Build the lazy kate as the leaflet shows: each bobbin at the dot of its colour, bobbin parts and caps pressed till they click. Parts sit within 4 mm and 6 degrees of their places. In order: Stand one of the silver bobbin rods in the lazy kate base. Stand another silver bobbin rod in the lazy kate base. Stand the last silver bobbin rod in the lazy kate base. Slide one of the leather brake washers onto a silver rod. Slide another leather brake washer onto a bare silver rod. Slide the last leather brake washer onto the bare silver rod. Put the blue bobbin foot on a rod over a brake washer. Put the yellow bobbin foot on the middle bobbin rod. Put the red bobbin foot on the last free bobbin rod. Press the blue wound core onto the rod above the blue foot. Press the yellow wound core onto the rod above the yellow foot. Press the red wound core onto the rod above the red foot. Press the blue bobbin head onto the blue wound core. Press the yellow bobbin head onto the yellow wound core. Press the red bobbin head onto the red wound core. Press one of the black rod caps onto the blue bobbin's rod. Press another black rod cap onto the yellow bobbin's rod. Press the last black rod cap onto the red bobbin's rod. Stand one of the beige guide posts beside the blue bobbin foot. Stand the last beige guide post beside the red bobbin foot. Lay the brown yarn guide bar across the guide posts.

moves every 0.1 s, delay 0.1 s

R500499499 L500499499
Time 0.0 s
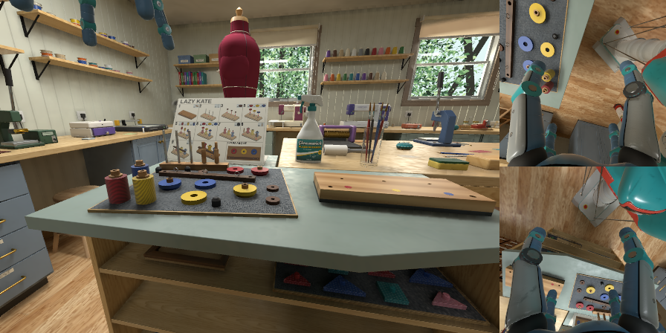C516 R527469270500600500418500557126t500427623i572500623m500572623r428500623e588429235 L459473316499600501582501442126t500573623i573500623m500427623r427500623e389434304 E535515

R499496499e501502502 L500496499
R499490499e501504507 L499490499e501499505
R499483499e501500509 L499483499e501496508
R500477500e500494508 L499478500e501490508
R500472500e498490506 L500472499e502485507
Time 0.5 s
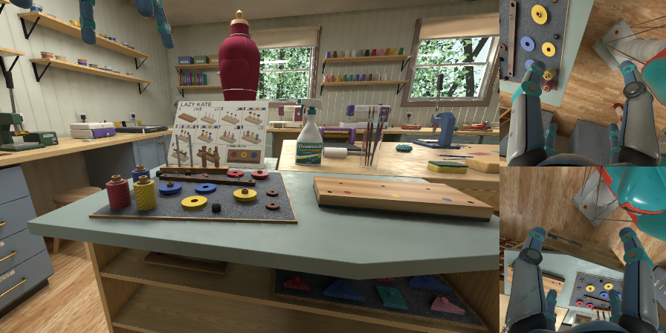C516 R527468270500600500418500557126t500427623i572500623m500572623r428500623e588435237 L459472316499600501582501443126t500573623i573500623m500427623r427500623e390437307 E535515

R499474499e498488505 L500473499e503485506
R500477499e499487504 L500476499e502485505
R500478499e499486503 L500478500e501484504
R499479499e499487503 L500479500e501485504
R499479500e499487503 L500479499e502486505
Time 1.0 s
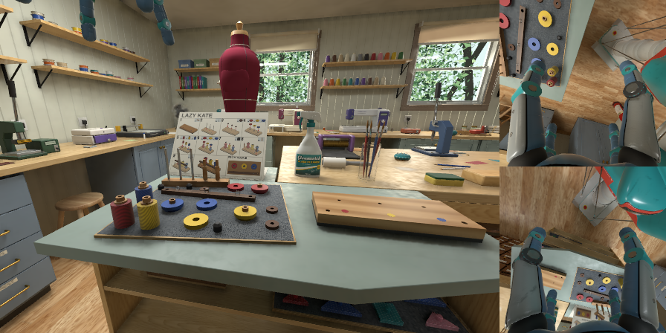C516 R527468270500600500418500557126t500427623i572500623m500572623r428500623e587439240 L459471316499600501582501443126t500573623i573500623m500427623r427500623e391441310 E535515

R500480500e499488504 L499480499e502488506
R500483499e500490504 L499484500e501489505
R500490499e501496504 L500491500e501495505
Re500502503 Le501501505
hold
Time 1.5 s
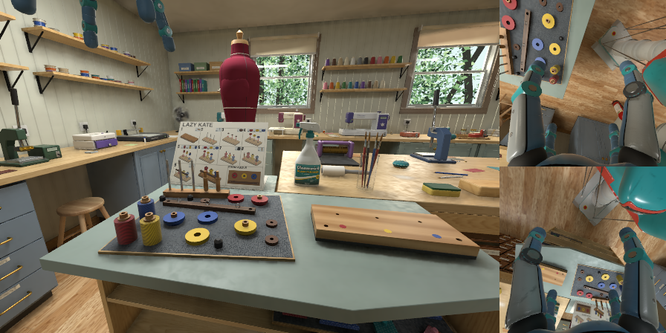C516 R527470270501600500418501557126t500427623i572500623m500572623r428500623e587444242 L459474316499600501582501443126t500573623i573500623m500427623r427500623e392445313 E535515

hold
hold
hold
E497510
E491533
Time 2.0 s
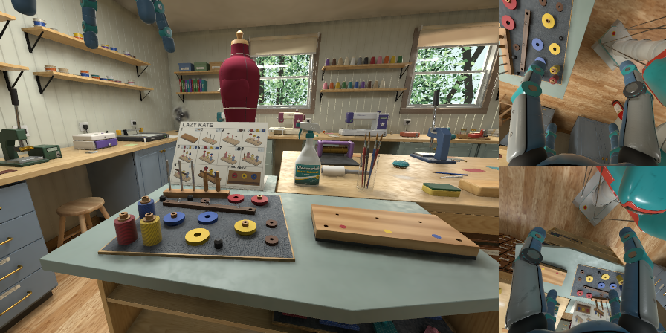C516 R527469270501600500418501557126t500427623i572500623m500572623r428500623e587444242 L459473316499600501582501443126t500573623i573500623m500427623r427500623e392445312 E535516

E483560
E479573
E482563
hold
hold
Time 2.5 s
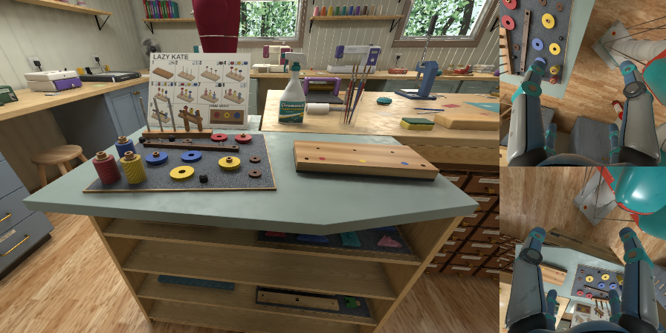C533 R523462274501600500413501549126t500427623i572500623m500572623r428500623e585436252 L451466314499600501587501451126t500573623i573500623m500427623r427500623e384437305 E530533

hold
hold
hold
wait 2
B500500497
B500500486
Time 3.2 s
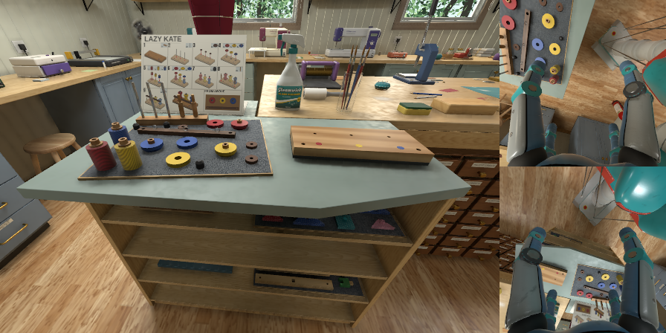C535 R523461275501600500413501549126t500427623i572500623m500572623r428500623e585436252 L450465314499600501587501451126t500573623i573500623m500427623r427500623e384437304 E530534

B501500469
L501498499500501500500 B501499453
B501498442
B502497433
R500499499 L500499500 B502495431
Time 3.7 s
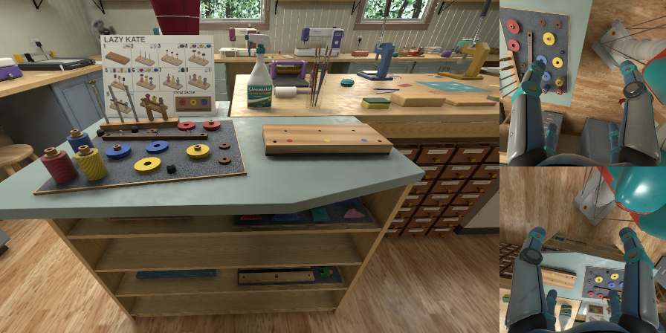C535 R522461275501600500413501549126t500427623i572500623m500572623r428500623e585436253 L450465314499600501587501450126t500573623i573500623m500427623r427500623e384437305 E530534

B502493435
B502491441
B501489454
L499499499 B501487469
B501486483
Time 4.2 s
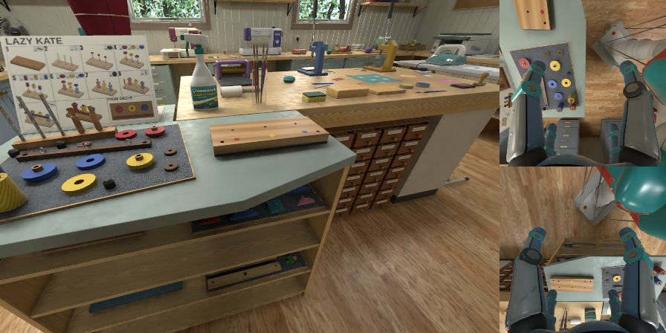C535 R523461275501600500413501549126t500427623i572500623m500572623r428500623e585436252 L450465314499600501587501450126t500573623i573500623m500427623r427500623e384437304 E530534

L499499499 B506485490
R498499500 L498499498 B519484480
R503500502 L503499501 B534484477
B545486474
B551488468
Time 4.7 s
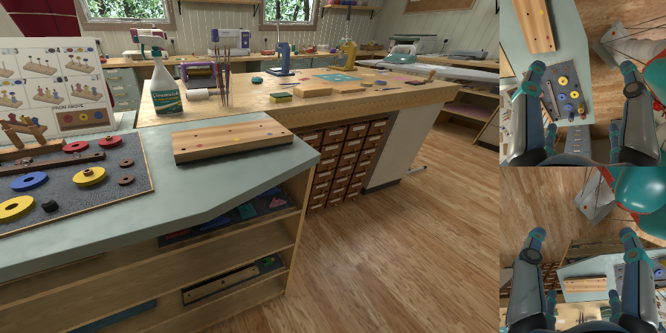C535 R523462275501600500413500549126t500427623i572500623m500572623r428500623e584436252 L450465314499600501587501450126t500573623i573500623m500427623r427500623e383437304 E530534

B552487466
B546486474
B535486485
R498498498 B520485502
B508483521
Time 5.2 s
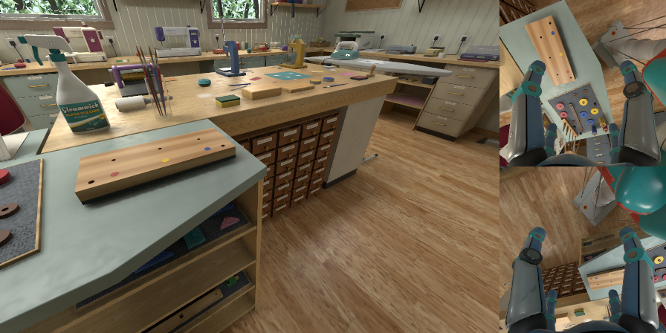C535 R523462275500600500413500549126t500427623i572500623m500572623r428500623e584436251 L450465314499600500587501450126t500573623i573500623m500427623r427500623e383437303 E530534

L494497493 B503483535
B504485538
B507486549
L502501504499499500500 B510486566
R499499499 L499499499500499500500 B512487583
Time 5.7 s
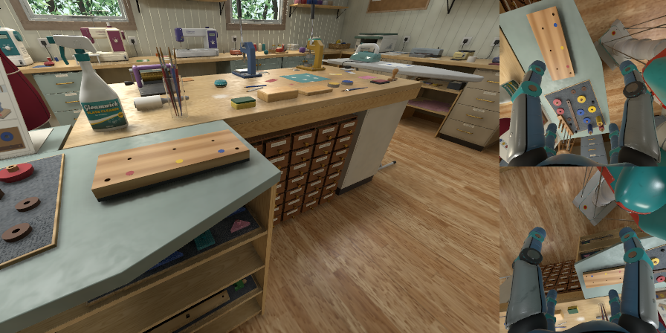C535 R523461275501600500413501549126t500427623i572500623m500572623r428500623e584436252 L450465314499600500587501451126t500573623i573500623m500427623r427500623e383437304 E530534

R497498497 B513489590
B514492590
B514494592
L500499501 B514496592
B514499580
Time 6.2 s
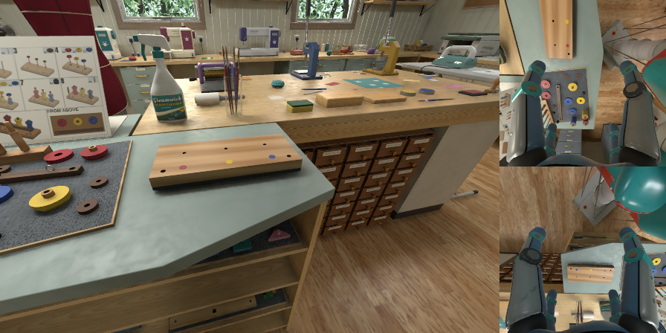C535 R522461275501600500413501549126t500427623i572500623m500572623r428500623e584436252 L450465314499600501587501451126t500573623i573500623m500427623r427500623e383437304 E530534

B513502563
B510503550
B507504536
L500498498 B505505518
hold
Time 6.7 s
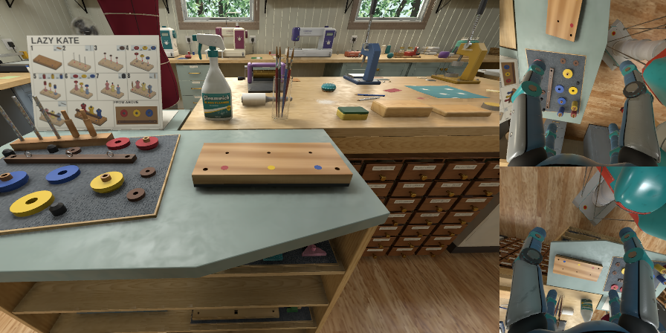C535 R522461275501600500413501549126t500427623i572500623m500572623r428500623e585436253 L450465314499600501587501451126t500573623i573500623m500427623r427500623e383437304 E530534

L501499499
L500499499
hold
hold
B500500500 E503499
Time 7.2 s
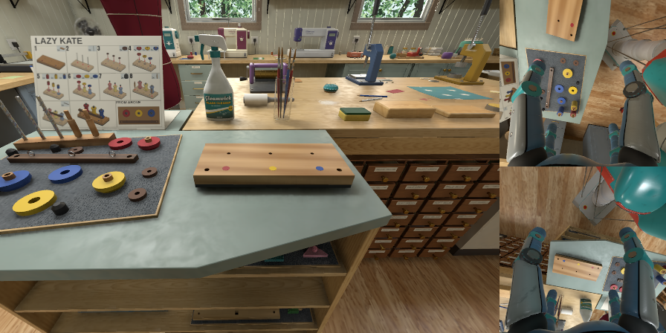C535 R522461275501600500413501549126t500427623i572500623m500572623r428500623e584436253 L450465314499600501587501451126t500573623i573500623m500427623r427500623e384437304 E530534

E518491
E536482
E544477
E534483
hold
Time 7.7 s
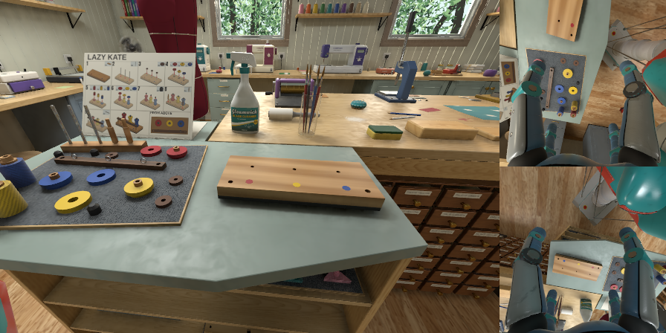C530 R529463270501600500421501562126t500427623i572500623m500572623r428500623e588438238 L464467320499600501579501438126t500573623i573500623m500427623r427500623e397439320 E539530

hold
hold
hold
hold
hold
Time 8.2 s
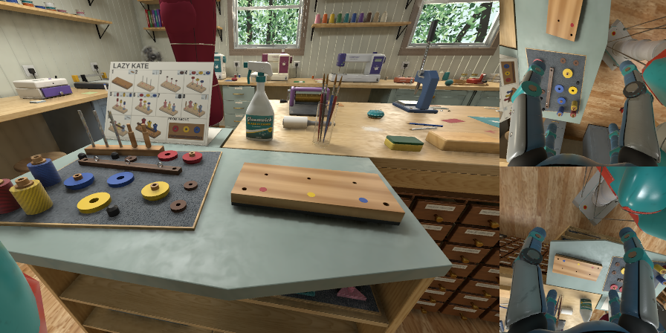C529 R531463269501600500423501564126t500427623i572500623m500572623r428500623e588438236 L467467320499600501577501436126t500573623i573500623m500427623r427500623e400439323 E540529

R506499494e507495493 L493499507t500496500i496500500m500504500r504500500
R513499488e515489484 L485499516t500488500i488500500m500512500r512500500
R520498482e522485475 L477500524t500488500i488500500m500512500r512500500
R526498477e526483467 L472503530500499499500t500490500i489500500m500511500r511500500
R533498472e529480456 L468512534t500494500i489500500m500511500r511500500
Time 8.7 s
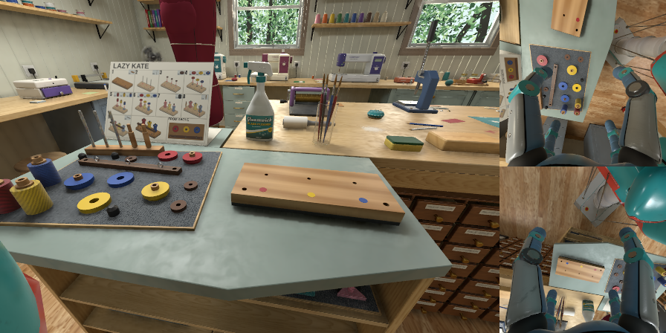C529 R539464262501600500423500564126t500427623i572500623m500572623r428500623e597432226 L457468330500600501577501437106t500560623i560500623m500440623r440500623e391440317 E540529

R537499468e530486452 L467520536t500495500i489500500m500511500r511500500
R538498466e530497455 L467525535501499500500t500495500i489500500m500511500r511500500
R539499467e529506457 L468528535t500494500i489500500m500511500r511500500
R539499467 L469529535t500493500i489500500m500511500r511500500
R539499467500500499500e521505450 L468529535500499499500t500492500i488500500m500512500r512500500
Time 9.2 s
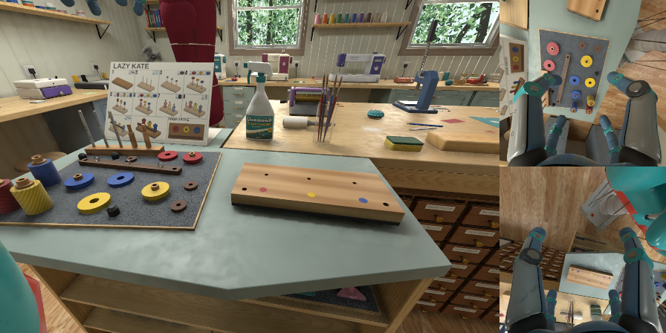C529 R560464245500600500423500564126t500427623i572500623m500572623r428500623e613431201 L439482350499600500578501437081t500551624i544500624m500456624r456500624e382441307 E540529

R539498467e515501445 L468528535t500491500i488500500m500512500r512500500
R538498467e512505446 L468528535t500491500i488500500m500512500r512500500
R538498468e510510449 L468528535t500489500i487500500m500513500r513500500
R537499469e506511452 L469529535501499500500t500488500i494500500m500506500r506500500
R532499473e502509458 L469529535t500487499i494500499m500506499r506500499
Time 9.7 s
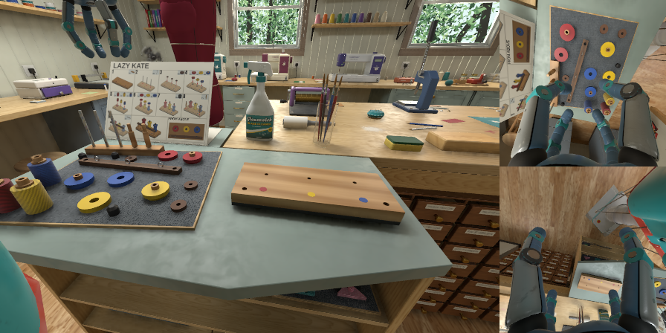C529 R581464227500600501423500564126t500427623i572500623m500572623r428500623e620435172 L422498368500600500579500438050t500536624i527500624m500473624r473500624e382442308 E540529

R526498477e499507466 L468529535t500492499i497500499m500503499r503500499
R518499484e498504476 L467529535501499500500t500491497i483500494m500517494r517500494
R512499490 L469528535t500497500i498500500m500502500r502500500
R507499495 L472526532t500493498i490500496m500510496r510500496
R502499498 L475523528t500481492i477500487m500523487r523500487
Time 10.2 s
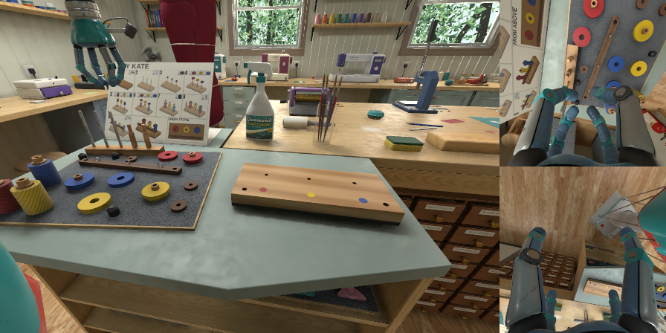C529 R590464220500600500423500564126t500427623i572500623m500572623r428500623e619437160 L404514387500600500579500439029t500524622i519500621m500481621r481500621e388449317 E540529

L480518521501499500500t500499500i499500500m500501500r501500500
L486514515t500505503i512500505m500488505r488500505
L492508508
L497504504
L499501501
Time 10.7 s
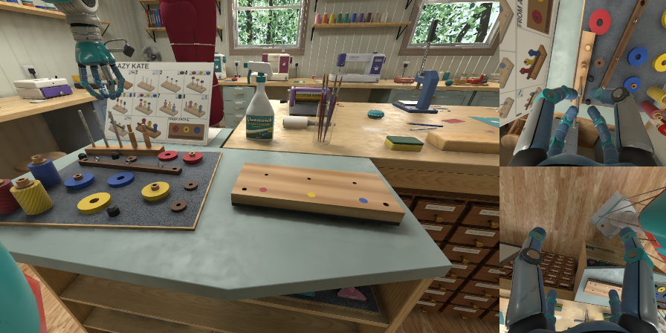C529 R590464220500600500423500564126t500427623i572500623m500572623r428500623e619437160 L397522394500600500580500440032t500523623i522500623m500478623r478500623e393455323 E540529

hold
hold
hold
hold
hold
hold
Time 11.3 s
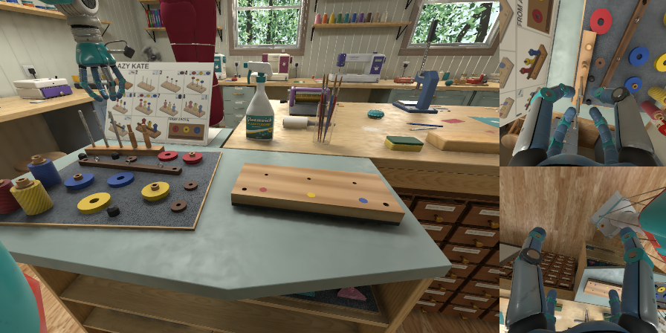C529 R590464220500600500423500564126t500427623i572500623m500572623r428500623e619437160 L398522394500600500580500440033t500523623i524500623m500476623r476500623e393455323 E540529

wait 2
R500498499 L499497499
R500497499
hold
L500499500
hold
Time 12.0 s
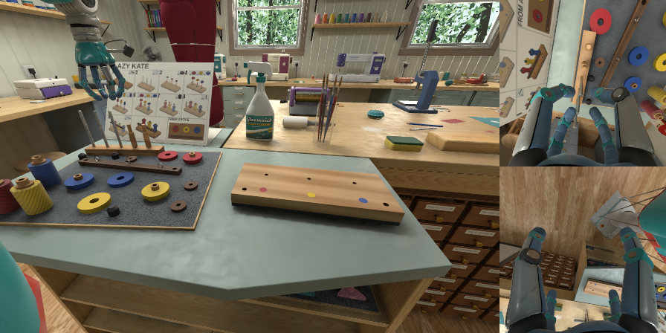C529 R590463220500600500423500564126t500427623i572500623m500572623r428500623e619437160 L397521394500600500580500440033t500523623i524500623m500476623r476500623e393455323 E540529

L499501500t500496500i496500500m500504500r504500500
L494511500i495500500m500505500r505500500
L490523501t500495500i495500500m500505500r505500500
R499499500 L491531501t500495500i495500500m500505500r505500500
L494533500t500496500i495500500m500505500r505500500
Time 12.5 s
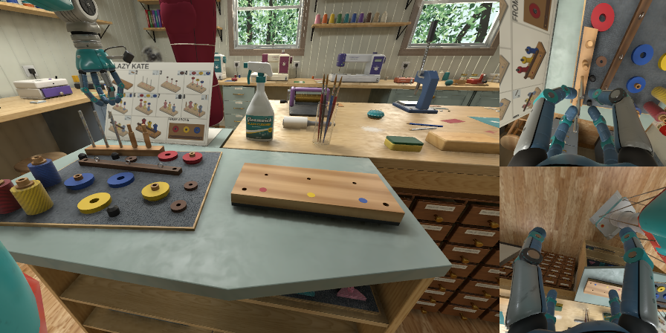C529 R590463220500600500423500564126t500427623i572500623m500572623r428500623e619437160 L395528394500600500580500440024t500519623i519500623m500481623r481500623e394458324 E540529

L497526500t500495500i495500500m500505500r505500500
L499516500t500495500i495500500m500505500r505500500
L500506500t500495500i495500500m500505500r505500500
L499501499t500495500i495500500m500505500r505500500
Lt500495500i494500500m500506500r506500500
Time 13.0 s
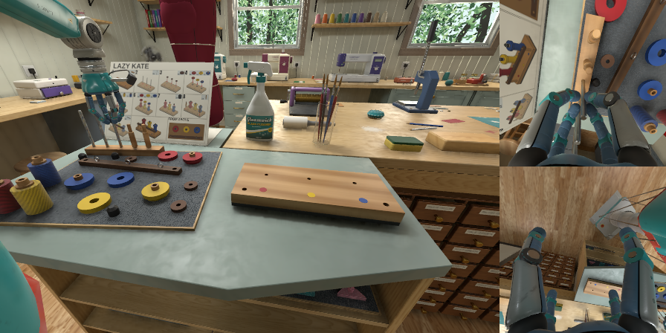C529 R590463220500600500423500564126t500427623i572500623m500572623r428500623e619437160 L394539394500600500580500440010t500511623i513500623m500488623r488500623e394462326 E540529

Lt500495500i494500500m500506500r506500500
Lt500498500i494500499m500502499r506500499
L500499500t500496498i494500497m500507497r506500497
L500497500t500490494i485500490m500517490r516500490
L500489500t500484489i476500483m500525483r524500483
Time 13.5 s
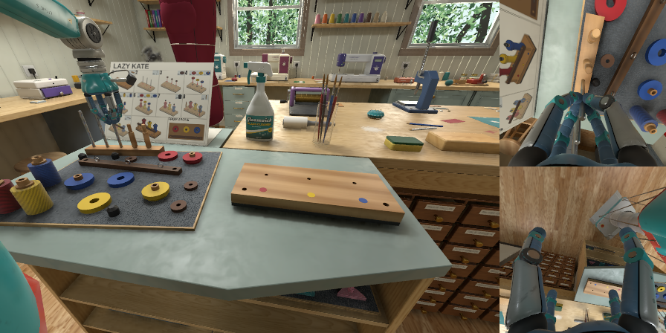C529 R590463220500600500423500564126t500427623i572500623m500572623r428500623e619437160 L394539394500600500580500440004t500508624i509500624m500490624r491500624e394462326 E540529

L500478499500499500500t500482488i475500481m500527480r526500480
L502466498500496500500m500526481r525500481
L506457497499492500500t500484489
L512452495499490500500
L519452492500491500500i476500482
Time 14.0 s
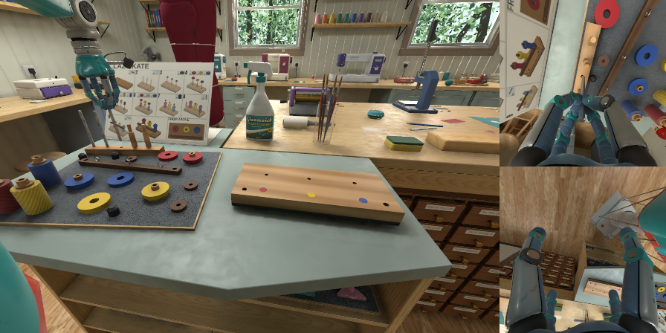C529 R590463220501600500423500564126t500427623i572500623m500572623r428500623e619437160 L396523394500600500584500446002t500507623i507500623m500492623r492500623e392454323 E540529

L526459489500491500500
L532469488499490500500
L540483485499490500500
L546495483499491500500
L550501481499491500500
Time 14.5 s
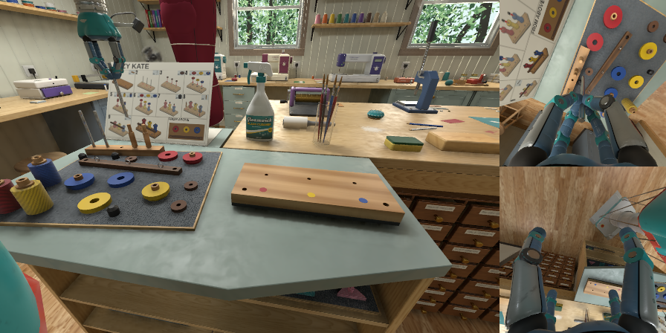C529 R590463220501600500423500564126t500427623i572500623m500572623r428500623e619437160 L414507388500600500593500462002t500507622i507500623m500492623r492500623e391449319 E540529

L551503481499490500500
L551504481500490499500
L551505481500490499500e512499509
L550505481499490500500e516500512
L551504481499490500500e518505514
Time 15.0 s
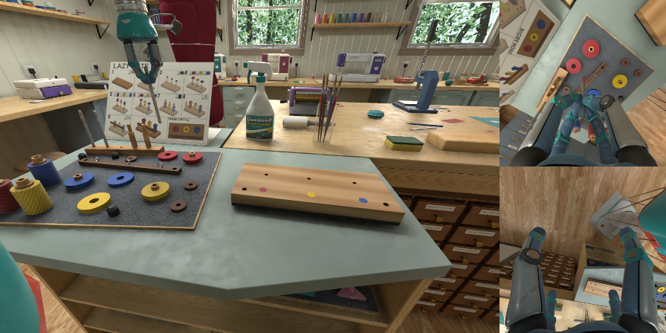C529 R590463220501600500423500564126t500427623i572500623m500572623r428500623e619437160 L442510378500600500598500480002t500507622i507500623m500492623r492500623e396449324 E540529

L550505481500490500500e520506515
L551505481500490500500
L551504481500490500500
L551505481499490500500
L551504481500490500500
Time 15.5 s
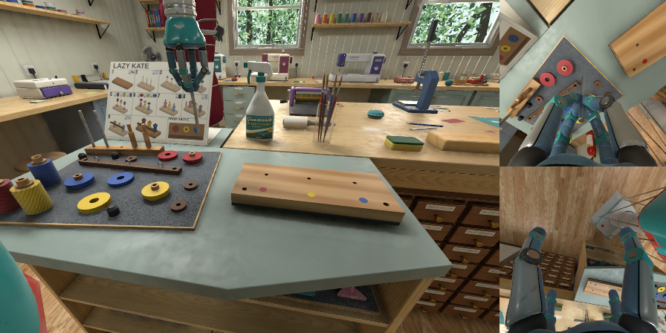C529 R590463220501600500423500564126t500427623i572500623m500572623r428500623e619437160 L470514369500600500600500498002t500507622i507500623m500492623r492500623e410453333 E540529

L551504481500491500500
L550505481500491500500
L550505481500490500500
L550505481500490500500
L550504482500490500500
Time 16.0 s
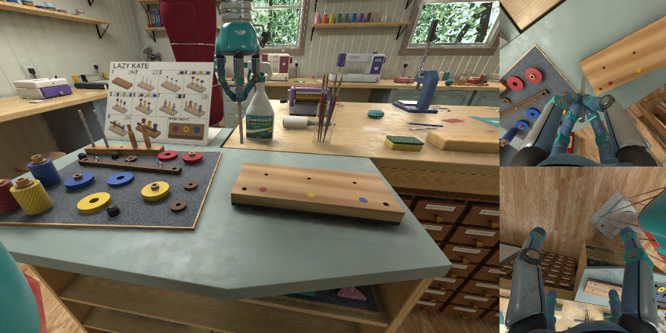C529 R590463220501600500423500564126t500427623i572500623m500572623r428500623e619437160 L498517359500600500599500516002t500507622i507500623m500492623r492500623e431457340 E540529

L550504482500490500500e548504503
L551504481500490500500e547502499
L551504481501491499500
L551505480501491500500
L550504481500490500500
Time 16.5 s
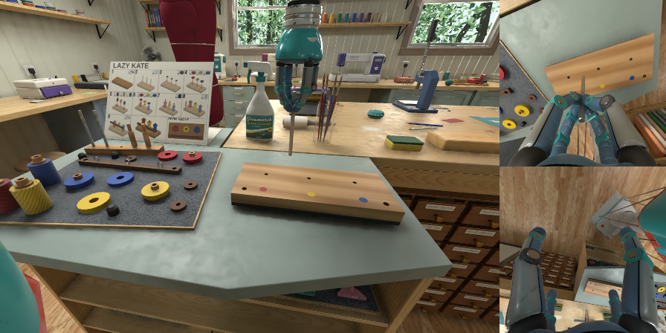C529 R590463220500600500423500564126t500427623i572500623m500572623r428500623e619437160 L526520350500600500594500534002t500507622i507500623m500492623r492500623e458460339 E540529

L550504481500490500500
L545504483500491499500
L540504485500491499500
L530504489501491500500
L521504491501492500500
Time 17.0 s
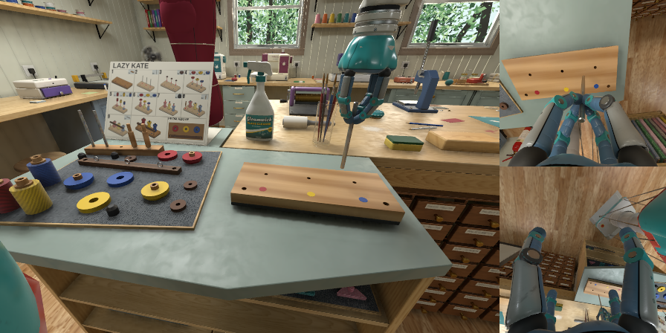C529 R590463220501600500423500564126t500427623i572500623m500572623r428500623e619437160 L551523341500600500587500550001t500507622i507500623m500492623r492500623e481463330 E540529

L512503495500494499500
L506502497500497499500
hold
hold
hold
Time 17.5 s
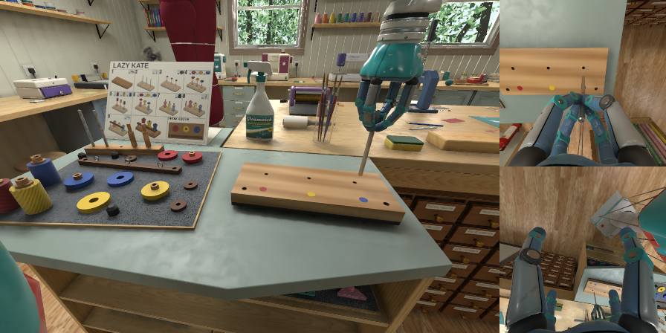C529 R590463220500600500423500564126t500427623i572500623m500572623r428500623e619437160 L556525339500600500583500556001t500507622i507500623m500492623r492500623e485464328 E540529

hold
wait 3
L503499506500500501500
L506501512500500502500
L505506510499500503500
L502510505
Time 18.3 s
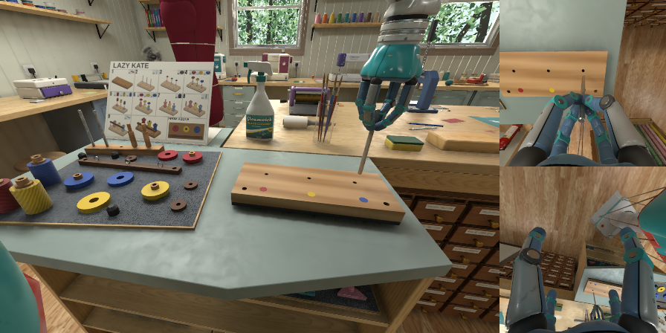C529 R590463220500600500423500564126t500427623i572500623m500572623r428500623e619437160 L557526343498600500583502556001t500507622i507500623m500492623r492500623e489466325 E540529

L500509502500500501500
L499505500i476499483m500526480r525499482
L500502499
hold
hold
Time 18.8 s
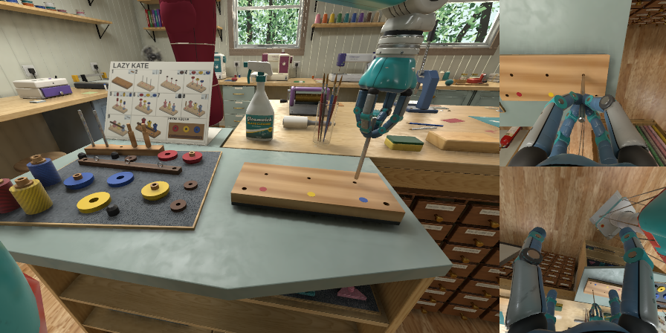C529 R590463220500600500423500564126t500427623i572500623m500572623r428500623e619437160 L558530344497600499583503556001t500507623i507500623m500492623r492500623e491468324 E540529

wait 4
L499499499
L499501499
L499502499
L499502499
L499503499
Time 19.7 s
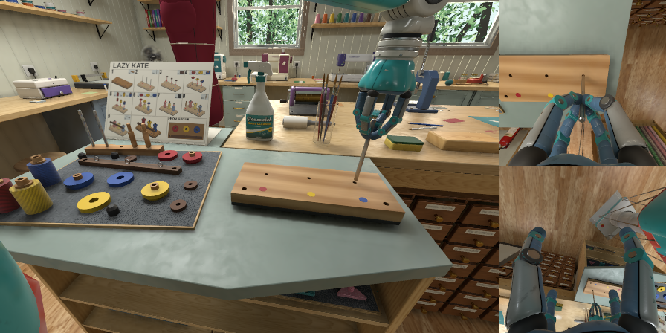C529 R590463220500600500423500564126t500427623i572500623m500572623r428500623e619437160 L558531344497600499583503556001t500507623i507500623m500492623r492500623e490469324 E540529

L499504499
L499504499
L499503500
L499504500
L499504499
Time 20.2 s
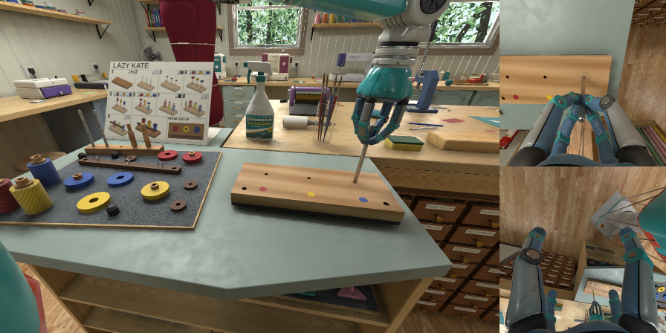C529 R590463220500600500423500564126t500427623i572500623m500572623r428500623e619437160 L557534344497600499583503556001t500507623i507500623m500492623r492500623e490470324 E540529

L499504499
L500504499
L500504499
L499504499
L499504500
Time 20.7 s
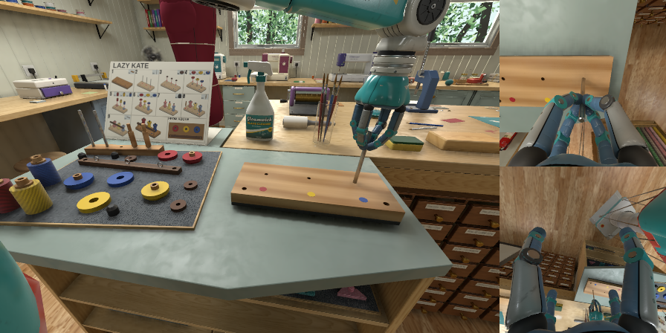C529 R590463220500600500423500564126t500427623i572500623m500572623r428500623e619437160 L557537344497600499583503556001t500507623i507500623m500492623r492500623e491472323 E540529

L499503500
hold
hold
L500499499t500492495i487500493m500514492r514500492
L500498499t500499500i499500500m500501500r501500500
L500497499t500501500i501500500m500499500r499500500
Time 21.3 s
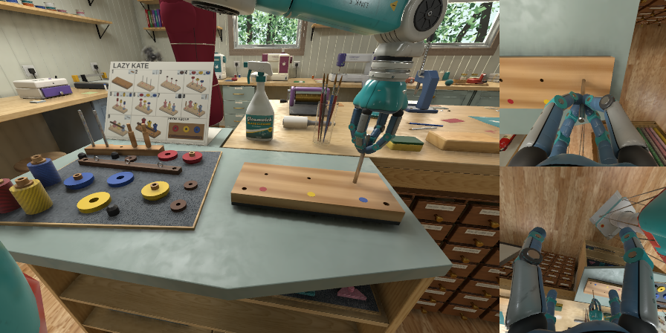C529 R590463220500600500423500564126t500427623i572500623m500572623r428500623e619437160 L557539344497600499583503556002t500507623i508500623m500491623r492500623e491473323 E540529

L499494499t500503500i502500500m500498500r498500500
L499486499t500504499i503500499m500497499r497500499
L498478500t500508499i508500499m500493499r492500499
L491473502500503500500t500513500i514500499m500487499r486500499
L482473504500506500500i512500500r488500500
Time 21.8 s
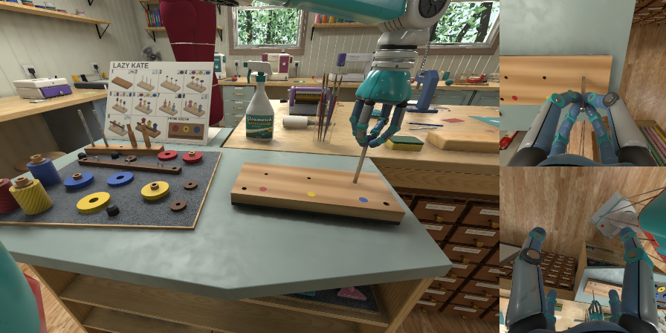C529 R590463220500600500423500564126t500427623i572500623m500572623r428500623e619437160 L557532344497600499583503556015t500514622i513500623m500486623r486500623e488468325 E540529

L471479508500508500500m500492500
L462486511500508500500
L454492514500508500500
L449495515500508500500
L446497516499508500500
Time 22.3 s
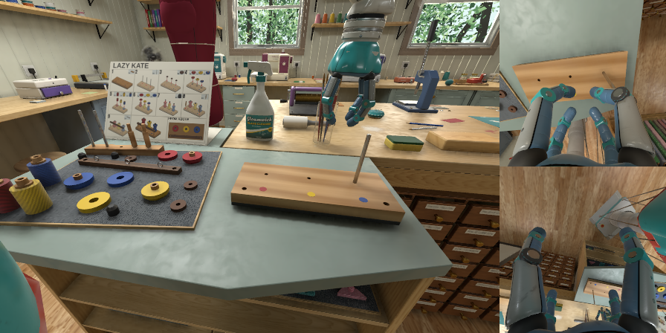C529 R590463220500600500423500564126t500427623i572500623m500572623r428500623e619437160 L538524349497600500590503543033t500523623i523500623m500476623r476500623e466462337 E540529

L447497516499508500500
L448497515500508500500
L447497515500508500500
L447497516500508500500
L447498516500508500500
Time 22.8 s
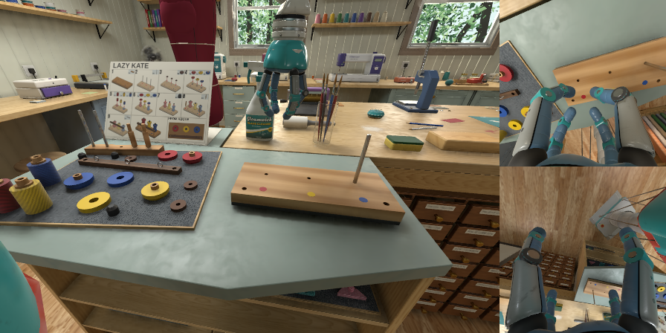C529 R590463220500600500423500564126t500427623i572500623m500572623r428500623e619437160 L509523358497600500596502529033t500523623i524500623m500476623r476500623e438460341 E540529

L448498515500508499500
L448497515500508499500
L447497516500508500500
L447498516499508500500e461491487
L448498516499508500500e465491486
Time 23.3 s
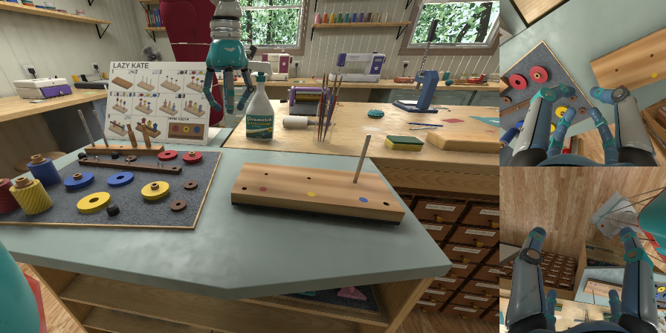C529 R590463220500600500423500564126t500427623i572500623m500572623r428500623e619437160 L480522366498600501599502514033t500523623i524500623m500476623r476500623e414456336 E540529

L448498515500508500500e466492484
L448497515500508499500e468493483
L448497516500508499500e472493483
L448497517501508500500
L447498516501508500500
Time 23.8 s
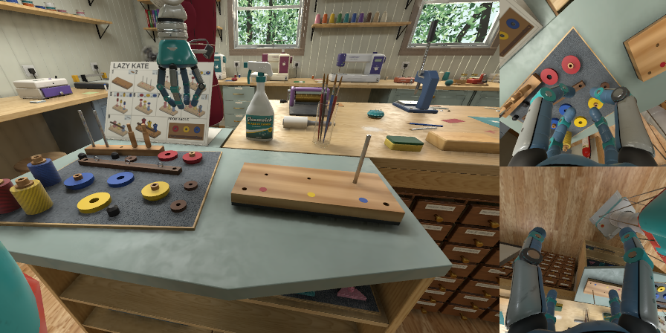C529 R590463220500600500423500564126t500427623i572500623m500572623r428500623e619437160 L452522375499600500600501499033t500523623i524500623m500476623r476500623e398452327 E540529

L447497516500508500500
L448497516500508500500
L448498516500508500500
L448498516500509499500
L448497516501509499500
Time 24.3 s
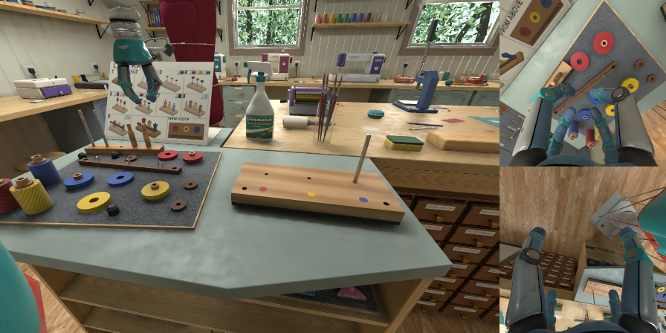C529 R590463220500600500423500564126t500427623i572500623m500572623r428500623e619437160 L423521383499600500599501484033t500523623i524500623m500476623r476500623e391450320 E540529

L448498516501508500500
L447499516500508500500
L448500516500508500500
L454502514501508500500
L460504512501509500500
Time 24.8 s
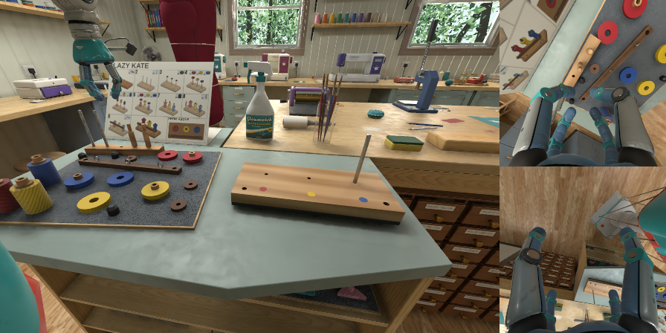C529 R590463220500600500423500564126t500427623i572500623m500572623r428500623e619437160 L395521391500600500595500469033t500523623i524500623m500476623r476500623e390453321 E540529

L469507509501508500500
L479509507500507500500
L489507504500505501500
L495504501
L498501500501501500500
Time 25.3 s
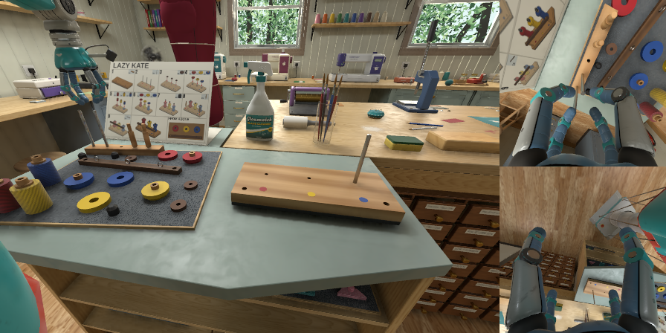C529 R590463220500600500423500564126t500427623i572500623m500572623r428500623e619437160 L383525395500600500591500458033t500523623i524500623m500476623r476500623e393459324 E540529

hold
L499498500500500500500
hold
hold
L500499499
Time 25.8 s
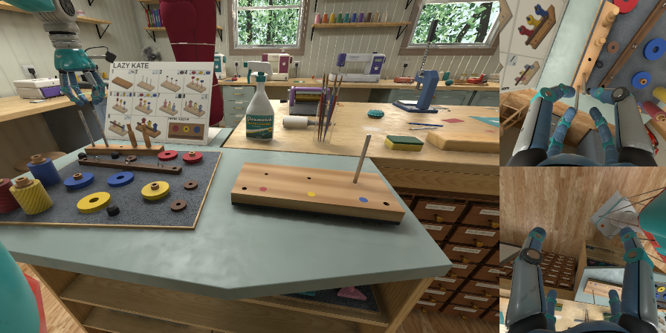C529 R590463220500600500423500564126t500427623i572500623m500572623r428500623e619437160 L382525395500600500590500457033t500523623i524500623m500476623r476500623e393459324 E540529

hold
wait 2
L501509499t500496500i495500500m500504500r505500500
L502520498
L501525498t500496500m500504500r505500500
L500524499t500496500i495500500m500504500r505500500e504508504
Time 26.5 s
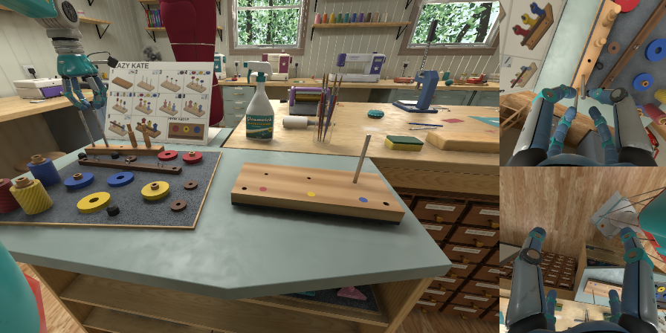C529 R590463220500600500423500564126t500427623i572500623m500572623r428500623e619437160 L383531394500600500590500457027t500520623i520500623m500479623r480500623e393461325 E540529

L501519499t500496500i495500500m500504500r505500500
L501511500t500496500i495500500m500504500r505500500
Lt500496500i495500500m500505500r505500500
L499500500t500496500i495500500m500505500r506500500
Lt500496500i495500500m500505500r506500500
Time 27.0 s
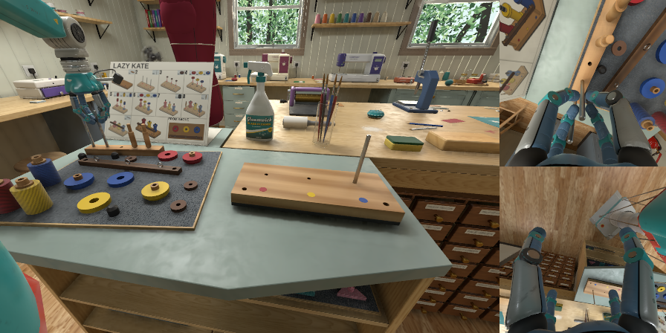C529 R590463220500600500423500564126t500427623i572500623m500572623r428500623e619437160 L383539394500600500590500457016t500514623i514500623m500485623r486500623e395464326 E540529

Lt500496500i495500500m500505500r506500500
Lt500496500i494500500m500505500r506500500
Lt500496500i494500500m500505500r506500499
Lt500495500i499500499m500505500r501500499
Lt500496498i492500495m500506496r509500495
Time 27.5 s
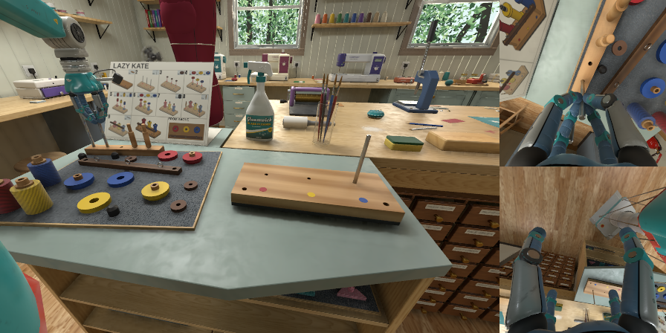C529 R590463220500600500423500564126t500427623i572500623m500572623r428500623e619437160 L383538394500600500590500457005t500509624i509500625m500490624r491500625e395464326 E540529

Lt500490493i482500488m500516489r519500488
Lt500485488i474500481m500524482r527500481
Lt500484488i473500480m500524482r527500480
L500497499t500484489i474500481m500523483
L500489499
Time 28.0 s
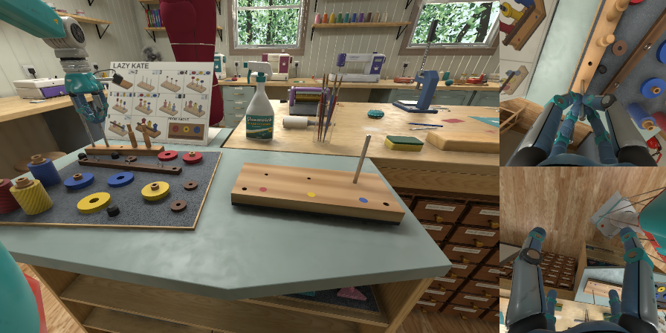C529 R590463220500600500423500564126t500427623i572500623m500572623r428500623e619437160 L383539394500600500590500457002t500507622i508500623m500492622r493500623e394464326 E540529

L500479500
L501475499t500485490
L504475498
L512475495499496500500
L520474492499492500500
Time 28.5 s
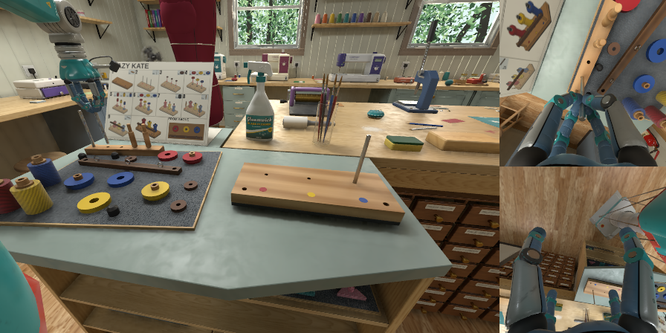C529 R590463220501600500423500564126t500427623i572500623m500572623r428500623e619437160 L384528394500600500591500458002t500507622i508500623m500492622r493500623e392457323 E540529

L529471489500491500500
L535468487500491500500
L540470486499491499500
L543476485499491499500
L547488484499491500500
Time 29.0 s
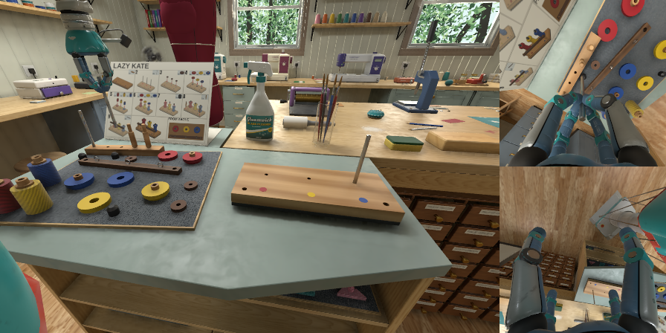C529 R590463220501600500423500564126t500427623i572500623m500572623r428500623e619437160 L403513388500600500596500474002t500507622i508500623m500492622r493500623e389449318 E540529

L549498483499491500500
L551503483499491500500
L551505483499490500500
L551506483500490500500
L551506483500491500500
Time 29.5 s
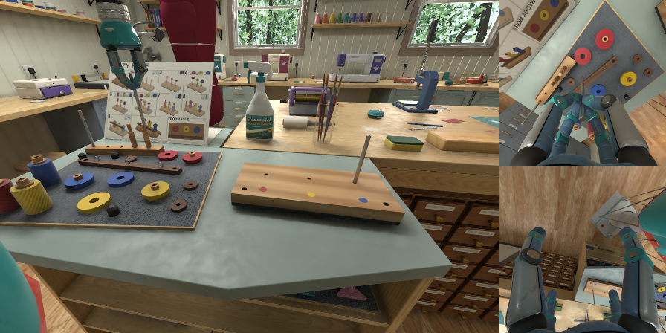C529 R590463220501600500423500564126t500427623i572500623m500572623r428500623e619437160 L430514380500600500600500491002t500507622i508500623m500492622r493500623e392449321 E540529

L551506483499491500500
L550506483499490500500e520505516
L550506483500490500500e522504516
L551505483500491500500e525507517
L551506482500491500500e528508517
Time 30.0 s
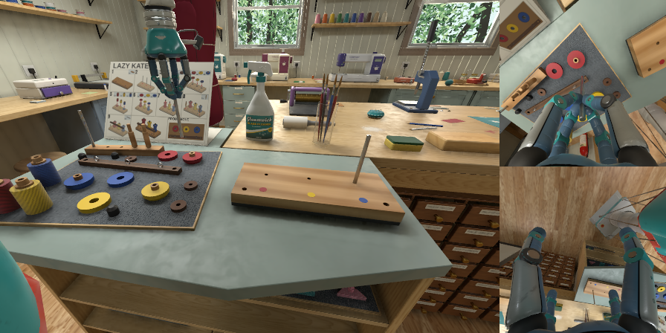C529 R590463220501600500423500564126t500427623i572500623m500572623r428500623e619437160 L458518371500600500600500508002t500507622i508500623m500492622r493500623e403453329 E540529

L551506483500491500500
L551506483500491500500
L550505483500491500500
L550506483500490500500
L550506483500490500500
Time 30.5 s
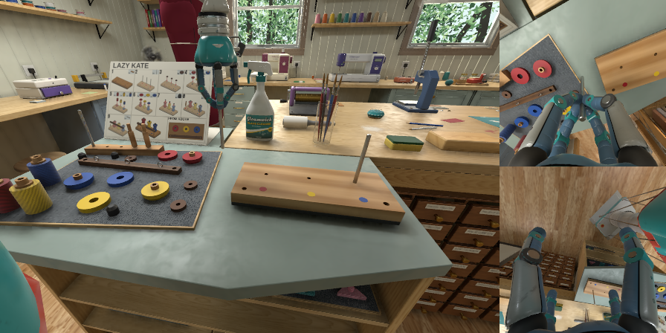C529 R590463220501600500423500564126t500427623i572500623m500572623r428500623e619437160 L486522363500600500597500525002t500507622i508500623m500492622r493500623e422458338 E540529

L550506483500491500500
L550505483500491500500
L551505483500491500500
L550506483500491500500
L545505484501491499500
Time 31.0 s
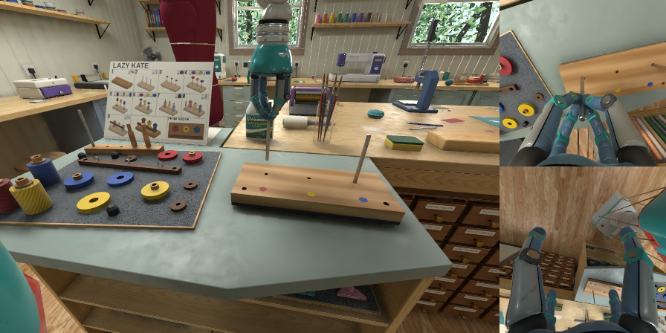C529 R590463220501600500423500564126t500427623i572500623m500572623r428500623e619437160 L514526354500600500591500542002t500507622i508500623m500492622r493500623e447463341 E540529

L539504486501491499500
L530504490500491500500
L521504493500493500500
L512503495500495500500
L505502497500497499500
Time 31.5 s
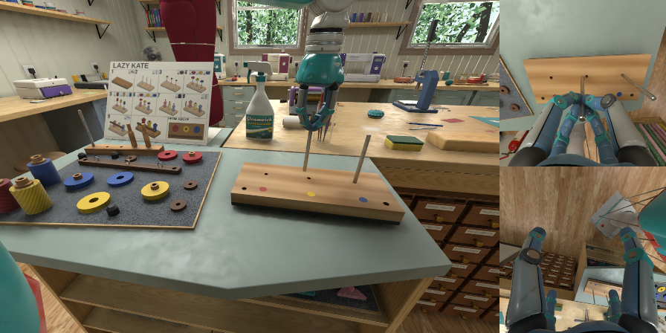C529 R590463220500600500423500564126t500427623i572500623m500572623r428500623e619437160 L532529349500600500584500555002t500507622i508500623m500492622r493500623e461466338 E540529

hold
L500499499
hold
hold
L499499500
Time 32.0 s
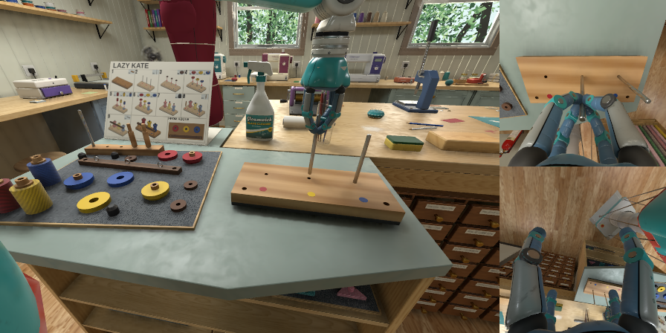C529 R590463220500600500423500564126t500427623i572500623m500572623r428500623e619437160 L533530348501600500582500557002t500507622i508500623m500492622r493500623e462466338 E540529

hold
hold
hold
L499499499
L499501497500500501500e501496500
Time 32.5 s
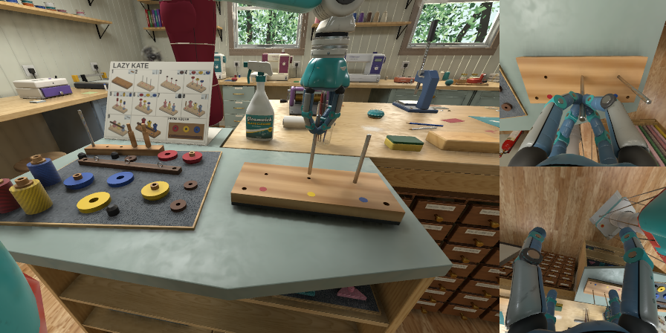C529 R590463220500600500423500564126t500427623i572500623m500572623r428500623e619437160 L533530348501600500583499556002t500507622i508500623m500492622r493500623e462466338 E540529

L499502497e502498499
L499502498
L499503499
L499504500
L500504500
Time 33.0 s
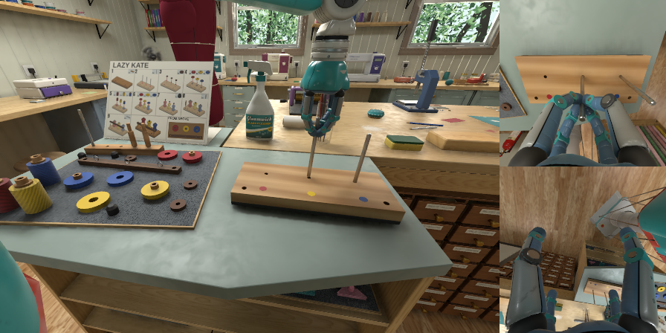C529 R590463220500600500423500564126t500427623i572500623m500572623r428500623e619437160 L533532348500600500583500556002t500507622i508500623m500492622r493500623e462466338 E540529

L500504499
L499498499i475501482m501523484
L498498500
hold
hold
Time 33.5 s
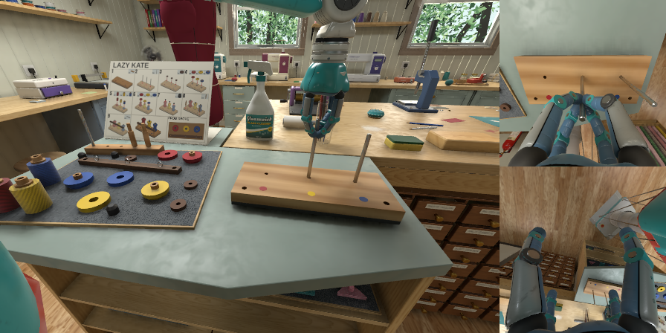C529 R590463220500600500423500564126t500427623i572500623m500572623r428500623e619437160 L533532348500600500583500556002t500507622i508500623m500492622r493500623e462466338 E540529

hold
hold
L499495499
L499491499
L499490499
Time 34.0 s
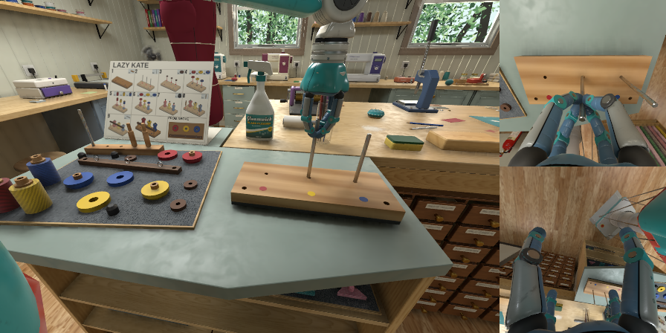C529 R590463220500600500423500564126t500427623i572500623m500572623r428500623e619437160 L532531348500600500583500556002t500507622i508500623m500492622r493500623e462465338 E540529

L500493499
L500496499
hold
hold
hold
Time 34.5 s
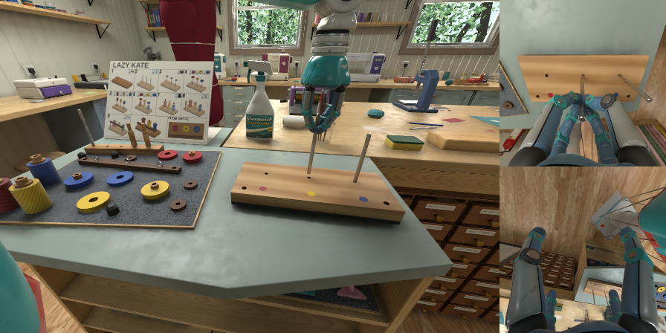C529 R590463220500600500423500564126t500427623i572500623m500572623r428500623e619437160 L532529348500600500583500556002t500507622i508500623m500492622r493500623e462465338 E540529

hold
hold
hold
L500500499
L501502499
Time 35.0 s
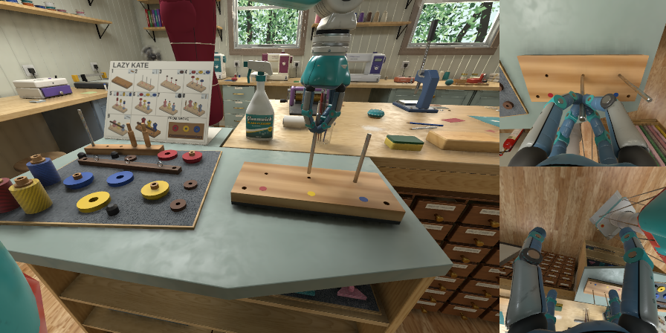C529 R590463220500600500423500564126t500427623i572500623m500572623r428500623e619437160 L532529348500600500583500556002t500507622i508500623m500492622r493500623e462465338 E540529

L501503499
L501503499
L500503500
L499503500
L499503499
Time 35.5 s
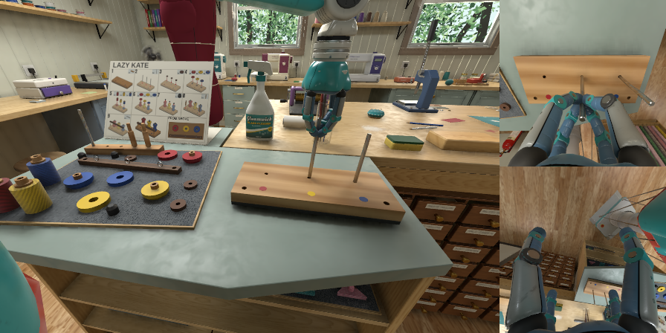C529 R590463220500600500423500564126t500427623i572500623m500572623r428500623e619437160 L533532348500600500583500556002t500507622i508500623m500492622r493500623e463466338 E540529

L499504499
L499505499
L499504499
L500504499
L500504500
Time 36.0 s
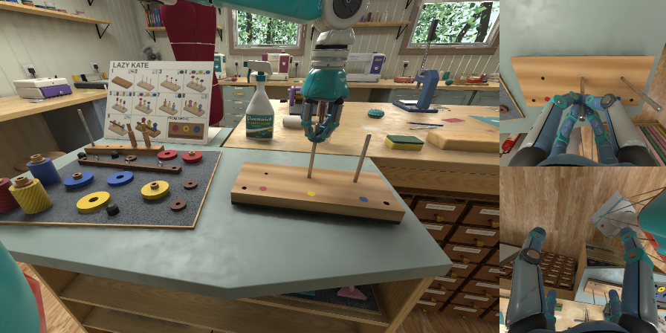C529 R590463220500600500423500564126t500427623i572500623m500572623r428500623e619437160 L533535348500600500583500556002t500507622i508500623m500492622r493500623e463468338 E540529

L500504500
L499504499
L499504499
L499504499
hold
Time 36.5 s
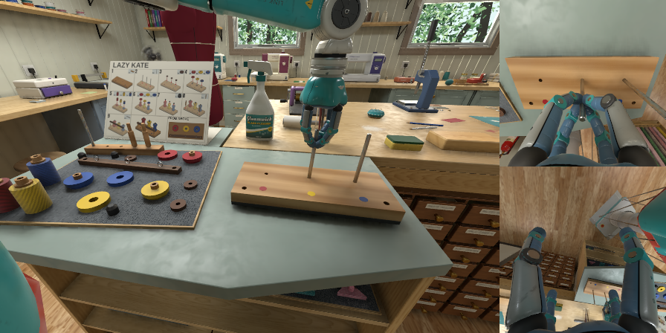C529 R590463220500600500423500564126t500427623i572500623m500572623r428500623e619437160 L533538348500600500583500556002t500507622i508500623m500492622r493500623e463469338 E540529

Li475501483m501523484r527501480
hold
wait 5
L500498500t500491495i485501491m501514492r516501490
L500497500t500499499i498500499m500501499r502500499
L500496500t500501500i501500500m500499500r499500500
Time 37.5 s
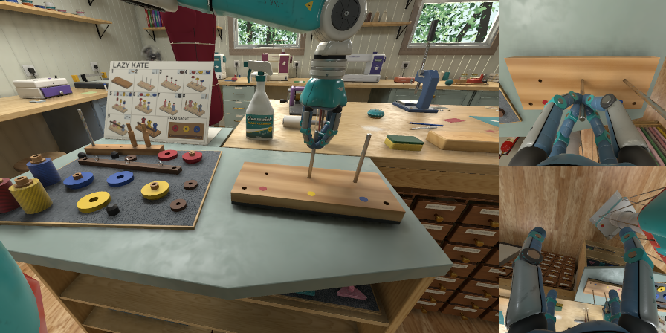C529 R590463220500600500423500564126t500427623i572500623m500572623r428500623e619437160 L533538348500600500583500556003t500508622i509500623m500491623r492500624e463469338 E540529

L499494499t500502500i502500500m500498500r498500500
L499487499t500503499i503500499m500497499r497500499
L499480499t500507500i508500499m500493499r491500499
L500473499t500507500m500493500
L500469499t500505501
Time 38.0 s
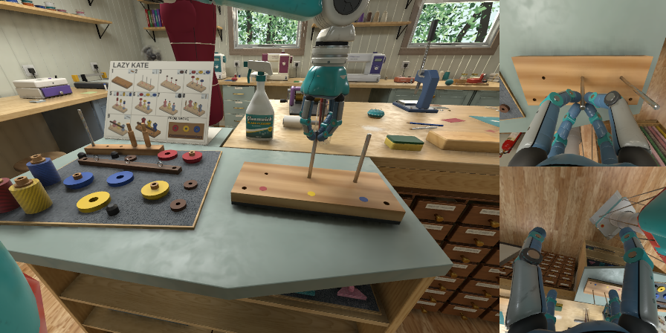C529 R590463220500600500423500564126t500427623i572500623m500572623r428500623e619437160 L533530348500600500583500556016t500515622i515500623m500485622r485500623e462465338 E540529

L499471499m500497501r497500500
L499477499t500501501
L499486499
L500491500
hold
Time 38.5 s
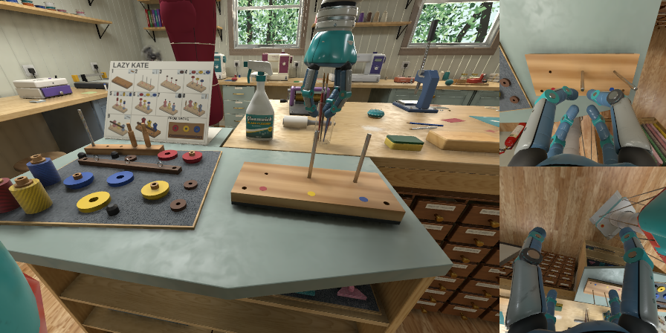C529 R590463220500600500423500564126t500427623i572500623m500572623r428500623e619437160 L533520348500600500582500557021t500518623i518500623m500482623r482500623e462460338 E540529

hold
L499499499
hold
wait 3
B504500501
B516500505
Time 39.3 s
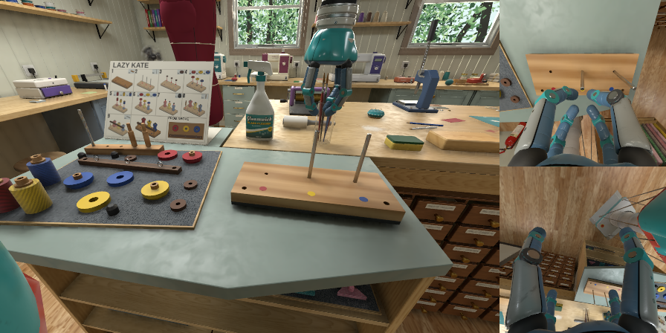C529 R590463220501600500423500564126t500427623i572500623m500572623r428500623e619437160 L533520348500600500582500557021t500518623i518500623m500482623r482500623e462460338 E540529

B528500509
L503502504500500500500 B531500512
L502501503 B523500511
hold
hold
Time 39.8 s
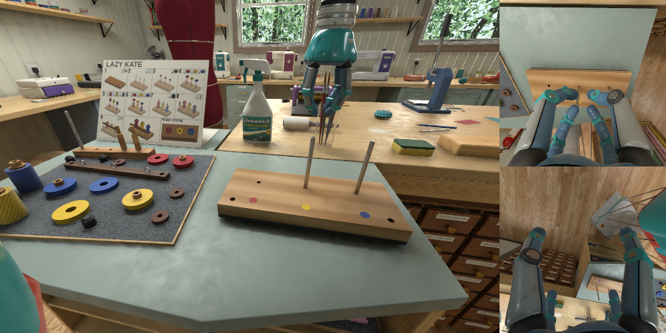C530 R590463220500600499423500564126t500427623i572500623m500572623r428500623e617436158 L532521347500600500582501557021t500518623i518500623m500482623r482500623e460460336 E540529

hold
hold
hold
hold
hold
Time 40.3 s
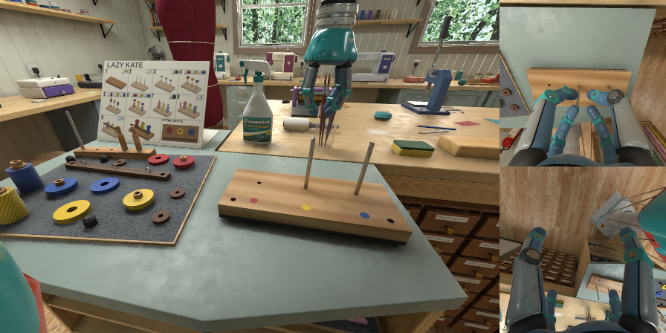C530 R590463220500600500423500564126t500427623i572500623m500572623r428500623e618437159 L533520348500600500582500557021t500518623i518500623m500482623r482500623e461460337 E540529

hold
hold
hold
L490499502500502500500t500506500i506500500m500494500r494500500 B500500500
L478498503500504500500
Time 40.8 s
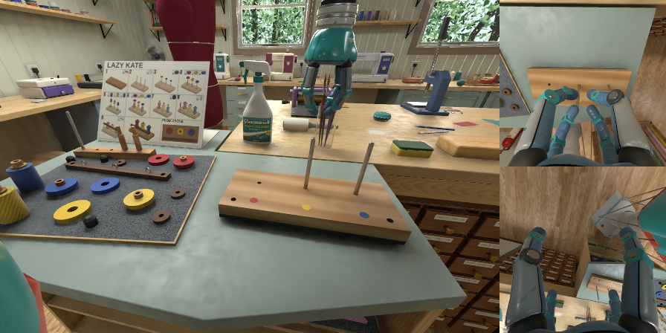C529 R590463220500600500423500564126t500427623i572500623m500572623r428500623e619437160 L531520348500600500583500556024t500519623i519500623m500482623r481500623e460460338 E540529

L467498507500505500500
L460499511500505500500
L454499513500505500500
L449498513500505500500
L447498513500505500500
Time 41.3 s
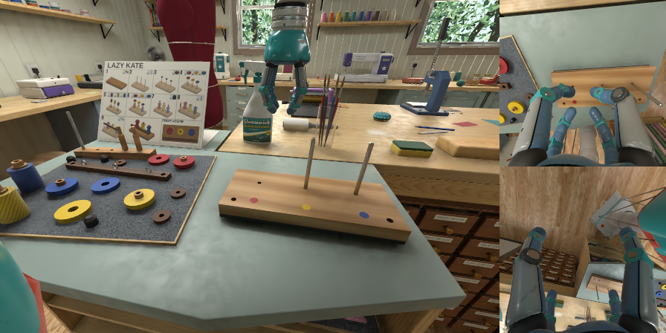C529 R590463220500600500423500564126t500427623i572500623m500572623r428500623e619437160 L509520354500600501588500548033t500523623i524500623m500477623r476500623e439459341 E540529

L447499513500505500500
L448499513499505500500
L448499513499505500500
L447499513500505500500
L447499514500505500500
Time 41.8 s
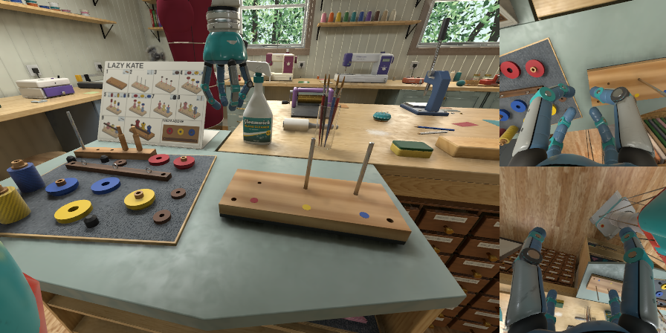C529 R590463220500600500423500564126t500427623i572500623m500572623r428500623e619437160 L481520361500600500592500539033t500523623i524500623m500477623r476500623e414456335 E540529

L448499514500505500500
L448499513500505500500
L448499513500505500500
L448499514500504500500
L448499514500504500500
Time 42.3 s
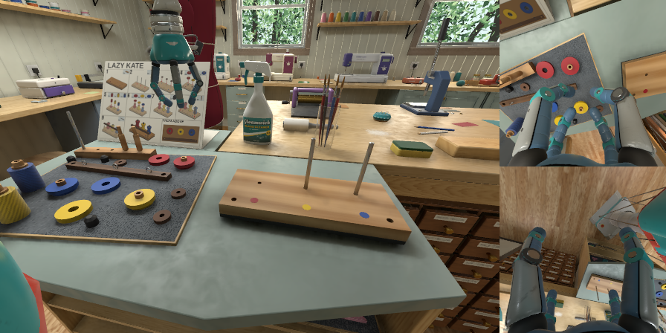C529 R590463220500600500423500564126t500427623i572500623m500572623r428500623e619437160 L452520368500600500595500530033t500523623i524500623m500477623r476500623e396452325 E540529

L447499514501505500500
L448499514501505500500
L448499514500505500500
L448500514500505500500
L447500514500505500500
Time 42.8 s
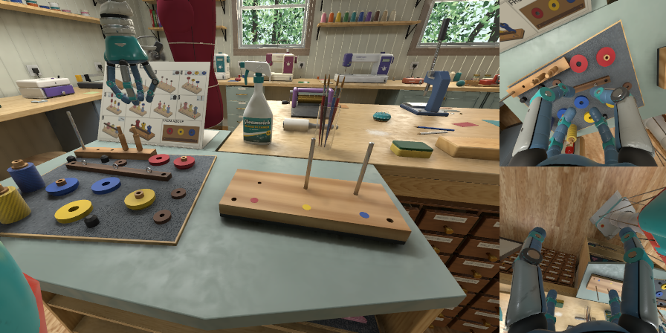C529 R590463220500600500423500564126t500427623i572500623m500572623r428500623e619437160 L424520375500600500598500521033t500523623i524500623m500477623r476500623e387448316 E540529

L447499514500505500500
L448499514501505500500
L447499514501505500500
L447499514501505500500
L448500514501506500500
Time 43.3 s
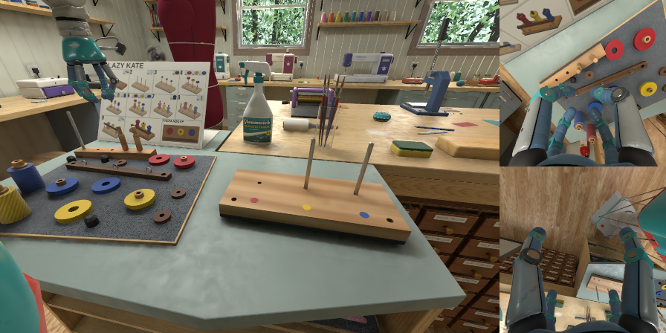C529 R590463220500600500423500564126t500427623i572500623m500572623r428500623e619437160 L395520383500600500599500512033t500523623i524500623m500477623r476500623e385447313 E540529

L449501513500506500500
L454503512500505500500
L460505511501505501500
L470507508501505501500e510512514
L479508505501504500500e509510511
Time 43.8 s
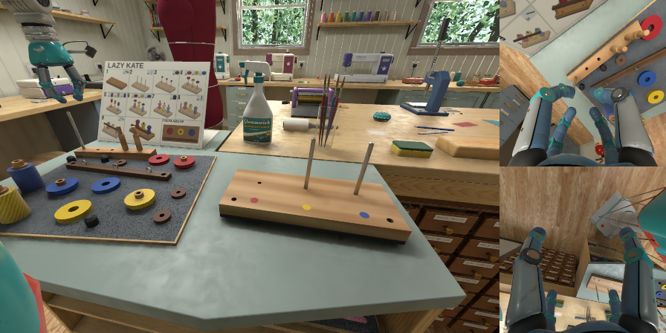C529 R590463220501600500423500564126t500427623i572500623m500572623r428500623e619437160 L372523388500600500600500503033t500523623i524500623m500477623r476500623e389454319 E540529

L489506504501503500500e506508506
L494505501e502507504
hold
hold
hold
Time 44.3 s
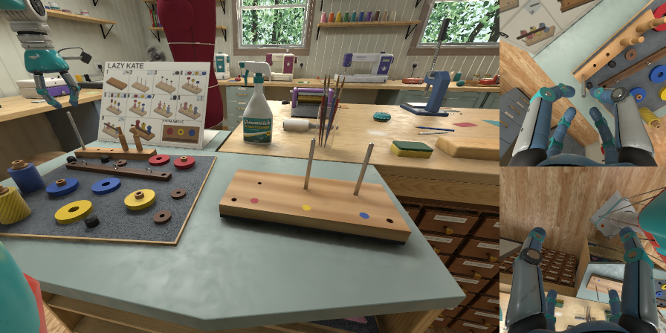C529 R590463220501600500423500564126t500427623i572500623m500572623r428500623e619437160 L368525389500600500600500500033t500523623i524500623m500477623r476500623e390457322 E540529

L499499500
L499499500
hold
hold
L499509498t500495500i496500500m500504500r504500500
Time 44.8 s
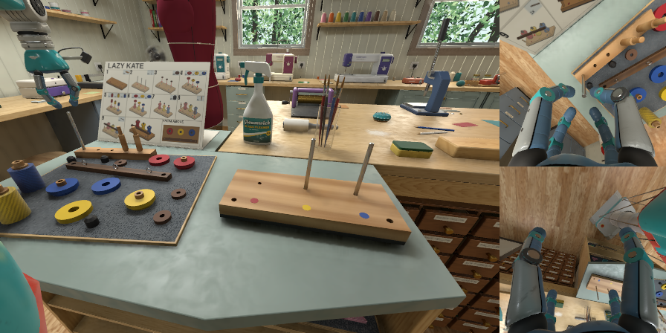C529 R590463220500600500423500564126t500427623i572500623m500572623r428500623e619437160 L368525389500600500600500500033t500523623i524500623m500477623r476500623e390457322 E540529

L498519497
L499524498t500495500i496500500m500504500r504500500
L500524499t500495500i496500500m500505500r505500500
L500518499t500495500i496500500r505500500
L500511499t500495500i496500500m500505500r505500500
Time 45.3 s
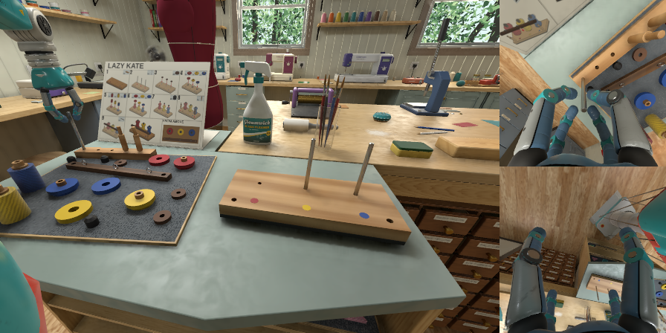C529 R590463220500600500423500564126t500427623i572500623m500572623r428500623e619437160 L368537388500600500600500500020t500516623i519500623m500482623r482500623e391462323 E540529

L499504500t500495500i496500500m500505500r505500500
Lt500495500i496500500m500505500r505500500
Lt500495500i495500500m500505500r505500500
Lt500495500i495500500m500505500r505500500
L500499499t500495500i495500500m500505500r505500500
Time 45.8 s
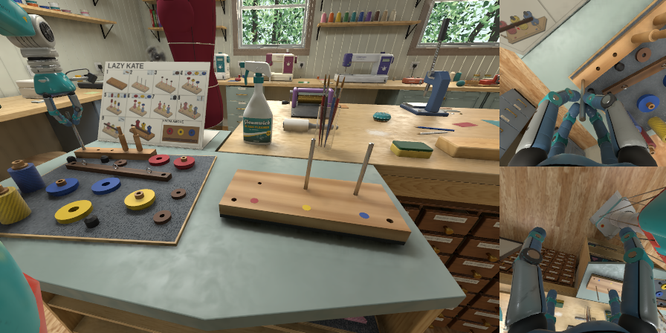C529 R590463220500600500423500564126t500427623i572500623m500572623r428500623e619437160 L368538388500600500600500500006t500508624i513500623m500489623r489500623e391463323 E540529

Lt500497500i495500500m500502500r505500500
Lt500500499i495500500m500500499r501500499
Li495500500
Lt500497498i498500499m500504498r503500498
L500497500t500490496i490500494m500513494r514500494
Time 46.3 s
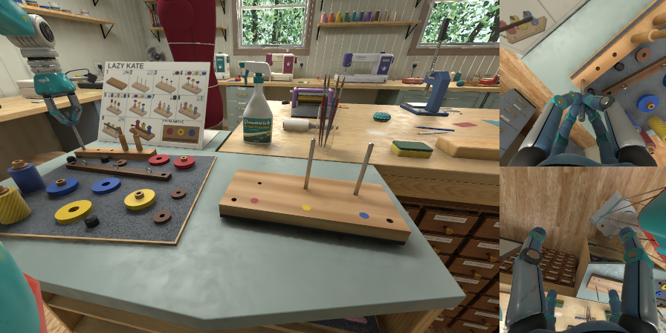C529 R590463220500600500423500564126t500427623i572500623m500572623r428500623e619437160 L368538388500600500600500500006t500508623i509500624m500488623r490500623e391463323 E540529

L500489500t500485492i482500487m500521488r521500488
L500479499t500486492i482500488r521500488
L501475498m500521488
L506476497
L515481494500498500500
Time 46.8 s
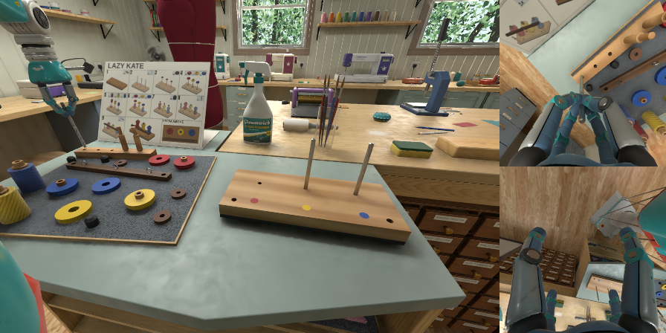C529 R590463220501600500423500564126t500427623i572500623m500572623r428500623e619437160 L369529388500600500600500500002t500506623i507500623m500490624r492500624e389457321 E540529

L526485490499495500500m500521487
L538489486499494500500
L546492483500494500500
L550496481500494500500
L551498481499494500500i484500490r520500487
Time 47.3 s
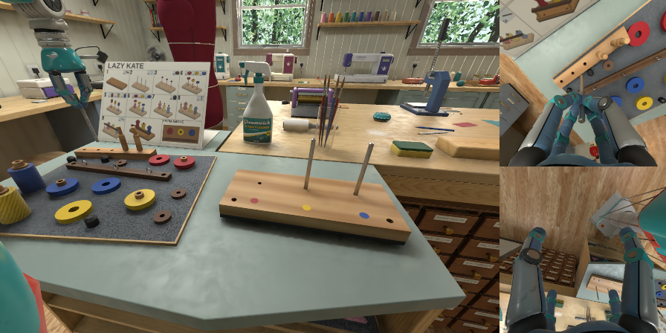C529 R590463220501600500423500564126t500427623i572500623m500572623r428500623e619437160 L390524381499600501599501510002t500506623i507500623m500490624r492500624e384447313 E540529

L552499481499494499500
L552500481499494499500
L552500480499494500500
L552500480499494500500
L552499481500494500500
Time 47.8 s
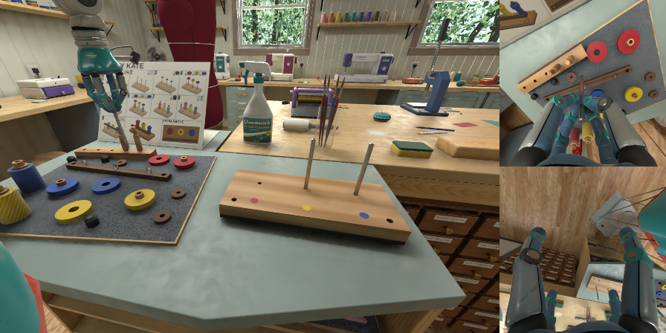C529 R590463220501600500423500564126t500427623i572500623m500572623r428500623e619437160 L419525371500600500598500521002t500505623i507500623m500490624r492500624e385446313 E540529

L552499481500494500500
L551500481499494500500
L551500481499494500500i485499491m501521486r520499487
L552500481499494500500e519508519
L552500481500494500500
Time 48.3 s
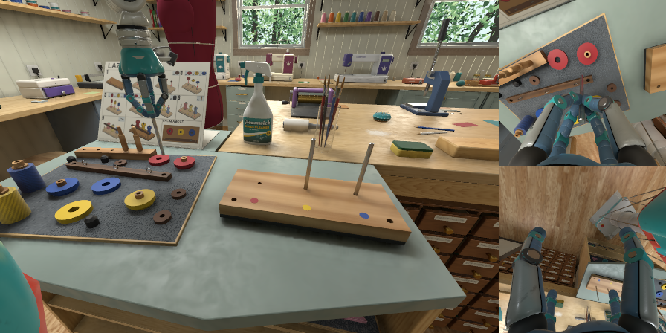C529 R590463220501600500423500564126t500427623i572500623m500572623r428500623e619437160 L447526362500600500595500532002t500506623i507500623m500490623r492500624e392450321 E540529

L552499481500495500500
L551500480500494500500
L551499481500494500500i485499491m501521486r520499486
L552499481500494500500i485499491m501521486r520499486
L552500481500494500500i485499491m501521486r520499486
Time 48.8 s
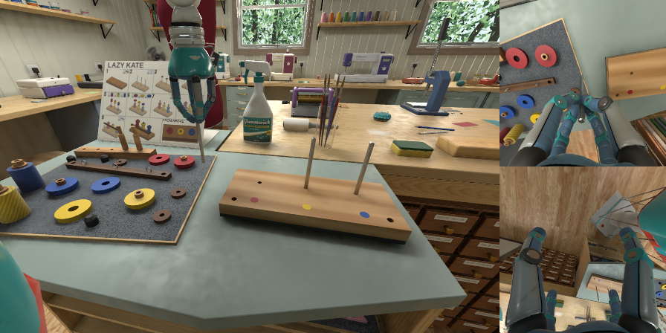C529 R590462220501600500423500564126t500427623i572500623m500572623r428500623e619437160 L476526352500600500591500542002t500506623i508500623m500490623r493500623e409456333 E540529

L550500482500494500500i485499491m501522486r520499487
L546500483500494500500t501486491i484499490m501522485r520499486
L541502485500495500500i484499490m502523485r521499486
L531503488500495500500i484499490m502523485r521499486
L521504491500495500500t501485491i483499490m502524484r522499485e523504504
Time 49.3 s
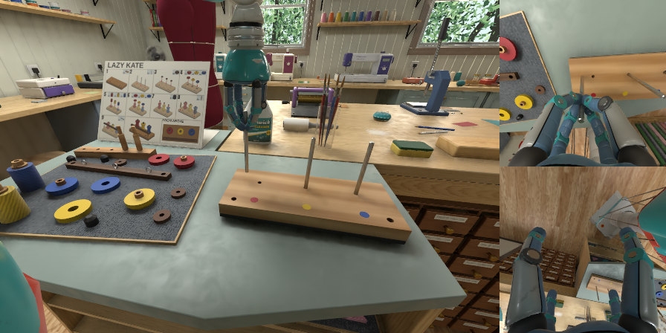C529 R590462220501600500423500564126t500427623i572500623m500572623r428500623e619437160 L500527344500600500586500551002t500505623i508500623m500490623r493500623e429462340 E540529

Re500499499 L512504495500496499500t501485490i483498489m502524483r522499484e513501502
L506503497t501485490i482498489m502525483r522499484
Lt501484490i482498489m502525483r523498484
Lt501484489i481498488m502526482r523498483
Lt501484489i481498487m502526481r523498483
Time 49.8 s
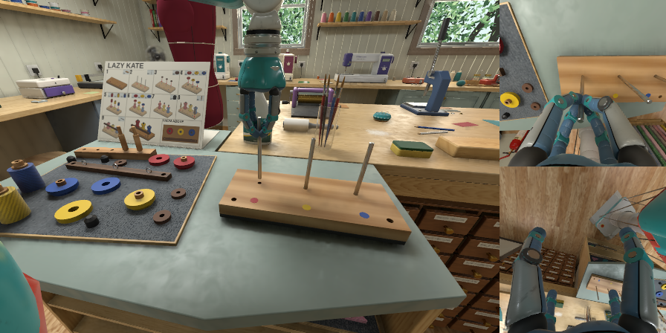C529 R590463220500600500423500564126t500427623i572500623m500572623r428500623e619437160 L504529343500600500584500554002t500505623i508500623m500490623r493500623e433462340 E540529

Lt501484489i480498487m502526481r524498483
Lt501483489i480498487m502527481r524498482
Lt501483489i480498487m502527481r524498482
L500499499500500501500t501483488i479498486m502527480r525498481
Lt501482488i479498486m503528479r525498481
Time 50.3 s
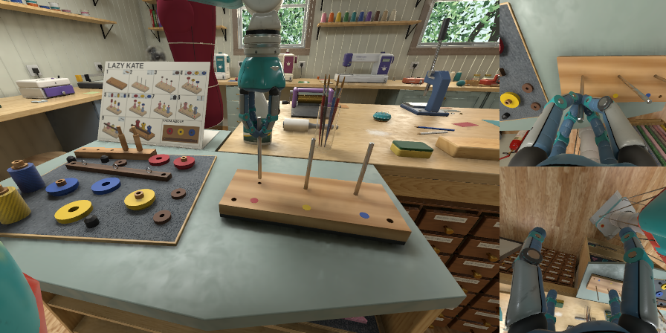C529 R590463220500600500423500564126t500427623i572500623m500572623r428500623e619437160 L504530343500600500584500554002t500505623i508500623m500490623r493500623e433463341 E540529

Lt501482488i479498486m503528479r525498481
L499498500t501482488i479498486m503528479r525498481
Lt501482488i479498486m503528479r525498481
L500500498t501482488i479498486m503528479r525498481
L500502496t501482488i479498486m503528479r525498481
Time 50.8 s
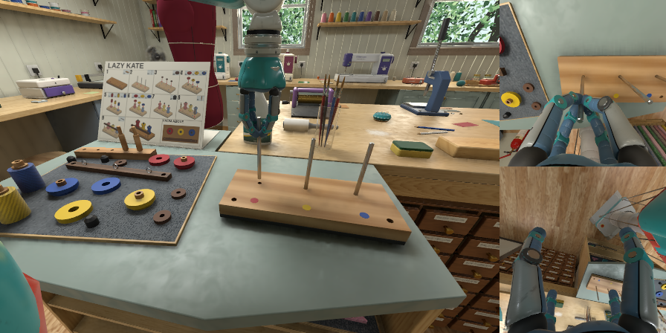C529 R590463220500600500423500564126t500427623i572500623m500572623r428500623e619437160 L504530342500600500584500554001t500505623i508500623m500490623r493500623e433463341 E540529

L499503497t501483488i479498486m503528479r525498481
L499503499t501483488i479498486m503528479r525498481
L500503499t501483488i479498486m503528479r525498481
L500503499t501483488i479497486m503529479r525498481
L500504500t501483488i479497486m503529478r525498481
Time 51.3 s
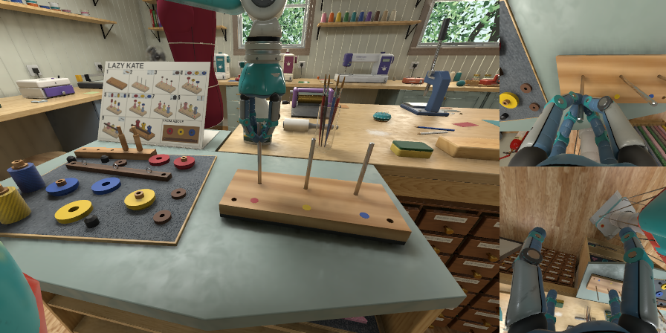C529 R590463220500600500423500564126t500427623i572500623m500572623r428500623e619437160 L504532342500600500584500554001t500505623i508500623m500490623r493500623e433464341 E540529

L501504500500500501500t501483488i479497486m503529478r525498481
L502504500499500502500t501483488i479497486m503529478r525498481
L502503501499500503500t501483488i479497486m503529478r525498482
L501504500t501483488i479497486m504529478r525497482
L500504500t502483488i479497486m504529478r525497482
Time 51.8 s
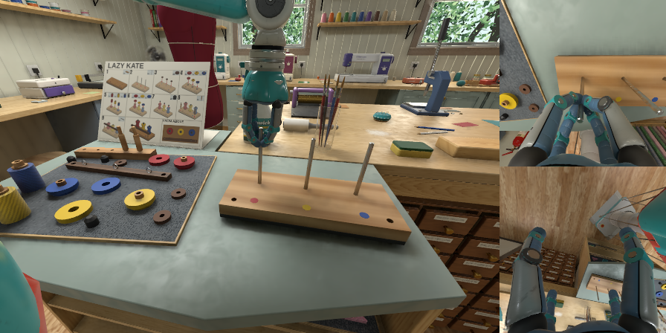C529 R590463220500600500423500564126t500427623i572500623m500572623r428500623e619437160 L505535342496600499584504554001t500505623i508500623m500490623r493500623e436465341 E540529

L499504500t502483488i479497486m504529478r524497482
L499504499t502483488i479497486m504529478r524497482
L500505499t502483488i479497486m504529478r524497482
L500503499t502483488i479497486m504529478r524497482
Lt502483488i479497486m504529478r524497482
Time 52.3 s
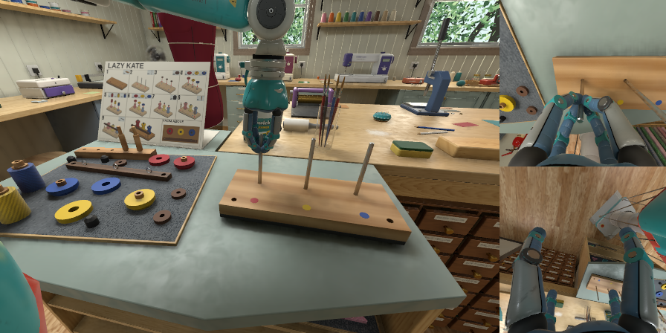C529 R590463220500600500423500564126t500427623i572500623m500572623r428500623e619437160 L505538342496600499584504554001t500505623i508500623m500490623r493500623e437467341 E540529

Lt502483488i479497485m504529477r524497482
Lt502483488i479497485m504529477r524497482
Lt502483489i479497486m504529478r524497483
Lt501491495i489498494m502516491r513498493
L499498500t500499500i500500501m500500501r501500500
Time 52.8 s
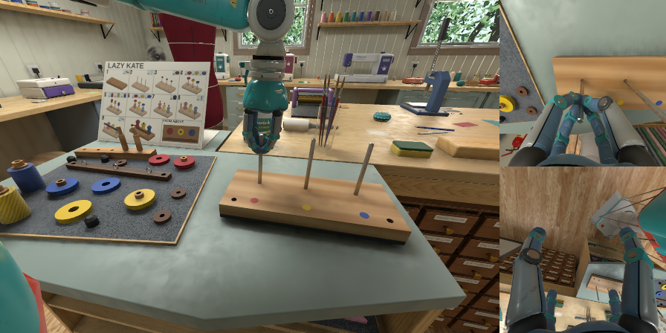C529 R590463220500600500423500564126t500427623i572500623m500572623r428500623e619437160 L505538342496600499584504554002t500505623i508500623m500490623r493500623e437467341 E540529

L499497500t500501500i501500500m500499500r499500500
L500496500t500502499i503500499m500498499r498500499
L499492499t500503499i503500499m500497499r497500499
L498484499t500509499i508500499m500493499r493500499
L491478499500499500500t500517500i515500500m500485499r484500500
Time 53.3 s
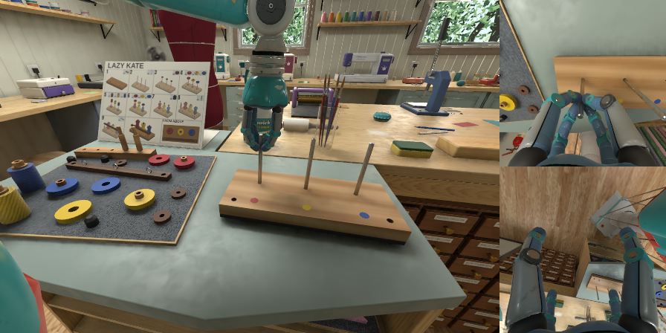C529 R590463220500600500423500564126t500427623i572500623m500572623r428500623e619437160 L504534342496600499584504554011t500510623i512500623m500485623r489500623e436465341 E540529

L482475498500498499500t500523500i522500500m500479499r478500500
L474479496500498499500t500520500i520500500m500482500r480500500
L469488496500498499500i513500500
L465502496500498499500m500495500r493500500
L462515496500498500500
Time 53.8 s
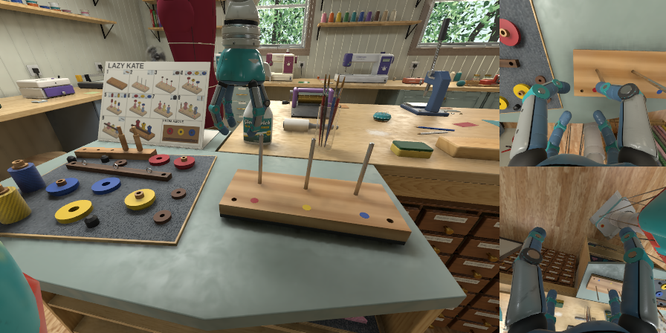C529 R590463220500600500423500564126t500427623i572500623m500572623r428500623e619437160 L490527341498600499582502557057t500535623i534500623m500465623r466500623e421460338 E540529

L461525496500498500500
L461531496501498499500
L461534496501498499500
L461535496500498499500
L464533497500498499500
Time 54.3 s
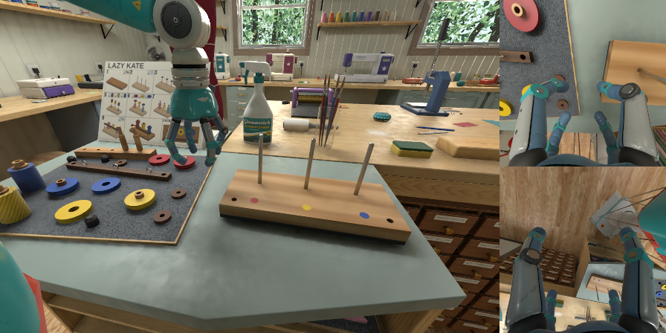C529 R590463220500600500423500564126t500427623i572500623m500572623r428500623e619437160 L469544338499600500580501560058t500536623i535500623m500464623r465500623e404462332 E540529

L468529497501497500500
L474523497
L480518498500498499500
L487512498
L492507499
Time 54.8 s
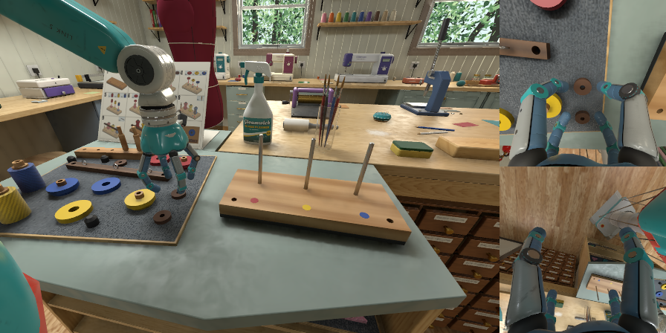C529 R590463220500600500423500564126t500427623i572500623m500572623r428500623e619437160 L457557337500600500578500563058t500536623i535500623m500464623r465500623e397463328 E540529

hold
L499500500
hold
hold
hold
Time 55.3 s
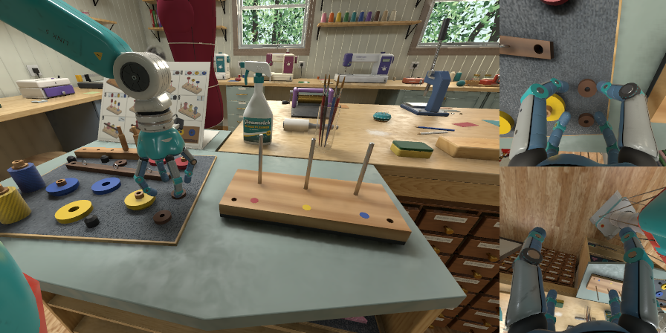C529 R590463220500600500423500564126t500427623i572500623m500572623r428500623e619437160 L456558337500600500578500563058t500536623i535500623m500464623r465500623e397463327 E540529

hold
hold
hold
L503503503501499500500t500496500i496500500m500504500r504500500e507502504
L506508505
L506510505500500500500t500496500i496500500m500504500r504500500
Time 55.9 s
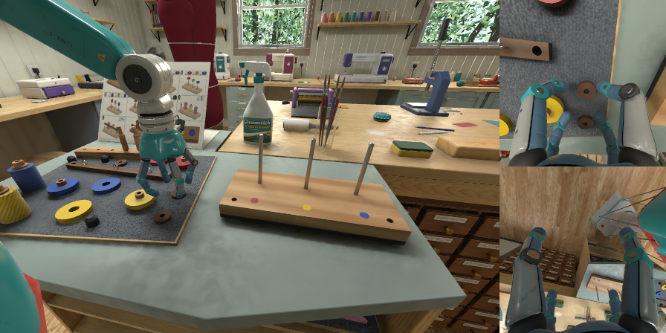C529 R590463220501600500423500564126t500427623i572500623m500572623r428500623e619437160 L457559338500600501577499563053t500533623i533500623m500466623r467500623e399464329 E540529

L503511503t500496500i496500500m500504500r504500500
L501508502t500496500i496500500m500504500r504500500
L500504500t500496500i496500500m500504500r504500500
L499501500t500496500i496500500m500504500r504500500
L499500500t500496500i496500500m500504500r504500500
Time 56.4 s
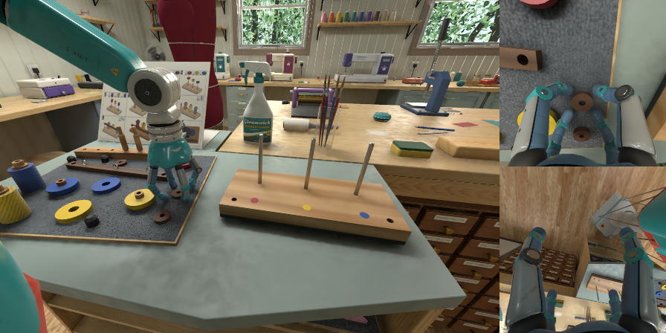C529 R590463220500600500423500564126t500427623i572500623m500572623r428500623e619437160 L458563339500600500578500563041t500527623i528500623m500472623r472500623e400467330 E540529

Lt500496500i496500500m500504500r504500500
Lt500496500i496500500m500504500r504500500
Lt500496500i496500500m500504500r504500500
Lt500496500i496500500m500504500r504500500
Lt500496500i496500500m500504500r504500500
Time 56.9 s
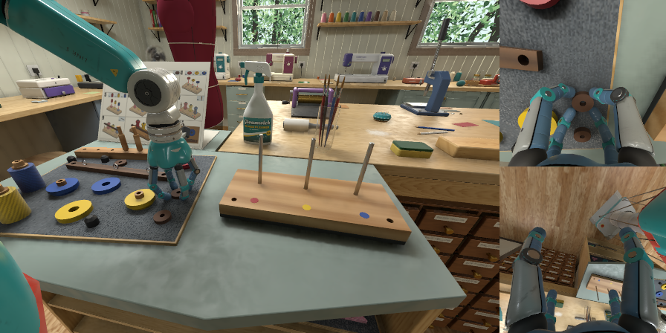C529 R590463220500600500423500564126t500427623i572500623m500572623r428500623e619437160 L458563339500600500578500563031t500521623i523500623m500477623r478500623e400467330 E540529

Lt500496500i496500500m500504500r504500500
Lt500499500i500500501m500501500r501500500
Lt500495498i493500497m500508497r508500497
Lt500490495i485500493m500515493r515500493
Lt500487493i481500490m500520490r520500490
L500499499i482500491m500518491
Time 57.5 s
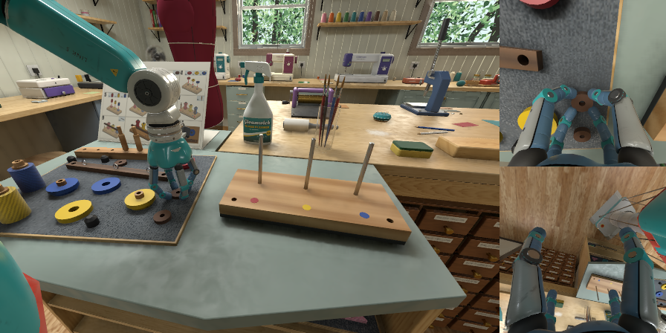C529 R590463220500600500423500564126t500427623i572500623m500572623r428500623e619437160 L458563339500600500578500563026t500519623i520500622m500479622r480500623e400467330 E540529

L502493499r518500491
L506484499500501500500
L514475498
L524470495500501500500
L532466494500502500500
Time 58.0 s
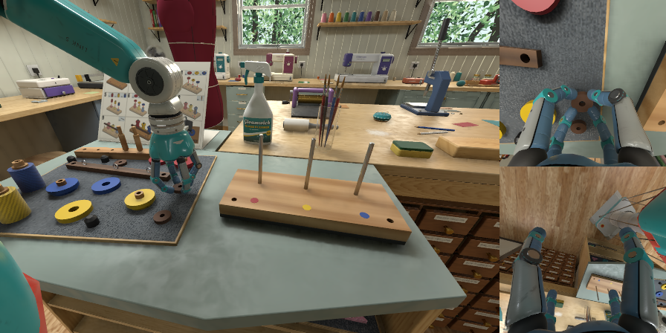C529 R590463220501600500423500564126t500427623i572500623m500572623r428500623e619437160 L463556339500600501578499562026t500518622i520500622m500479622r480500622e402465331 E540529

L536464494
L537462494500501500500
L538461494500502500500
L539461494e532492511
L539463493500501501500e535490510
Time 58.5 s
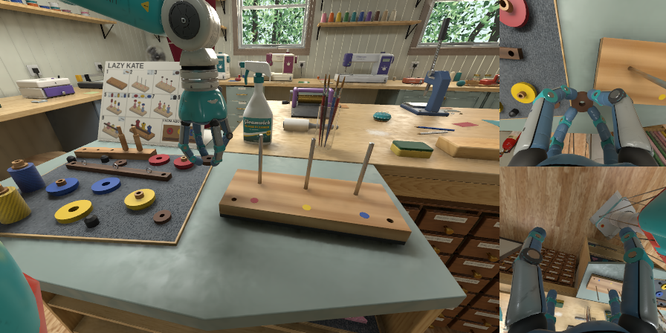C529 R590463220501600500423500564126t500427623i572500623m500572623r428500623e619436160 L483537336500600501580499560026t500518622i520500622m500479622r480500622e415462337 E540529

L542468493500501500500
L545475492500502500500
L549483493
L552492492500501500500
L553496491500501500500
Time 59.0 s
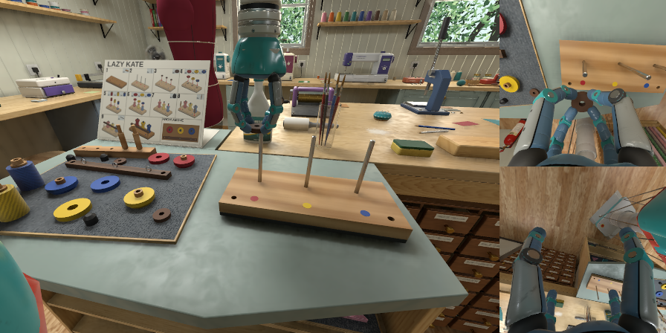C529 R590461220501600500423500564126t500427623i572500623m500572623r428500623e619436160 L508523333500600501581500558026t500518622i520500622m500479622r480500622e440460341 E540529

L553497491500502500500
L553498492
L552499492
L548500492501501499500
L543501493501502499500
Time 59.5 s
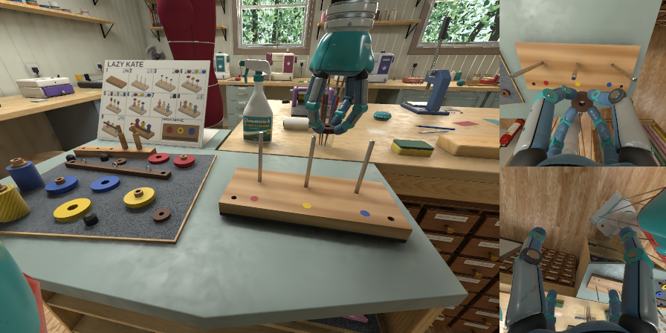C529 R590462220501600500423500564126t500427623i572500623m500572623r428500623e619436160 L537522329499600500582500557026t500518622i520500622m500479622r480500622e468463336 E540529

L534502494
L524504495500501499500
L515504498
L508503499
hold
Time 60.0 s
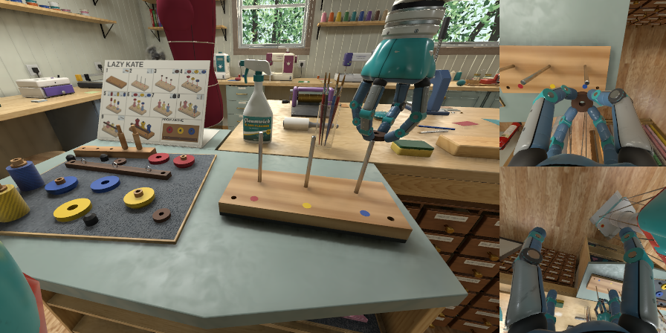C529 R590462220501600500423500564126t500427623i572500623m500572623r428500623e619436160 L551525327500600500584500555026t500518622i520500622m500479622r480500622e480465331 E540529

L500499499
hold
hold
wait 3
Re500496498 L502499507
L504499513
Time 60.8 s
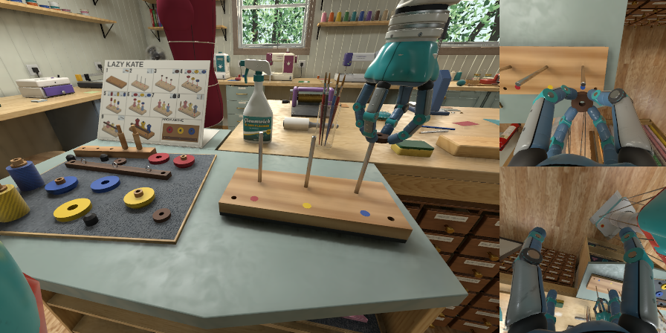C529 R590462220500600500423500564126t500427623i572500623m500572623r428500623e619436160 L552526328500600501584499555026t500518622i520500622m500479622r480500622e480465331 E540529

L503499512500500499500
L501501508
L501502505
R499498499 L500505501
L500506500
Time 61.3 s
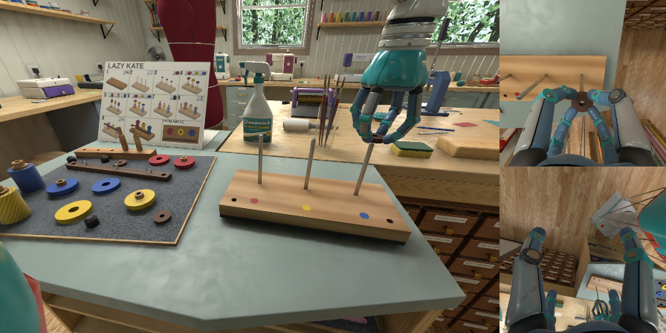C529 R590463220500600500423500564126t500427623i572500623m500572623r428500623e619437160 L553528332501600500584499555026t500518622i520500622m500479622r480500622e481467330 E540529

L499505499
L499502499
hold
hold
L500506499
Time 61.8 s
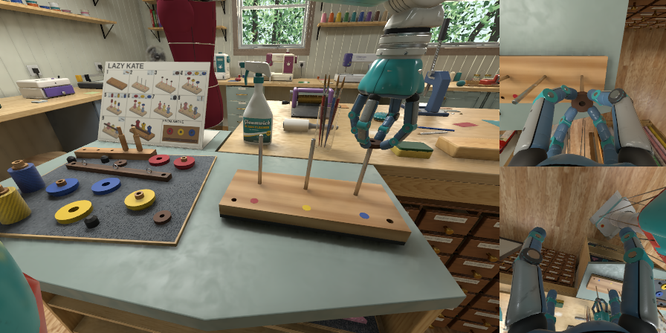C529 R590463220500600500423500564126t500427623i572500623m500572623r428500623e619437160 L553530332501600501584499555026t500518622i520500622m500479622r480500622e481468330 E540529

L500515499
L500522500
L499526500
L499527500
L499525500
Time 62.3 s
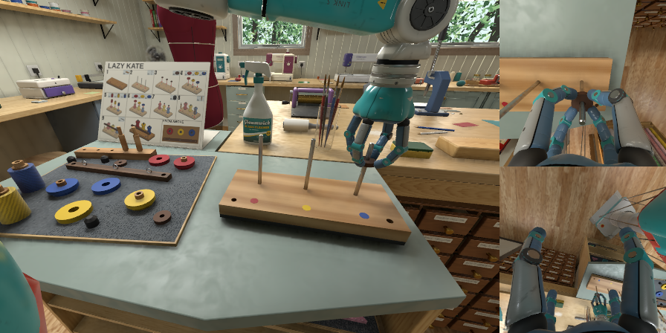C529 R590463220500600500423500564126t500427623i572500623m500572623r428500623e619437160 L553542332501600500584499555026t500518622i520500622m500479622r480500622e482475329 E540529

L500519499
L500514499
L499507500
L499501499
hold
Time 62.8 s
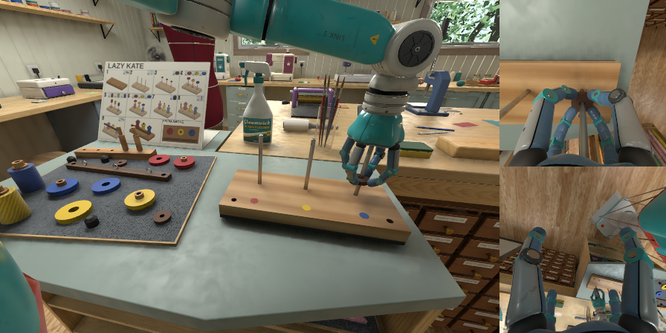C529 R590463220500600500423500564126t500427623i572500623m500572623r428500623e619437160 L553549332501600500584499555026t500518622i520500622m500479622r480500622e483479328 E540529

hold
hold
Lt500490495i485500493m500515493r516500492
L500497500t500496498i494500498m500506498r507500497
L500496500t500501500i501500500m500499500r499500500
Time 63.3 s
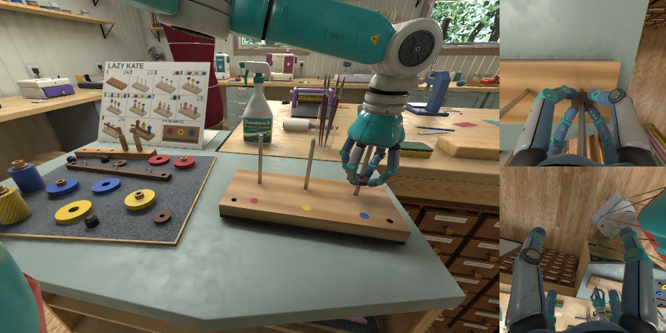C529 R590463220500600500423500564126t500427623i572500623m500572623r428500623e619437160 L553549332501600501584499555026t500519622i520500622m500479622r480500623e483478328 E540529

L499494499t500502500i502500500m500498500r498500500
L499487499t500503500i503500500m500497500r497500500
L499478499t500504500i503500500m500497500r497500500
L499470499t500511500i510500500m500490500r490500500
L498466499t500513500i512500500m500489500r488500500
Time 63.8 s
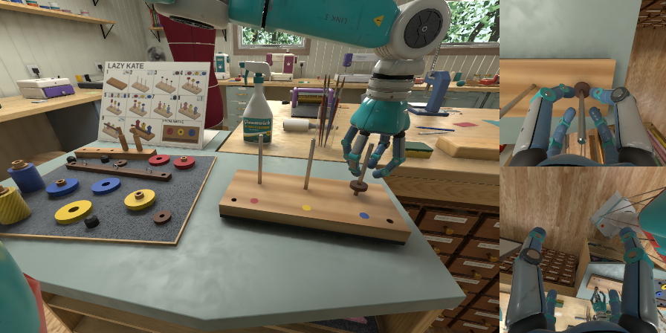C529 R590463220500600500423500564126t500427623i572500623m500572623r428500623e619437160 L553541332501600501584499555038t500525623i525500623m500474623r475500623e482474330 E540529

L494467499
L487471498r494500500
L475475497
L463478496i502500501m500499501
L454485495t500501501
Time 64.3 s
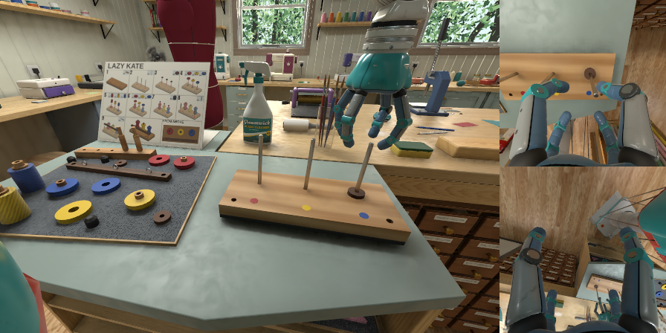C529 R590463220500600500423500564126t500427623i572500623m500572623r428500623e619437160 L543526331501600501584498555057t500535623i535500623m500465623r465500623e471465335 E540529

L449493494r499500500
L447499493
L447502494
L448508494
L449514494
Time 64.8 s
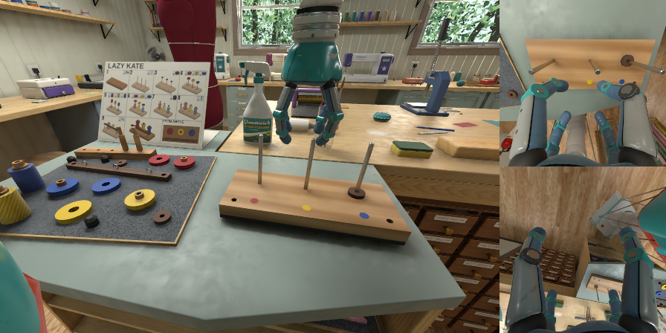C529 R590463220500600500423500564126t500427623i572500623m500572623r428500623e619437160 L515526328502600501584498555058t500536624i536500623m500464623r464500623e444463341 E540529

L451520494
L453522495500500501500
L454523495
L454524495
L453524494499500501500
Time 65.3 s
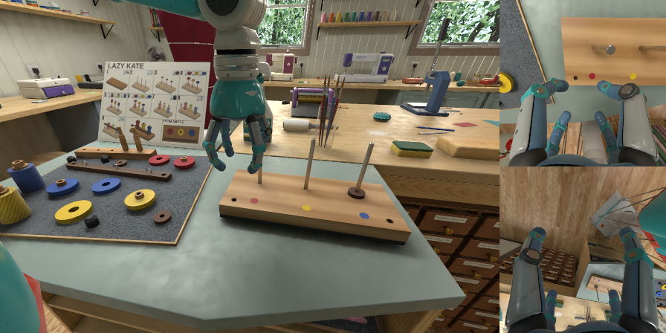C529 R590463220500600500423500564126t500427623i572500623m500572623r428500623e619437160 L490538325501600501584499555058t500536624i536500623m500465623r464500623e421465339 E540529

L453524494
L453523495e464495486
L454523495
L459521495
L464518496
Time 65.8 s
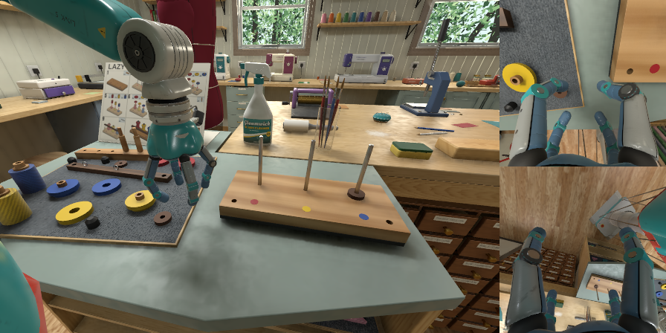C529 R590464220500600500423500564126t500427623i572500623m500572623r428500623e619437159 L465552321500600500584500554058t500536624i536500623m500465623r464500623e402464331 E540529

L473514497
L481511498
L489508499
L494504499
L498501500
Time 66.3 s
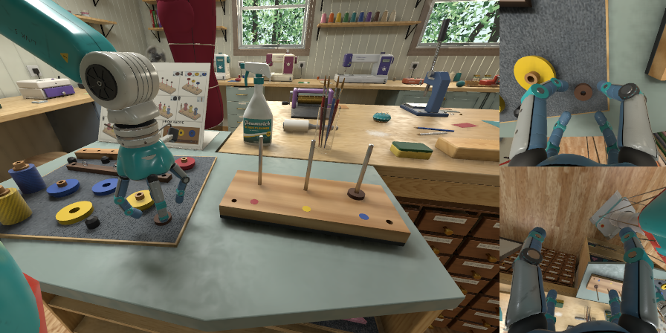C529 R590463220500600500423500564126t500427623i572500623m500572623r428500623e619437159 L456558320500600500584500554058t500536624i536500623m500465623r464500623e396464327 E540529

hold
hold
hold
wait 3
L501505499t500494500i494500500m500506500r504500501
L502510499501500500500
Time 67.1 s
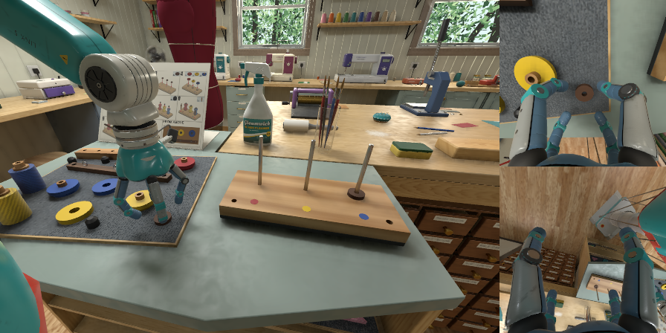C529 R590463220500600500423500564126t500427623i572500623m500572623r428500623e619437159 L456558320500600500584500554058t500536624i536500623m500465624r464500623e397465328 E540529

L501511500t500494500i494500500m500506500r505500500
L500510500t500494500i494500500m500506500r506500500
L500507500t500494500i494500500m500506500r506500500
L500504500t500494500i494500500m500506500r506500500
Lt500494500i494500500m500506500r506500500
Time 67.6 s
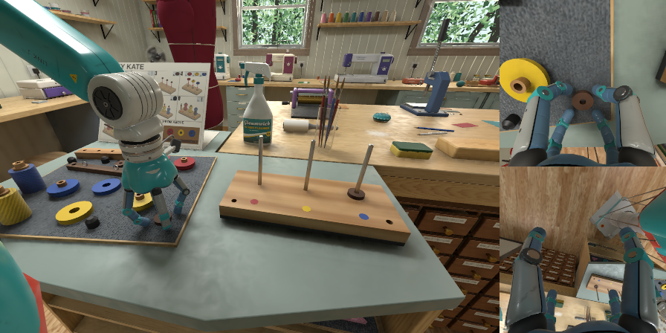C529 R590463220500600500423500564126t500427623i572500623m500572623r428500623e619437159 L456564320500600501584500554038t500526624i527500624m500474624r472500624e398468329 E540529

Lt500494500i494500500m500506500r506500500
Lt500494500i494500500m500506500r506500500
Lt500494500i494500500m500506500r506500500
Lt500499499i494500499m500501499r506500499
Lt500497499i497500499m500504499r503500499
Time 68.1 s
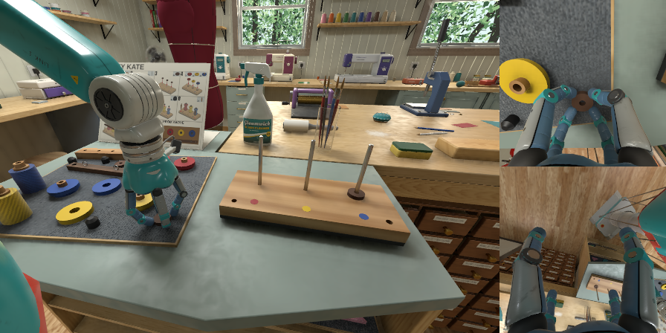C529 R590464220500600500423500564126t500427623i572500623m500572623r428500623e619437160 L456564320500600501584500554028t500520624i520500624m500478624r479500624e398468329 E540529

L500500500t500492496i490500495m500512495r510500495
L503492500t500486494i483500492m500519492r517500492
L508483501t500484492i479500489m500523489r521500490
L519477503m500522489r520500490
L529474504
L538472506
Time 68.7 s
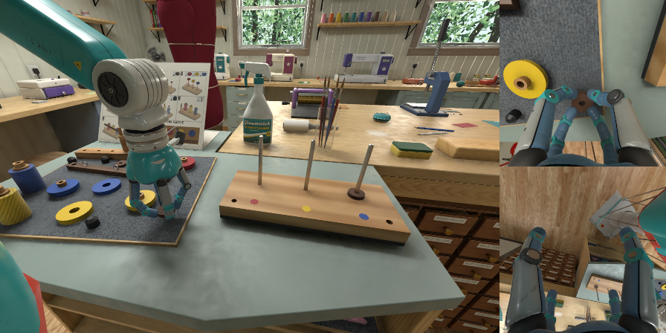C529 R590463220501600500423500564126t500427623i572500623m500572623r428500623e619437160 L462557322500600501584499554025t500518623i519500623m500479623r480500623e402467331 E540529

Re500501500 L542470507e531497515
L544469506
L543469506
L543469506
L543469507500501500500
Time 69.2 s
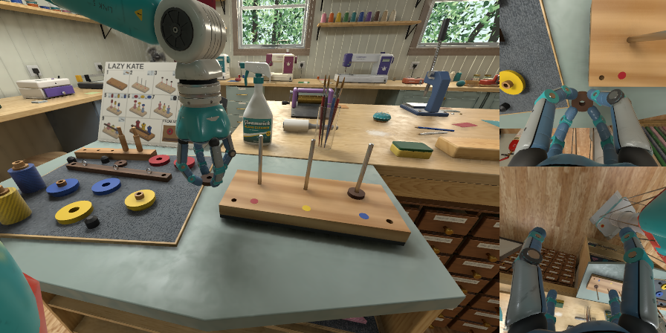C529 R590463220501600500423500564126t500427623i572500623m500572623r428500623e619437160 L485541326500600501584500555025t500518623i519500623m500479623r480500623e420465338 E540529

L544469507
L544471506
L545473506
L545478507
L544487507
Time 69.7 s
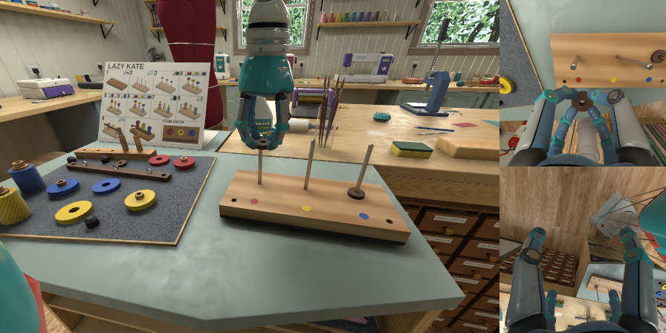C529 R590463220501600500423500564126t500427623i572500623m500572623r428500623e619437159 L510526330500600501584500554025t500518623i519500623m500479623r480500623e442462341 E540529

L539496506e539500497
L530502504
L521504503
L512504502
L506502501
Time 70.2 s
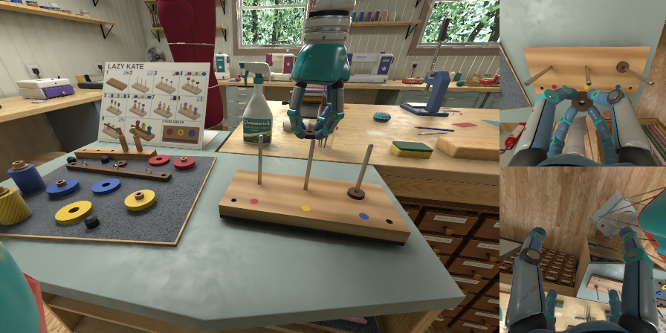C529 R590463220501600500423500564126t500427623i572500623m500572623r428500623e619437159 L527526333500600501584500554025t500518623i519500623m500479623r480500623e456464340 E540529

L502501500
hold
hold
hold
hold
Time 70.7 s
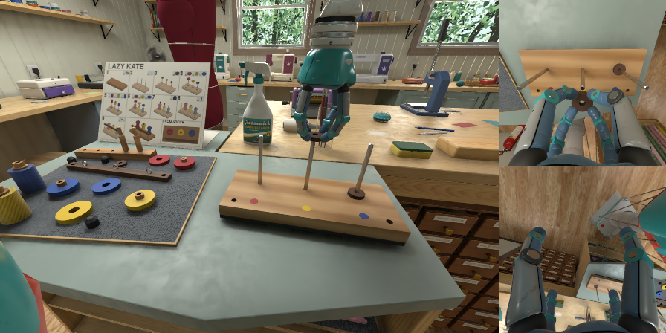C529 R590463220500600500423500564126t500427623i572500623m500572623r428500623e619437159 L528527333500600501584500554025t500518623i519500623m500479623r480500623e457464339 E540529

hold
hold
L501498504
L502498509
L502499509
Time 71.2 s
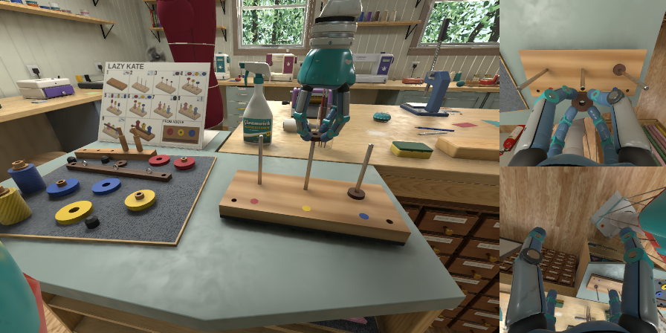C529 R590463220500600500423500564126t500427623i572500623m500572623r428500623e619437159 L528527335500600501584500554025t500518623i519500623m500479623r480500623e457464339 E540529

L501501506
L501503503
L500504501
L499505499
L499505499
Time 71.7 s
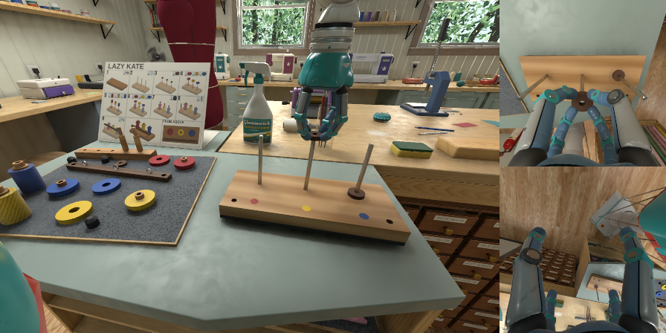C529 R590463220500600500423500564126t500427623i572500623m500572623r428500623e619437159 L529529337500600501584500554025t500518623i519500623m500479623r480500623e457466339 E540529

hold
hold
hold
L500506499
L500515500
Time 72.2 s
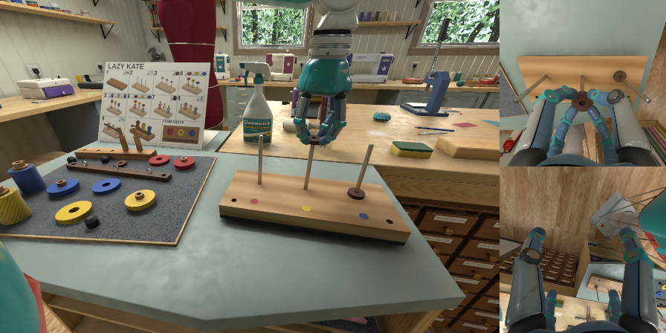C529 R590463220500600500423500564126t500427623i572500623m500572623r428500623e619437159 L529530337500600501584500554025t500518623i519500623m500479623r480500623e458467339 E540529

L500523500
L500526500
L499527500
L499525499
L500520499
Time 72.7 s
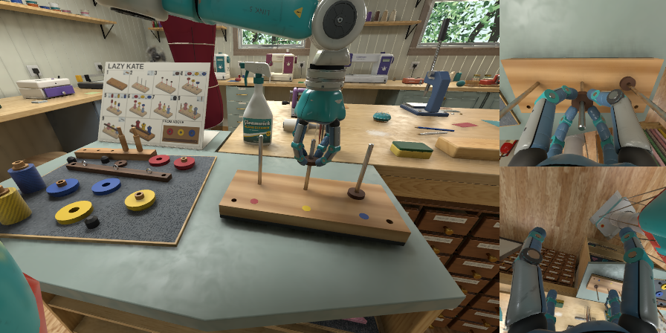C529 R590463220500600500423500564126t500427623i572500623m500572623r428500623e619437159 L529544337500600501584500554025t500518623i519500623m500479623r480500623e459474339 E540529

L500514500
L499507500m501522489
L499501499
hold
hold
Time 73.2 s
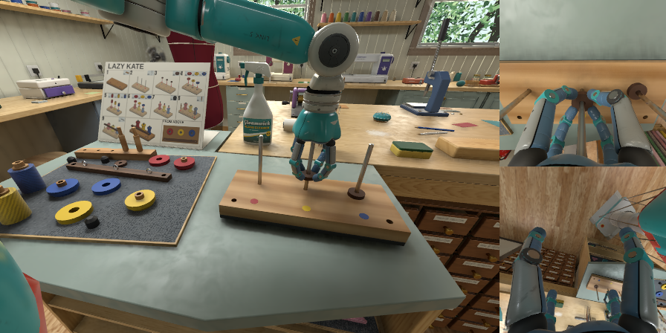C529 R590463220500600500423500564126t500427623i572500623m500572623r428500623e619437159 L529550337500600501584500554025t500518623i519500623m500479623r480500623e459477338 E540529

L500497500t500489495i484500493m501517492r515500494
Lt500496498i494500498m500506498r505500498
L500496499t500501500i501500500m500499500r499500500
L499494499t500502500i502500500m500498500r498500500
L499486499t500503500i503500500m500497500r497500500
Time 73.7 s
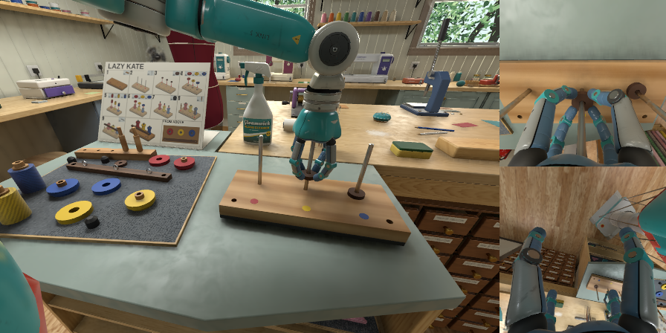C529 R590463220500600500423500564126t500427623i572500623m500572623r428500623e619437159 L529549337500600501584500554028t500520624i521500624m500478624r479500623e459476339 E540529

L499478499t500504500i504500500m500496500r496500500
L499470499t500509500i509500500m500492500r491500500
L498466500i507500500m500494500r494500500
L494467501500499500500m500496499
L487472504
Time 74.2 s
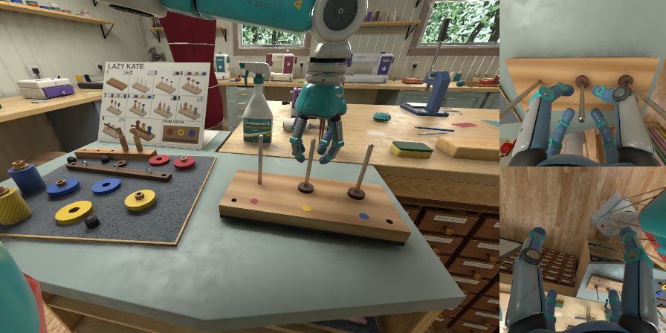C529 R590463220500600500423500564126t500427623i572500623m500572623r428500623e619437159 L528535337500600501584499554044t500529624i529500624m500471624r471500623e457468340 E540529

L475477507
L464481511499499500500
L455486514
L450490515500499500500
L449496516500499500500
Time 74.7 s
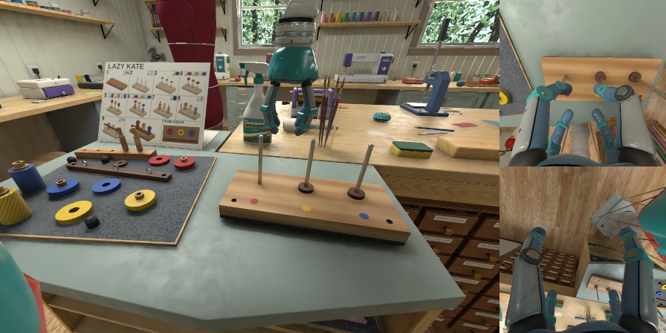C529 R590463220500600500423500564126t500427623i572500623m500572623r428500623e619437159 L511525343500600501583500556046t500530624i530500624m500470623r471500623e436462341 E540529

L449500516500499500500e454490493
L449504516500498500500
L449506516
L450509515499499500500
L450510516
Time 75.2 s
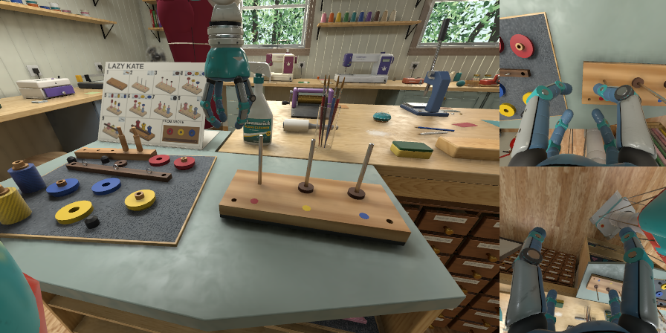C529 R590463220500600500423500564126t500427623i572500623m500572623r428500623e619437159 L483527351500600501582499558046t500530624i530500624m500470623r471500623e412458335 E540529

L450511516500499500500
L450511516500498500500
L450511516
L451511516500499500500
L451511516501499500500
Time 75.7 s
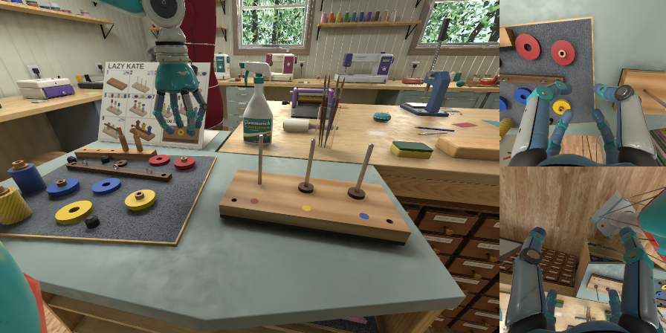C529 R590463220500600500423500564126t500427623i572500623m500572623r428500623e619437160 L456533360500600500580500559046t500530624i530500624m500470623r471500623e395455325 E540529

L450511516501498500500
L450510516
L450510516500499500500
L450511516500499500500
L451511516
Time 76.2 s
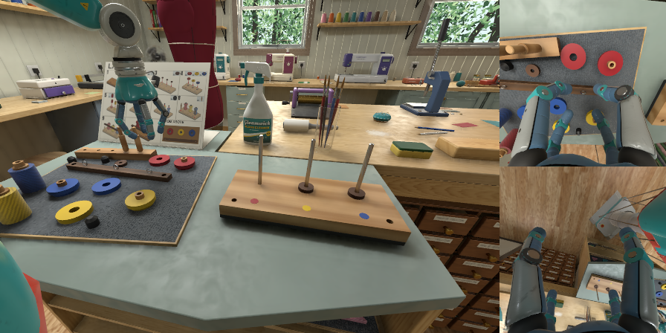C529 R590463220500600500423500564126t500427623i572500623m500572623r428500623e619437160 L428540368500600500579500561046t500530624i530500624m500470623r471500623e388452318 E540529

L456510515501499500500
L461509513501498500500
L470509509
L480509506
L489507503
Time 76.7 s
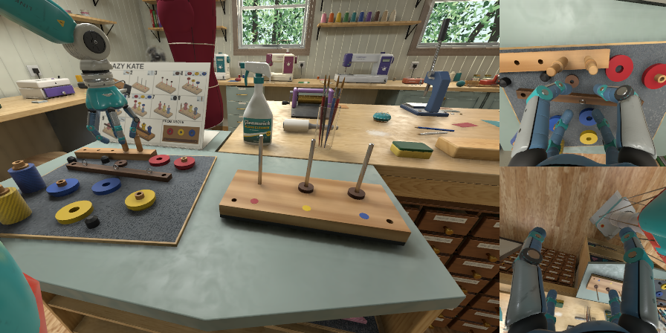C529 R590463220500600500423500564126t500427623i572500623m500572623r428500623e619437160 L408546374500600500578500563046t500530624i530500624m500470623r471500623e387454317 E540529

L495504501500499500500
hold
L500500500500500500500
hold
hold
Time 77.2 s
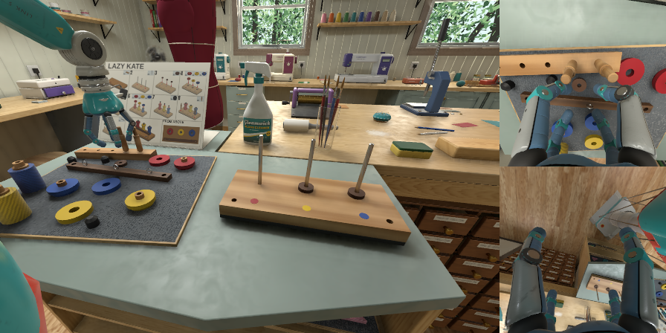C529 R590463220500600500423500564126t500427623i572500623m500572623r428500623e619437160 L406548375500600500578500563046t500530624i530500624m500470623r471500623e387454318 E540529

hold
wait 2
L496510498t500497499i497500499m500502500r503500499
L492522498t500492498i490500497m500508498r510500497
L494530498t500497499i497500499m500502500r503500499
L498530499t500494498i491500497m500508497r509500497e509514511
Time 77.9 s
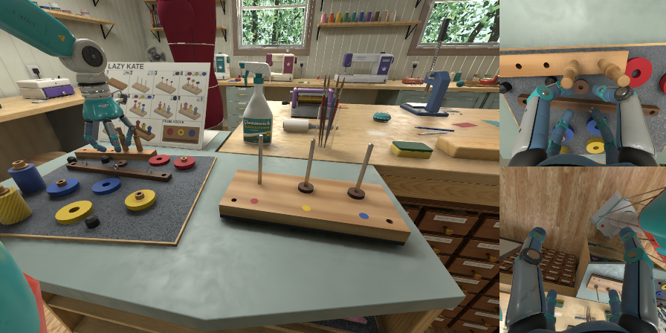C529 R590463220500600500423500564126t500427623i572500623m500572623r428500623e619437160 L404554375500600500578500563038t500525622i525500622m500474622r476500622e388458320 E540529

L499523500t500502501i502500501m500500501r497500501e507512508
L500514501501500500500m500499501e505507505
L499507499e501504501
Li507500502
Li507500502
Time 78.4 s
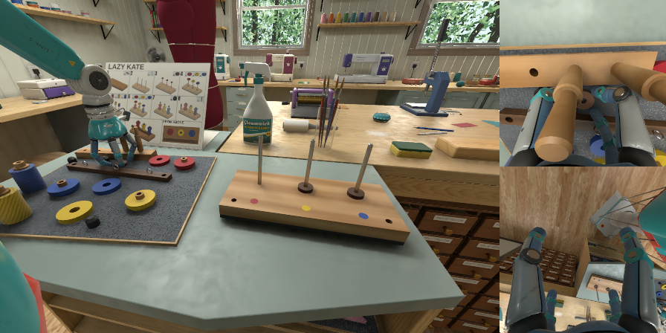C529 R590463220500600500423500564126t500427623i572500623m500572623r428500623e619437160 L403563374500600501577500563038t500526623i521500622m500475623r474500623e390462322 E540529

Li508500503
Lt500496500i501500502m500503500r503500500
Lt500495500i498500501m500504500r504500500
Lt500495500i496500500m500504500
Lt500495500i496500500m500504500r504500500
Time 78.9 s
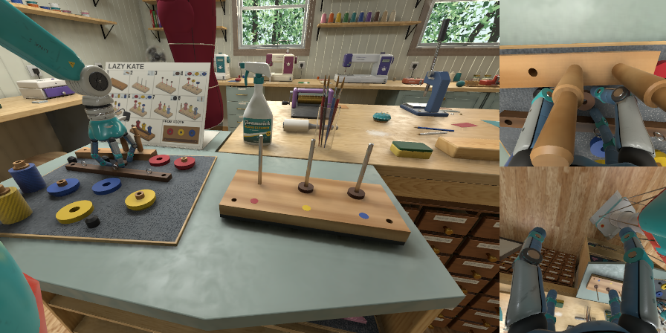C529 R590463220500600500423500564126t500427623i572500623m500572623r428500623e619437160 L403563374500600501577500563032t500522623i520500623m500477623r476500623e390462322 E540529

Li501500500m500504500r499500500
Lt500500499m500504500
Lt500496498i495500498m500504498r505500498
Lt500490496i488500495m500511495r513500495
Lt500485494i481500491m500518491r520500492
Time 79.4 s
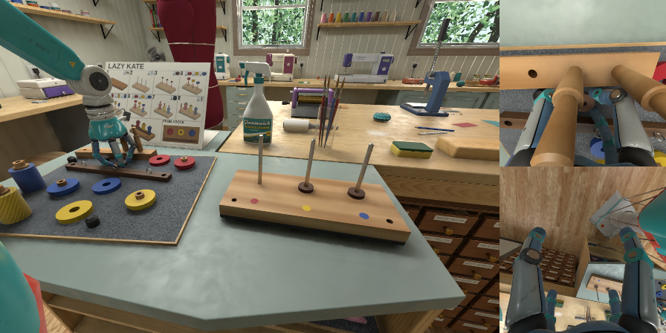C529 R590463220500600500423500564126t500427623i572500623m500572623r428500623e619437160 L403563374500600500578500563028t500521623i518500622m500479623r477500623e390462322 E540529

Lt500486493i481500490m500519490r519500491
L500498500t500491496i487500494m500513494r513500495
L500490499
L501480499500501500500
L506472496
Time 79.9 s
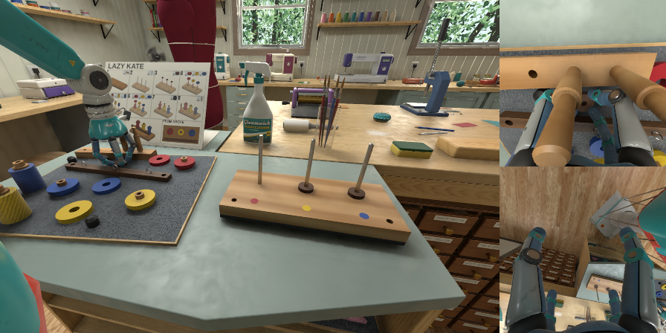C529 R590463220500600500423500564126t500427623i572500623m500572623r428500623e619437159 L404561374500600500578500563020t500516622i516500622m500482621r480500622e389459321 E540529

L514469493500501500500
L525470489500501500500
L534474486499502500500
L542477484
L546481482
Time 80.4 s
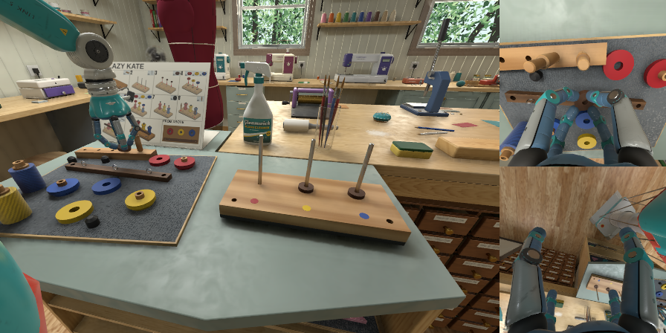C529 R590463220501600500423500564126t500427623i572500623m500572623r428500623e619437160 L416546370500600500579500561020t500516622i516500622m500482621r480500622e387452317 E540529

L547483481500501500500
L548483480500502500500
L548483480
L548483481499501500500i489500495m500509496r512500495
L548484481499502500500
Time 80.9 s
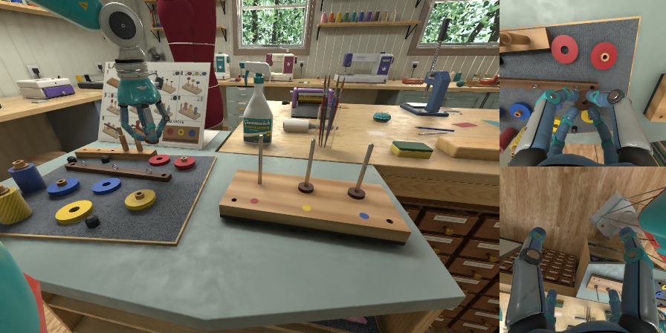C529 R590463220501600500423500564126t500427623i572500623m500572623r428500623e619437160 L443537360500600501580499559020t500516622i516500622m500482621r480500622e391453321 E540529

L548484481e519505516
L547483481500501500500e523503517
L547483481500501500500
L548484480499502500500
L548484480
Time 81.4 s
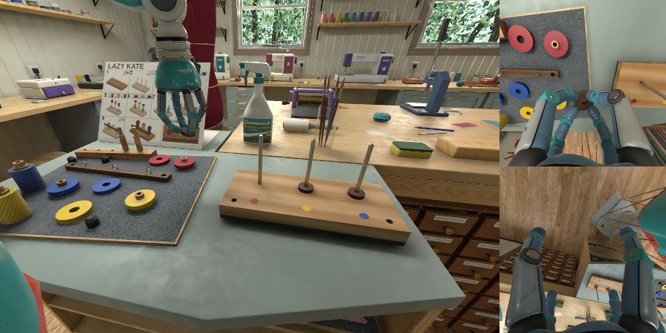C529 R590463220501600500423500564126t500427623i572500623m500572623r428500623e619437160 L469529350500600500582500558020t500516622i516500622m500482621r480500622e404456331 E540529

L548485481500501500500
L547488481500501500500
L544493482500502500500
L538498485
L529502488e530503506
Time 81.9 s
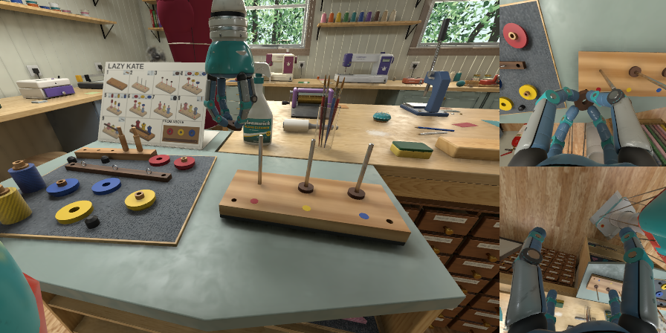C529 R590463220501600500423500564126t500427623i572500623m500572623r428500623e619437159 L495524341500600500583500555020t500516622i516500622m500482621r480500622e425460339 E540529

L521505491500501500500
L512504495
L505502498
hold
L500499499
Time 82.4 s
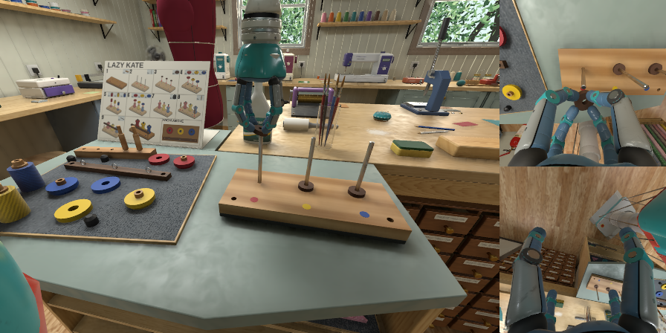C529 R590462220500600500423500564126t500427623i572500623m500572623r428500623e619436160 L503525338500600500584500554020t500516622i516500622m500482621r480500622e432460340 E540529

L500499499
hold
hold
Lt500493497m499509497r512501494
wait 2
L498498499499500494500
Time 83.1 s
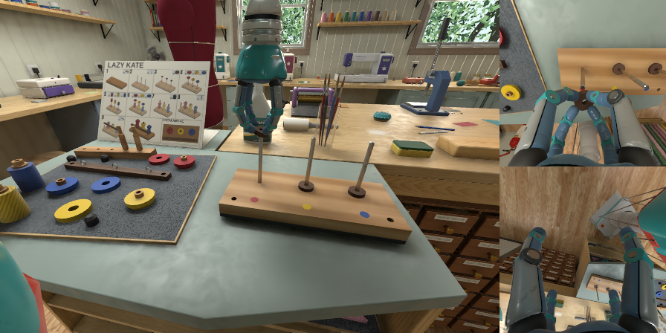C529 R590462220500600500423500564126t500427623i572500623m500572623r428500623e619436160 L503525338500600500584500554020t500516622i516500622m500482622r480500622e432460340 E540529

L497498499498500489500
L496498500498500486500
L496498500497500486500
L497498500497500486500
L498499500498500487500
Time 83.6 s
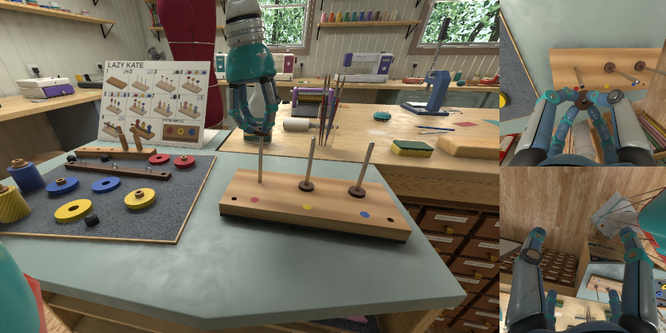C529 R590462220500600500423500564126t500427623i572500623m500572623r428500623e619436160 L502525338521598496582485555020t500516622i516500622m500482622r480500622e419461338 E540529

L498499499499500492500i490501496m499509496r513501494
L497499499
hold
Li489501495m499509495r512501493
Li489501495m499509496r513501493
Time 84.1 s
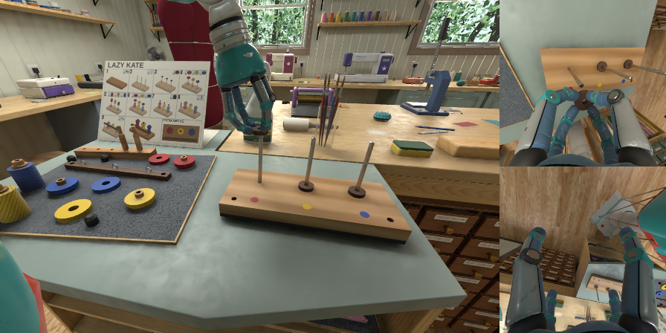C529 R590462220500600500423500564126t500427623i572500623m500572623r428500623e619436160 L502525338530595495581477555020t500516622i516500622m500482622r480500622e415461336 E540529

Li489501495m499509496r513501493
Li489501495m499509496r513501494
hold
hold
L501498505i489501495m499509496r513501493
L503498511501500501500i489501495m499509496r513501493
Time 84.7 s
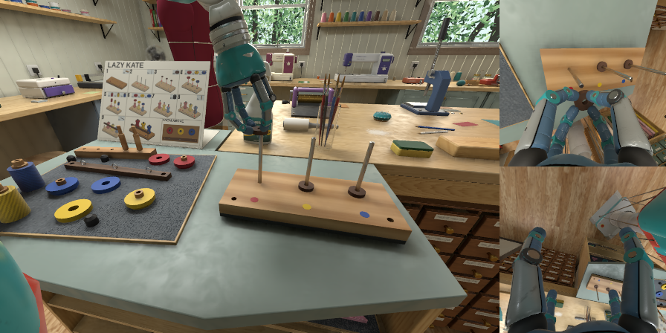C529 R590462220500600500423500564126t500427623i572500623m500572623r428500623e619436160 L502525339530595495581477555020t500516622i516500622m500482622r480500622e415461336 E540529

L503499511i489501495m499509496r513501493
L501501507501500501500i489501495m499509496r513501493
L500503503501500500500i489501495m499509496r513501494
L500504500i489501495m499508497r513501494
L499505499i489501495m499508497r513501494
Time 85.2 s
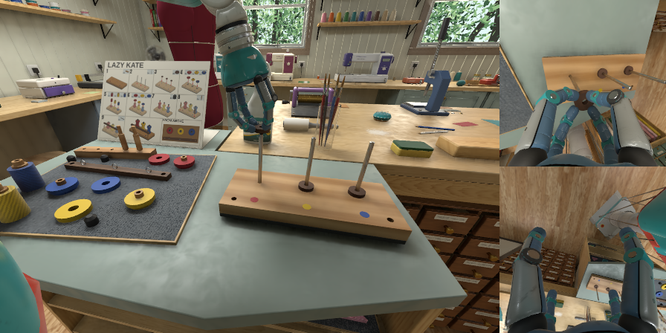C529 R590462220500600500423500564126t500427623i572500623m500572623r428500623e619436160 L503527342529596496581477554020t500516622i516500622m500482622r480500622e417462337 E540529

L499505500t500493496i489501495m499509496r513501493
L499503500i489501495m499509496r513501494
Li489502495m499509496r513501494
L500499499i489502495m499509496r513501493
Li489502495m499509496r513502493
L500501499i489502495m499509496r513502493
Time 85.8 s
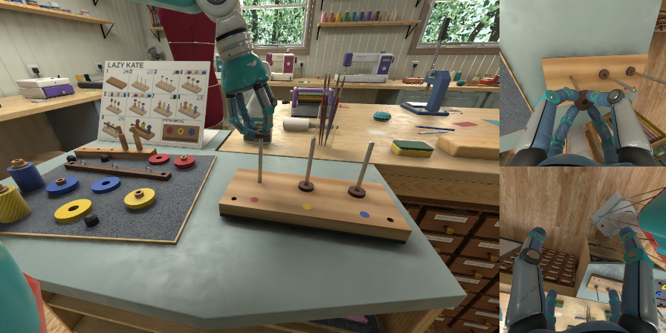C529 R590462220500600500423500564126t500427623i572500623m500572623r428500623e619436160 L503528342529596496581477554020t500516622i516500622m500482622r480500622e417463337 E540529

L499510499i489502495m499509496r513502494
L499521499i489502495m499509496r513502494
L500530500i489502495m499509496r513502494
L500534500i489502495m499509496r513502493
L500529500i489502495m499509496r513502493
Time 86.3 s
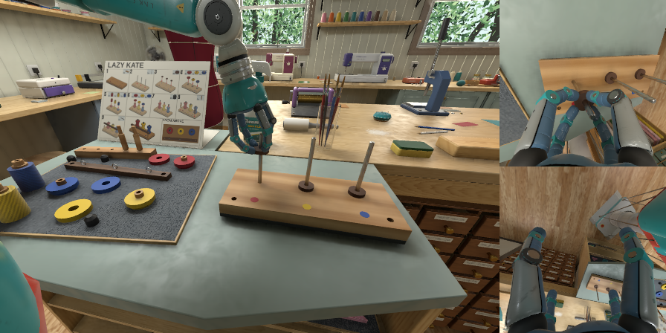C529 R590462220500600500423500564126t500427623i572500623m500572623r428500623e619436160 L503541342529596496581478554020t500516622i516500622m500482622r480500622e418469338 E540529

L500521500i489502495m499509496r513502493
L500510500i489502495m499509496r513502494
Li489502495m499509496r513502494
L499499499i489502495m499509497r513502494
Li489502495m499509497r513502494
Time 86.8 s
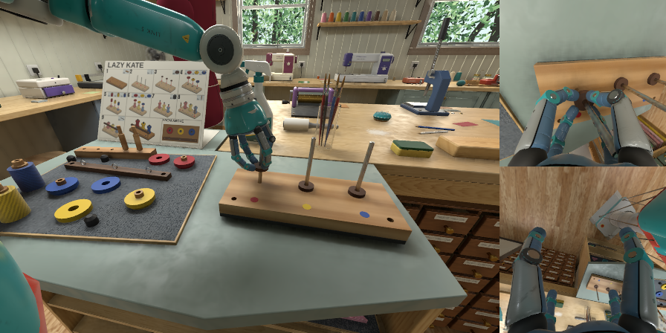C529 R590462220500600500423500564126t500427623i572500623m500572623r428500623e619436160 L503547342529596496581477554020t500516622i516500622m500482622r480500622e419473338 E540529

Li489502495m499509496r513502494
Li489502495m499509496r513502494
L500498500t500497498i495501498m499505498r507501497
L500497500t500499500i499500500m500500501r499500500
L500496500t500502500i501500500m500498500r498500500
L499496499t500503500i503500500m500497500r497500500
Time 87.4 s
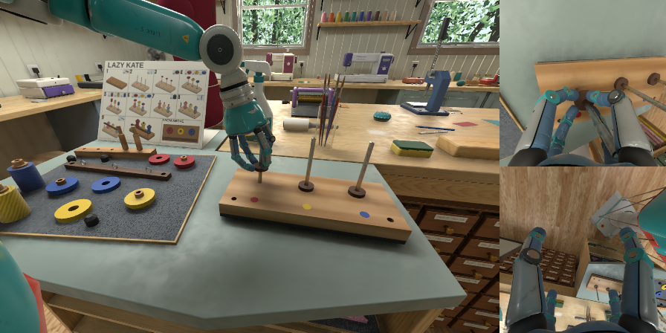C529 R590462220500600500423500564126t500427623i572500623m500572623r428500623e619436160 L503547342529596496581478554022t500516622i517500623m500481623r480500622e419472338 E540529

L499491499t500505500i504500499m500496499r496500500
L500482499t500509500i510500500m500492500r491500500
L500472500t500517501i518500501m500484501r483500501e499484500
L499466499t500524501i524500501m500477501r476500501
L493467499500500501500t500521501i522500501m500479501r480500501
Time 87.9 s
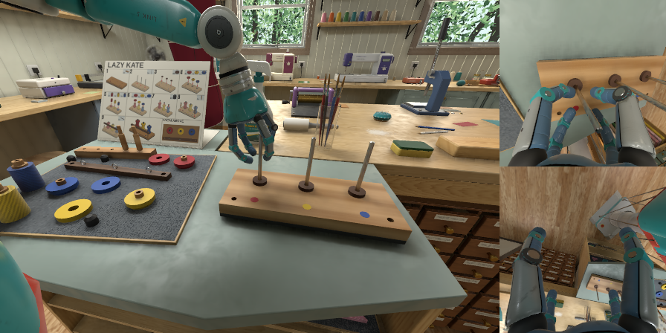C529 R590462220500600500423500564126t500427623i572500623m500572623r428500623e619436160 L503538342529596496581477554047t500531623i530500623m500470623r468500623e418466338 E540529

L485471499500500502500r488500500
L472478500500500503500
L458486501501500503500t500502500
L449495500500500504500
L445503500500500504500
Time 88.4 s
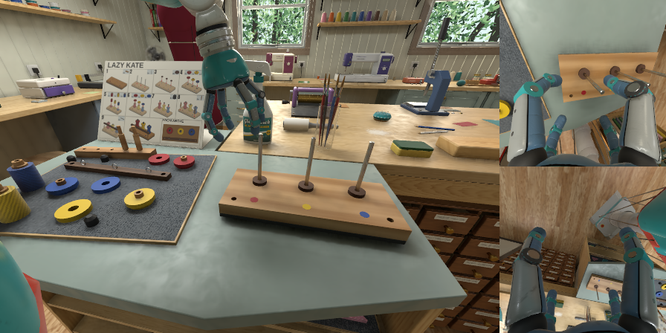C529 R590462220500600500423500564126t500427623i572500623m500572623r428500623e619436160 L488526342525597497582480554081t500548623i548500624m500453624r452500623e403457331 E540529

L445509501500500503500
L445512501500499503500
L445513501501499504500
L445513501501500504500
L446513501500500504500
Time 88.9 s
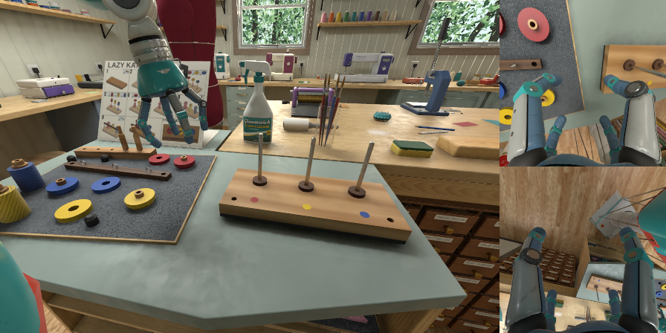C529 R590462220500600500423500564126t500427623i572500623m500572623r428500623e619436160 L458532342518598498583486555082t500548623i548500623m500453624r452500623e387449316 E540529

L446513501500500503500
L445513502501500503500
L445513501501500504500
L445513501501500504500
L446513501501500503500
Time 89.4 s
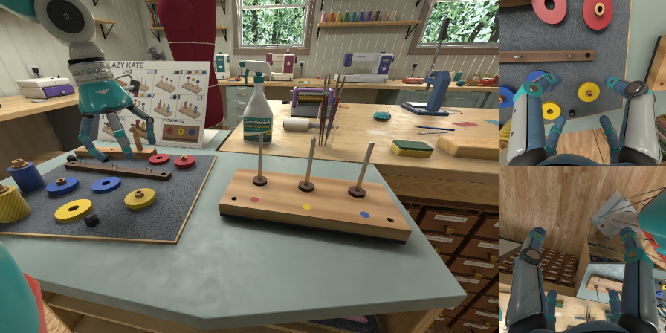C529 R590462220500600500423500564126t500427623i572500623m500572623r428500623e619436160 L428540343511599499584491554082t500548623i548500623m500453624r452500623e381441304 E540529

L446513501501500504500
L445513501501500504500
L448513501500500504500
L453511501500499504500
L462511501501500503500
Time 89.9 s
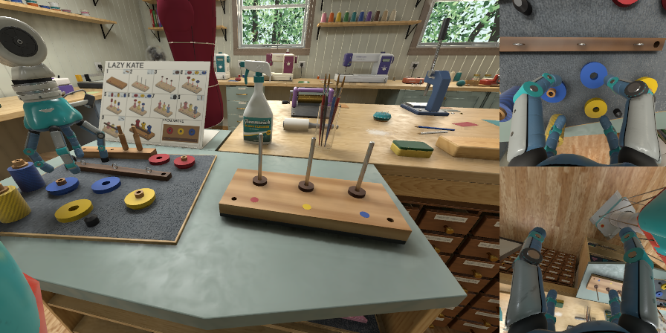C529 R590462220500600500423500564126t500427623i572500623m500572623r428500623e619436160 L399547343505600499584497554082t500548623i548500623m500453624r452500623e379438301 E540529

L472510501501500503500
L483509500501500503500
L491506500
L497503500500500501500
hold
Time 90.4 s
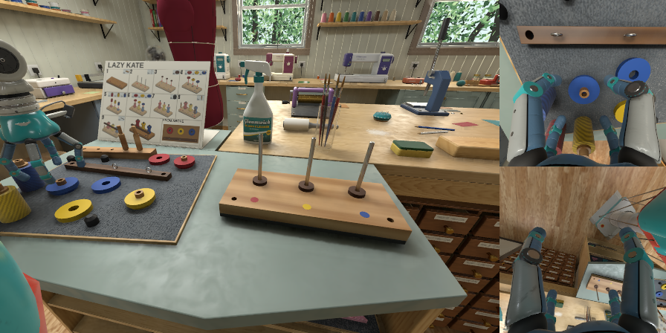C529 R590462220500600500423500564126t500427623i572500623m500572623r428500623e619436160 L388552343501600500584499554082t500548623i548500623m500453624r452500623e380440302 E540529

hold
hold
hold
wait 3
L501506499t500495500i495500500m500504500r505500500
L503514499
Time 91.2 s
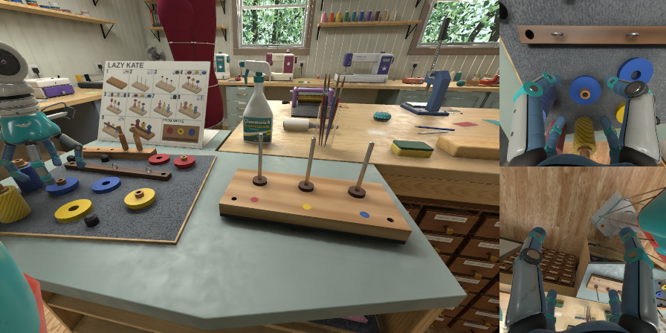C529 R590462220500600500423500564126t500427623i572500623m500572623r428500623e619436160 L388554343500600500584500554080t500547623i547500624m500453624r453500623e380441303 E540529

L502517500t500495500m500504500r505500500
L501515500t500495500i495500500m500505500r505500500
L500511499i495500500m500505500r505500500
L500507499t500496499i494500499m500506499r506500499
L500503500t500499500i498500500m500502500r502500500
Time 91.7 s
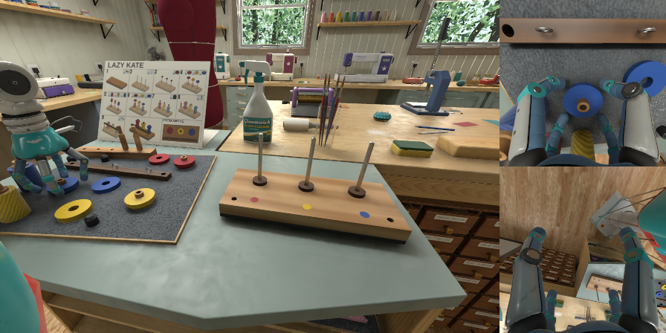C529 R590462220500600500423500564126t500427623i572500623m500572623r428500623e619436160 L389561343500600500584500554066t500540623i539500623m500460623r460500623e380445307 E540529

Lm500501500
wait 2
Lt500495500i495500500m500505500r505500500
hold
Lt500495500i494500500m500505500r505500500
Lt500495500i494500500m500506500r505500500
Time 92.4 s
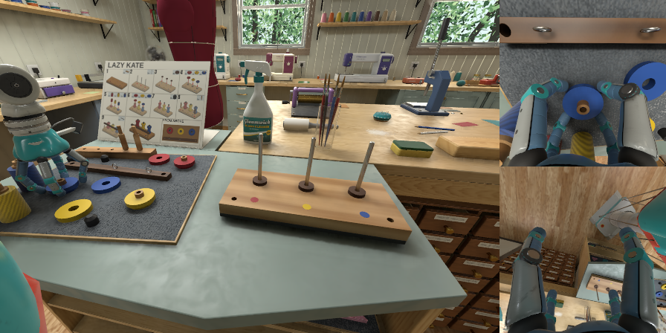C529 R590462220500600500423500564126t500427623i572500623m500572623r428500623e619436160 L389561343500600500584500554056t500535623i535500624m500465623r465500623e380446307 E540529

Lt500495500i494500500m500506500r505500500
Lt500499500i498500500m500502500r501500500
Lt500491497i486500495m500514495r513500496
Lt500482493i474500489m500526489r526500490
Lt500476490i467500484m500533484r533500485
hold
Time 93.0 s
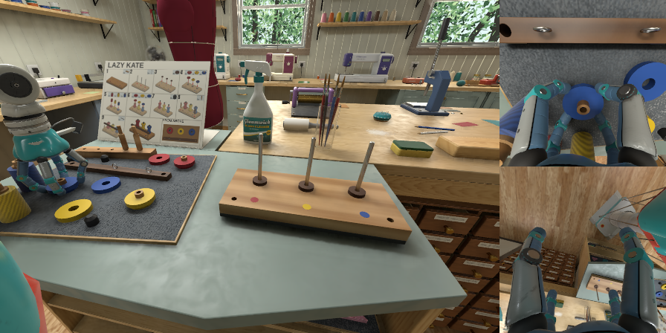C529 R590462220500600500423500564126t500427623i572500623m500572623r428500623e619436160 L389561343500600500584500554050t500532623i531500623m500468623r468500623e381446307 E540529

L501494499
L505486499
L515480498
L527479495
L538481494
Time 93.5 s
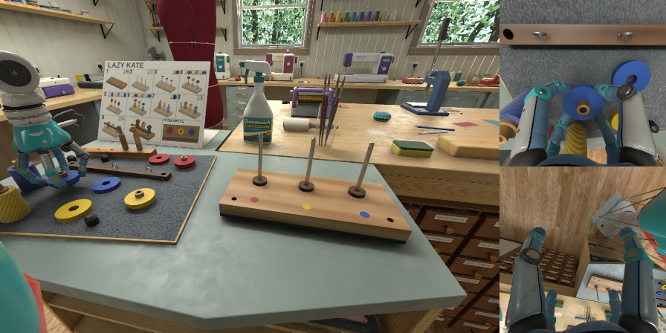C529 R590462220501600500423500564126t500427623i572500623m500572623r428500623e619436160 L396555342500600500584500554050t500532623i531500623m500468623r468500623e380441304 E540529

L546482494
L551482493
L552482493
L551483493
L551483493499500500500
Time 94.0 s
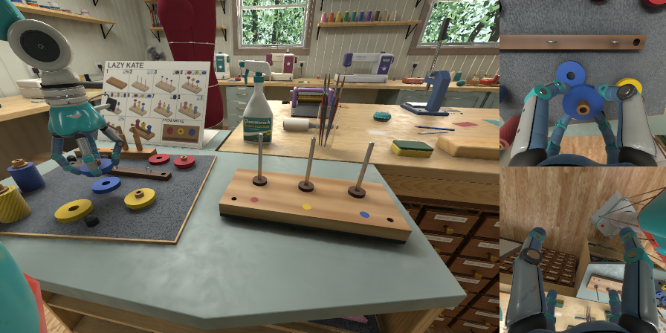C529 R590462220501600500423500564126t500427623i572500623m500572623r428500623e619436160 L423546339500600501584499554050t500531623i531500623m500468623r468500623e382442306 E540529

L551483492
L551482493
L552482493e515516525
L552483493500501500500e522516529
L551483493e526516529
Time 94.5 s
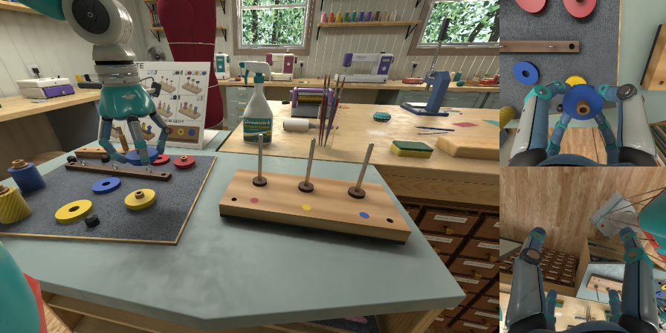C529 R590463220501600500423500564126t500427623i572500623m500572623r428500623e619437160 L451538336500600501584499554050t500531623i531500623m500468623r468500623e389451319 E540529

L550483492e530517528
L551482493e536516528
L551482493e542515527
L551483493e545511524
L551483493500500500500e548509521
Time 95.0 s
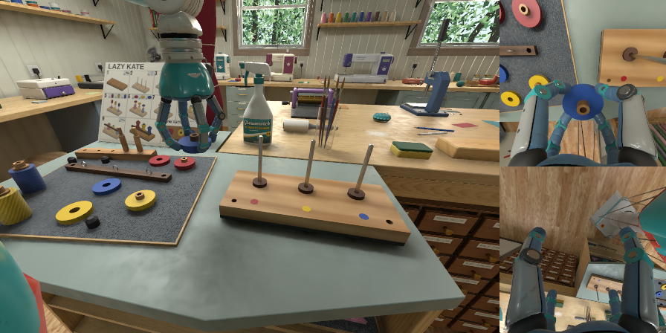C529 R590463220501600500423500564126t500427623i572500623m500572623r428500623e619437159 L479529333500600501584499554050t500531623i531500623m500468623r468500623e409459334 E540529

L551484493
L553487493
L553491492
L553494492
L553495493
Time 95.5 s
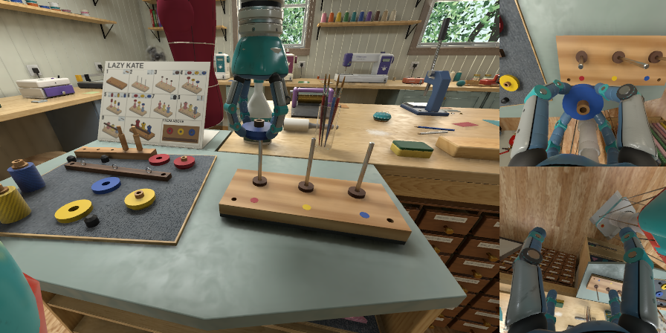C529 R590463220501600500423500564126t500427623i572500623m500572623r428500623e619436160 L508523330500600500584500555050t500531623i531500623m500468623r468500623e437463341 E540529

L553496493
L553497493
L553497492
L550498493
L545500493
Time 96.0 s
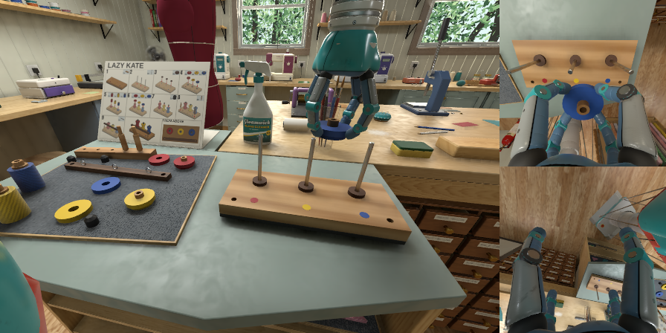C529 R590463220501600500423500564126t500427623i572500623m500572623r428500623e619436160 L537522327500600500584500555050t500531623i531500623m500468623r468500623e466465337 E540529

L537502495
L527503496
L517504497
L509503498
L504501499
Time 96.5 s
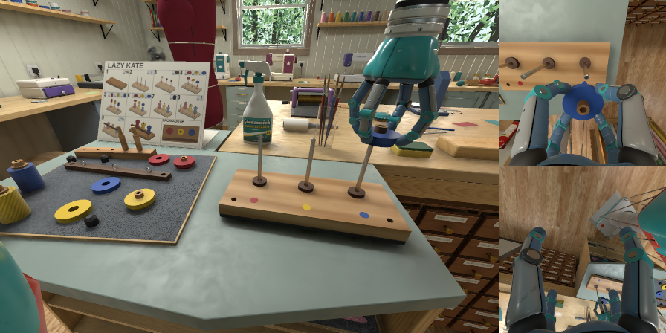C529 R590463220500600500423500564126t500427623i572500623m500572623r428500623e619436160 L551525325500600500584500555050t500531623i531500623m500468623r468500623e479467331 E540529

hold
hold
hold
hold
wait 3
L502498509
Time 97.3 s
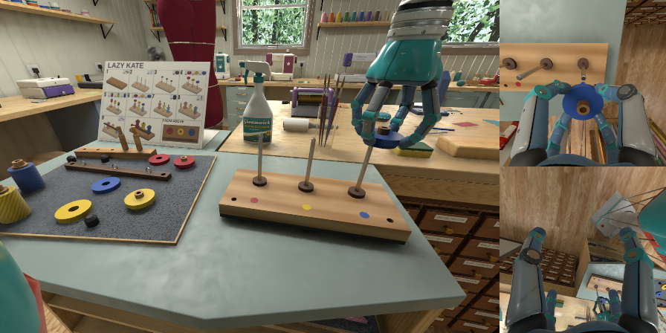C529 R590463220500600500423500564126t500427623i572500623m500572623r428500623e619436160 L551525325500600500584499555050t500531623i531500623m500468623r468500623e479467331 E540529

L504499518
L504500518500501499500
L502501512
L501503506501500499500
L500505501
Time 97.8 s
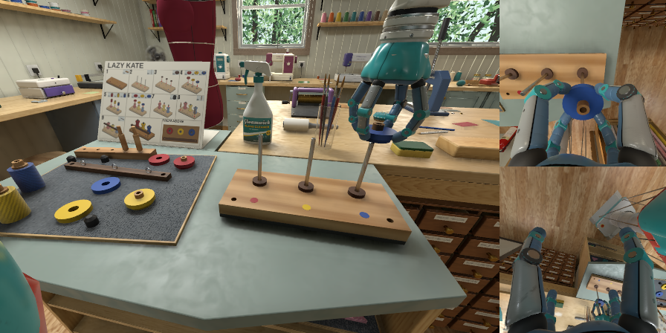C529 R590463220500600500423500564126t500427623i572500623m500572623r428500623e619436160 L553526332501600500584499554050t500531623i531500623m500468623r468500623e480468331 E540529

L500506499
L499505499
L499503499
hold
hold
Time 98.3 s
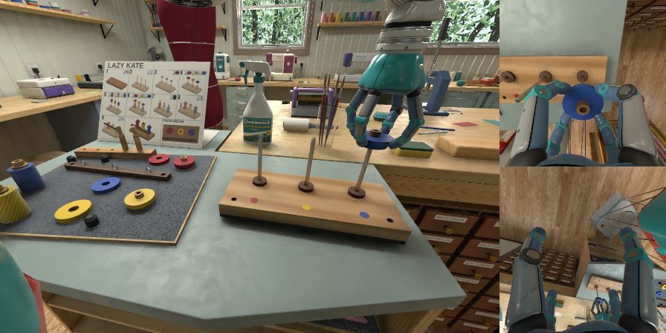C529 R590463220500600500423500564126t500427623i572500623m500572623r428500623e619436160 L553529332501600501584498554050t500531623i531500623m500468623r468500623e480470331 E540529

hold
L500506500
L500515500
L499523500
L499527499
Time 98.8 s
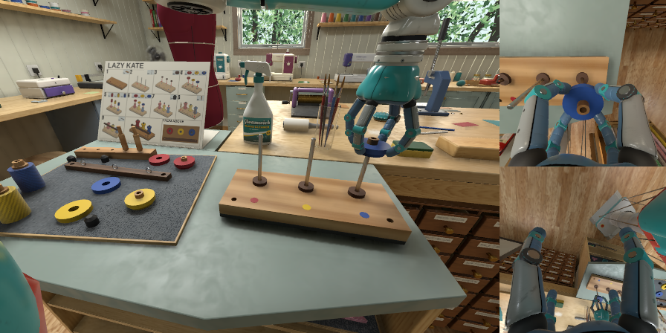C529 R590463220500600500423500564126t500427623i572500623m500572623r428500623e619436160 L553535332501600501584498554050t500531623i531500623m500468623r468500623e481473330 E540529

L499529499
L500526500
L500521500
L499515500
L499507499
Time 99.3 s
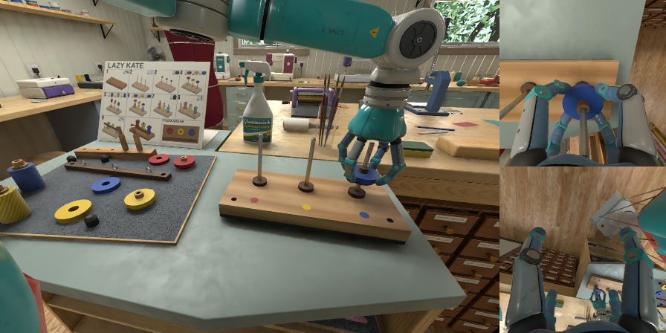C529 R590463220500600500423500564126t500427623i572500623m500572623r428500623e619436160 L553548332501600501584499554050t500531623i531500623m500468623r468500623e481480329 E540529

hold
L500498499
hold
Lt500483494i476500491m499525491r525500490
Lt500494499i491500498m500509498r509500498
L500497500t500501500i501500500m500499500r499500500
L499495500t500502500i502500500m500498500r498500500
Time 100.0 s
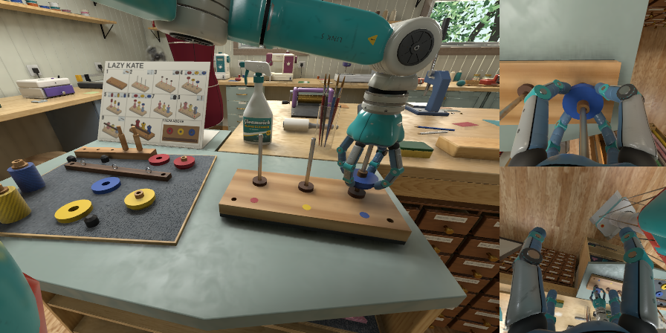C529 R590463220500600500423500564126t500427623i572500623m500572623r428500623e619436160 L553549332501600501584498554052t500533623i532500623m500467623r467500623e482480329 E540529

L499493499t500503500i503500500m500497500r497500500
L499487499t500504500i503500500m500497500r497500500
L499478499t500512500i512500500m500489500r489500500
L499470500t500512500i513500500m500487500r488500500
L498466500r490500500
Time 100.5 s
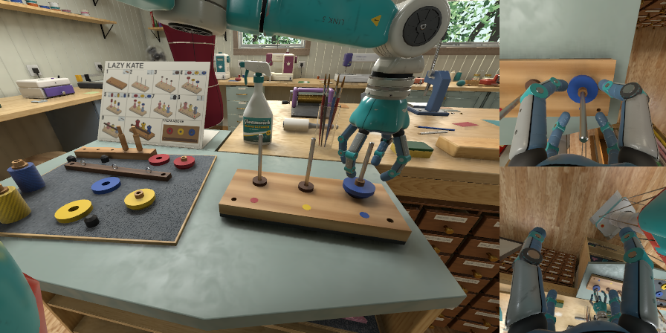C529 R590463220500600500423500564126t500427623i572500623m500572623r428500623e619436160 L553540332501600501584498554073t500544623i542500623m500458623r457500623e481476330 E540529

L494467499t500504500
L486472499t500502500
L473477499
L461480499i501500500
L453486499499500501500
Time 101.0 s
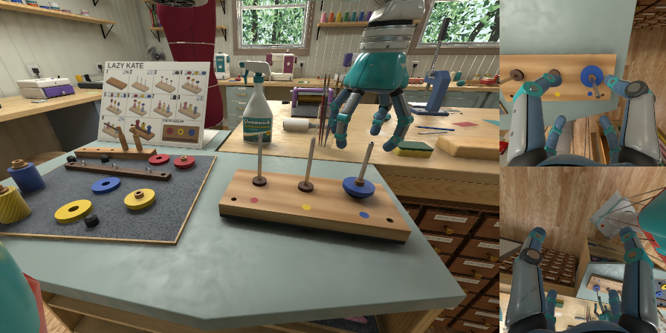C529 R590463220500600500423500564126t500427623i572500623m500572623r428500623e619436160 L542526332502600501584498554082t500548623i547500623m500452623r452500623e469468336 E540529

L448491499
L446495499
L445497500
L446499500
L446500499
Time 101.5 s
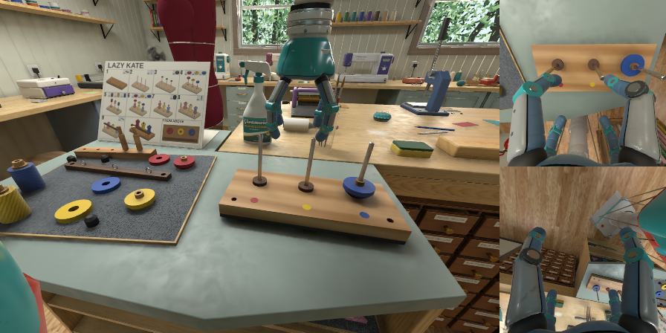C529 R590463220500600500423500564126t500427623i572500623m500572623r428500623e619436160 L513524332501600501584498554083t500548623i548500623m500452623r452500623e442465341 E540529

L446501499
L447503499e449489492
L448508499
L449514500
L450520500
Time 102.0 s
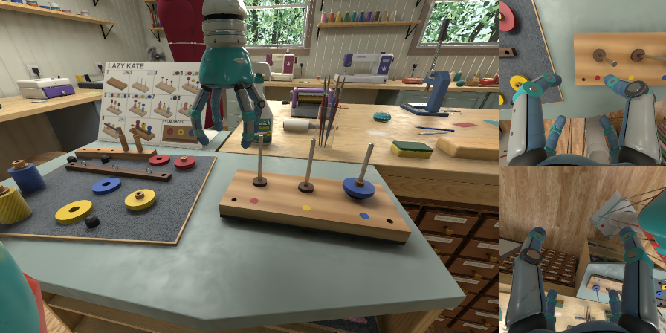C529 R590463220500600500423500564126t500427623i572500623m500572623r428500623e619437160 L485528331501600501584499554083t500548623i548500623m500452623r452500623e414461336 E540529

L452523500
L452524500
L453524500
L453524499500499501500
L453523499
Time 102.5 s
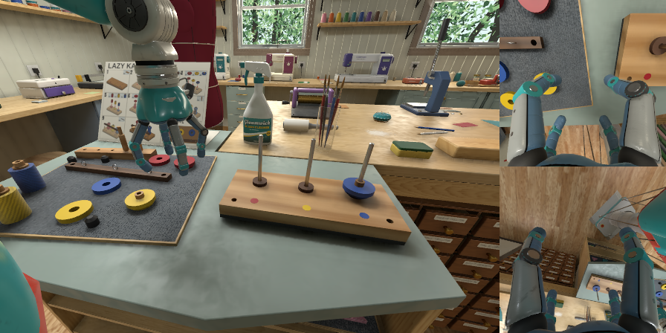C529 R590463220500600500423500564126t500427623i572500623m500572623r428500623e619437160 L459542331500600500584500554083t500548623i548500623m500452623r452500623e394457324 E540529

L457521500
L463518500
L472515500
L480512500
L489508500
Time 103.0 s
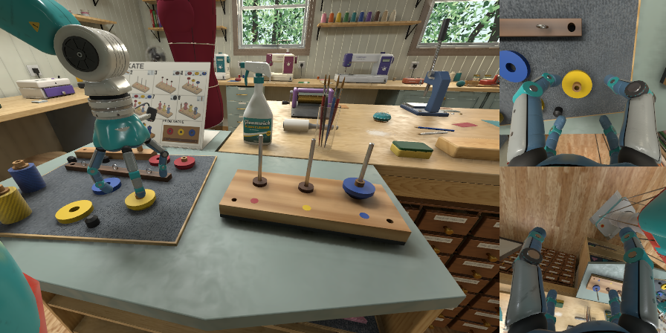C529 R590463220500600500423500564126t500427623i572500623m500572623r428500623e619437160 L441551330500600500584500554083t500548623i548500623m500452623r452500623e386453317 E540529

L494504500
hold
hold
L500499500
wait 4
L501507502t500495500i495500500m500505500r505500500
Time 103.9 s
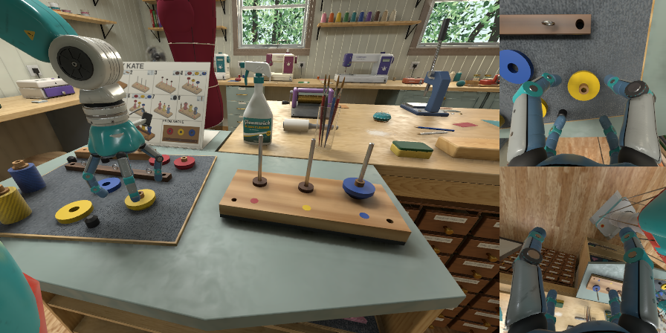C529 R590463220500600500423500564126t500427623i572500623m500572623r428500623e619437160 L439553330500600500584500554083t500548623i548500623m500452623r452500623e386453316 E540529

L503514505
L502518505t500495500i495500500m500505500r505500500
L501517503t500495500i495500500m500505500r505500500
L500513500t500499500i498500500m500502500r502500500
L500508499t500493499i489500498m500511498r511500498
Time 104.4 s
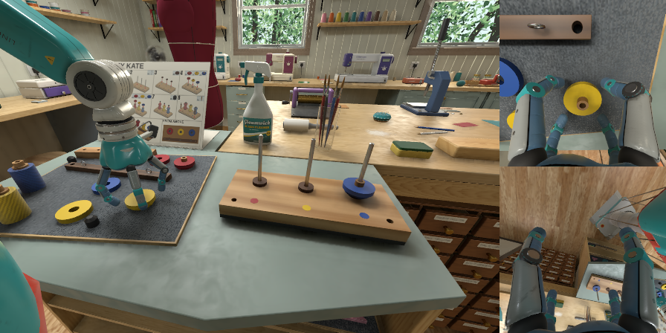C529 R590463220500600500423500564126t500427623i572500623m500572623r428500623e619437160 L440561332500600500584500554070t500541623i542500623m500458623r459500623e388459320 E540529

Lt500498500i498500500m500503500r502500500
L499500500500500499500t500490499i487500498m500513498r513500498
Lt500501501i503500501m500497501r497500501
hold
Lt500505500r494500501
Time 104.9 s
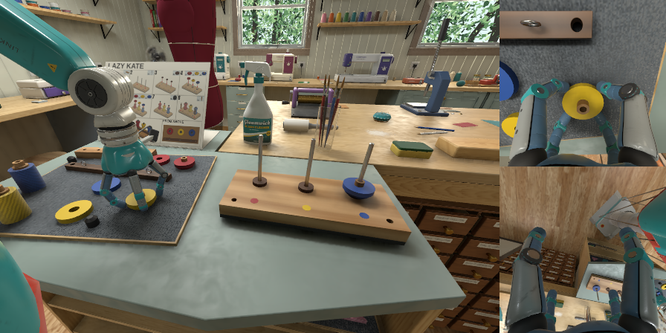C529 R590463220500600500423500564126t500427623i572500623m500572623r428500623e619437160 L440562332500600500584500554061t500537623i537500623m500463623r463500623e388460321 E540529

Lt500495500i495500500m500505500r504500500
Lt500494500i495500500m500505500r505500500
Li495500500m500505500
Lt500494500i494500500m500505500r505500500
Lt500499500i499500500m500501500r505500500
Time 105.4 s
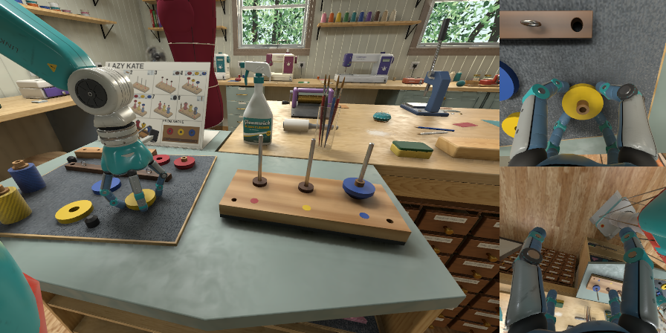C529 R590463220500600500423500564126t500427623i572500623m500572623r428500623e619437160 L440562332500600500584500554054t500533624i534500624m500466624r466500624e388460320 E540529

Lt500491497i488500496m500513496r512500496
Lt500482493i475500490m500525490r524500491
Lt500475489i466500484m500534484r533500484
L501498500t500477490r532500485
L504490499i468500485m500532485
L509481499
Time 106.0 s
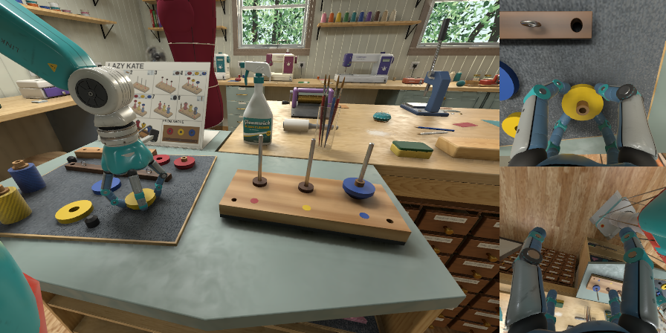C529 R590463220500600500423500564126t500427623i572500623m500572623r428500623e619437160 L441561332500600500584500554050t500531623i532500623m500468623r468500623e388459320 E540529

L520476499
L531474498
L540472498e519504515
L544470498
L545470498
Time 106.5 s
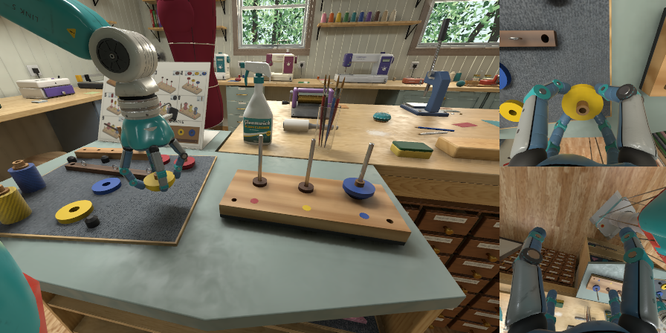C529 R590463220501600500423500564126t500427623i572500623m500572623r428500623e619437160 L458547332501600500584499554050t500531623i532500623m500468623r468500623e395459326 E540529

L545470498
L546469498
L546469498
L546470498
L546471498
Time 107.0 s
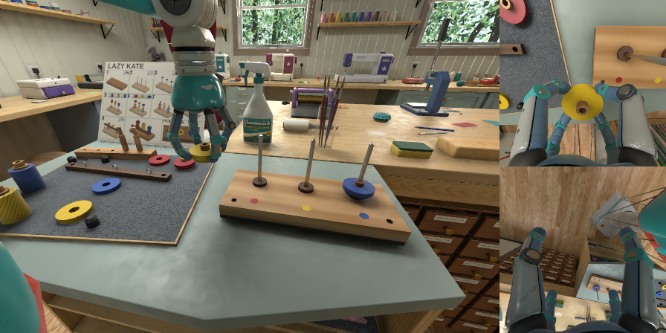C529 R590463220501600500423500564126t500427623i572500623m500572623r428500623e619437159 L483532332501600500584499555050t500531623i532500623m500468623r468500623e413463336 E540529

L547475498500501501500e547500514
Re500500500 L550480498e550499512
L552487498
L551493497
L548496498
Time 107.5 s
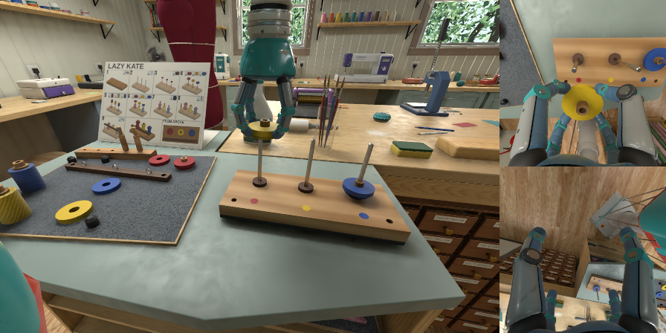C529 R590463220500600500423500564126t500427623i572500623m500572623r428500623e619437159 L511523331500600500584500554050t500531623i532500623m500468623r468500623e440464341 E540529

L541501498
L532503498
L522504499
L513503499
L506502499
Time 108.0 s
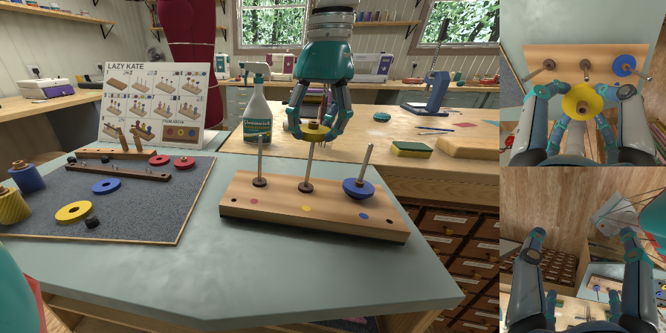C529 R590463220500600500423500564126t500427623i572500623m500572623r428500623e619437159 L527525331500600500584500554050t500531623i532500623m500468623r468500623e456466340 E540529

hold
hold
hold
hold
hold
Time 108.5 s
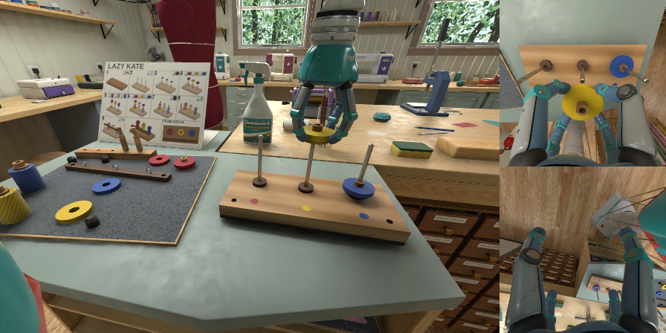C529 R590463220500600500423500564126t500427623i572500623m500572623r428500623e619437159 L527526331500600500584500554050t500531623i532500623m500468623r468500623e456467340 E540529

hold
hold
L502499508500499499500
L503499516
L503499515500500499500
L502500509
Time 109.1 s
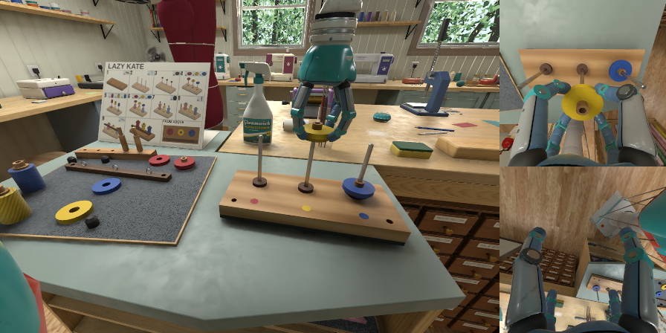C529 R590463220500600500423500564126t500427623i572500623m500572623r428500623e619437159 L528526335501600500584499555050t500531623i532500623m500468623r468500623e456467340 E540529

L501503504
L500506501
L499507500
L499505499
L500502499
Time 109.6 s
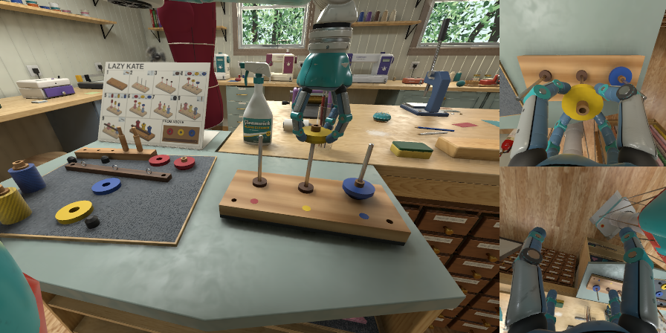C529 R590463220500600500423500564126t500427623i572500623m500572623r428500623e619437159 L529529337501600500584499555050t500531623i532500623m500468623r468500623e456469340 E540529

hold
hold
hold
L499506499
L499515499
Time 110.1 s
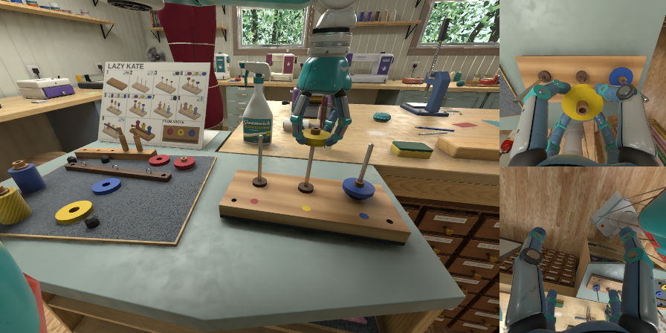C529 R590463220500600500423500564126t500427623i572500623m500572623r428500623e619437159 L529531337501600500584499555050t500531623i532500623m500468623r468500623e456470340 E540529

L499523500
L500527500i468499485r531499485
L500528500i468499485r531499485
L500527499i468499485r531499485
L500521499i468499485r531499485
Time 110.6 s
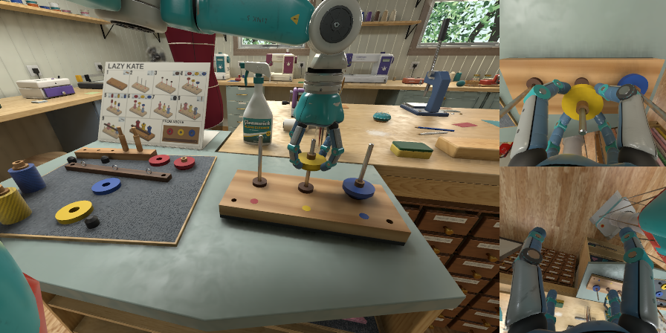C529 R590463220500600500423500564126t500427623i572500623m500572623r428500623e619437159 L529545337501600500584499554050t500531623i532500623m500468623r468500622e458477339 E540529

L499514500i468499485r531499485
L499506500i468499485r531499485
Li468499485r531499485
Li468499485r531499485
Li468499485r531499485
Lt500483493i475499490m500525490r524499490
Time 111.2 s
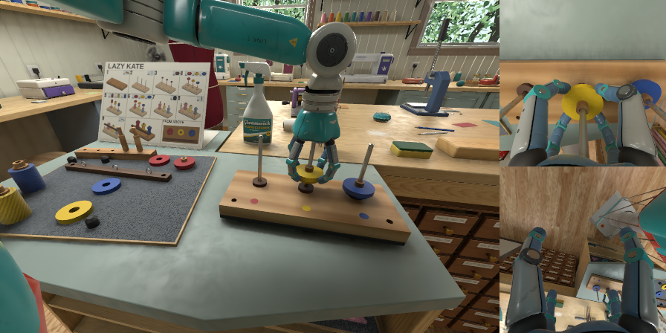C529 R590463220500600500423500564126t500427623i572500623m500572623r428500623e619437159 L529549337501600500584499554050t500531623i532500623m500468623r468500622e458480338 E540529

Lt500494498i491500498m500509498r509500498
L500497499t500501500i501500500m500499500r499500500
L500496499t500502500i502500500m500498500r498500500
L500494499t500503500i503500500m500497500r497500500
L499487500t500504500i503500500m500497500r497500500
L499479500t500512500i511500500m500489500r489500500
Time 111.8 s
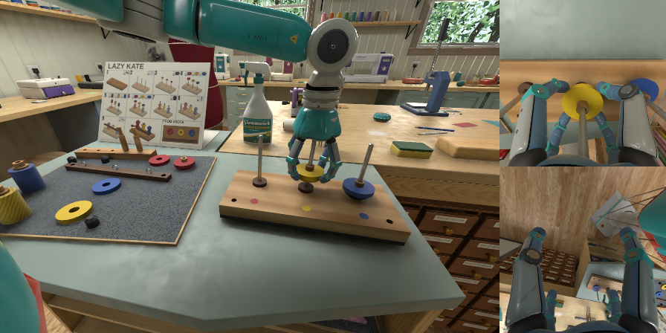C529 R590463220500600500423500564126t500427623i572500623m500572623r428500623e619437159 L529547337501600500584499554058t500535623i536500623m500464623r465500623e458478339 E540529

L499471499t500513500i513500500m500488500r487500500
L499466499
L495468501
L489471505i502500500
L478476510
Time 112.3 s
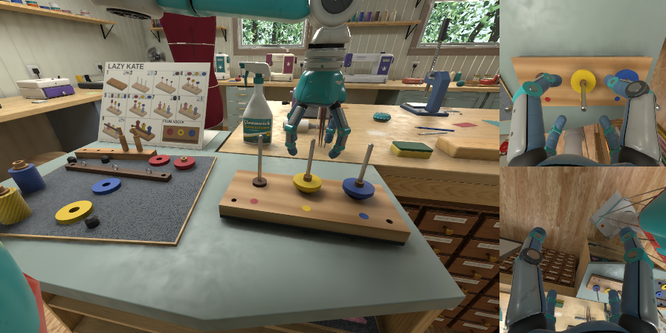C529 R590463220500600500423500564126t500427623i572500623m500572623r428500623e619437159 L527531338501600500584499554082t500548623i548500623m500453623r452500623e454470340 E540529

L469480515
L461485519
L456490522
L453495523e456489498
L453499523
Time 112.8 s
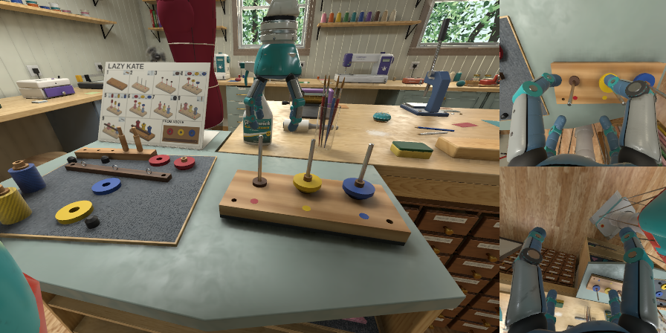C529 R590463220500600500423500564126t500427623i572500623m500572623r428500623e619437159 L505525349501600500584499554082t500548623i548500623m500452623r452500623e434464341 E540529

L454505523
L455511522
L457517521
L459522521
L460525521
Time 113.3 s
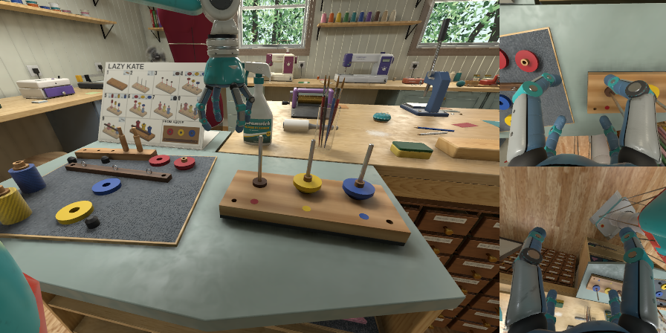C529 R590463220500600500423500564126t500427623i572500623m500572623r428500623e619437159 L481532360501600500584499554082t500548623i548500623m500452623r452500623e415464336 E540529

L460526520500499500500
L461527520
L462526520
L465523518
L469519515501500500500
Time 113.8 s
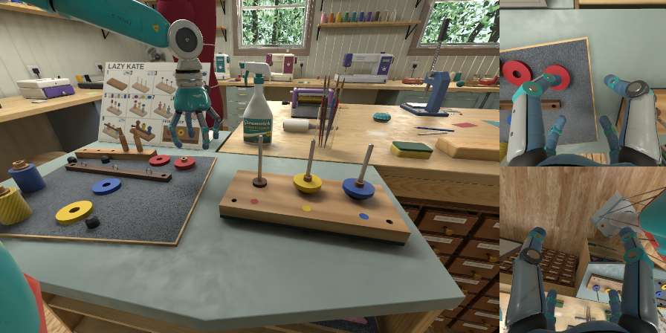C529 R590463220500600500423500564126t500427623i572500623m500572623r428500623e619437159 L460547371500600500584500555082t500548623i548500623m500452623r452500623e405467332 E540529

L477516511
L484512508
L491508504
L495504502
hold
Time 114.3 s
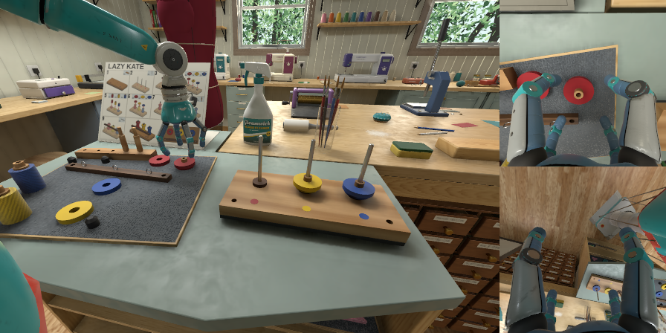C529 R590463220500600500423500564126t500427623i572500623m500572623r428500623e619437159 L452553375500600500584500555082t500548623i548500623m500452623r452500623e403469331 E540529

hold
hold
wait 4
L497507499t500494500i495500500m500505500r505500500
L495515498
L496519498i495500500m500505500r505500500
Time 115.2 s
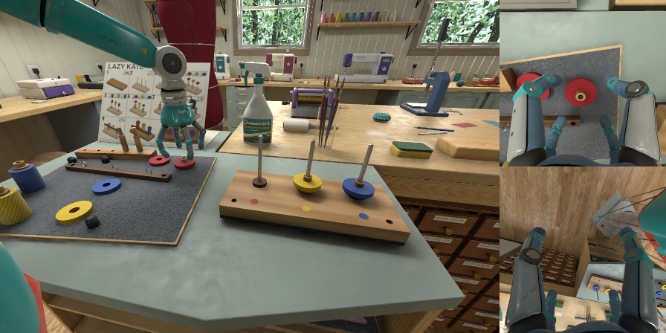C529 R590463220500600500423500564126t500427623i572500623m500572623r428500623e619437159 L451557374500600500584500555075t500544623i545500623m500455623r455500623e403470332 E540529

L498517498t500495500i495500500m500505500r505500500
L499513499t500499500i498500500m500502500r502500500
L500508500t500493499i489500499m500511499r511500499e504502502
Lt500498500i498500500m500502500r503500500
L500499500t500492499i488500498m500511498r511500498
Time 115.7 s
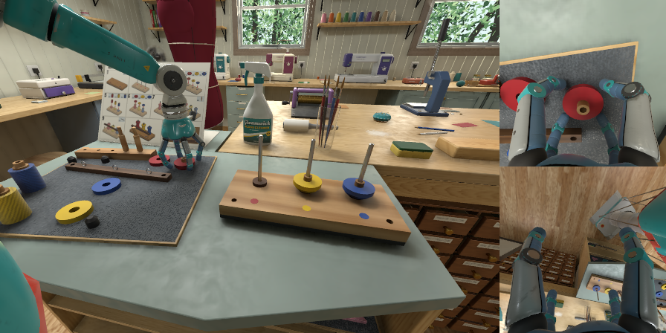C529 R590463220500600500423500564126t500427623i572500623m500572623r428500623e619437160 L451563374500600500584500554061t500538622i537500623m500463623r463500622e405472332 E540529

Lt500501501i502500501m500497501r498500501
Lr497500501
Lt500504501i506500501m500495501r495500501
Lt500496500i495500500m500505500r504500500
Li494500500m500505500r505500500
Lt500495500m500505500
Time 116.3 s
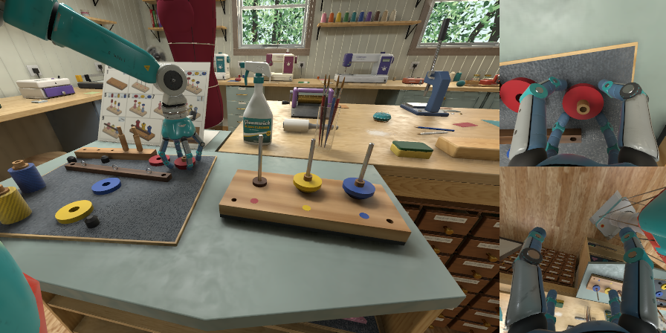C529 R590463220500600500423500564126t500427623i572500623m500572623r428500623e619437160 L451563374500600500584500555059t500536623i536500624m500464623r464500623e405472332 E540529

Lt500495500i494500500m500505500r505500500
Lt500499500i499500500m500505500r501500500
Lt500495499i492500498m500507499r507500499
Lt500486495i479500492m500519493r519500493
Lt500478491i469500485m500530486r531500486
L500497499t500476490i467500483m500533484r533500484
L503490497i467500484r532500485
L507480493i468500485m500532485
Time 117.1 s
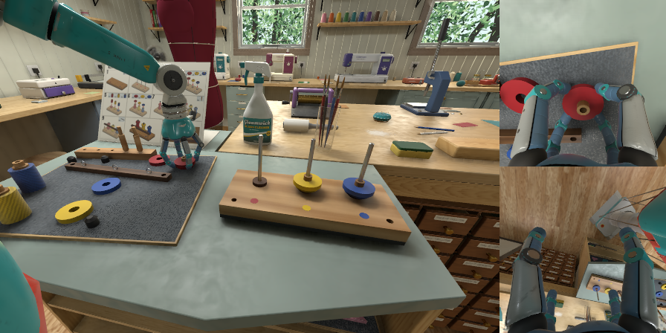C529 R590463220500600500423500564126t500427623i572500623m500572623r428500623e619437160 L451562374500600500584500555050t500532623i531500623m500469623r468500623e404472332 E540529

L516473487
L525470481
L531467476
L534465473
L535464472
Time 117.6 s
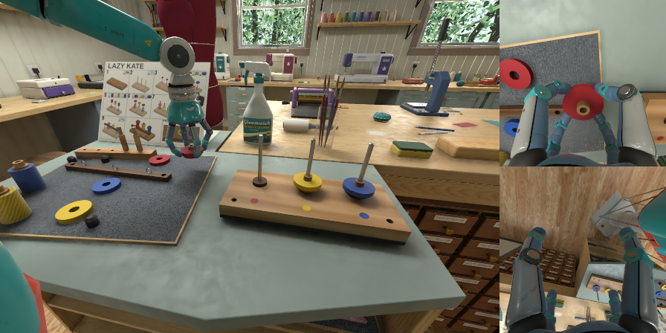C529 R590463220500600500423500564126t500427623i572500623m500572623r428500623e619437160 L463547365500600501584499555049t500532623i531500623m500469623r468500623e405465332 E540529

L535465472
L535465472499500501500
L535465472
L536468471
L537472471e529494509
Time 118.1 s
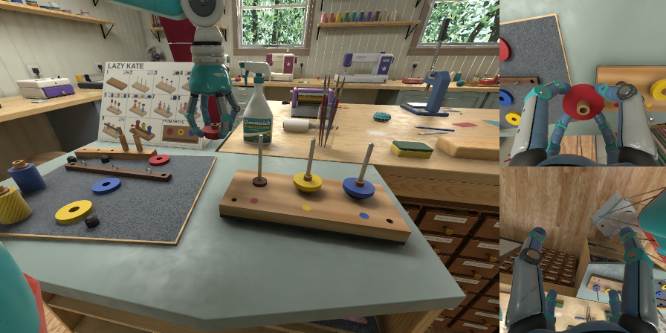C529 R590463220501600500423500564126t500427623i572500623m500572623r428500623e619437160 L483529350500600501583500555049t500532623i531500623m500469623r468500623e415462336 E540529

L535483472500501500500
L533494474
L526501479
L519503485
L510504491
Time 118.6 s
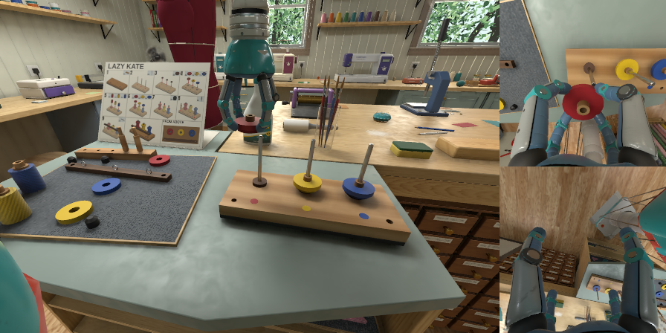C529 R590463220500600500423500564126t500427623i572500623m500572623r428500623e619437159 L501524337500600500584500554049t500532623i531500623m500469623r468500623e430463340 E540529

L505503496
L501501498
hold
hold
hold
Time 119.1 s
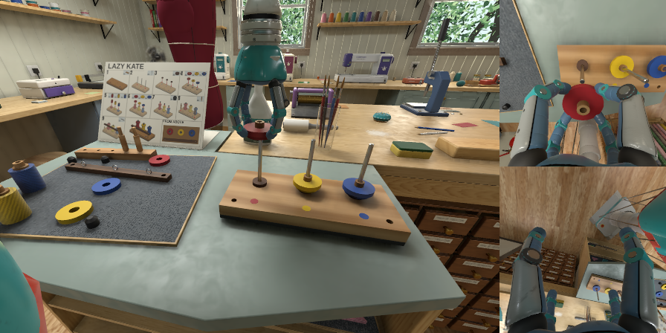C529 R590463220500600500423500564126t500427623i572500623m500572623r428500623e619437159 L503526336500600500584499554049t500532623i531500623m500469623r468500623e431464340 E540529

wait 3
L501498508
L503499515
L503500514500500499500
L501501510
L500502505
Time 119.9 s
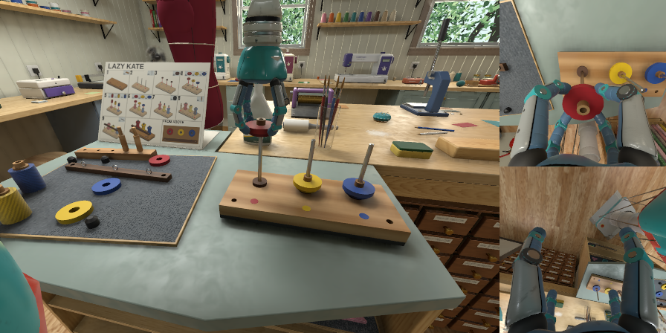C529 R590463220500600500423500564126t500427623i572500623m500572623r428500623e619437159 L504526341501600500584499554049t500532623i531500623m500469623r468500623e431465340 E540529

L500505501
L500506499
L500505499
hold
L499500499
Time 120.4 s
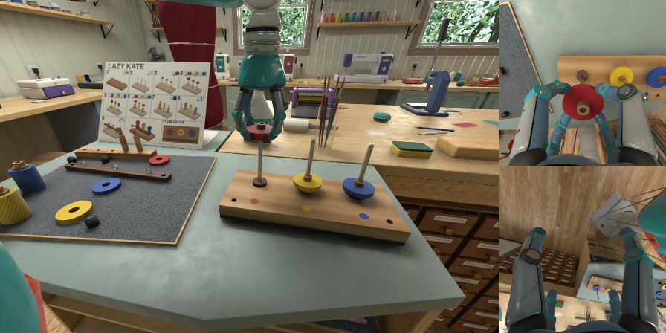C529 R590463220500600500423500564126t500427623i572500623m500572623r428500623e619437159 L504529342501600500584499554050t500532623i531500623m500469623r468500623e432466341 E540529

hold
hold
L500507500
L500515500
L500523500
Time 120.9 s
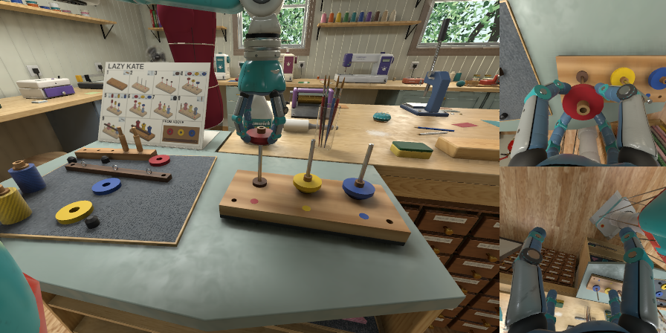C529 R590463220500600500423500564126t500427623i572500623m500572623r428500623e619437160 L504533342501600500584499554049t500532623i531500623m500469623r468500623e432468341 E540529

L500527500
L499528499
L500526499
L500521500
L500515500
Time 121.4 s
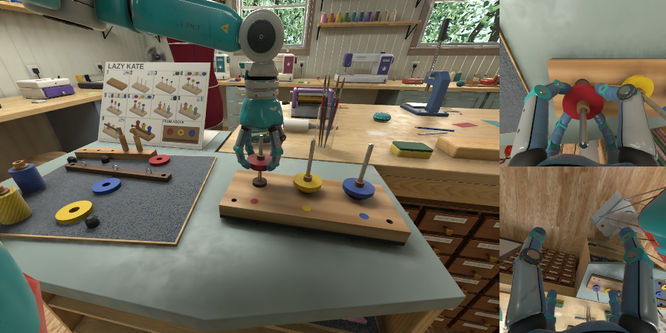C529 R590463220500600500423500564126t500427623i572500623m500572623r428500623e619437159 L504547342501600500584499554049t500532623i531500623m500469623r468500623e434476340 E540529

L499507500
L499501499
hold
hold
L500498500t500483493i475500490m500525489r525500490
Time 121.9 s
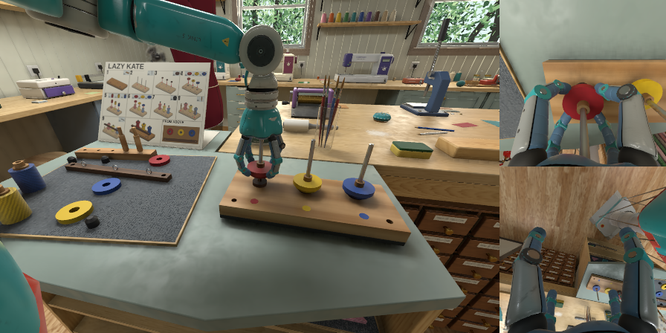C529 R590463220500600500423500564126t500427623i572500623m500572623r428500623e619437159 L504549342501600500584499554049t500532623i531500623m500469623r468500623e434477340 E540529

L500497500t500494499i491500498m500509498r509500498
L499496500t500501500i501500500m500499500r499500500
L499493499t500502500i502500500m500498500r498500500
L500486499t500503500i503500500m500497500r497500500
L500477499t500504500i503500500m500497500r497500500e499486501
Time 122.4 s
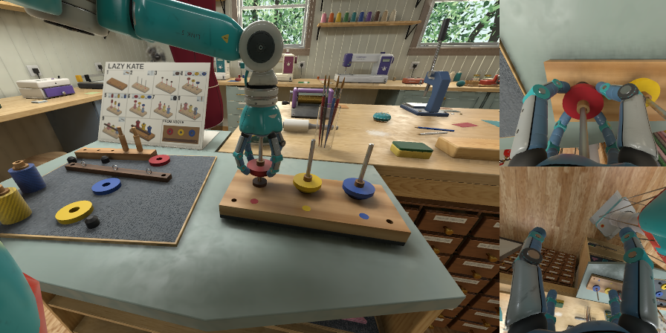C529 R590463220500600500423500564126t500427623i572500623m500572623r428500623e619437159 L504547342501600500584499554055t500535623i534500623m500466623r465500623e433475340 E540529

L500469499t500508500i509500500m500491500r492500500
L498465499i508500500m500492500r493500500
L492467500m500494500
L483472500
L471477501
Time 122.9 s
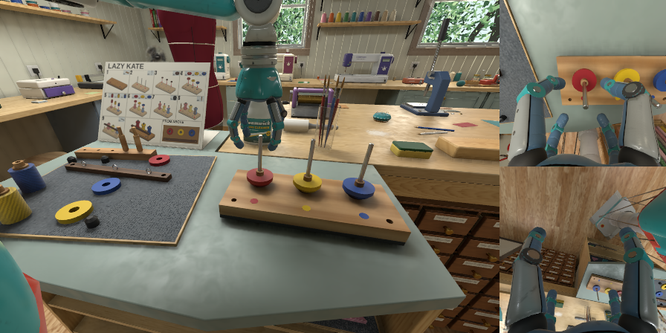C529 R590463220500600500423500564126t500427623i572500623m500572623r428500623e619437160 L501530342501600501584499554071t500542623i542500623m500458623r458500623e429466340 E540529

L460483501
L451491501
L446498501
L445503502
L445504502
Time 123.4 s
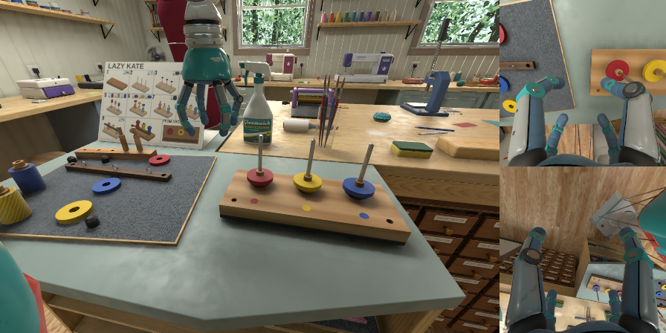C529 R590463220500600500423500564126t500427623i572500623m500572623r428500623e619437160 L475527343501600501584499554071t500542623i542500623m500457623r458500623e405458331 E540529

L445505502
L445505502
L445505502500499500500
L445505502
L445505502
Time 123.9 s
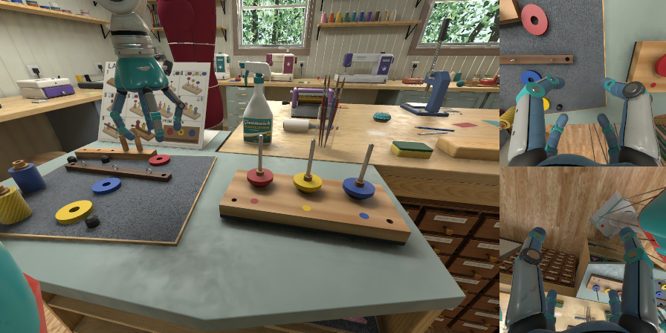C529 R590463220500600500423500564126t500427623i572500623m500572623r428500623e619437160 L445530344501600500584499555071t500542623i542500623m500457623r458500623e385447314 E540529

L446505502
L445504502
L445504503e488485473
L445505503
L446505503
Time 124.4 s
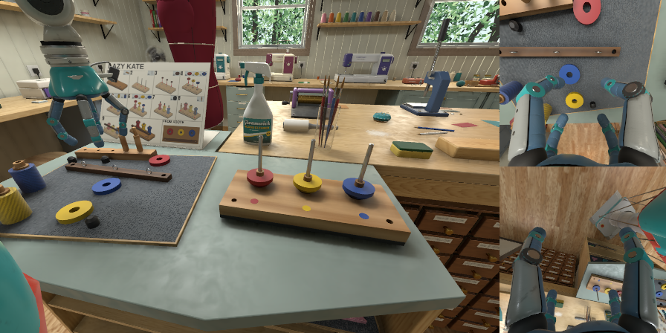C529 R590463220500600500423500564126t500427623i572500623m500572623r428500623e619437160 L415533345501600500584500554071t500542623i542500623m500457623r458500623e378437298 E540529

L444505502
L445505502501500500500
L445505502
L446505502
L451506502
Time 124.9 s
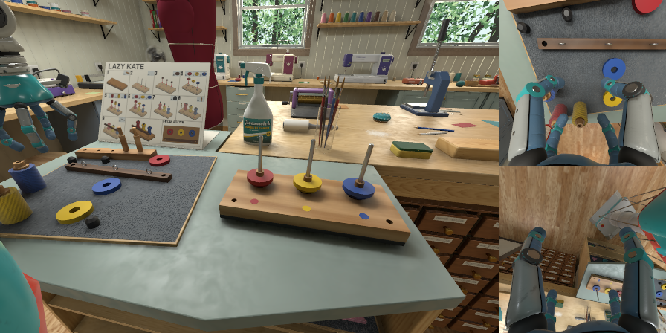C529 R590463220500600500423500564126t500427623i572500623m500572623r428500623e619437160 L385536345500600500584500555071t500542623i542500623m500457623r458500623e377434292 E540529

L457507502
L468508502
L478508501501500501500e498508503
L488507500
L495504500
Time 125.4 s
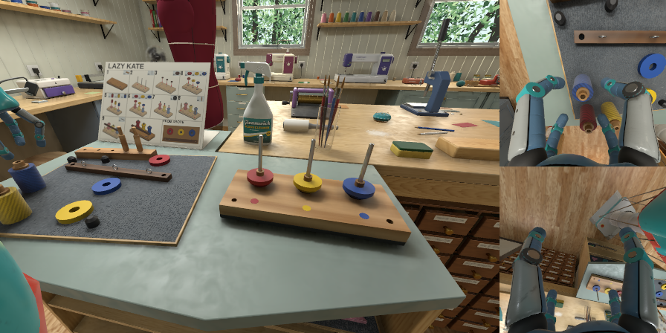C529 R590463220500600500423500564126t500427623i572500623m500572623r428500623e619437160 L369540345500600500584500555071t500542623i542500623m500457623r458500623e376437293 E540529

L498501500
hold
hold
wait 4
L502504496t500495500i495500500m500505500r505500500
L503509492
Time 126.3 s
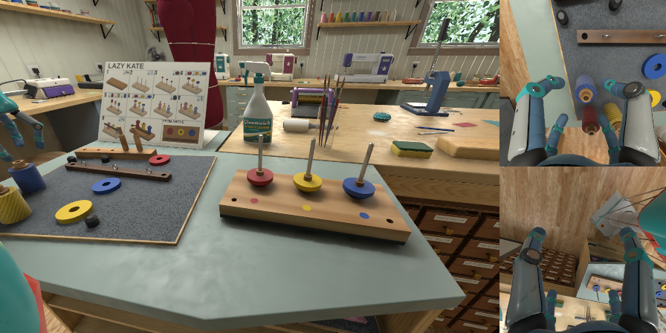C529 R590463220500600500423500564126t500427623i572500623m500572623r428500623e619437160 L369542345500600501584500555070t500542623i542500623m500458623r458500623e376438294 E540529

L502513494t500495500i495500500m500505500r505500500
L501514498t500495500i495500500m500505500r505500500
L500516500t500495500i495500500m500505500r505500500
L500516500t500495500i495500500m500505500r505500500
L500512500t500495500i495500500m500505500r505500500
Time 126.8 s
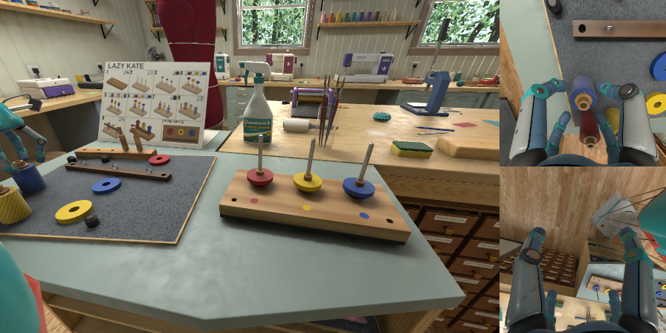C529 R590463220500600500423500564126t500427623i572500623m500572623r428500623e619437160 L370550343500600500584500554054t500533623i534500623m500465623r466500623e377441298 E540529

L500507500t500495500i495500500m500505500r505500500
Lt500495500i495500500m500505500r505500500
L499500499499500500500t500495500i495500500m500505500r505500500
Lt500495500i495500500m500505500r505500500
L500499500t500495500i495500500m500505500r505500500
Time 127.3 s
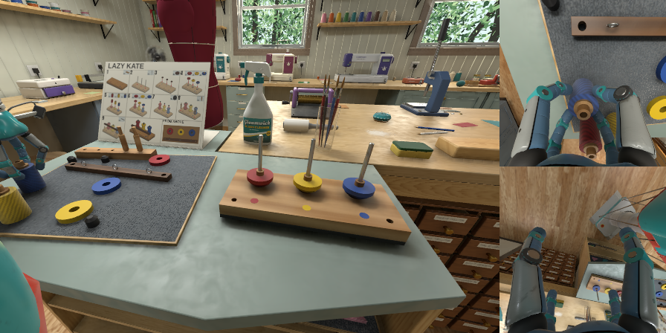C529 R590463220500600500423500564126t500427623i572500623m500572623r428500623e619437160 L370552343500600500584500555040t500526623i527500623m500472623r473500623e377442300 E540529

Lt500495500i495500500m500505500r505500500
Lt500501500i495500500m500501500r499500500
Lt500488494i483500492m500518492r517500492
Lt500476486i467500480m500534479r533500480
L502494499t500474485i466500477m500536477r536500478
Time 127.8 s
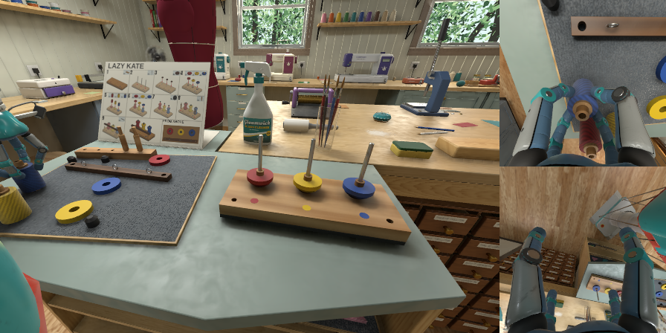C529 R590463220501600500423500564126t500427623i572500623m500572623r428500623e619437160 L370552344500600500584500554035t500523622i523500623m500475623r475500622e377442300 E540529

L506485499t500477488i469500481m500532481r532500482
L516480497
L529480495
L541482495
L550485494
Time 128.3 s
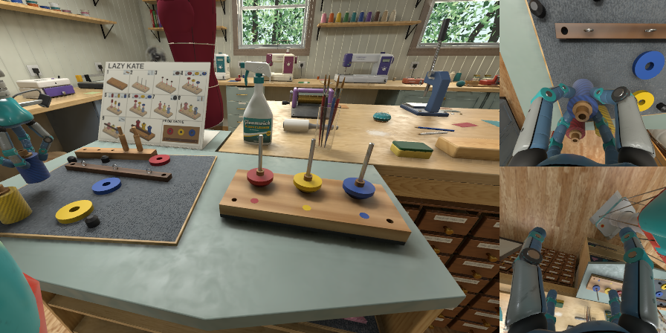C529 R590463220501600500423500564126t500427623i572500623m500572623r428500623e619437160 L382544342500600500584500554034t500523622i523500622m500475622r475500622e377436295 E540529

L554487493e500497498
L554487493
L554487493
L554488492
L555487493499500499500
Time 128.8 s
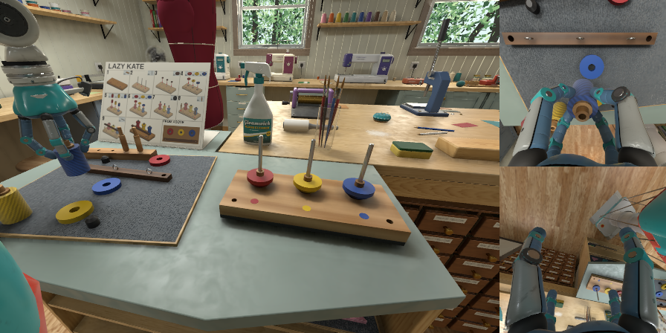C529 R590463220501600500423500564126t500427623i572500623m500572623r428500623e619437160 L412538339500600501584500554034t500523622i523500622m500475622r475500622e378436297 E540529

L555487494
L555488493499500500500
L554488493
L554487493
L554487493
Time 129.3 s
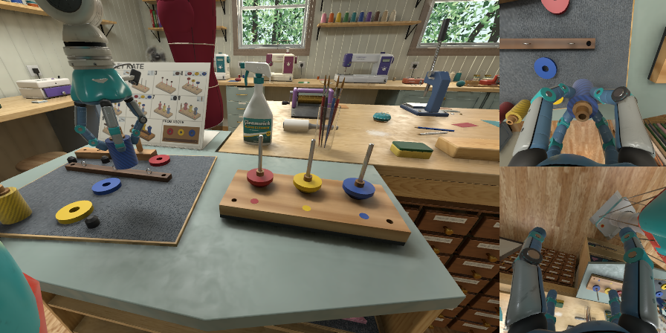C529 R590463220501600500423500564126t500427623i572500623m500572623r428500623e619437160 L442532336500600500584500555034t500523622i523500622m500475622r475500622e383444310 E540529

L554488493
L554488493
L554487493e539520535
L554487493e545517533
L554487493500501500500e549516530
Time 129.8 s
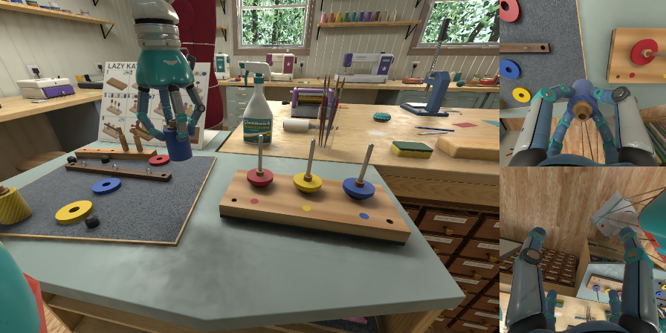C529 R590463220501600500423500564126t500427623i572500623m500572623r428500623e619437159 L472526333501600500584500555034t500523622i523500622m500475622r475500622e401456329 E540529

L554487493e551515526
L554487493500500500500e554510521
L554487493m499532481
L554487493m499532481
L554487493m499532481
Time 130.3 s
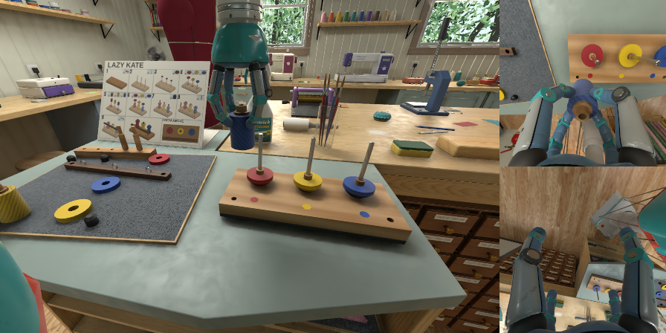C529 R590462220501600500423500564126t500427623i572500623m500572623r428500623e619436160 L502518330500600500584500555034t500523622i523500622m500475622r475500622e430460340 E540529

L554488493m499532481
L554488493m499532481
L554488493m499532481
L554490493m498532481
L551493493m498532481
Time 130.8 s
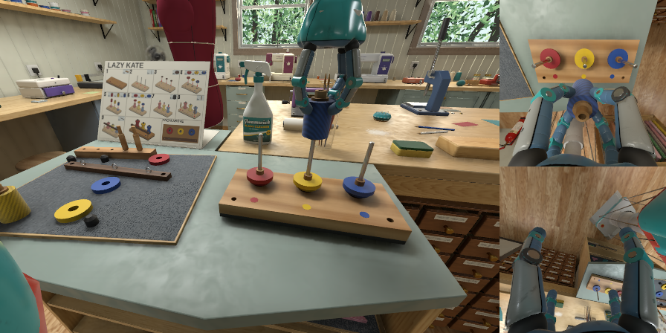C529 R590462220501600500423500564126t500427623i572500623m500572623r428500623e619436160 L531513327500600499584500555034t500523622i523500622m500475622r475500622e460461338 E540529

L547497494t500475486i466500478m498535478r535500479
L539501495t500472483i463500473m499539473r538500474
L529504496t500470480i460500469m499541469r541500470
L518504497t500472483i462500473m498539473r539500474
L509503498t500478488i469500481m498532481r532500482
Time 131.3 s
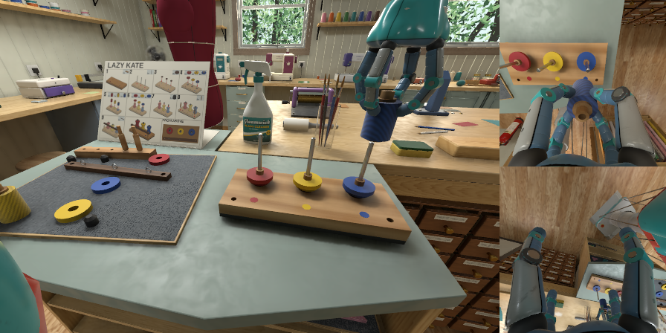C529 R590462220501600500423500564126t500427623i572500623m500572623r428500623e619436160 L551514325500600499584500555034t500523622i523500622m500475622r476500622e479462331 E540529

L504501499t500478489i470500482m498532482r531500483
Lm498532482
Lm498532481
Lm498532482r532500482
Lm498532482
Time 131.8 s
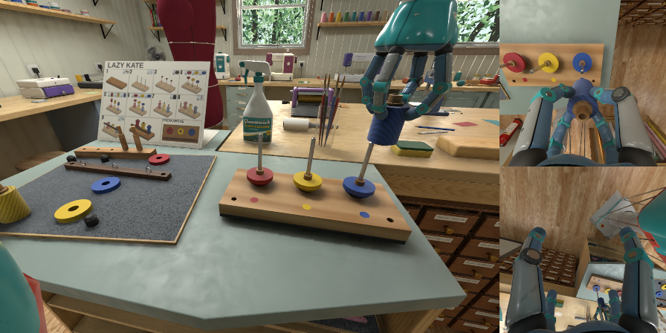C529 R590462220500600500423500564126t500427623i572500623m500572623r428500623e619436160 L552515325501600500584500555034t500523622i523500622m500475622r475500622e480462331 E540529

Lm498532482
Lm498532482
Lm498532482
Lm498532482
Lm498532482
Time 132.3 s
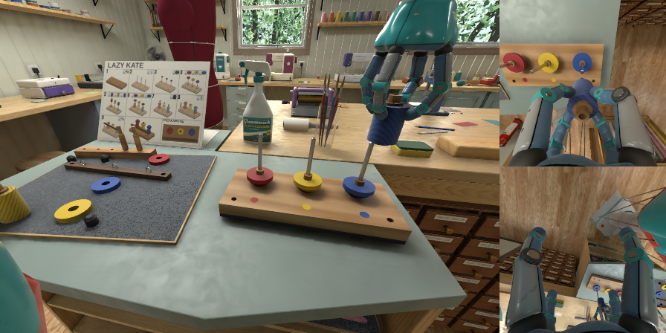C529 R590462220500600500423500564126t500427623i572500623m500572623r428500623e619436160 L552515325501600500584500555034t500523622i523500622m500475622r475500622e480462331 E540529

Lm498532482
L500498504m498532482
L502498513501500501500m497532482
L504499517m497532482
L503500514m497532482
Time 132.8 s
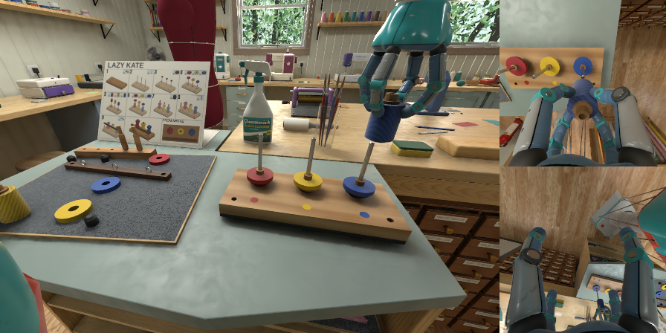C529 R590462220500600500423500564126t500427623i572500623m500572623r428500623e619436160 L553515330500600500584500555034t500523622i523500622m500475622r475500622e481462330 E540529

L501504508500501501500m497532482
L500510503m497532482
L500512500m497532482
L500512499m497532482
L499508499m497532482
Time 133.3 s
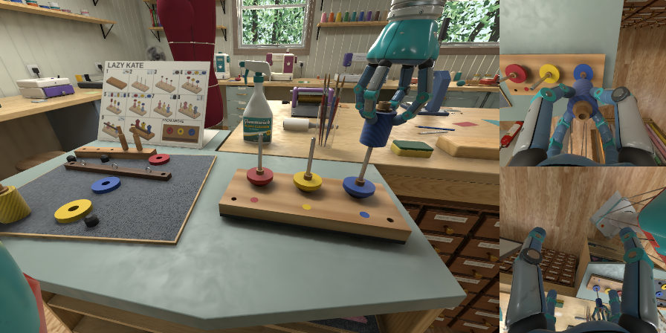C529 R590462220500600500423500564126t500427623i572500623m500572623r428500623e619436160 L553521332498600500584501554034t500523622i523500622m500475622r475500622e482465330 E540529

L499503499m497532482
Lm497532482
Lm497532482
Lm497532482
L500503499m497532482
L500511499i469501481m497532482
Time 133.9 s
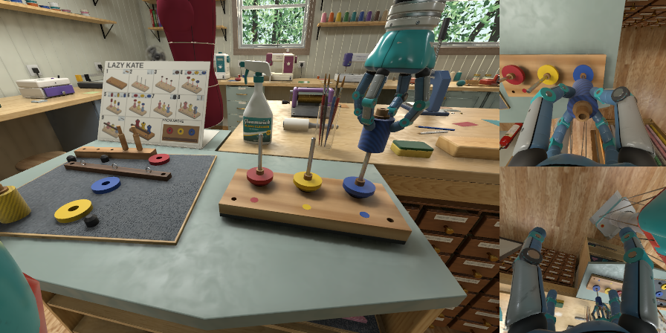C529 R590462220500600500423500564126t500427623i572500623m500572623r428500623e619436160 L553522332499600500584501554034t500523622i523500622m500475622r475500622e482466330 E540529

L499520500i469501481m497532482r532501482
L499526500m497532482r532501482
L500526500m497532482r532501482
L500521500i470501481m497532482r532501482
L500515499500491500500i470501481m497532482r532501482
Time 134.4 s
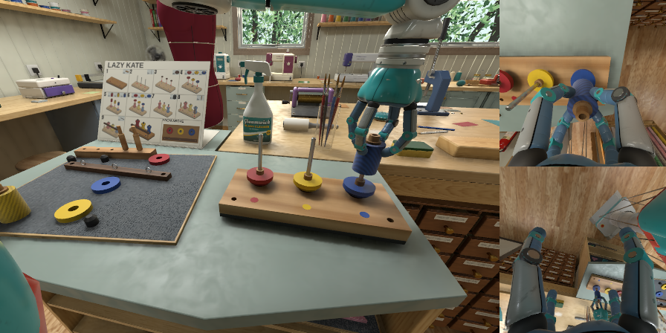C529 R590462220500600500423500564126t500427623i572500623m500572623r428500623e619436160 L553535333498600500584501554034t500523622i523500622m500475622r475500622e483473329 E540529

L499511499500476500500m497532482r532501482
L499509500501483500500i470501482m497532482r532501482
L500506500501510499500i470501482m497532482r532501482
L499507499500530500500t499475486i466501478m497535479r535501478
L499508500500537500500t499472483i463501474m497538475r539501474
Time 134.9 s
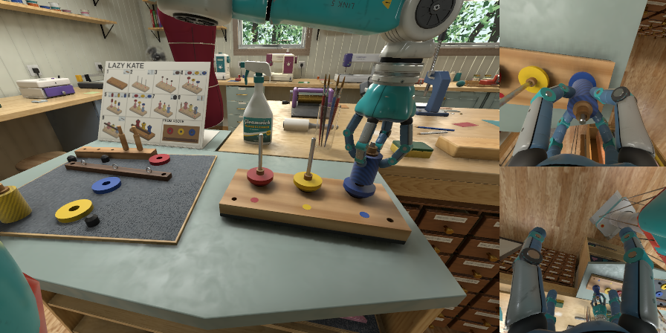C529 R590462220501600500423500564126t500427623i572500623m500572623r428500623e619436160 L553540332499600501584501554034t500523622i523500622m500475622r475500622e483475329 E540529

L499503500500521500500t499475486i466501478m497535479r535501478
L498505500500491500500t499472483i463501474m497538474r538501474
L499508500500474500500t499470480i460501470m497541470r541501469
L499511500500472501500m497541470
L499512500500485501500m497541471
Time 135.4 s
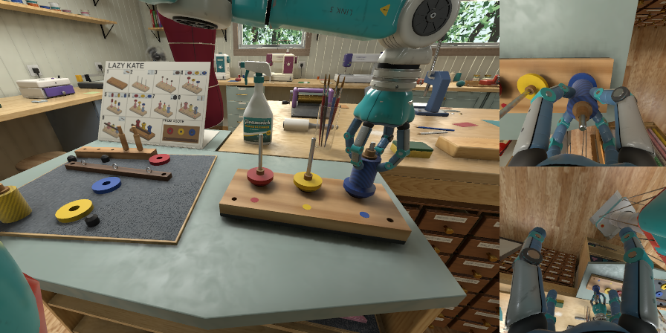C529 R590462220501600500423500564126t500427623i572500623m500572623r428500623e619436160 L554541333499600501579500562033t500522622i523500622m500475622r476500622e483476329 E540529

L499512500500505501500i460500470m500541470r540500471
L499507500500513500500
L498501500499508500500
L499498500499503501500
hold
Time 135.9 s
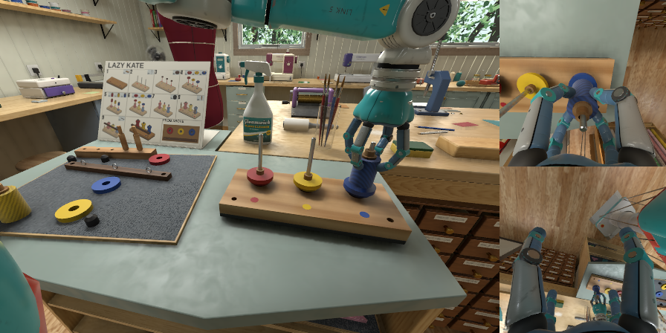C529 R590462220500600500423500564126t500427623i572500623m500572623r428500623e619436160 L553540332499600500584501555033t500522622i523500622m500475622r476500622e483475329 E540529

hold
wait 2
L499498499t500484492i476500488m500524488r524500488
L499497499t500501500i499500500m500501500r501500500
L499496500t500501500i501500500m500499500r499500500
L499493500t500502500i502500500m500498500r498500500
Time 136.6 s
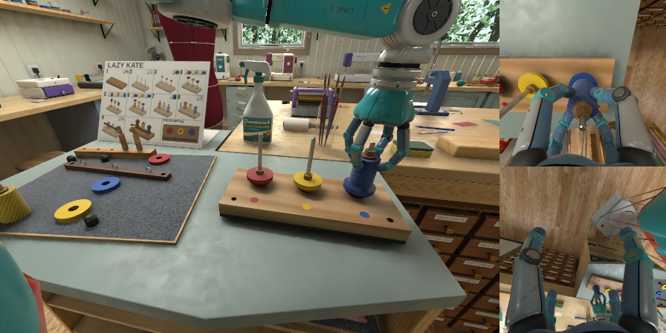C529 R590462220500600500423500564126t500427623i572500623m500572623r428500623e619436160 L553540332498600500584501554037t500524622i524500623m500474623r474500622e483475329 E540529

L500486499t500503500i503500500m500497500r498500500
L499478499t500508500i509500500m500493500r493500500
L492473499t500513500i514500500m500488500r487500500
L483473498i511500500r489500500
L470476498t500507500i507500500
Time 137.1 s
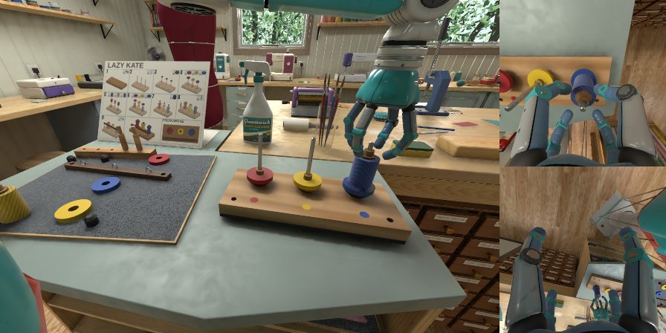C529 R590462220500600500423500564126t500427623i572500623m500572623r428500623e619436160 L551531332499600500584501555056t500535622i535500623m500465623r465500623e479469332 E540529

L458480498m500497500
L450487498
L446493498
L444497498
L444499498
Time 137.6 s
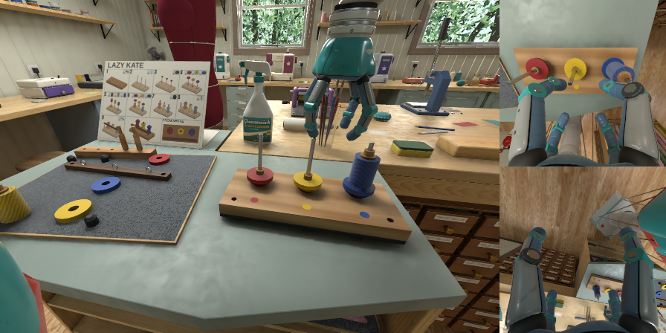C529 R590462220500600500423500564126t500427623i572500623m500572623r428500623e619436160 L527524331499600501584500555065t500539622i539500623m500461623r461500623e453465340 E540529

L445500498
L445501499
L445502499
L445504499500500500500
L445505499
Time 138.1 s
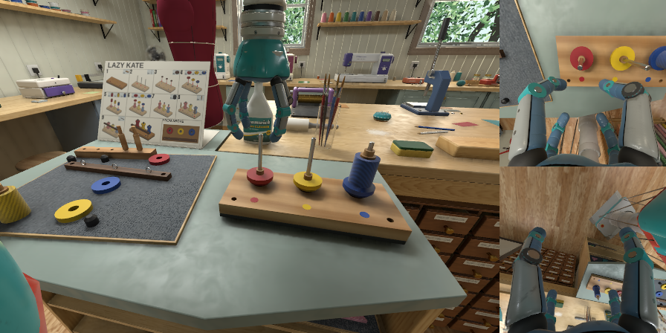C529 R590462220500600500423500564126t500427623i572500623m500572623r428500623e619436160 L497525330499600501584500555065t500539622i539500623m500461623r460500623e423462339 E540529

L445505499e447485482
L446505500
L445505500
L445505499499500500500
L446505500
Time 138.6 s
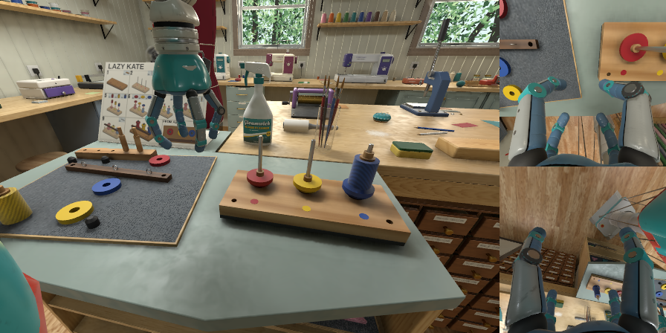C529 R590463220500600500423500564126t500427623i572500623m500572623r428500623e619437159 L467529330499600501584500554065t500539622i539500623m500461623r460500623e396454325 E540529

L446505500500500500500
L446505500
L445505498
L445505497500499499500
L446505494e484476457
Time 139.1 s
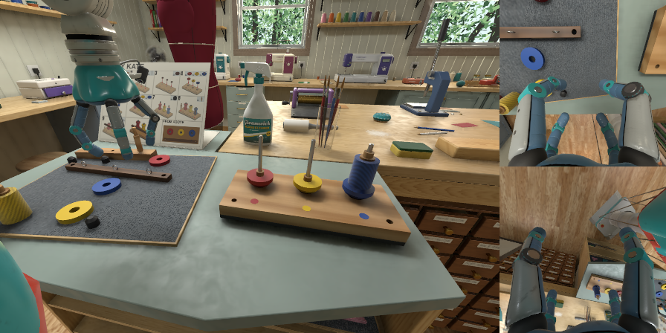C529 R590463220500600500423500564126t500427623i572500623m500572623r428500623e619437160 L437532329499600500584501554065t500539622i539500623m500461623r460500623e380439302 E540529

L446505492e488479460
L447505491e493480464
L446505491501500500500e496482467
L446505491e498486471
L447505491e499490476
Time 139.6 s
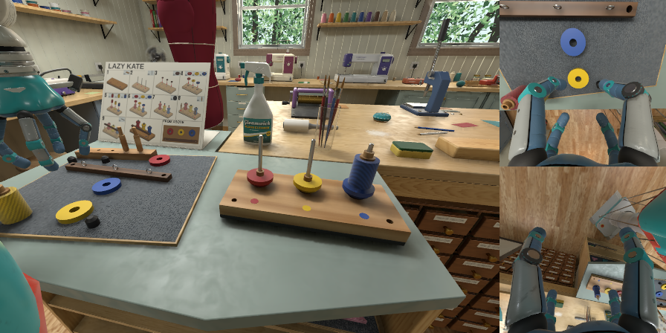C529 R590463220500600500423500564126t500427623i572500623m500572623r428500623e619437160 L408535324500600501584500555065t500539622i539500623m500461623r460500623e376429283 E540529

L452506492e498495482
L458506493
L468508495
L478509496
L488507498
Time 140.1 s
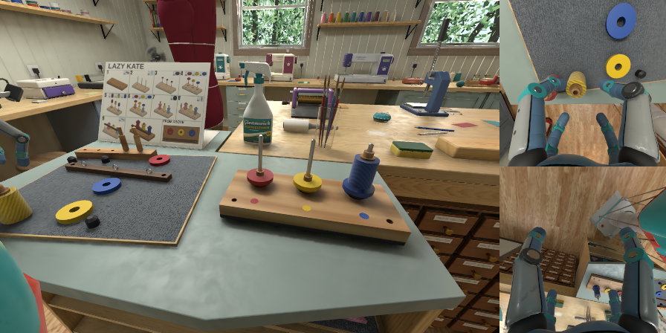C529 R590463220500600500423500564126t500427623i572500623m500572623r428500623e619437160 L386539320500600500584500554065t500539622i539500623m500461623r460500623e375428277 E540529

L495504500
hold
hold
L500499499
hold
hold
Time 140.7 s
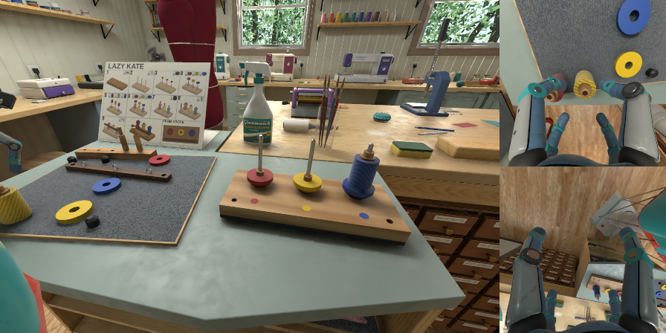C529 R590463220500600500423500564126t500427623i572500623m500572623r428500623e619437160 L384541319500600500584500554065t500539622i539500623m500461623r460500623e375429278 E540529

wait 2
L501508501t500496500i495500500m500505500r504500500
L503517502t500496500
L503522502t500496500i495500500m500505500r504500500
L501521500t500496500i495500500m500505500r504500500
L500515499i495500500m500505500r504500500
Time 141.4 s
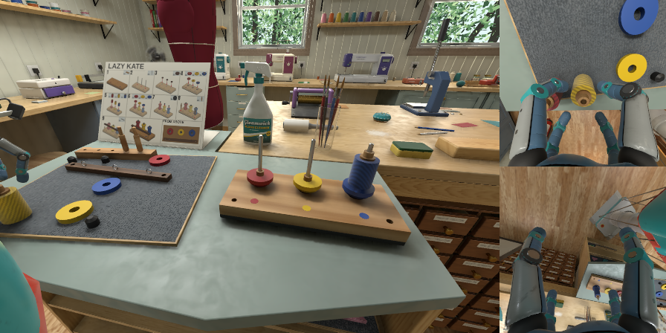C529 R590463220500600500423500564126t500427623i572500623m500572623r428500623e619437159 L385549320500600500584500554057t500535622i535500623m500465623r464500623e376433287 E540529

L499509500t500496500i495500500m500505500r504500500
L500504500t500496500i495500500m500505500r504500500
Li495500500m500505500r504500500
Lt500497500i495500500m500505500r504500500
Lt500497501i495500500m500505500r504500501
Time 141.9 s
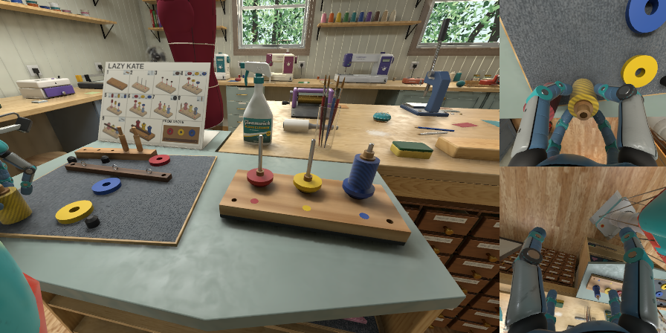C529 R590463220500600500423500564126t500427623i572500623m500572623r428500623e619437160 L385552320500600500584500554044t500530622i527500623m500472623r470500623e376434289 E540529

Lt500497501i495500500m500505500r504500501
Lt500496500i495500500m500505500r504500500
Lt500497499i495500498m500505498r505500498
Lt500484493i477500489m500522489r523500489
Lt500473485i464500475m500536475r537500476
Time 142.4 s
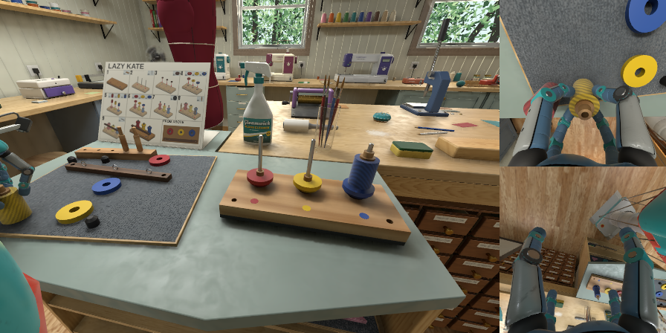C529 R590463220500600500423500564126t500427623i572500623m500572623r428500623e619437160 L385552320500600500584500554037t500527623i524500623m500476623r473500623e376434289 E540529

Lt500469480i459500467m500541468r542500469
L501495500t500470481i460500468m500540469r541500470
L504487500i460500469m500540470r541500471
L513481501t500474485i463500474m500537474r538500476
L526479504t500471483i460500470m500540470r541500472e499495490
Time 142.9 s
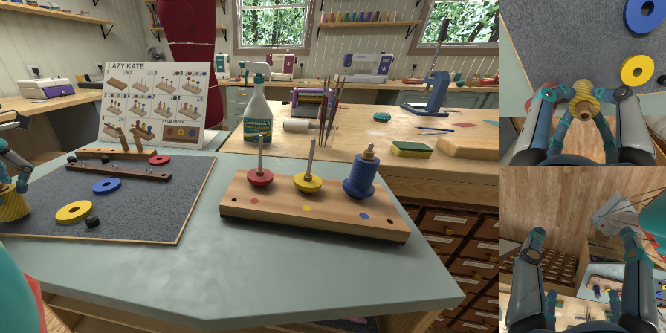C529 R590463220501600500423500564126t500427623i572500623m500572623r428500623e619437160 L386549320500600500584500554034t500525622i522500622m500477622r475500622e376432286 E540529

L538481506t500471482i460500469r541500471
L547483507t500472483i461500471m500539471r539500473
L552484508t500477488i468500479m500532480r533500481
L553484508t500479490i470500482m500530482r531500483
L553484508t500476487i466500477m500534478r534500479
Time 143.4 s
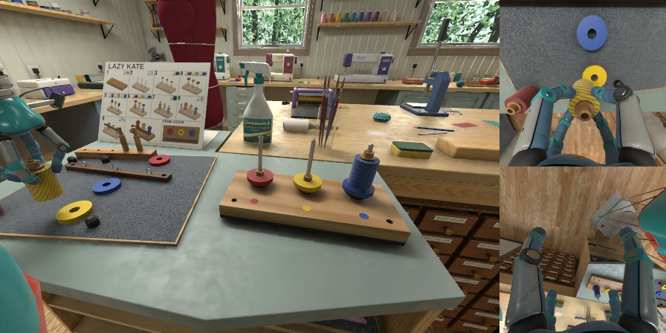C529 R590463220501600500423500564126t500427623i572500623m500572623r428500623e619437160 L409540324500600501584500554034t500525622i522500622m500477622r475500622e377433290 E540529

L553484508t500473485i463500473m500537474r538500475
L554484508t500477488i467500479m500533480r533500481
L553484506499500500500t500479490i470500482m500530482r531500483
L554484504
L553484503
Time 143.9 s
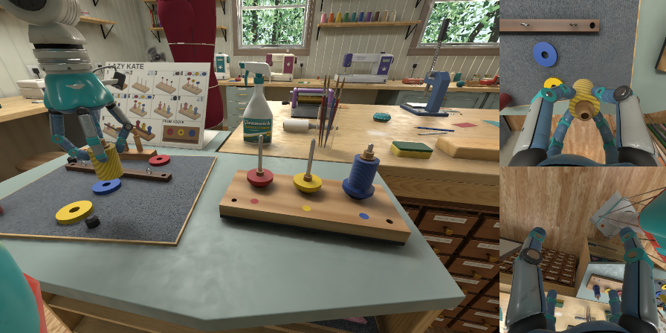C529 R590463220501600500423500564126t500427623i572500623m500572623r428500623e619437159 L438532329500600500584500555034t500525622i522500622m500477622r474500622e382443308 E540529

L553484501
L553484500500501500500
L553484499e538516537
L553484500
L554484500
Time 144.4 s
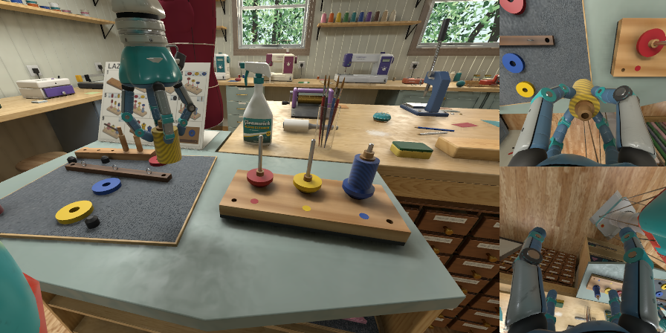C529 R590463220501600500423500564126t500427623i572500623m500572623r428500623e619437159 L468524330500600500584500554034t500525622i522500622m500477622r474500622e401453328 E540529

L554485499
L553484499
L553484500
L553485500
L553486500
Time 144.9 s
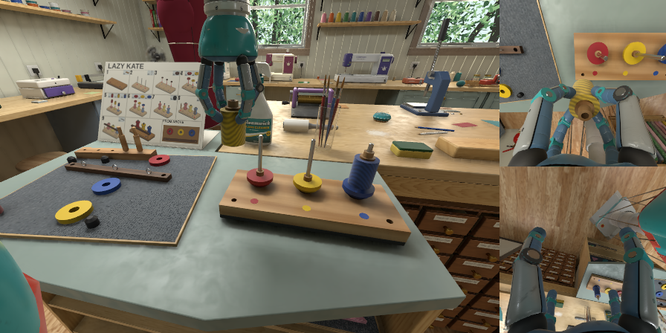C529 R590463220501600500423500564126t500427623i572500623m500572623r428500623e619437160 L497516331500600500584500555034t500525622i522500622m500477622r474500622e429458339 E540529

L552489501
L548495501
L541500500
L530503500
L520504500t500478489i469500481m500531482
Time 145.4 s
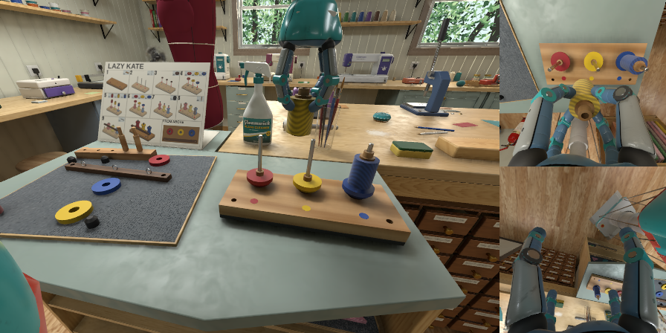C529 R590463220501600500423500564126t500427623i572500623m500572623r428500623e619437159 L523514331500600500584500555034t500525622i522500622m500477622r474500622e453460340 E540529

L511503500m500530482
L504502500
Le500497500
hold
L500498499
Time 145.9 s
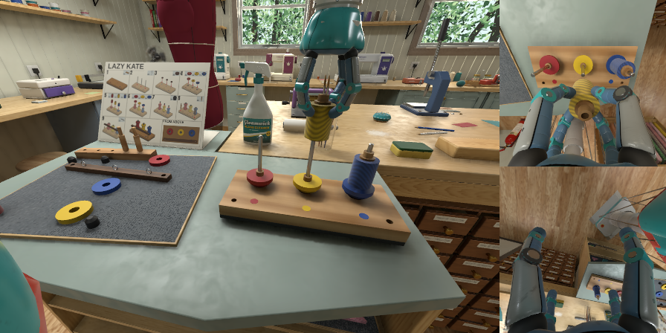C529 R590464220500600500423500564126t500427623i572500623m500572623r428500623e619437159 L527517332500600500584500555034t500525622i522500622m500477622r474500622e456460339 E540529

hold
hold
hold
hold
hold
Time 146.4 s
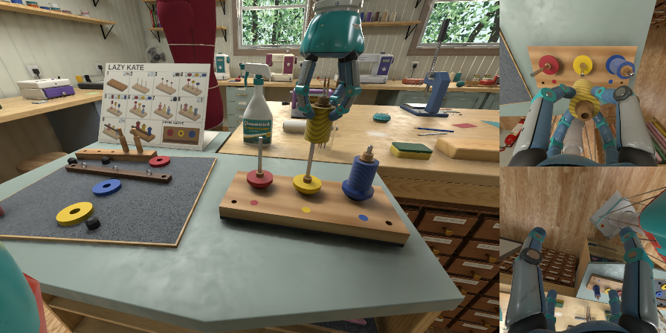C529 R590464220500600500423500564126t500427623i572500623m500572623r428500623e619437159 L527517332500600500584500555034t500525622i522500622m500477622r474500622e456461339 E540529

L500498507501500499500
L501498514
L501500513501500498500
L500502508
L500506504501500499500
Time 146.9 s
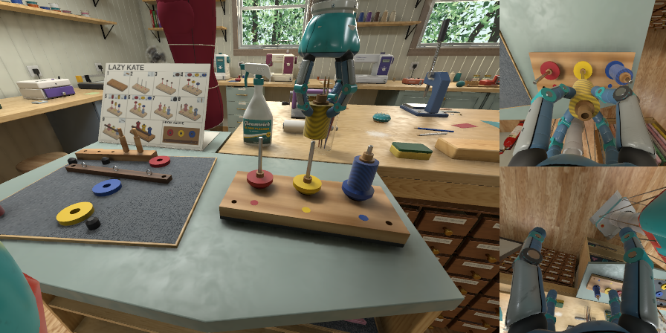C529 R590464220500600500423500564126t500427623i572500623m500572623r428500623e619437159 L528517336502600502584497554034t500525622i522500622m500477622r474500622e455461340 E540529

L500511501
L500513499
L499511499
L499505499
hold
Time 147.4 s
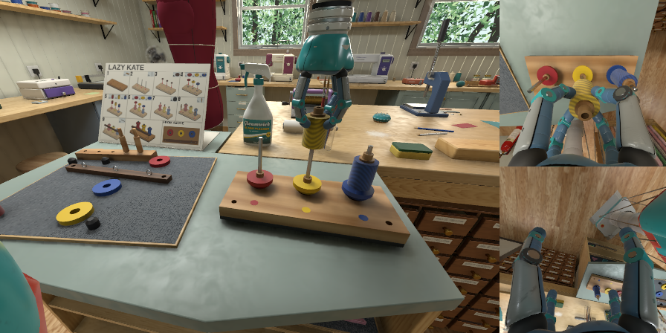C529 R590464220500600500423500564126t500427623i572500623m500572623r428500623e619437159 L528523337503600502584497554034t500525622i522500622m500477622r474500622e455464340 E540529

hold
L500507500
L500516500
L500524499
L500527499
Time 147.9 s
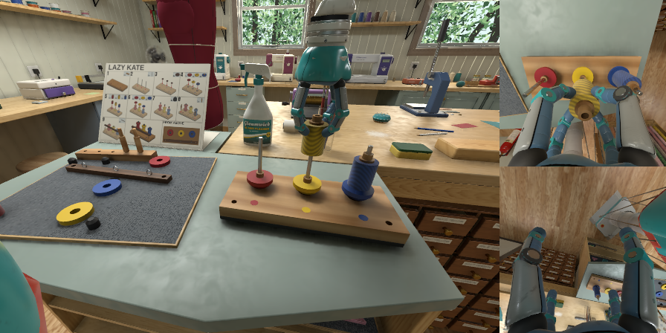C529 R590464220500600500423500564126t500427623i572500623m500572623r428500623e619437159 L528528337503600502584497554034t500525622i522500622m500477622r474500622e455468340 E540529

L500524499
L500518499500497500500
L499513500500484500500
L500510499500476500500
L500507499500495500500
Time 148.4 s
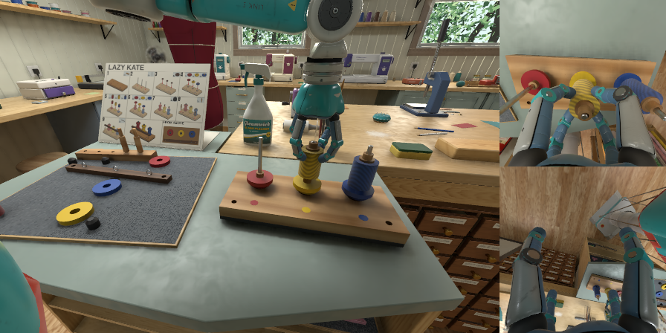C529 R590464220500600500423500564126t500427623i572500623m500572623r428500623e619437159 L528540337502600502575497566034t500525622i522500622m500477622r474500622e456473339 E540529

L499507499500522500500t500477488i468499480m500532481r533499482
L499508500500535500500t500474486i464499476m500535477r536499478
L498509500500533500500t500471483i461499472m500538473r539499474
L498511499500507500500t500470482i460499469m500540471r540499472
L498513499500481501500m500539471r541500471
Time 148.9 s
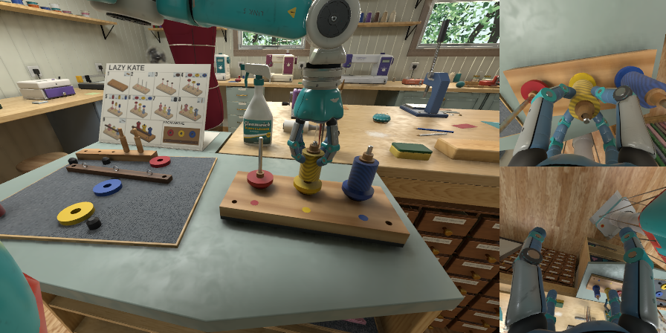C529 R590464220501600500423500564126t500427623i572500623m500572623r428500623e619437160 L529540338504600502593496537034t500525622i522500622m500478621r475500622e456474340 E540529

L498516498499472501500
L498518498499477501500
L499510500500496500500
L498509500500512500500
L499503501500512501500
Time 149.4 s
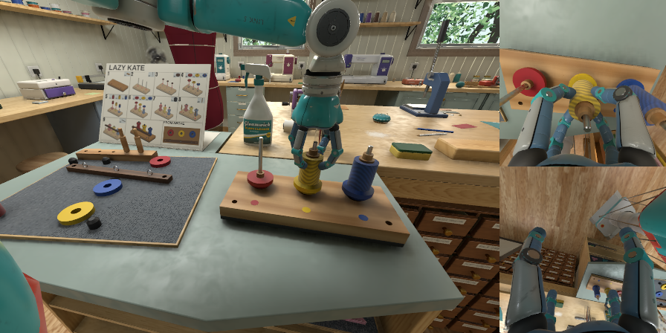C529 R590464220501600500423500564126t500427623i572500623m500572623r428500623e619437160 L529543338503600503579495561033t500525622i522500622m500478621r475500621e456475340 E540529

L499498500
L499497500
hold
hold
hold
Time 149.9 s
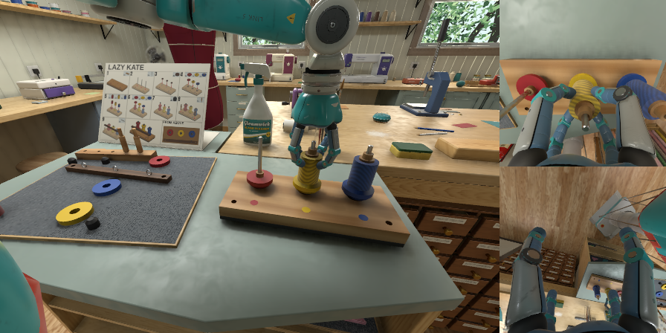C529 R590464220500600500423500564126t500427623i572500623m500572623r428500623e619437159 L528542337503600503584496555034t500525622i522500622m500478621r475500622e456474339 E540529

Lt500477488i468500480m500532481r533500481
L500497499t500492497i487500495m500512495r513500496
L499495499t500501500i501500500m500499500r499500500
L499493499t500502500i502500500m500499500r498500500
L500486500t500503500i502500500m500498500r498500500
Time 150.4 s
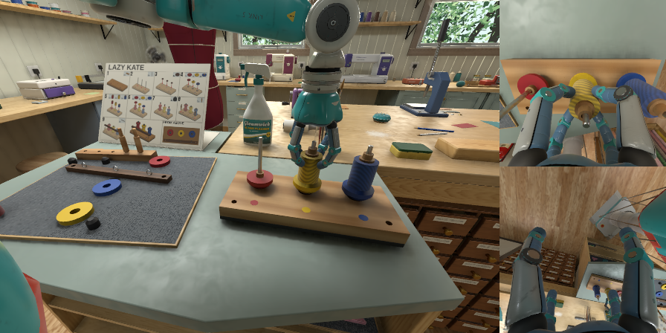C529 R590464220500600500423500564126t500427623i572500623m500572623r428500623e619437159 L528541337503600503584496555038t500527622i524500623m500475622r472500623e456474339 E540529

L499478499t500503500i503500500m500497500r497500500
L492473498t500512500i515500500m500485500r488500500
L483473498499500500500t500510500i514500500m500486500r490500500
L470476498i511500500m500489500r492500500e472483504
L458480497t500502500
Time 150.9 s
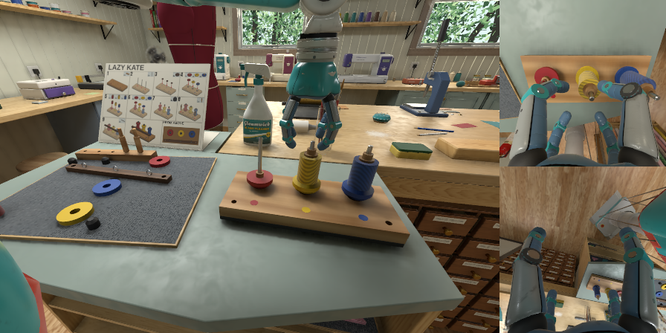C529 R590464220500600500423500564126t500427623i572500623m500572623r428500623e619437159 L521529337503600502584497555063t500539622i538500623m500462622r462500623e448467341 E540529

L449487495t500501501m500498501
L445494495
L445498495
L445500495
L445502496
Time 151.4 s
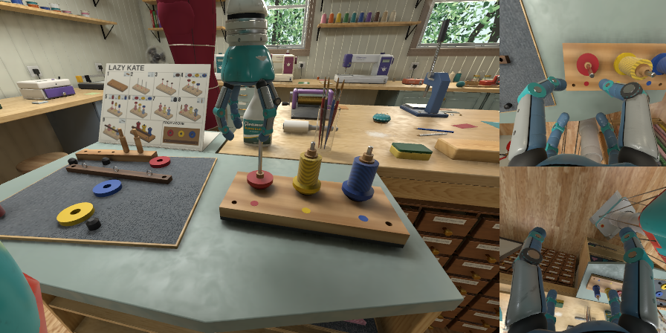C529 R590465220500600500423500564126t500427623i572500623m500572623r428500623e619437159 L492526334503600502584496555066t500540623i539500623m500460623r461500623e420461338 E540529

L445504496499500501500
L445505496
L445505496
L445505496
L445505496
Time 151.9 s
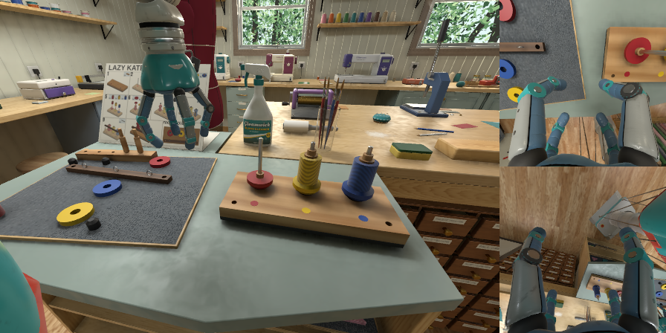C529 R590464220500600500423500564126t500427623i572500623m500572623r428500623e619437159 L462529332502600501584498555066t500540623i539500623m500460623r461500623e393452323 E540529

L445505496
L445505496
L446505495e475477456
L445505495
L445505495
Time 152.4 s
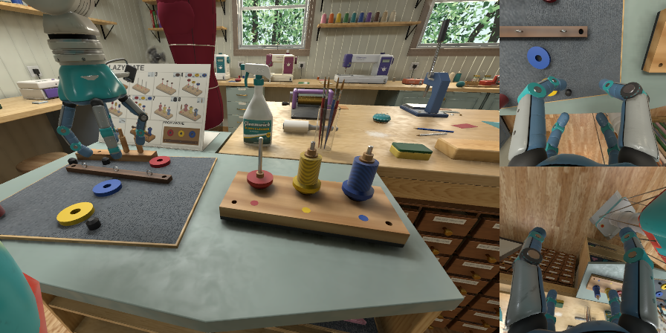C529 R590464220500600500423500564126t500427623i572500623m500572623r428500623e619437159 L433531329501600501584498554066t500540623i539500623m500460623r461500623e378439299 E540529

L445505495
L445505495
L445506494
L445506494
L445505494e497494478
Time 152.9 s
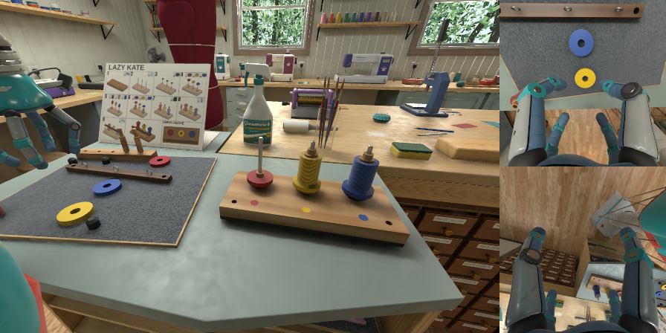C529 R590464220500600500423500564126t500427623i572500623m500572623r428500623e619437159 L403535325501600501584499554066t500540623i539500623m500460623r461500623e376430282 E540529

L445505495500499501500e495499480
L447505495
L451506495
L457507496
L467508497e500501504
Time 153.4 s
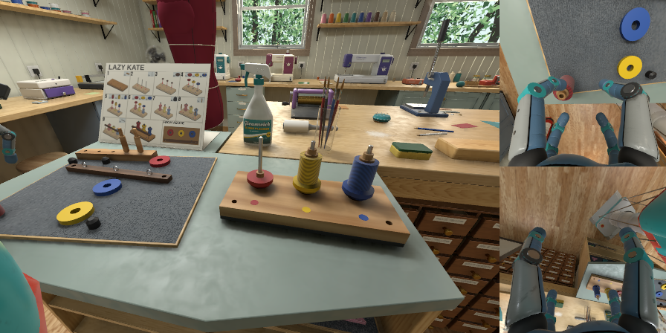C529 R590464220500600500423500564126t500427623i572500623m500572623r428500623e619437159 L375538322500600500583500555066t500540623i539500623m500460623r461500623e373430275 E540529

L478509498e501501508
L488507498
L495504500
hold
hold
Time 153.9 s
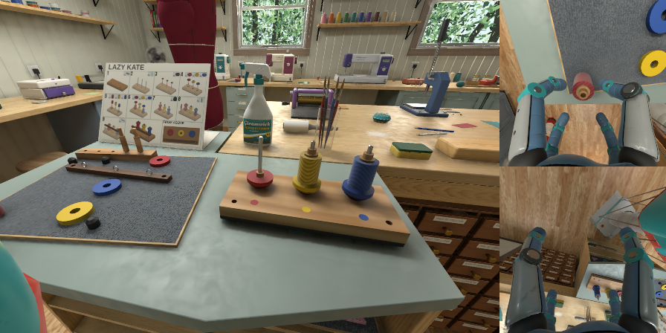C529 R590464220500600500423500564126t500427623i572500623m500572623r428500623e619437159 L369542321500600500584500555066t500540623i539500623m500460623r461500623e373431277 E540529

hold
hold
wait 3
L500508498t500495500i495500501m500505500r505500501e502501510
L500518498501500500500e503503520
L500522499t500494500i495500500m500506500r505500500
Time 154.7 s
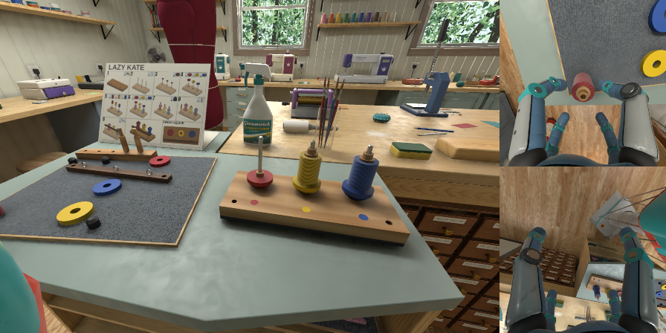C529 R590464220500600500423500564126t500427623i572500623m500572623r428500623e619437159 L369546321500600500584500555059t500536623i536500623m500463624r464500623e374432281 E540529

L499521500t500494500i494500500m500506500r505500500
L499516499t500494500i494500500m500506500r506500500
L500509499500500501500t500494500i495500500m500506500
L500504500t500494500i494500500m500506500r505500500
Lt500494500i494500500m500506500r506500500
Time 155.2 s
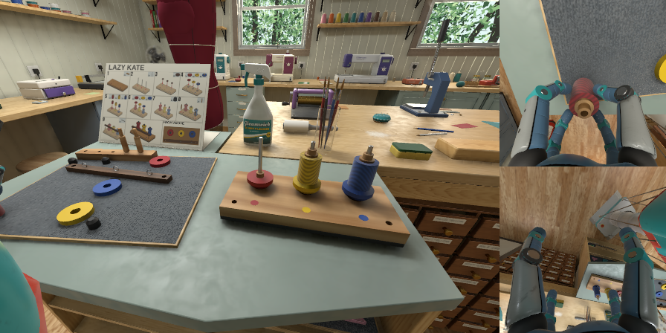C529 R590464220500600500423500564126t500427623i572500623m500572623r428500623e619437159 L369554321500600501584500555042t500527623i529500623m500471624r471500623e374436288 E540529

Lt500494500i494500500m500506500r506500500
Lt500499500i494500500m500503500r506500500
Li497500499m500501499r500500499
Lt500486494i482500492m500520492r519500492
L500497499t500473486i467500480m500535479r535500479
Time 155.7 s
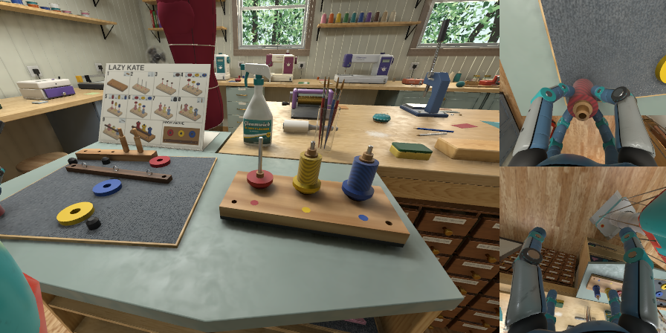C529 R590464220500600500423500564126t500427623i572500623m500572623r428500623e619437159 L369554321500600501584500555036t500524624i524500623m500474623r474500623e374436288 E540529

L503490500t500473484i465500477m500537476r537500476
L509483500t500476486i469500481m500534480r533500480
L521480502t500476487m500533480
L532481503r533500481
L541482504
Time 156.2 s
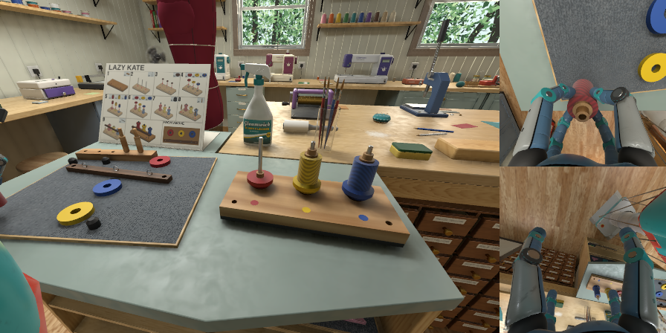C529 R590464220501600500423500564126t500427623i572500623m500572623r428500623e619437159 L377546322499600501584500555034t500523623i523500623m500475623r475500623e376430285 E540529

L547483505e505493501
L551484506
L551484506500500499500
L550484505499500499500
L551484505
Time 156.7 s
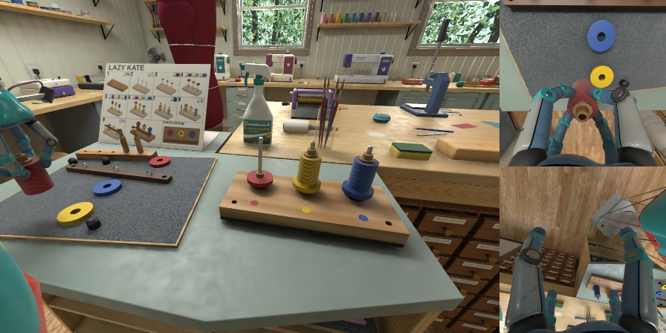C529 R590464220501600500423500564126t500427623i572500623m500572623r428500623e619437159 L404538325500600501584500554034t500523623i523500623m500475623r475500623e379428287 E540529

L550484505
L550484506
L550484506
L550484505499501500500
L551484505
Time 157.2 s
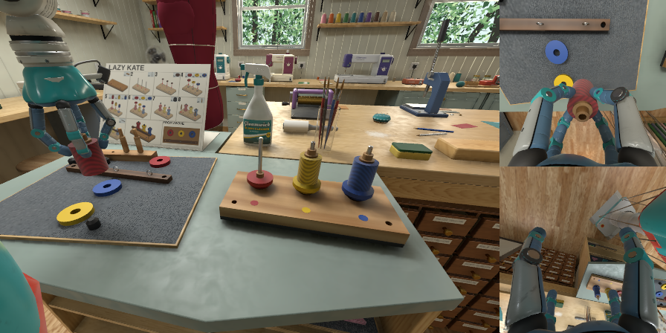C529 R590464220501600500423500564126t500427623i572500623m500572623r428500623e619437159 L432530329500600501584500554034t500523623i523500623m500475623r475500623e380435299 E540529

L551484504
L550484504
L550484504
L550484504
L550484504e537527538
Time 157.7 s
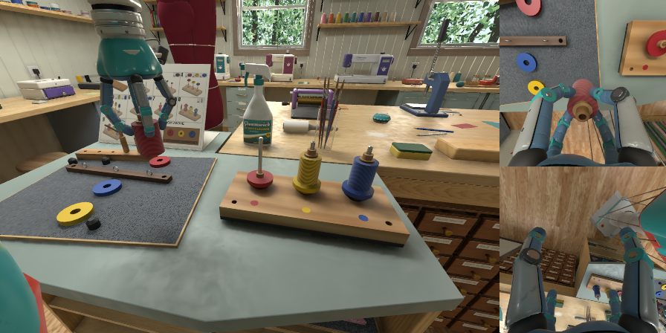C529 R590464220501600500423500564126t500427623i572500623m500572623r428500623e619437159 L459522332500600501584500554034t500523623i523500623m500475623r475500623e390451320 E540529

L550484504500501500500e542521535
L550484504
L550486503
L550489503
L546494503
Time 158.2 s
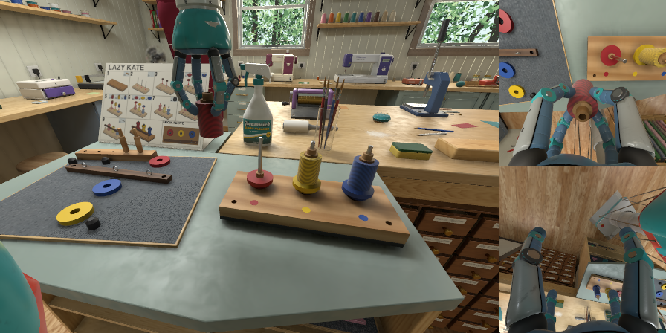C529 R590464220501600500423500564126t500427623i572500623m500572623r428500623e619437159 L487515335500600500584500554034t500523623i523500623m500475623r475500623e415460336 E540529

L540499503
L530502503501500500500
L521504502
L512503501
L506502500
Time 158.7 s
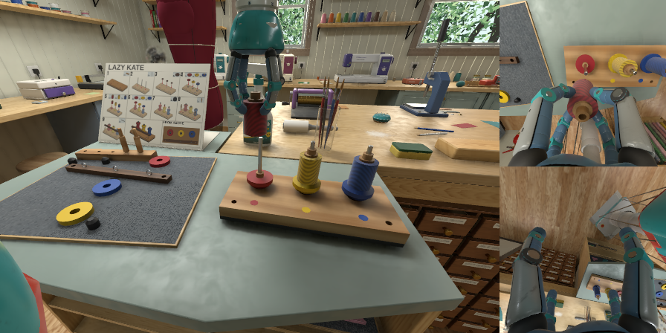C529 R590464220501600500423500564126t500427623i572500623m500572623r428500623e619437159 L502516337500600501584500554034t500523623i523500623m500475623r475500623e430465340 E540529

hold
L500499499
hold
hold
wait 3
L501499507
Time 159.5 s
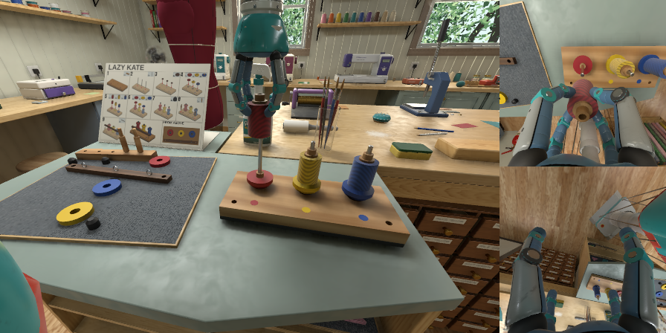C529 R590464220500600500423500564126t500427623i572500623m500572623r428500623e619437159 L503517337500600501584499554034t500523623i523500623m500475623r475500623e431465340 E540529

L503499514500500501500
L503500514
L502501509500500501500
L500507504
L500512500m499533480
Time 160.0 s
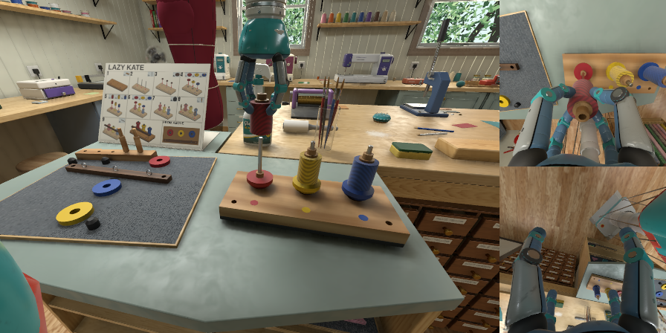C529 R590464220500600500423500564126t500427623i572500623m500572623r428500623e619437159 L504518342498600501584501554034t500523623i523500623m500475623r475500623e433466341 E540529

L500513499m499533480
L499510500m499533480
L499505500m499533480
L500501499m499533480
Lm499533480
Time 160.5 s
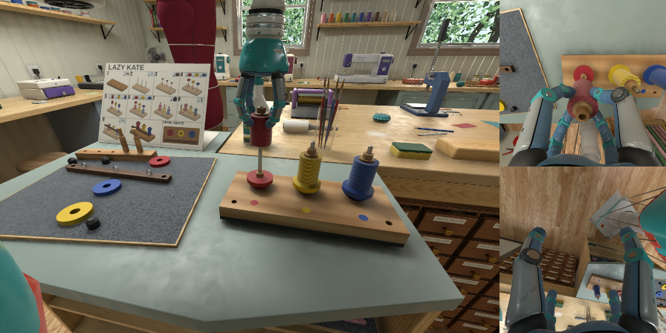C529 R590464220500600500423500564126t500427623i572500623m500572623r428500623e619437159 L504523342498600501584501554034t500523623i523500623m500475623r475500623e433468341 E540529

Lm499533480
L499500499m499533480
L499507499m499533480
L499516499m498533480
L500523500m498533480
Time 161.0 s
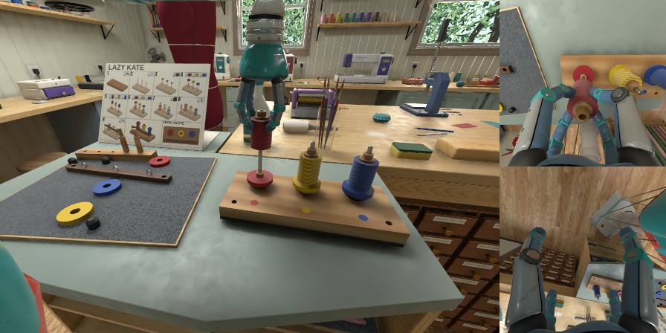C529 R590464220500600500423500564126t500427623i572500623m500572623r428500623e619437159 L504527342498600501584501554034t500523623i523500623m500475623r475500623e433470341 E540529

L500527500m498533480
L500524500m498533480
L500518499500497500500m498533480
L500513499500484500500m498533480
L500510500501476500500m498533480
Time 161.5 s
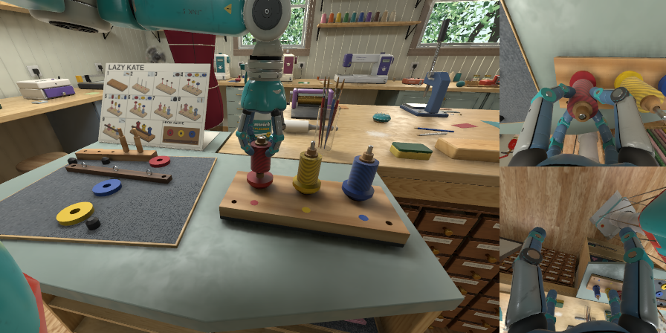C529 R590464220500600500423500564126t500427623i572500623m500572623r428500623e619437159 L504539342498600500578501562034t500523623i523500623m500475623r475500623e434477340 E540529

L499507500501495500500m498533480
L499507499500521500500t500475486i467499480m498535479r535499479
L498509500500535500500t500472484i464500476m498538475r538500475e500499500
L498510500500533500500t500470481i461500472m498541471r541500471
L499508500500507500500t500468479i460500469m500542468r542500468
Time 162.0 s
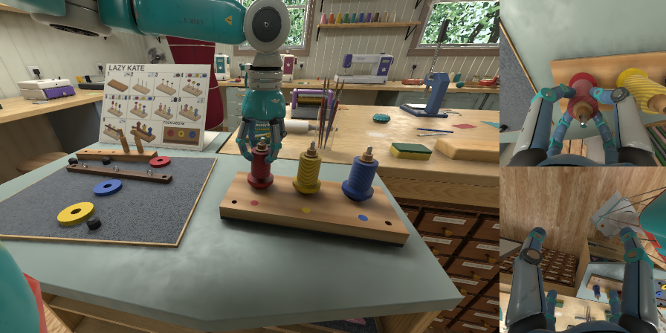C529 R590464220500600500423500564126t500427623i572500623m500572623r428500623e619437159 L504542342499600502593500537033t500523623i522500622m500475623r475500623e434477340 E540529

L499507499500480500500t500469479
L499510500499472500500
L499512500499477501500
L499511500500495501500
L499510500500511501500
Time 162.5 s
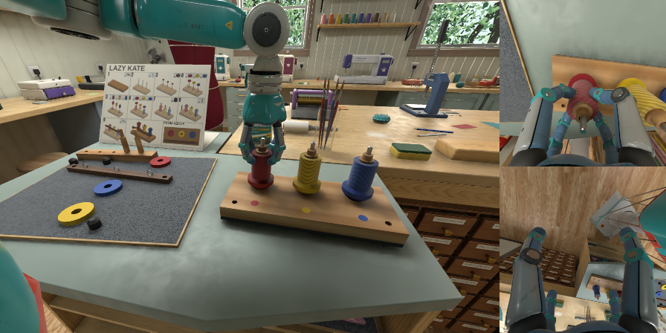C529 R590464220501600500423500564126t500427623i572500623m500572623r428500623e619437160 L505543342499600502578500562033t500522622i522500622m500475622r476500622e434478341 E540529

L499505501499511501500
L498499500499505500500
L499499500
L499499500
L499499499
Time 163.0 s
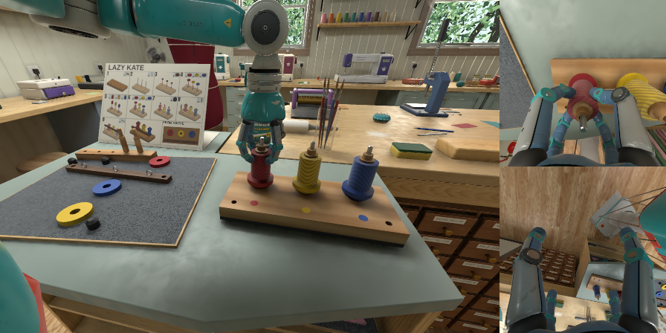C529 R590464220500600500423500564126t500427623i572500623m500572623r428500623e619437159 L504542342499600501584500554033t500522622i522500622m500476622r475500622e434477340 E540529

Lt500471482i462500473m500540472r540500473
L499499500500500501500t500479489i472500484m500530484r529500484
L499498500t500493497i489500496m500511496r511500496
Lt500501500i501500500m500499500r499500500
L500497499t500502500i502500500m500498500r499500500
L500494499t500503500i502500500m500498500r498500500
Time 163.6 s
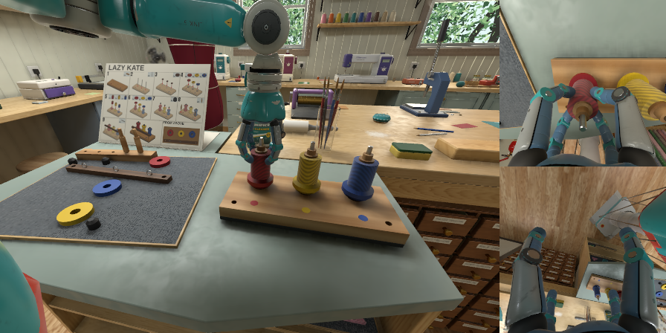C529 R590464220500600500423500564126t500427623i572500623m500572623r428500623e619437159 L504542342498600501584501554037t500525623i524500623m500474623r473500623e434477340 E540529

L500486499t500503500i503500500m500497500r497500500
L498479500t500512500i513500500m500489500r488500500
L493475500t500520500i520500500m500481500r481500500
L486475500t500519500i520500500m500482500r482500500
L473480500
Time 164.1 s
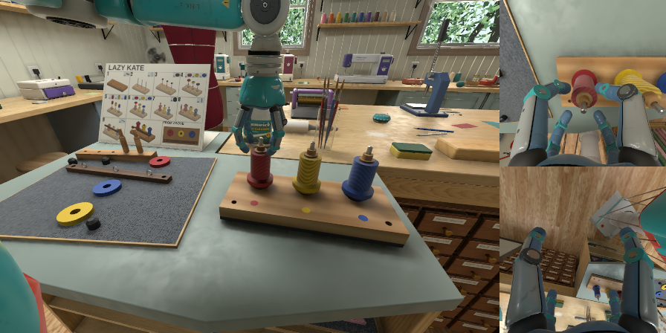C529 R590464220500600500423500564126t500427623i572500623m500572623r428500623e619437159 L502533342498600501584501554067t500540623i539500623m500460624r460500623e430472340 E540529

L461487501
L452496501499500499500
L449505501
L449513502
L449517502
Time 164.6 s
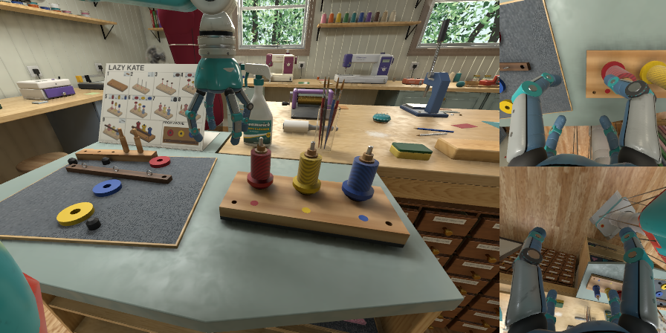C529 R590464220500600500423500564126t500427623i572500623m500572623r428500623e619437159 L479531343499600501584500554083t500548623i548500623m500452623r452500623e407465333 E540529

L449518502500499500500
L450518502
L450518502
L450519502
L450519502500500499500
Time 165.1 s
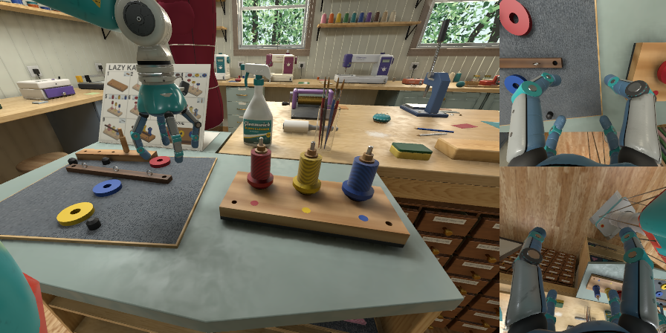C529 R590464220500600500423500564126t500427623i572500623m500572623r428500623e619437159 L452541344499600500584501554083t500548623i548500623m500452623r452500623e389456321 E540529

L450518503
L450518502
L451518502
L455516502501499500500
L460514502
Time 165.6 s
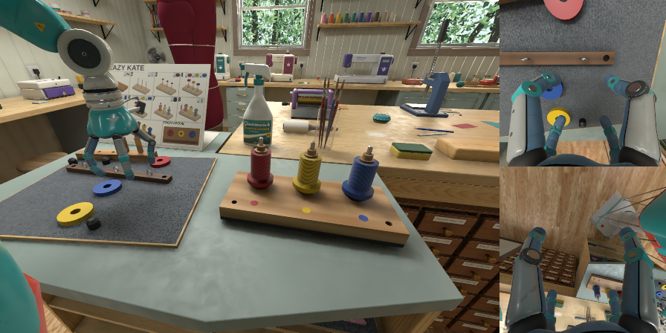C529 R590464220500600500423500564126t500427623i572500623m500572623r428500623e619437159 L425552344500600500584500554083t500548623i548500623m500452623r452500623e383448312 E540529

L470512501
L480511501
L489507501
L494504500
hold
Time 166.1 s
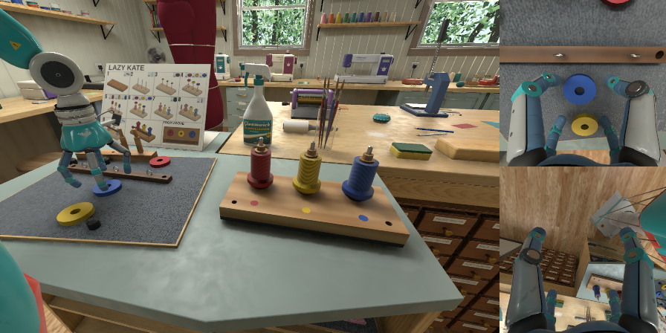C529 R590464220500600500423500564126t500427623i572500623m500572623r428500623e619437159 L413558345500600500584500555083t500548623i548500623m500452623r452500623e382448311 E540529

L500500499
hold
L500499500
hold
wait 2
L499504502t500495500i495500500m500505500r505500500
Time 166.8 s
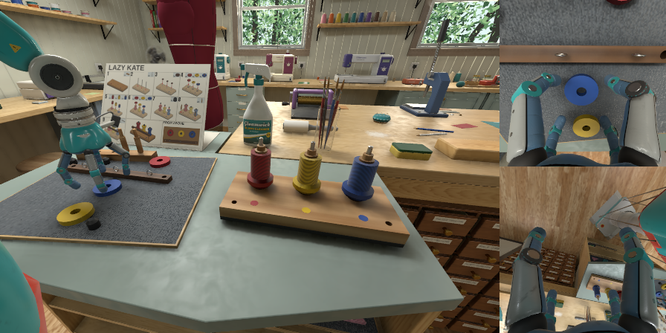C529 R590464220500600500423500564126t500427623i572500623m500572623r428500623e619437159 L413558345500600500584500555083t500548623i548500623m500452623r452500623e382448311 E540529

L499510503
L499512503t500495500i495500500r505500500
L499510502500500499500t500495500i495500500m500505500r505500500
L499507501t500498500i498500500m500501500r501500500
L499504500t500491499i487500498m500514498r514500498
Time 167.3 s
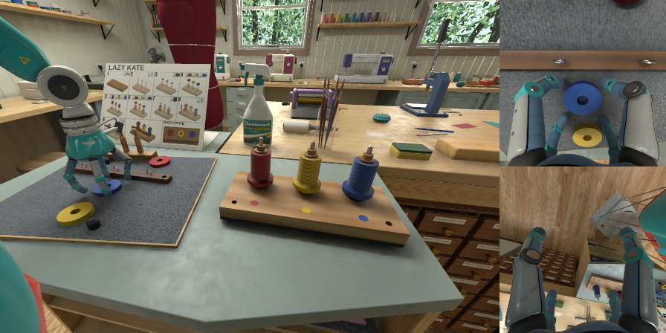C529 R590464220500600500423500564126t500427623i572500623m500572623r428500623e619437159 L412563346500600500584500555071t500542623i542500623m500458623r458500623e383453313 E540529

L499502500t500498500i497500500m500503500r503500500
Lt500488498i484500497m500517496r517500497
Lt500502501i503500501m500497501r497500501
hold
Lt500505501i507500501m500492501r493500501
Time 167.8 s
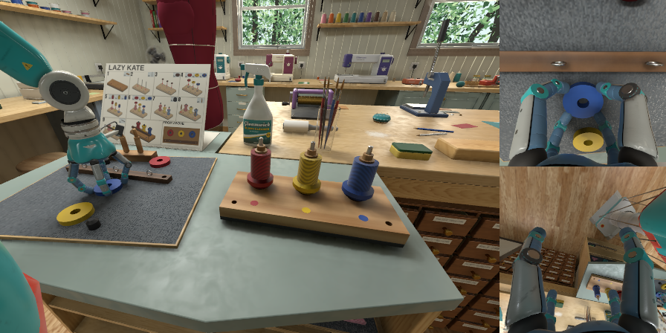C529 R590464220500600500423500564126t500427623i572500623m500572623r428500623e619437159 L412564346501600500584499555056t500536623i535500622m500466623r465500623e383453314 E540529

Lt500496500i497500501m500504500r504500500
Lm500505500r505500500
Li495500500
Lt500495500i494500500m500505500r505500500
Lt500499500i494500500m500501500r505500500
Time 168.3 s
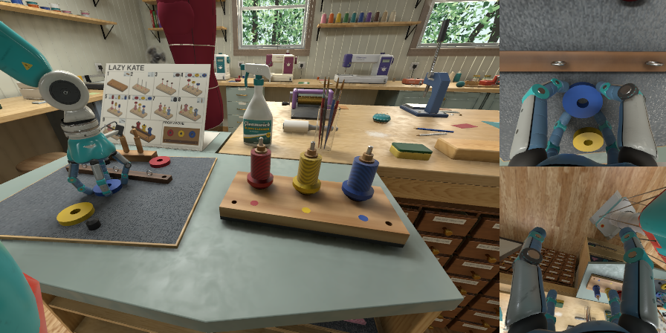C529 R590464220500600500423500564126t500427623i572500623m500572623r428500623e619437159 L412564346501600500584499555054t500533624i534500624m500466624r467500624e383453314 E540529

Lt500494499i491500498m500509498r509500498
Lt500481493i473500489m500528489r527500489
Lt500469485i459500476m500542476r541500476
L501497499t500467482i456500471m500544471r544500471
L504490498
L509482498i457500472r543500472
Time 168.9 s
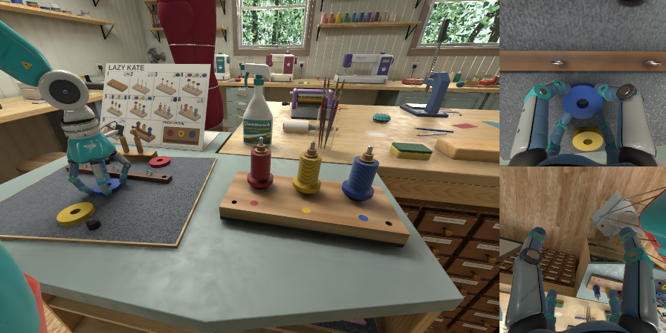C529 R590464220500600500423500564126t500427623i572500623m500572623r428500623e619437159 L413563346500600500584499555049t500531623i532500623m500468623r469500623e383452313 E540529

L522478496
L534477494499500500500
L543478492
L548478491
L550477490
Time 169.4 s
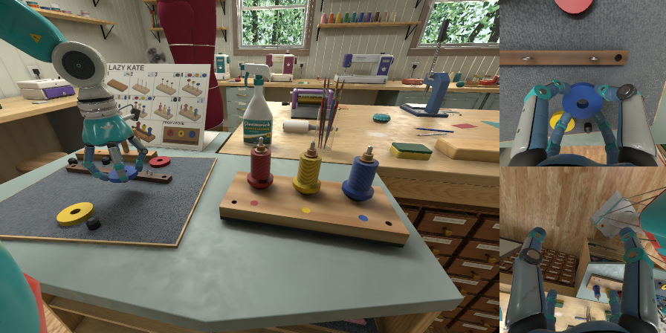C529 R590464220501600500423500564126t500427623i572500623m500572623r428500623e619437159 L432551343501600500584500555049t500531622i531500623m500468623r469500623e384451314 E540529

L550477490
L550477491e517514519
L550477491499501500500e520515521
L550477491e526516523
L550478490
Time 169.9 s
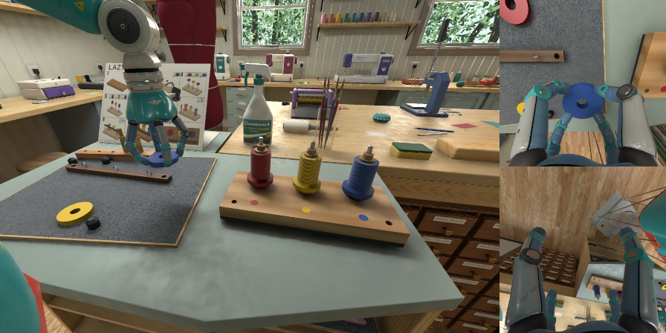C529 R590464220500600500423500564126t500427623i572500623m500572623r428500623e619437159 L459539339501600500584500554049t500531622i531500623m500468623r469500623e394459325 E540529

L550477490
L550477490500500500500
L550478491
L551479491
L552483490
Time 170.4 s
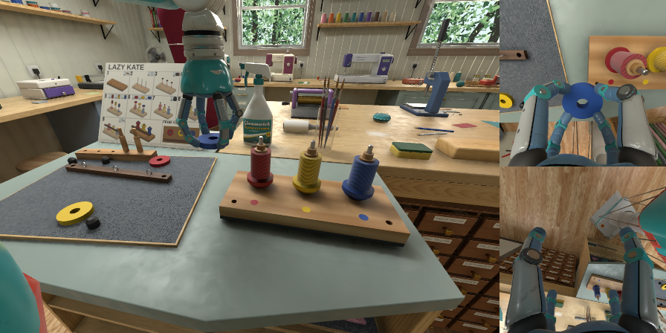C529 R590464220501600500423500564126t500427623i572500623m500572623r428500623e619437159 L487528334501600500584499555049t500531622i531500623m500468623r469500623e415466337 E540529

L552487490
L553492490
L554496490500501500500
L554497490
L554497490501500500500
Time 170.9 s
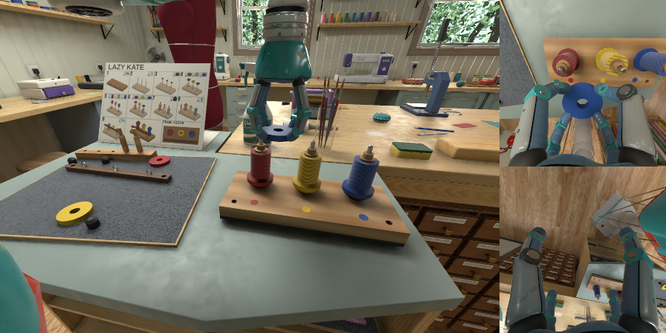C529 R590464220501600500423500564126t500427623i572500623m500572623r428500623e619437159 L517524330501600499584500554049t500531622i531500623m500468623r469500623e445471341 E540529

L554498490
L553498490
L548500491
L542501492
L533503493
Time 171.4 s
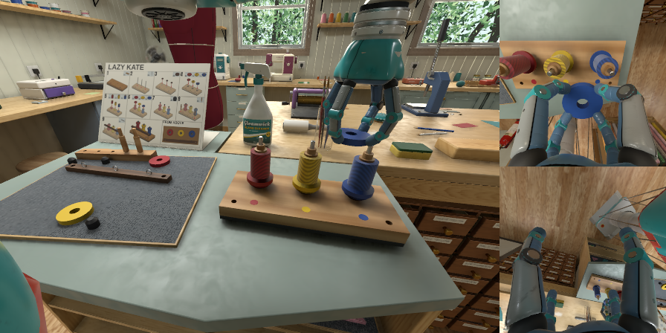C529 R590464220501600500423500564126t500427623i572500623m500572623r428500623e619437159 L544525325500600500584500555049t500531622i531500623m500468623r469500623e473472334 E540529

L523504495
L513503497
L506502498
hold
hold
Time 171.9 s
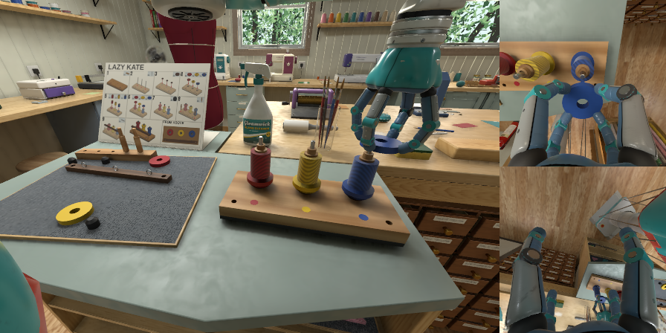C529 R590464220500600500423500564126t500427623i572500623m500572623r428500623e619437159 L552527324500600500584500555049t500531622i531500623m500468623r469500623e480473331 E540529

hold
hold
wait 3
L502499511
L504499521
L504499519501500499500
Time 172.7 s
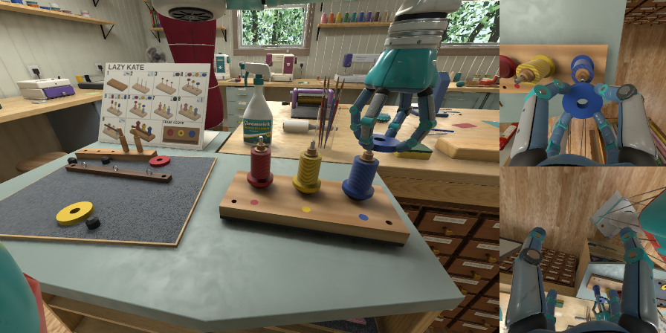C529 R590464220500600500423500564126t500427623i572500623m500572623r428500623e619437159 L552527329500600500584500555049t500531622i531500623m500468623r469500623e480473331 E540529

L503501512
L501504506
L500508502
L500510500
L500511499500497500500
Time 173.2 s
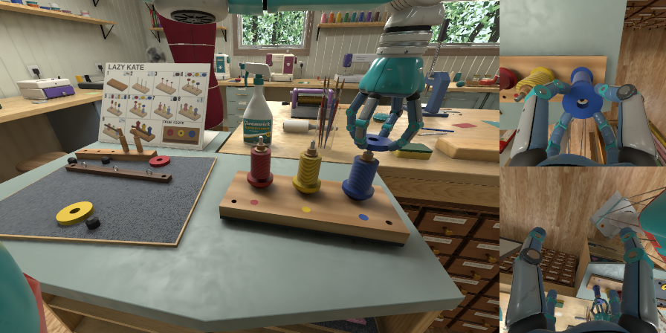C529 R590464220500600500423500564126t500427623i572500623m500572623r428500623e619437159 L553531332501600501584499555049t500531622i531500623m500468623r469500623e481475330 E540529

L500510499500484500500
L499509500500476500500
L499507500500495500500
L499508499500521500500
L499510499500535500500i457499474m499543473r543499473
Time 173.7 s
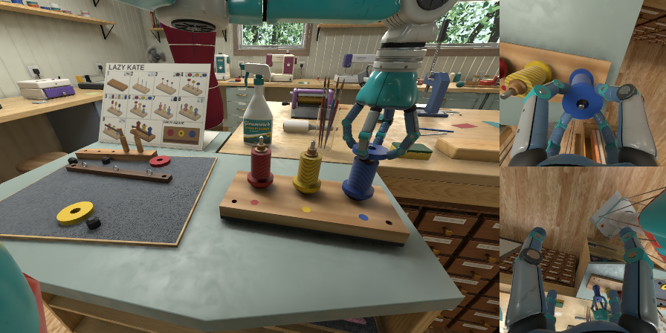C529 R590464220501600500423500564126t500427623i572500623m500572623r428500623e619437160 L554534333501600501580498560049t500531622i531500622m500469622r469500622e481476330 E540529

L499511500500533500500
L499509500500507500500
L499510500500481500500
L499512500500472500500
L500512500500477501500
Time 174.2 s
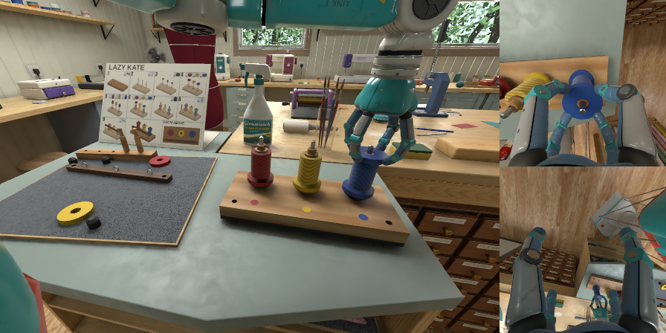C529 R590464220501600500423500564126t500427623i572500623m500572623r428500623e619437160 L554536333502600501581497558049t500531622i531500622m500469622r469500622e481478330 E540529

L499512500500495501500
L499510500500511501500
L498505500499512500500
L498500500
L499499500
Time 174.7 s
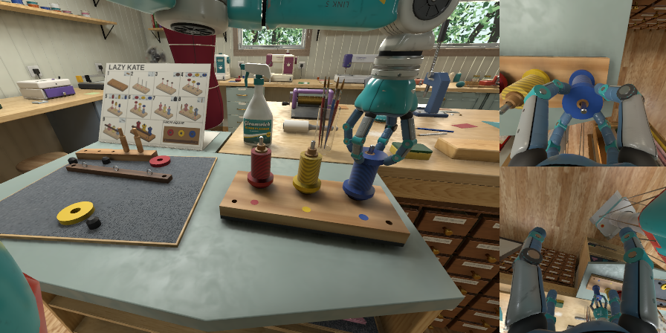C529 R590464220500600500423500564126t500427623i572500623m500572623r428500623e619437159 L553536332502600501583498555049t500531622i531500622m500469622r469500622e480477330 E540529

hold
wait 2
L499498499t500475489i465500482m500535482r535500482
Lt500491497i487500496m500513496r513500496
L500496500t500501500i501500500m500499500r499500500
L499494500t500502500i502500500m500498500r498500500
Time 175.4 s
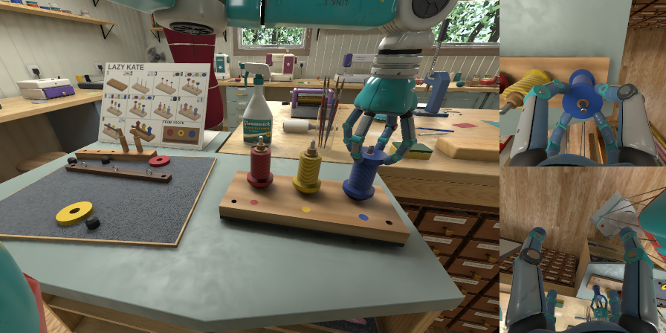C529 R590464220500600500423500564126t500427623i572500623m500572623r428500623e619437159 L553536332502600501584498555052t500532622i533500623m500467623r467500623e480477330 E540529

L495487499t500503500i502500500m500498500r498500500
L489480499t500503500i503500500m500497500r497500500
L476478498t500512500i512500500m500488500r488500500
L463480497500500501500t500513500i514500500m500486500r486500500
L452486498
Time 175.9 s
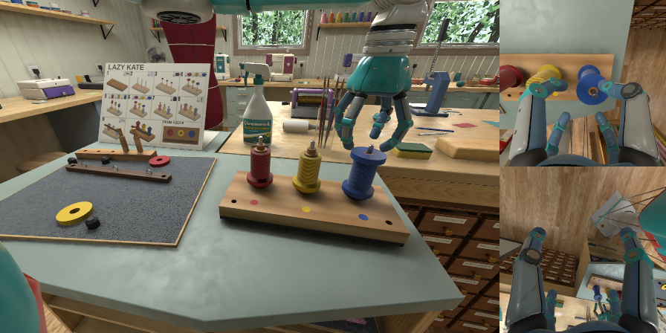C529 R590464220500600500423500564126t500427623i572500623m500572623r428500623e619437159 L544527332502600501584498555073t500544623i543500623m500457623r457500623e471473335 E540529

L446492497t500505500i506500500m500494500r494500500
L443496497
L443498497
L443500497
L443503497
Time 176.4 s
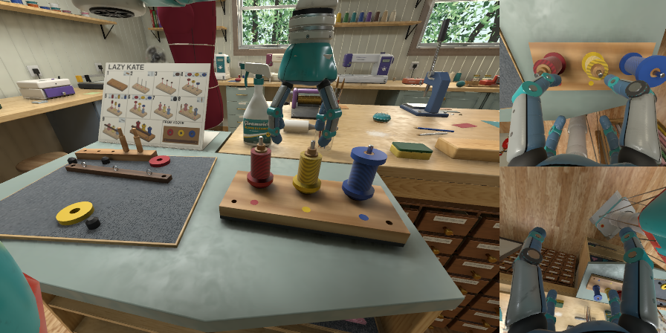C529 R590464220500600500423500564126t500427623i572500623m500572623r428500623e619437159 L514525330502600501584498555083t500548623i548500623m500452623r452500623e442470341 E540529

L445507497
L445511497
L446514497
L446515497
L446516497
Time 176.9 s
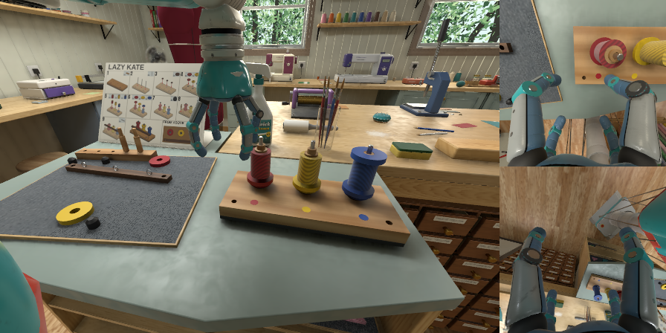C529 R590464220500600500423500564126t500427623i572500623m500572623r428500623e619437159 L484532328501600501584498555083t500548623i548500623m500452623r452500623e412467336 E540529

L447516497
L447517498
L447517498
L446516497
L446516497500499501500
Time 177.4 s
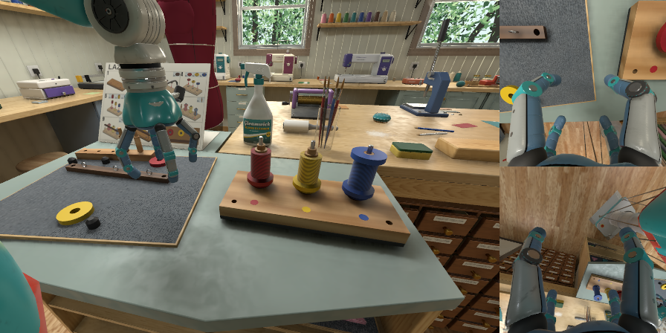C529 R590464220500600500423500564126t500427623i572500623m500572623r428500623e619437159 L455541326501600501584499554083t500548623i548500623m500452623r452500623e390456321 E540529

L447516497
L447516498
L447516498
L447516498
L451515498
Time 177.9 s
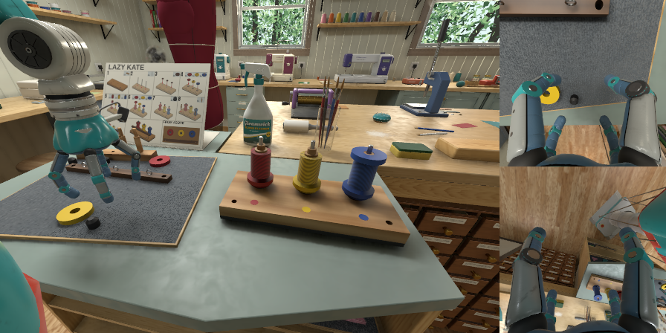C529 R590464220500600500423500564126t500427623i572500623m500572623r428500623e619437159 L426551325500600500584500554083t500548623i548500623m500452623r452500623e382442307 E540529

L457514499
L467512499
L478510499
L487507499
L494504499
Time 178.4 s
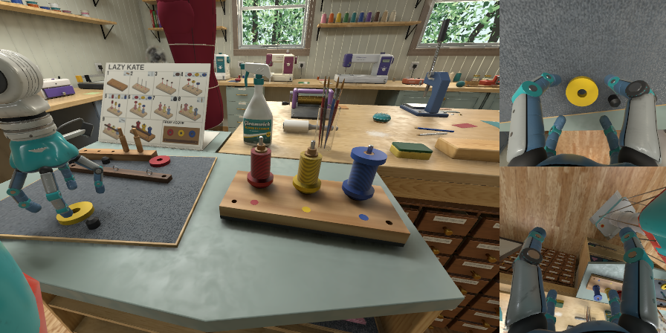C529 R590464220500600500423500564126t500427623i572500623m500572623r428500623e619437159 L410557324500600500584500554083t500548623i548500623m500452623r452500623e382440305 E540529

L498502500
hold
hold
hold
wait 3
L502504499t500494500i495500500m500505500r505500500
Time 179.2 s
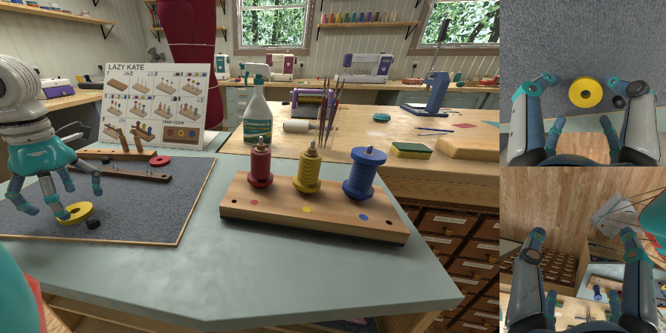C529 R590464220500600500423500564126t500427623i572500623m500572623r428500623e619437159 L410558324500600500584500554083t500548623i548500623m500452623r452500623e381440305 E540529

L504509499
L503511499i495500500m500505500r505500500
L501510499t500495500i495500500m500505500r505500500
L500507500i495500500m500505500r505500500
L500504500501500500500t500491499i487500498m500513498r513500498
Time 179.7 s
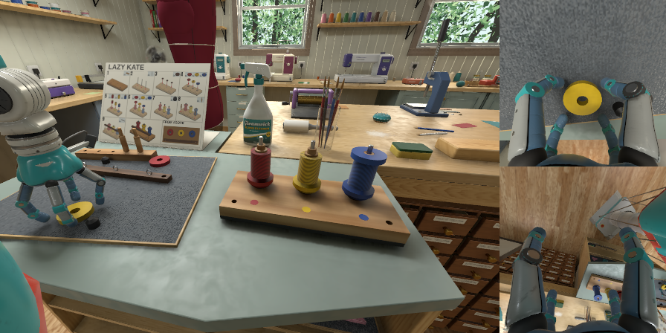C529 R590464220500600500423500564126t500427623i572500623m500572623r428500623e619437159 L411563323500600500584500554068t500540623i542500623m500458623r459500623e381445308 E540529

Lt500499500i498500500m500502500r502500500
hold
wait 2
Lt500496500i496500500m500504500r504500500
Li495500500m500505500r505500500
Lt500496500i495500500m500505500r505500500
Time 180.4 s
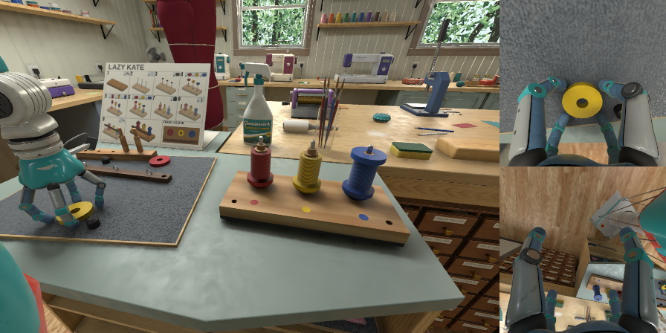C529 R590464220500600500423500564126t500427623i572500623m500572623r428500623e619437159 L411564323500600501584500554061t500537623i538500623m500462623r463500623e381446308 E540529

Lt500496500i495500500m500505500r505500500
Lt500496500i495500500m500505500r505500500
Lt500496500i498500500m500505500r502500500
Lt500494499i490500498m500510498r510500498
Lt500481493i472500488m500528488r528500488
Lt500470485i458500475m500541475r542500475
Lt500468482i456500471m500544471r544500471
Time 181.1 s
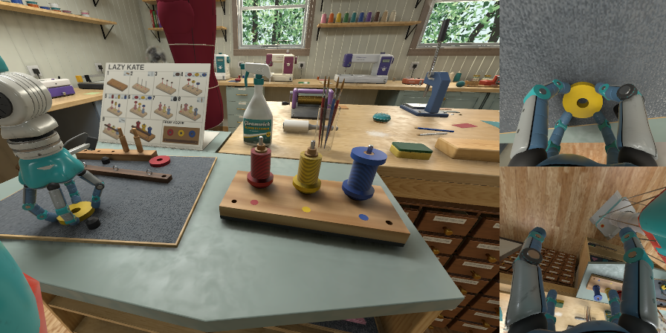C529 R590464220500600500423500564126t500427623i572500623m500572623r428500623e619437159 L411564324500600501584500554050t500532623i532500623m500469623r469500623e381446308 E540529

L500497500t500469483i457500472m500543472r543500472
L502489499i457500473m500543473
L505480500
L517477500
L529478500
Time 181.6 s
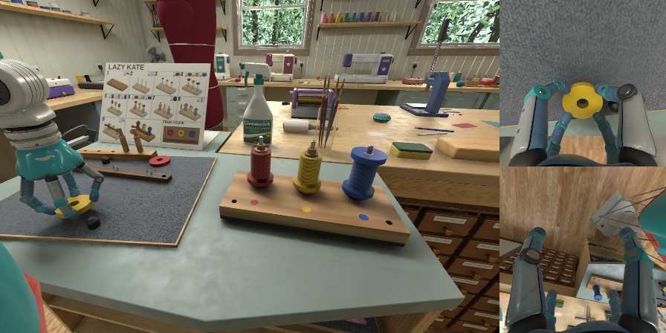C529 R590464220501600500423500564126t500427623i572500623m500572623r428500623e619437159 L415557324500600501584500554049t500531622i531500622m500469622r469500622e382442306 E540529

L541479501499500499500
L549480502
L552481501
L553481501
L553481501
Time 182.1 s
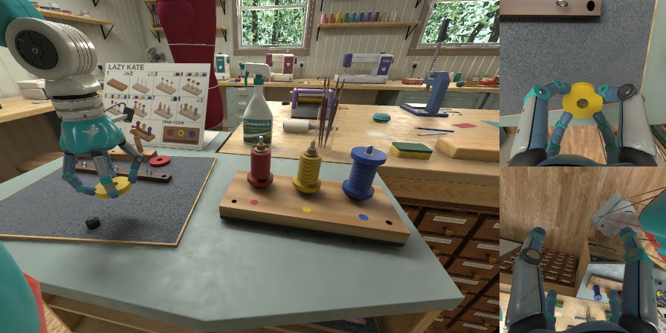C529 R590464220501600500423500564126t500427623i572500623m500572623r428500623e619437159 L440547325500600501584499555049t500531622i531500622m500469622r469500622e384449313 E540529

L553481502e523526530
L553482502500500501500e530526533
L553482502500501501500
L553482501
L552481502
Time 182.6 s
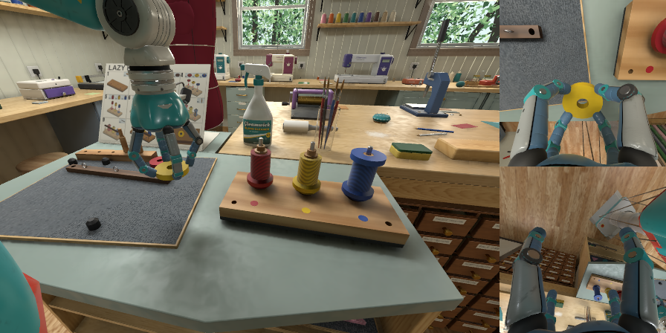C529 R590464220501600500423500564126t500427623i572500623m500572623r428500623e619437159 L469538327500600501584500555049t500531622i531500622m500469622r469500622e400464330 E540529

L552481501
L553481501
L553481501
L553481502
L553483502
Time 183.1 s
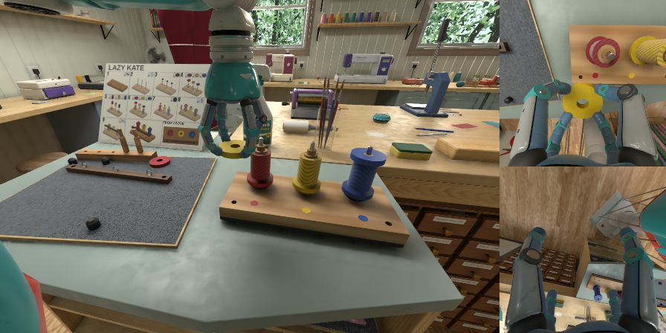C529 R590464220501600500423500564126t500427623i572500623m500572623r428500623e619437159 L498529328500600500584500555049t500531622i531500622m500469622r469500622e427471340 E540529

L553486501
L549492501
L543497501e542499498
L533502501e532500497
L524504500
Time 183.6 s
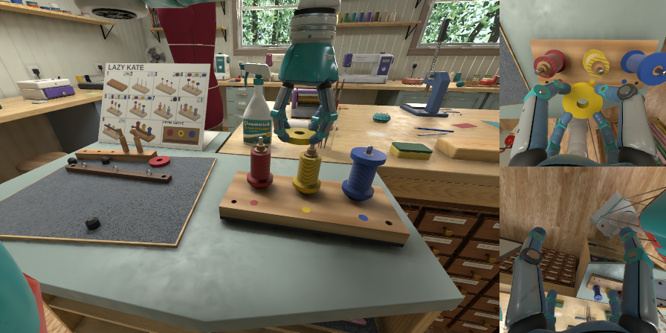C529 R590464220500600500423500564126t500427623i572500623m500572623r428500623e619437159 L523525330500600500584500555049t500531622i531500622m500469622r469500622e452471340 E540529

L514503500
L506502500
hold
L500500499
hold
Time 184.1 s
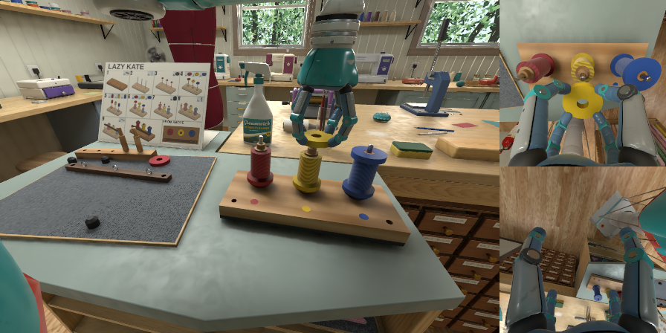C529 R590463220500600500423500564126t500427623i572500623m500572623r428500623e619437159 L527527330500600501584500555049t500531622i531500622m500469622r469500622e456472340 E540529

hold
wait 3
L501498510
L503498519501500500500
L503499518
L502501512
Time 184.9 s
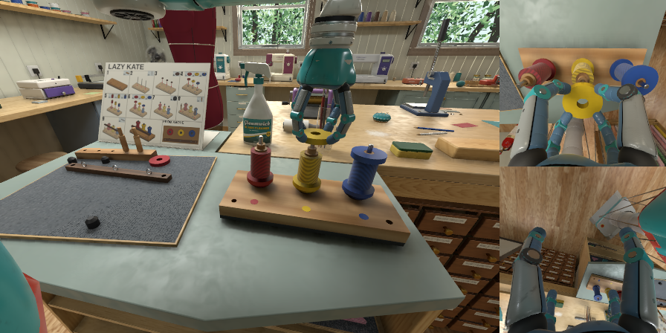C529 R590464220500600500423500564126t500427623i572500623m500572623r428500623e619437159 L528527335500600501584499555049t500531622i531500622m500469622r469500622e456472339 E540529

L501504505501500499500
L500507501
L499509499
L500510500500498500500
L500510500500485500500
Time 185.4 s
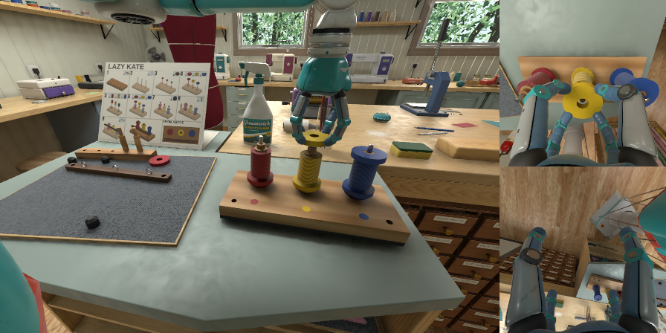C529 R590464220500600500423500564126t500427623i572500623m500572623r428500623e619437159 L528531337501600502583498555049t500531622i531500622m500469622r469500622e456474339 E540529

L500509499500476500500
L499507499500495500500
L499506499500521500500
L499506500500534500500
L499507500500533500500
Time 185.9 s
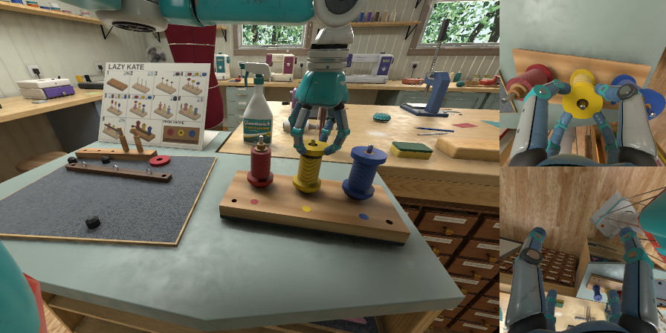C529 R590464220501600500423500564126t500427623i572500623m500572623r428500623e619437160 L529534337501600502584498554049t500531622i531500622m500469622r469500622e457476339 E540529

L499508500500508500500
L499510500500481500500t500470484i457499473r542499473
L499512500500472501500
L500512500499477501500
L499511500499495501500
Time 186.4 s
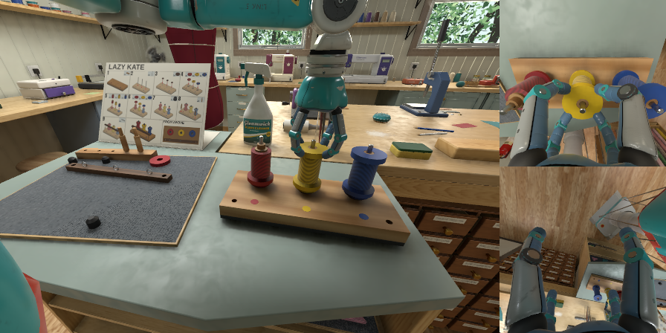C529 R590464220501600500423500564126t500427623i572500623m500572623r428500623e619437160 L529536338501600502579498562049t500531622i531500622m500469622r469500622e457477339 E540529

L498510500500511501500
L498505500500512500500
L498499500
L499498500
hold
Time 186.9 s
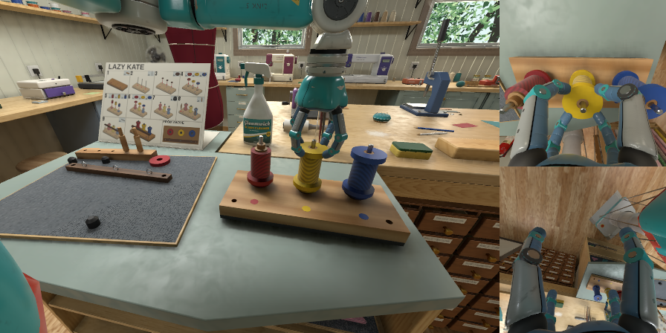C529 R590464220500600500423500564126t500427623i572500623m500572623r428500623e619437159 L529535337501600502583498555049t500531622i531500622m500469622r469500622e456476339 E540529

hold
Lt500476489i465500482m500535482r534500482
L499497500t500491497i487500496m500513496r513500496
L499496500t500501500i501500500m500499500r499500500
L499494500500501500500t500502500i502500500m500498500r499500500
L496487501500502500500t500503500i502500500m500498500r498500500
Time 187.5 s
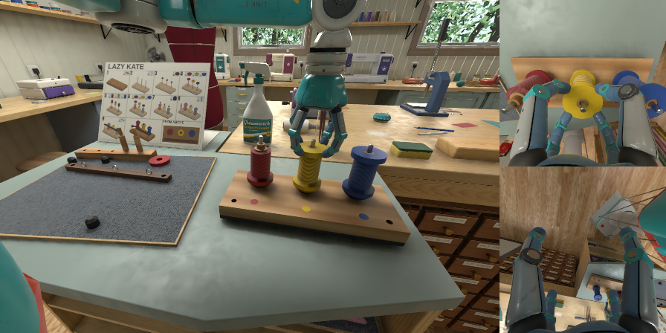C529 R590463220500600500423500564126t500427623i572500623m500572623r428500623e619437159 L528535337501600502584498555053t500533622i533500623m500467623r467500622e456476339 E540529

L490480503500504500500t500503500i503500500m500497500r497500500
L478478509500504500500t500512500i513500500m500487500r487500500
L466481514500504500500t500513501i514500501m500486501r486500501
L456487519500504500500
L451492522499505500500
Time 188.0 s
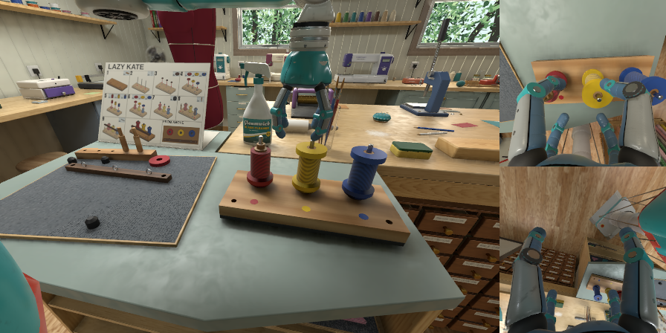C529 R590464220500600500423500564126t500427623i572500623m500572623r428500623e619437159 L517526342501600502587498549077t500546623i545500623m500455623r455500623e442470341 E540529

L449496522499505500500
L449500522500504500500t500501500
L449507522500504500500
L451513522500504500500
L452518522500504500500
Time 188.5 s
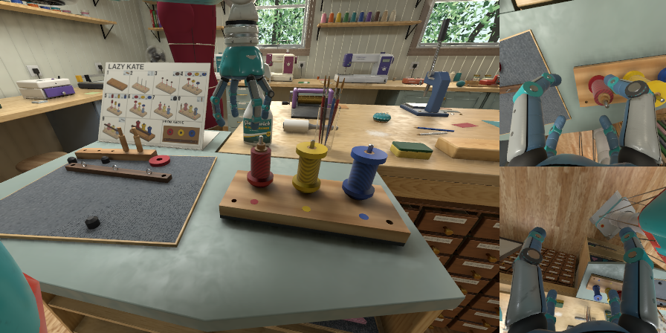C529 R590464220500600500423500564126t500427623i572500623m500572623r428500623e619437159 L490527354501600501591499542083t500548623i548500624m500452624r452500623e417467337 E540529

L453521521500504500500
L453523521500505500500
L453523521500505500500e477494489
L453523521500504500500e479494489
L454522521500504500500
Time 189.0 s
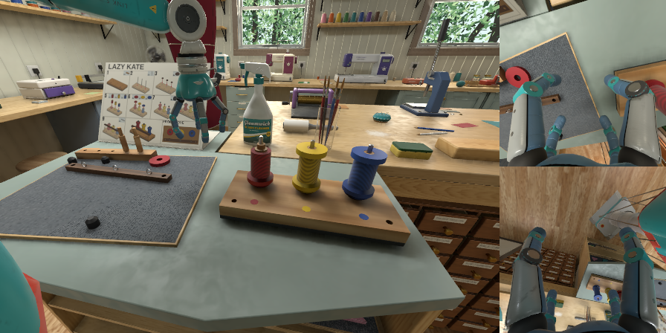C529 R590464220500600500423500564126t500427623i572500623m500572623r428500623e619437159 L464540366501600501594499533083t500548623i548500624m500452624r452500623e402466331 E540529

L454523521500504500500
L454522521501504500500
L457521519501504500500
L463519517500504500500
L472515513500504500500
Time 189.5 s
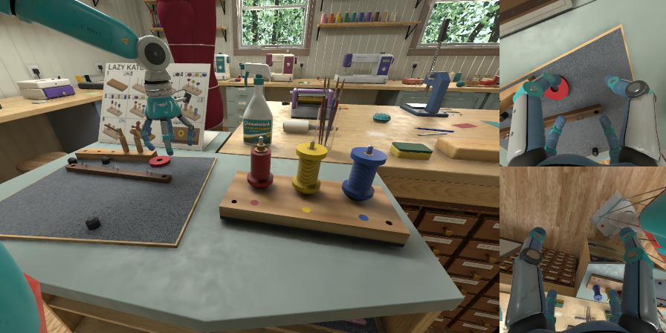C529 R590464220500600500423500564126t500427623i572500623m500572623r428500623e619437159 L439552376500600500597500526083t500548623i548500624m500452624r452500623e396468327 E540529

L481512509500504500500
L489507505501503500500
L494504501
L497501500
hold
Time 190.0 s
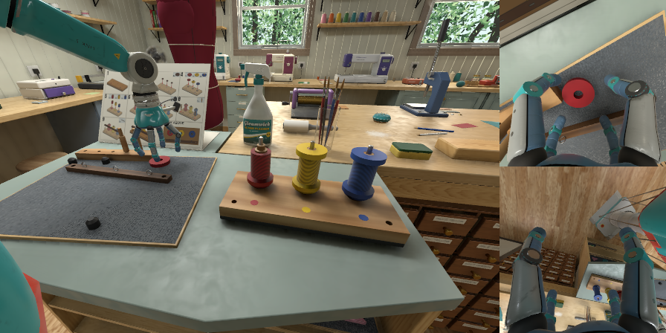C529 R590464220500600500423500564126t500427623i572500623m500572623r428500623e619437159 L432558379500600500598500521083t500548623i548500624m500452624r452500623e396470327 E540529

hold
hold
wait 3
L498505500t500495500i496500499m500504499r505500499
L496511501r505500499
L496513501t500495500i495500500m500505500r505500500
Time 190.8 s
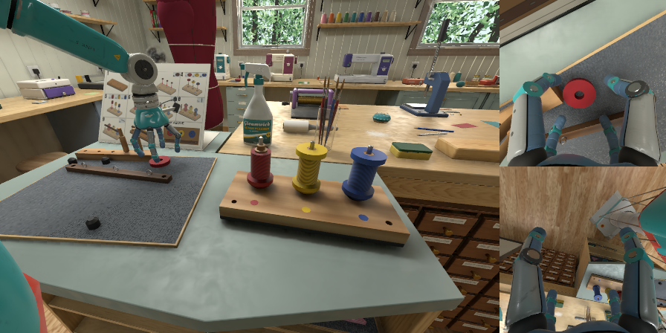C529 R590464220500600500423500564126t500427623i572500623m500572623r428500623e619437159 L431559380500600501598500521079t500546623i547500623m500453623r454500623e396471327 E540529

L497511500t500495500i495500500m500505500r505500500
L498508499t500495500i495500500m500505500r505500500
L499504499t500495500i495500500m500505500r505500500
Lt500495500i495500500m500505500r505500500
L500500500t500495500i495500500m500505500r505500500
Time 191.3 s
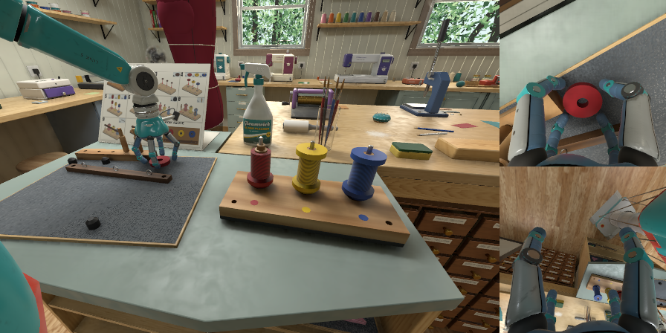C529 R590464220500600500423500564126t500427623i572500623m500572623r428500623e619437159 L430564380500600501598500521065t500539623i540500623m500460623r461500623e397473328 E540529

Lt500495500i495500500m500505500r505500500
Lt500495500i495500500m500505500r505500500
Lt500495500i495500500m500505500r504500500
Lt500499500i495500500m500505500r501500500
Lt500499500i499500500m500502500r501500500
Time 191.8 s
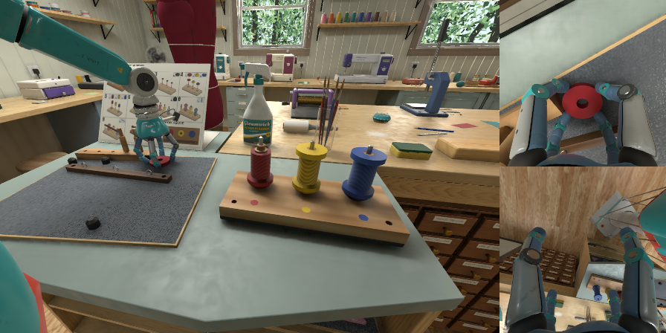C529 R590464220500600500423500564126t500427623i572500623m500572623r428500623e619437159 L430564380500600501598500521054t500533623i534500623m500465623r466500623e397474328 E540529

L500497499499500500500t500486496i481500494m500520494r520500494
L502490497499499500500t500473488i465500482m500536482r536500482
L507482495500497500500t500466481i456500472m500545471r544500472
L516478489500496500500m500544472
L525477482500495501500t500468482
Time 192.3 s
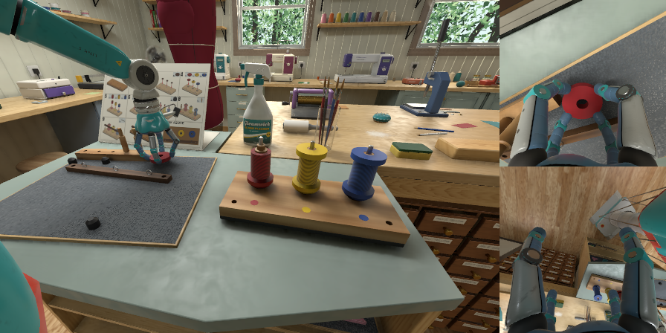C529 R590464220500600500423500564126t500427623i572500623m500572623r428500623e619437159 L434558378500600500597500525049t500530623i531500622m500468623r468500622e396470327 E540529

L533475478500495500500i458500474
L537474475500495500500t500469483
L539474474499495500500
L539475474499495500500
L539475474499496500500
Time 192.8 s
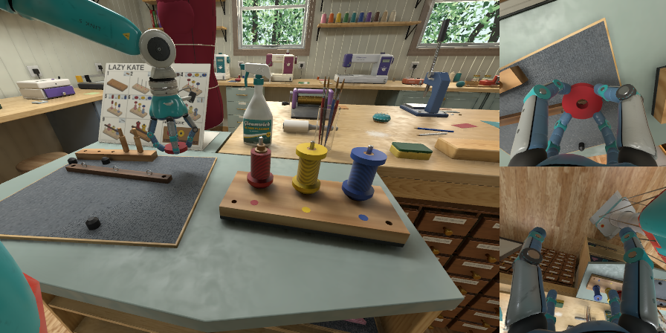C529 R590464220501600500423500564126t500427623i572500623m500572623r428500623e619437159 L454545365500600500594500534049t500530622i531500622m500468623r469500622e398465328 E540529

L539474473499496500500
L539474473500495501500
L539474474500495501500e521498511
L539475474499495500500
L539475474499495500500
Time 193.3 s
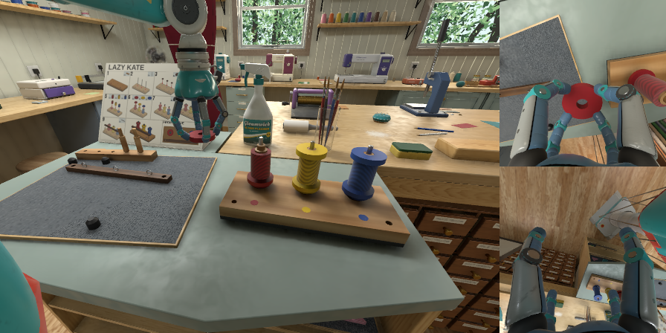C529 R590464220501600500423500564126t500427623i572500623m500572623r428500623e619437159 L476532351500600500591500542049t500530622i531500622m500468623r469500622e407465334 E540529

L539478473500495500500
L540481473500496500500
L538489475500496500500
L533497478500495500500
L525502482500495500500
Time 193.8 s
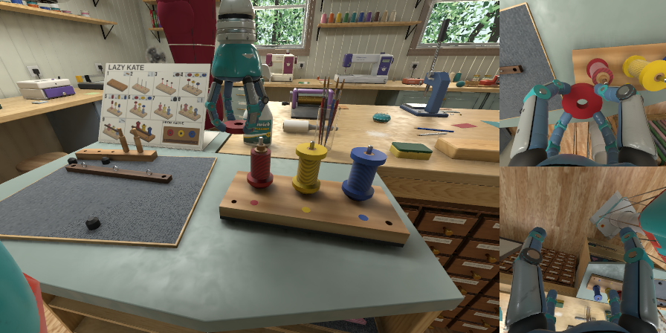C529 R590464220500600500423500564126t500427623i572500623m500572623r428500623e619437159 L497525338500600500586500550049t500530622i531500622m500468623r469500622e425468339 E540529

L518504487500496500500
L511504492
L505503496500499500500
hold
hold
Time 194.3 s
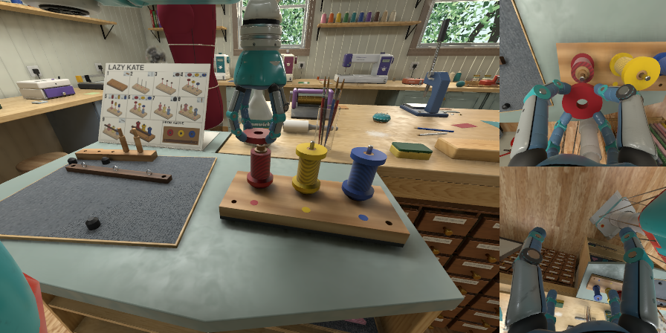C529 R590464220500600500423500564126t500427623i572500623m500572623r428500623e619437159 L503527335500600500584500554049t500530622i531500622m500468623r469500622e431470340 E540529

hold
hold
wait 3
L502498510
L505498519501500499500
L505500517
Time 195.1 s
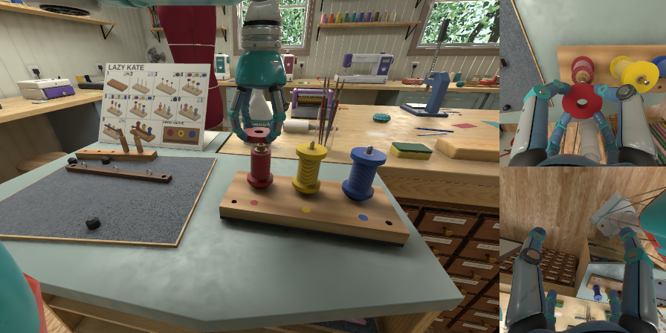C529 R590464220500600500423500564126t500427623i572500623m500572623r428500623e619437159 L504527339500600500584499554049t500530622i531500622m500468623r469500622e432470341 E540529

L503501511501500499500
L501504505501500499500
L500507501
L500509500
L500510500501497500500
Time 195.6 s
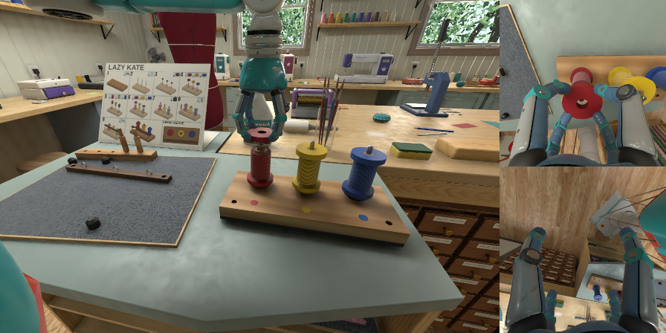C529 R590464220500600500423500564126t500427623i572500623m500572623r428500623e619437159 L505531342501600501584498554049t500530622i531500622m500468623r469500622e432472340 E540529

L499511499500484500500
L499510499500476500500
L500507500500495500500
L500506499500521500500
L499506499500535500500
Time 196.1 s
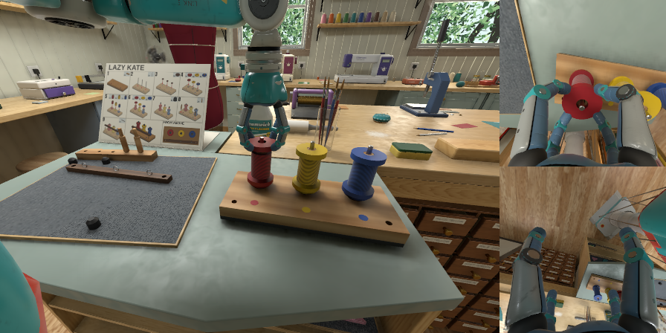C529 R590464220501600500423500564126t500427623i572500623m500572623r428500623e619437159 L505535342502600502581498559049t500530622i531500622m500468622r469500622e432474341 E540529

L499507500500533500500
L499508500500507500500e500501500
L499509500500481500500
L499512500499472501500m499544473r542499475
L499511500499477501500
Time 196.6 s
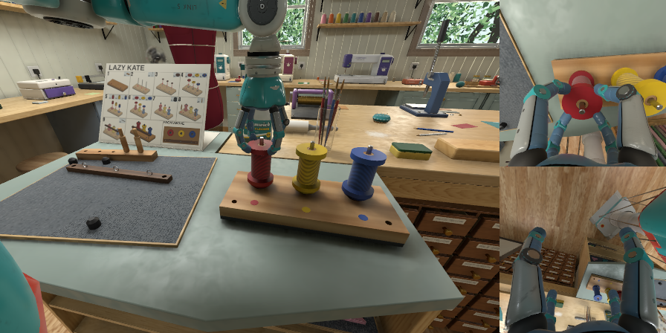C529 R590464220501600500423500564126t500427623i572500623m500572623r428500623e619437160 L505536342502600502582497558049t500530622i531500622m500468622r469500622e433475341 E540529

L499511500500495500500
L499510500500511500500
L499505500499512501500
L499499500
L499498500500502500500
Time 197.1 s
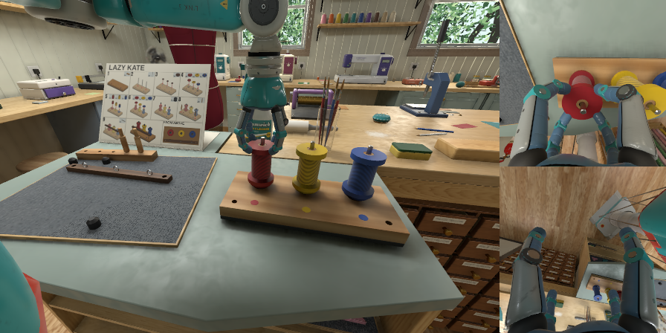C529 R590464220500600500423500564126t500427623i572500623m500572623r428500623e619437159 L505536342501600502584498555049t500530622i531500622m500468622r469500622e433474340 E540529

hold
hold
hold
Lt500475489i466500483m500535483r534500483
L500497499t500491497i487500496m500513496r513500496
L500496499t500501500i501500500m500499500r499500500
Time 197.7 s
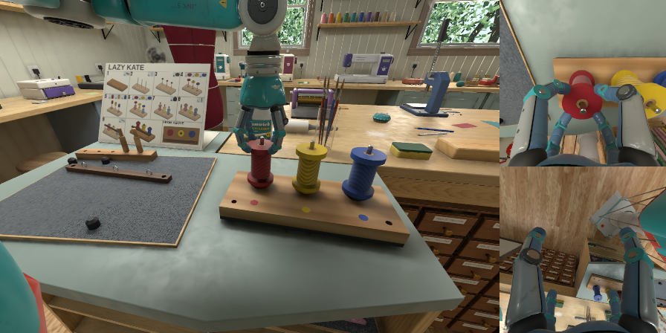C529 R590464220500600500423500564126t500427623i572500623m500572623r428500623e619437159 L504536342501600502584498554050t500531622i532500622m500467623r468500622e432474340 E540529

L499494499t500502500i502500500m500498500r498500500
L496488499t500503500i502500500m500498500r498500500
L491481497t500503500i503500500m500497500r497500500
L480479494t500509500i508500500m500492500r492500500
L469481491499500500500m500493500
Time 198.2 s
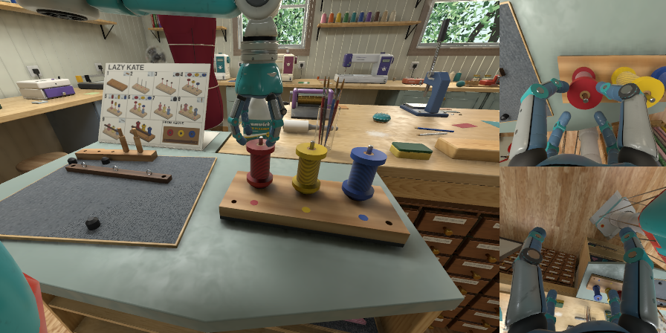C529 R590464220500600500423500564126t500427623i572500623m500572623r428500623e619437159 L500529341502600502584497554061t500536623i537500623m500462623r463500622e427470340 E540529

L459490488
L454499487
L452509487
L452516487500499501500i501500501r499500501
L453519487
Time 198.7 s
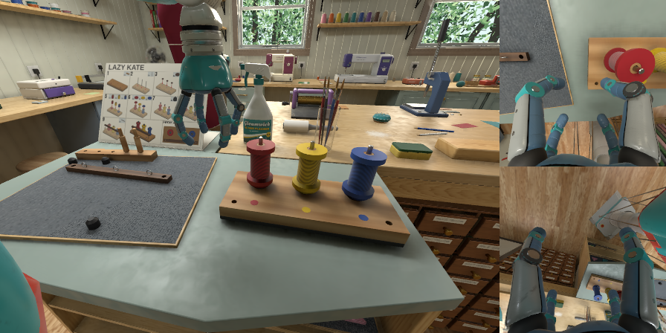C529 R590464220500600500423500564126t500427623i572500623m500572623r428500623e619437159 L476531334501600502584498554071t500542623i542500623m500458623r458500623e405464332 E540529

L453519487
L452519488499500500500
L452520488
L453520488
L453519488
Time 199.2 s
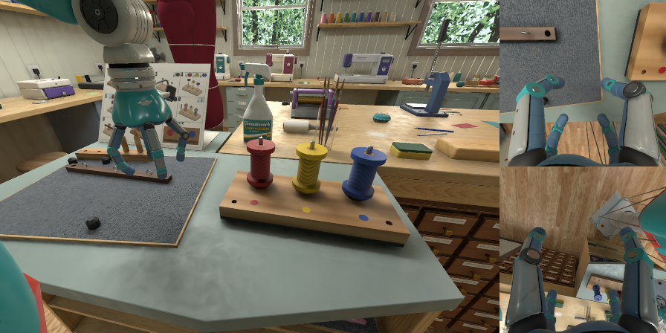C529 R590464220500600500423500564126t500427623i572500623m500572623r428500623e619437159 L451542327501600501584499554071t500542623i543500623m500458623r457500623e387454318 E540529

L453519488
L454519487500499500500
L458517486
L465515487
L474513488
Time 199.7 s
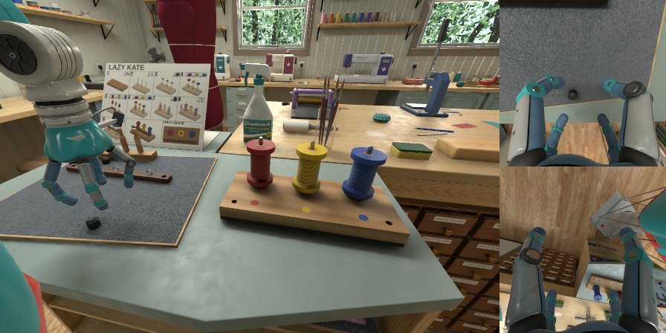C529 R590464220500600500423500564126t500427623i572500623m500572623r428500623e619437159 L428552320501600500584499555071t500542623i543500623m500458623r457500623e382443308 E540529

L483511490500500501500
L491507493
L496504496
hold
hold
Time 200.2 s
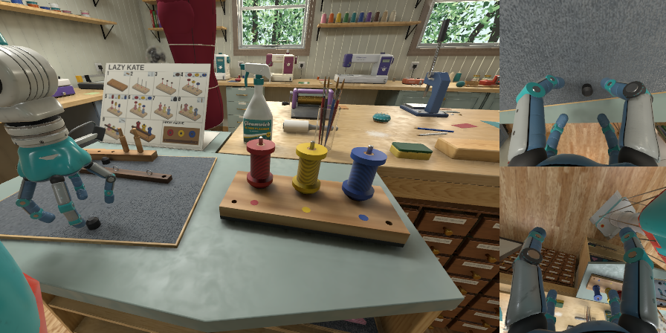C529 R590464220500600500423500564126t500427623i572500623m500572623r428500623e619437159 L423556316500600500584500555071t500542623i543500623m500458623r457500623e382443307 E540529

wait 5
L501500500t500495501i495500500m500505501r505500500
L501501500
L502501500t500495500i495500500m500505500r505500500
L502502500t500495500i495500500m500505500r505500500
L502502500t500495500i494500500m500506500r505500500
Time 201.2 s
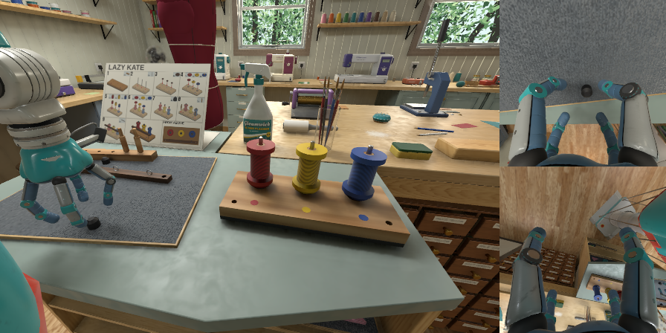C529 R590464220500600500423500564126t500427623i572500623m500572623r428500623e619437159 L424556316500600500584500555061t500537623i538500624m500462623r462500623e382445308 E540529

L502501500t500495500i494500500r505500500
L502501500t500495500i494500500m500506500r506500500
L502501500t500495500i494500500m500506500r506500500
L501501499t500495500i494500500m500506500r506500500
L501502499t500495500i494500500m500506500r506500500
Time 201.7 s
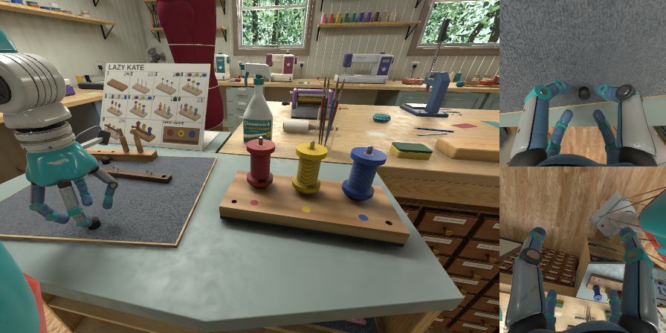C529 R590464220500600500423500564126t500427623i572500623m500572623r428500623e619437159 L425558316500600500584500555045t500529623i530500624m500470624r470500623e382446309 E540529

L501505499t500495500i494500500m500506500r506500500
L500507500t500495500i494500500m500506500r506500500
L500509500t500495500i494500500m500506500r506500500
L500509500t500495500i494500500m500506500r506500500
L499506500t500495500i494500500m500506500r506500500
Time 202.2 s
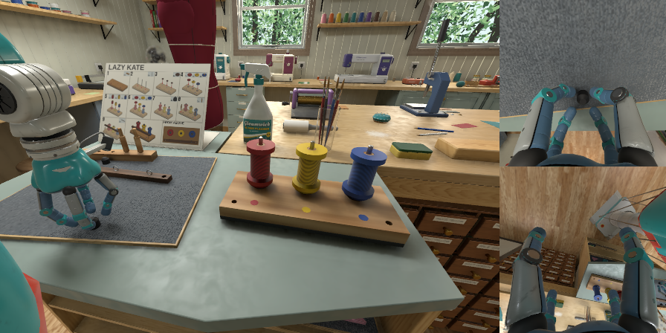C529 R590464220500600500423500564126t500427623i572500623m500572623r428500623e619437159 L425562316500600500584500555029t500521623i521500624m500479624r478500624e382451312 E540529

L500503499t500495500i494500500m500506500r506500500
L500501499t500495500i494500500m500506500r506500500
Lt500495500i493500499m500506499r506500499
Li493500499m500507499r507500499
Lt500496497i493500496m500508496r507500496
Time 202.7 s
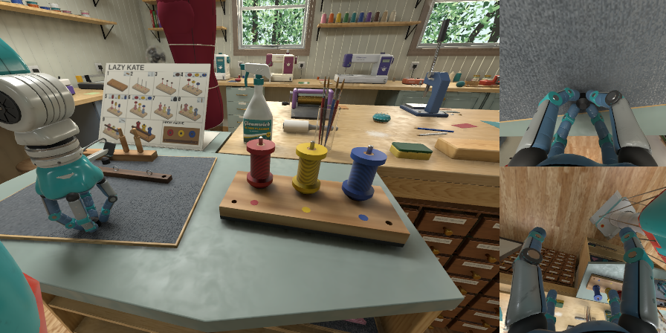C529 R590464220500600500423500564126t500427623i572500623m500572623r428500623e619437159 L425563316500600500584500555016t500515624i515500624m500485624r485500624e382452312 E540529

Lt500489494i484500491m500516491r516500491
Lt500484490i476500484m500524484r524500484
L500498500t500483490i475500484m500524484r525500484
L503490501r524500485
L509482502t500484491
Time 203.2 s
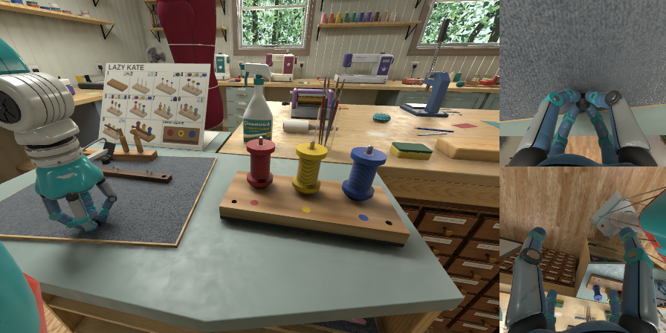C529 R590464220500600500423500564126t500427623i572500623m500572623r428500623e619437159 L426562317500600500584500555014t500514623i513500623m500487623r486500623e382451312 E540529

L521479505
L533479508i476500485
L543480509
L549481508
L551482506e521525526
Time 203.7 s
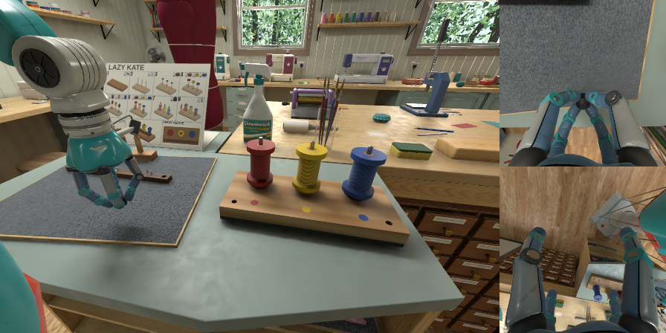C529 R590464220501600500423500564126t500427623i572500623m500572623r428500623e619437159 L444552321500600500584500555014t500514623i513500623m500487623r486500623e386456317 E540529

L551482503e527523528
L552481502500501500500
L552481501
L551481500
L551481500
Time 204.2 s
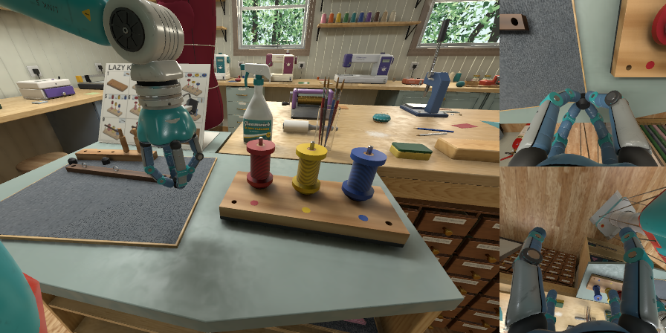C529 R590464220501600500423500564126t500427623i572500623m500572623r428500623e619437159 L472542323500600500584500555014t500514623i513500623m500487623r486500623e404468332 E540529

L551481501
L551482501
L552482500
L552481501e553503509
L552482501e551498506
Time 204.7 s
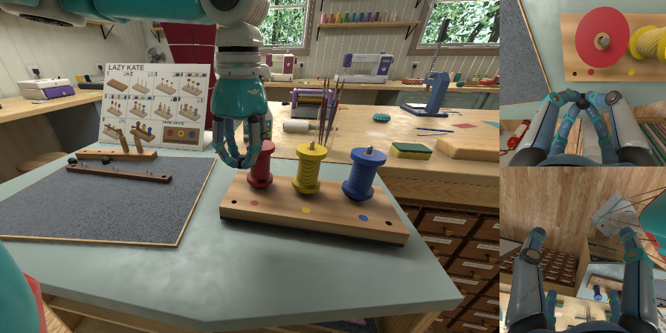C529 R590464220501600500423500564126t500427623i572500623m500572623r428500623e619437159 L501533324500600500584500555014t500514623i513500623m500487623r486500623e431474340 E540529

L551483501
L551484501
L552484502
L553487502
L552489501
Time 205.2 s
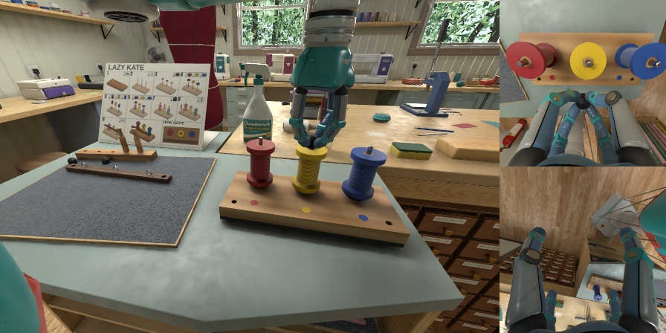C529 R590464220501600500423500564126t500427623i572500623m500572623r428500623e619437159 L530525325500600500583500555014t500514623i513500623m500487623r486500623e459472339 E540529

L548494501
L542499501
L532503501
L523504501
L513504501
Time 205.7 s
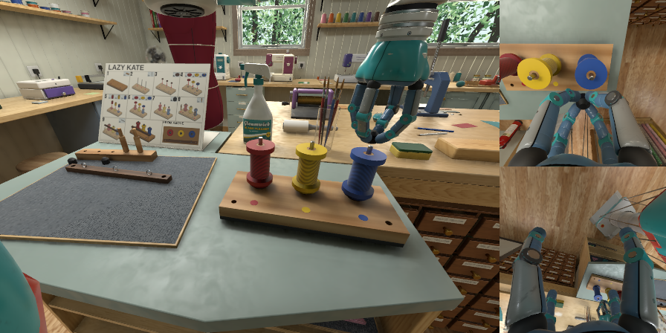C529 R590464220501600500423500564126t500427623i572500623m500572623r428500623e619437159 L550526327500600500584500555014t500514623i513500623m500487623r486500623e478472332 E540529

L506502500
hold
hold
hold
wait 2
L500499499500501500500
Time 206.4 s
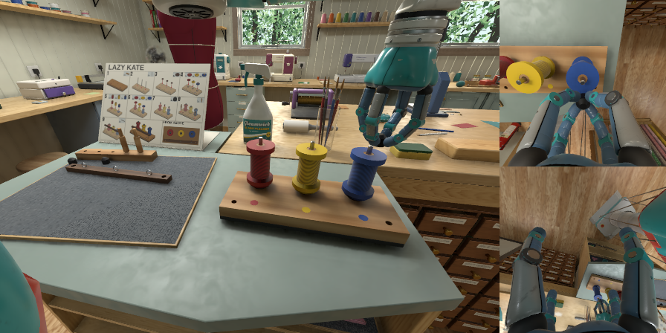C529 R590464220500600500423500564126t500427623i572500623m500572623r428500623e619437159 L552527327500600500584500555014t500514623i513500623m500487623r486500623e480473331 E540529

hold
hold
hold
L501498507i476501484m500523485r523501485
L502498514i476501484r523501485
L502499513i476501484r523501485
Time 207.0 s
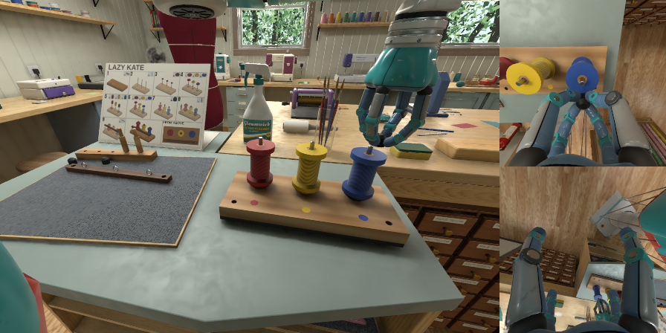C529 R590464220500600500423500564126t500427623i572500623m500572623r428500623e619437159 L552527329500600500584500554014t500514623i513500623m500487623r486500623e481472330 E540529

L501501508i476501485r523501486
L500503503i476501485r523501486
L500506501i476501485r523501486
L500507500i476501485r523501486
L499506499i476501485r523501486
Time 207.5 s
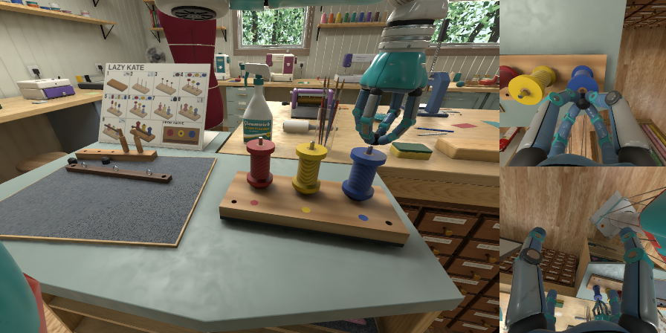C529 R590464220500600500423500564126t500427623i572500623m500572623r428500623e619437159 L553529332500600500584500554014t500514623i513500623m500487623r486500623e481474330 E540529

L499503499i476501485r523501486
Li476501485r523501486
Li476501485r523501486
Li476501484r523501486
L499499499500498500500t500480487i472501479m500528480r528501481
L499500499500492500500t500471477i461501463m500538464r539501465
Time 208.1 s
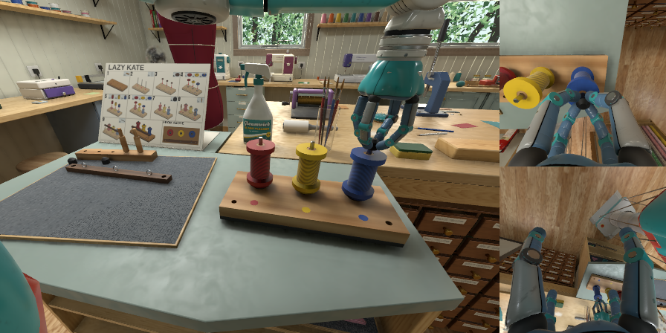C529 R590464220500600500423500564126t500427623i572500623m500572623r428500623e619437159 L553531332500600500583500555013t500514623i513500623m500487623r486500623e481474330 E540529

L499502500500485500500t500468473i459501456m500541457r542501458
L500504500500482500500i459501457r542501458
L500505499500482500500i459501458m500541458r541501458
L500506499500482500500i459501458r541501458
L499508499500483500500
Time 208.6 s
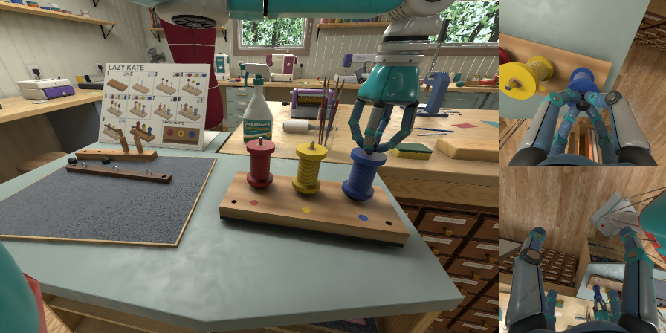C529 R590464220501600500423500564126t500427623i572500623m500572623r428500623e619437159 L553532332501600500562499578012t500513622i512500622m500487622r487500622e481476330 E540529

L499509500500489501500
L499509500500496501500
L499509500
L498508500
L498504500
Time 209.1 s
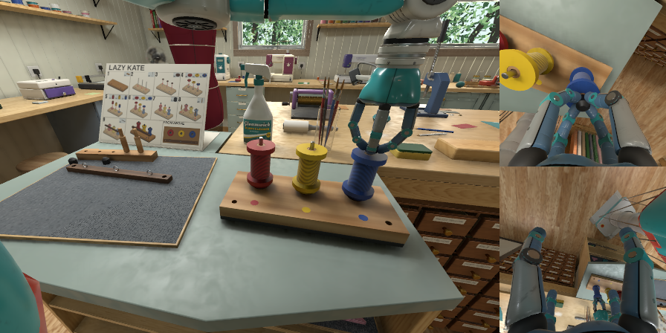C529 R590464220501600500423500564126t500427623i572500623m500572623r428500623e619437160 L554533332501600501554499584012t500513621i512500622m500487622r487500622e481476330 E540529

L498500500
L499499500
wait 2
Lt500476483i465500471m500535471r535500471
L499498500t500491496i486500493m500514493r514500493
L499497500t500501500i501500500m500499500r499500500
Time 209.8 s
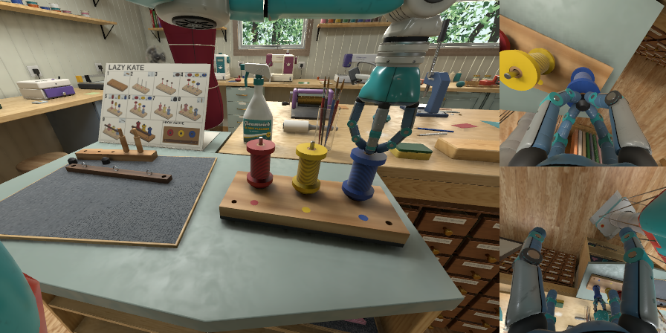C529 R590464220500600500423500564126t500427623i572500623m500572623r428500623e619437159 L553532332500600500554500584012t500513622i513500622m500487622r487500622e481475330 E540529

L500495499t500502500i502500500m500498500r498500500
L500488499t500503499i502500499m500498499r498500499
L500480499t500503499i503500499m500497499r497500499
L499473499t500508500i508500500m500491500r492500500
L499472499t500506501i508500501m500492501
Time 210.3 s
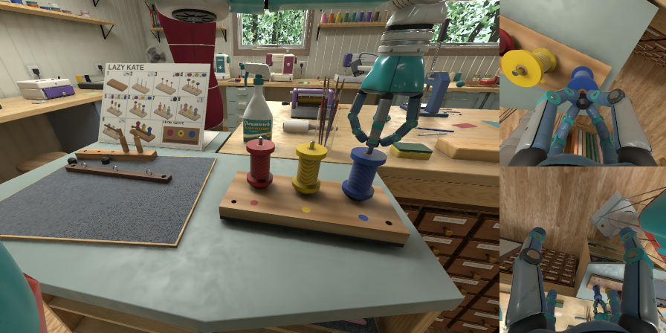C529 R590464220500600500423500564126t500427623i572500623m500572623r428500623e619437159 L553527332500600500555500584021t500518622i517500622m500483622r483500622e481472330 E540529

L499481500r495500501
L499492500
L500499500i501500500
L500502499
hold
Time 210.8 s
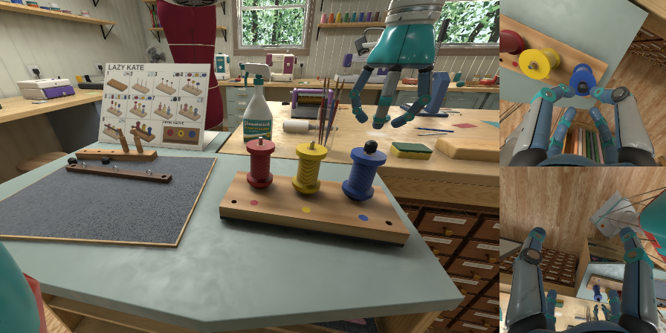C529 R590464220500600500423500564126t500427623i572500623m500572623r428500623e619437159 L553521332500600500554500584033t500523623i524500623m500476623r476500623e481469330 E540529

hold
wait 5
Lt500503502i504500501m500497501r496500501
Lt500515505i515500503m500486504r485500503
Lt500529505i541500502m500469504r451500499
Lt500538500i558500492m500458500r442500492
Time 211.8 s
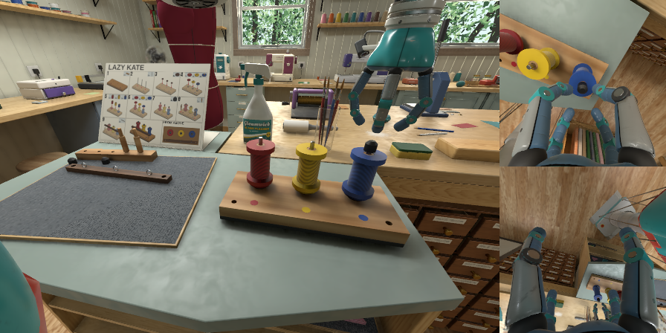C529 R590464220500600500423500564126t500427623i572500623m500572623r428500623e619437159 L553521332500600500555500584061t500538628i539500627m500463627r460500627e481470330 E540529

Lt500533496i551500487m500464496r450500487
Lt500522495
Li514500492r488500492
Li510500492r494500495
Li508500494r496500497
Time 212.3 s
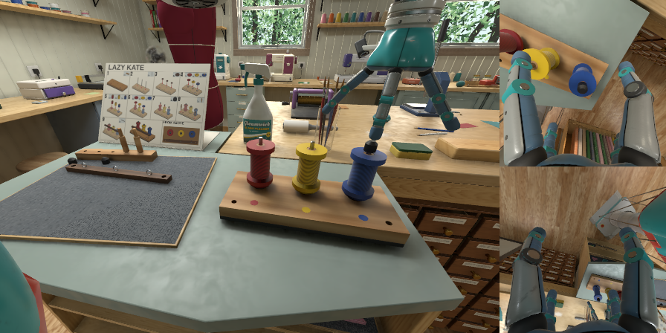C529 R590464220500600500423500564126t500427623i572500623m500572623r428500623e619437159 L553521332500600500555500584126t500572623i591500613m500428624r411500615e481470330 E540529

L494499501500496500500t500490500m500508500r493500494
L485499504500490500500t500487500m500511500
L474499508500485500500m500511500
L463499511500483500500t500492499m500510499
L456501513500483500500t500494500m500510500
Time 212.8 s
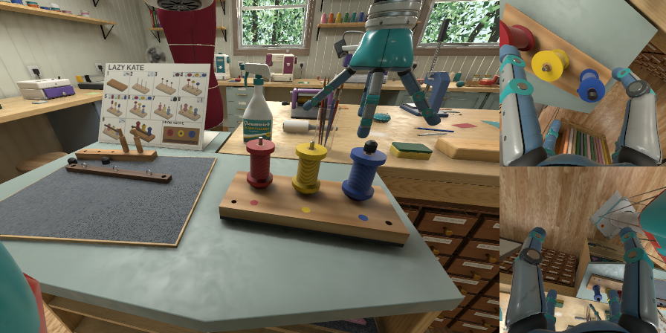C529 R590464220500600500423500564126t500427623i572500623m500572623r428500623e619437159 L543521335500600501537499593104t500559623i596500608m500441624r407500611e471470335 E540529

L451504515499483500500t500494500m500510500
L449507515499483501500t500495500m500511500
L448508515500483501500t500494500m500511500
L448508516500483500500t500493500m500511500
L448508516500483500500t500492500m500512500
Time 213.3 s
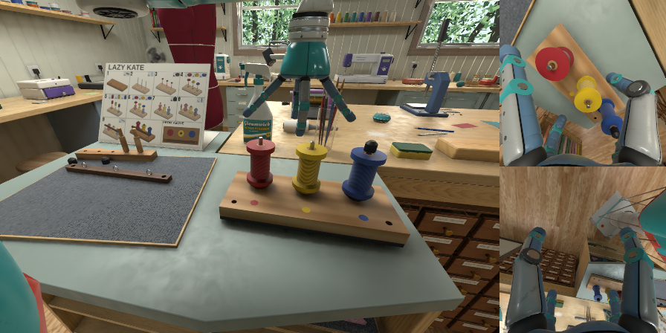C529 R590464220500600500423500564126t500427623i572500623m500572623r428500623e619437159 L515525343500600501505499600079t500549623i596500609m500457624r406500611e443471341 E540529

L448509515499483501500t500492500m500512500
L449509515499483500500t500493500m500512500
L449509516500483500500t500489500m500506500
L449509516500483500500t500488500m500505500
L449510516500483500500t500494500m500503499
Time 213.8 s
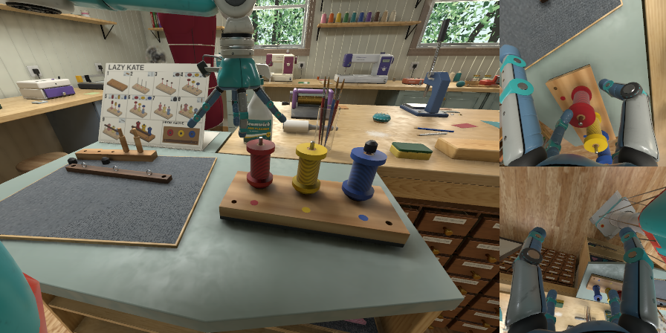C529 R590464220500600500423500564126t500427623i572500623m500572623r428500623e619437159 L487531352500600500473500596052t500535623i596500609m500470624r406500611e417469337 E540529

L449510516500483500500t500491497i499500501m500516494r499500499
L448510516500483500500t500496500i500500499m500501500r498500498
L448510516500483500500t500491497i499500501m500511496r499500499
L449509516500483500500t500500501i501500499m500493502r497500497
L449509516500482501500
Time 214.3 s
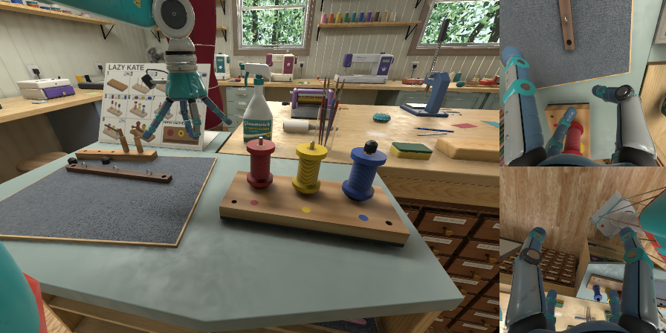C529 R590464220500600500423500564126t500427623i572500623m500572623r428500623e619437159 L459537360500600500444500583033t500525621i595500610m500479621r407500611e398463328 E540529

L449510516499482501500
L449510516500483500500r498500498
L449510516500483500500
L449510516500483500500
L449510516500483500500r498500498
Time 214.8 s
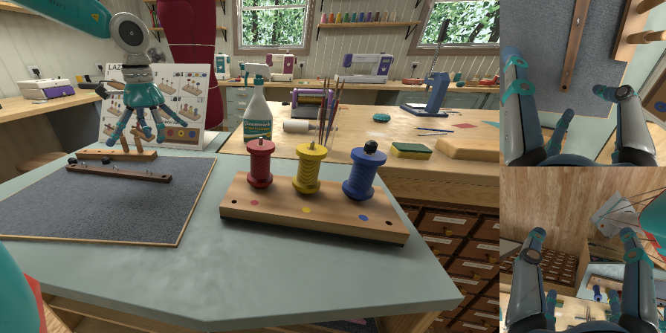C529 R590464220500600500423500564126t500427623i572500623m500572623r428500623e619437159 L431543369500600500420500561043t500528623i595500610m500472623r408500612e389457320 E540529

L448510516500483500500
L449510516500483500500r496500496
L449511516501483500500
L452513515501483500500
L458514513500483500500
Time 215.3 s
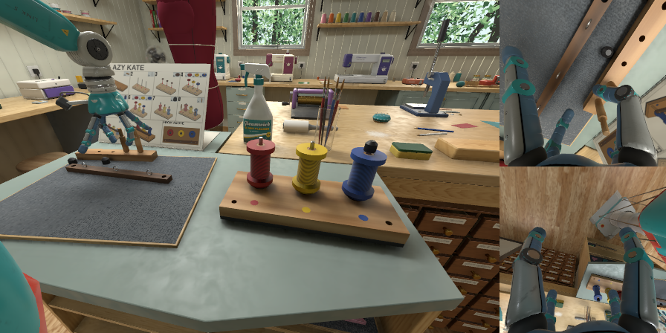C529 R590464220500600500423500564126t500427623i572500623m500572623r428500623e619437159 L404549377500600500405500532043t500528623i595500610m500472623r408500612e386458318 E540529

L467514510500483500500
L476512507500485500500
L484509504500488501500
L492505502500492501500
L497502501
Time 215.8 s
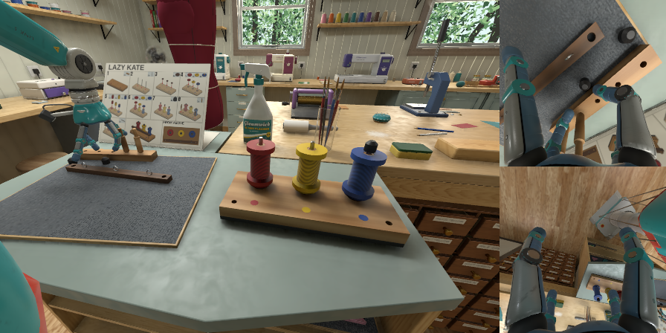C529 R590464220500600500423500564126t500427623i572500623m500572623r428500623e619437159 L392555380500600500400500508043t500528623i595500610m500472623r408500612e387464319 E540529

L499500500500499500500
hold
hold
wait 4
L496505498t500496500m500504500
L493511496
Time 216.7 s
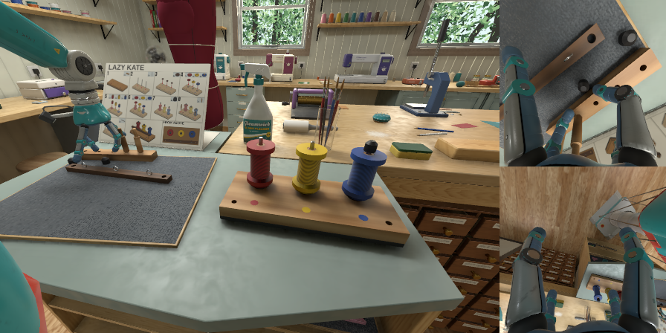C529 R590464220500600500423500564126t500427623i572500623m500572623r428500623e619437159 L391556380500600500400500507043t500528623i595500610m500472623r408500612e387464319 E540529

L494514495t500496500m500504500
L496514497t500496500m500504500
L498510499501500500500t500496500m500504500
L499506500t500496500m500504500
Lt500496500m500504500
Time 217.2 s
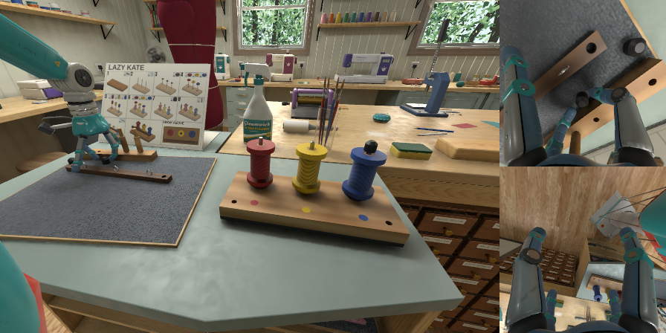C529 R590464220500600500423500564126t500427623i572500623m500572623r428500623e619437159 L389563379500600500400500507030t500522623i595500610m500478623r408500612e387468320 E540529

L500500499t500496500m500504500
Lt500496500m500504500
Lt500496500m500504500
Lt500496500m500504500
Lt500496500m500505500
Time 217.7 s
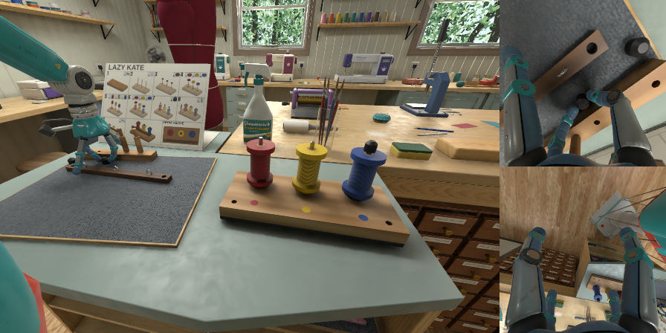C529 R590464220500600500423500564126t500427623i572500623m500572623r428500623e619437159 L389564379500600500400500507019t500516623i595500610m500483623r408500612e387468320 E540529

Lt500500499m500501500
L500499500t500494497i500500499m500509495r497500497
Lt500488493i498500502m500518489r499500500
Lt500484490i495500504m500523485r502500502
L500498500500501500500t500484491i494500504m500521487r504500503
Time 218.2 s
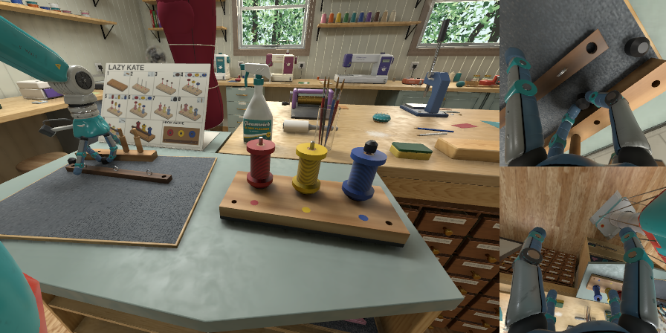C529 R590464220500600500423500564126t500427623i572500623m500572623r428500623e619437159 L389564379500600500400500507014t500514622i592500612m500486622r408500612e387468320 E540529

L502492499500505500500i494500504r505500504
L505485498500510500500i494500504r505500504
L510479495500515500500i494500504r504500503
L516476493500518500500
L523474491500519500500i494500503
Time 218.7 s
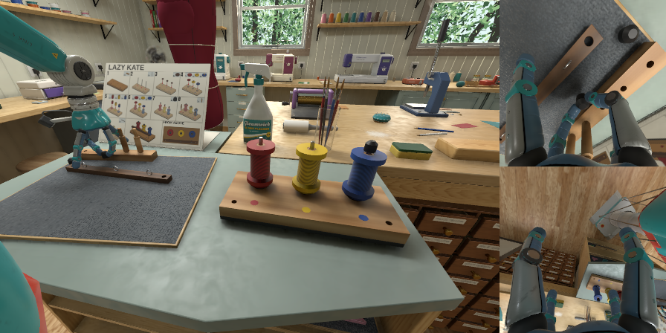C529 R590464220501600500423500564126t500427623i572500623m500572623r428500623e619437159 L394556377499600500404499528014t500513622i583500618m500486622r414500617e385462318 E540529

L530474489500519499500
L535478487500519499500
L538482485500519500500i496500502
L540485485500519500500
L540488485500519500500
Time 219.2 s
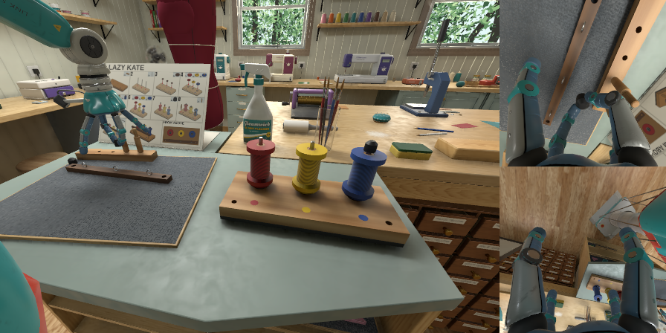C529 R590464220501600500423500564126t500427623i572500623m500572623r428500623e619437159 L413545371500600500420500560014t500513622i577500621m500486622r415500617e385454316 E540529

L540488486500518500500
L540489485500518500500
L540489485500519500500
L541489485499519499500
L540489485499519500500e509506510
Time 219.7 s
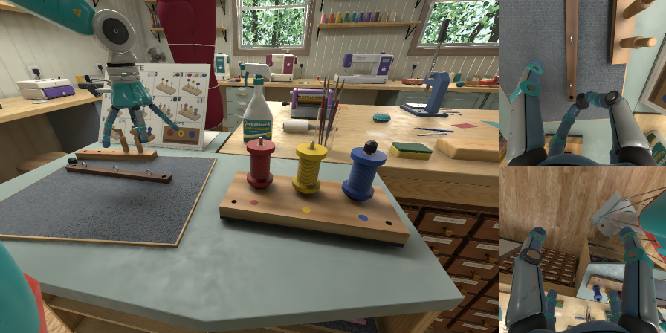C529 R590464220501600500423500564126t500427623i572500623m500572623r428500623e619437159 L435540363500600500446500584014t500513622i576500622m500486622r415500617e387456319 E540529

L540488485500519500500
L540488486500519500500
L540489485500519500500
L540489485500519499500
L540489485500519499500
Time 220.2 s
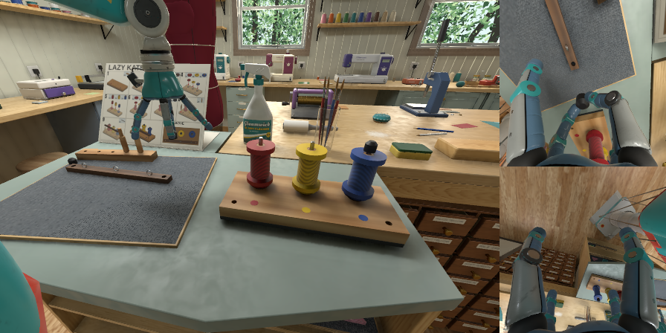C529 R590464220501600500423500564126t500427623i572500623m500572623r428500623e619437159 L458534356500600500479500598014t500513622i576500622m500486622r415500617e395461326 E540529

L540488485500519500500
L540489485500519500500
L541489485500519500500
L541489485500519500500
L540489485500518500500
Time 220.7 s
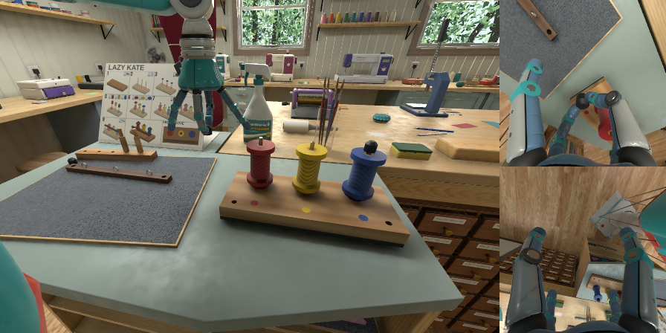C529 R590464220501600500423500564126t500427623i572500623m500572623r428500623e619437159 L480529348500600500515500599014t500513622i576500622m500486622r415500617e410468335 E540529

L540490485500518500500e537506513
L540491485500519500500
L540492485500519499500
L541493485500519499500
L541494485501519500500
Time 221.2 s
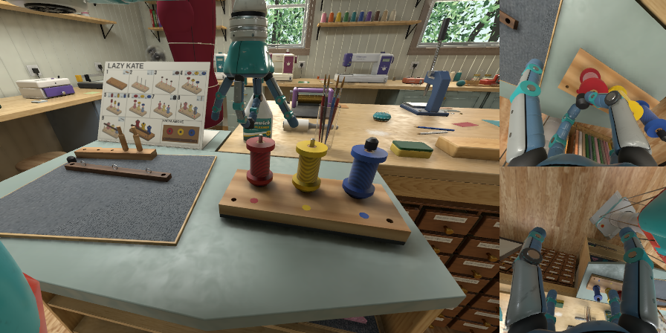C529 R590463220501600500423500564126t500427623i572500623m500572623r428500623e619437160 L503524341500600499548501588014t500513622i576500622m500486622r415500617e431471340 E540529

L540496485501519500500
L538498486500519500500
L533500488500518499500
L528501489500518499500
L521503491500516499500t500484491m500520489
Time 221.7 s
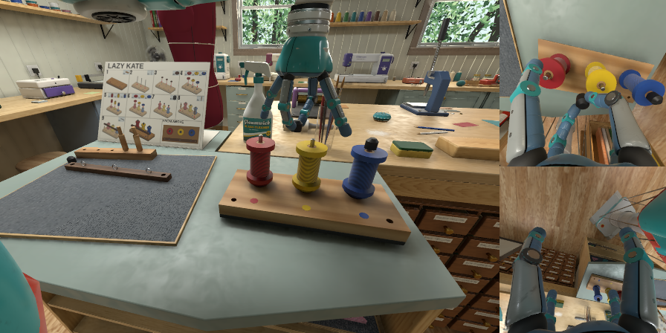C529 R590463220501600500423500564126t500427623i572500623m500572623r428500623e619437160 L522524334500600500575500566014t500513622i576500622m500486622r415500617e451473340 E540529

L515504494500513500500
L509503496500508500500
L505502498501505499500
Lt500485491m500522487
L500499499
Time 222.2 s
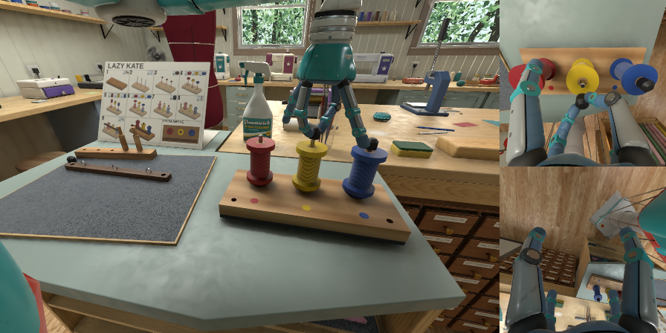C529 R590463220500600500423500564126t500427623i572500623m500572623r428500623e619437160 L527526333500600500584500554014t500513622i576500622m500485622r415500617e456474340 E540529

hold
hold
hold
hold
hold
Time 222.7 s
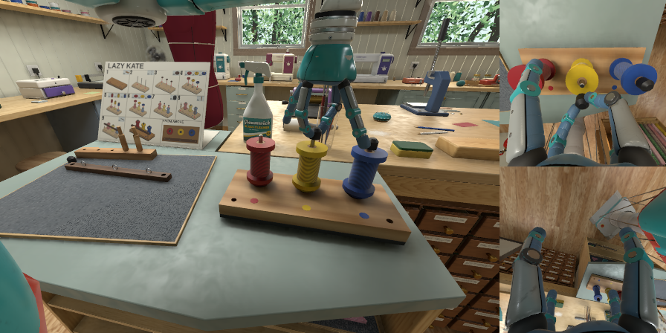C529 R590463220500600500423500564126t500427623i572500623m500572623r428500623e619437160 L528525333501600500584499554014t500513622i576500622m500485622r415500617e456474339 E540529

L501499505499500501500
L502499511
L502500510
L501501507
L501502503
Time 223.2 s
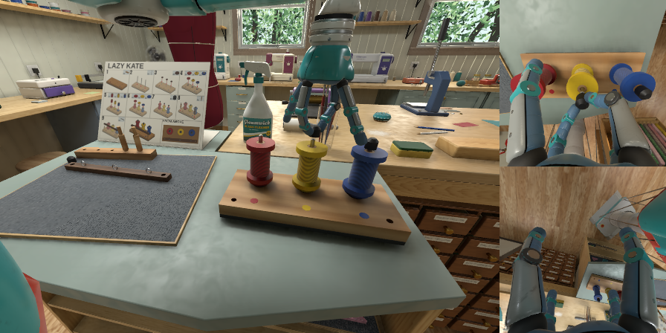C529 R590463220500600500423500564126t500427623i572500623m500572623r428500623e619437160 L528526337499600499584501554014t500513622i576500622m500485622r415500617e457474339 E540529

L500504500
L500505499
L499505499
hold
L499500500
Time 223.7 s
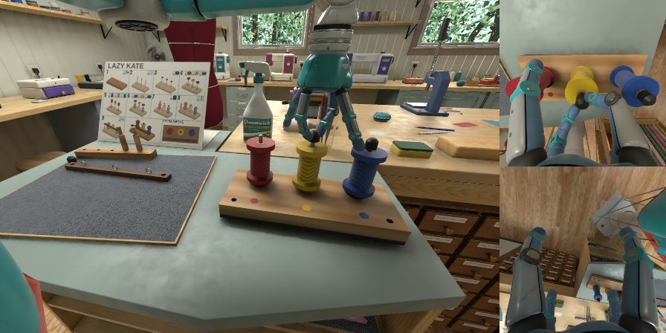C529 R590463220500600500423500564126t500427623i572500623m500572623r428500623e619437160 L528529337499600499584501554014t500513622i576500622m500485622r415500617e457475339 E540529

hold
hold
L500500499500508500500t500482488m500527482
L501502499500516500500t500473479i501500499m500538467
L501504499500518500500t500470474m500541460
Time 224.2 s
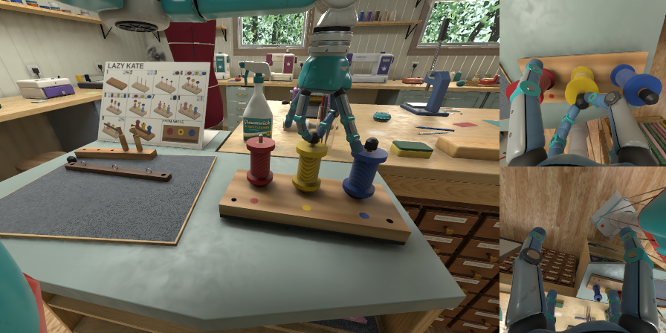C529 R590463220500600500423500564126t500427623i572500623m500572623r428500623e619437160 L529530337499600499590501544013t500512622i576500622m500486622r415500617e457476339 E540529

L500505499501518500500i500500499
L499507499501519500500i499500500m500541459
L499509499500518500500t500472476
L499510500499511500500t500472477m500541460
L499507500
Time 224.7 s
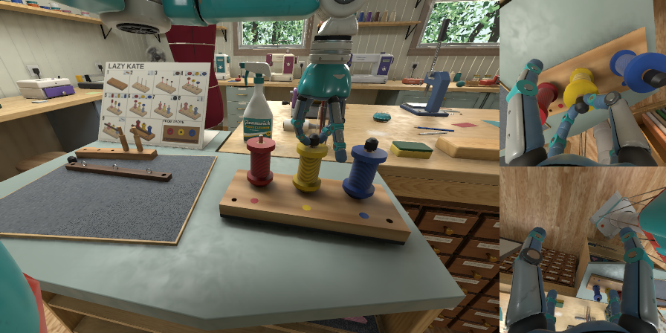C529 R590463220500600500423500564126t500427623i572500623m500572623r428500623e619437160 L529532337499600500599501515012t500510620i575500621m500485622r415500617e458477339 E540529

hold
L498503499
L499499500
L499495500
L499495500t500473478m500542458
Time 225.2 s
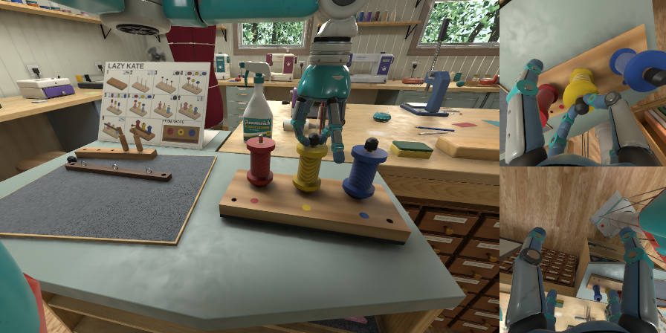C529 R590463220500600500423500564126t500427623i572500623m500572623r428500623e619437160 L529532337499600500599501514012t500511620i575500621m500485622r415500617e457476339 E540529

hold
hold
hold
Lt500478485m500536471
Lt500492496m500515493
Lt500501500m500499500
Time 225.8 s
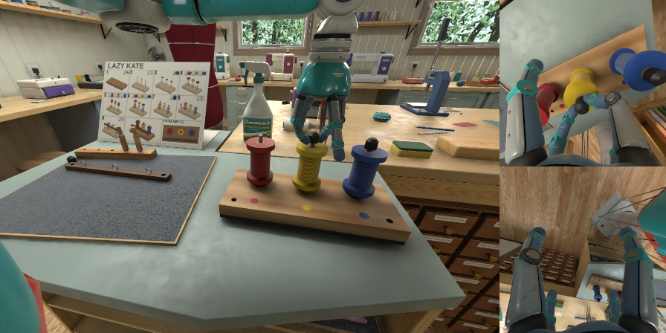C529 R590463220500600500423500564126t500427623i572500623m500572623r428500623e619437160 L529531337499600500599501515012t500511621i575500621m500485622r415500617e457476339 E540529

Lt500502500m500498500
Lt500502499m500497499
Lt500503499m500497499
Lt500509501i510500495m500493500r495500496
Lt500509502i513500493r492500494
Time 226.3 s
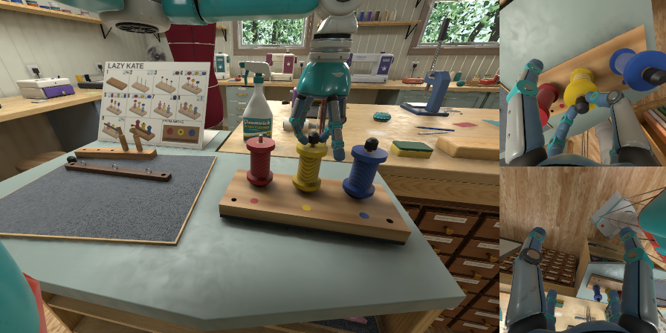C529 R590463220500600500423500564126t500427623i572500623m500572623r428500623e619437160 L529531337499600500599501515021t500515621i576500621m500481622r415500617e457476339 E540529

Lt500507502i516500491r494500495
Li512500492
Li508500494r495500496
L499497499t500501500r494500495
L499496499i503500497
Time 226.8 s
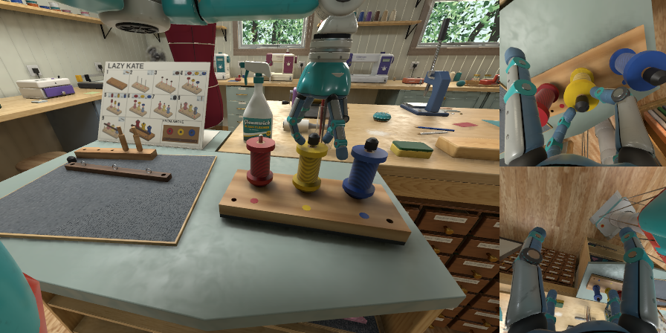C529 R590463220500600500423500564126t500427623i572500623m500572623r428500623e619437160 L529531337499600500599501515035t500524623i593500611m500476623r407500611e457476339 E540529

L499492500
L499488500
L499487500i502500498
L499490500
L499494500i502500498
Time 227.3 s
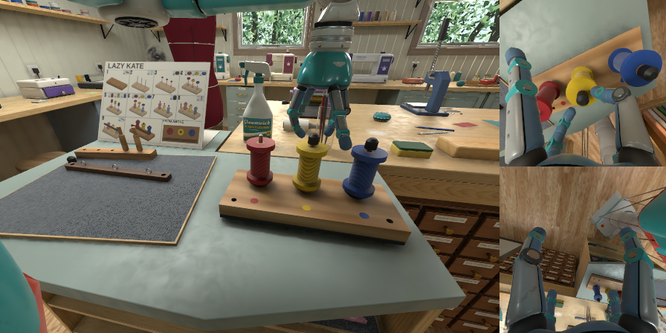C529 R590463220500600500423500564126t500427623i572500623m500572623r428500623e619437160 L528527337499600500599501515035t500524623i593500612m500475623r405500609e457474339 E540529

Li502500498
Li502500498
Li504500496
Lt500501500i504500497
Lt500507503i501500500m500493503r502500502
Lt500523505i493500505m500478505r509500507
Lt500534503i484500510m500462502r517500511
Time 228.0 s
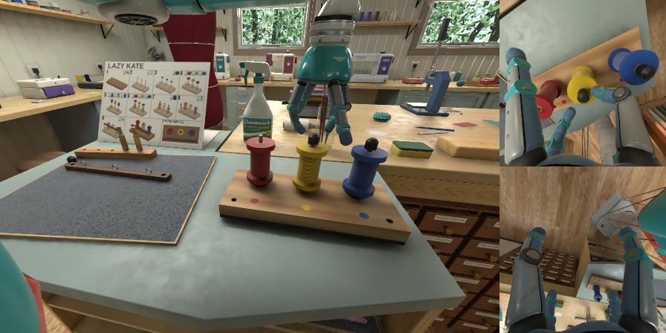C529 R590463220500600500423500564126t500427623i572500623m500572623r428500623e619437160 L528526337499600500599501515043t500529625i592500612m500472625r406500610e457473339 E540529

Lt500538498i482500510m500460498r520500512
Lt500527495i488500505m500471495
Lt500515496
hold
hold
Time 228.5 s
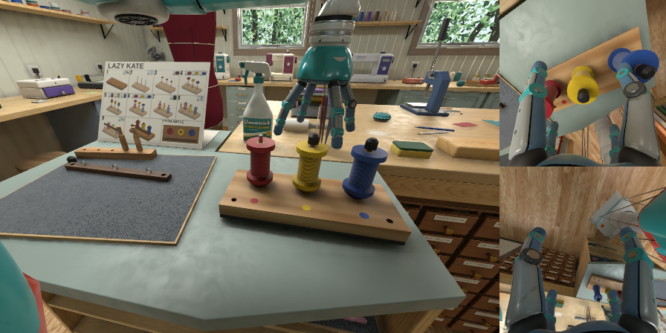C529 R590463220500600500423500564126t500427623i572500623m500572623r428500623e619437160 L528526337499600500599501515126t500572623i571500624m500429624r426500623e457473339 E540529

Lt500496500i497500499m500504500r505500500
Lt500487500i488500500m500512500r513500500
Li488500500m500512500
Lt500490499i488500500m500510499r510500499
Lt500494500i489500500m500511500r510500500
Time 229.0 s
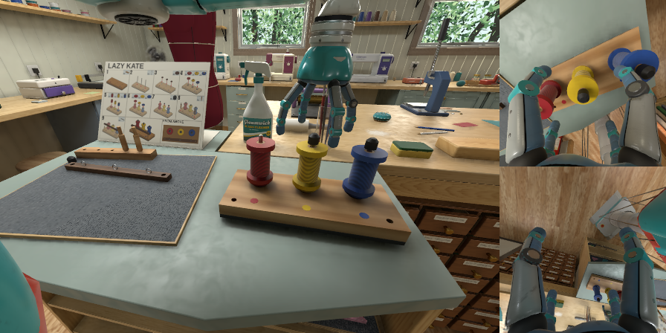C529 R590463220500600500423500564126t500427623i572500623m500572623r428500623e619437160 L528526337499600500599501515108t500561623i560500623m500439624r439500624e457473339 E540529

Lt500495500i488500500m500511500r511500500
Lt500495500i488500500m500512500r511500500
Lt500494500i489500500m500511500r511500500
Lt500493500i488500500m500512500r511500500
Lt500492500i488500500m500512500r512500500
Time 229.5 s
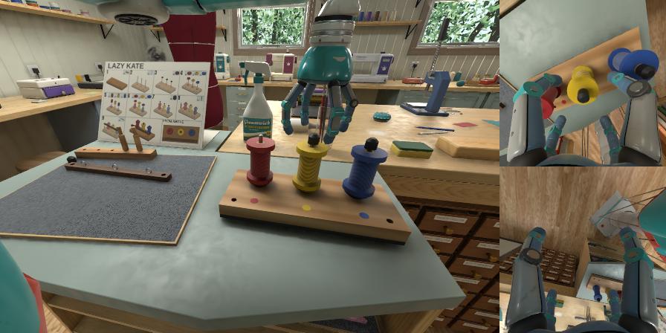C529 R590463220500600500423500564126t500427623i572500623m500572623r428500623e619437160 L528526337499600500599501515083t500552623i544500623m500455623r454500623e457473339 E540529

Lt500491500i488500500m500512500r512500500
Lt500491500i488500500m500512500r512500500
Lt500488500i487500500m500513500r513500500
Lt500488500i494500500m500508500r512500500
Lt500488500i494500500m500506500r506500500
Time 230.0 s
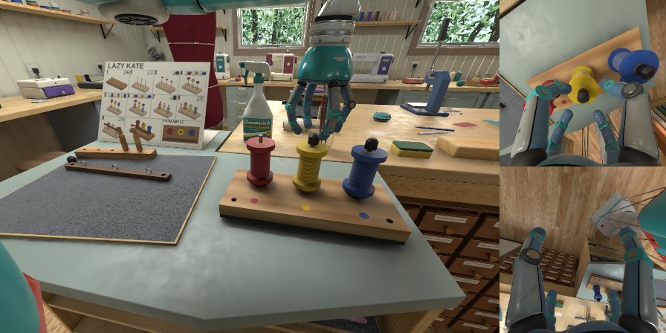C529 R590463220500600500423500564126t500427623i572500623m500572623r428500623e619437160 L528526337499600500599501515051t500537623i527500624m500473624r471500624e457473339 E540529

Lt500487500m500504500r505500500
Lt500491497i485500494m500515494r514500494
Lt500497500i498500500m500502500r502500500
Lt500493497i490500496m500510496r510500496
Lt500483493i480500489m500520489r520500489
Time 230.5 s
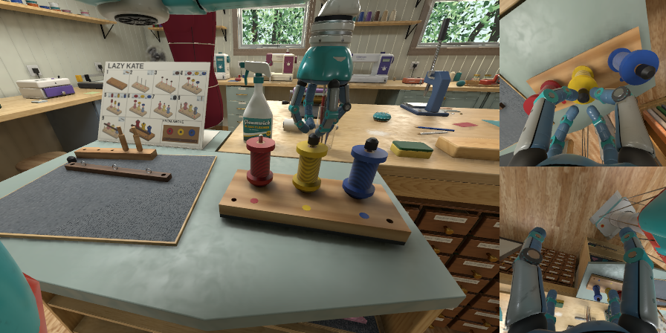C529 R590463220500600500423500564126t500427623i572500623m500572623r428500623e619437160 L528526337499600500599501515027t500523622i518500622m500482622r482500622e457473339 E540529

Lt500500501i505500502m500495502r495500502
Lr489500504
hold
Li507500502m500493502
hold
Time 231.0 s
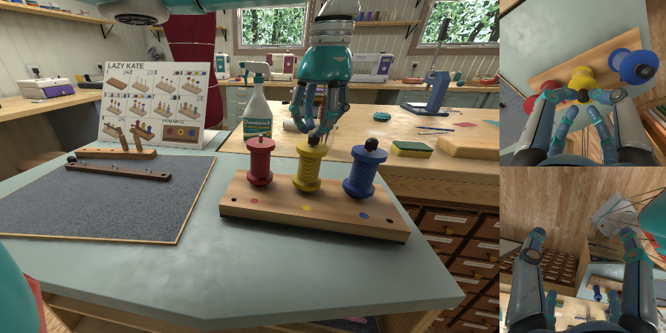C529 R590463220500600500423500564126t500427623i572500623m500572623r428500623e619437160 L528526337499600500599501515029t500522623i521500623m500479623r480500623e457473339 E540529

Lt500502500i503500500m500497500r497500500
Li502500500m500498500
hold
L500502499
L500505499
L499507499
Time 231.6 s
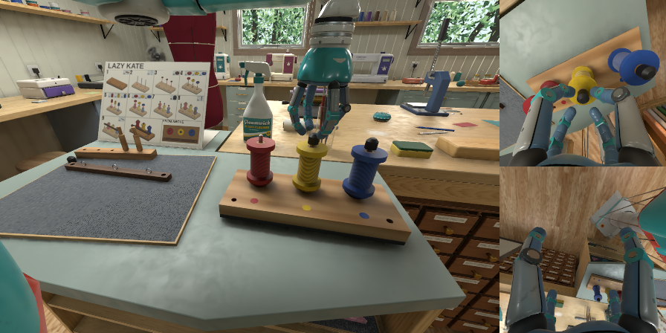C529 R590463220500600500423500564126t500427623i572500623m500572623r428500623e619437160 L529527337499600500599501515034t500524623i524500623m500476623r476500623e457474339 E540529

L499506499
L500504499
hold
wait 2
L499498499t500495500i495500500m500505500r504500500
hold
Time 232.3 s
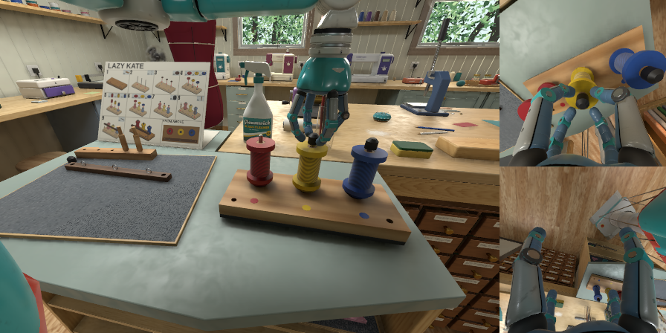C529 R590463220500600500423500564126t500427623i572500623m500572623r428500623e619437160 L529530337499600500599501515034t500524623i524500623m500476623r476500623e457475339 E540529

Lt500495500i495500500m500505500
Lt500495500i494500500m500506500r504500500
Lt500495500i494500500m500506500r504500500
Lt500495500i494500500m500506500r504500500
Lt500495500i494500499m500506499r504500500
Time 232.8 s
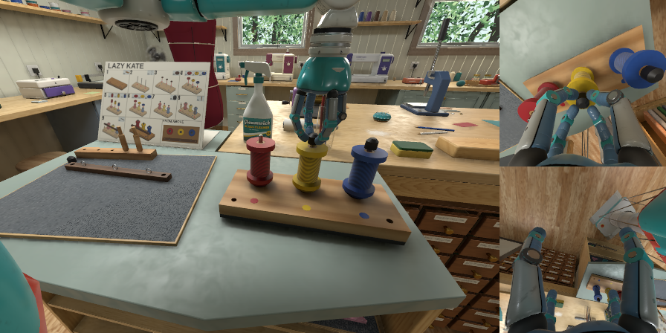C529 R590463220500600500423500564126t500427623i572500623m500572623r428500623e619437160 L529529337499600500599501515018t500516623i516500624m500484624r482500623e457475339 E540529

Lt500500499i499500499m500501499r504500500
Lt500499499i497500499m500503499r501500500
Lt500485491i479500487m500522487r519500489
Lt500473482i464500471m500537471r533500474
Li465500471m500536471r533500474
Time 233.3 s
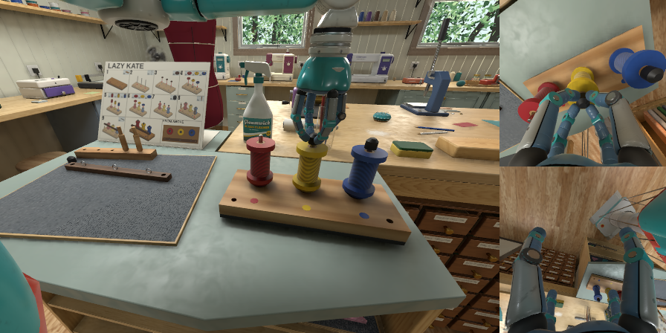C529 R590463220500600500423500564126t500427623i572500623m500572623r428500623e619437160 L529529337499600500599501515014t500514623i513500623m500486623r485500622e457475339 E540529

Li466500473
hold
L500500499i467500474
L500502500
L499505500
L499507499t500474481i466500471m500537469r534500472
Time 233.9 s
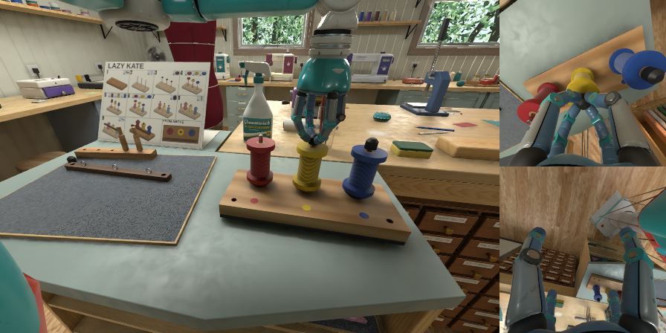C529 R590463220500600500423500564126t500427623i572500623m500572623r428500623e619437160 L529530337499600500599501515013t500513622i512500622m500487623r485500622e457476339 E540529

L499510499t500471478i463500466m500539464r537500467
L499512500t500469475i460500461m500542459r540500463
L498513500t500468473i459500458m500543456r541500460
Li459500457
L498508500i459500458
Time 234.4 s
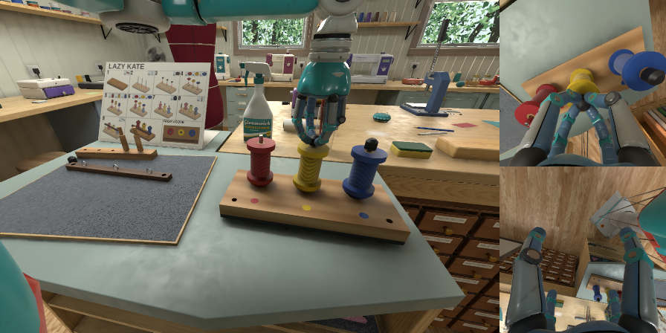C529 R590463220501600500423500564126t500427623i572500623m500572623r428500623e619437160 L529532338500600500599500515012t500512622i511500621m500487622r485500622e457477339 E540529

L498500500
L498497499
hold
Lt500470476i461500462m500541460r539500464
Lt500475482i466500471m500536470r534500473
Lt500476484i468500474m500535473r532500476
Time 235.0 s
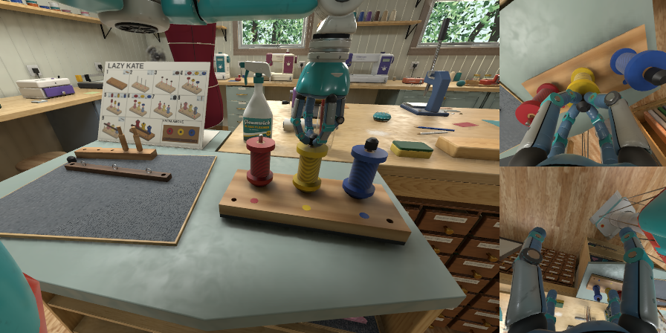C529 R590463220500600500423500564126t500427623i572500623m500572623r428500623e619437160 L528531337499600500599501515012t500512622i511500622m500487623r485500622e457476339 E540529

Lt500487493i481500489m500520489r518500490
L500497499t500499500i499500500m500501500r501500500
L500496499t500501500i501500500m500499500r499500500
L500495500t500502499i502500499m500498499r498500499
L499491500500499500500t500503499i503500499m500498499r498500499
L497483500500498500500t500508499i509500499m500492499r493500499
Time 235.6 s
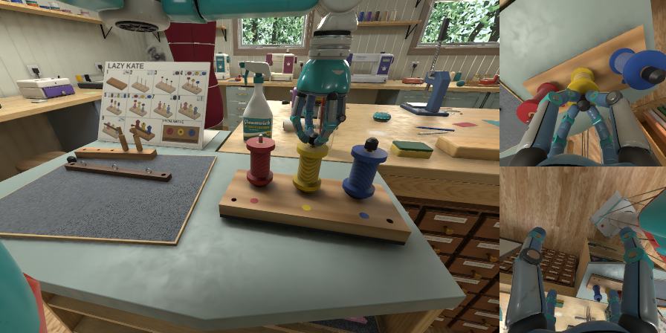C529 R590463220500600500423500564126t500427623i572500623m500572623r428500623e619437160 L528529337499600500599501515019t500516622i514500622m500484623r482500622e457475339 E540529

L490478501500498500500t500513500i515500500m500486499r487500500
L480478504500497500500t500510501i513500501m500489500r490500501
L468483508500497500500t500506501i508500501r495500501
L457492511500497500500r499500501
L451500512500497500500
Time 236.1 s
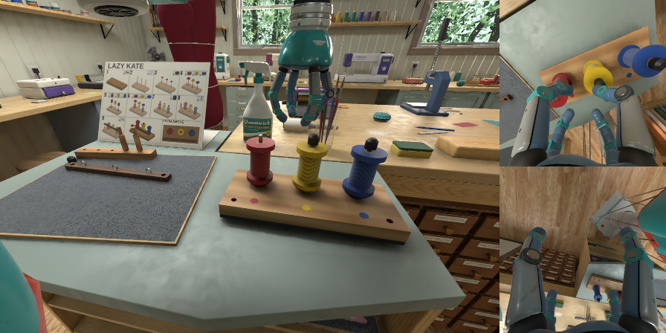C529 R590463220500600500423500564126t500427623i572500623m500572623r428500623e619437160 L515521341499600500598501520042t500528623i528500623m500472623r472500623e444470341 E540529

L449506513500497500500
L449508513500497500500
L448509513500497500500
L449509513500497500500
L450510513500497500500
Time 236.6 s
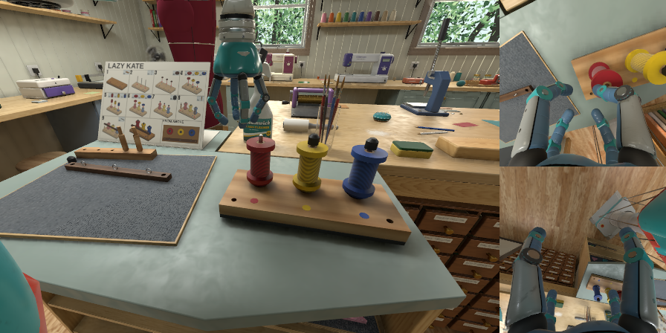C529 R590463220500600500423500564126t500427623i572500623m500572623r428500623e619437160 L488525347500600500597500526043t500528623i528500623m500472623r472500623e417468337 E540529

L450510513500497500500
L449510513500497500500
L449510513500497500500
L449510513500497500500
L450510513500497500500
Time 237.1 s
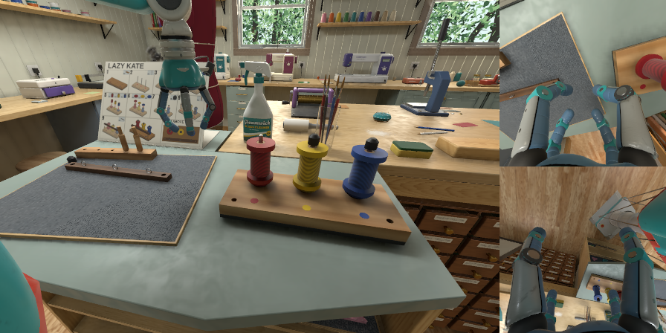C529 R590463220500600500423500564126t500427623i572500623m500572623r428500623e619437160 L460531354499600500595501531043t500528623i528500623m500472623r472500623e396460326 E540529

L450510513500497500500
L449510514500497500500
L449510514500497500500
L449510514501497500500
L449509513501497499500
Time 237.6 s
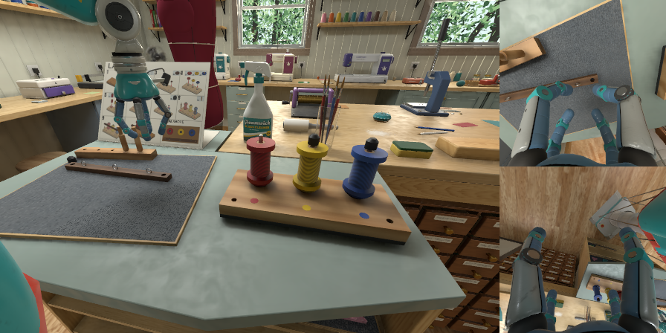C529 R590463220500600500423500564126t500427623i572500623m500572623r428500623e619437160 L432537361499600500593501536043t500528623i528500623m500472623r472500623e386452316 E540529

L449510513500497500500
L449510514500497500500
L450510514501497500500
L449510514501497500500
L450510513500497500500
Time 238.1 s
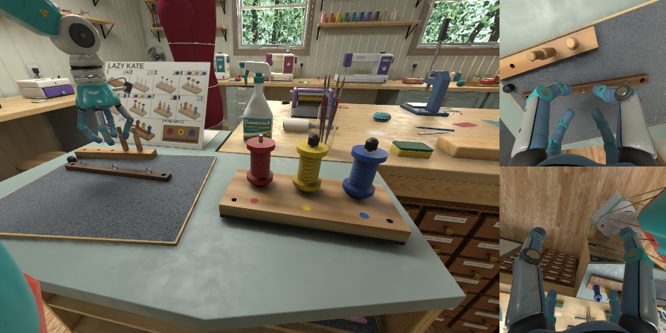C529 R590463220500600500423500564126t500427623i572500623m500572623r428500623e619437160 L404543368500600500591500541043t500528623i528500623m500472623r472500623e384449312 E540529

L450510513500497500500
L449510513501497500500
L449510513501497500500
L453510513501497500500
L458509511500497500500
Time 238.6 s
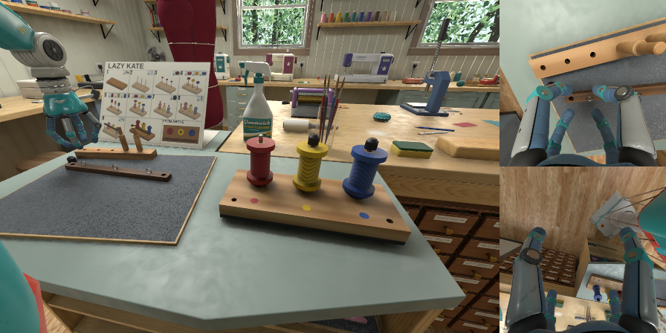C529 R590463220500600500423500564126t500427623i572500623m500572623r428500623e619437160 L377549375500600501589500546043t500528623i528500623m500472623r472500623e383456315 E540529

L466509509500497500500
L475509506e505517507
L484508504501498501500
L493505503
L496503500
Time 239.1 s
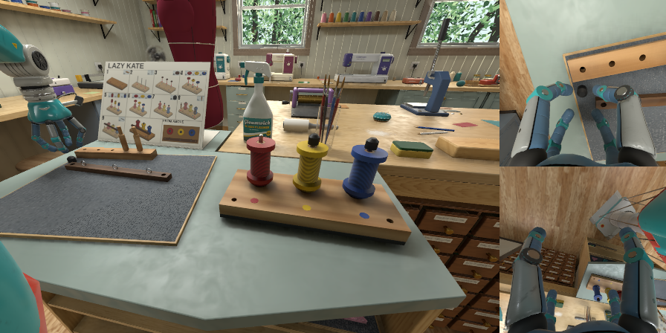C529 R590463220500600500423500564126t500427623i572500623m500572623r428500623e619437160 L365554378500600501587500550043t500528623i528500623m500472623r472500623e385464318 E540529

L498500500500500500500
hold
hold
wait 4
L500501499t500495500i496500500m500504500r505500500
L499504498500501500500
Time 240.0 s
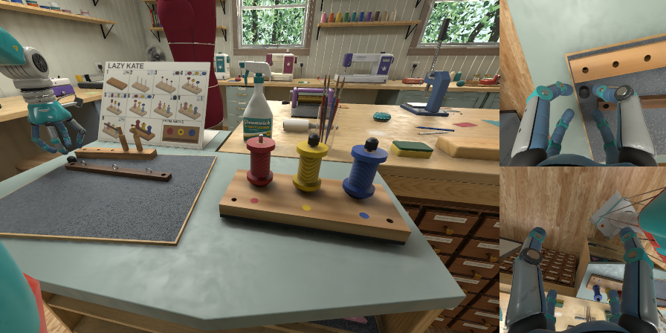C529 R590463220500600500423500564126t500427623i572500623m500572623r428500623e619437160 L365554378500600501587500550042t500527623i528500623m500472623r472500623e385465318 E540529

L499505497i496500500r505500500
L499505497500501500500t500499500i499500500m500500501r502500499
L500507498500502500500t500492497i488500496m500511496r513500495
L500509500t500499500i498500500m500503500r501500500
L500510500500502500500t500493497i490500496m500510496r510500496
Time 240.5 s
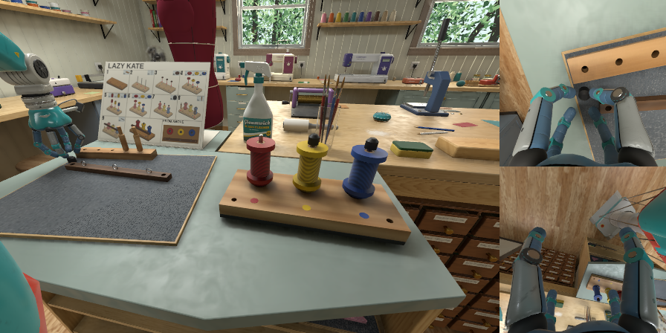C529 R590463220500600500423500564126t500427623i572500623m500572623r428500623e619437160 L365559377500600500588500548025t500519622i519500621m500480621r483500621e385468319 E540529

L499509500500502500500t500503502i504500502m500497502r495500502
L500506499
L500503500500501500500t500504502
L499501500
hold
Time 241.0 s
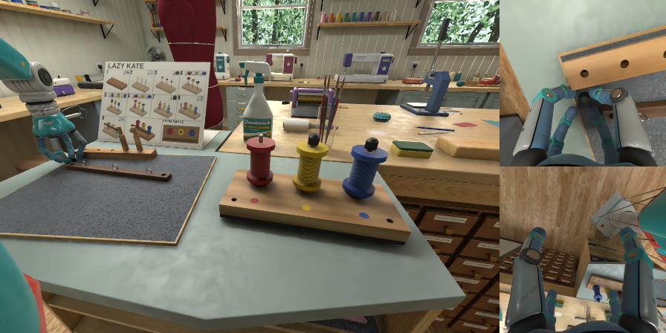C529 R590463220500600500423500564126t500427623i572500623m500572623r428500623e619437160 L364562377500600500589500545031t500522623i522500623m500478623r478500623e386471319 E540529

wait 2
Lt500495500i495500500m500505500r504500500
hold
Lt500495500i495500500m500505500r505500500
Lt500495500i495500500m500505500r505500500
Lt500495500i495500500m500505500r505500500
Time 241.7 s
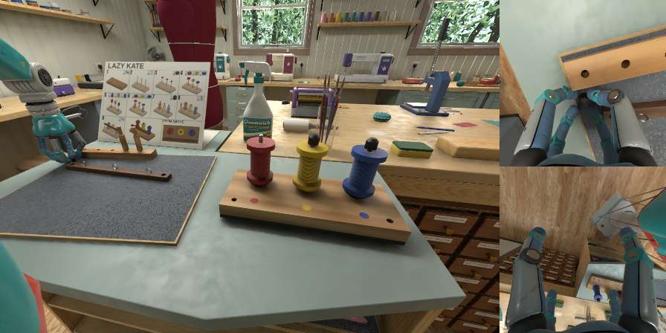C529 R590463220500600500423500564126t500427623i572500623m500572623r428500623e619437160 L364562377500600500589500545021t500517623i518500623m500482623r482500623e386471319 E540529

Lt500495500i495500500m500505500r505500500
Lt500500499i495500500m500501500r501500500
Lt500495497i494500497m500507496r506500497
Lt500489494i485500492m500516491r515500492
Lt500483491i478500486m500524486r523500486
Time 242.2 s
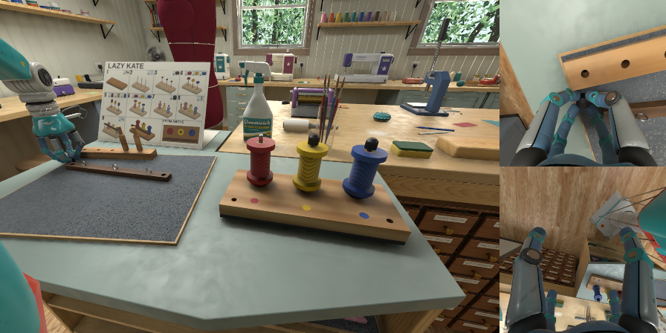C529 R590463220500600500423500564126t500427623i572500623m500572623r428500623e619437160 L365562377500600500589500545015t500514623i514500623m500485623r485500623e386471319 E540529

L502494499t500483490i477500485m500524485r524500485
L506485497500499500500m500524485
L515478495
L527476491500499500500
L538476488499499499500
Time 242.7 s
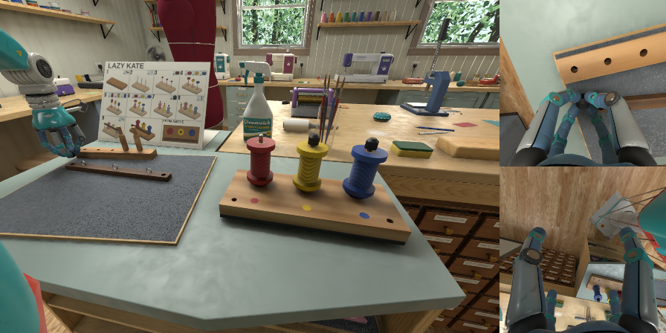C529 R590463220501600500423500564126t500427623i572500623m500572623r428500623e619437160 L371555376500600501589500546014t500513623i513500623m500486623r486500623e384461317 E540529

L545479485499499499500
L549482484500499500500
L552483483500499500500
L552484483499499500500
L551485484
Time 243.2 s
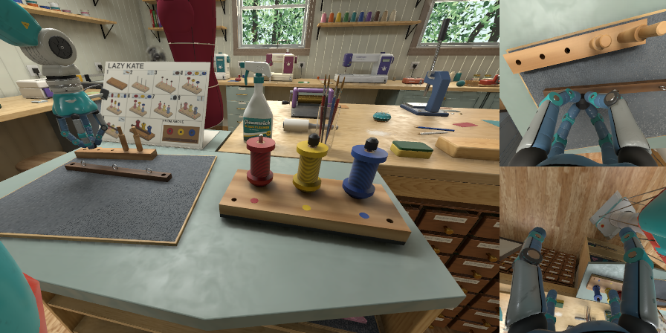C529 R590463220501600500423500564126t500427623i572500623m500572623r428500623e619437160 L398545368500600500588500548014t500513623i513500623m500486623r486500623e383448312 E540529

L551486484499499500500
L552486483
L552485483499498499500
L552485483
L551485484
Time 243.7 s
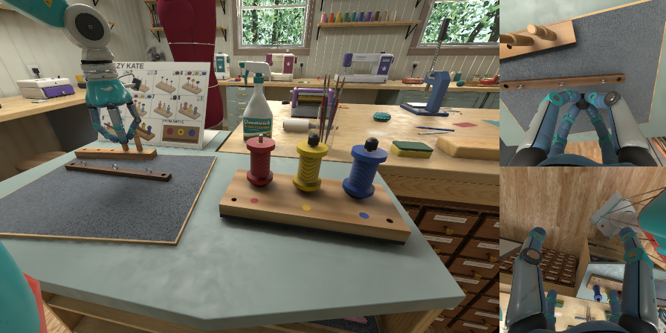C529 R590463220501600500423500564126t500427623i572500623m500572623r428500623e619437160 L427538359500600500587500550014t500513623i513500623m500486623r486500623e384448313 E540529

L551485484500499500500
L551485483
L551486483499499500500
L551486484
L552485484e526519524
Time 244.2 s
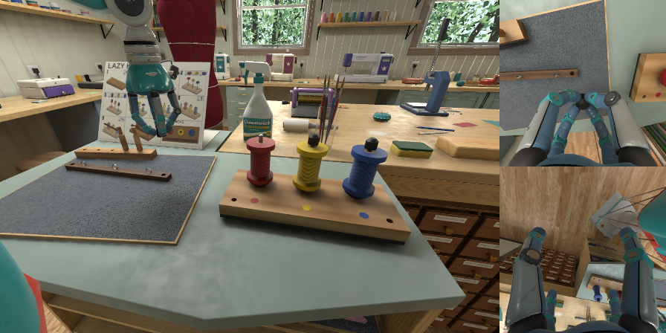C529 R590463220501600500423500564126t500427623i572500623m500572623r428500623e619437160 L455531351500600500586500551014t500513623i513500623m500486623r486500623e392457323 E540529

L552485483500499500500e533516525
L551485483
L551486483500499500500
L551487484
L549491485500499500500
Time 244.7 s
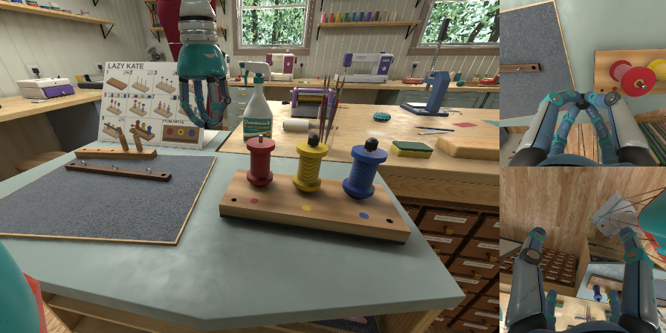C529 R590463220501600500423500564126t500427623i572500623m500572623r428500623e619437160 L484524343501600500585499553014t500513623i513500623m500486623r486500623e412466335 E540529

L545496485
L537501487500499500500
L527504491
L517504494500499500500t500484491m499524485
L509503497m499524485
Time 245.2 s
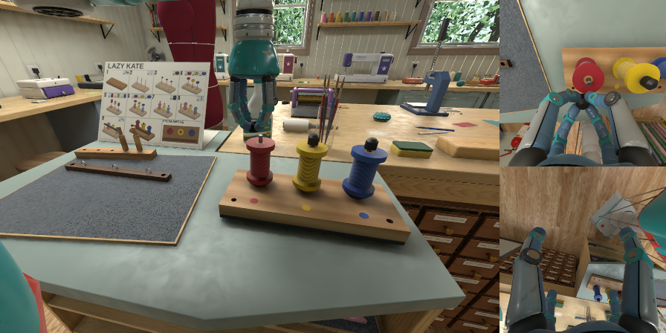C529 R590463220501600500423500564126t500427623i572500623m500572623r428500623e619437160 L502525338500600500584500555014t500513623i513500623m500486623r486500623e430471340 E540529

L504501498m499524485
L501500499m499524485
Lm499524485
Lm498524485
Lm498524485
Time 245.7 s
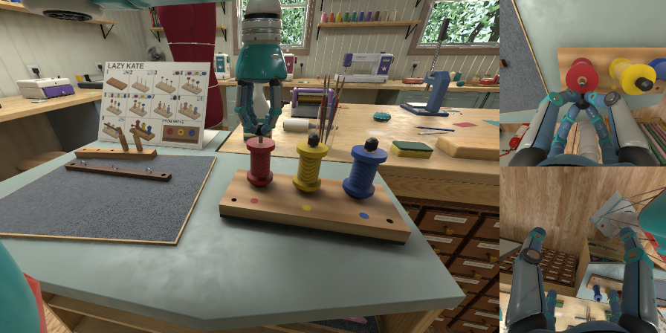C529 R590463220500600500423500564126t500427623i572500623m500572623r428500623e619437160 L503525337500600500584500555014t500513623i513500623m500486623r486500623e431472340 E540529

Lm498524485
Lm498524485
Lm498524485
Lm498524485
Lm498524485
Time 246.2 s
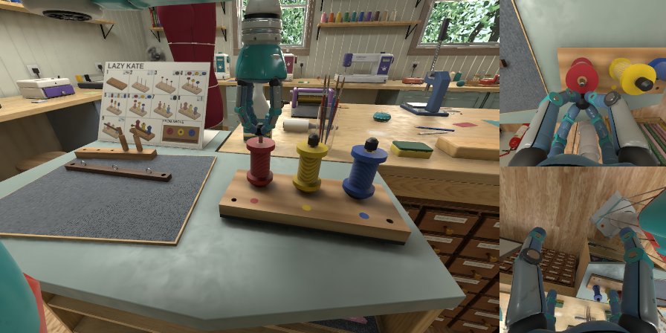C529 R590463220500600500423500564126t500427623i572500623m500572623r428500623e619437160 L503525337501600500584500555014t500513623i513500623m500486623r486500623e431472340 E540529

Lm498524485
L500499503m498524485
L501498509m498524485
L502499511501500500500m498524485
L502500509m498524485
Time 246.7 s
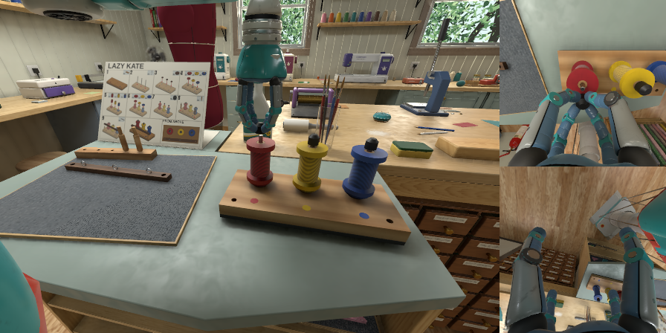C529 R590463220500600500423500564126t500427623i572500623m500572623r428500623e619437160 L504525341500600501584499555014t500513623i513500623m500486623r486500623e431472340 E540529

L501502505501500500500m498524485
L500504502m498524485
L499506500m498524485
L499506500m498524485
L499504500m498524485
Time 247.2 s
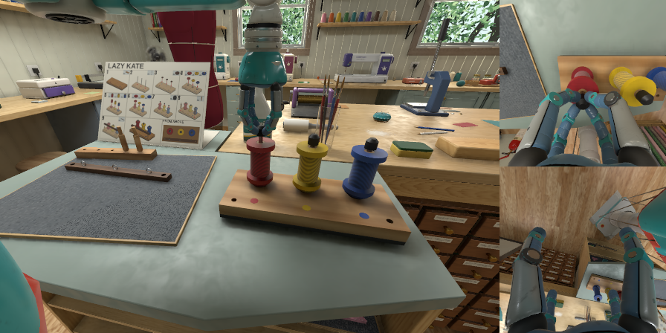C529 R590463220500600500423500564126t500427623i572500623m500572623r428500623e619437160 L504528342500600501584499555014t500513623i513500623m500486623r486500623e432473340 E540529

Lm498524485r524500485
Lm498524485
Lt499484491m498524485
Lt499484491m498524485
L500499499500496500500t499476484i467500473m498534473r534500473
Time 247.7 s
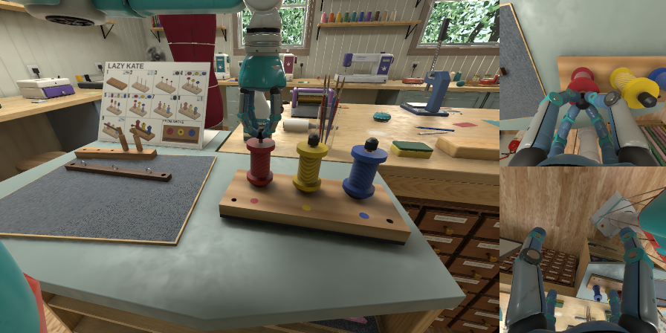C529 R590463220500600500423500564126t500427623i572500623m500572623r428500623e619437160 L504529342500600501584499555014t500513623i513500623m500486623r486500623e432474340 E540529

L500501499500489500500t499469475i460500459m499542459r541500459
L500504499500483500500t499469474i460500458m499542458r541500458
L500505499500481500500t499469474i460500458m499542458
L500506499500481500500t499469474m499542458r541500458
L499508499500482500500m499542458
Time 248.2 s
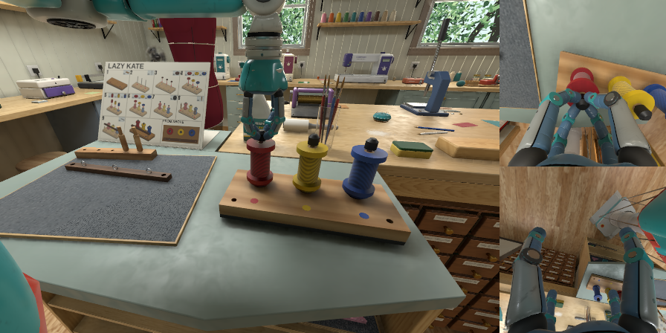C529 R590463220500600500423500564126t500427623i572500623m500572623r428500623e619437160 L504530342501600502565498576012t500512622i512500622m500486622r486500622e432475341 E540529

L499510500500486501500t499469475i460500459m499542458
L498511500499493501500t499469475m499542458
L498510499499498501500t500469473m500542457r541500459
L498510499
L499506500
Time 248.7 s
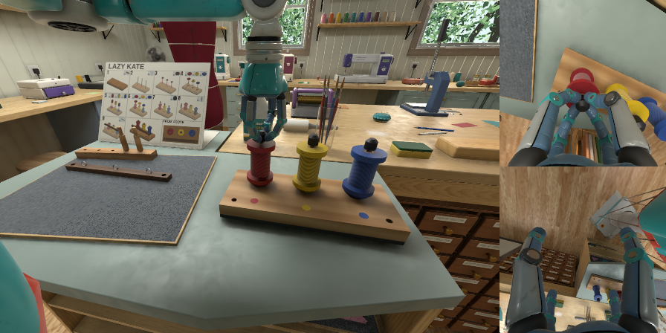C529 R590463220500600500423500564126t500427623i572500623m500572623r428500623e619437160 L504531342500600502554498584012t500512622i512500621m500487622r487500622e432476341 E540529

L498500499
L498498499
hold
hold
hold
L500498500t500482489i475500483m500526483r525500483
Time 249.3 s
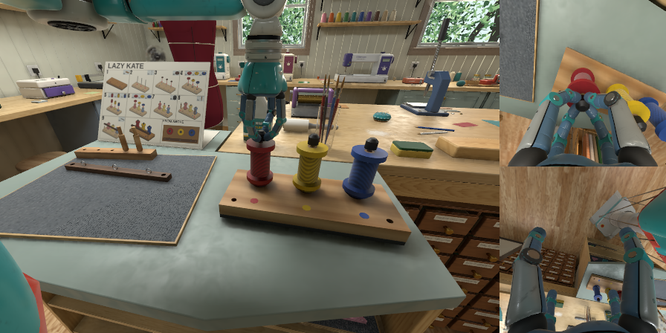C529 R590463220500600500423500564126t500427623i572500623m500572623r428500623e619437160 L504531342500600501554499584012t500512622i512500622m500486622r487500622e432475340 E540529

L500497500t500501500i499500500m500501500r501500500
L500496499t500501500i501500500m500499500r499500500
L500494499t500502500i502500500m500498500r498500500
L499486499500496500500t500502499i502500499m500497499r498500499
L498478500500492500500t500507500i507500500m500493500r493500500
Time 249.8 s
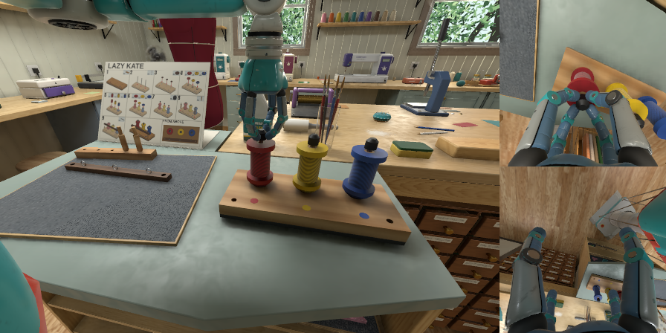C529 R590463220500600500423500564126t500427623i572500623m500572623r428500623e619437160 L504528342500600501552499585019t500516622i516500622m500483623r483500622e432474340 E540529

L492474503500490500500t500508500i508500500m500493500r492500500
L483475508500490500500i507500501r494500501
L471484514500490500500
L461493519500490500500t500501501
L455501521499490500500
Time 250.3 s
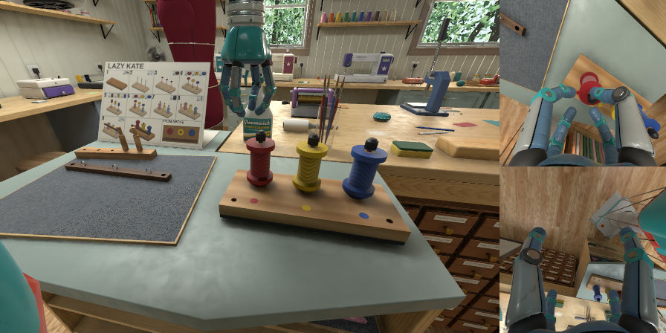C529 R590463220500600500423500564126t500427623i572500623m500572623r428500623e619437160 L492519348499600501535499594033t500524623i523500623m500477623r476500623e421468339 E540529

L453504523500490500500
L451506524500490500500
L450507524500490500500
L450507525500490500500
L451506524500490499500
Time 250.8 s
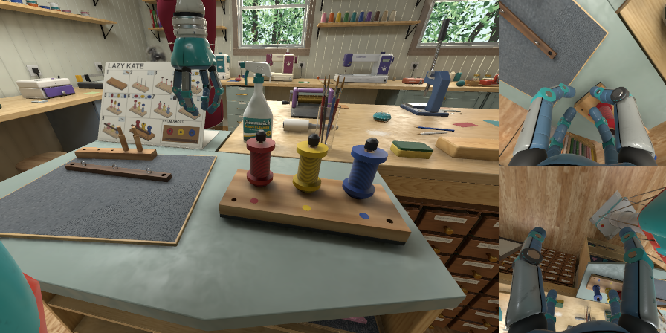C529 R590463220500600500423500564126t500427623i572500623m500572623r428500623e619437160 L466523361499600501517499598034t500524623i523500623m500476623r476500623e401462330 E540529

L451506524500490499500
L451507524500490500500
L451507525500490500500
L451507525500490500500
L451507524500490500500
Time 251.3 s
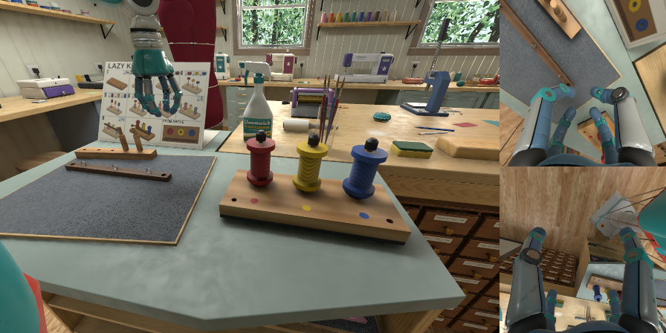C529 R590463220500600500423500564126t500427623i572500623m500572623r428500623e619437160 L439527374500600500499500600034t500524623i523500623m500476623r476500623e391457322 E540529

L452507524500490500500
L456507522500490500500
L461507519500490500500
L471508514500490500500
L480509509500491501500
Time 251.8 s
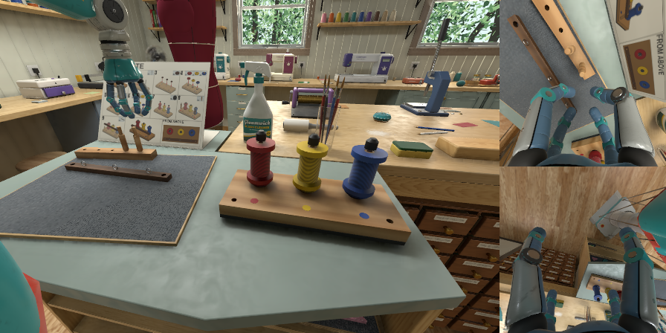C529 R590463220500600500423500564126t500427623i572500623m500572623r428500623e619437160 L417531384500600499480501598034t500524623i523500623m500476623r476500623e389458321 E540529

L489507505501494501500
L495504502501497500500
L498501501
hold
hold
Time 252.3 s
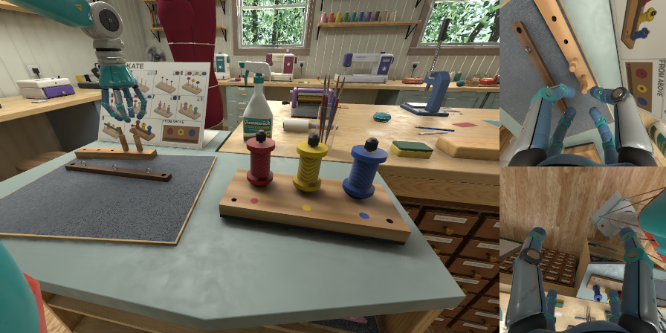C529 R590463220500600500423500564126t500427623i572500623m500572623r428500623e619437160 L413534386500600500474500597034t500524623i523500623m500476623r476500623e389459321 E540529

L500499499
hold
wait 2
L500507501t500494499i496500500m500504500r505500500e503502503
L500515502e505505505
L500518502t500495500i495500500m500504500r505500500
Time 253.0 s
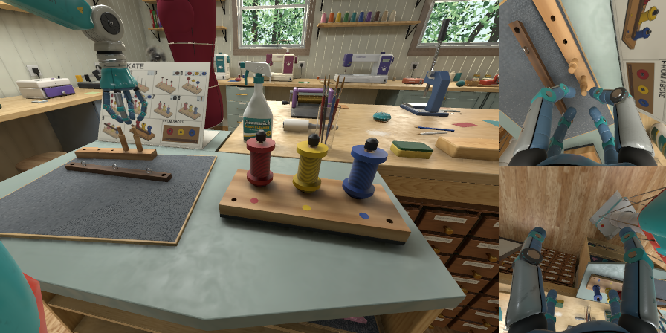C529 R590463220500600500423500564126t500427623i572500623m500572623r428500623e619437160 L413537386500600500474500597027t500519623i521500623m500479623r479500623e390460322 E540529

L499516501t500496500i495500500m500505500r505500500
L499512499t500496500i495500500m500505500r505500500
L499508499t500495500i495500500m500505500r505500500
Lt500496500i495500500m500505500r505500500
Lt500496500i495500500m500505500r505500500
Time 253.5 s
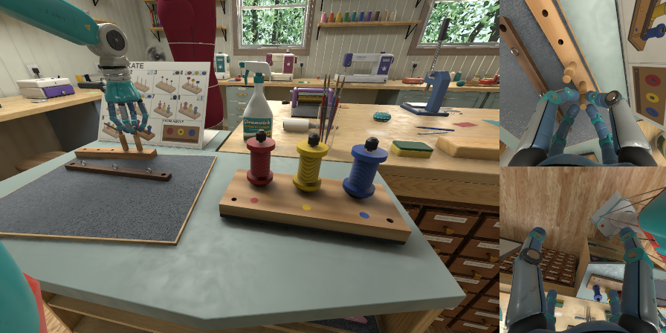C529 R590463220500600500423500564126t500427623i572500623m500572623r428500623e619437160 L413543386500600500474500597015t500513623i515500623m500485623r486500623e391463323 E540529

Lt500495500i495500500m500505500r505500500
Li495500500m500505500r506500500
Lt500495500i495500500m500505500r506500500
Lt500499500i498500499m500502499r502500499
Lt500493496i489500493m500511493r511500493
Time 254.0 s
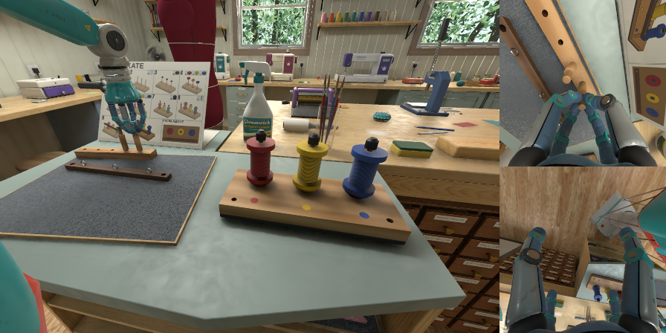C529 R590463220500600500423500564126t500427623i572500623m500572623r428500623e619437160 L413543386500600500474500597007t500509624i510500624m500489624r490500625e391463323 E540529

L500498500t500487491i480500486m500521486r520500486
L500489499t500482488i475500482m500525482r526500481
L500479499t500483489r525500482
L501475498t500484489
L504477495
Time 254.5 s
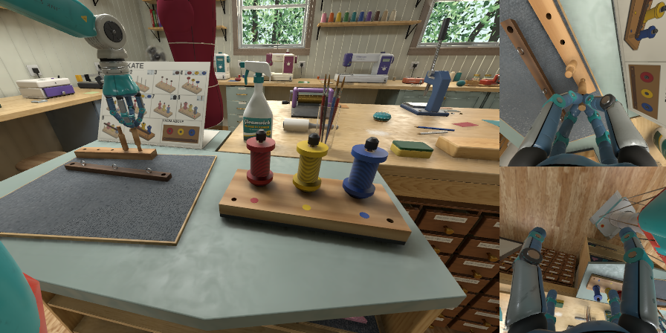C529 R590463220500600500423500564126t500427623i572500623m500572623r428500623e619437160 L413536386500600500474500597004t500508623i509500622m500490622r492500623e390459322 E540529

L512481488500503500500r524500483
L521485480499505500500
L530489472499506500500
L536492467500507500500
L539495464500507500500
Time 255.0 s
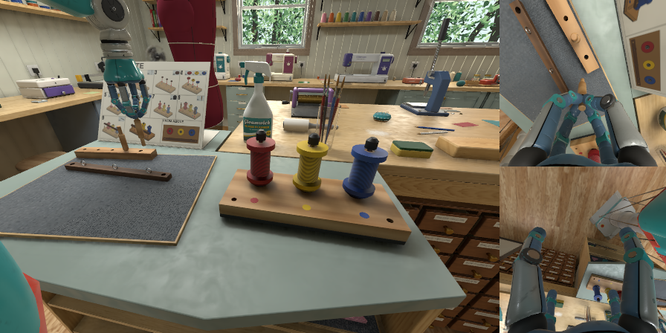C529 R590463220500600500423500564126t500427623i572500623m500572623r428500623e619437160 L427530375500600500483500599003t500507622i509500622m500490622r492500623e388453318 E540529

L541498462500506500500
L541499462499506500500
L541499462499507500500
L541499462500507500500
L541499462500506500500
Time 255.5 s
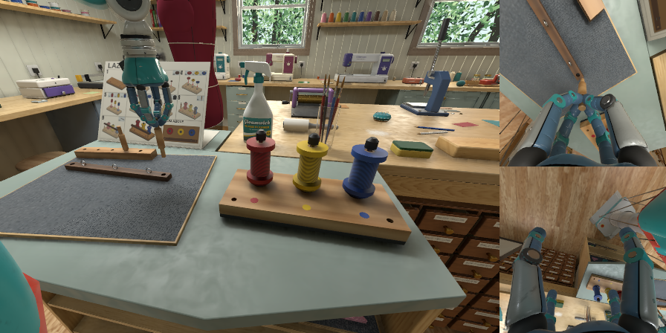C529 R590463220501600500423500564126t500427623i572500623m500572623r428500623e619437160 L450529355499600500495500600003t500507622i509500622m500490622r492500623e390454321 E540529

L541499462499506500500
L541499463499507500500
L542499464500507500500
L543499466500506500500e533520522
L545499468499506500500
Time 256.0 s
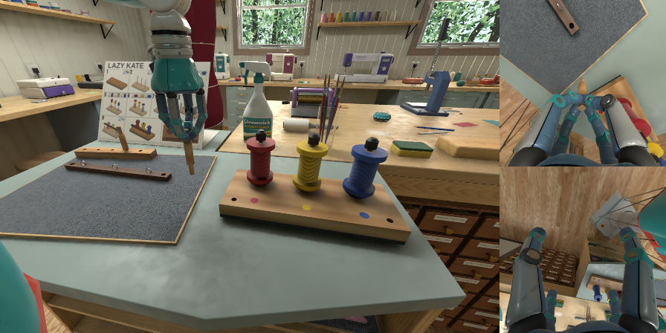C529 R590463220501600500423500564126t500427623i572500623m500572623r428500623e619437160 L473530336500600500507500600003t500507622i509500622m500490622r492500623e402465331 E540529

L547499471500507500500
L549499474500507500500
L550499478500506500500
L552499481500506500500
L553499484500507500500
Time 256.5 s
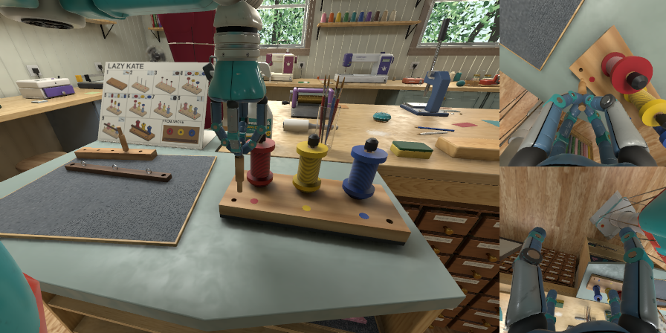C529 R590463220501600500423500564126t500427623i572500623m500572623r428500623e619437160 L500530323500600500519500598003t500507622i509500622m500490622r492500623e431476340 E540529

L554499487500507500500
L554498489500506499500
L554498490500506499500
L554499490500507499500
L554500490501507500500
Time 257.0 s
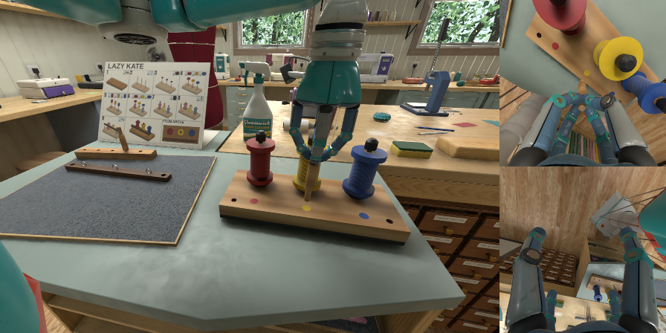C529 R590463220501600500423500564126t500427623i572500623m500572623r428500623e619437159 L530530317500600499531501595003t500507622i509500622m500490622r492500623e462480337 E540529

L554500490501506499500
L549502491500506499500
L543505493500506499500
L532506495500506499500
L522506496500506499500
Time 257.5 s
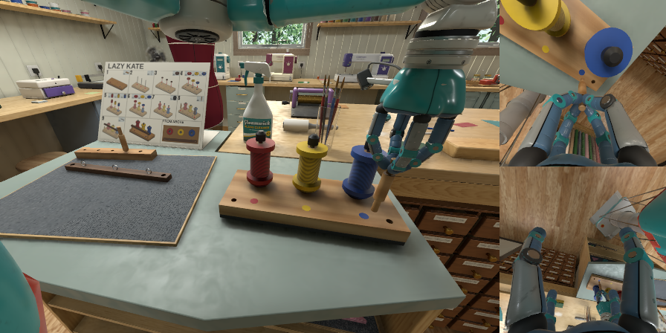C529 R590463220501600500423500564126t500427623i572500623m500572623r428500623e619437160 L555533314499600499542501591003t500507622i509500622m500490622r492500623e484480327 E540529

L513505497501504499500
L506502498
L502500499
hold
Li477500484m500524484r524500482
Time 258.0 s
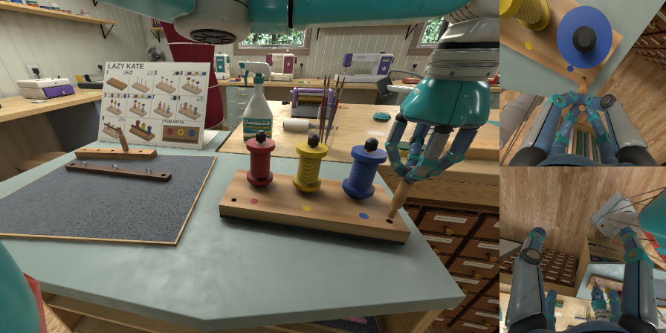C529 R590463220500600500423500564126t500427623i572500623m500572623r428500623e619437160 L559535313500600500545500589003t500507622i509500622m500490622r492500623e488480324 E540529

hold
hold
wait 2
L500499500
L501501500
L502503500
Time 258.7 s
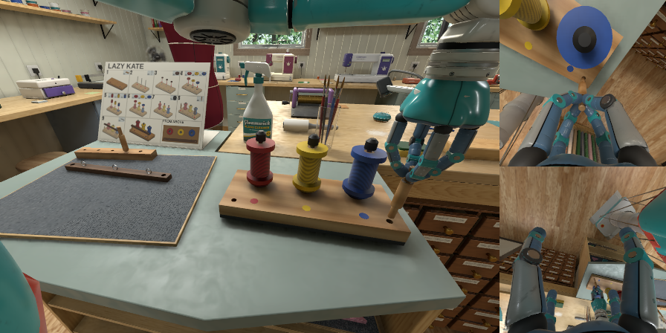C529 R590463220500600500423500564126t500427623i572500623m500572623r428500623e619437159 L559535313500600500545500589003t500507622i509500622m500490623r492500623e488480324 E540529

L501504500
L500503499
L500503499
L499503500
L499504500
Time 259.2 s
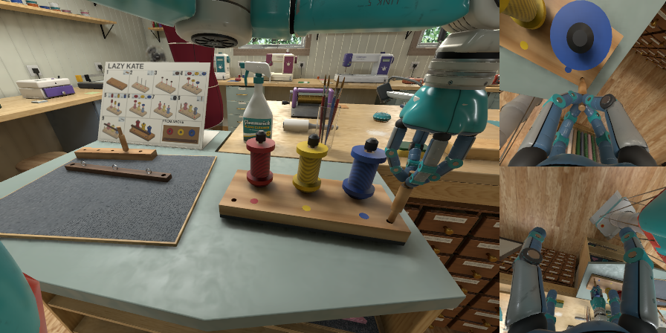C529 R590463220500600500423500564126t500427623i572500623m500572623r428500623e619437159 L560538313500600500545500589003t500507622i509500622m500490623r492500623e489482324 E540529

L499504500499500500500
L499504500
L499504500499500499500
L499505500
L499505500
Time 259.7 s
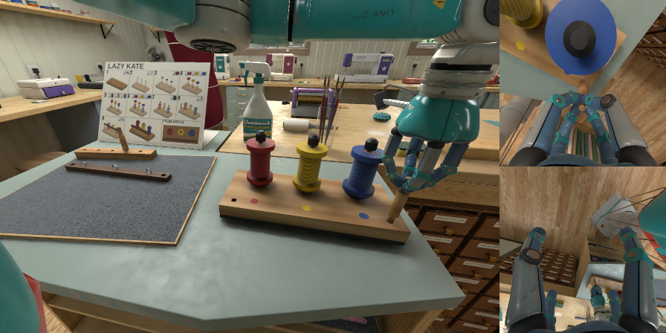C529 R590463220500600500423500564126t500427623i572500623m500572623r428500623e619437159 L560541314501600499545501589003t500507622i509500622m500490623r492500623e488483324 E540529

L500504500
L500504500
L499504499
L499502499
hold
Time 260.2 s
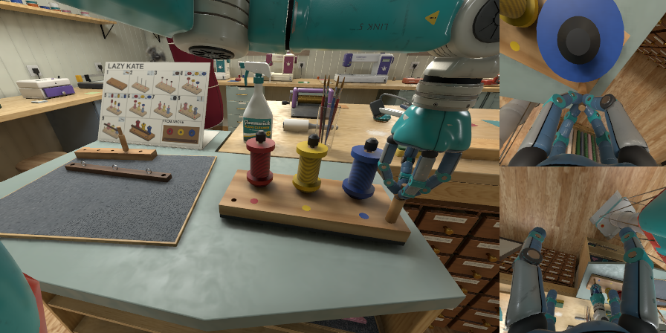C529 R590463220500600500423500564126t500427623i572500623m500572623r428500623e619437160 L560544314501600499545501589003t500507622i509500622m500490622r492500623e488485323 E540529

hold
Lt500490494i485500492m500515492r515500491
L500498499t500498499i497500499m500503499r503500499
L500497499t500501500i501500500m500499500r499500500
L499495500500501500500t500502500i502500500m500498500r498500500
L497487501500504500500t500503499i503500499m500497499r497500499
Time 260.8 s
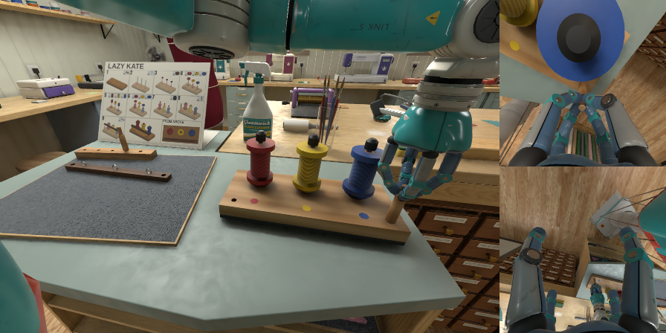C529 R590463220500600500423500564126t500427623i572500623m500572623r428500623e619437160 L560543314501600499546501589008t500510623i511500623m500488623r489500623e488484323 E540529

L494478502500507500500t500506499i506500499m500494499r494500499
L488469505500508500500t500512500i512500500m500489500r488500500
L480465508500508500500i510500501m500491501
L470467513500508500500t500507501r493500501
L462473517500509500500
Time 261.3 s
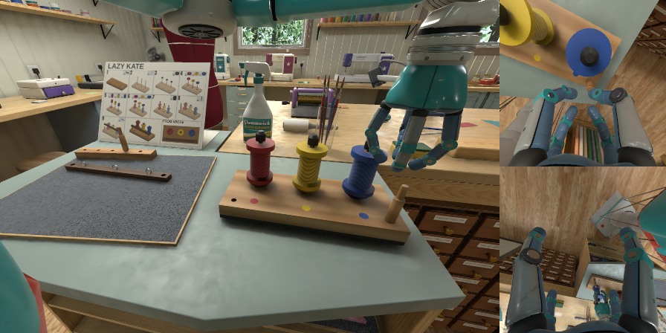C529 R590463220500600500423500564126t500427623i572500623m500572623r428500623e619437160 L551528318501600499558500582030t500522623i521500623m500479623r478500623e480477330 E540529

L456481520500509501500
L452487522500509501500
L451493523500508500500
L450496524500508500500
L449497523500509500500
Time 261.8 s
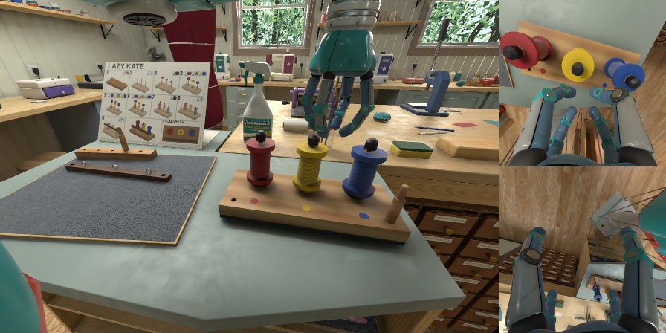C529 R590463220500600500423500564126t500427623i572500623m500572623r428500623e619437159 L525522330500600499570500571031t500523623i522500623m500478623r478500623e454473340 E540529

L450498523500509500500
L450499524500508500500
L450499524500508500500
L450500523500509500500
L451501523500509500500
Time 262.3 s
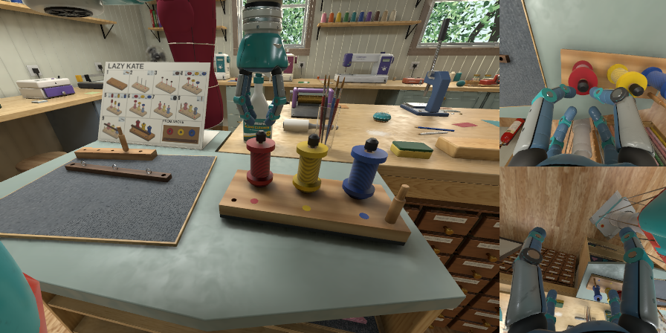C529 R590463220500600500423500564126t500427623i572500623m500572623r428500623e619437159 L498522342500600500581500559031t500523623i522500623m500478623r478500623e426470340 E540529

L451502523500508500500
L450503524500508500500
L450503524500508500500
L450504524500508500500
L451504524500509500500
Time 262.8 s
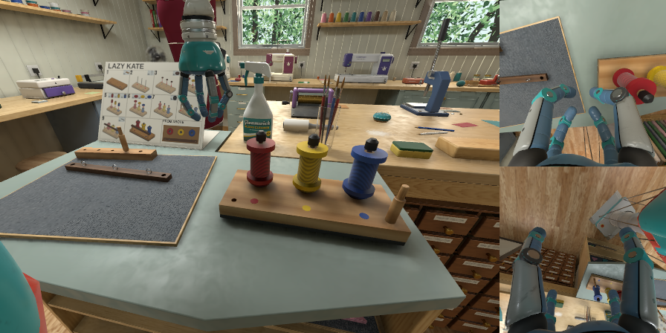C529 R590463220500600500423500564126t500427623i572500623m500572623r428500623e619437160 L471524355500600499589500546031t500523623i522500623m500478623r478500623e403464331 E540529

L451504523500509500500
L450504524501508500500
L450504524501508500500
L451504523501509500500
L451504523501509500500
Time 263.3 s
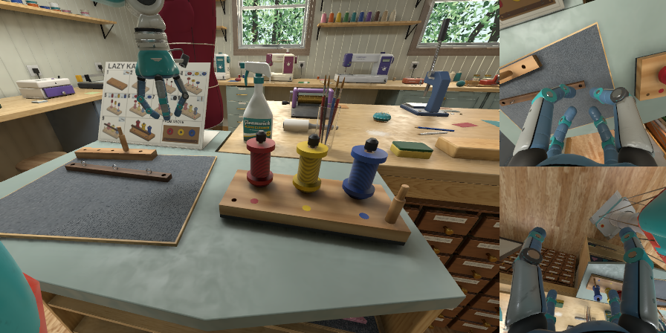C529 R590463220500600500423500564126t500427623i572500623m500572623r428500623e619437160 L444527368499600500595501530031t500523623i522500623m500478623r478500623e391456322 E540529

L450504524500509499500
L450504524500509499500
L450505524501509500500
L452505523501508500500
L456505521501508500500
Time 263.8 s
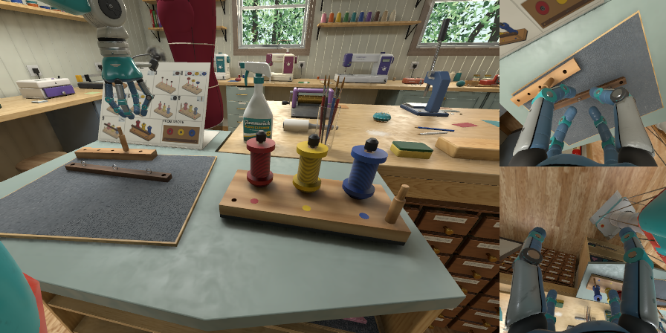C529 R590463220500600500423500564126t500427623i572500623m500572623r428500623e619437160 L416530380500600500599500515031t500523623i522500623m500478623r478500623e387454318 E540529

L461506519501509500500
L471508514501509500500
L480509509501507500500
L489507505500505501500
L495504502500503501500
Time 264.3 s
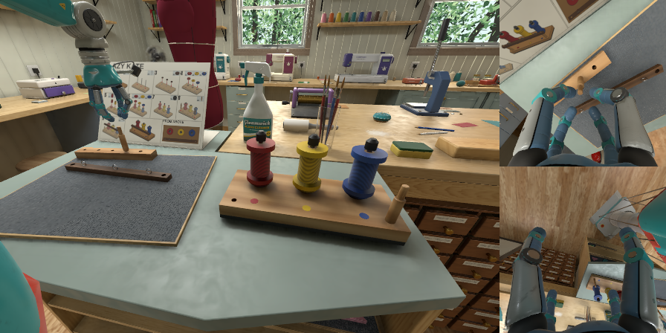C529 R590463220500600500423500564126t500427623i572500623m500572623r428500623e619437160 L402534387500600500600500501031t500523623i522500623m500478623r478500623e388459320 E540529

hold
L499500500
hold
hold
hold
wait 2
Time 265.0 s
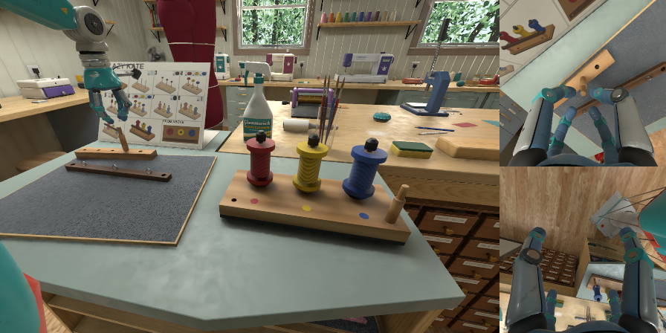C529 R590463220500600500423500564126t500427623i572500623m500572623r428500623e619437160 L402535387499600500600501500031t500523623i522500623m500478623r478500623e388459320 E540529

L500506499500500499500t500495500i495500500m500505500r505500500
L501513499e503503503
L500516500t500495500i495500500m500506500r506500500
L501514501t500495500i494500500m500506500r506500500
L500511499t500495500i495500500m500506500r506500500
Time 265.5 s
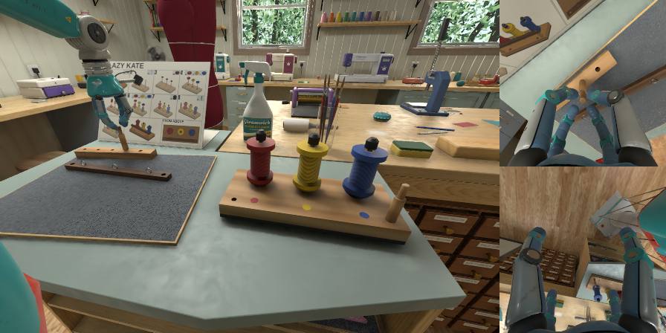C529 R590463220500600500423500564126t500427623i572500623m500572623r428500623e619437160 L402541387500600500600500500019t500517623i517500623m500484624r484500624e389461321 E540529

L499506499t500495500i494500500m500506500r506500500
Lt500495500i494500500m500506500r506500500
L500500500t500495500i494500500m500506500r506500500
Lt500495499i494500499m500506499r506500499
Lt500497498i494500497m500506497r506500497
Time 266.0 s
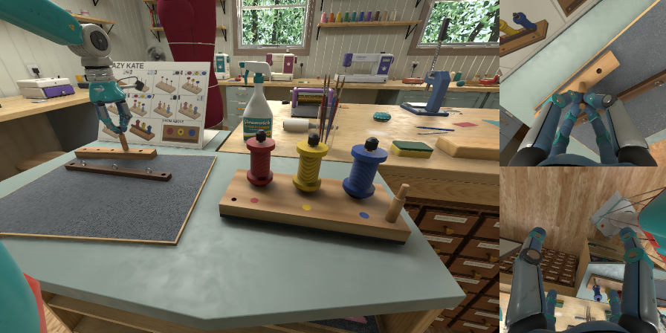C529 R590463220500600500423500564126t500427623i572500623m500572623r428500623e619437160 L402543387500600500600500500007t500510624i511500624m500490625r490500624e389462322 E540529

Lt500491494i485500490m500516490r515500490
Lt500484490i477500484m500524483r524500483
L500497499t500483489i475500482m500525481r526500481
L500489499r525500482
L500479499m500524482
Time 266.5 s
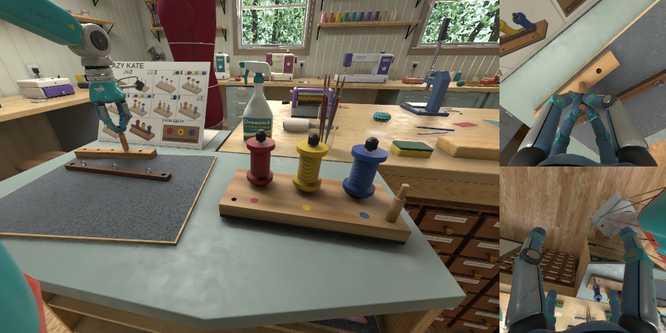C529 R590463220500600500423500564126t500427623i572500623m500572623r428500623e619437160 L402542387500600500600500500004t500509622i509500623m500492623r492500623e389461321 E540529

L501475498
L504476496
L513481490
L523485484
L533489477500499500500
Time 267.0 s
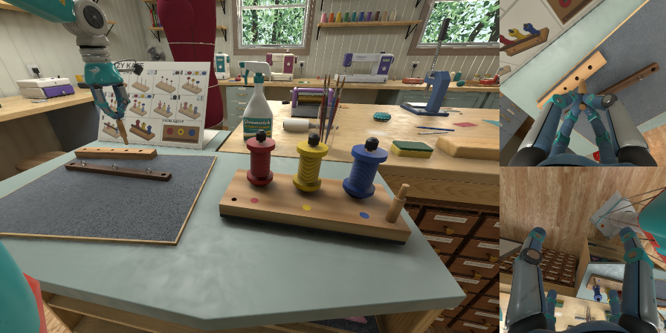C529 R590463220501600500423500564126t500427623i572500623m500572623r428500623e619437160 L408531383500600500600500500004t500509622i509500623m500492623r492500623e387454318 E540529

L540493472
L543497469499499500500
L544498469
L545500468
L545501468
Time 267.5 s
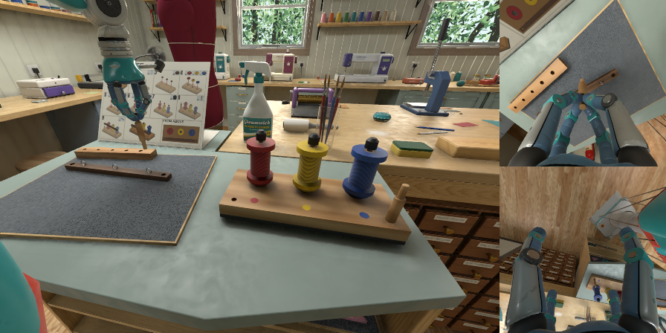C529 R590463220501600500423500564126t500427623i572500623m500572623r428500623e619437160 L432530368500600501600500501004t500509622i509500623m500492623r492500623e387451317 E540529

L545500468499499500500
L545500468
L545501468
L545501468500499500500
L545500469
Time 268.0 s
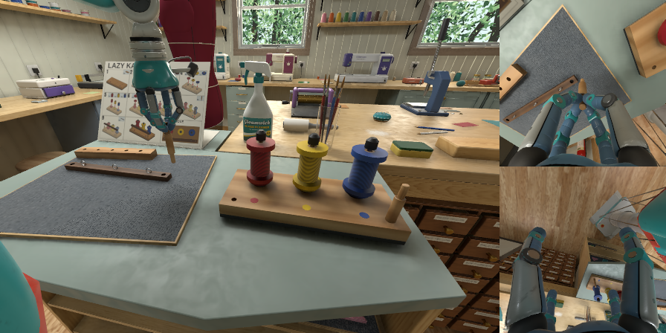C529 R590463220501600500423500564126t500427623i572500623m500572623r428500623e619437160 L457531351500600500600500503004t500509622i509500623m500492623r492500623e392458324 E540529

L545500469e527520521
L545501468e531521521
L544501469500499500500e537521521
L540502471
L536502475
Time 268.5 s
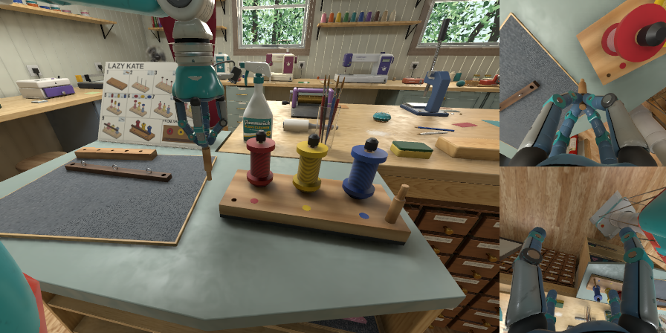C529 R590463220500600500423500564126t500427623i572500623m500572623r428500623e619437160 L481532335501600501600499504004t500509622i509500623m500492623r492500623e409470335 E540529

L527503481
L519504486500499500500
L511504491
L505503496
hold
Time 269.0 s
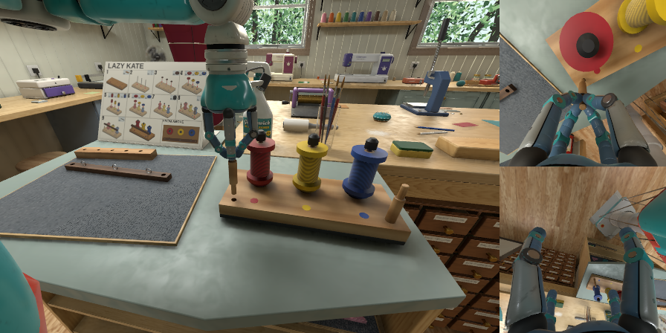C529 R590463220500600500423500564126t500427623i572500623m500572623r428500623e619437160 L491535328501600500600499505004t500509622i509500623m500492623r492500623e420476338 E540529

hold
hold
hold
hold
hold
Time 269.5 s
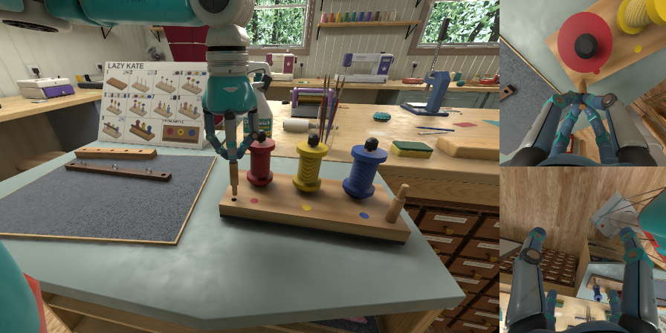C529 R590463220500600500423500564126t500427623i572500623m500572623r428500623e619437160 L491535328501600500600499505004t500509622i509500623m500492623r492500623e420476338 E540529

hold
L499499498
L499500496
L498502496
L498502497
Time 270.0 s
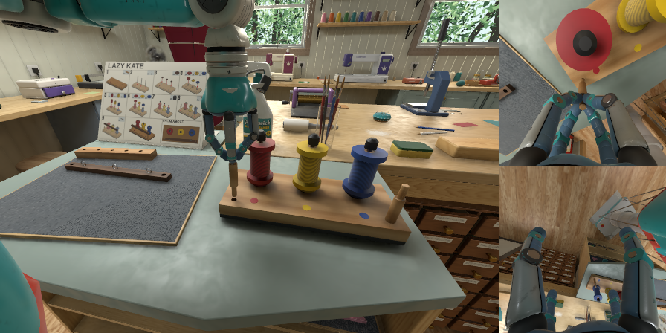C529 R590463220500600500423500564126t500427623i572500623m500572623r428500623e619437160 L491535327501600500600499505004t500509622i509500623m500492623r492500623e419476338 E540529

L499502498
L500503499
L500504500
L500505500
L500505499
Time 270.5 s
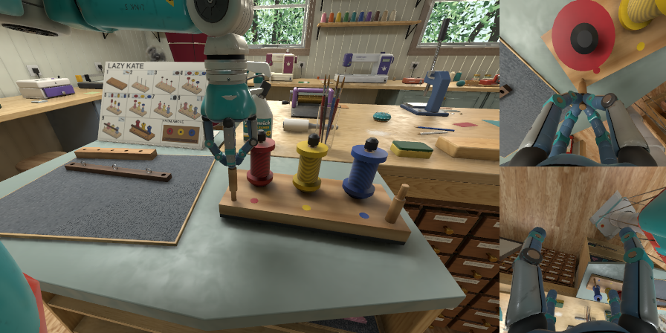C529 R590463220500600500423500564126t500427623i572500623m500572623r428500623e619437160 L491538327501600500600499505004t500509622i509500623m500492623r492500623e419477338 E540529

L500504499
L500504500
L499505500
L499505500i476501484m500524483r525501482
L500504499i476501484r525501482
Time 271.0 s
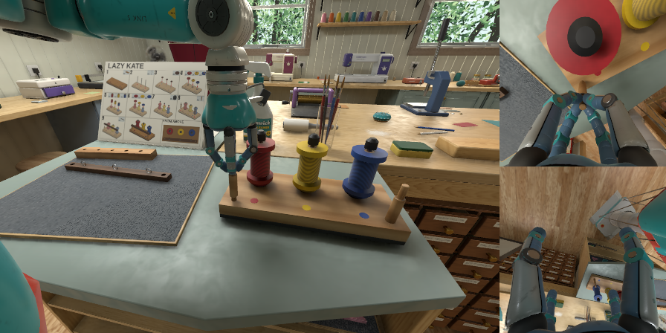C529 R590463220500600500423500564126t500427623i572500623m500572623r428500623e619437160 L491541327501600500600499505004t500509622i509500623m500492623r492500623e419479337 E540529

L500504499i476501484r525501482
L499504500i476501483r525501482
L499502500
hold
Li476501484r525501482
Li476501484r525501482
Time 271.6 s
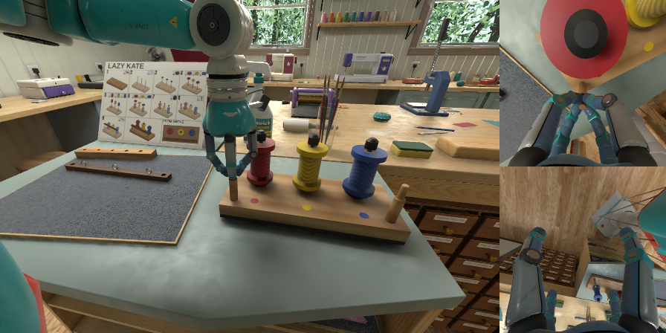C529 R590463220500600500423500564126t500427623i572500623m500572623r428500623e619437160 L491543327501600500600499505003t500509622i509500623m500492623r492500623e420480337 E540529

Li476501484r525501482
Li476501484r525501482
Li476501483r525501482
Li476501483r525501482
Lt500490494i485501491m500515491r516501490
L500498500t500498499i497500499m500503499r503500499
L500497500t500501500i501500500m500499500r499500500
L499496500t500502500i502500500m500498500r498500500
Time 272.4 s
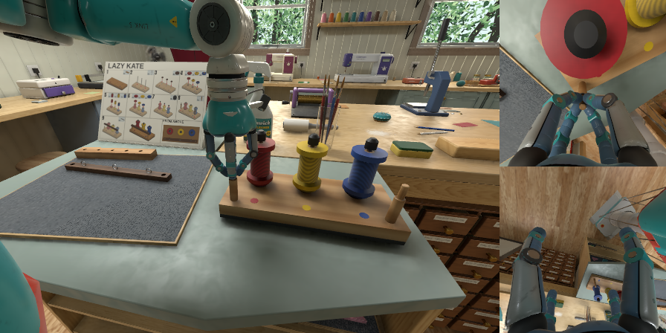C529 R590463220500600500423500564126t500427623i572500623m500572623r428500623e619437160 L491543327501600500600499505007t500510623i510500624m500490624r490500624e420480337 E540529

L498493500500499500500t500503499i503500499m500497499r497500499
L495486501500497500500t500506499i506500499m500493499r493500499
L489481504500495500500t500515501i514500500m500485500r485500500
L478481509500493500500t500522501i521500500m500478500r478500500
L467485513500493500500t500520501i522500501m500478501r478500501
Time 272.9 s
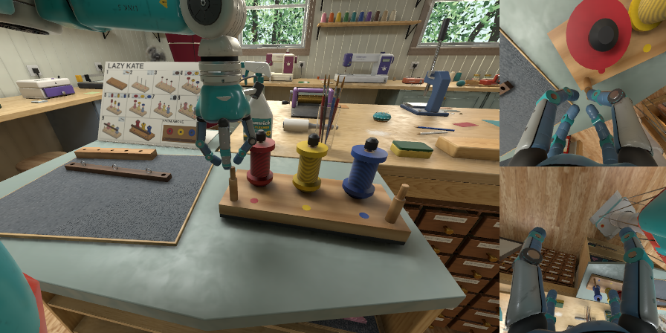C529 R590463220500600500423500564126t500427623i572500623m500572623r428500623e619437160 L486536329501600501599499512034t500525623i523500623m500477623r477500623e414474336 E540529

L458493517500493500500t500513500m500485500
L453500519499493500500r492500500
L452505521499493500500
L453509521500493500500
L453511521500493500500m500499500
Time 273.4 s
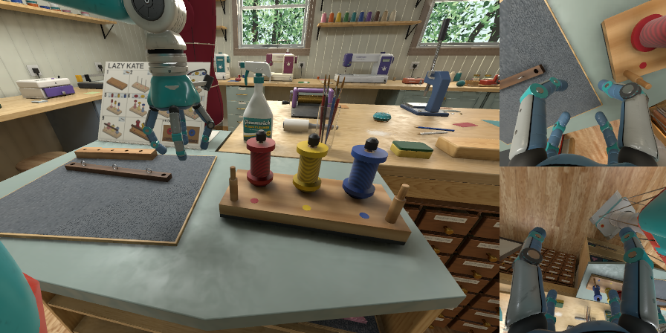C529 R590463220500600500423500564126t500427623i572500623m500572623r428500623e619437160 L461537340501600500597499525062t500538623i538500623m500463623r462500623e393462325 E540529

L453511520500492500500
L453511520501492500500
L453511521501493500500
L453511521500493500500
L453511521500493500500
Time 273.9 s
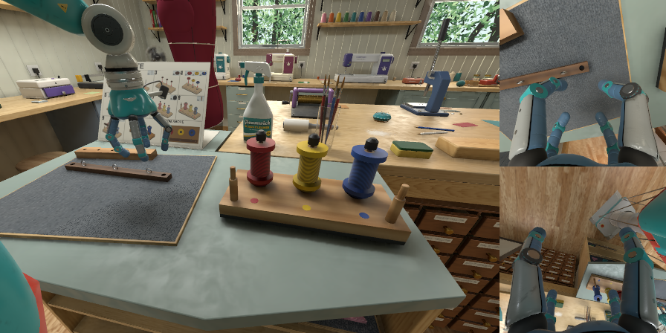C529 R590463220500600500423500564126t500427623i572500623m500572623r428500623e619437160 L435543351500600500592500538062t500538623i538500623m500462623r462500623e385451315 E540529

L453511520500493500500
L455510519500493500500
L459509518500493501500
L467509515500493501500
L476510510500494500500
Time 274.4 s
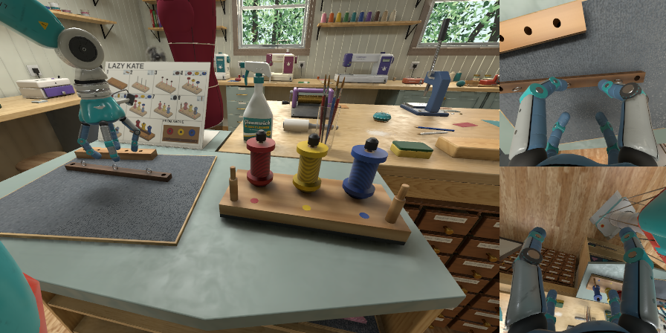C529 R590463220500600500423500564126t500427623i572500623m500572623r428500623e619437160 L412549360500600499587501550062t500538623i538500623m500462623r462500623e384450313 E540529

L484509506501495500500
L491506503
L496503502500498500500
hold
hold
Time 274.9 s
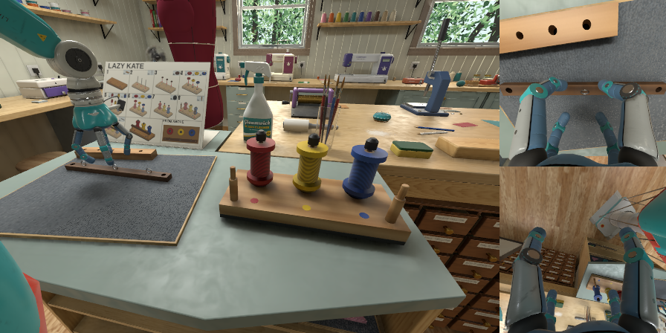C529 R590463220500600500423500564126t500427623i572500623m500572623r428500623e619437160 L407552362500600500584500555062t500538623i538500623m500462623r462500623e383452313 E540529

hold
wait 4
L501507499t500495500i495500500m500505500r505500500
L502516499
L501520500t500495500i494500500m500505500r505500500
L500519500501500500500t500494500i494500500m500505500r505500500
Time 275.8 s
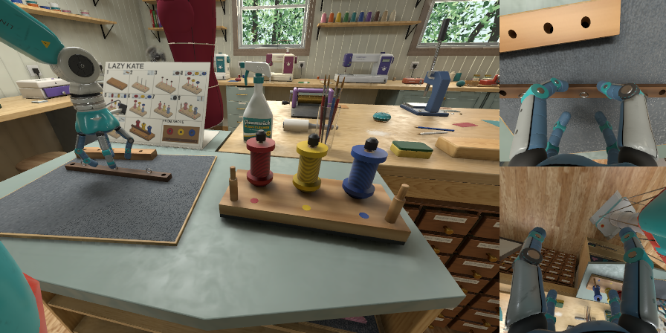C529 R590463220500600500423500564126t500427623i572500623m500572623r428500623e619437160 L408557362500600500584500555055t500534623i534500624m500466623r466500623e384456315 E540529

L499514500m500505500r505500500
L499508499t500495498i492500498m500507498r508500498
Lt500499500i498500500m500502500r502500500
L500500500
L500499500m500499501
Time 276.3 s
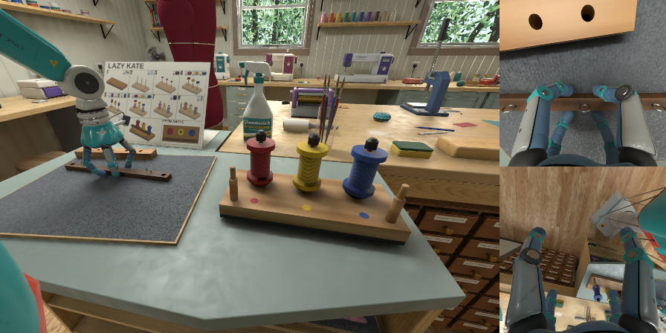C529 R590463220500600500423500564126t500427623i572500623m500572623r428500623e619437160 L408563362500600500584500555044t500529623i528500623m500471623r472500623e384459316 E540529

Li501500500
Lt500496500i495500500m500504500r504500500
Lt500495500m500505500r505500500
Lt500495500i495500500m500505500r505500500
Lt500495500i494500500m500505500r505500500
Lt500495500i494500500m500505500r506500500
Lt500498500i498500500m500501500r502500500
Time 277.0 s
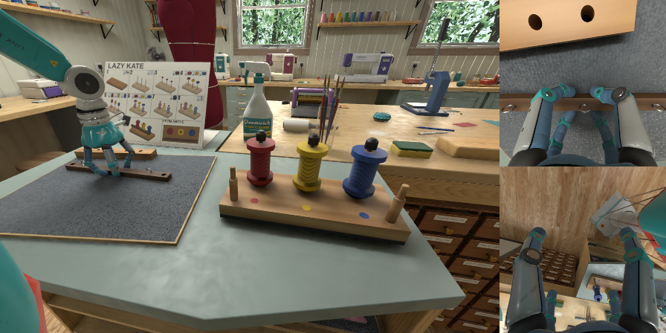C529 R590463220500600500423500564126t500427623i572500623m500572623r428500623e619437160 L408563362500600500584500555033t500523624i523500624m500476624r476500624e384459316 E540529

Lt500490495i484500492m500516493r516500492
Lt500480489i471500482m500529483r530500482
L500498499t500473483i463500473m500537474r537500473
L503490497t500475484r535500475
L507482494i465500475r535500475
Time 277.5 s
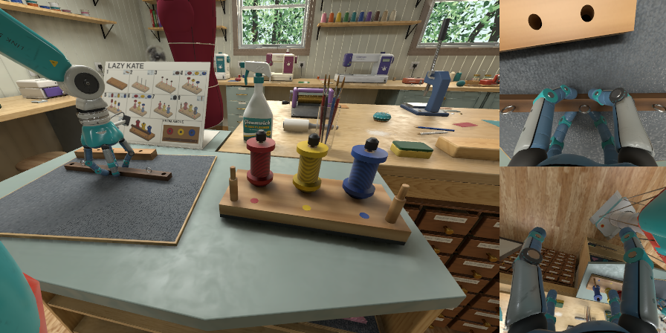C529 R590463220500600500423500564126t500427623i572500623m500572623r428500623e619437160 L409562362500600500584500555028t500520622i520500622m500479622r479500622e384458316 E540529

L517477487t500476485
L527476481
L534475476
L537475472499500500500
L539475471
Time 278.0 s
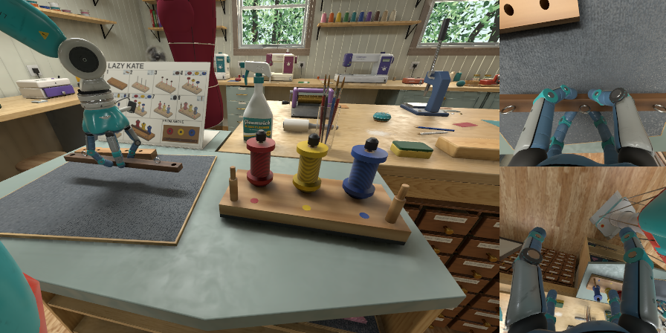C529 R590463220501600500423500564126t500427623i572500623m500572623r428500623e619437160 L424549352500600501584500555027t500520622i520500622m500479622r479500622e384449313 E540529

L539475471
L540474471
L540475472
L542478473
L544482473499501500500e513519519
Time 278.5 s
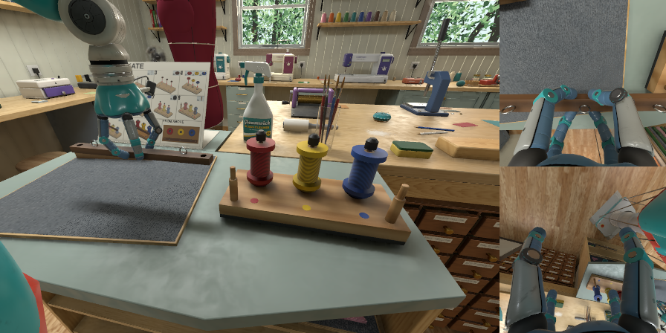C529 R590463220501600500423500564126t500427623i572500623m500572623r428500623e619437160 L446537337500600501584499555027t500520622i520500622m500479622r479500622e385450315 E540529

L546487475
L548492477
L549496478500500501500
L551497481
L552498484
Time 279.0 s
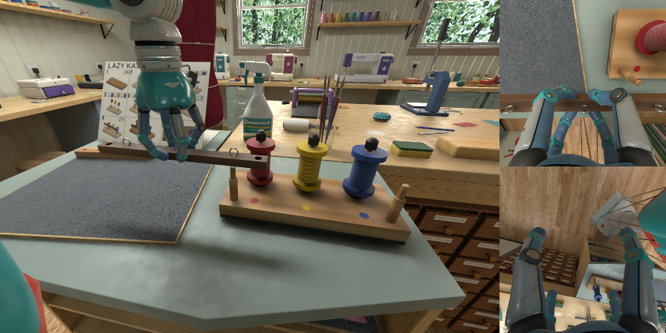C529 R590463220501600500423500564126t500427623i572500623m500572623r428500623e619437160 L473533325500600501584500555027t500520622i520500622m500479622r479500622e402468331 E540529

L552498486
L552497486
L553497487
L553498488500501500500
L552499489
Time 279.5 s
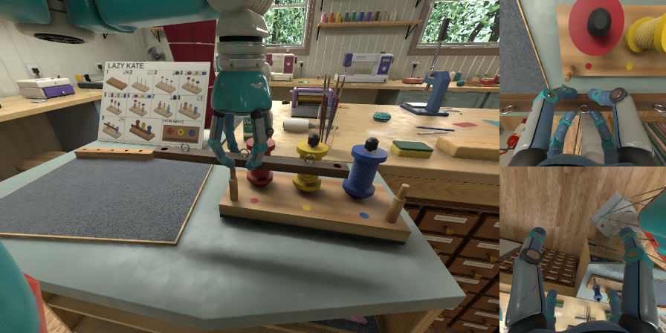C529 R590463220501600500423500564126t500427623i572500623m500572623r428500623e619437160 L502533319500600500584500555027t500520622i520500622m500479622r479500622e434481340 E540529

L547500490e551505499
L541501491
L531503493
L522504495
L513503498
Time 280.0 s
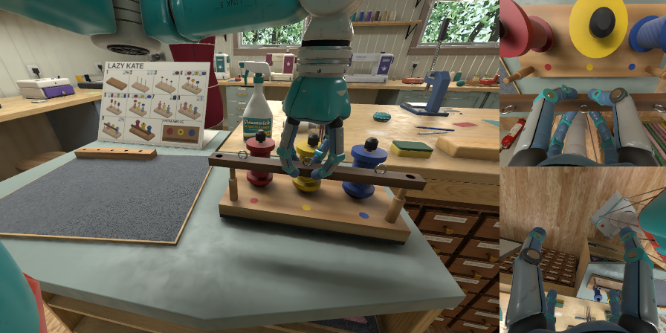C529 R590463220501600500423500564126t500427623i572500623m500572623r428500623e619437160 L522535315500600500584500554027t500520622i520500622m500479622r479500622e455484338 E540529

L506502499
Lt500477486i465499475r535499475
Li465499475r535499475
L499499499i465499475r535499475
Li465499475r535499475
Li465499475r535499475
Li465499475r535499475
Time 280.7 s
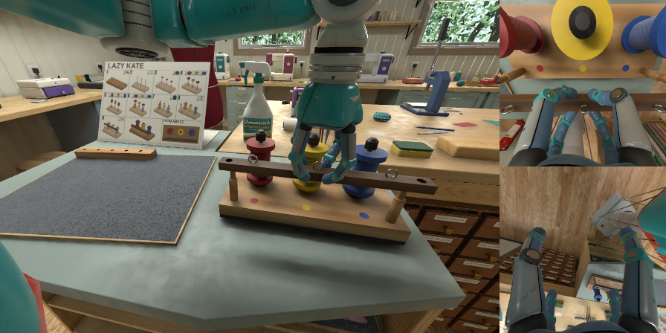C529 R590463220500600500423500564126t500427623i572500623m500572623r428500623e619437160 L524536315500600500584500554027t500520622i520500622m500479622r479500622e456484338 E540529

Li465498475r535498475
Li465498475r535498475
Li465498475r535498475
Li465498475r535498475
Li465498475m499536474r535498475
L500498502i465498475r535498475
L500498504i465498475r535498475
L500498505i465498475r535498475
L500498505i465498475r535498475
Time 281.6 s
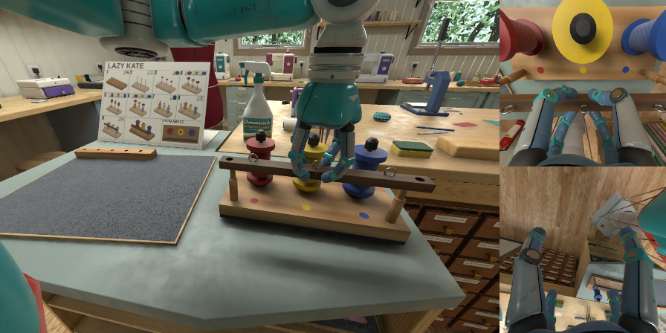C529 R590463220500600500423500564126t500427623i572500623m500572623r428500623e619437160 L524536316500600500584500554027t500520622i520500622m500479622r479500622e456484338 E540529

L500498505i465498475m499536474r535498475
L501499505i465498475m499536474r535498475
L501499505i465498475m499536474r535498475
L500500505i465498475m499536474r535498475
L500500505i465498475m499536474r535498475
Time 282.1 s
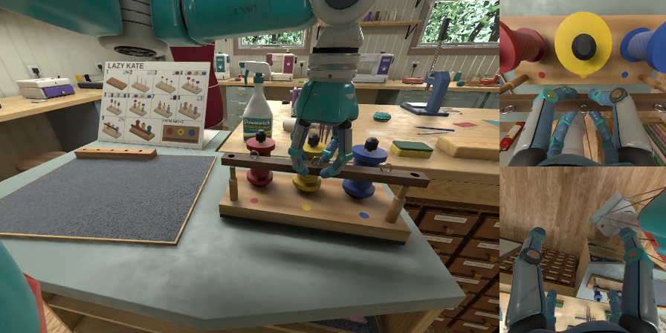C529 R590463220500600500423500564126t500427623i572500623m500572623r428500623e619437160 L525536319500600500584500554027t500520622i520500622m500479622r479500622e455484338 E540529

L500501503i465498475m499536474r535498475
L500503501i465498475m499536474r535498475
L500504499i465498475m499536474r535498475
L499504499i465498475m499536474r535498475
L499504499i465498475m499536474r535498475
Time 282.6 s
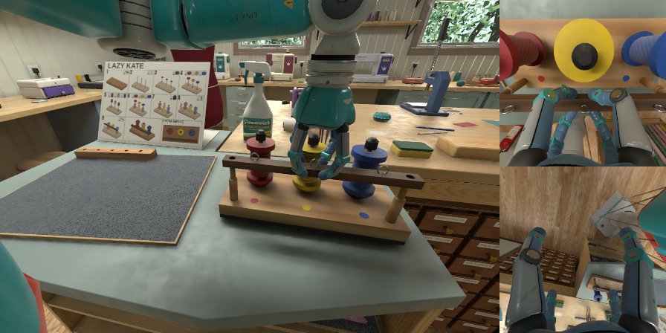C529 R590463220500600500423500564126t500427623i572500623m500572623r428500623e619437160 L525538320500600500584500554027t500520622i520500622m500479622r479500622e455485338 E540529

L500504500i465498475m499536474r535498475
L500504500i465498475m499536474r535498475
L499504499i465498475m499536474r535498475
L499504499i465498475m499536474r535498475
L500505499i465498475m499536474r535498475
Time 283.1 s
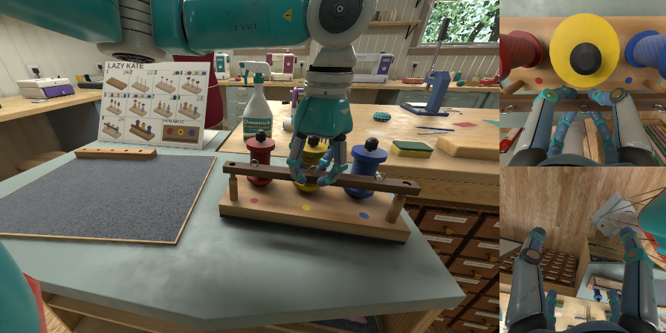C529 R590463220500600500423500564126t500427623i572500623m500572623r428500623e619437160 L525541320500600500584500554027t500520622i520500622m500479622r479500622e455486338 E540529

L500505500i465497475m499536474r535497475
L499504500i465497475m499536474r535497475
L499504500i465497475m499536474r535497475
L499503499i465497475m499536474r535497475
Lt500477487i465497475m499536474r535497475
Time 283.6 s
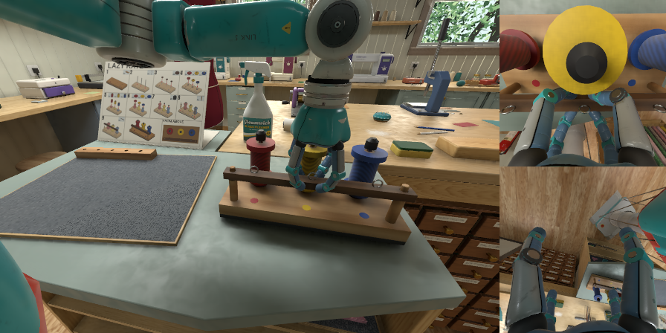C529 R590463220500600500423500564126t500427623i572500623m500572623r428500623e619437160 L525544320500600500584500554027t500520622i520500622m500479622r479500622e455488337 E540529

Li465497475m499536474r535497475
Li465497475m499536474r535497475
Lt500478487i466498476m499535475r534498476
L500498500t500489495i482498491m499519491r518498491
Lt500501500i500500501m500500501r500500501
L500496499t500502500i502500500m500498500r498500500
L500495499t500502500i503500500m500497500r497500500
L499490500t500503499i503500499m500497499r497500499
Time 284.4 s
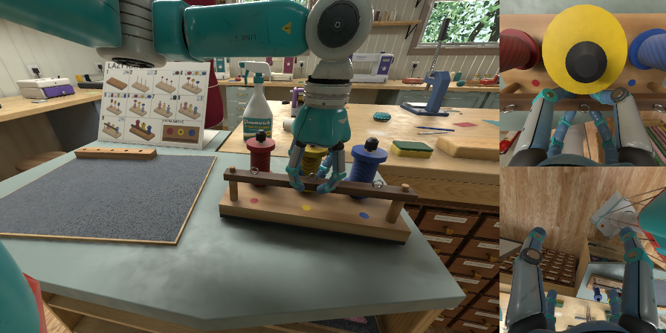C529 R590463220500600500423500564126t500427623i572500623m500572623r428500623e619437160 L525543320500600500584500554033t500523623i523500623m500476623r476500623e455488337 E540529

L497482500t500509500i510500500m500492500r492500500
L492471501t500513500i512500500m500489500r488500500
L485463503t500509501i509500500m500492500r491500500
L479457505r496500500
L476454506r499500500
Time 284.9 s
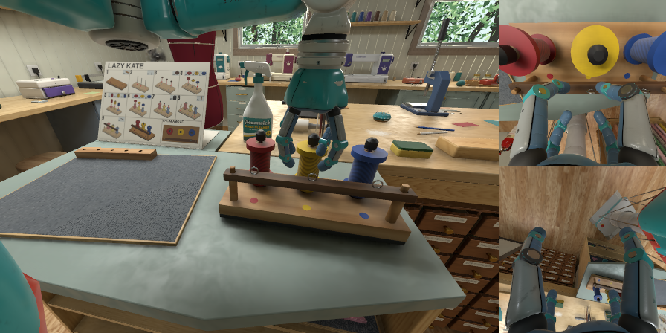C529 R590463220500600500423500564126t500427623i572500623m500572623r428500623e619437160 L519528322500600501584499554055t500535623i534500623m500466623r465500623e450479340 E540529

L474453506
L474455506
L474464507
L473477507
L474488507
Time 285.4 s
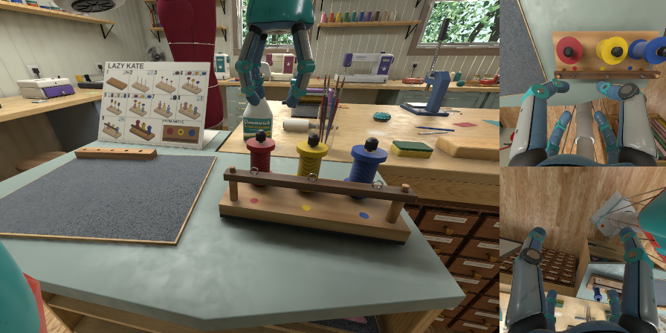C529 R590463220500600500423500564126t500427623i572500623m500572623r428500623e619437160 L505508326500600501584499554056t500535623i534500623m500466623r465500623e436468341 E540529

L476495506
L484498504
L493499501
hold
hold
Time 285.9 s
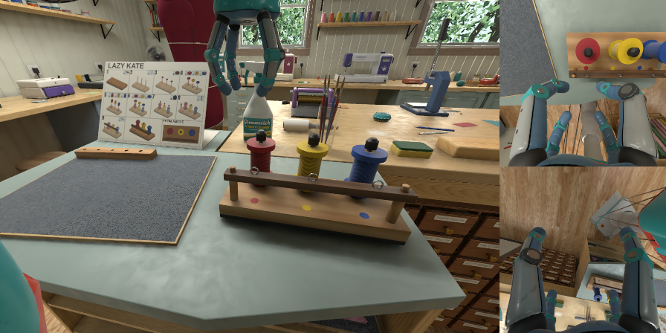C529 R590463220500600500423500564126t500427623i572500623m500572623r428500623e619437160 L498507328500600501584500554056t500535623i534500623m500466623r465500623e429466340 E540529

hold
hold
hold
hold
hold
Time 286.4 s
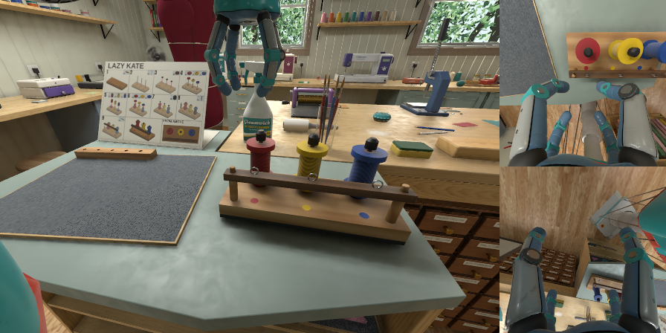C529 R590463220500600500423500564126t500427623i572500623m500572623r428500623e619437160 L498507328500600500584500554056t500535623i534500623m500466623r465500623e429466340 E540529

hold
hold
hold
hold
hold
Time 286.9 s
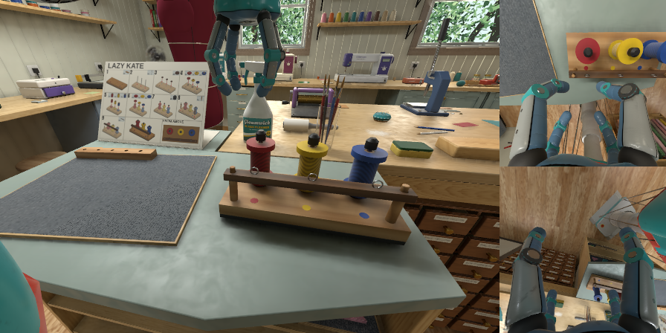C529 R590463220500600500423500564126t500427623i572500623m500572623r428500623e619437160 L498507328500600500584500554056t500535623i534500623m500466623r465500623e429466340 E540529

done
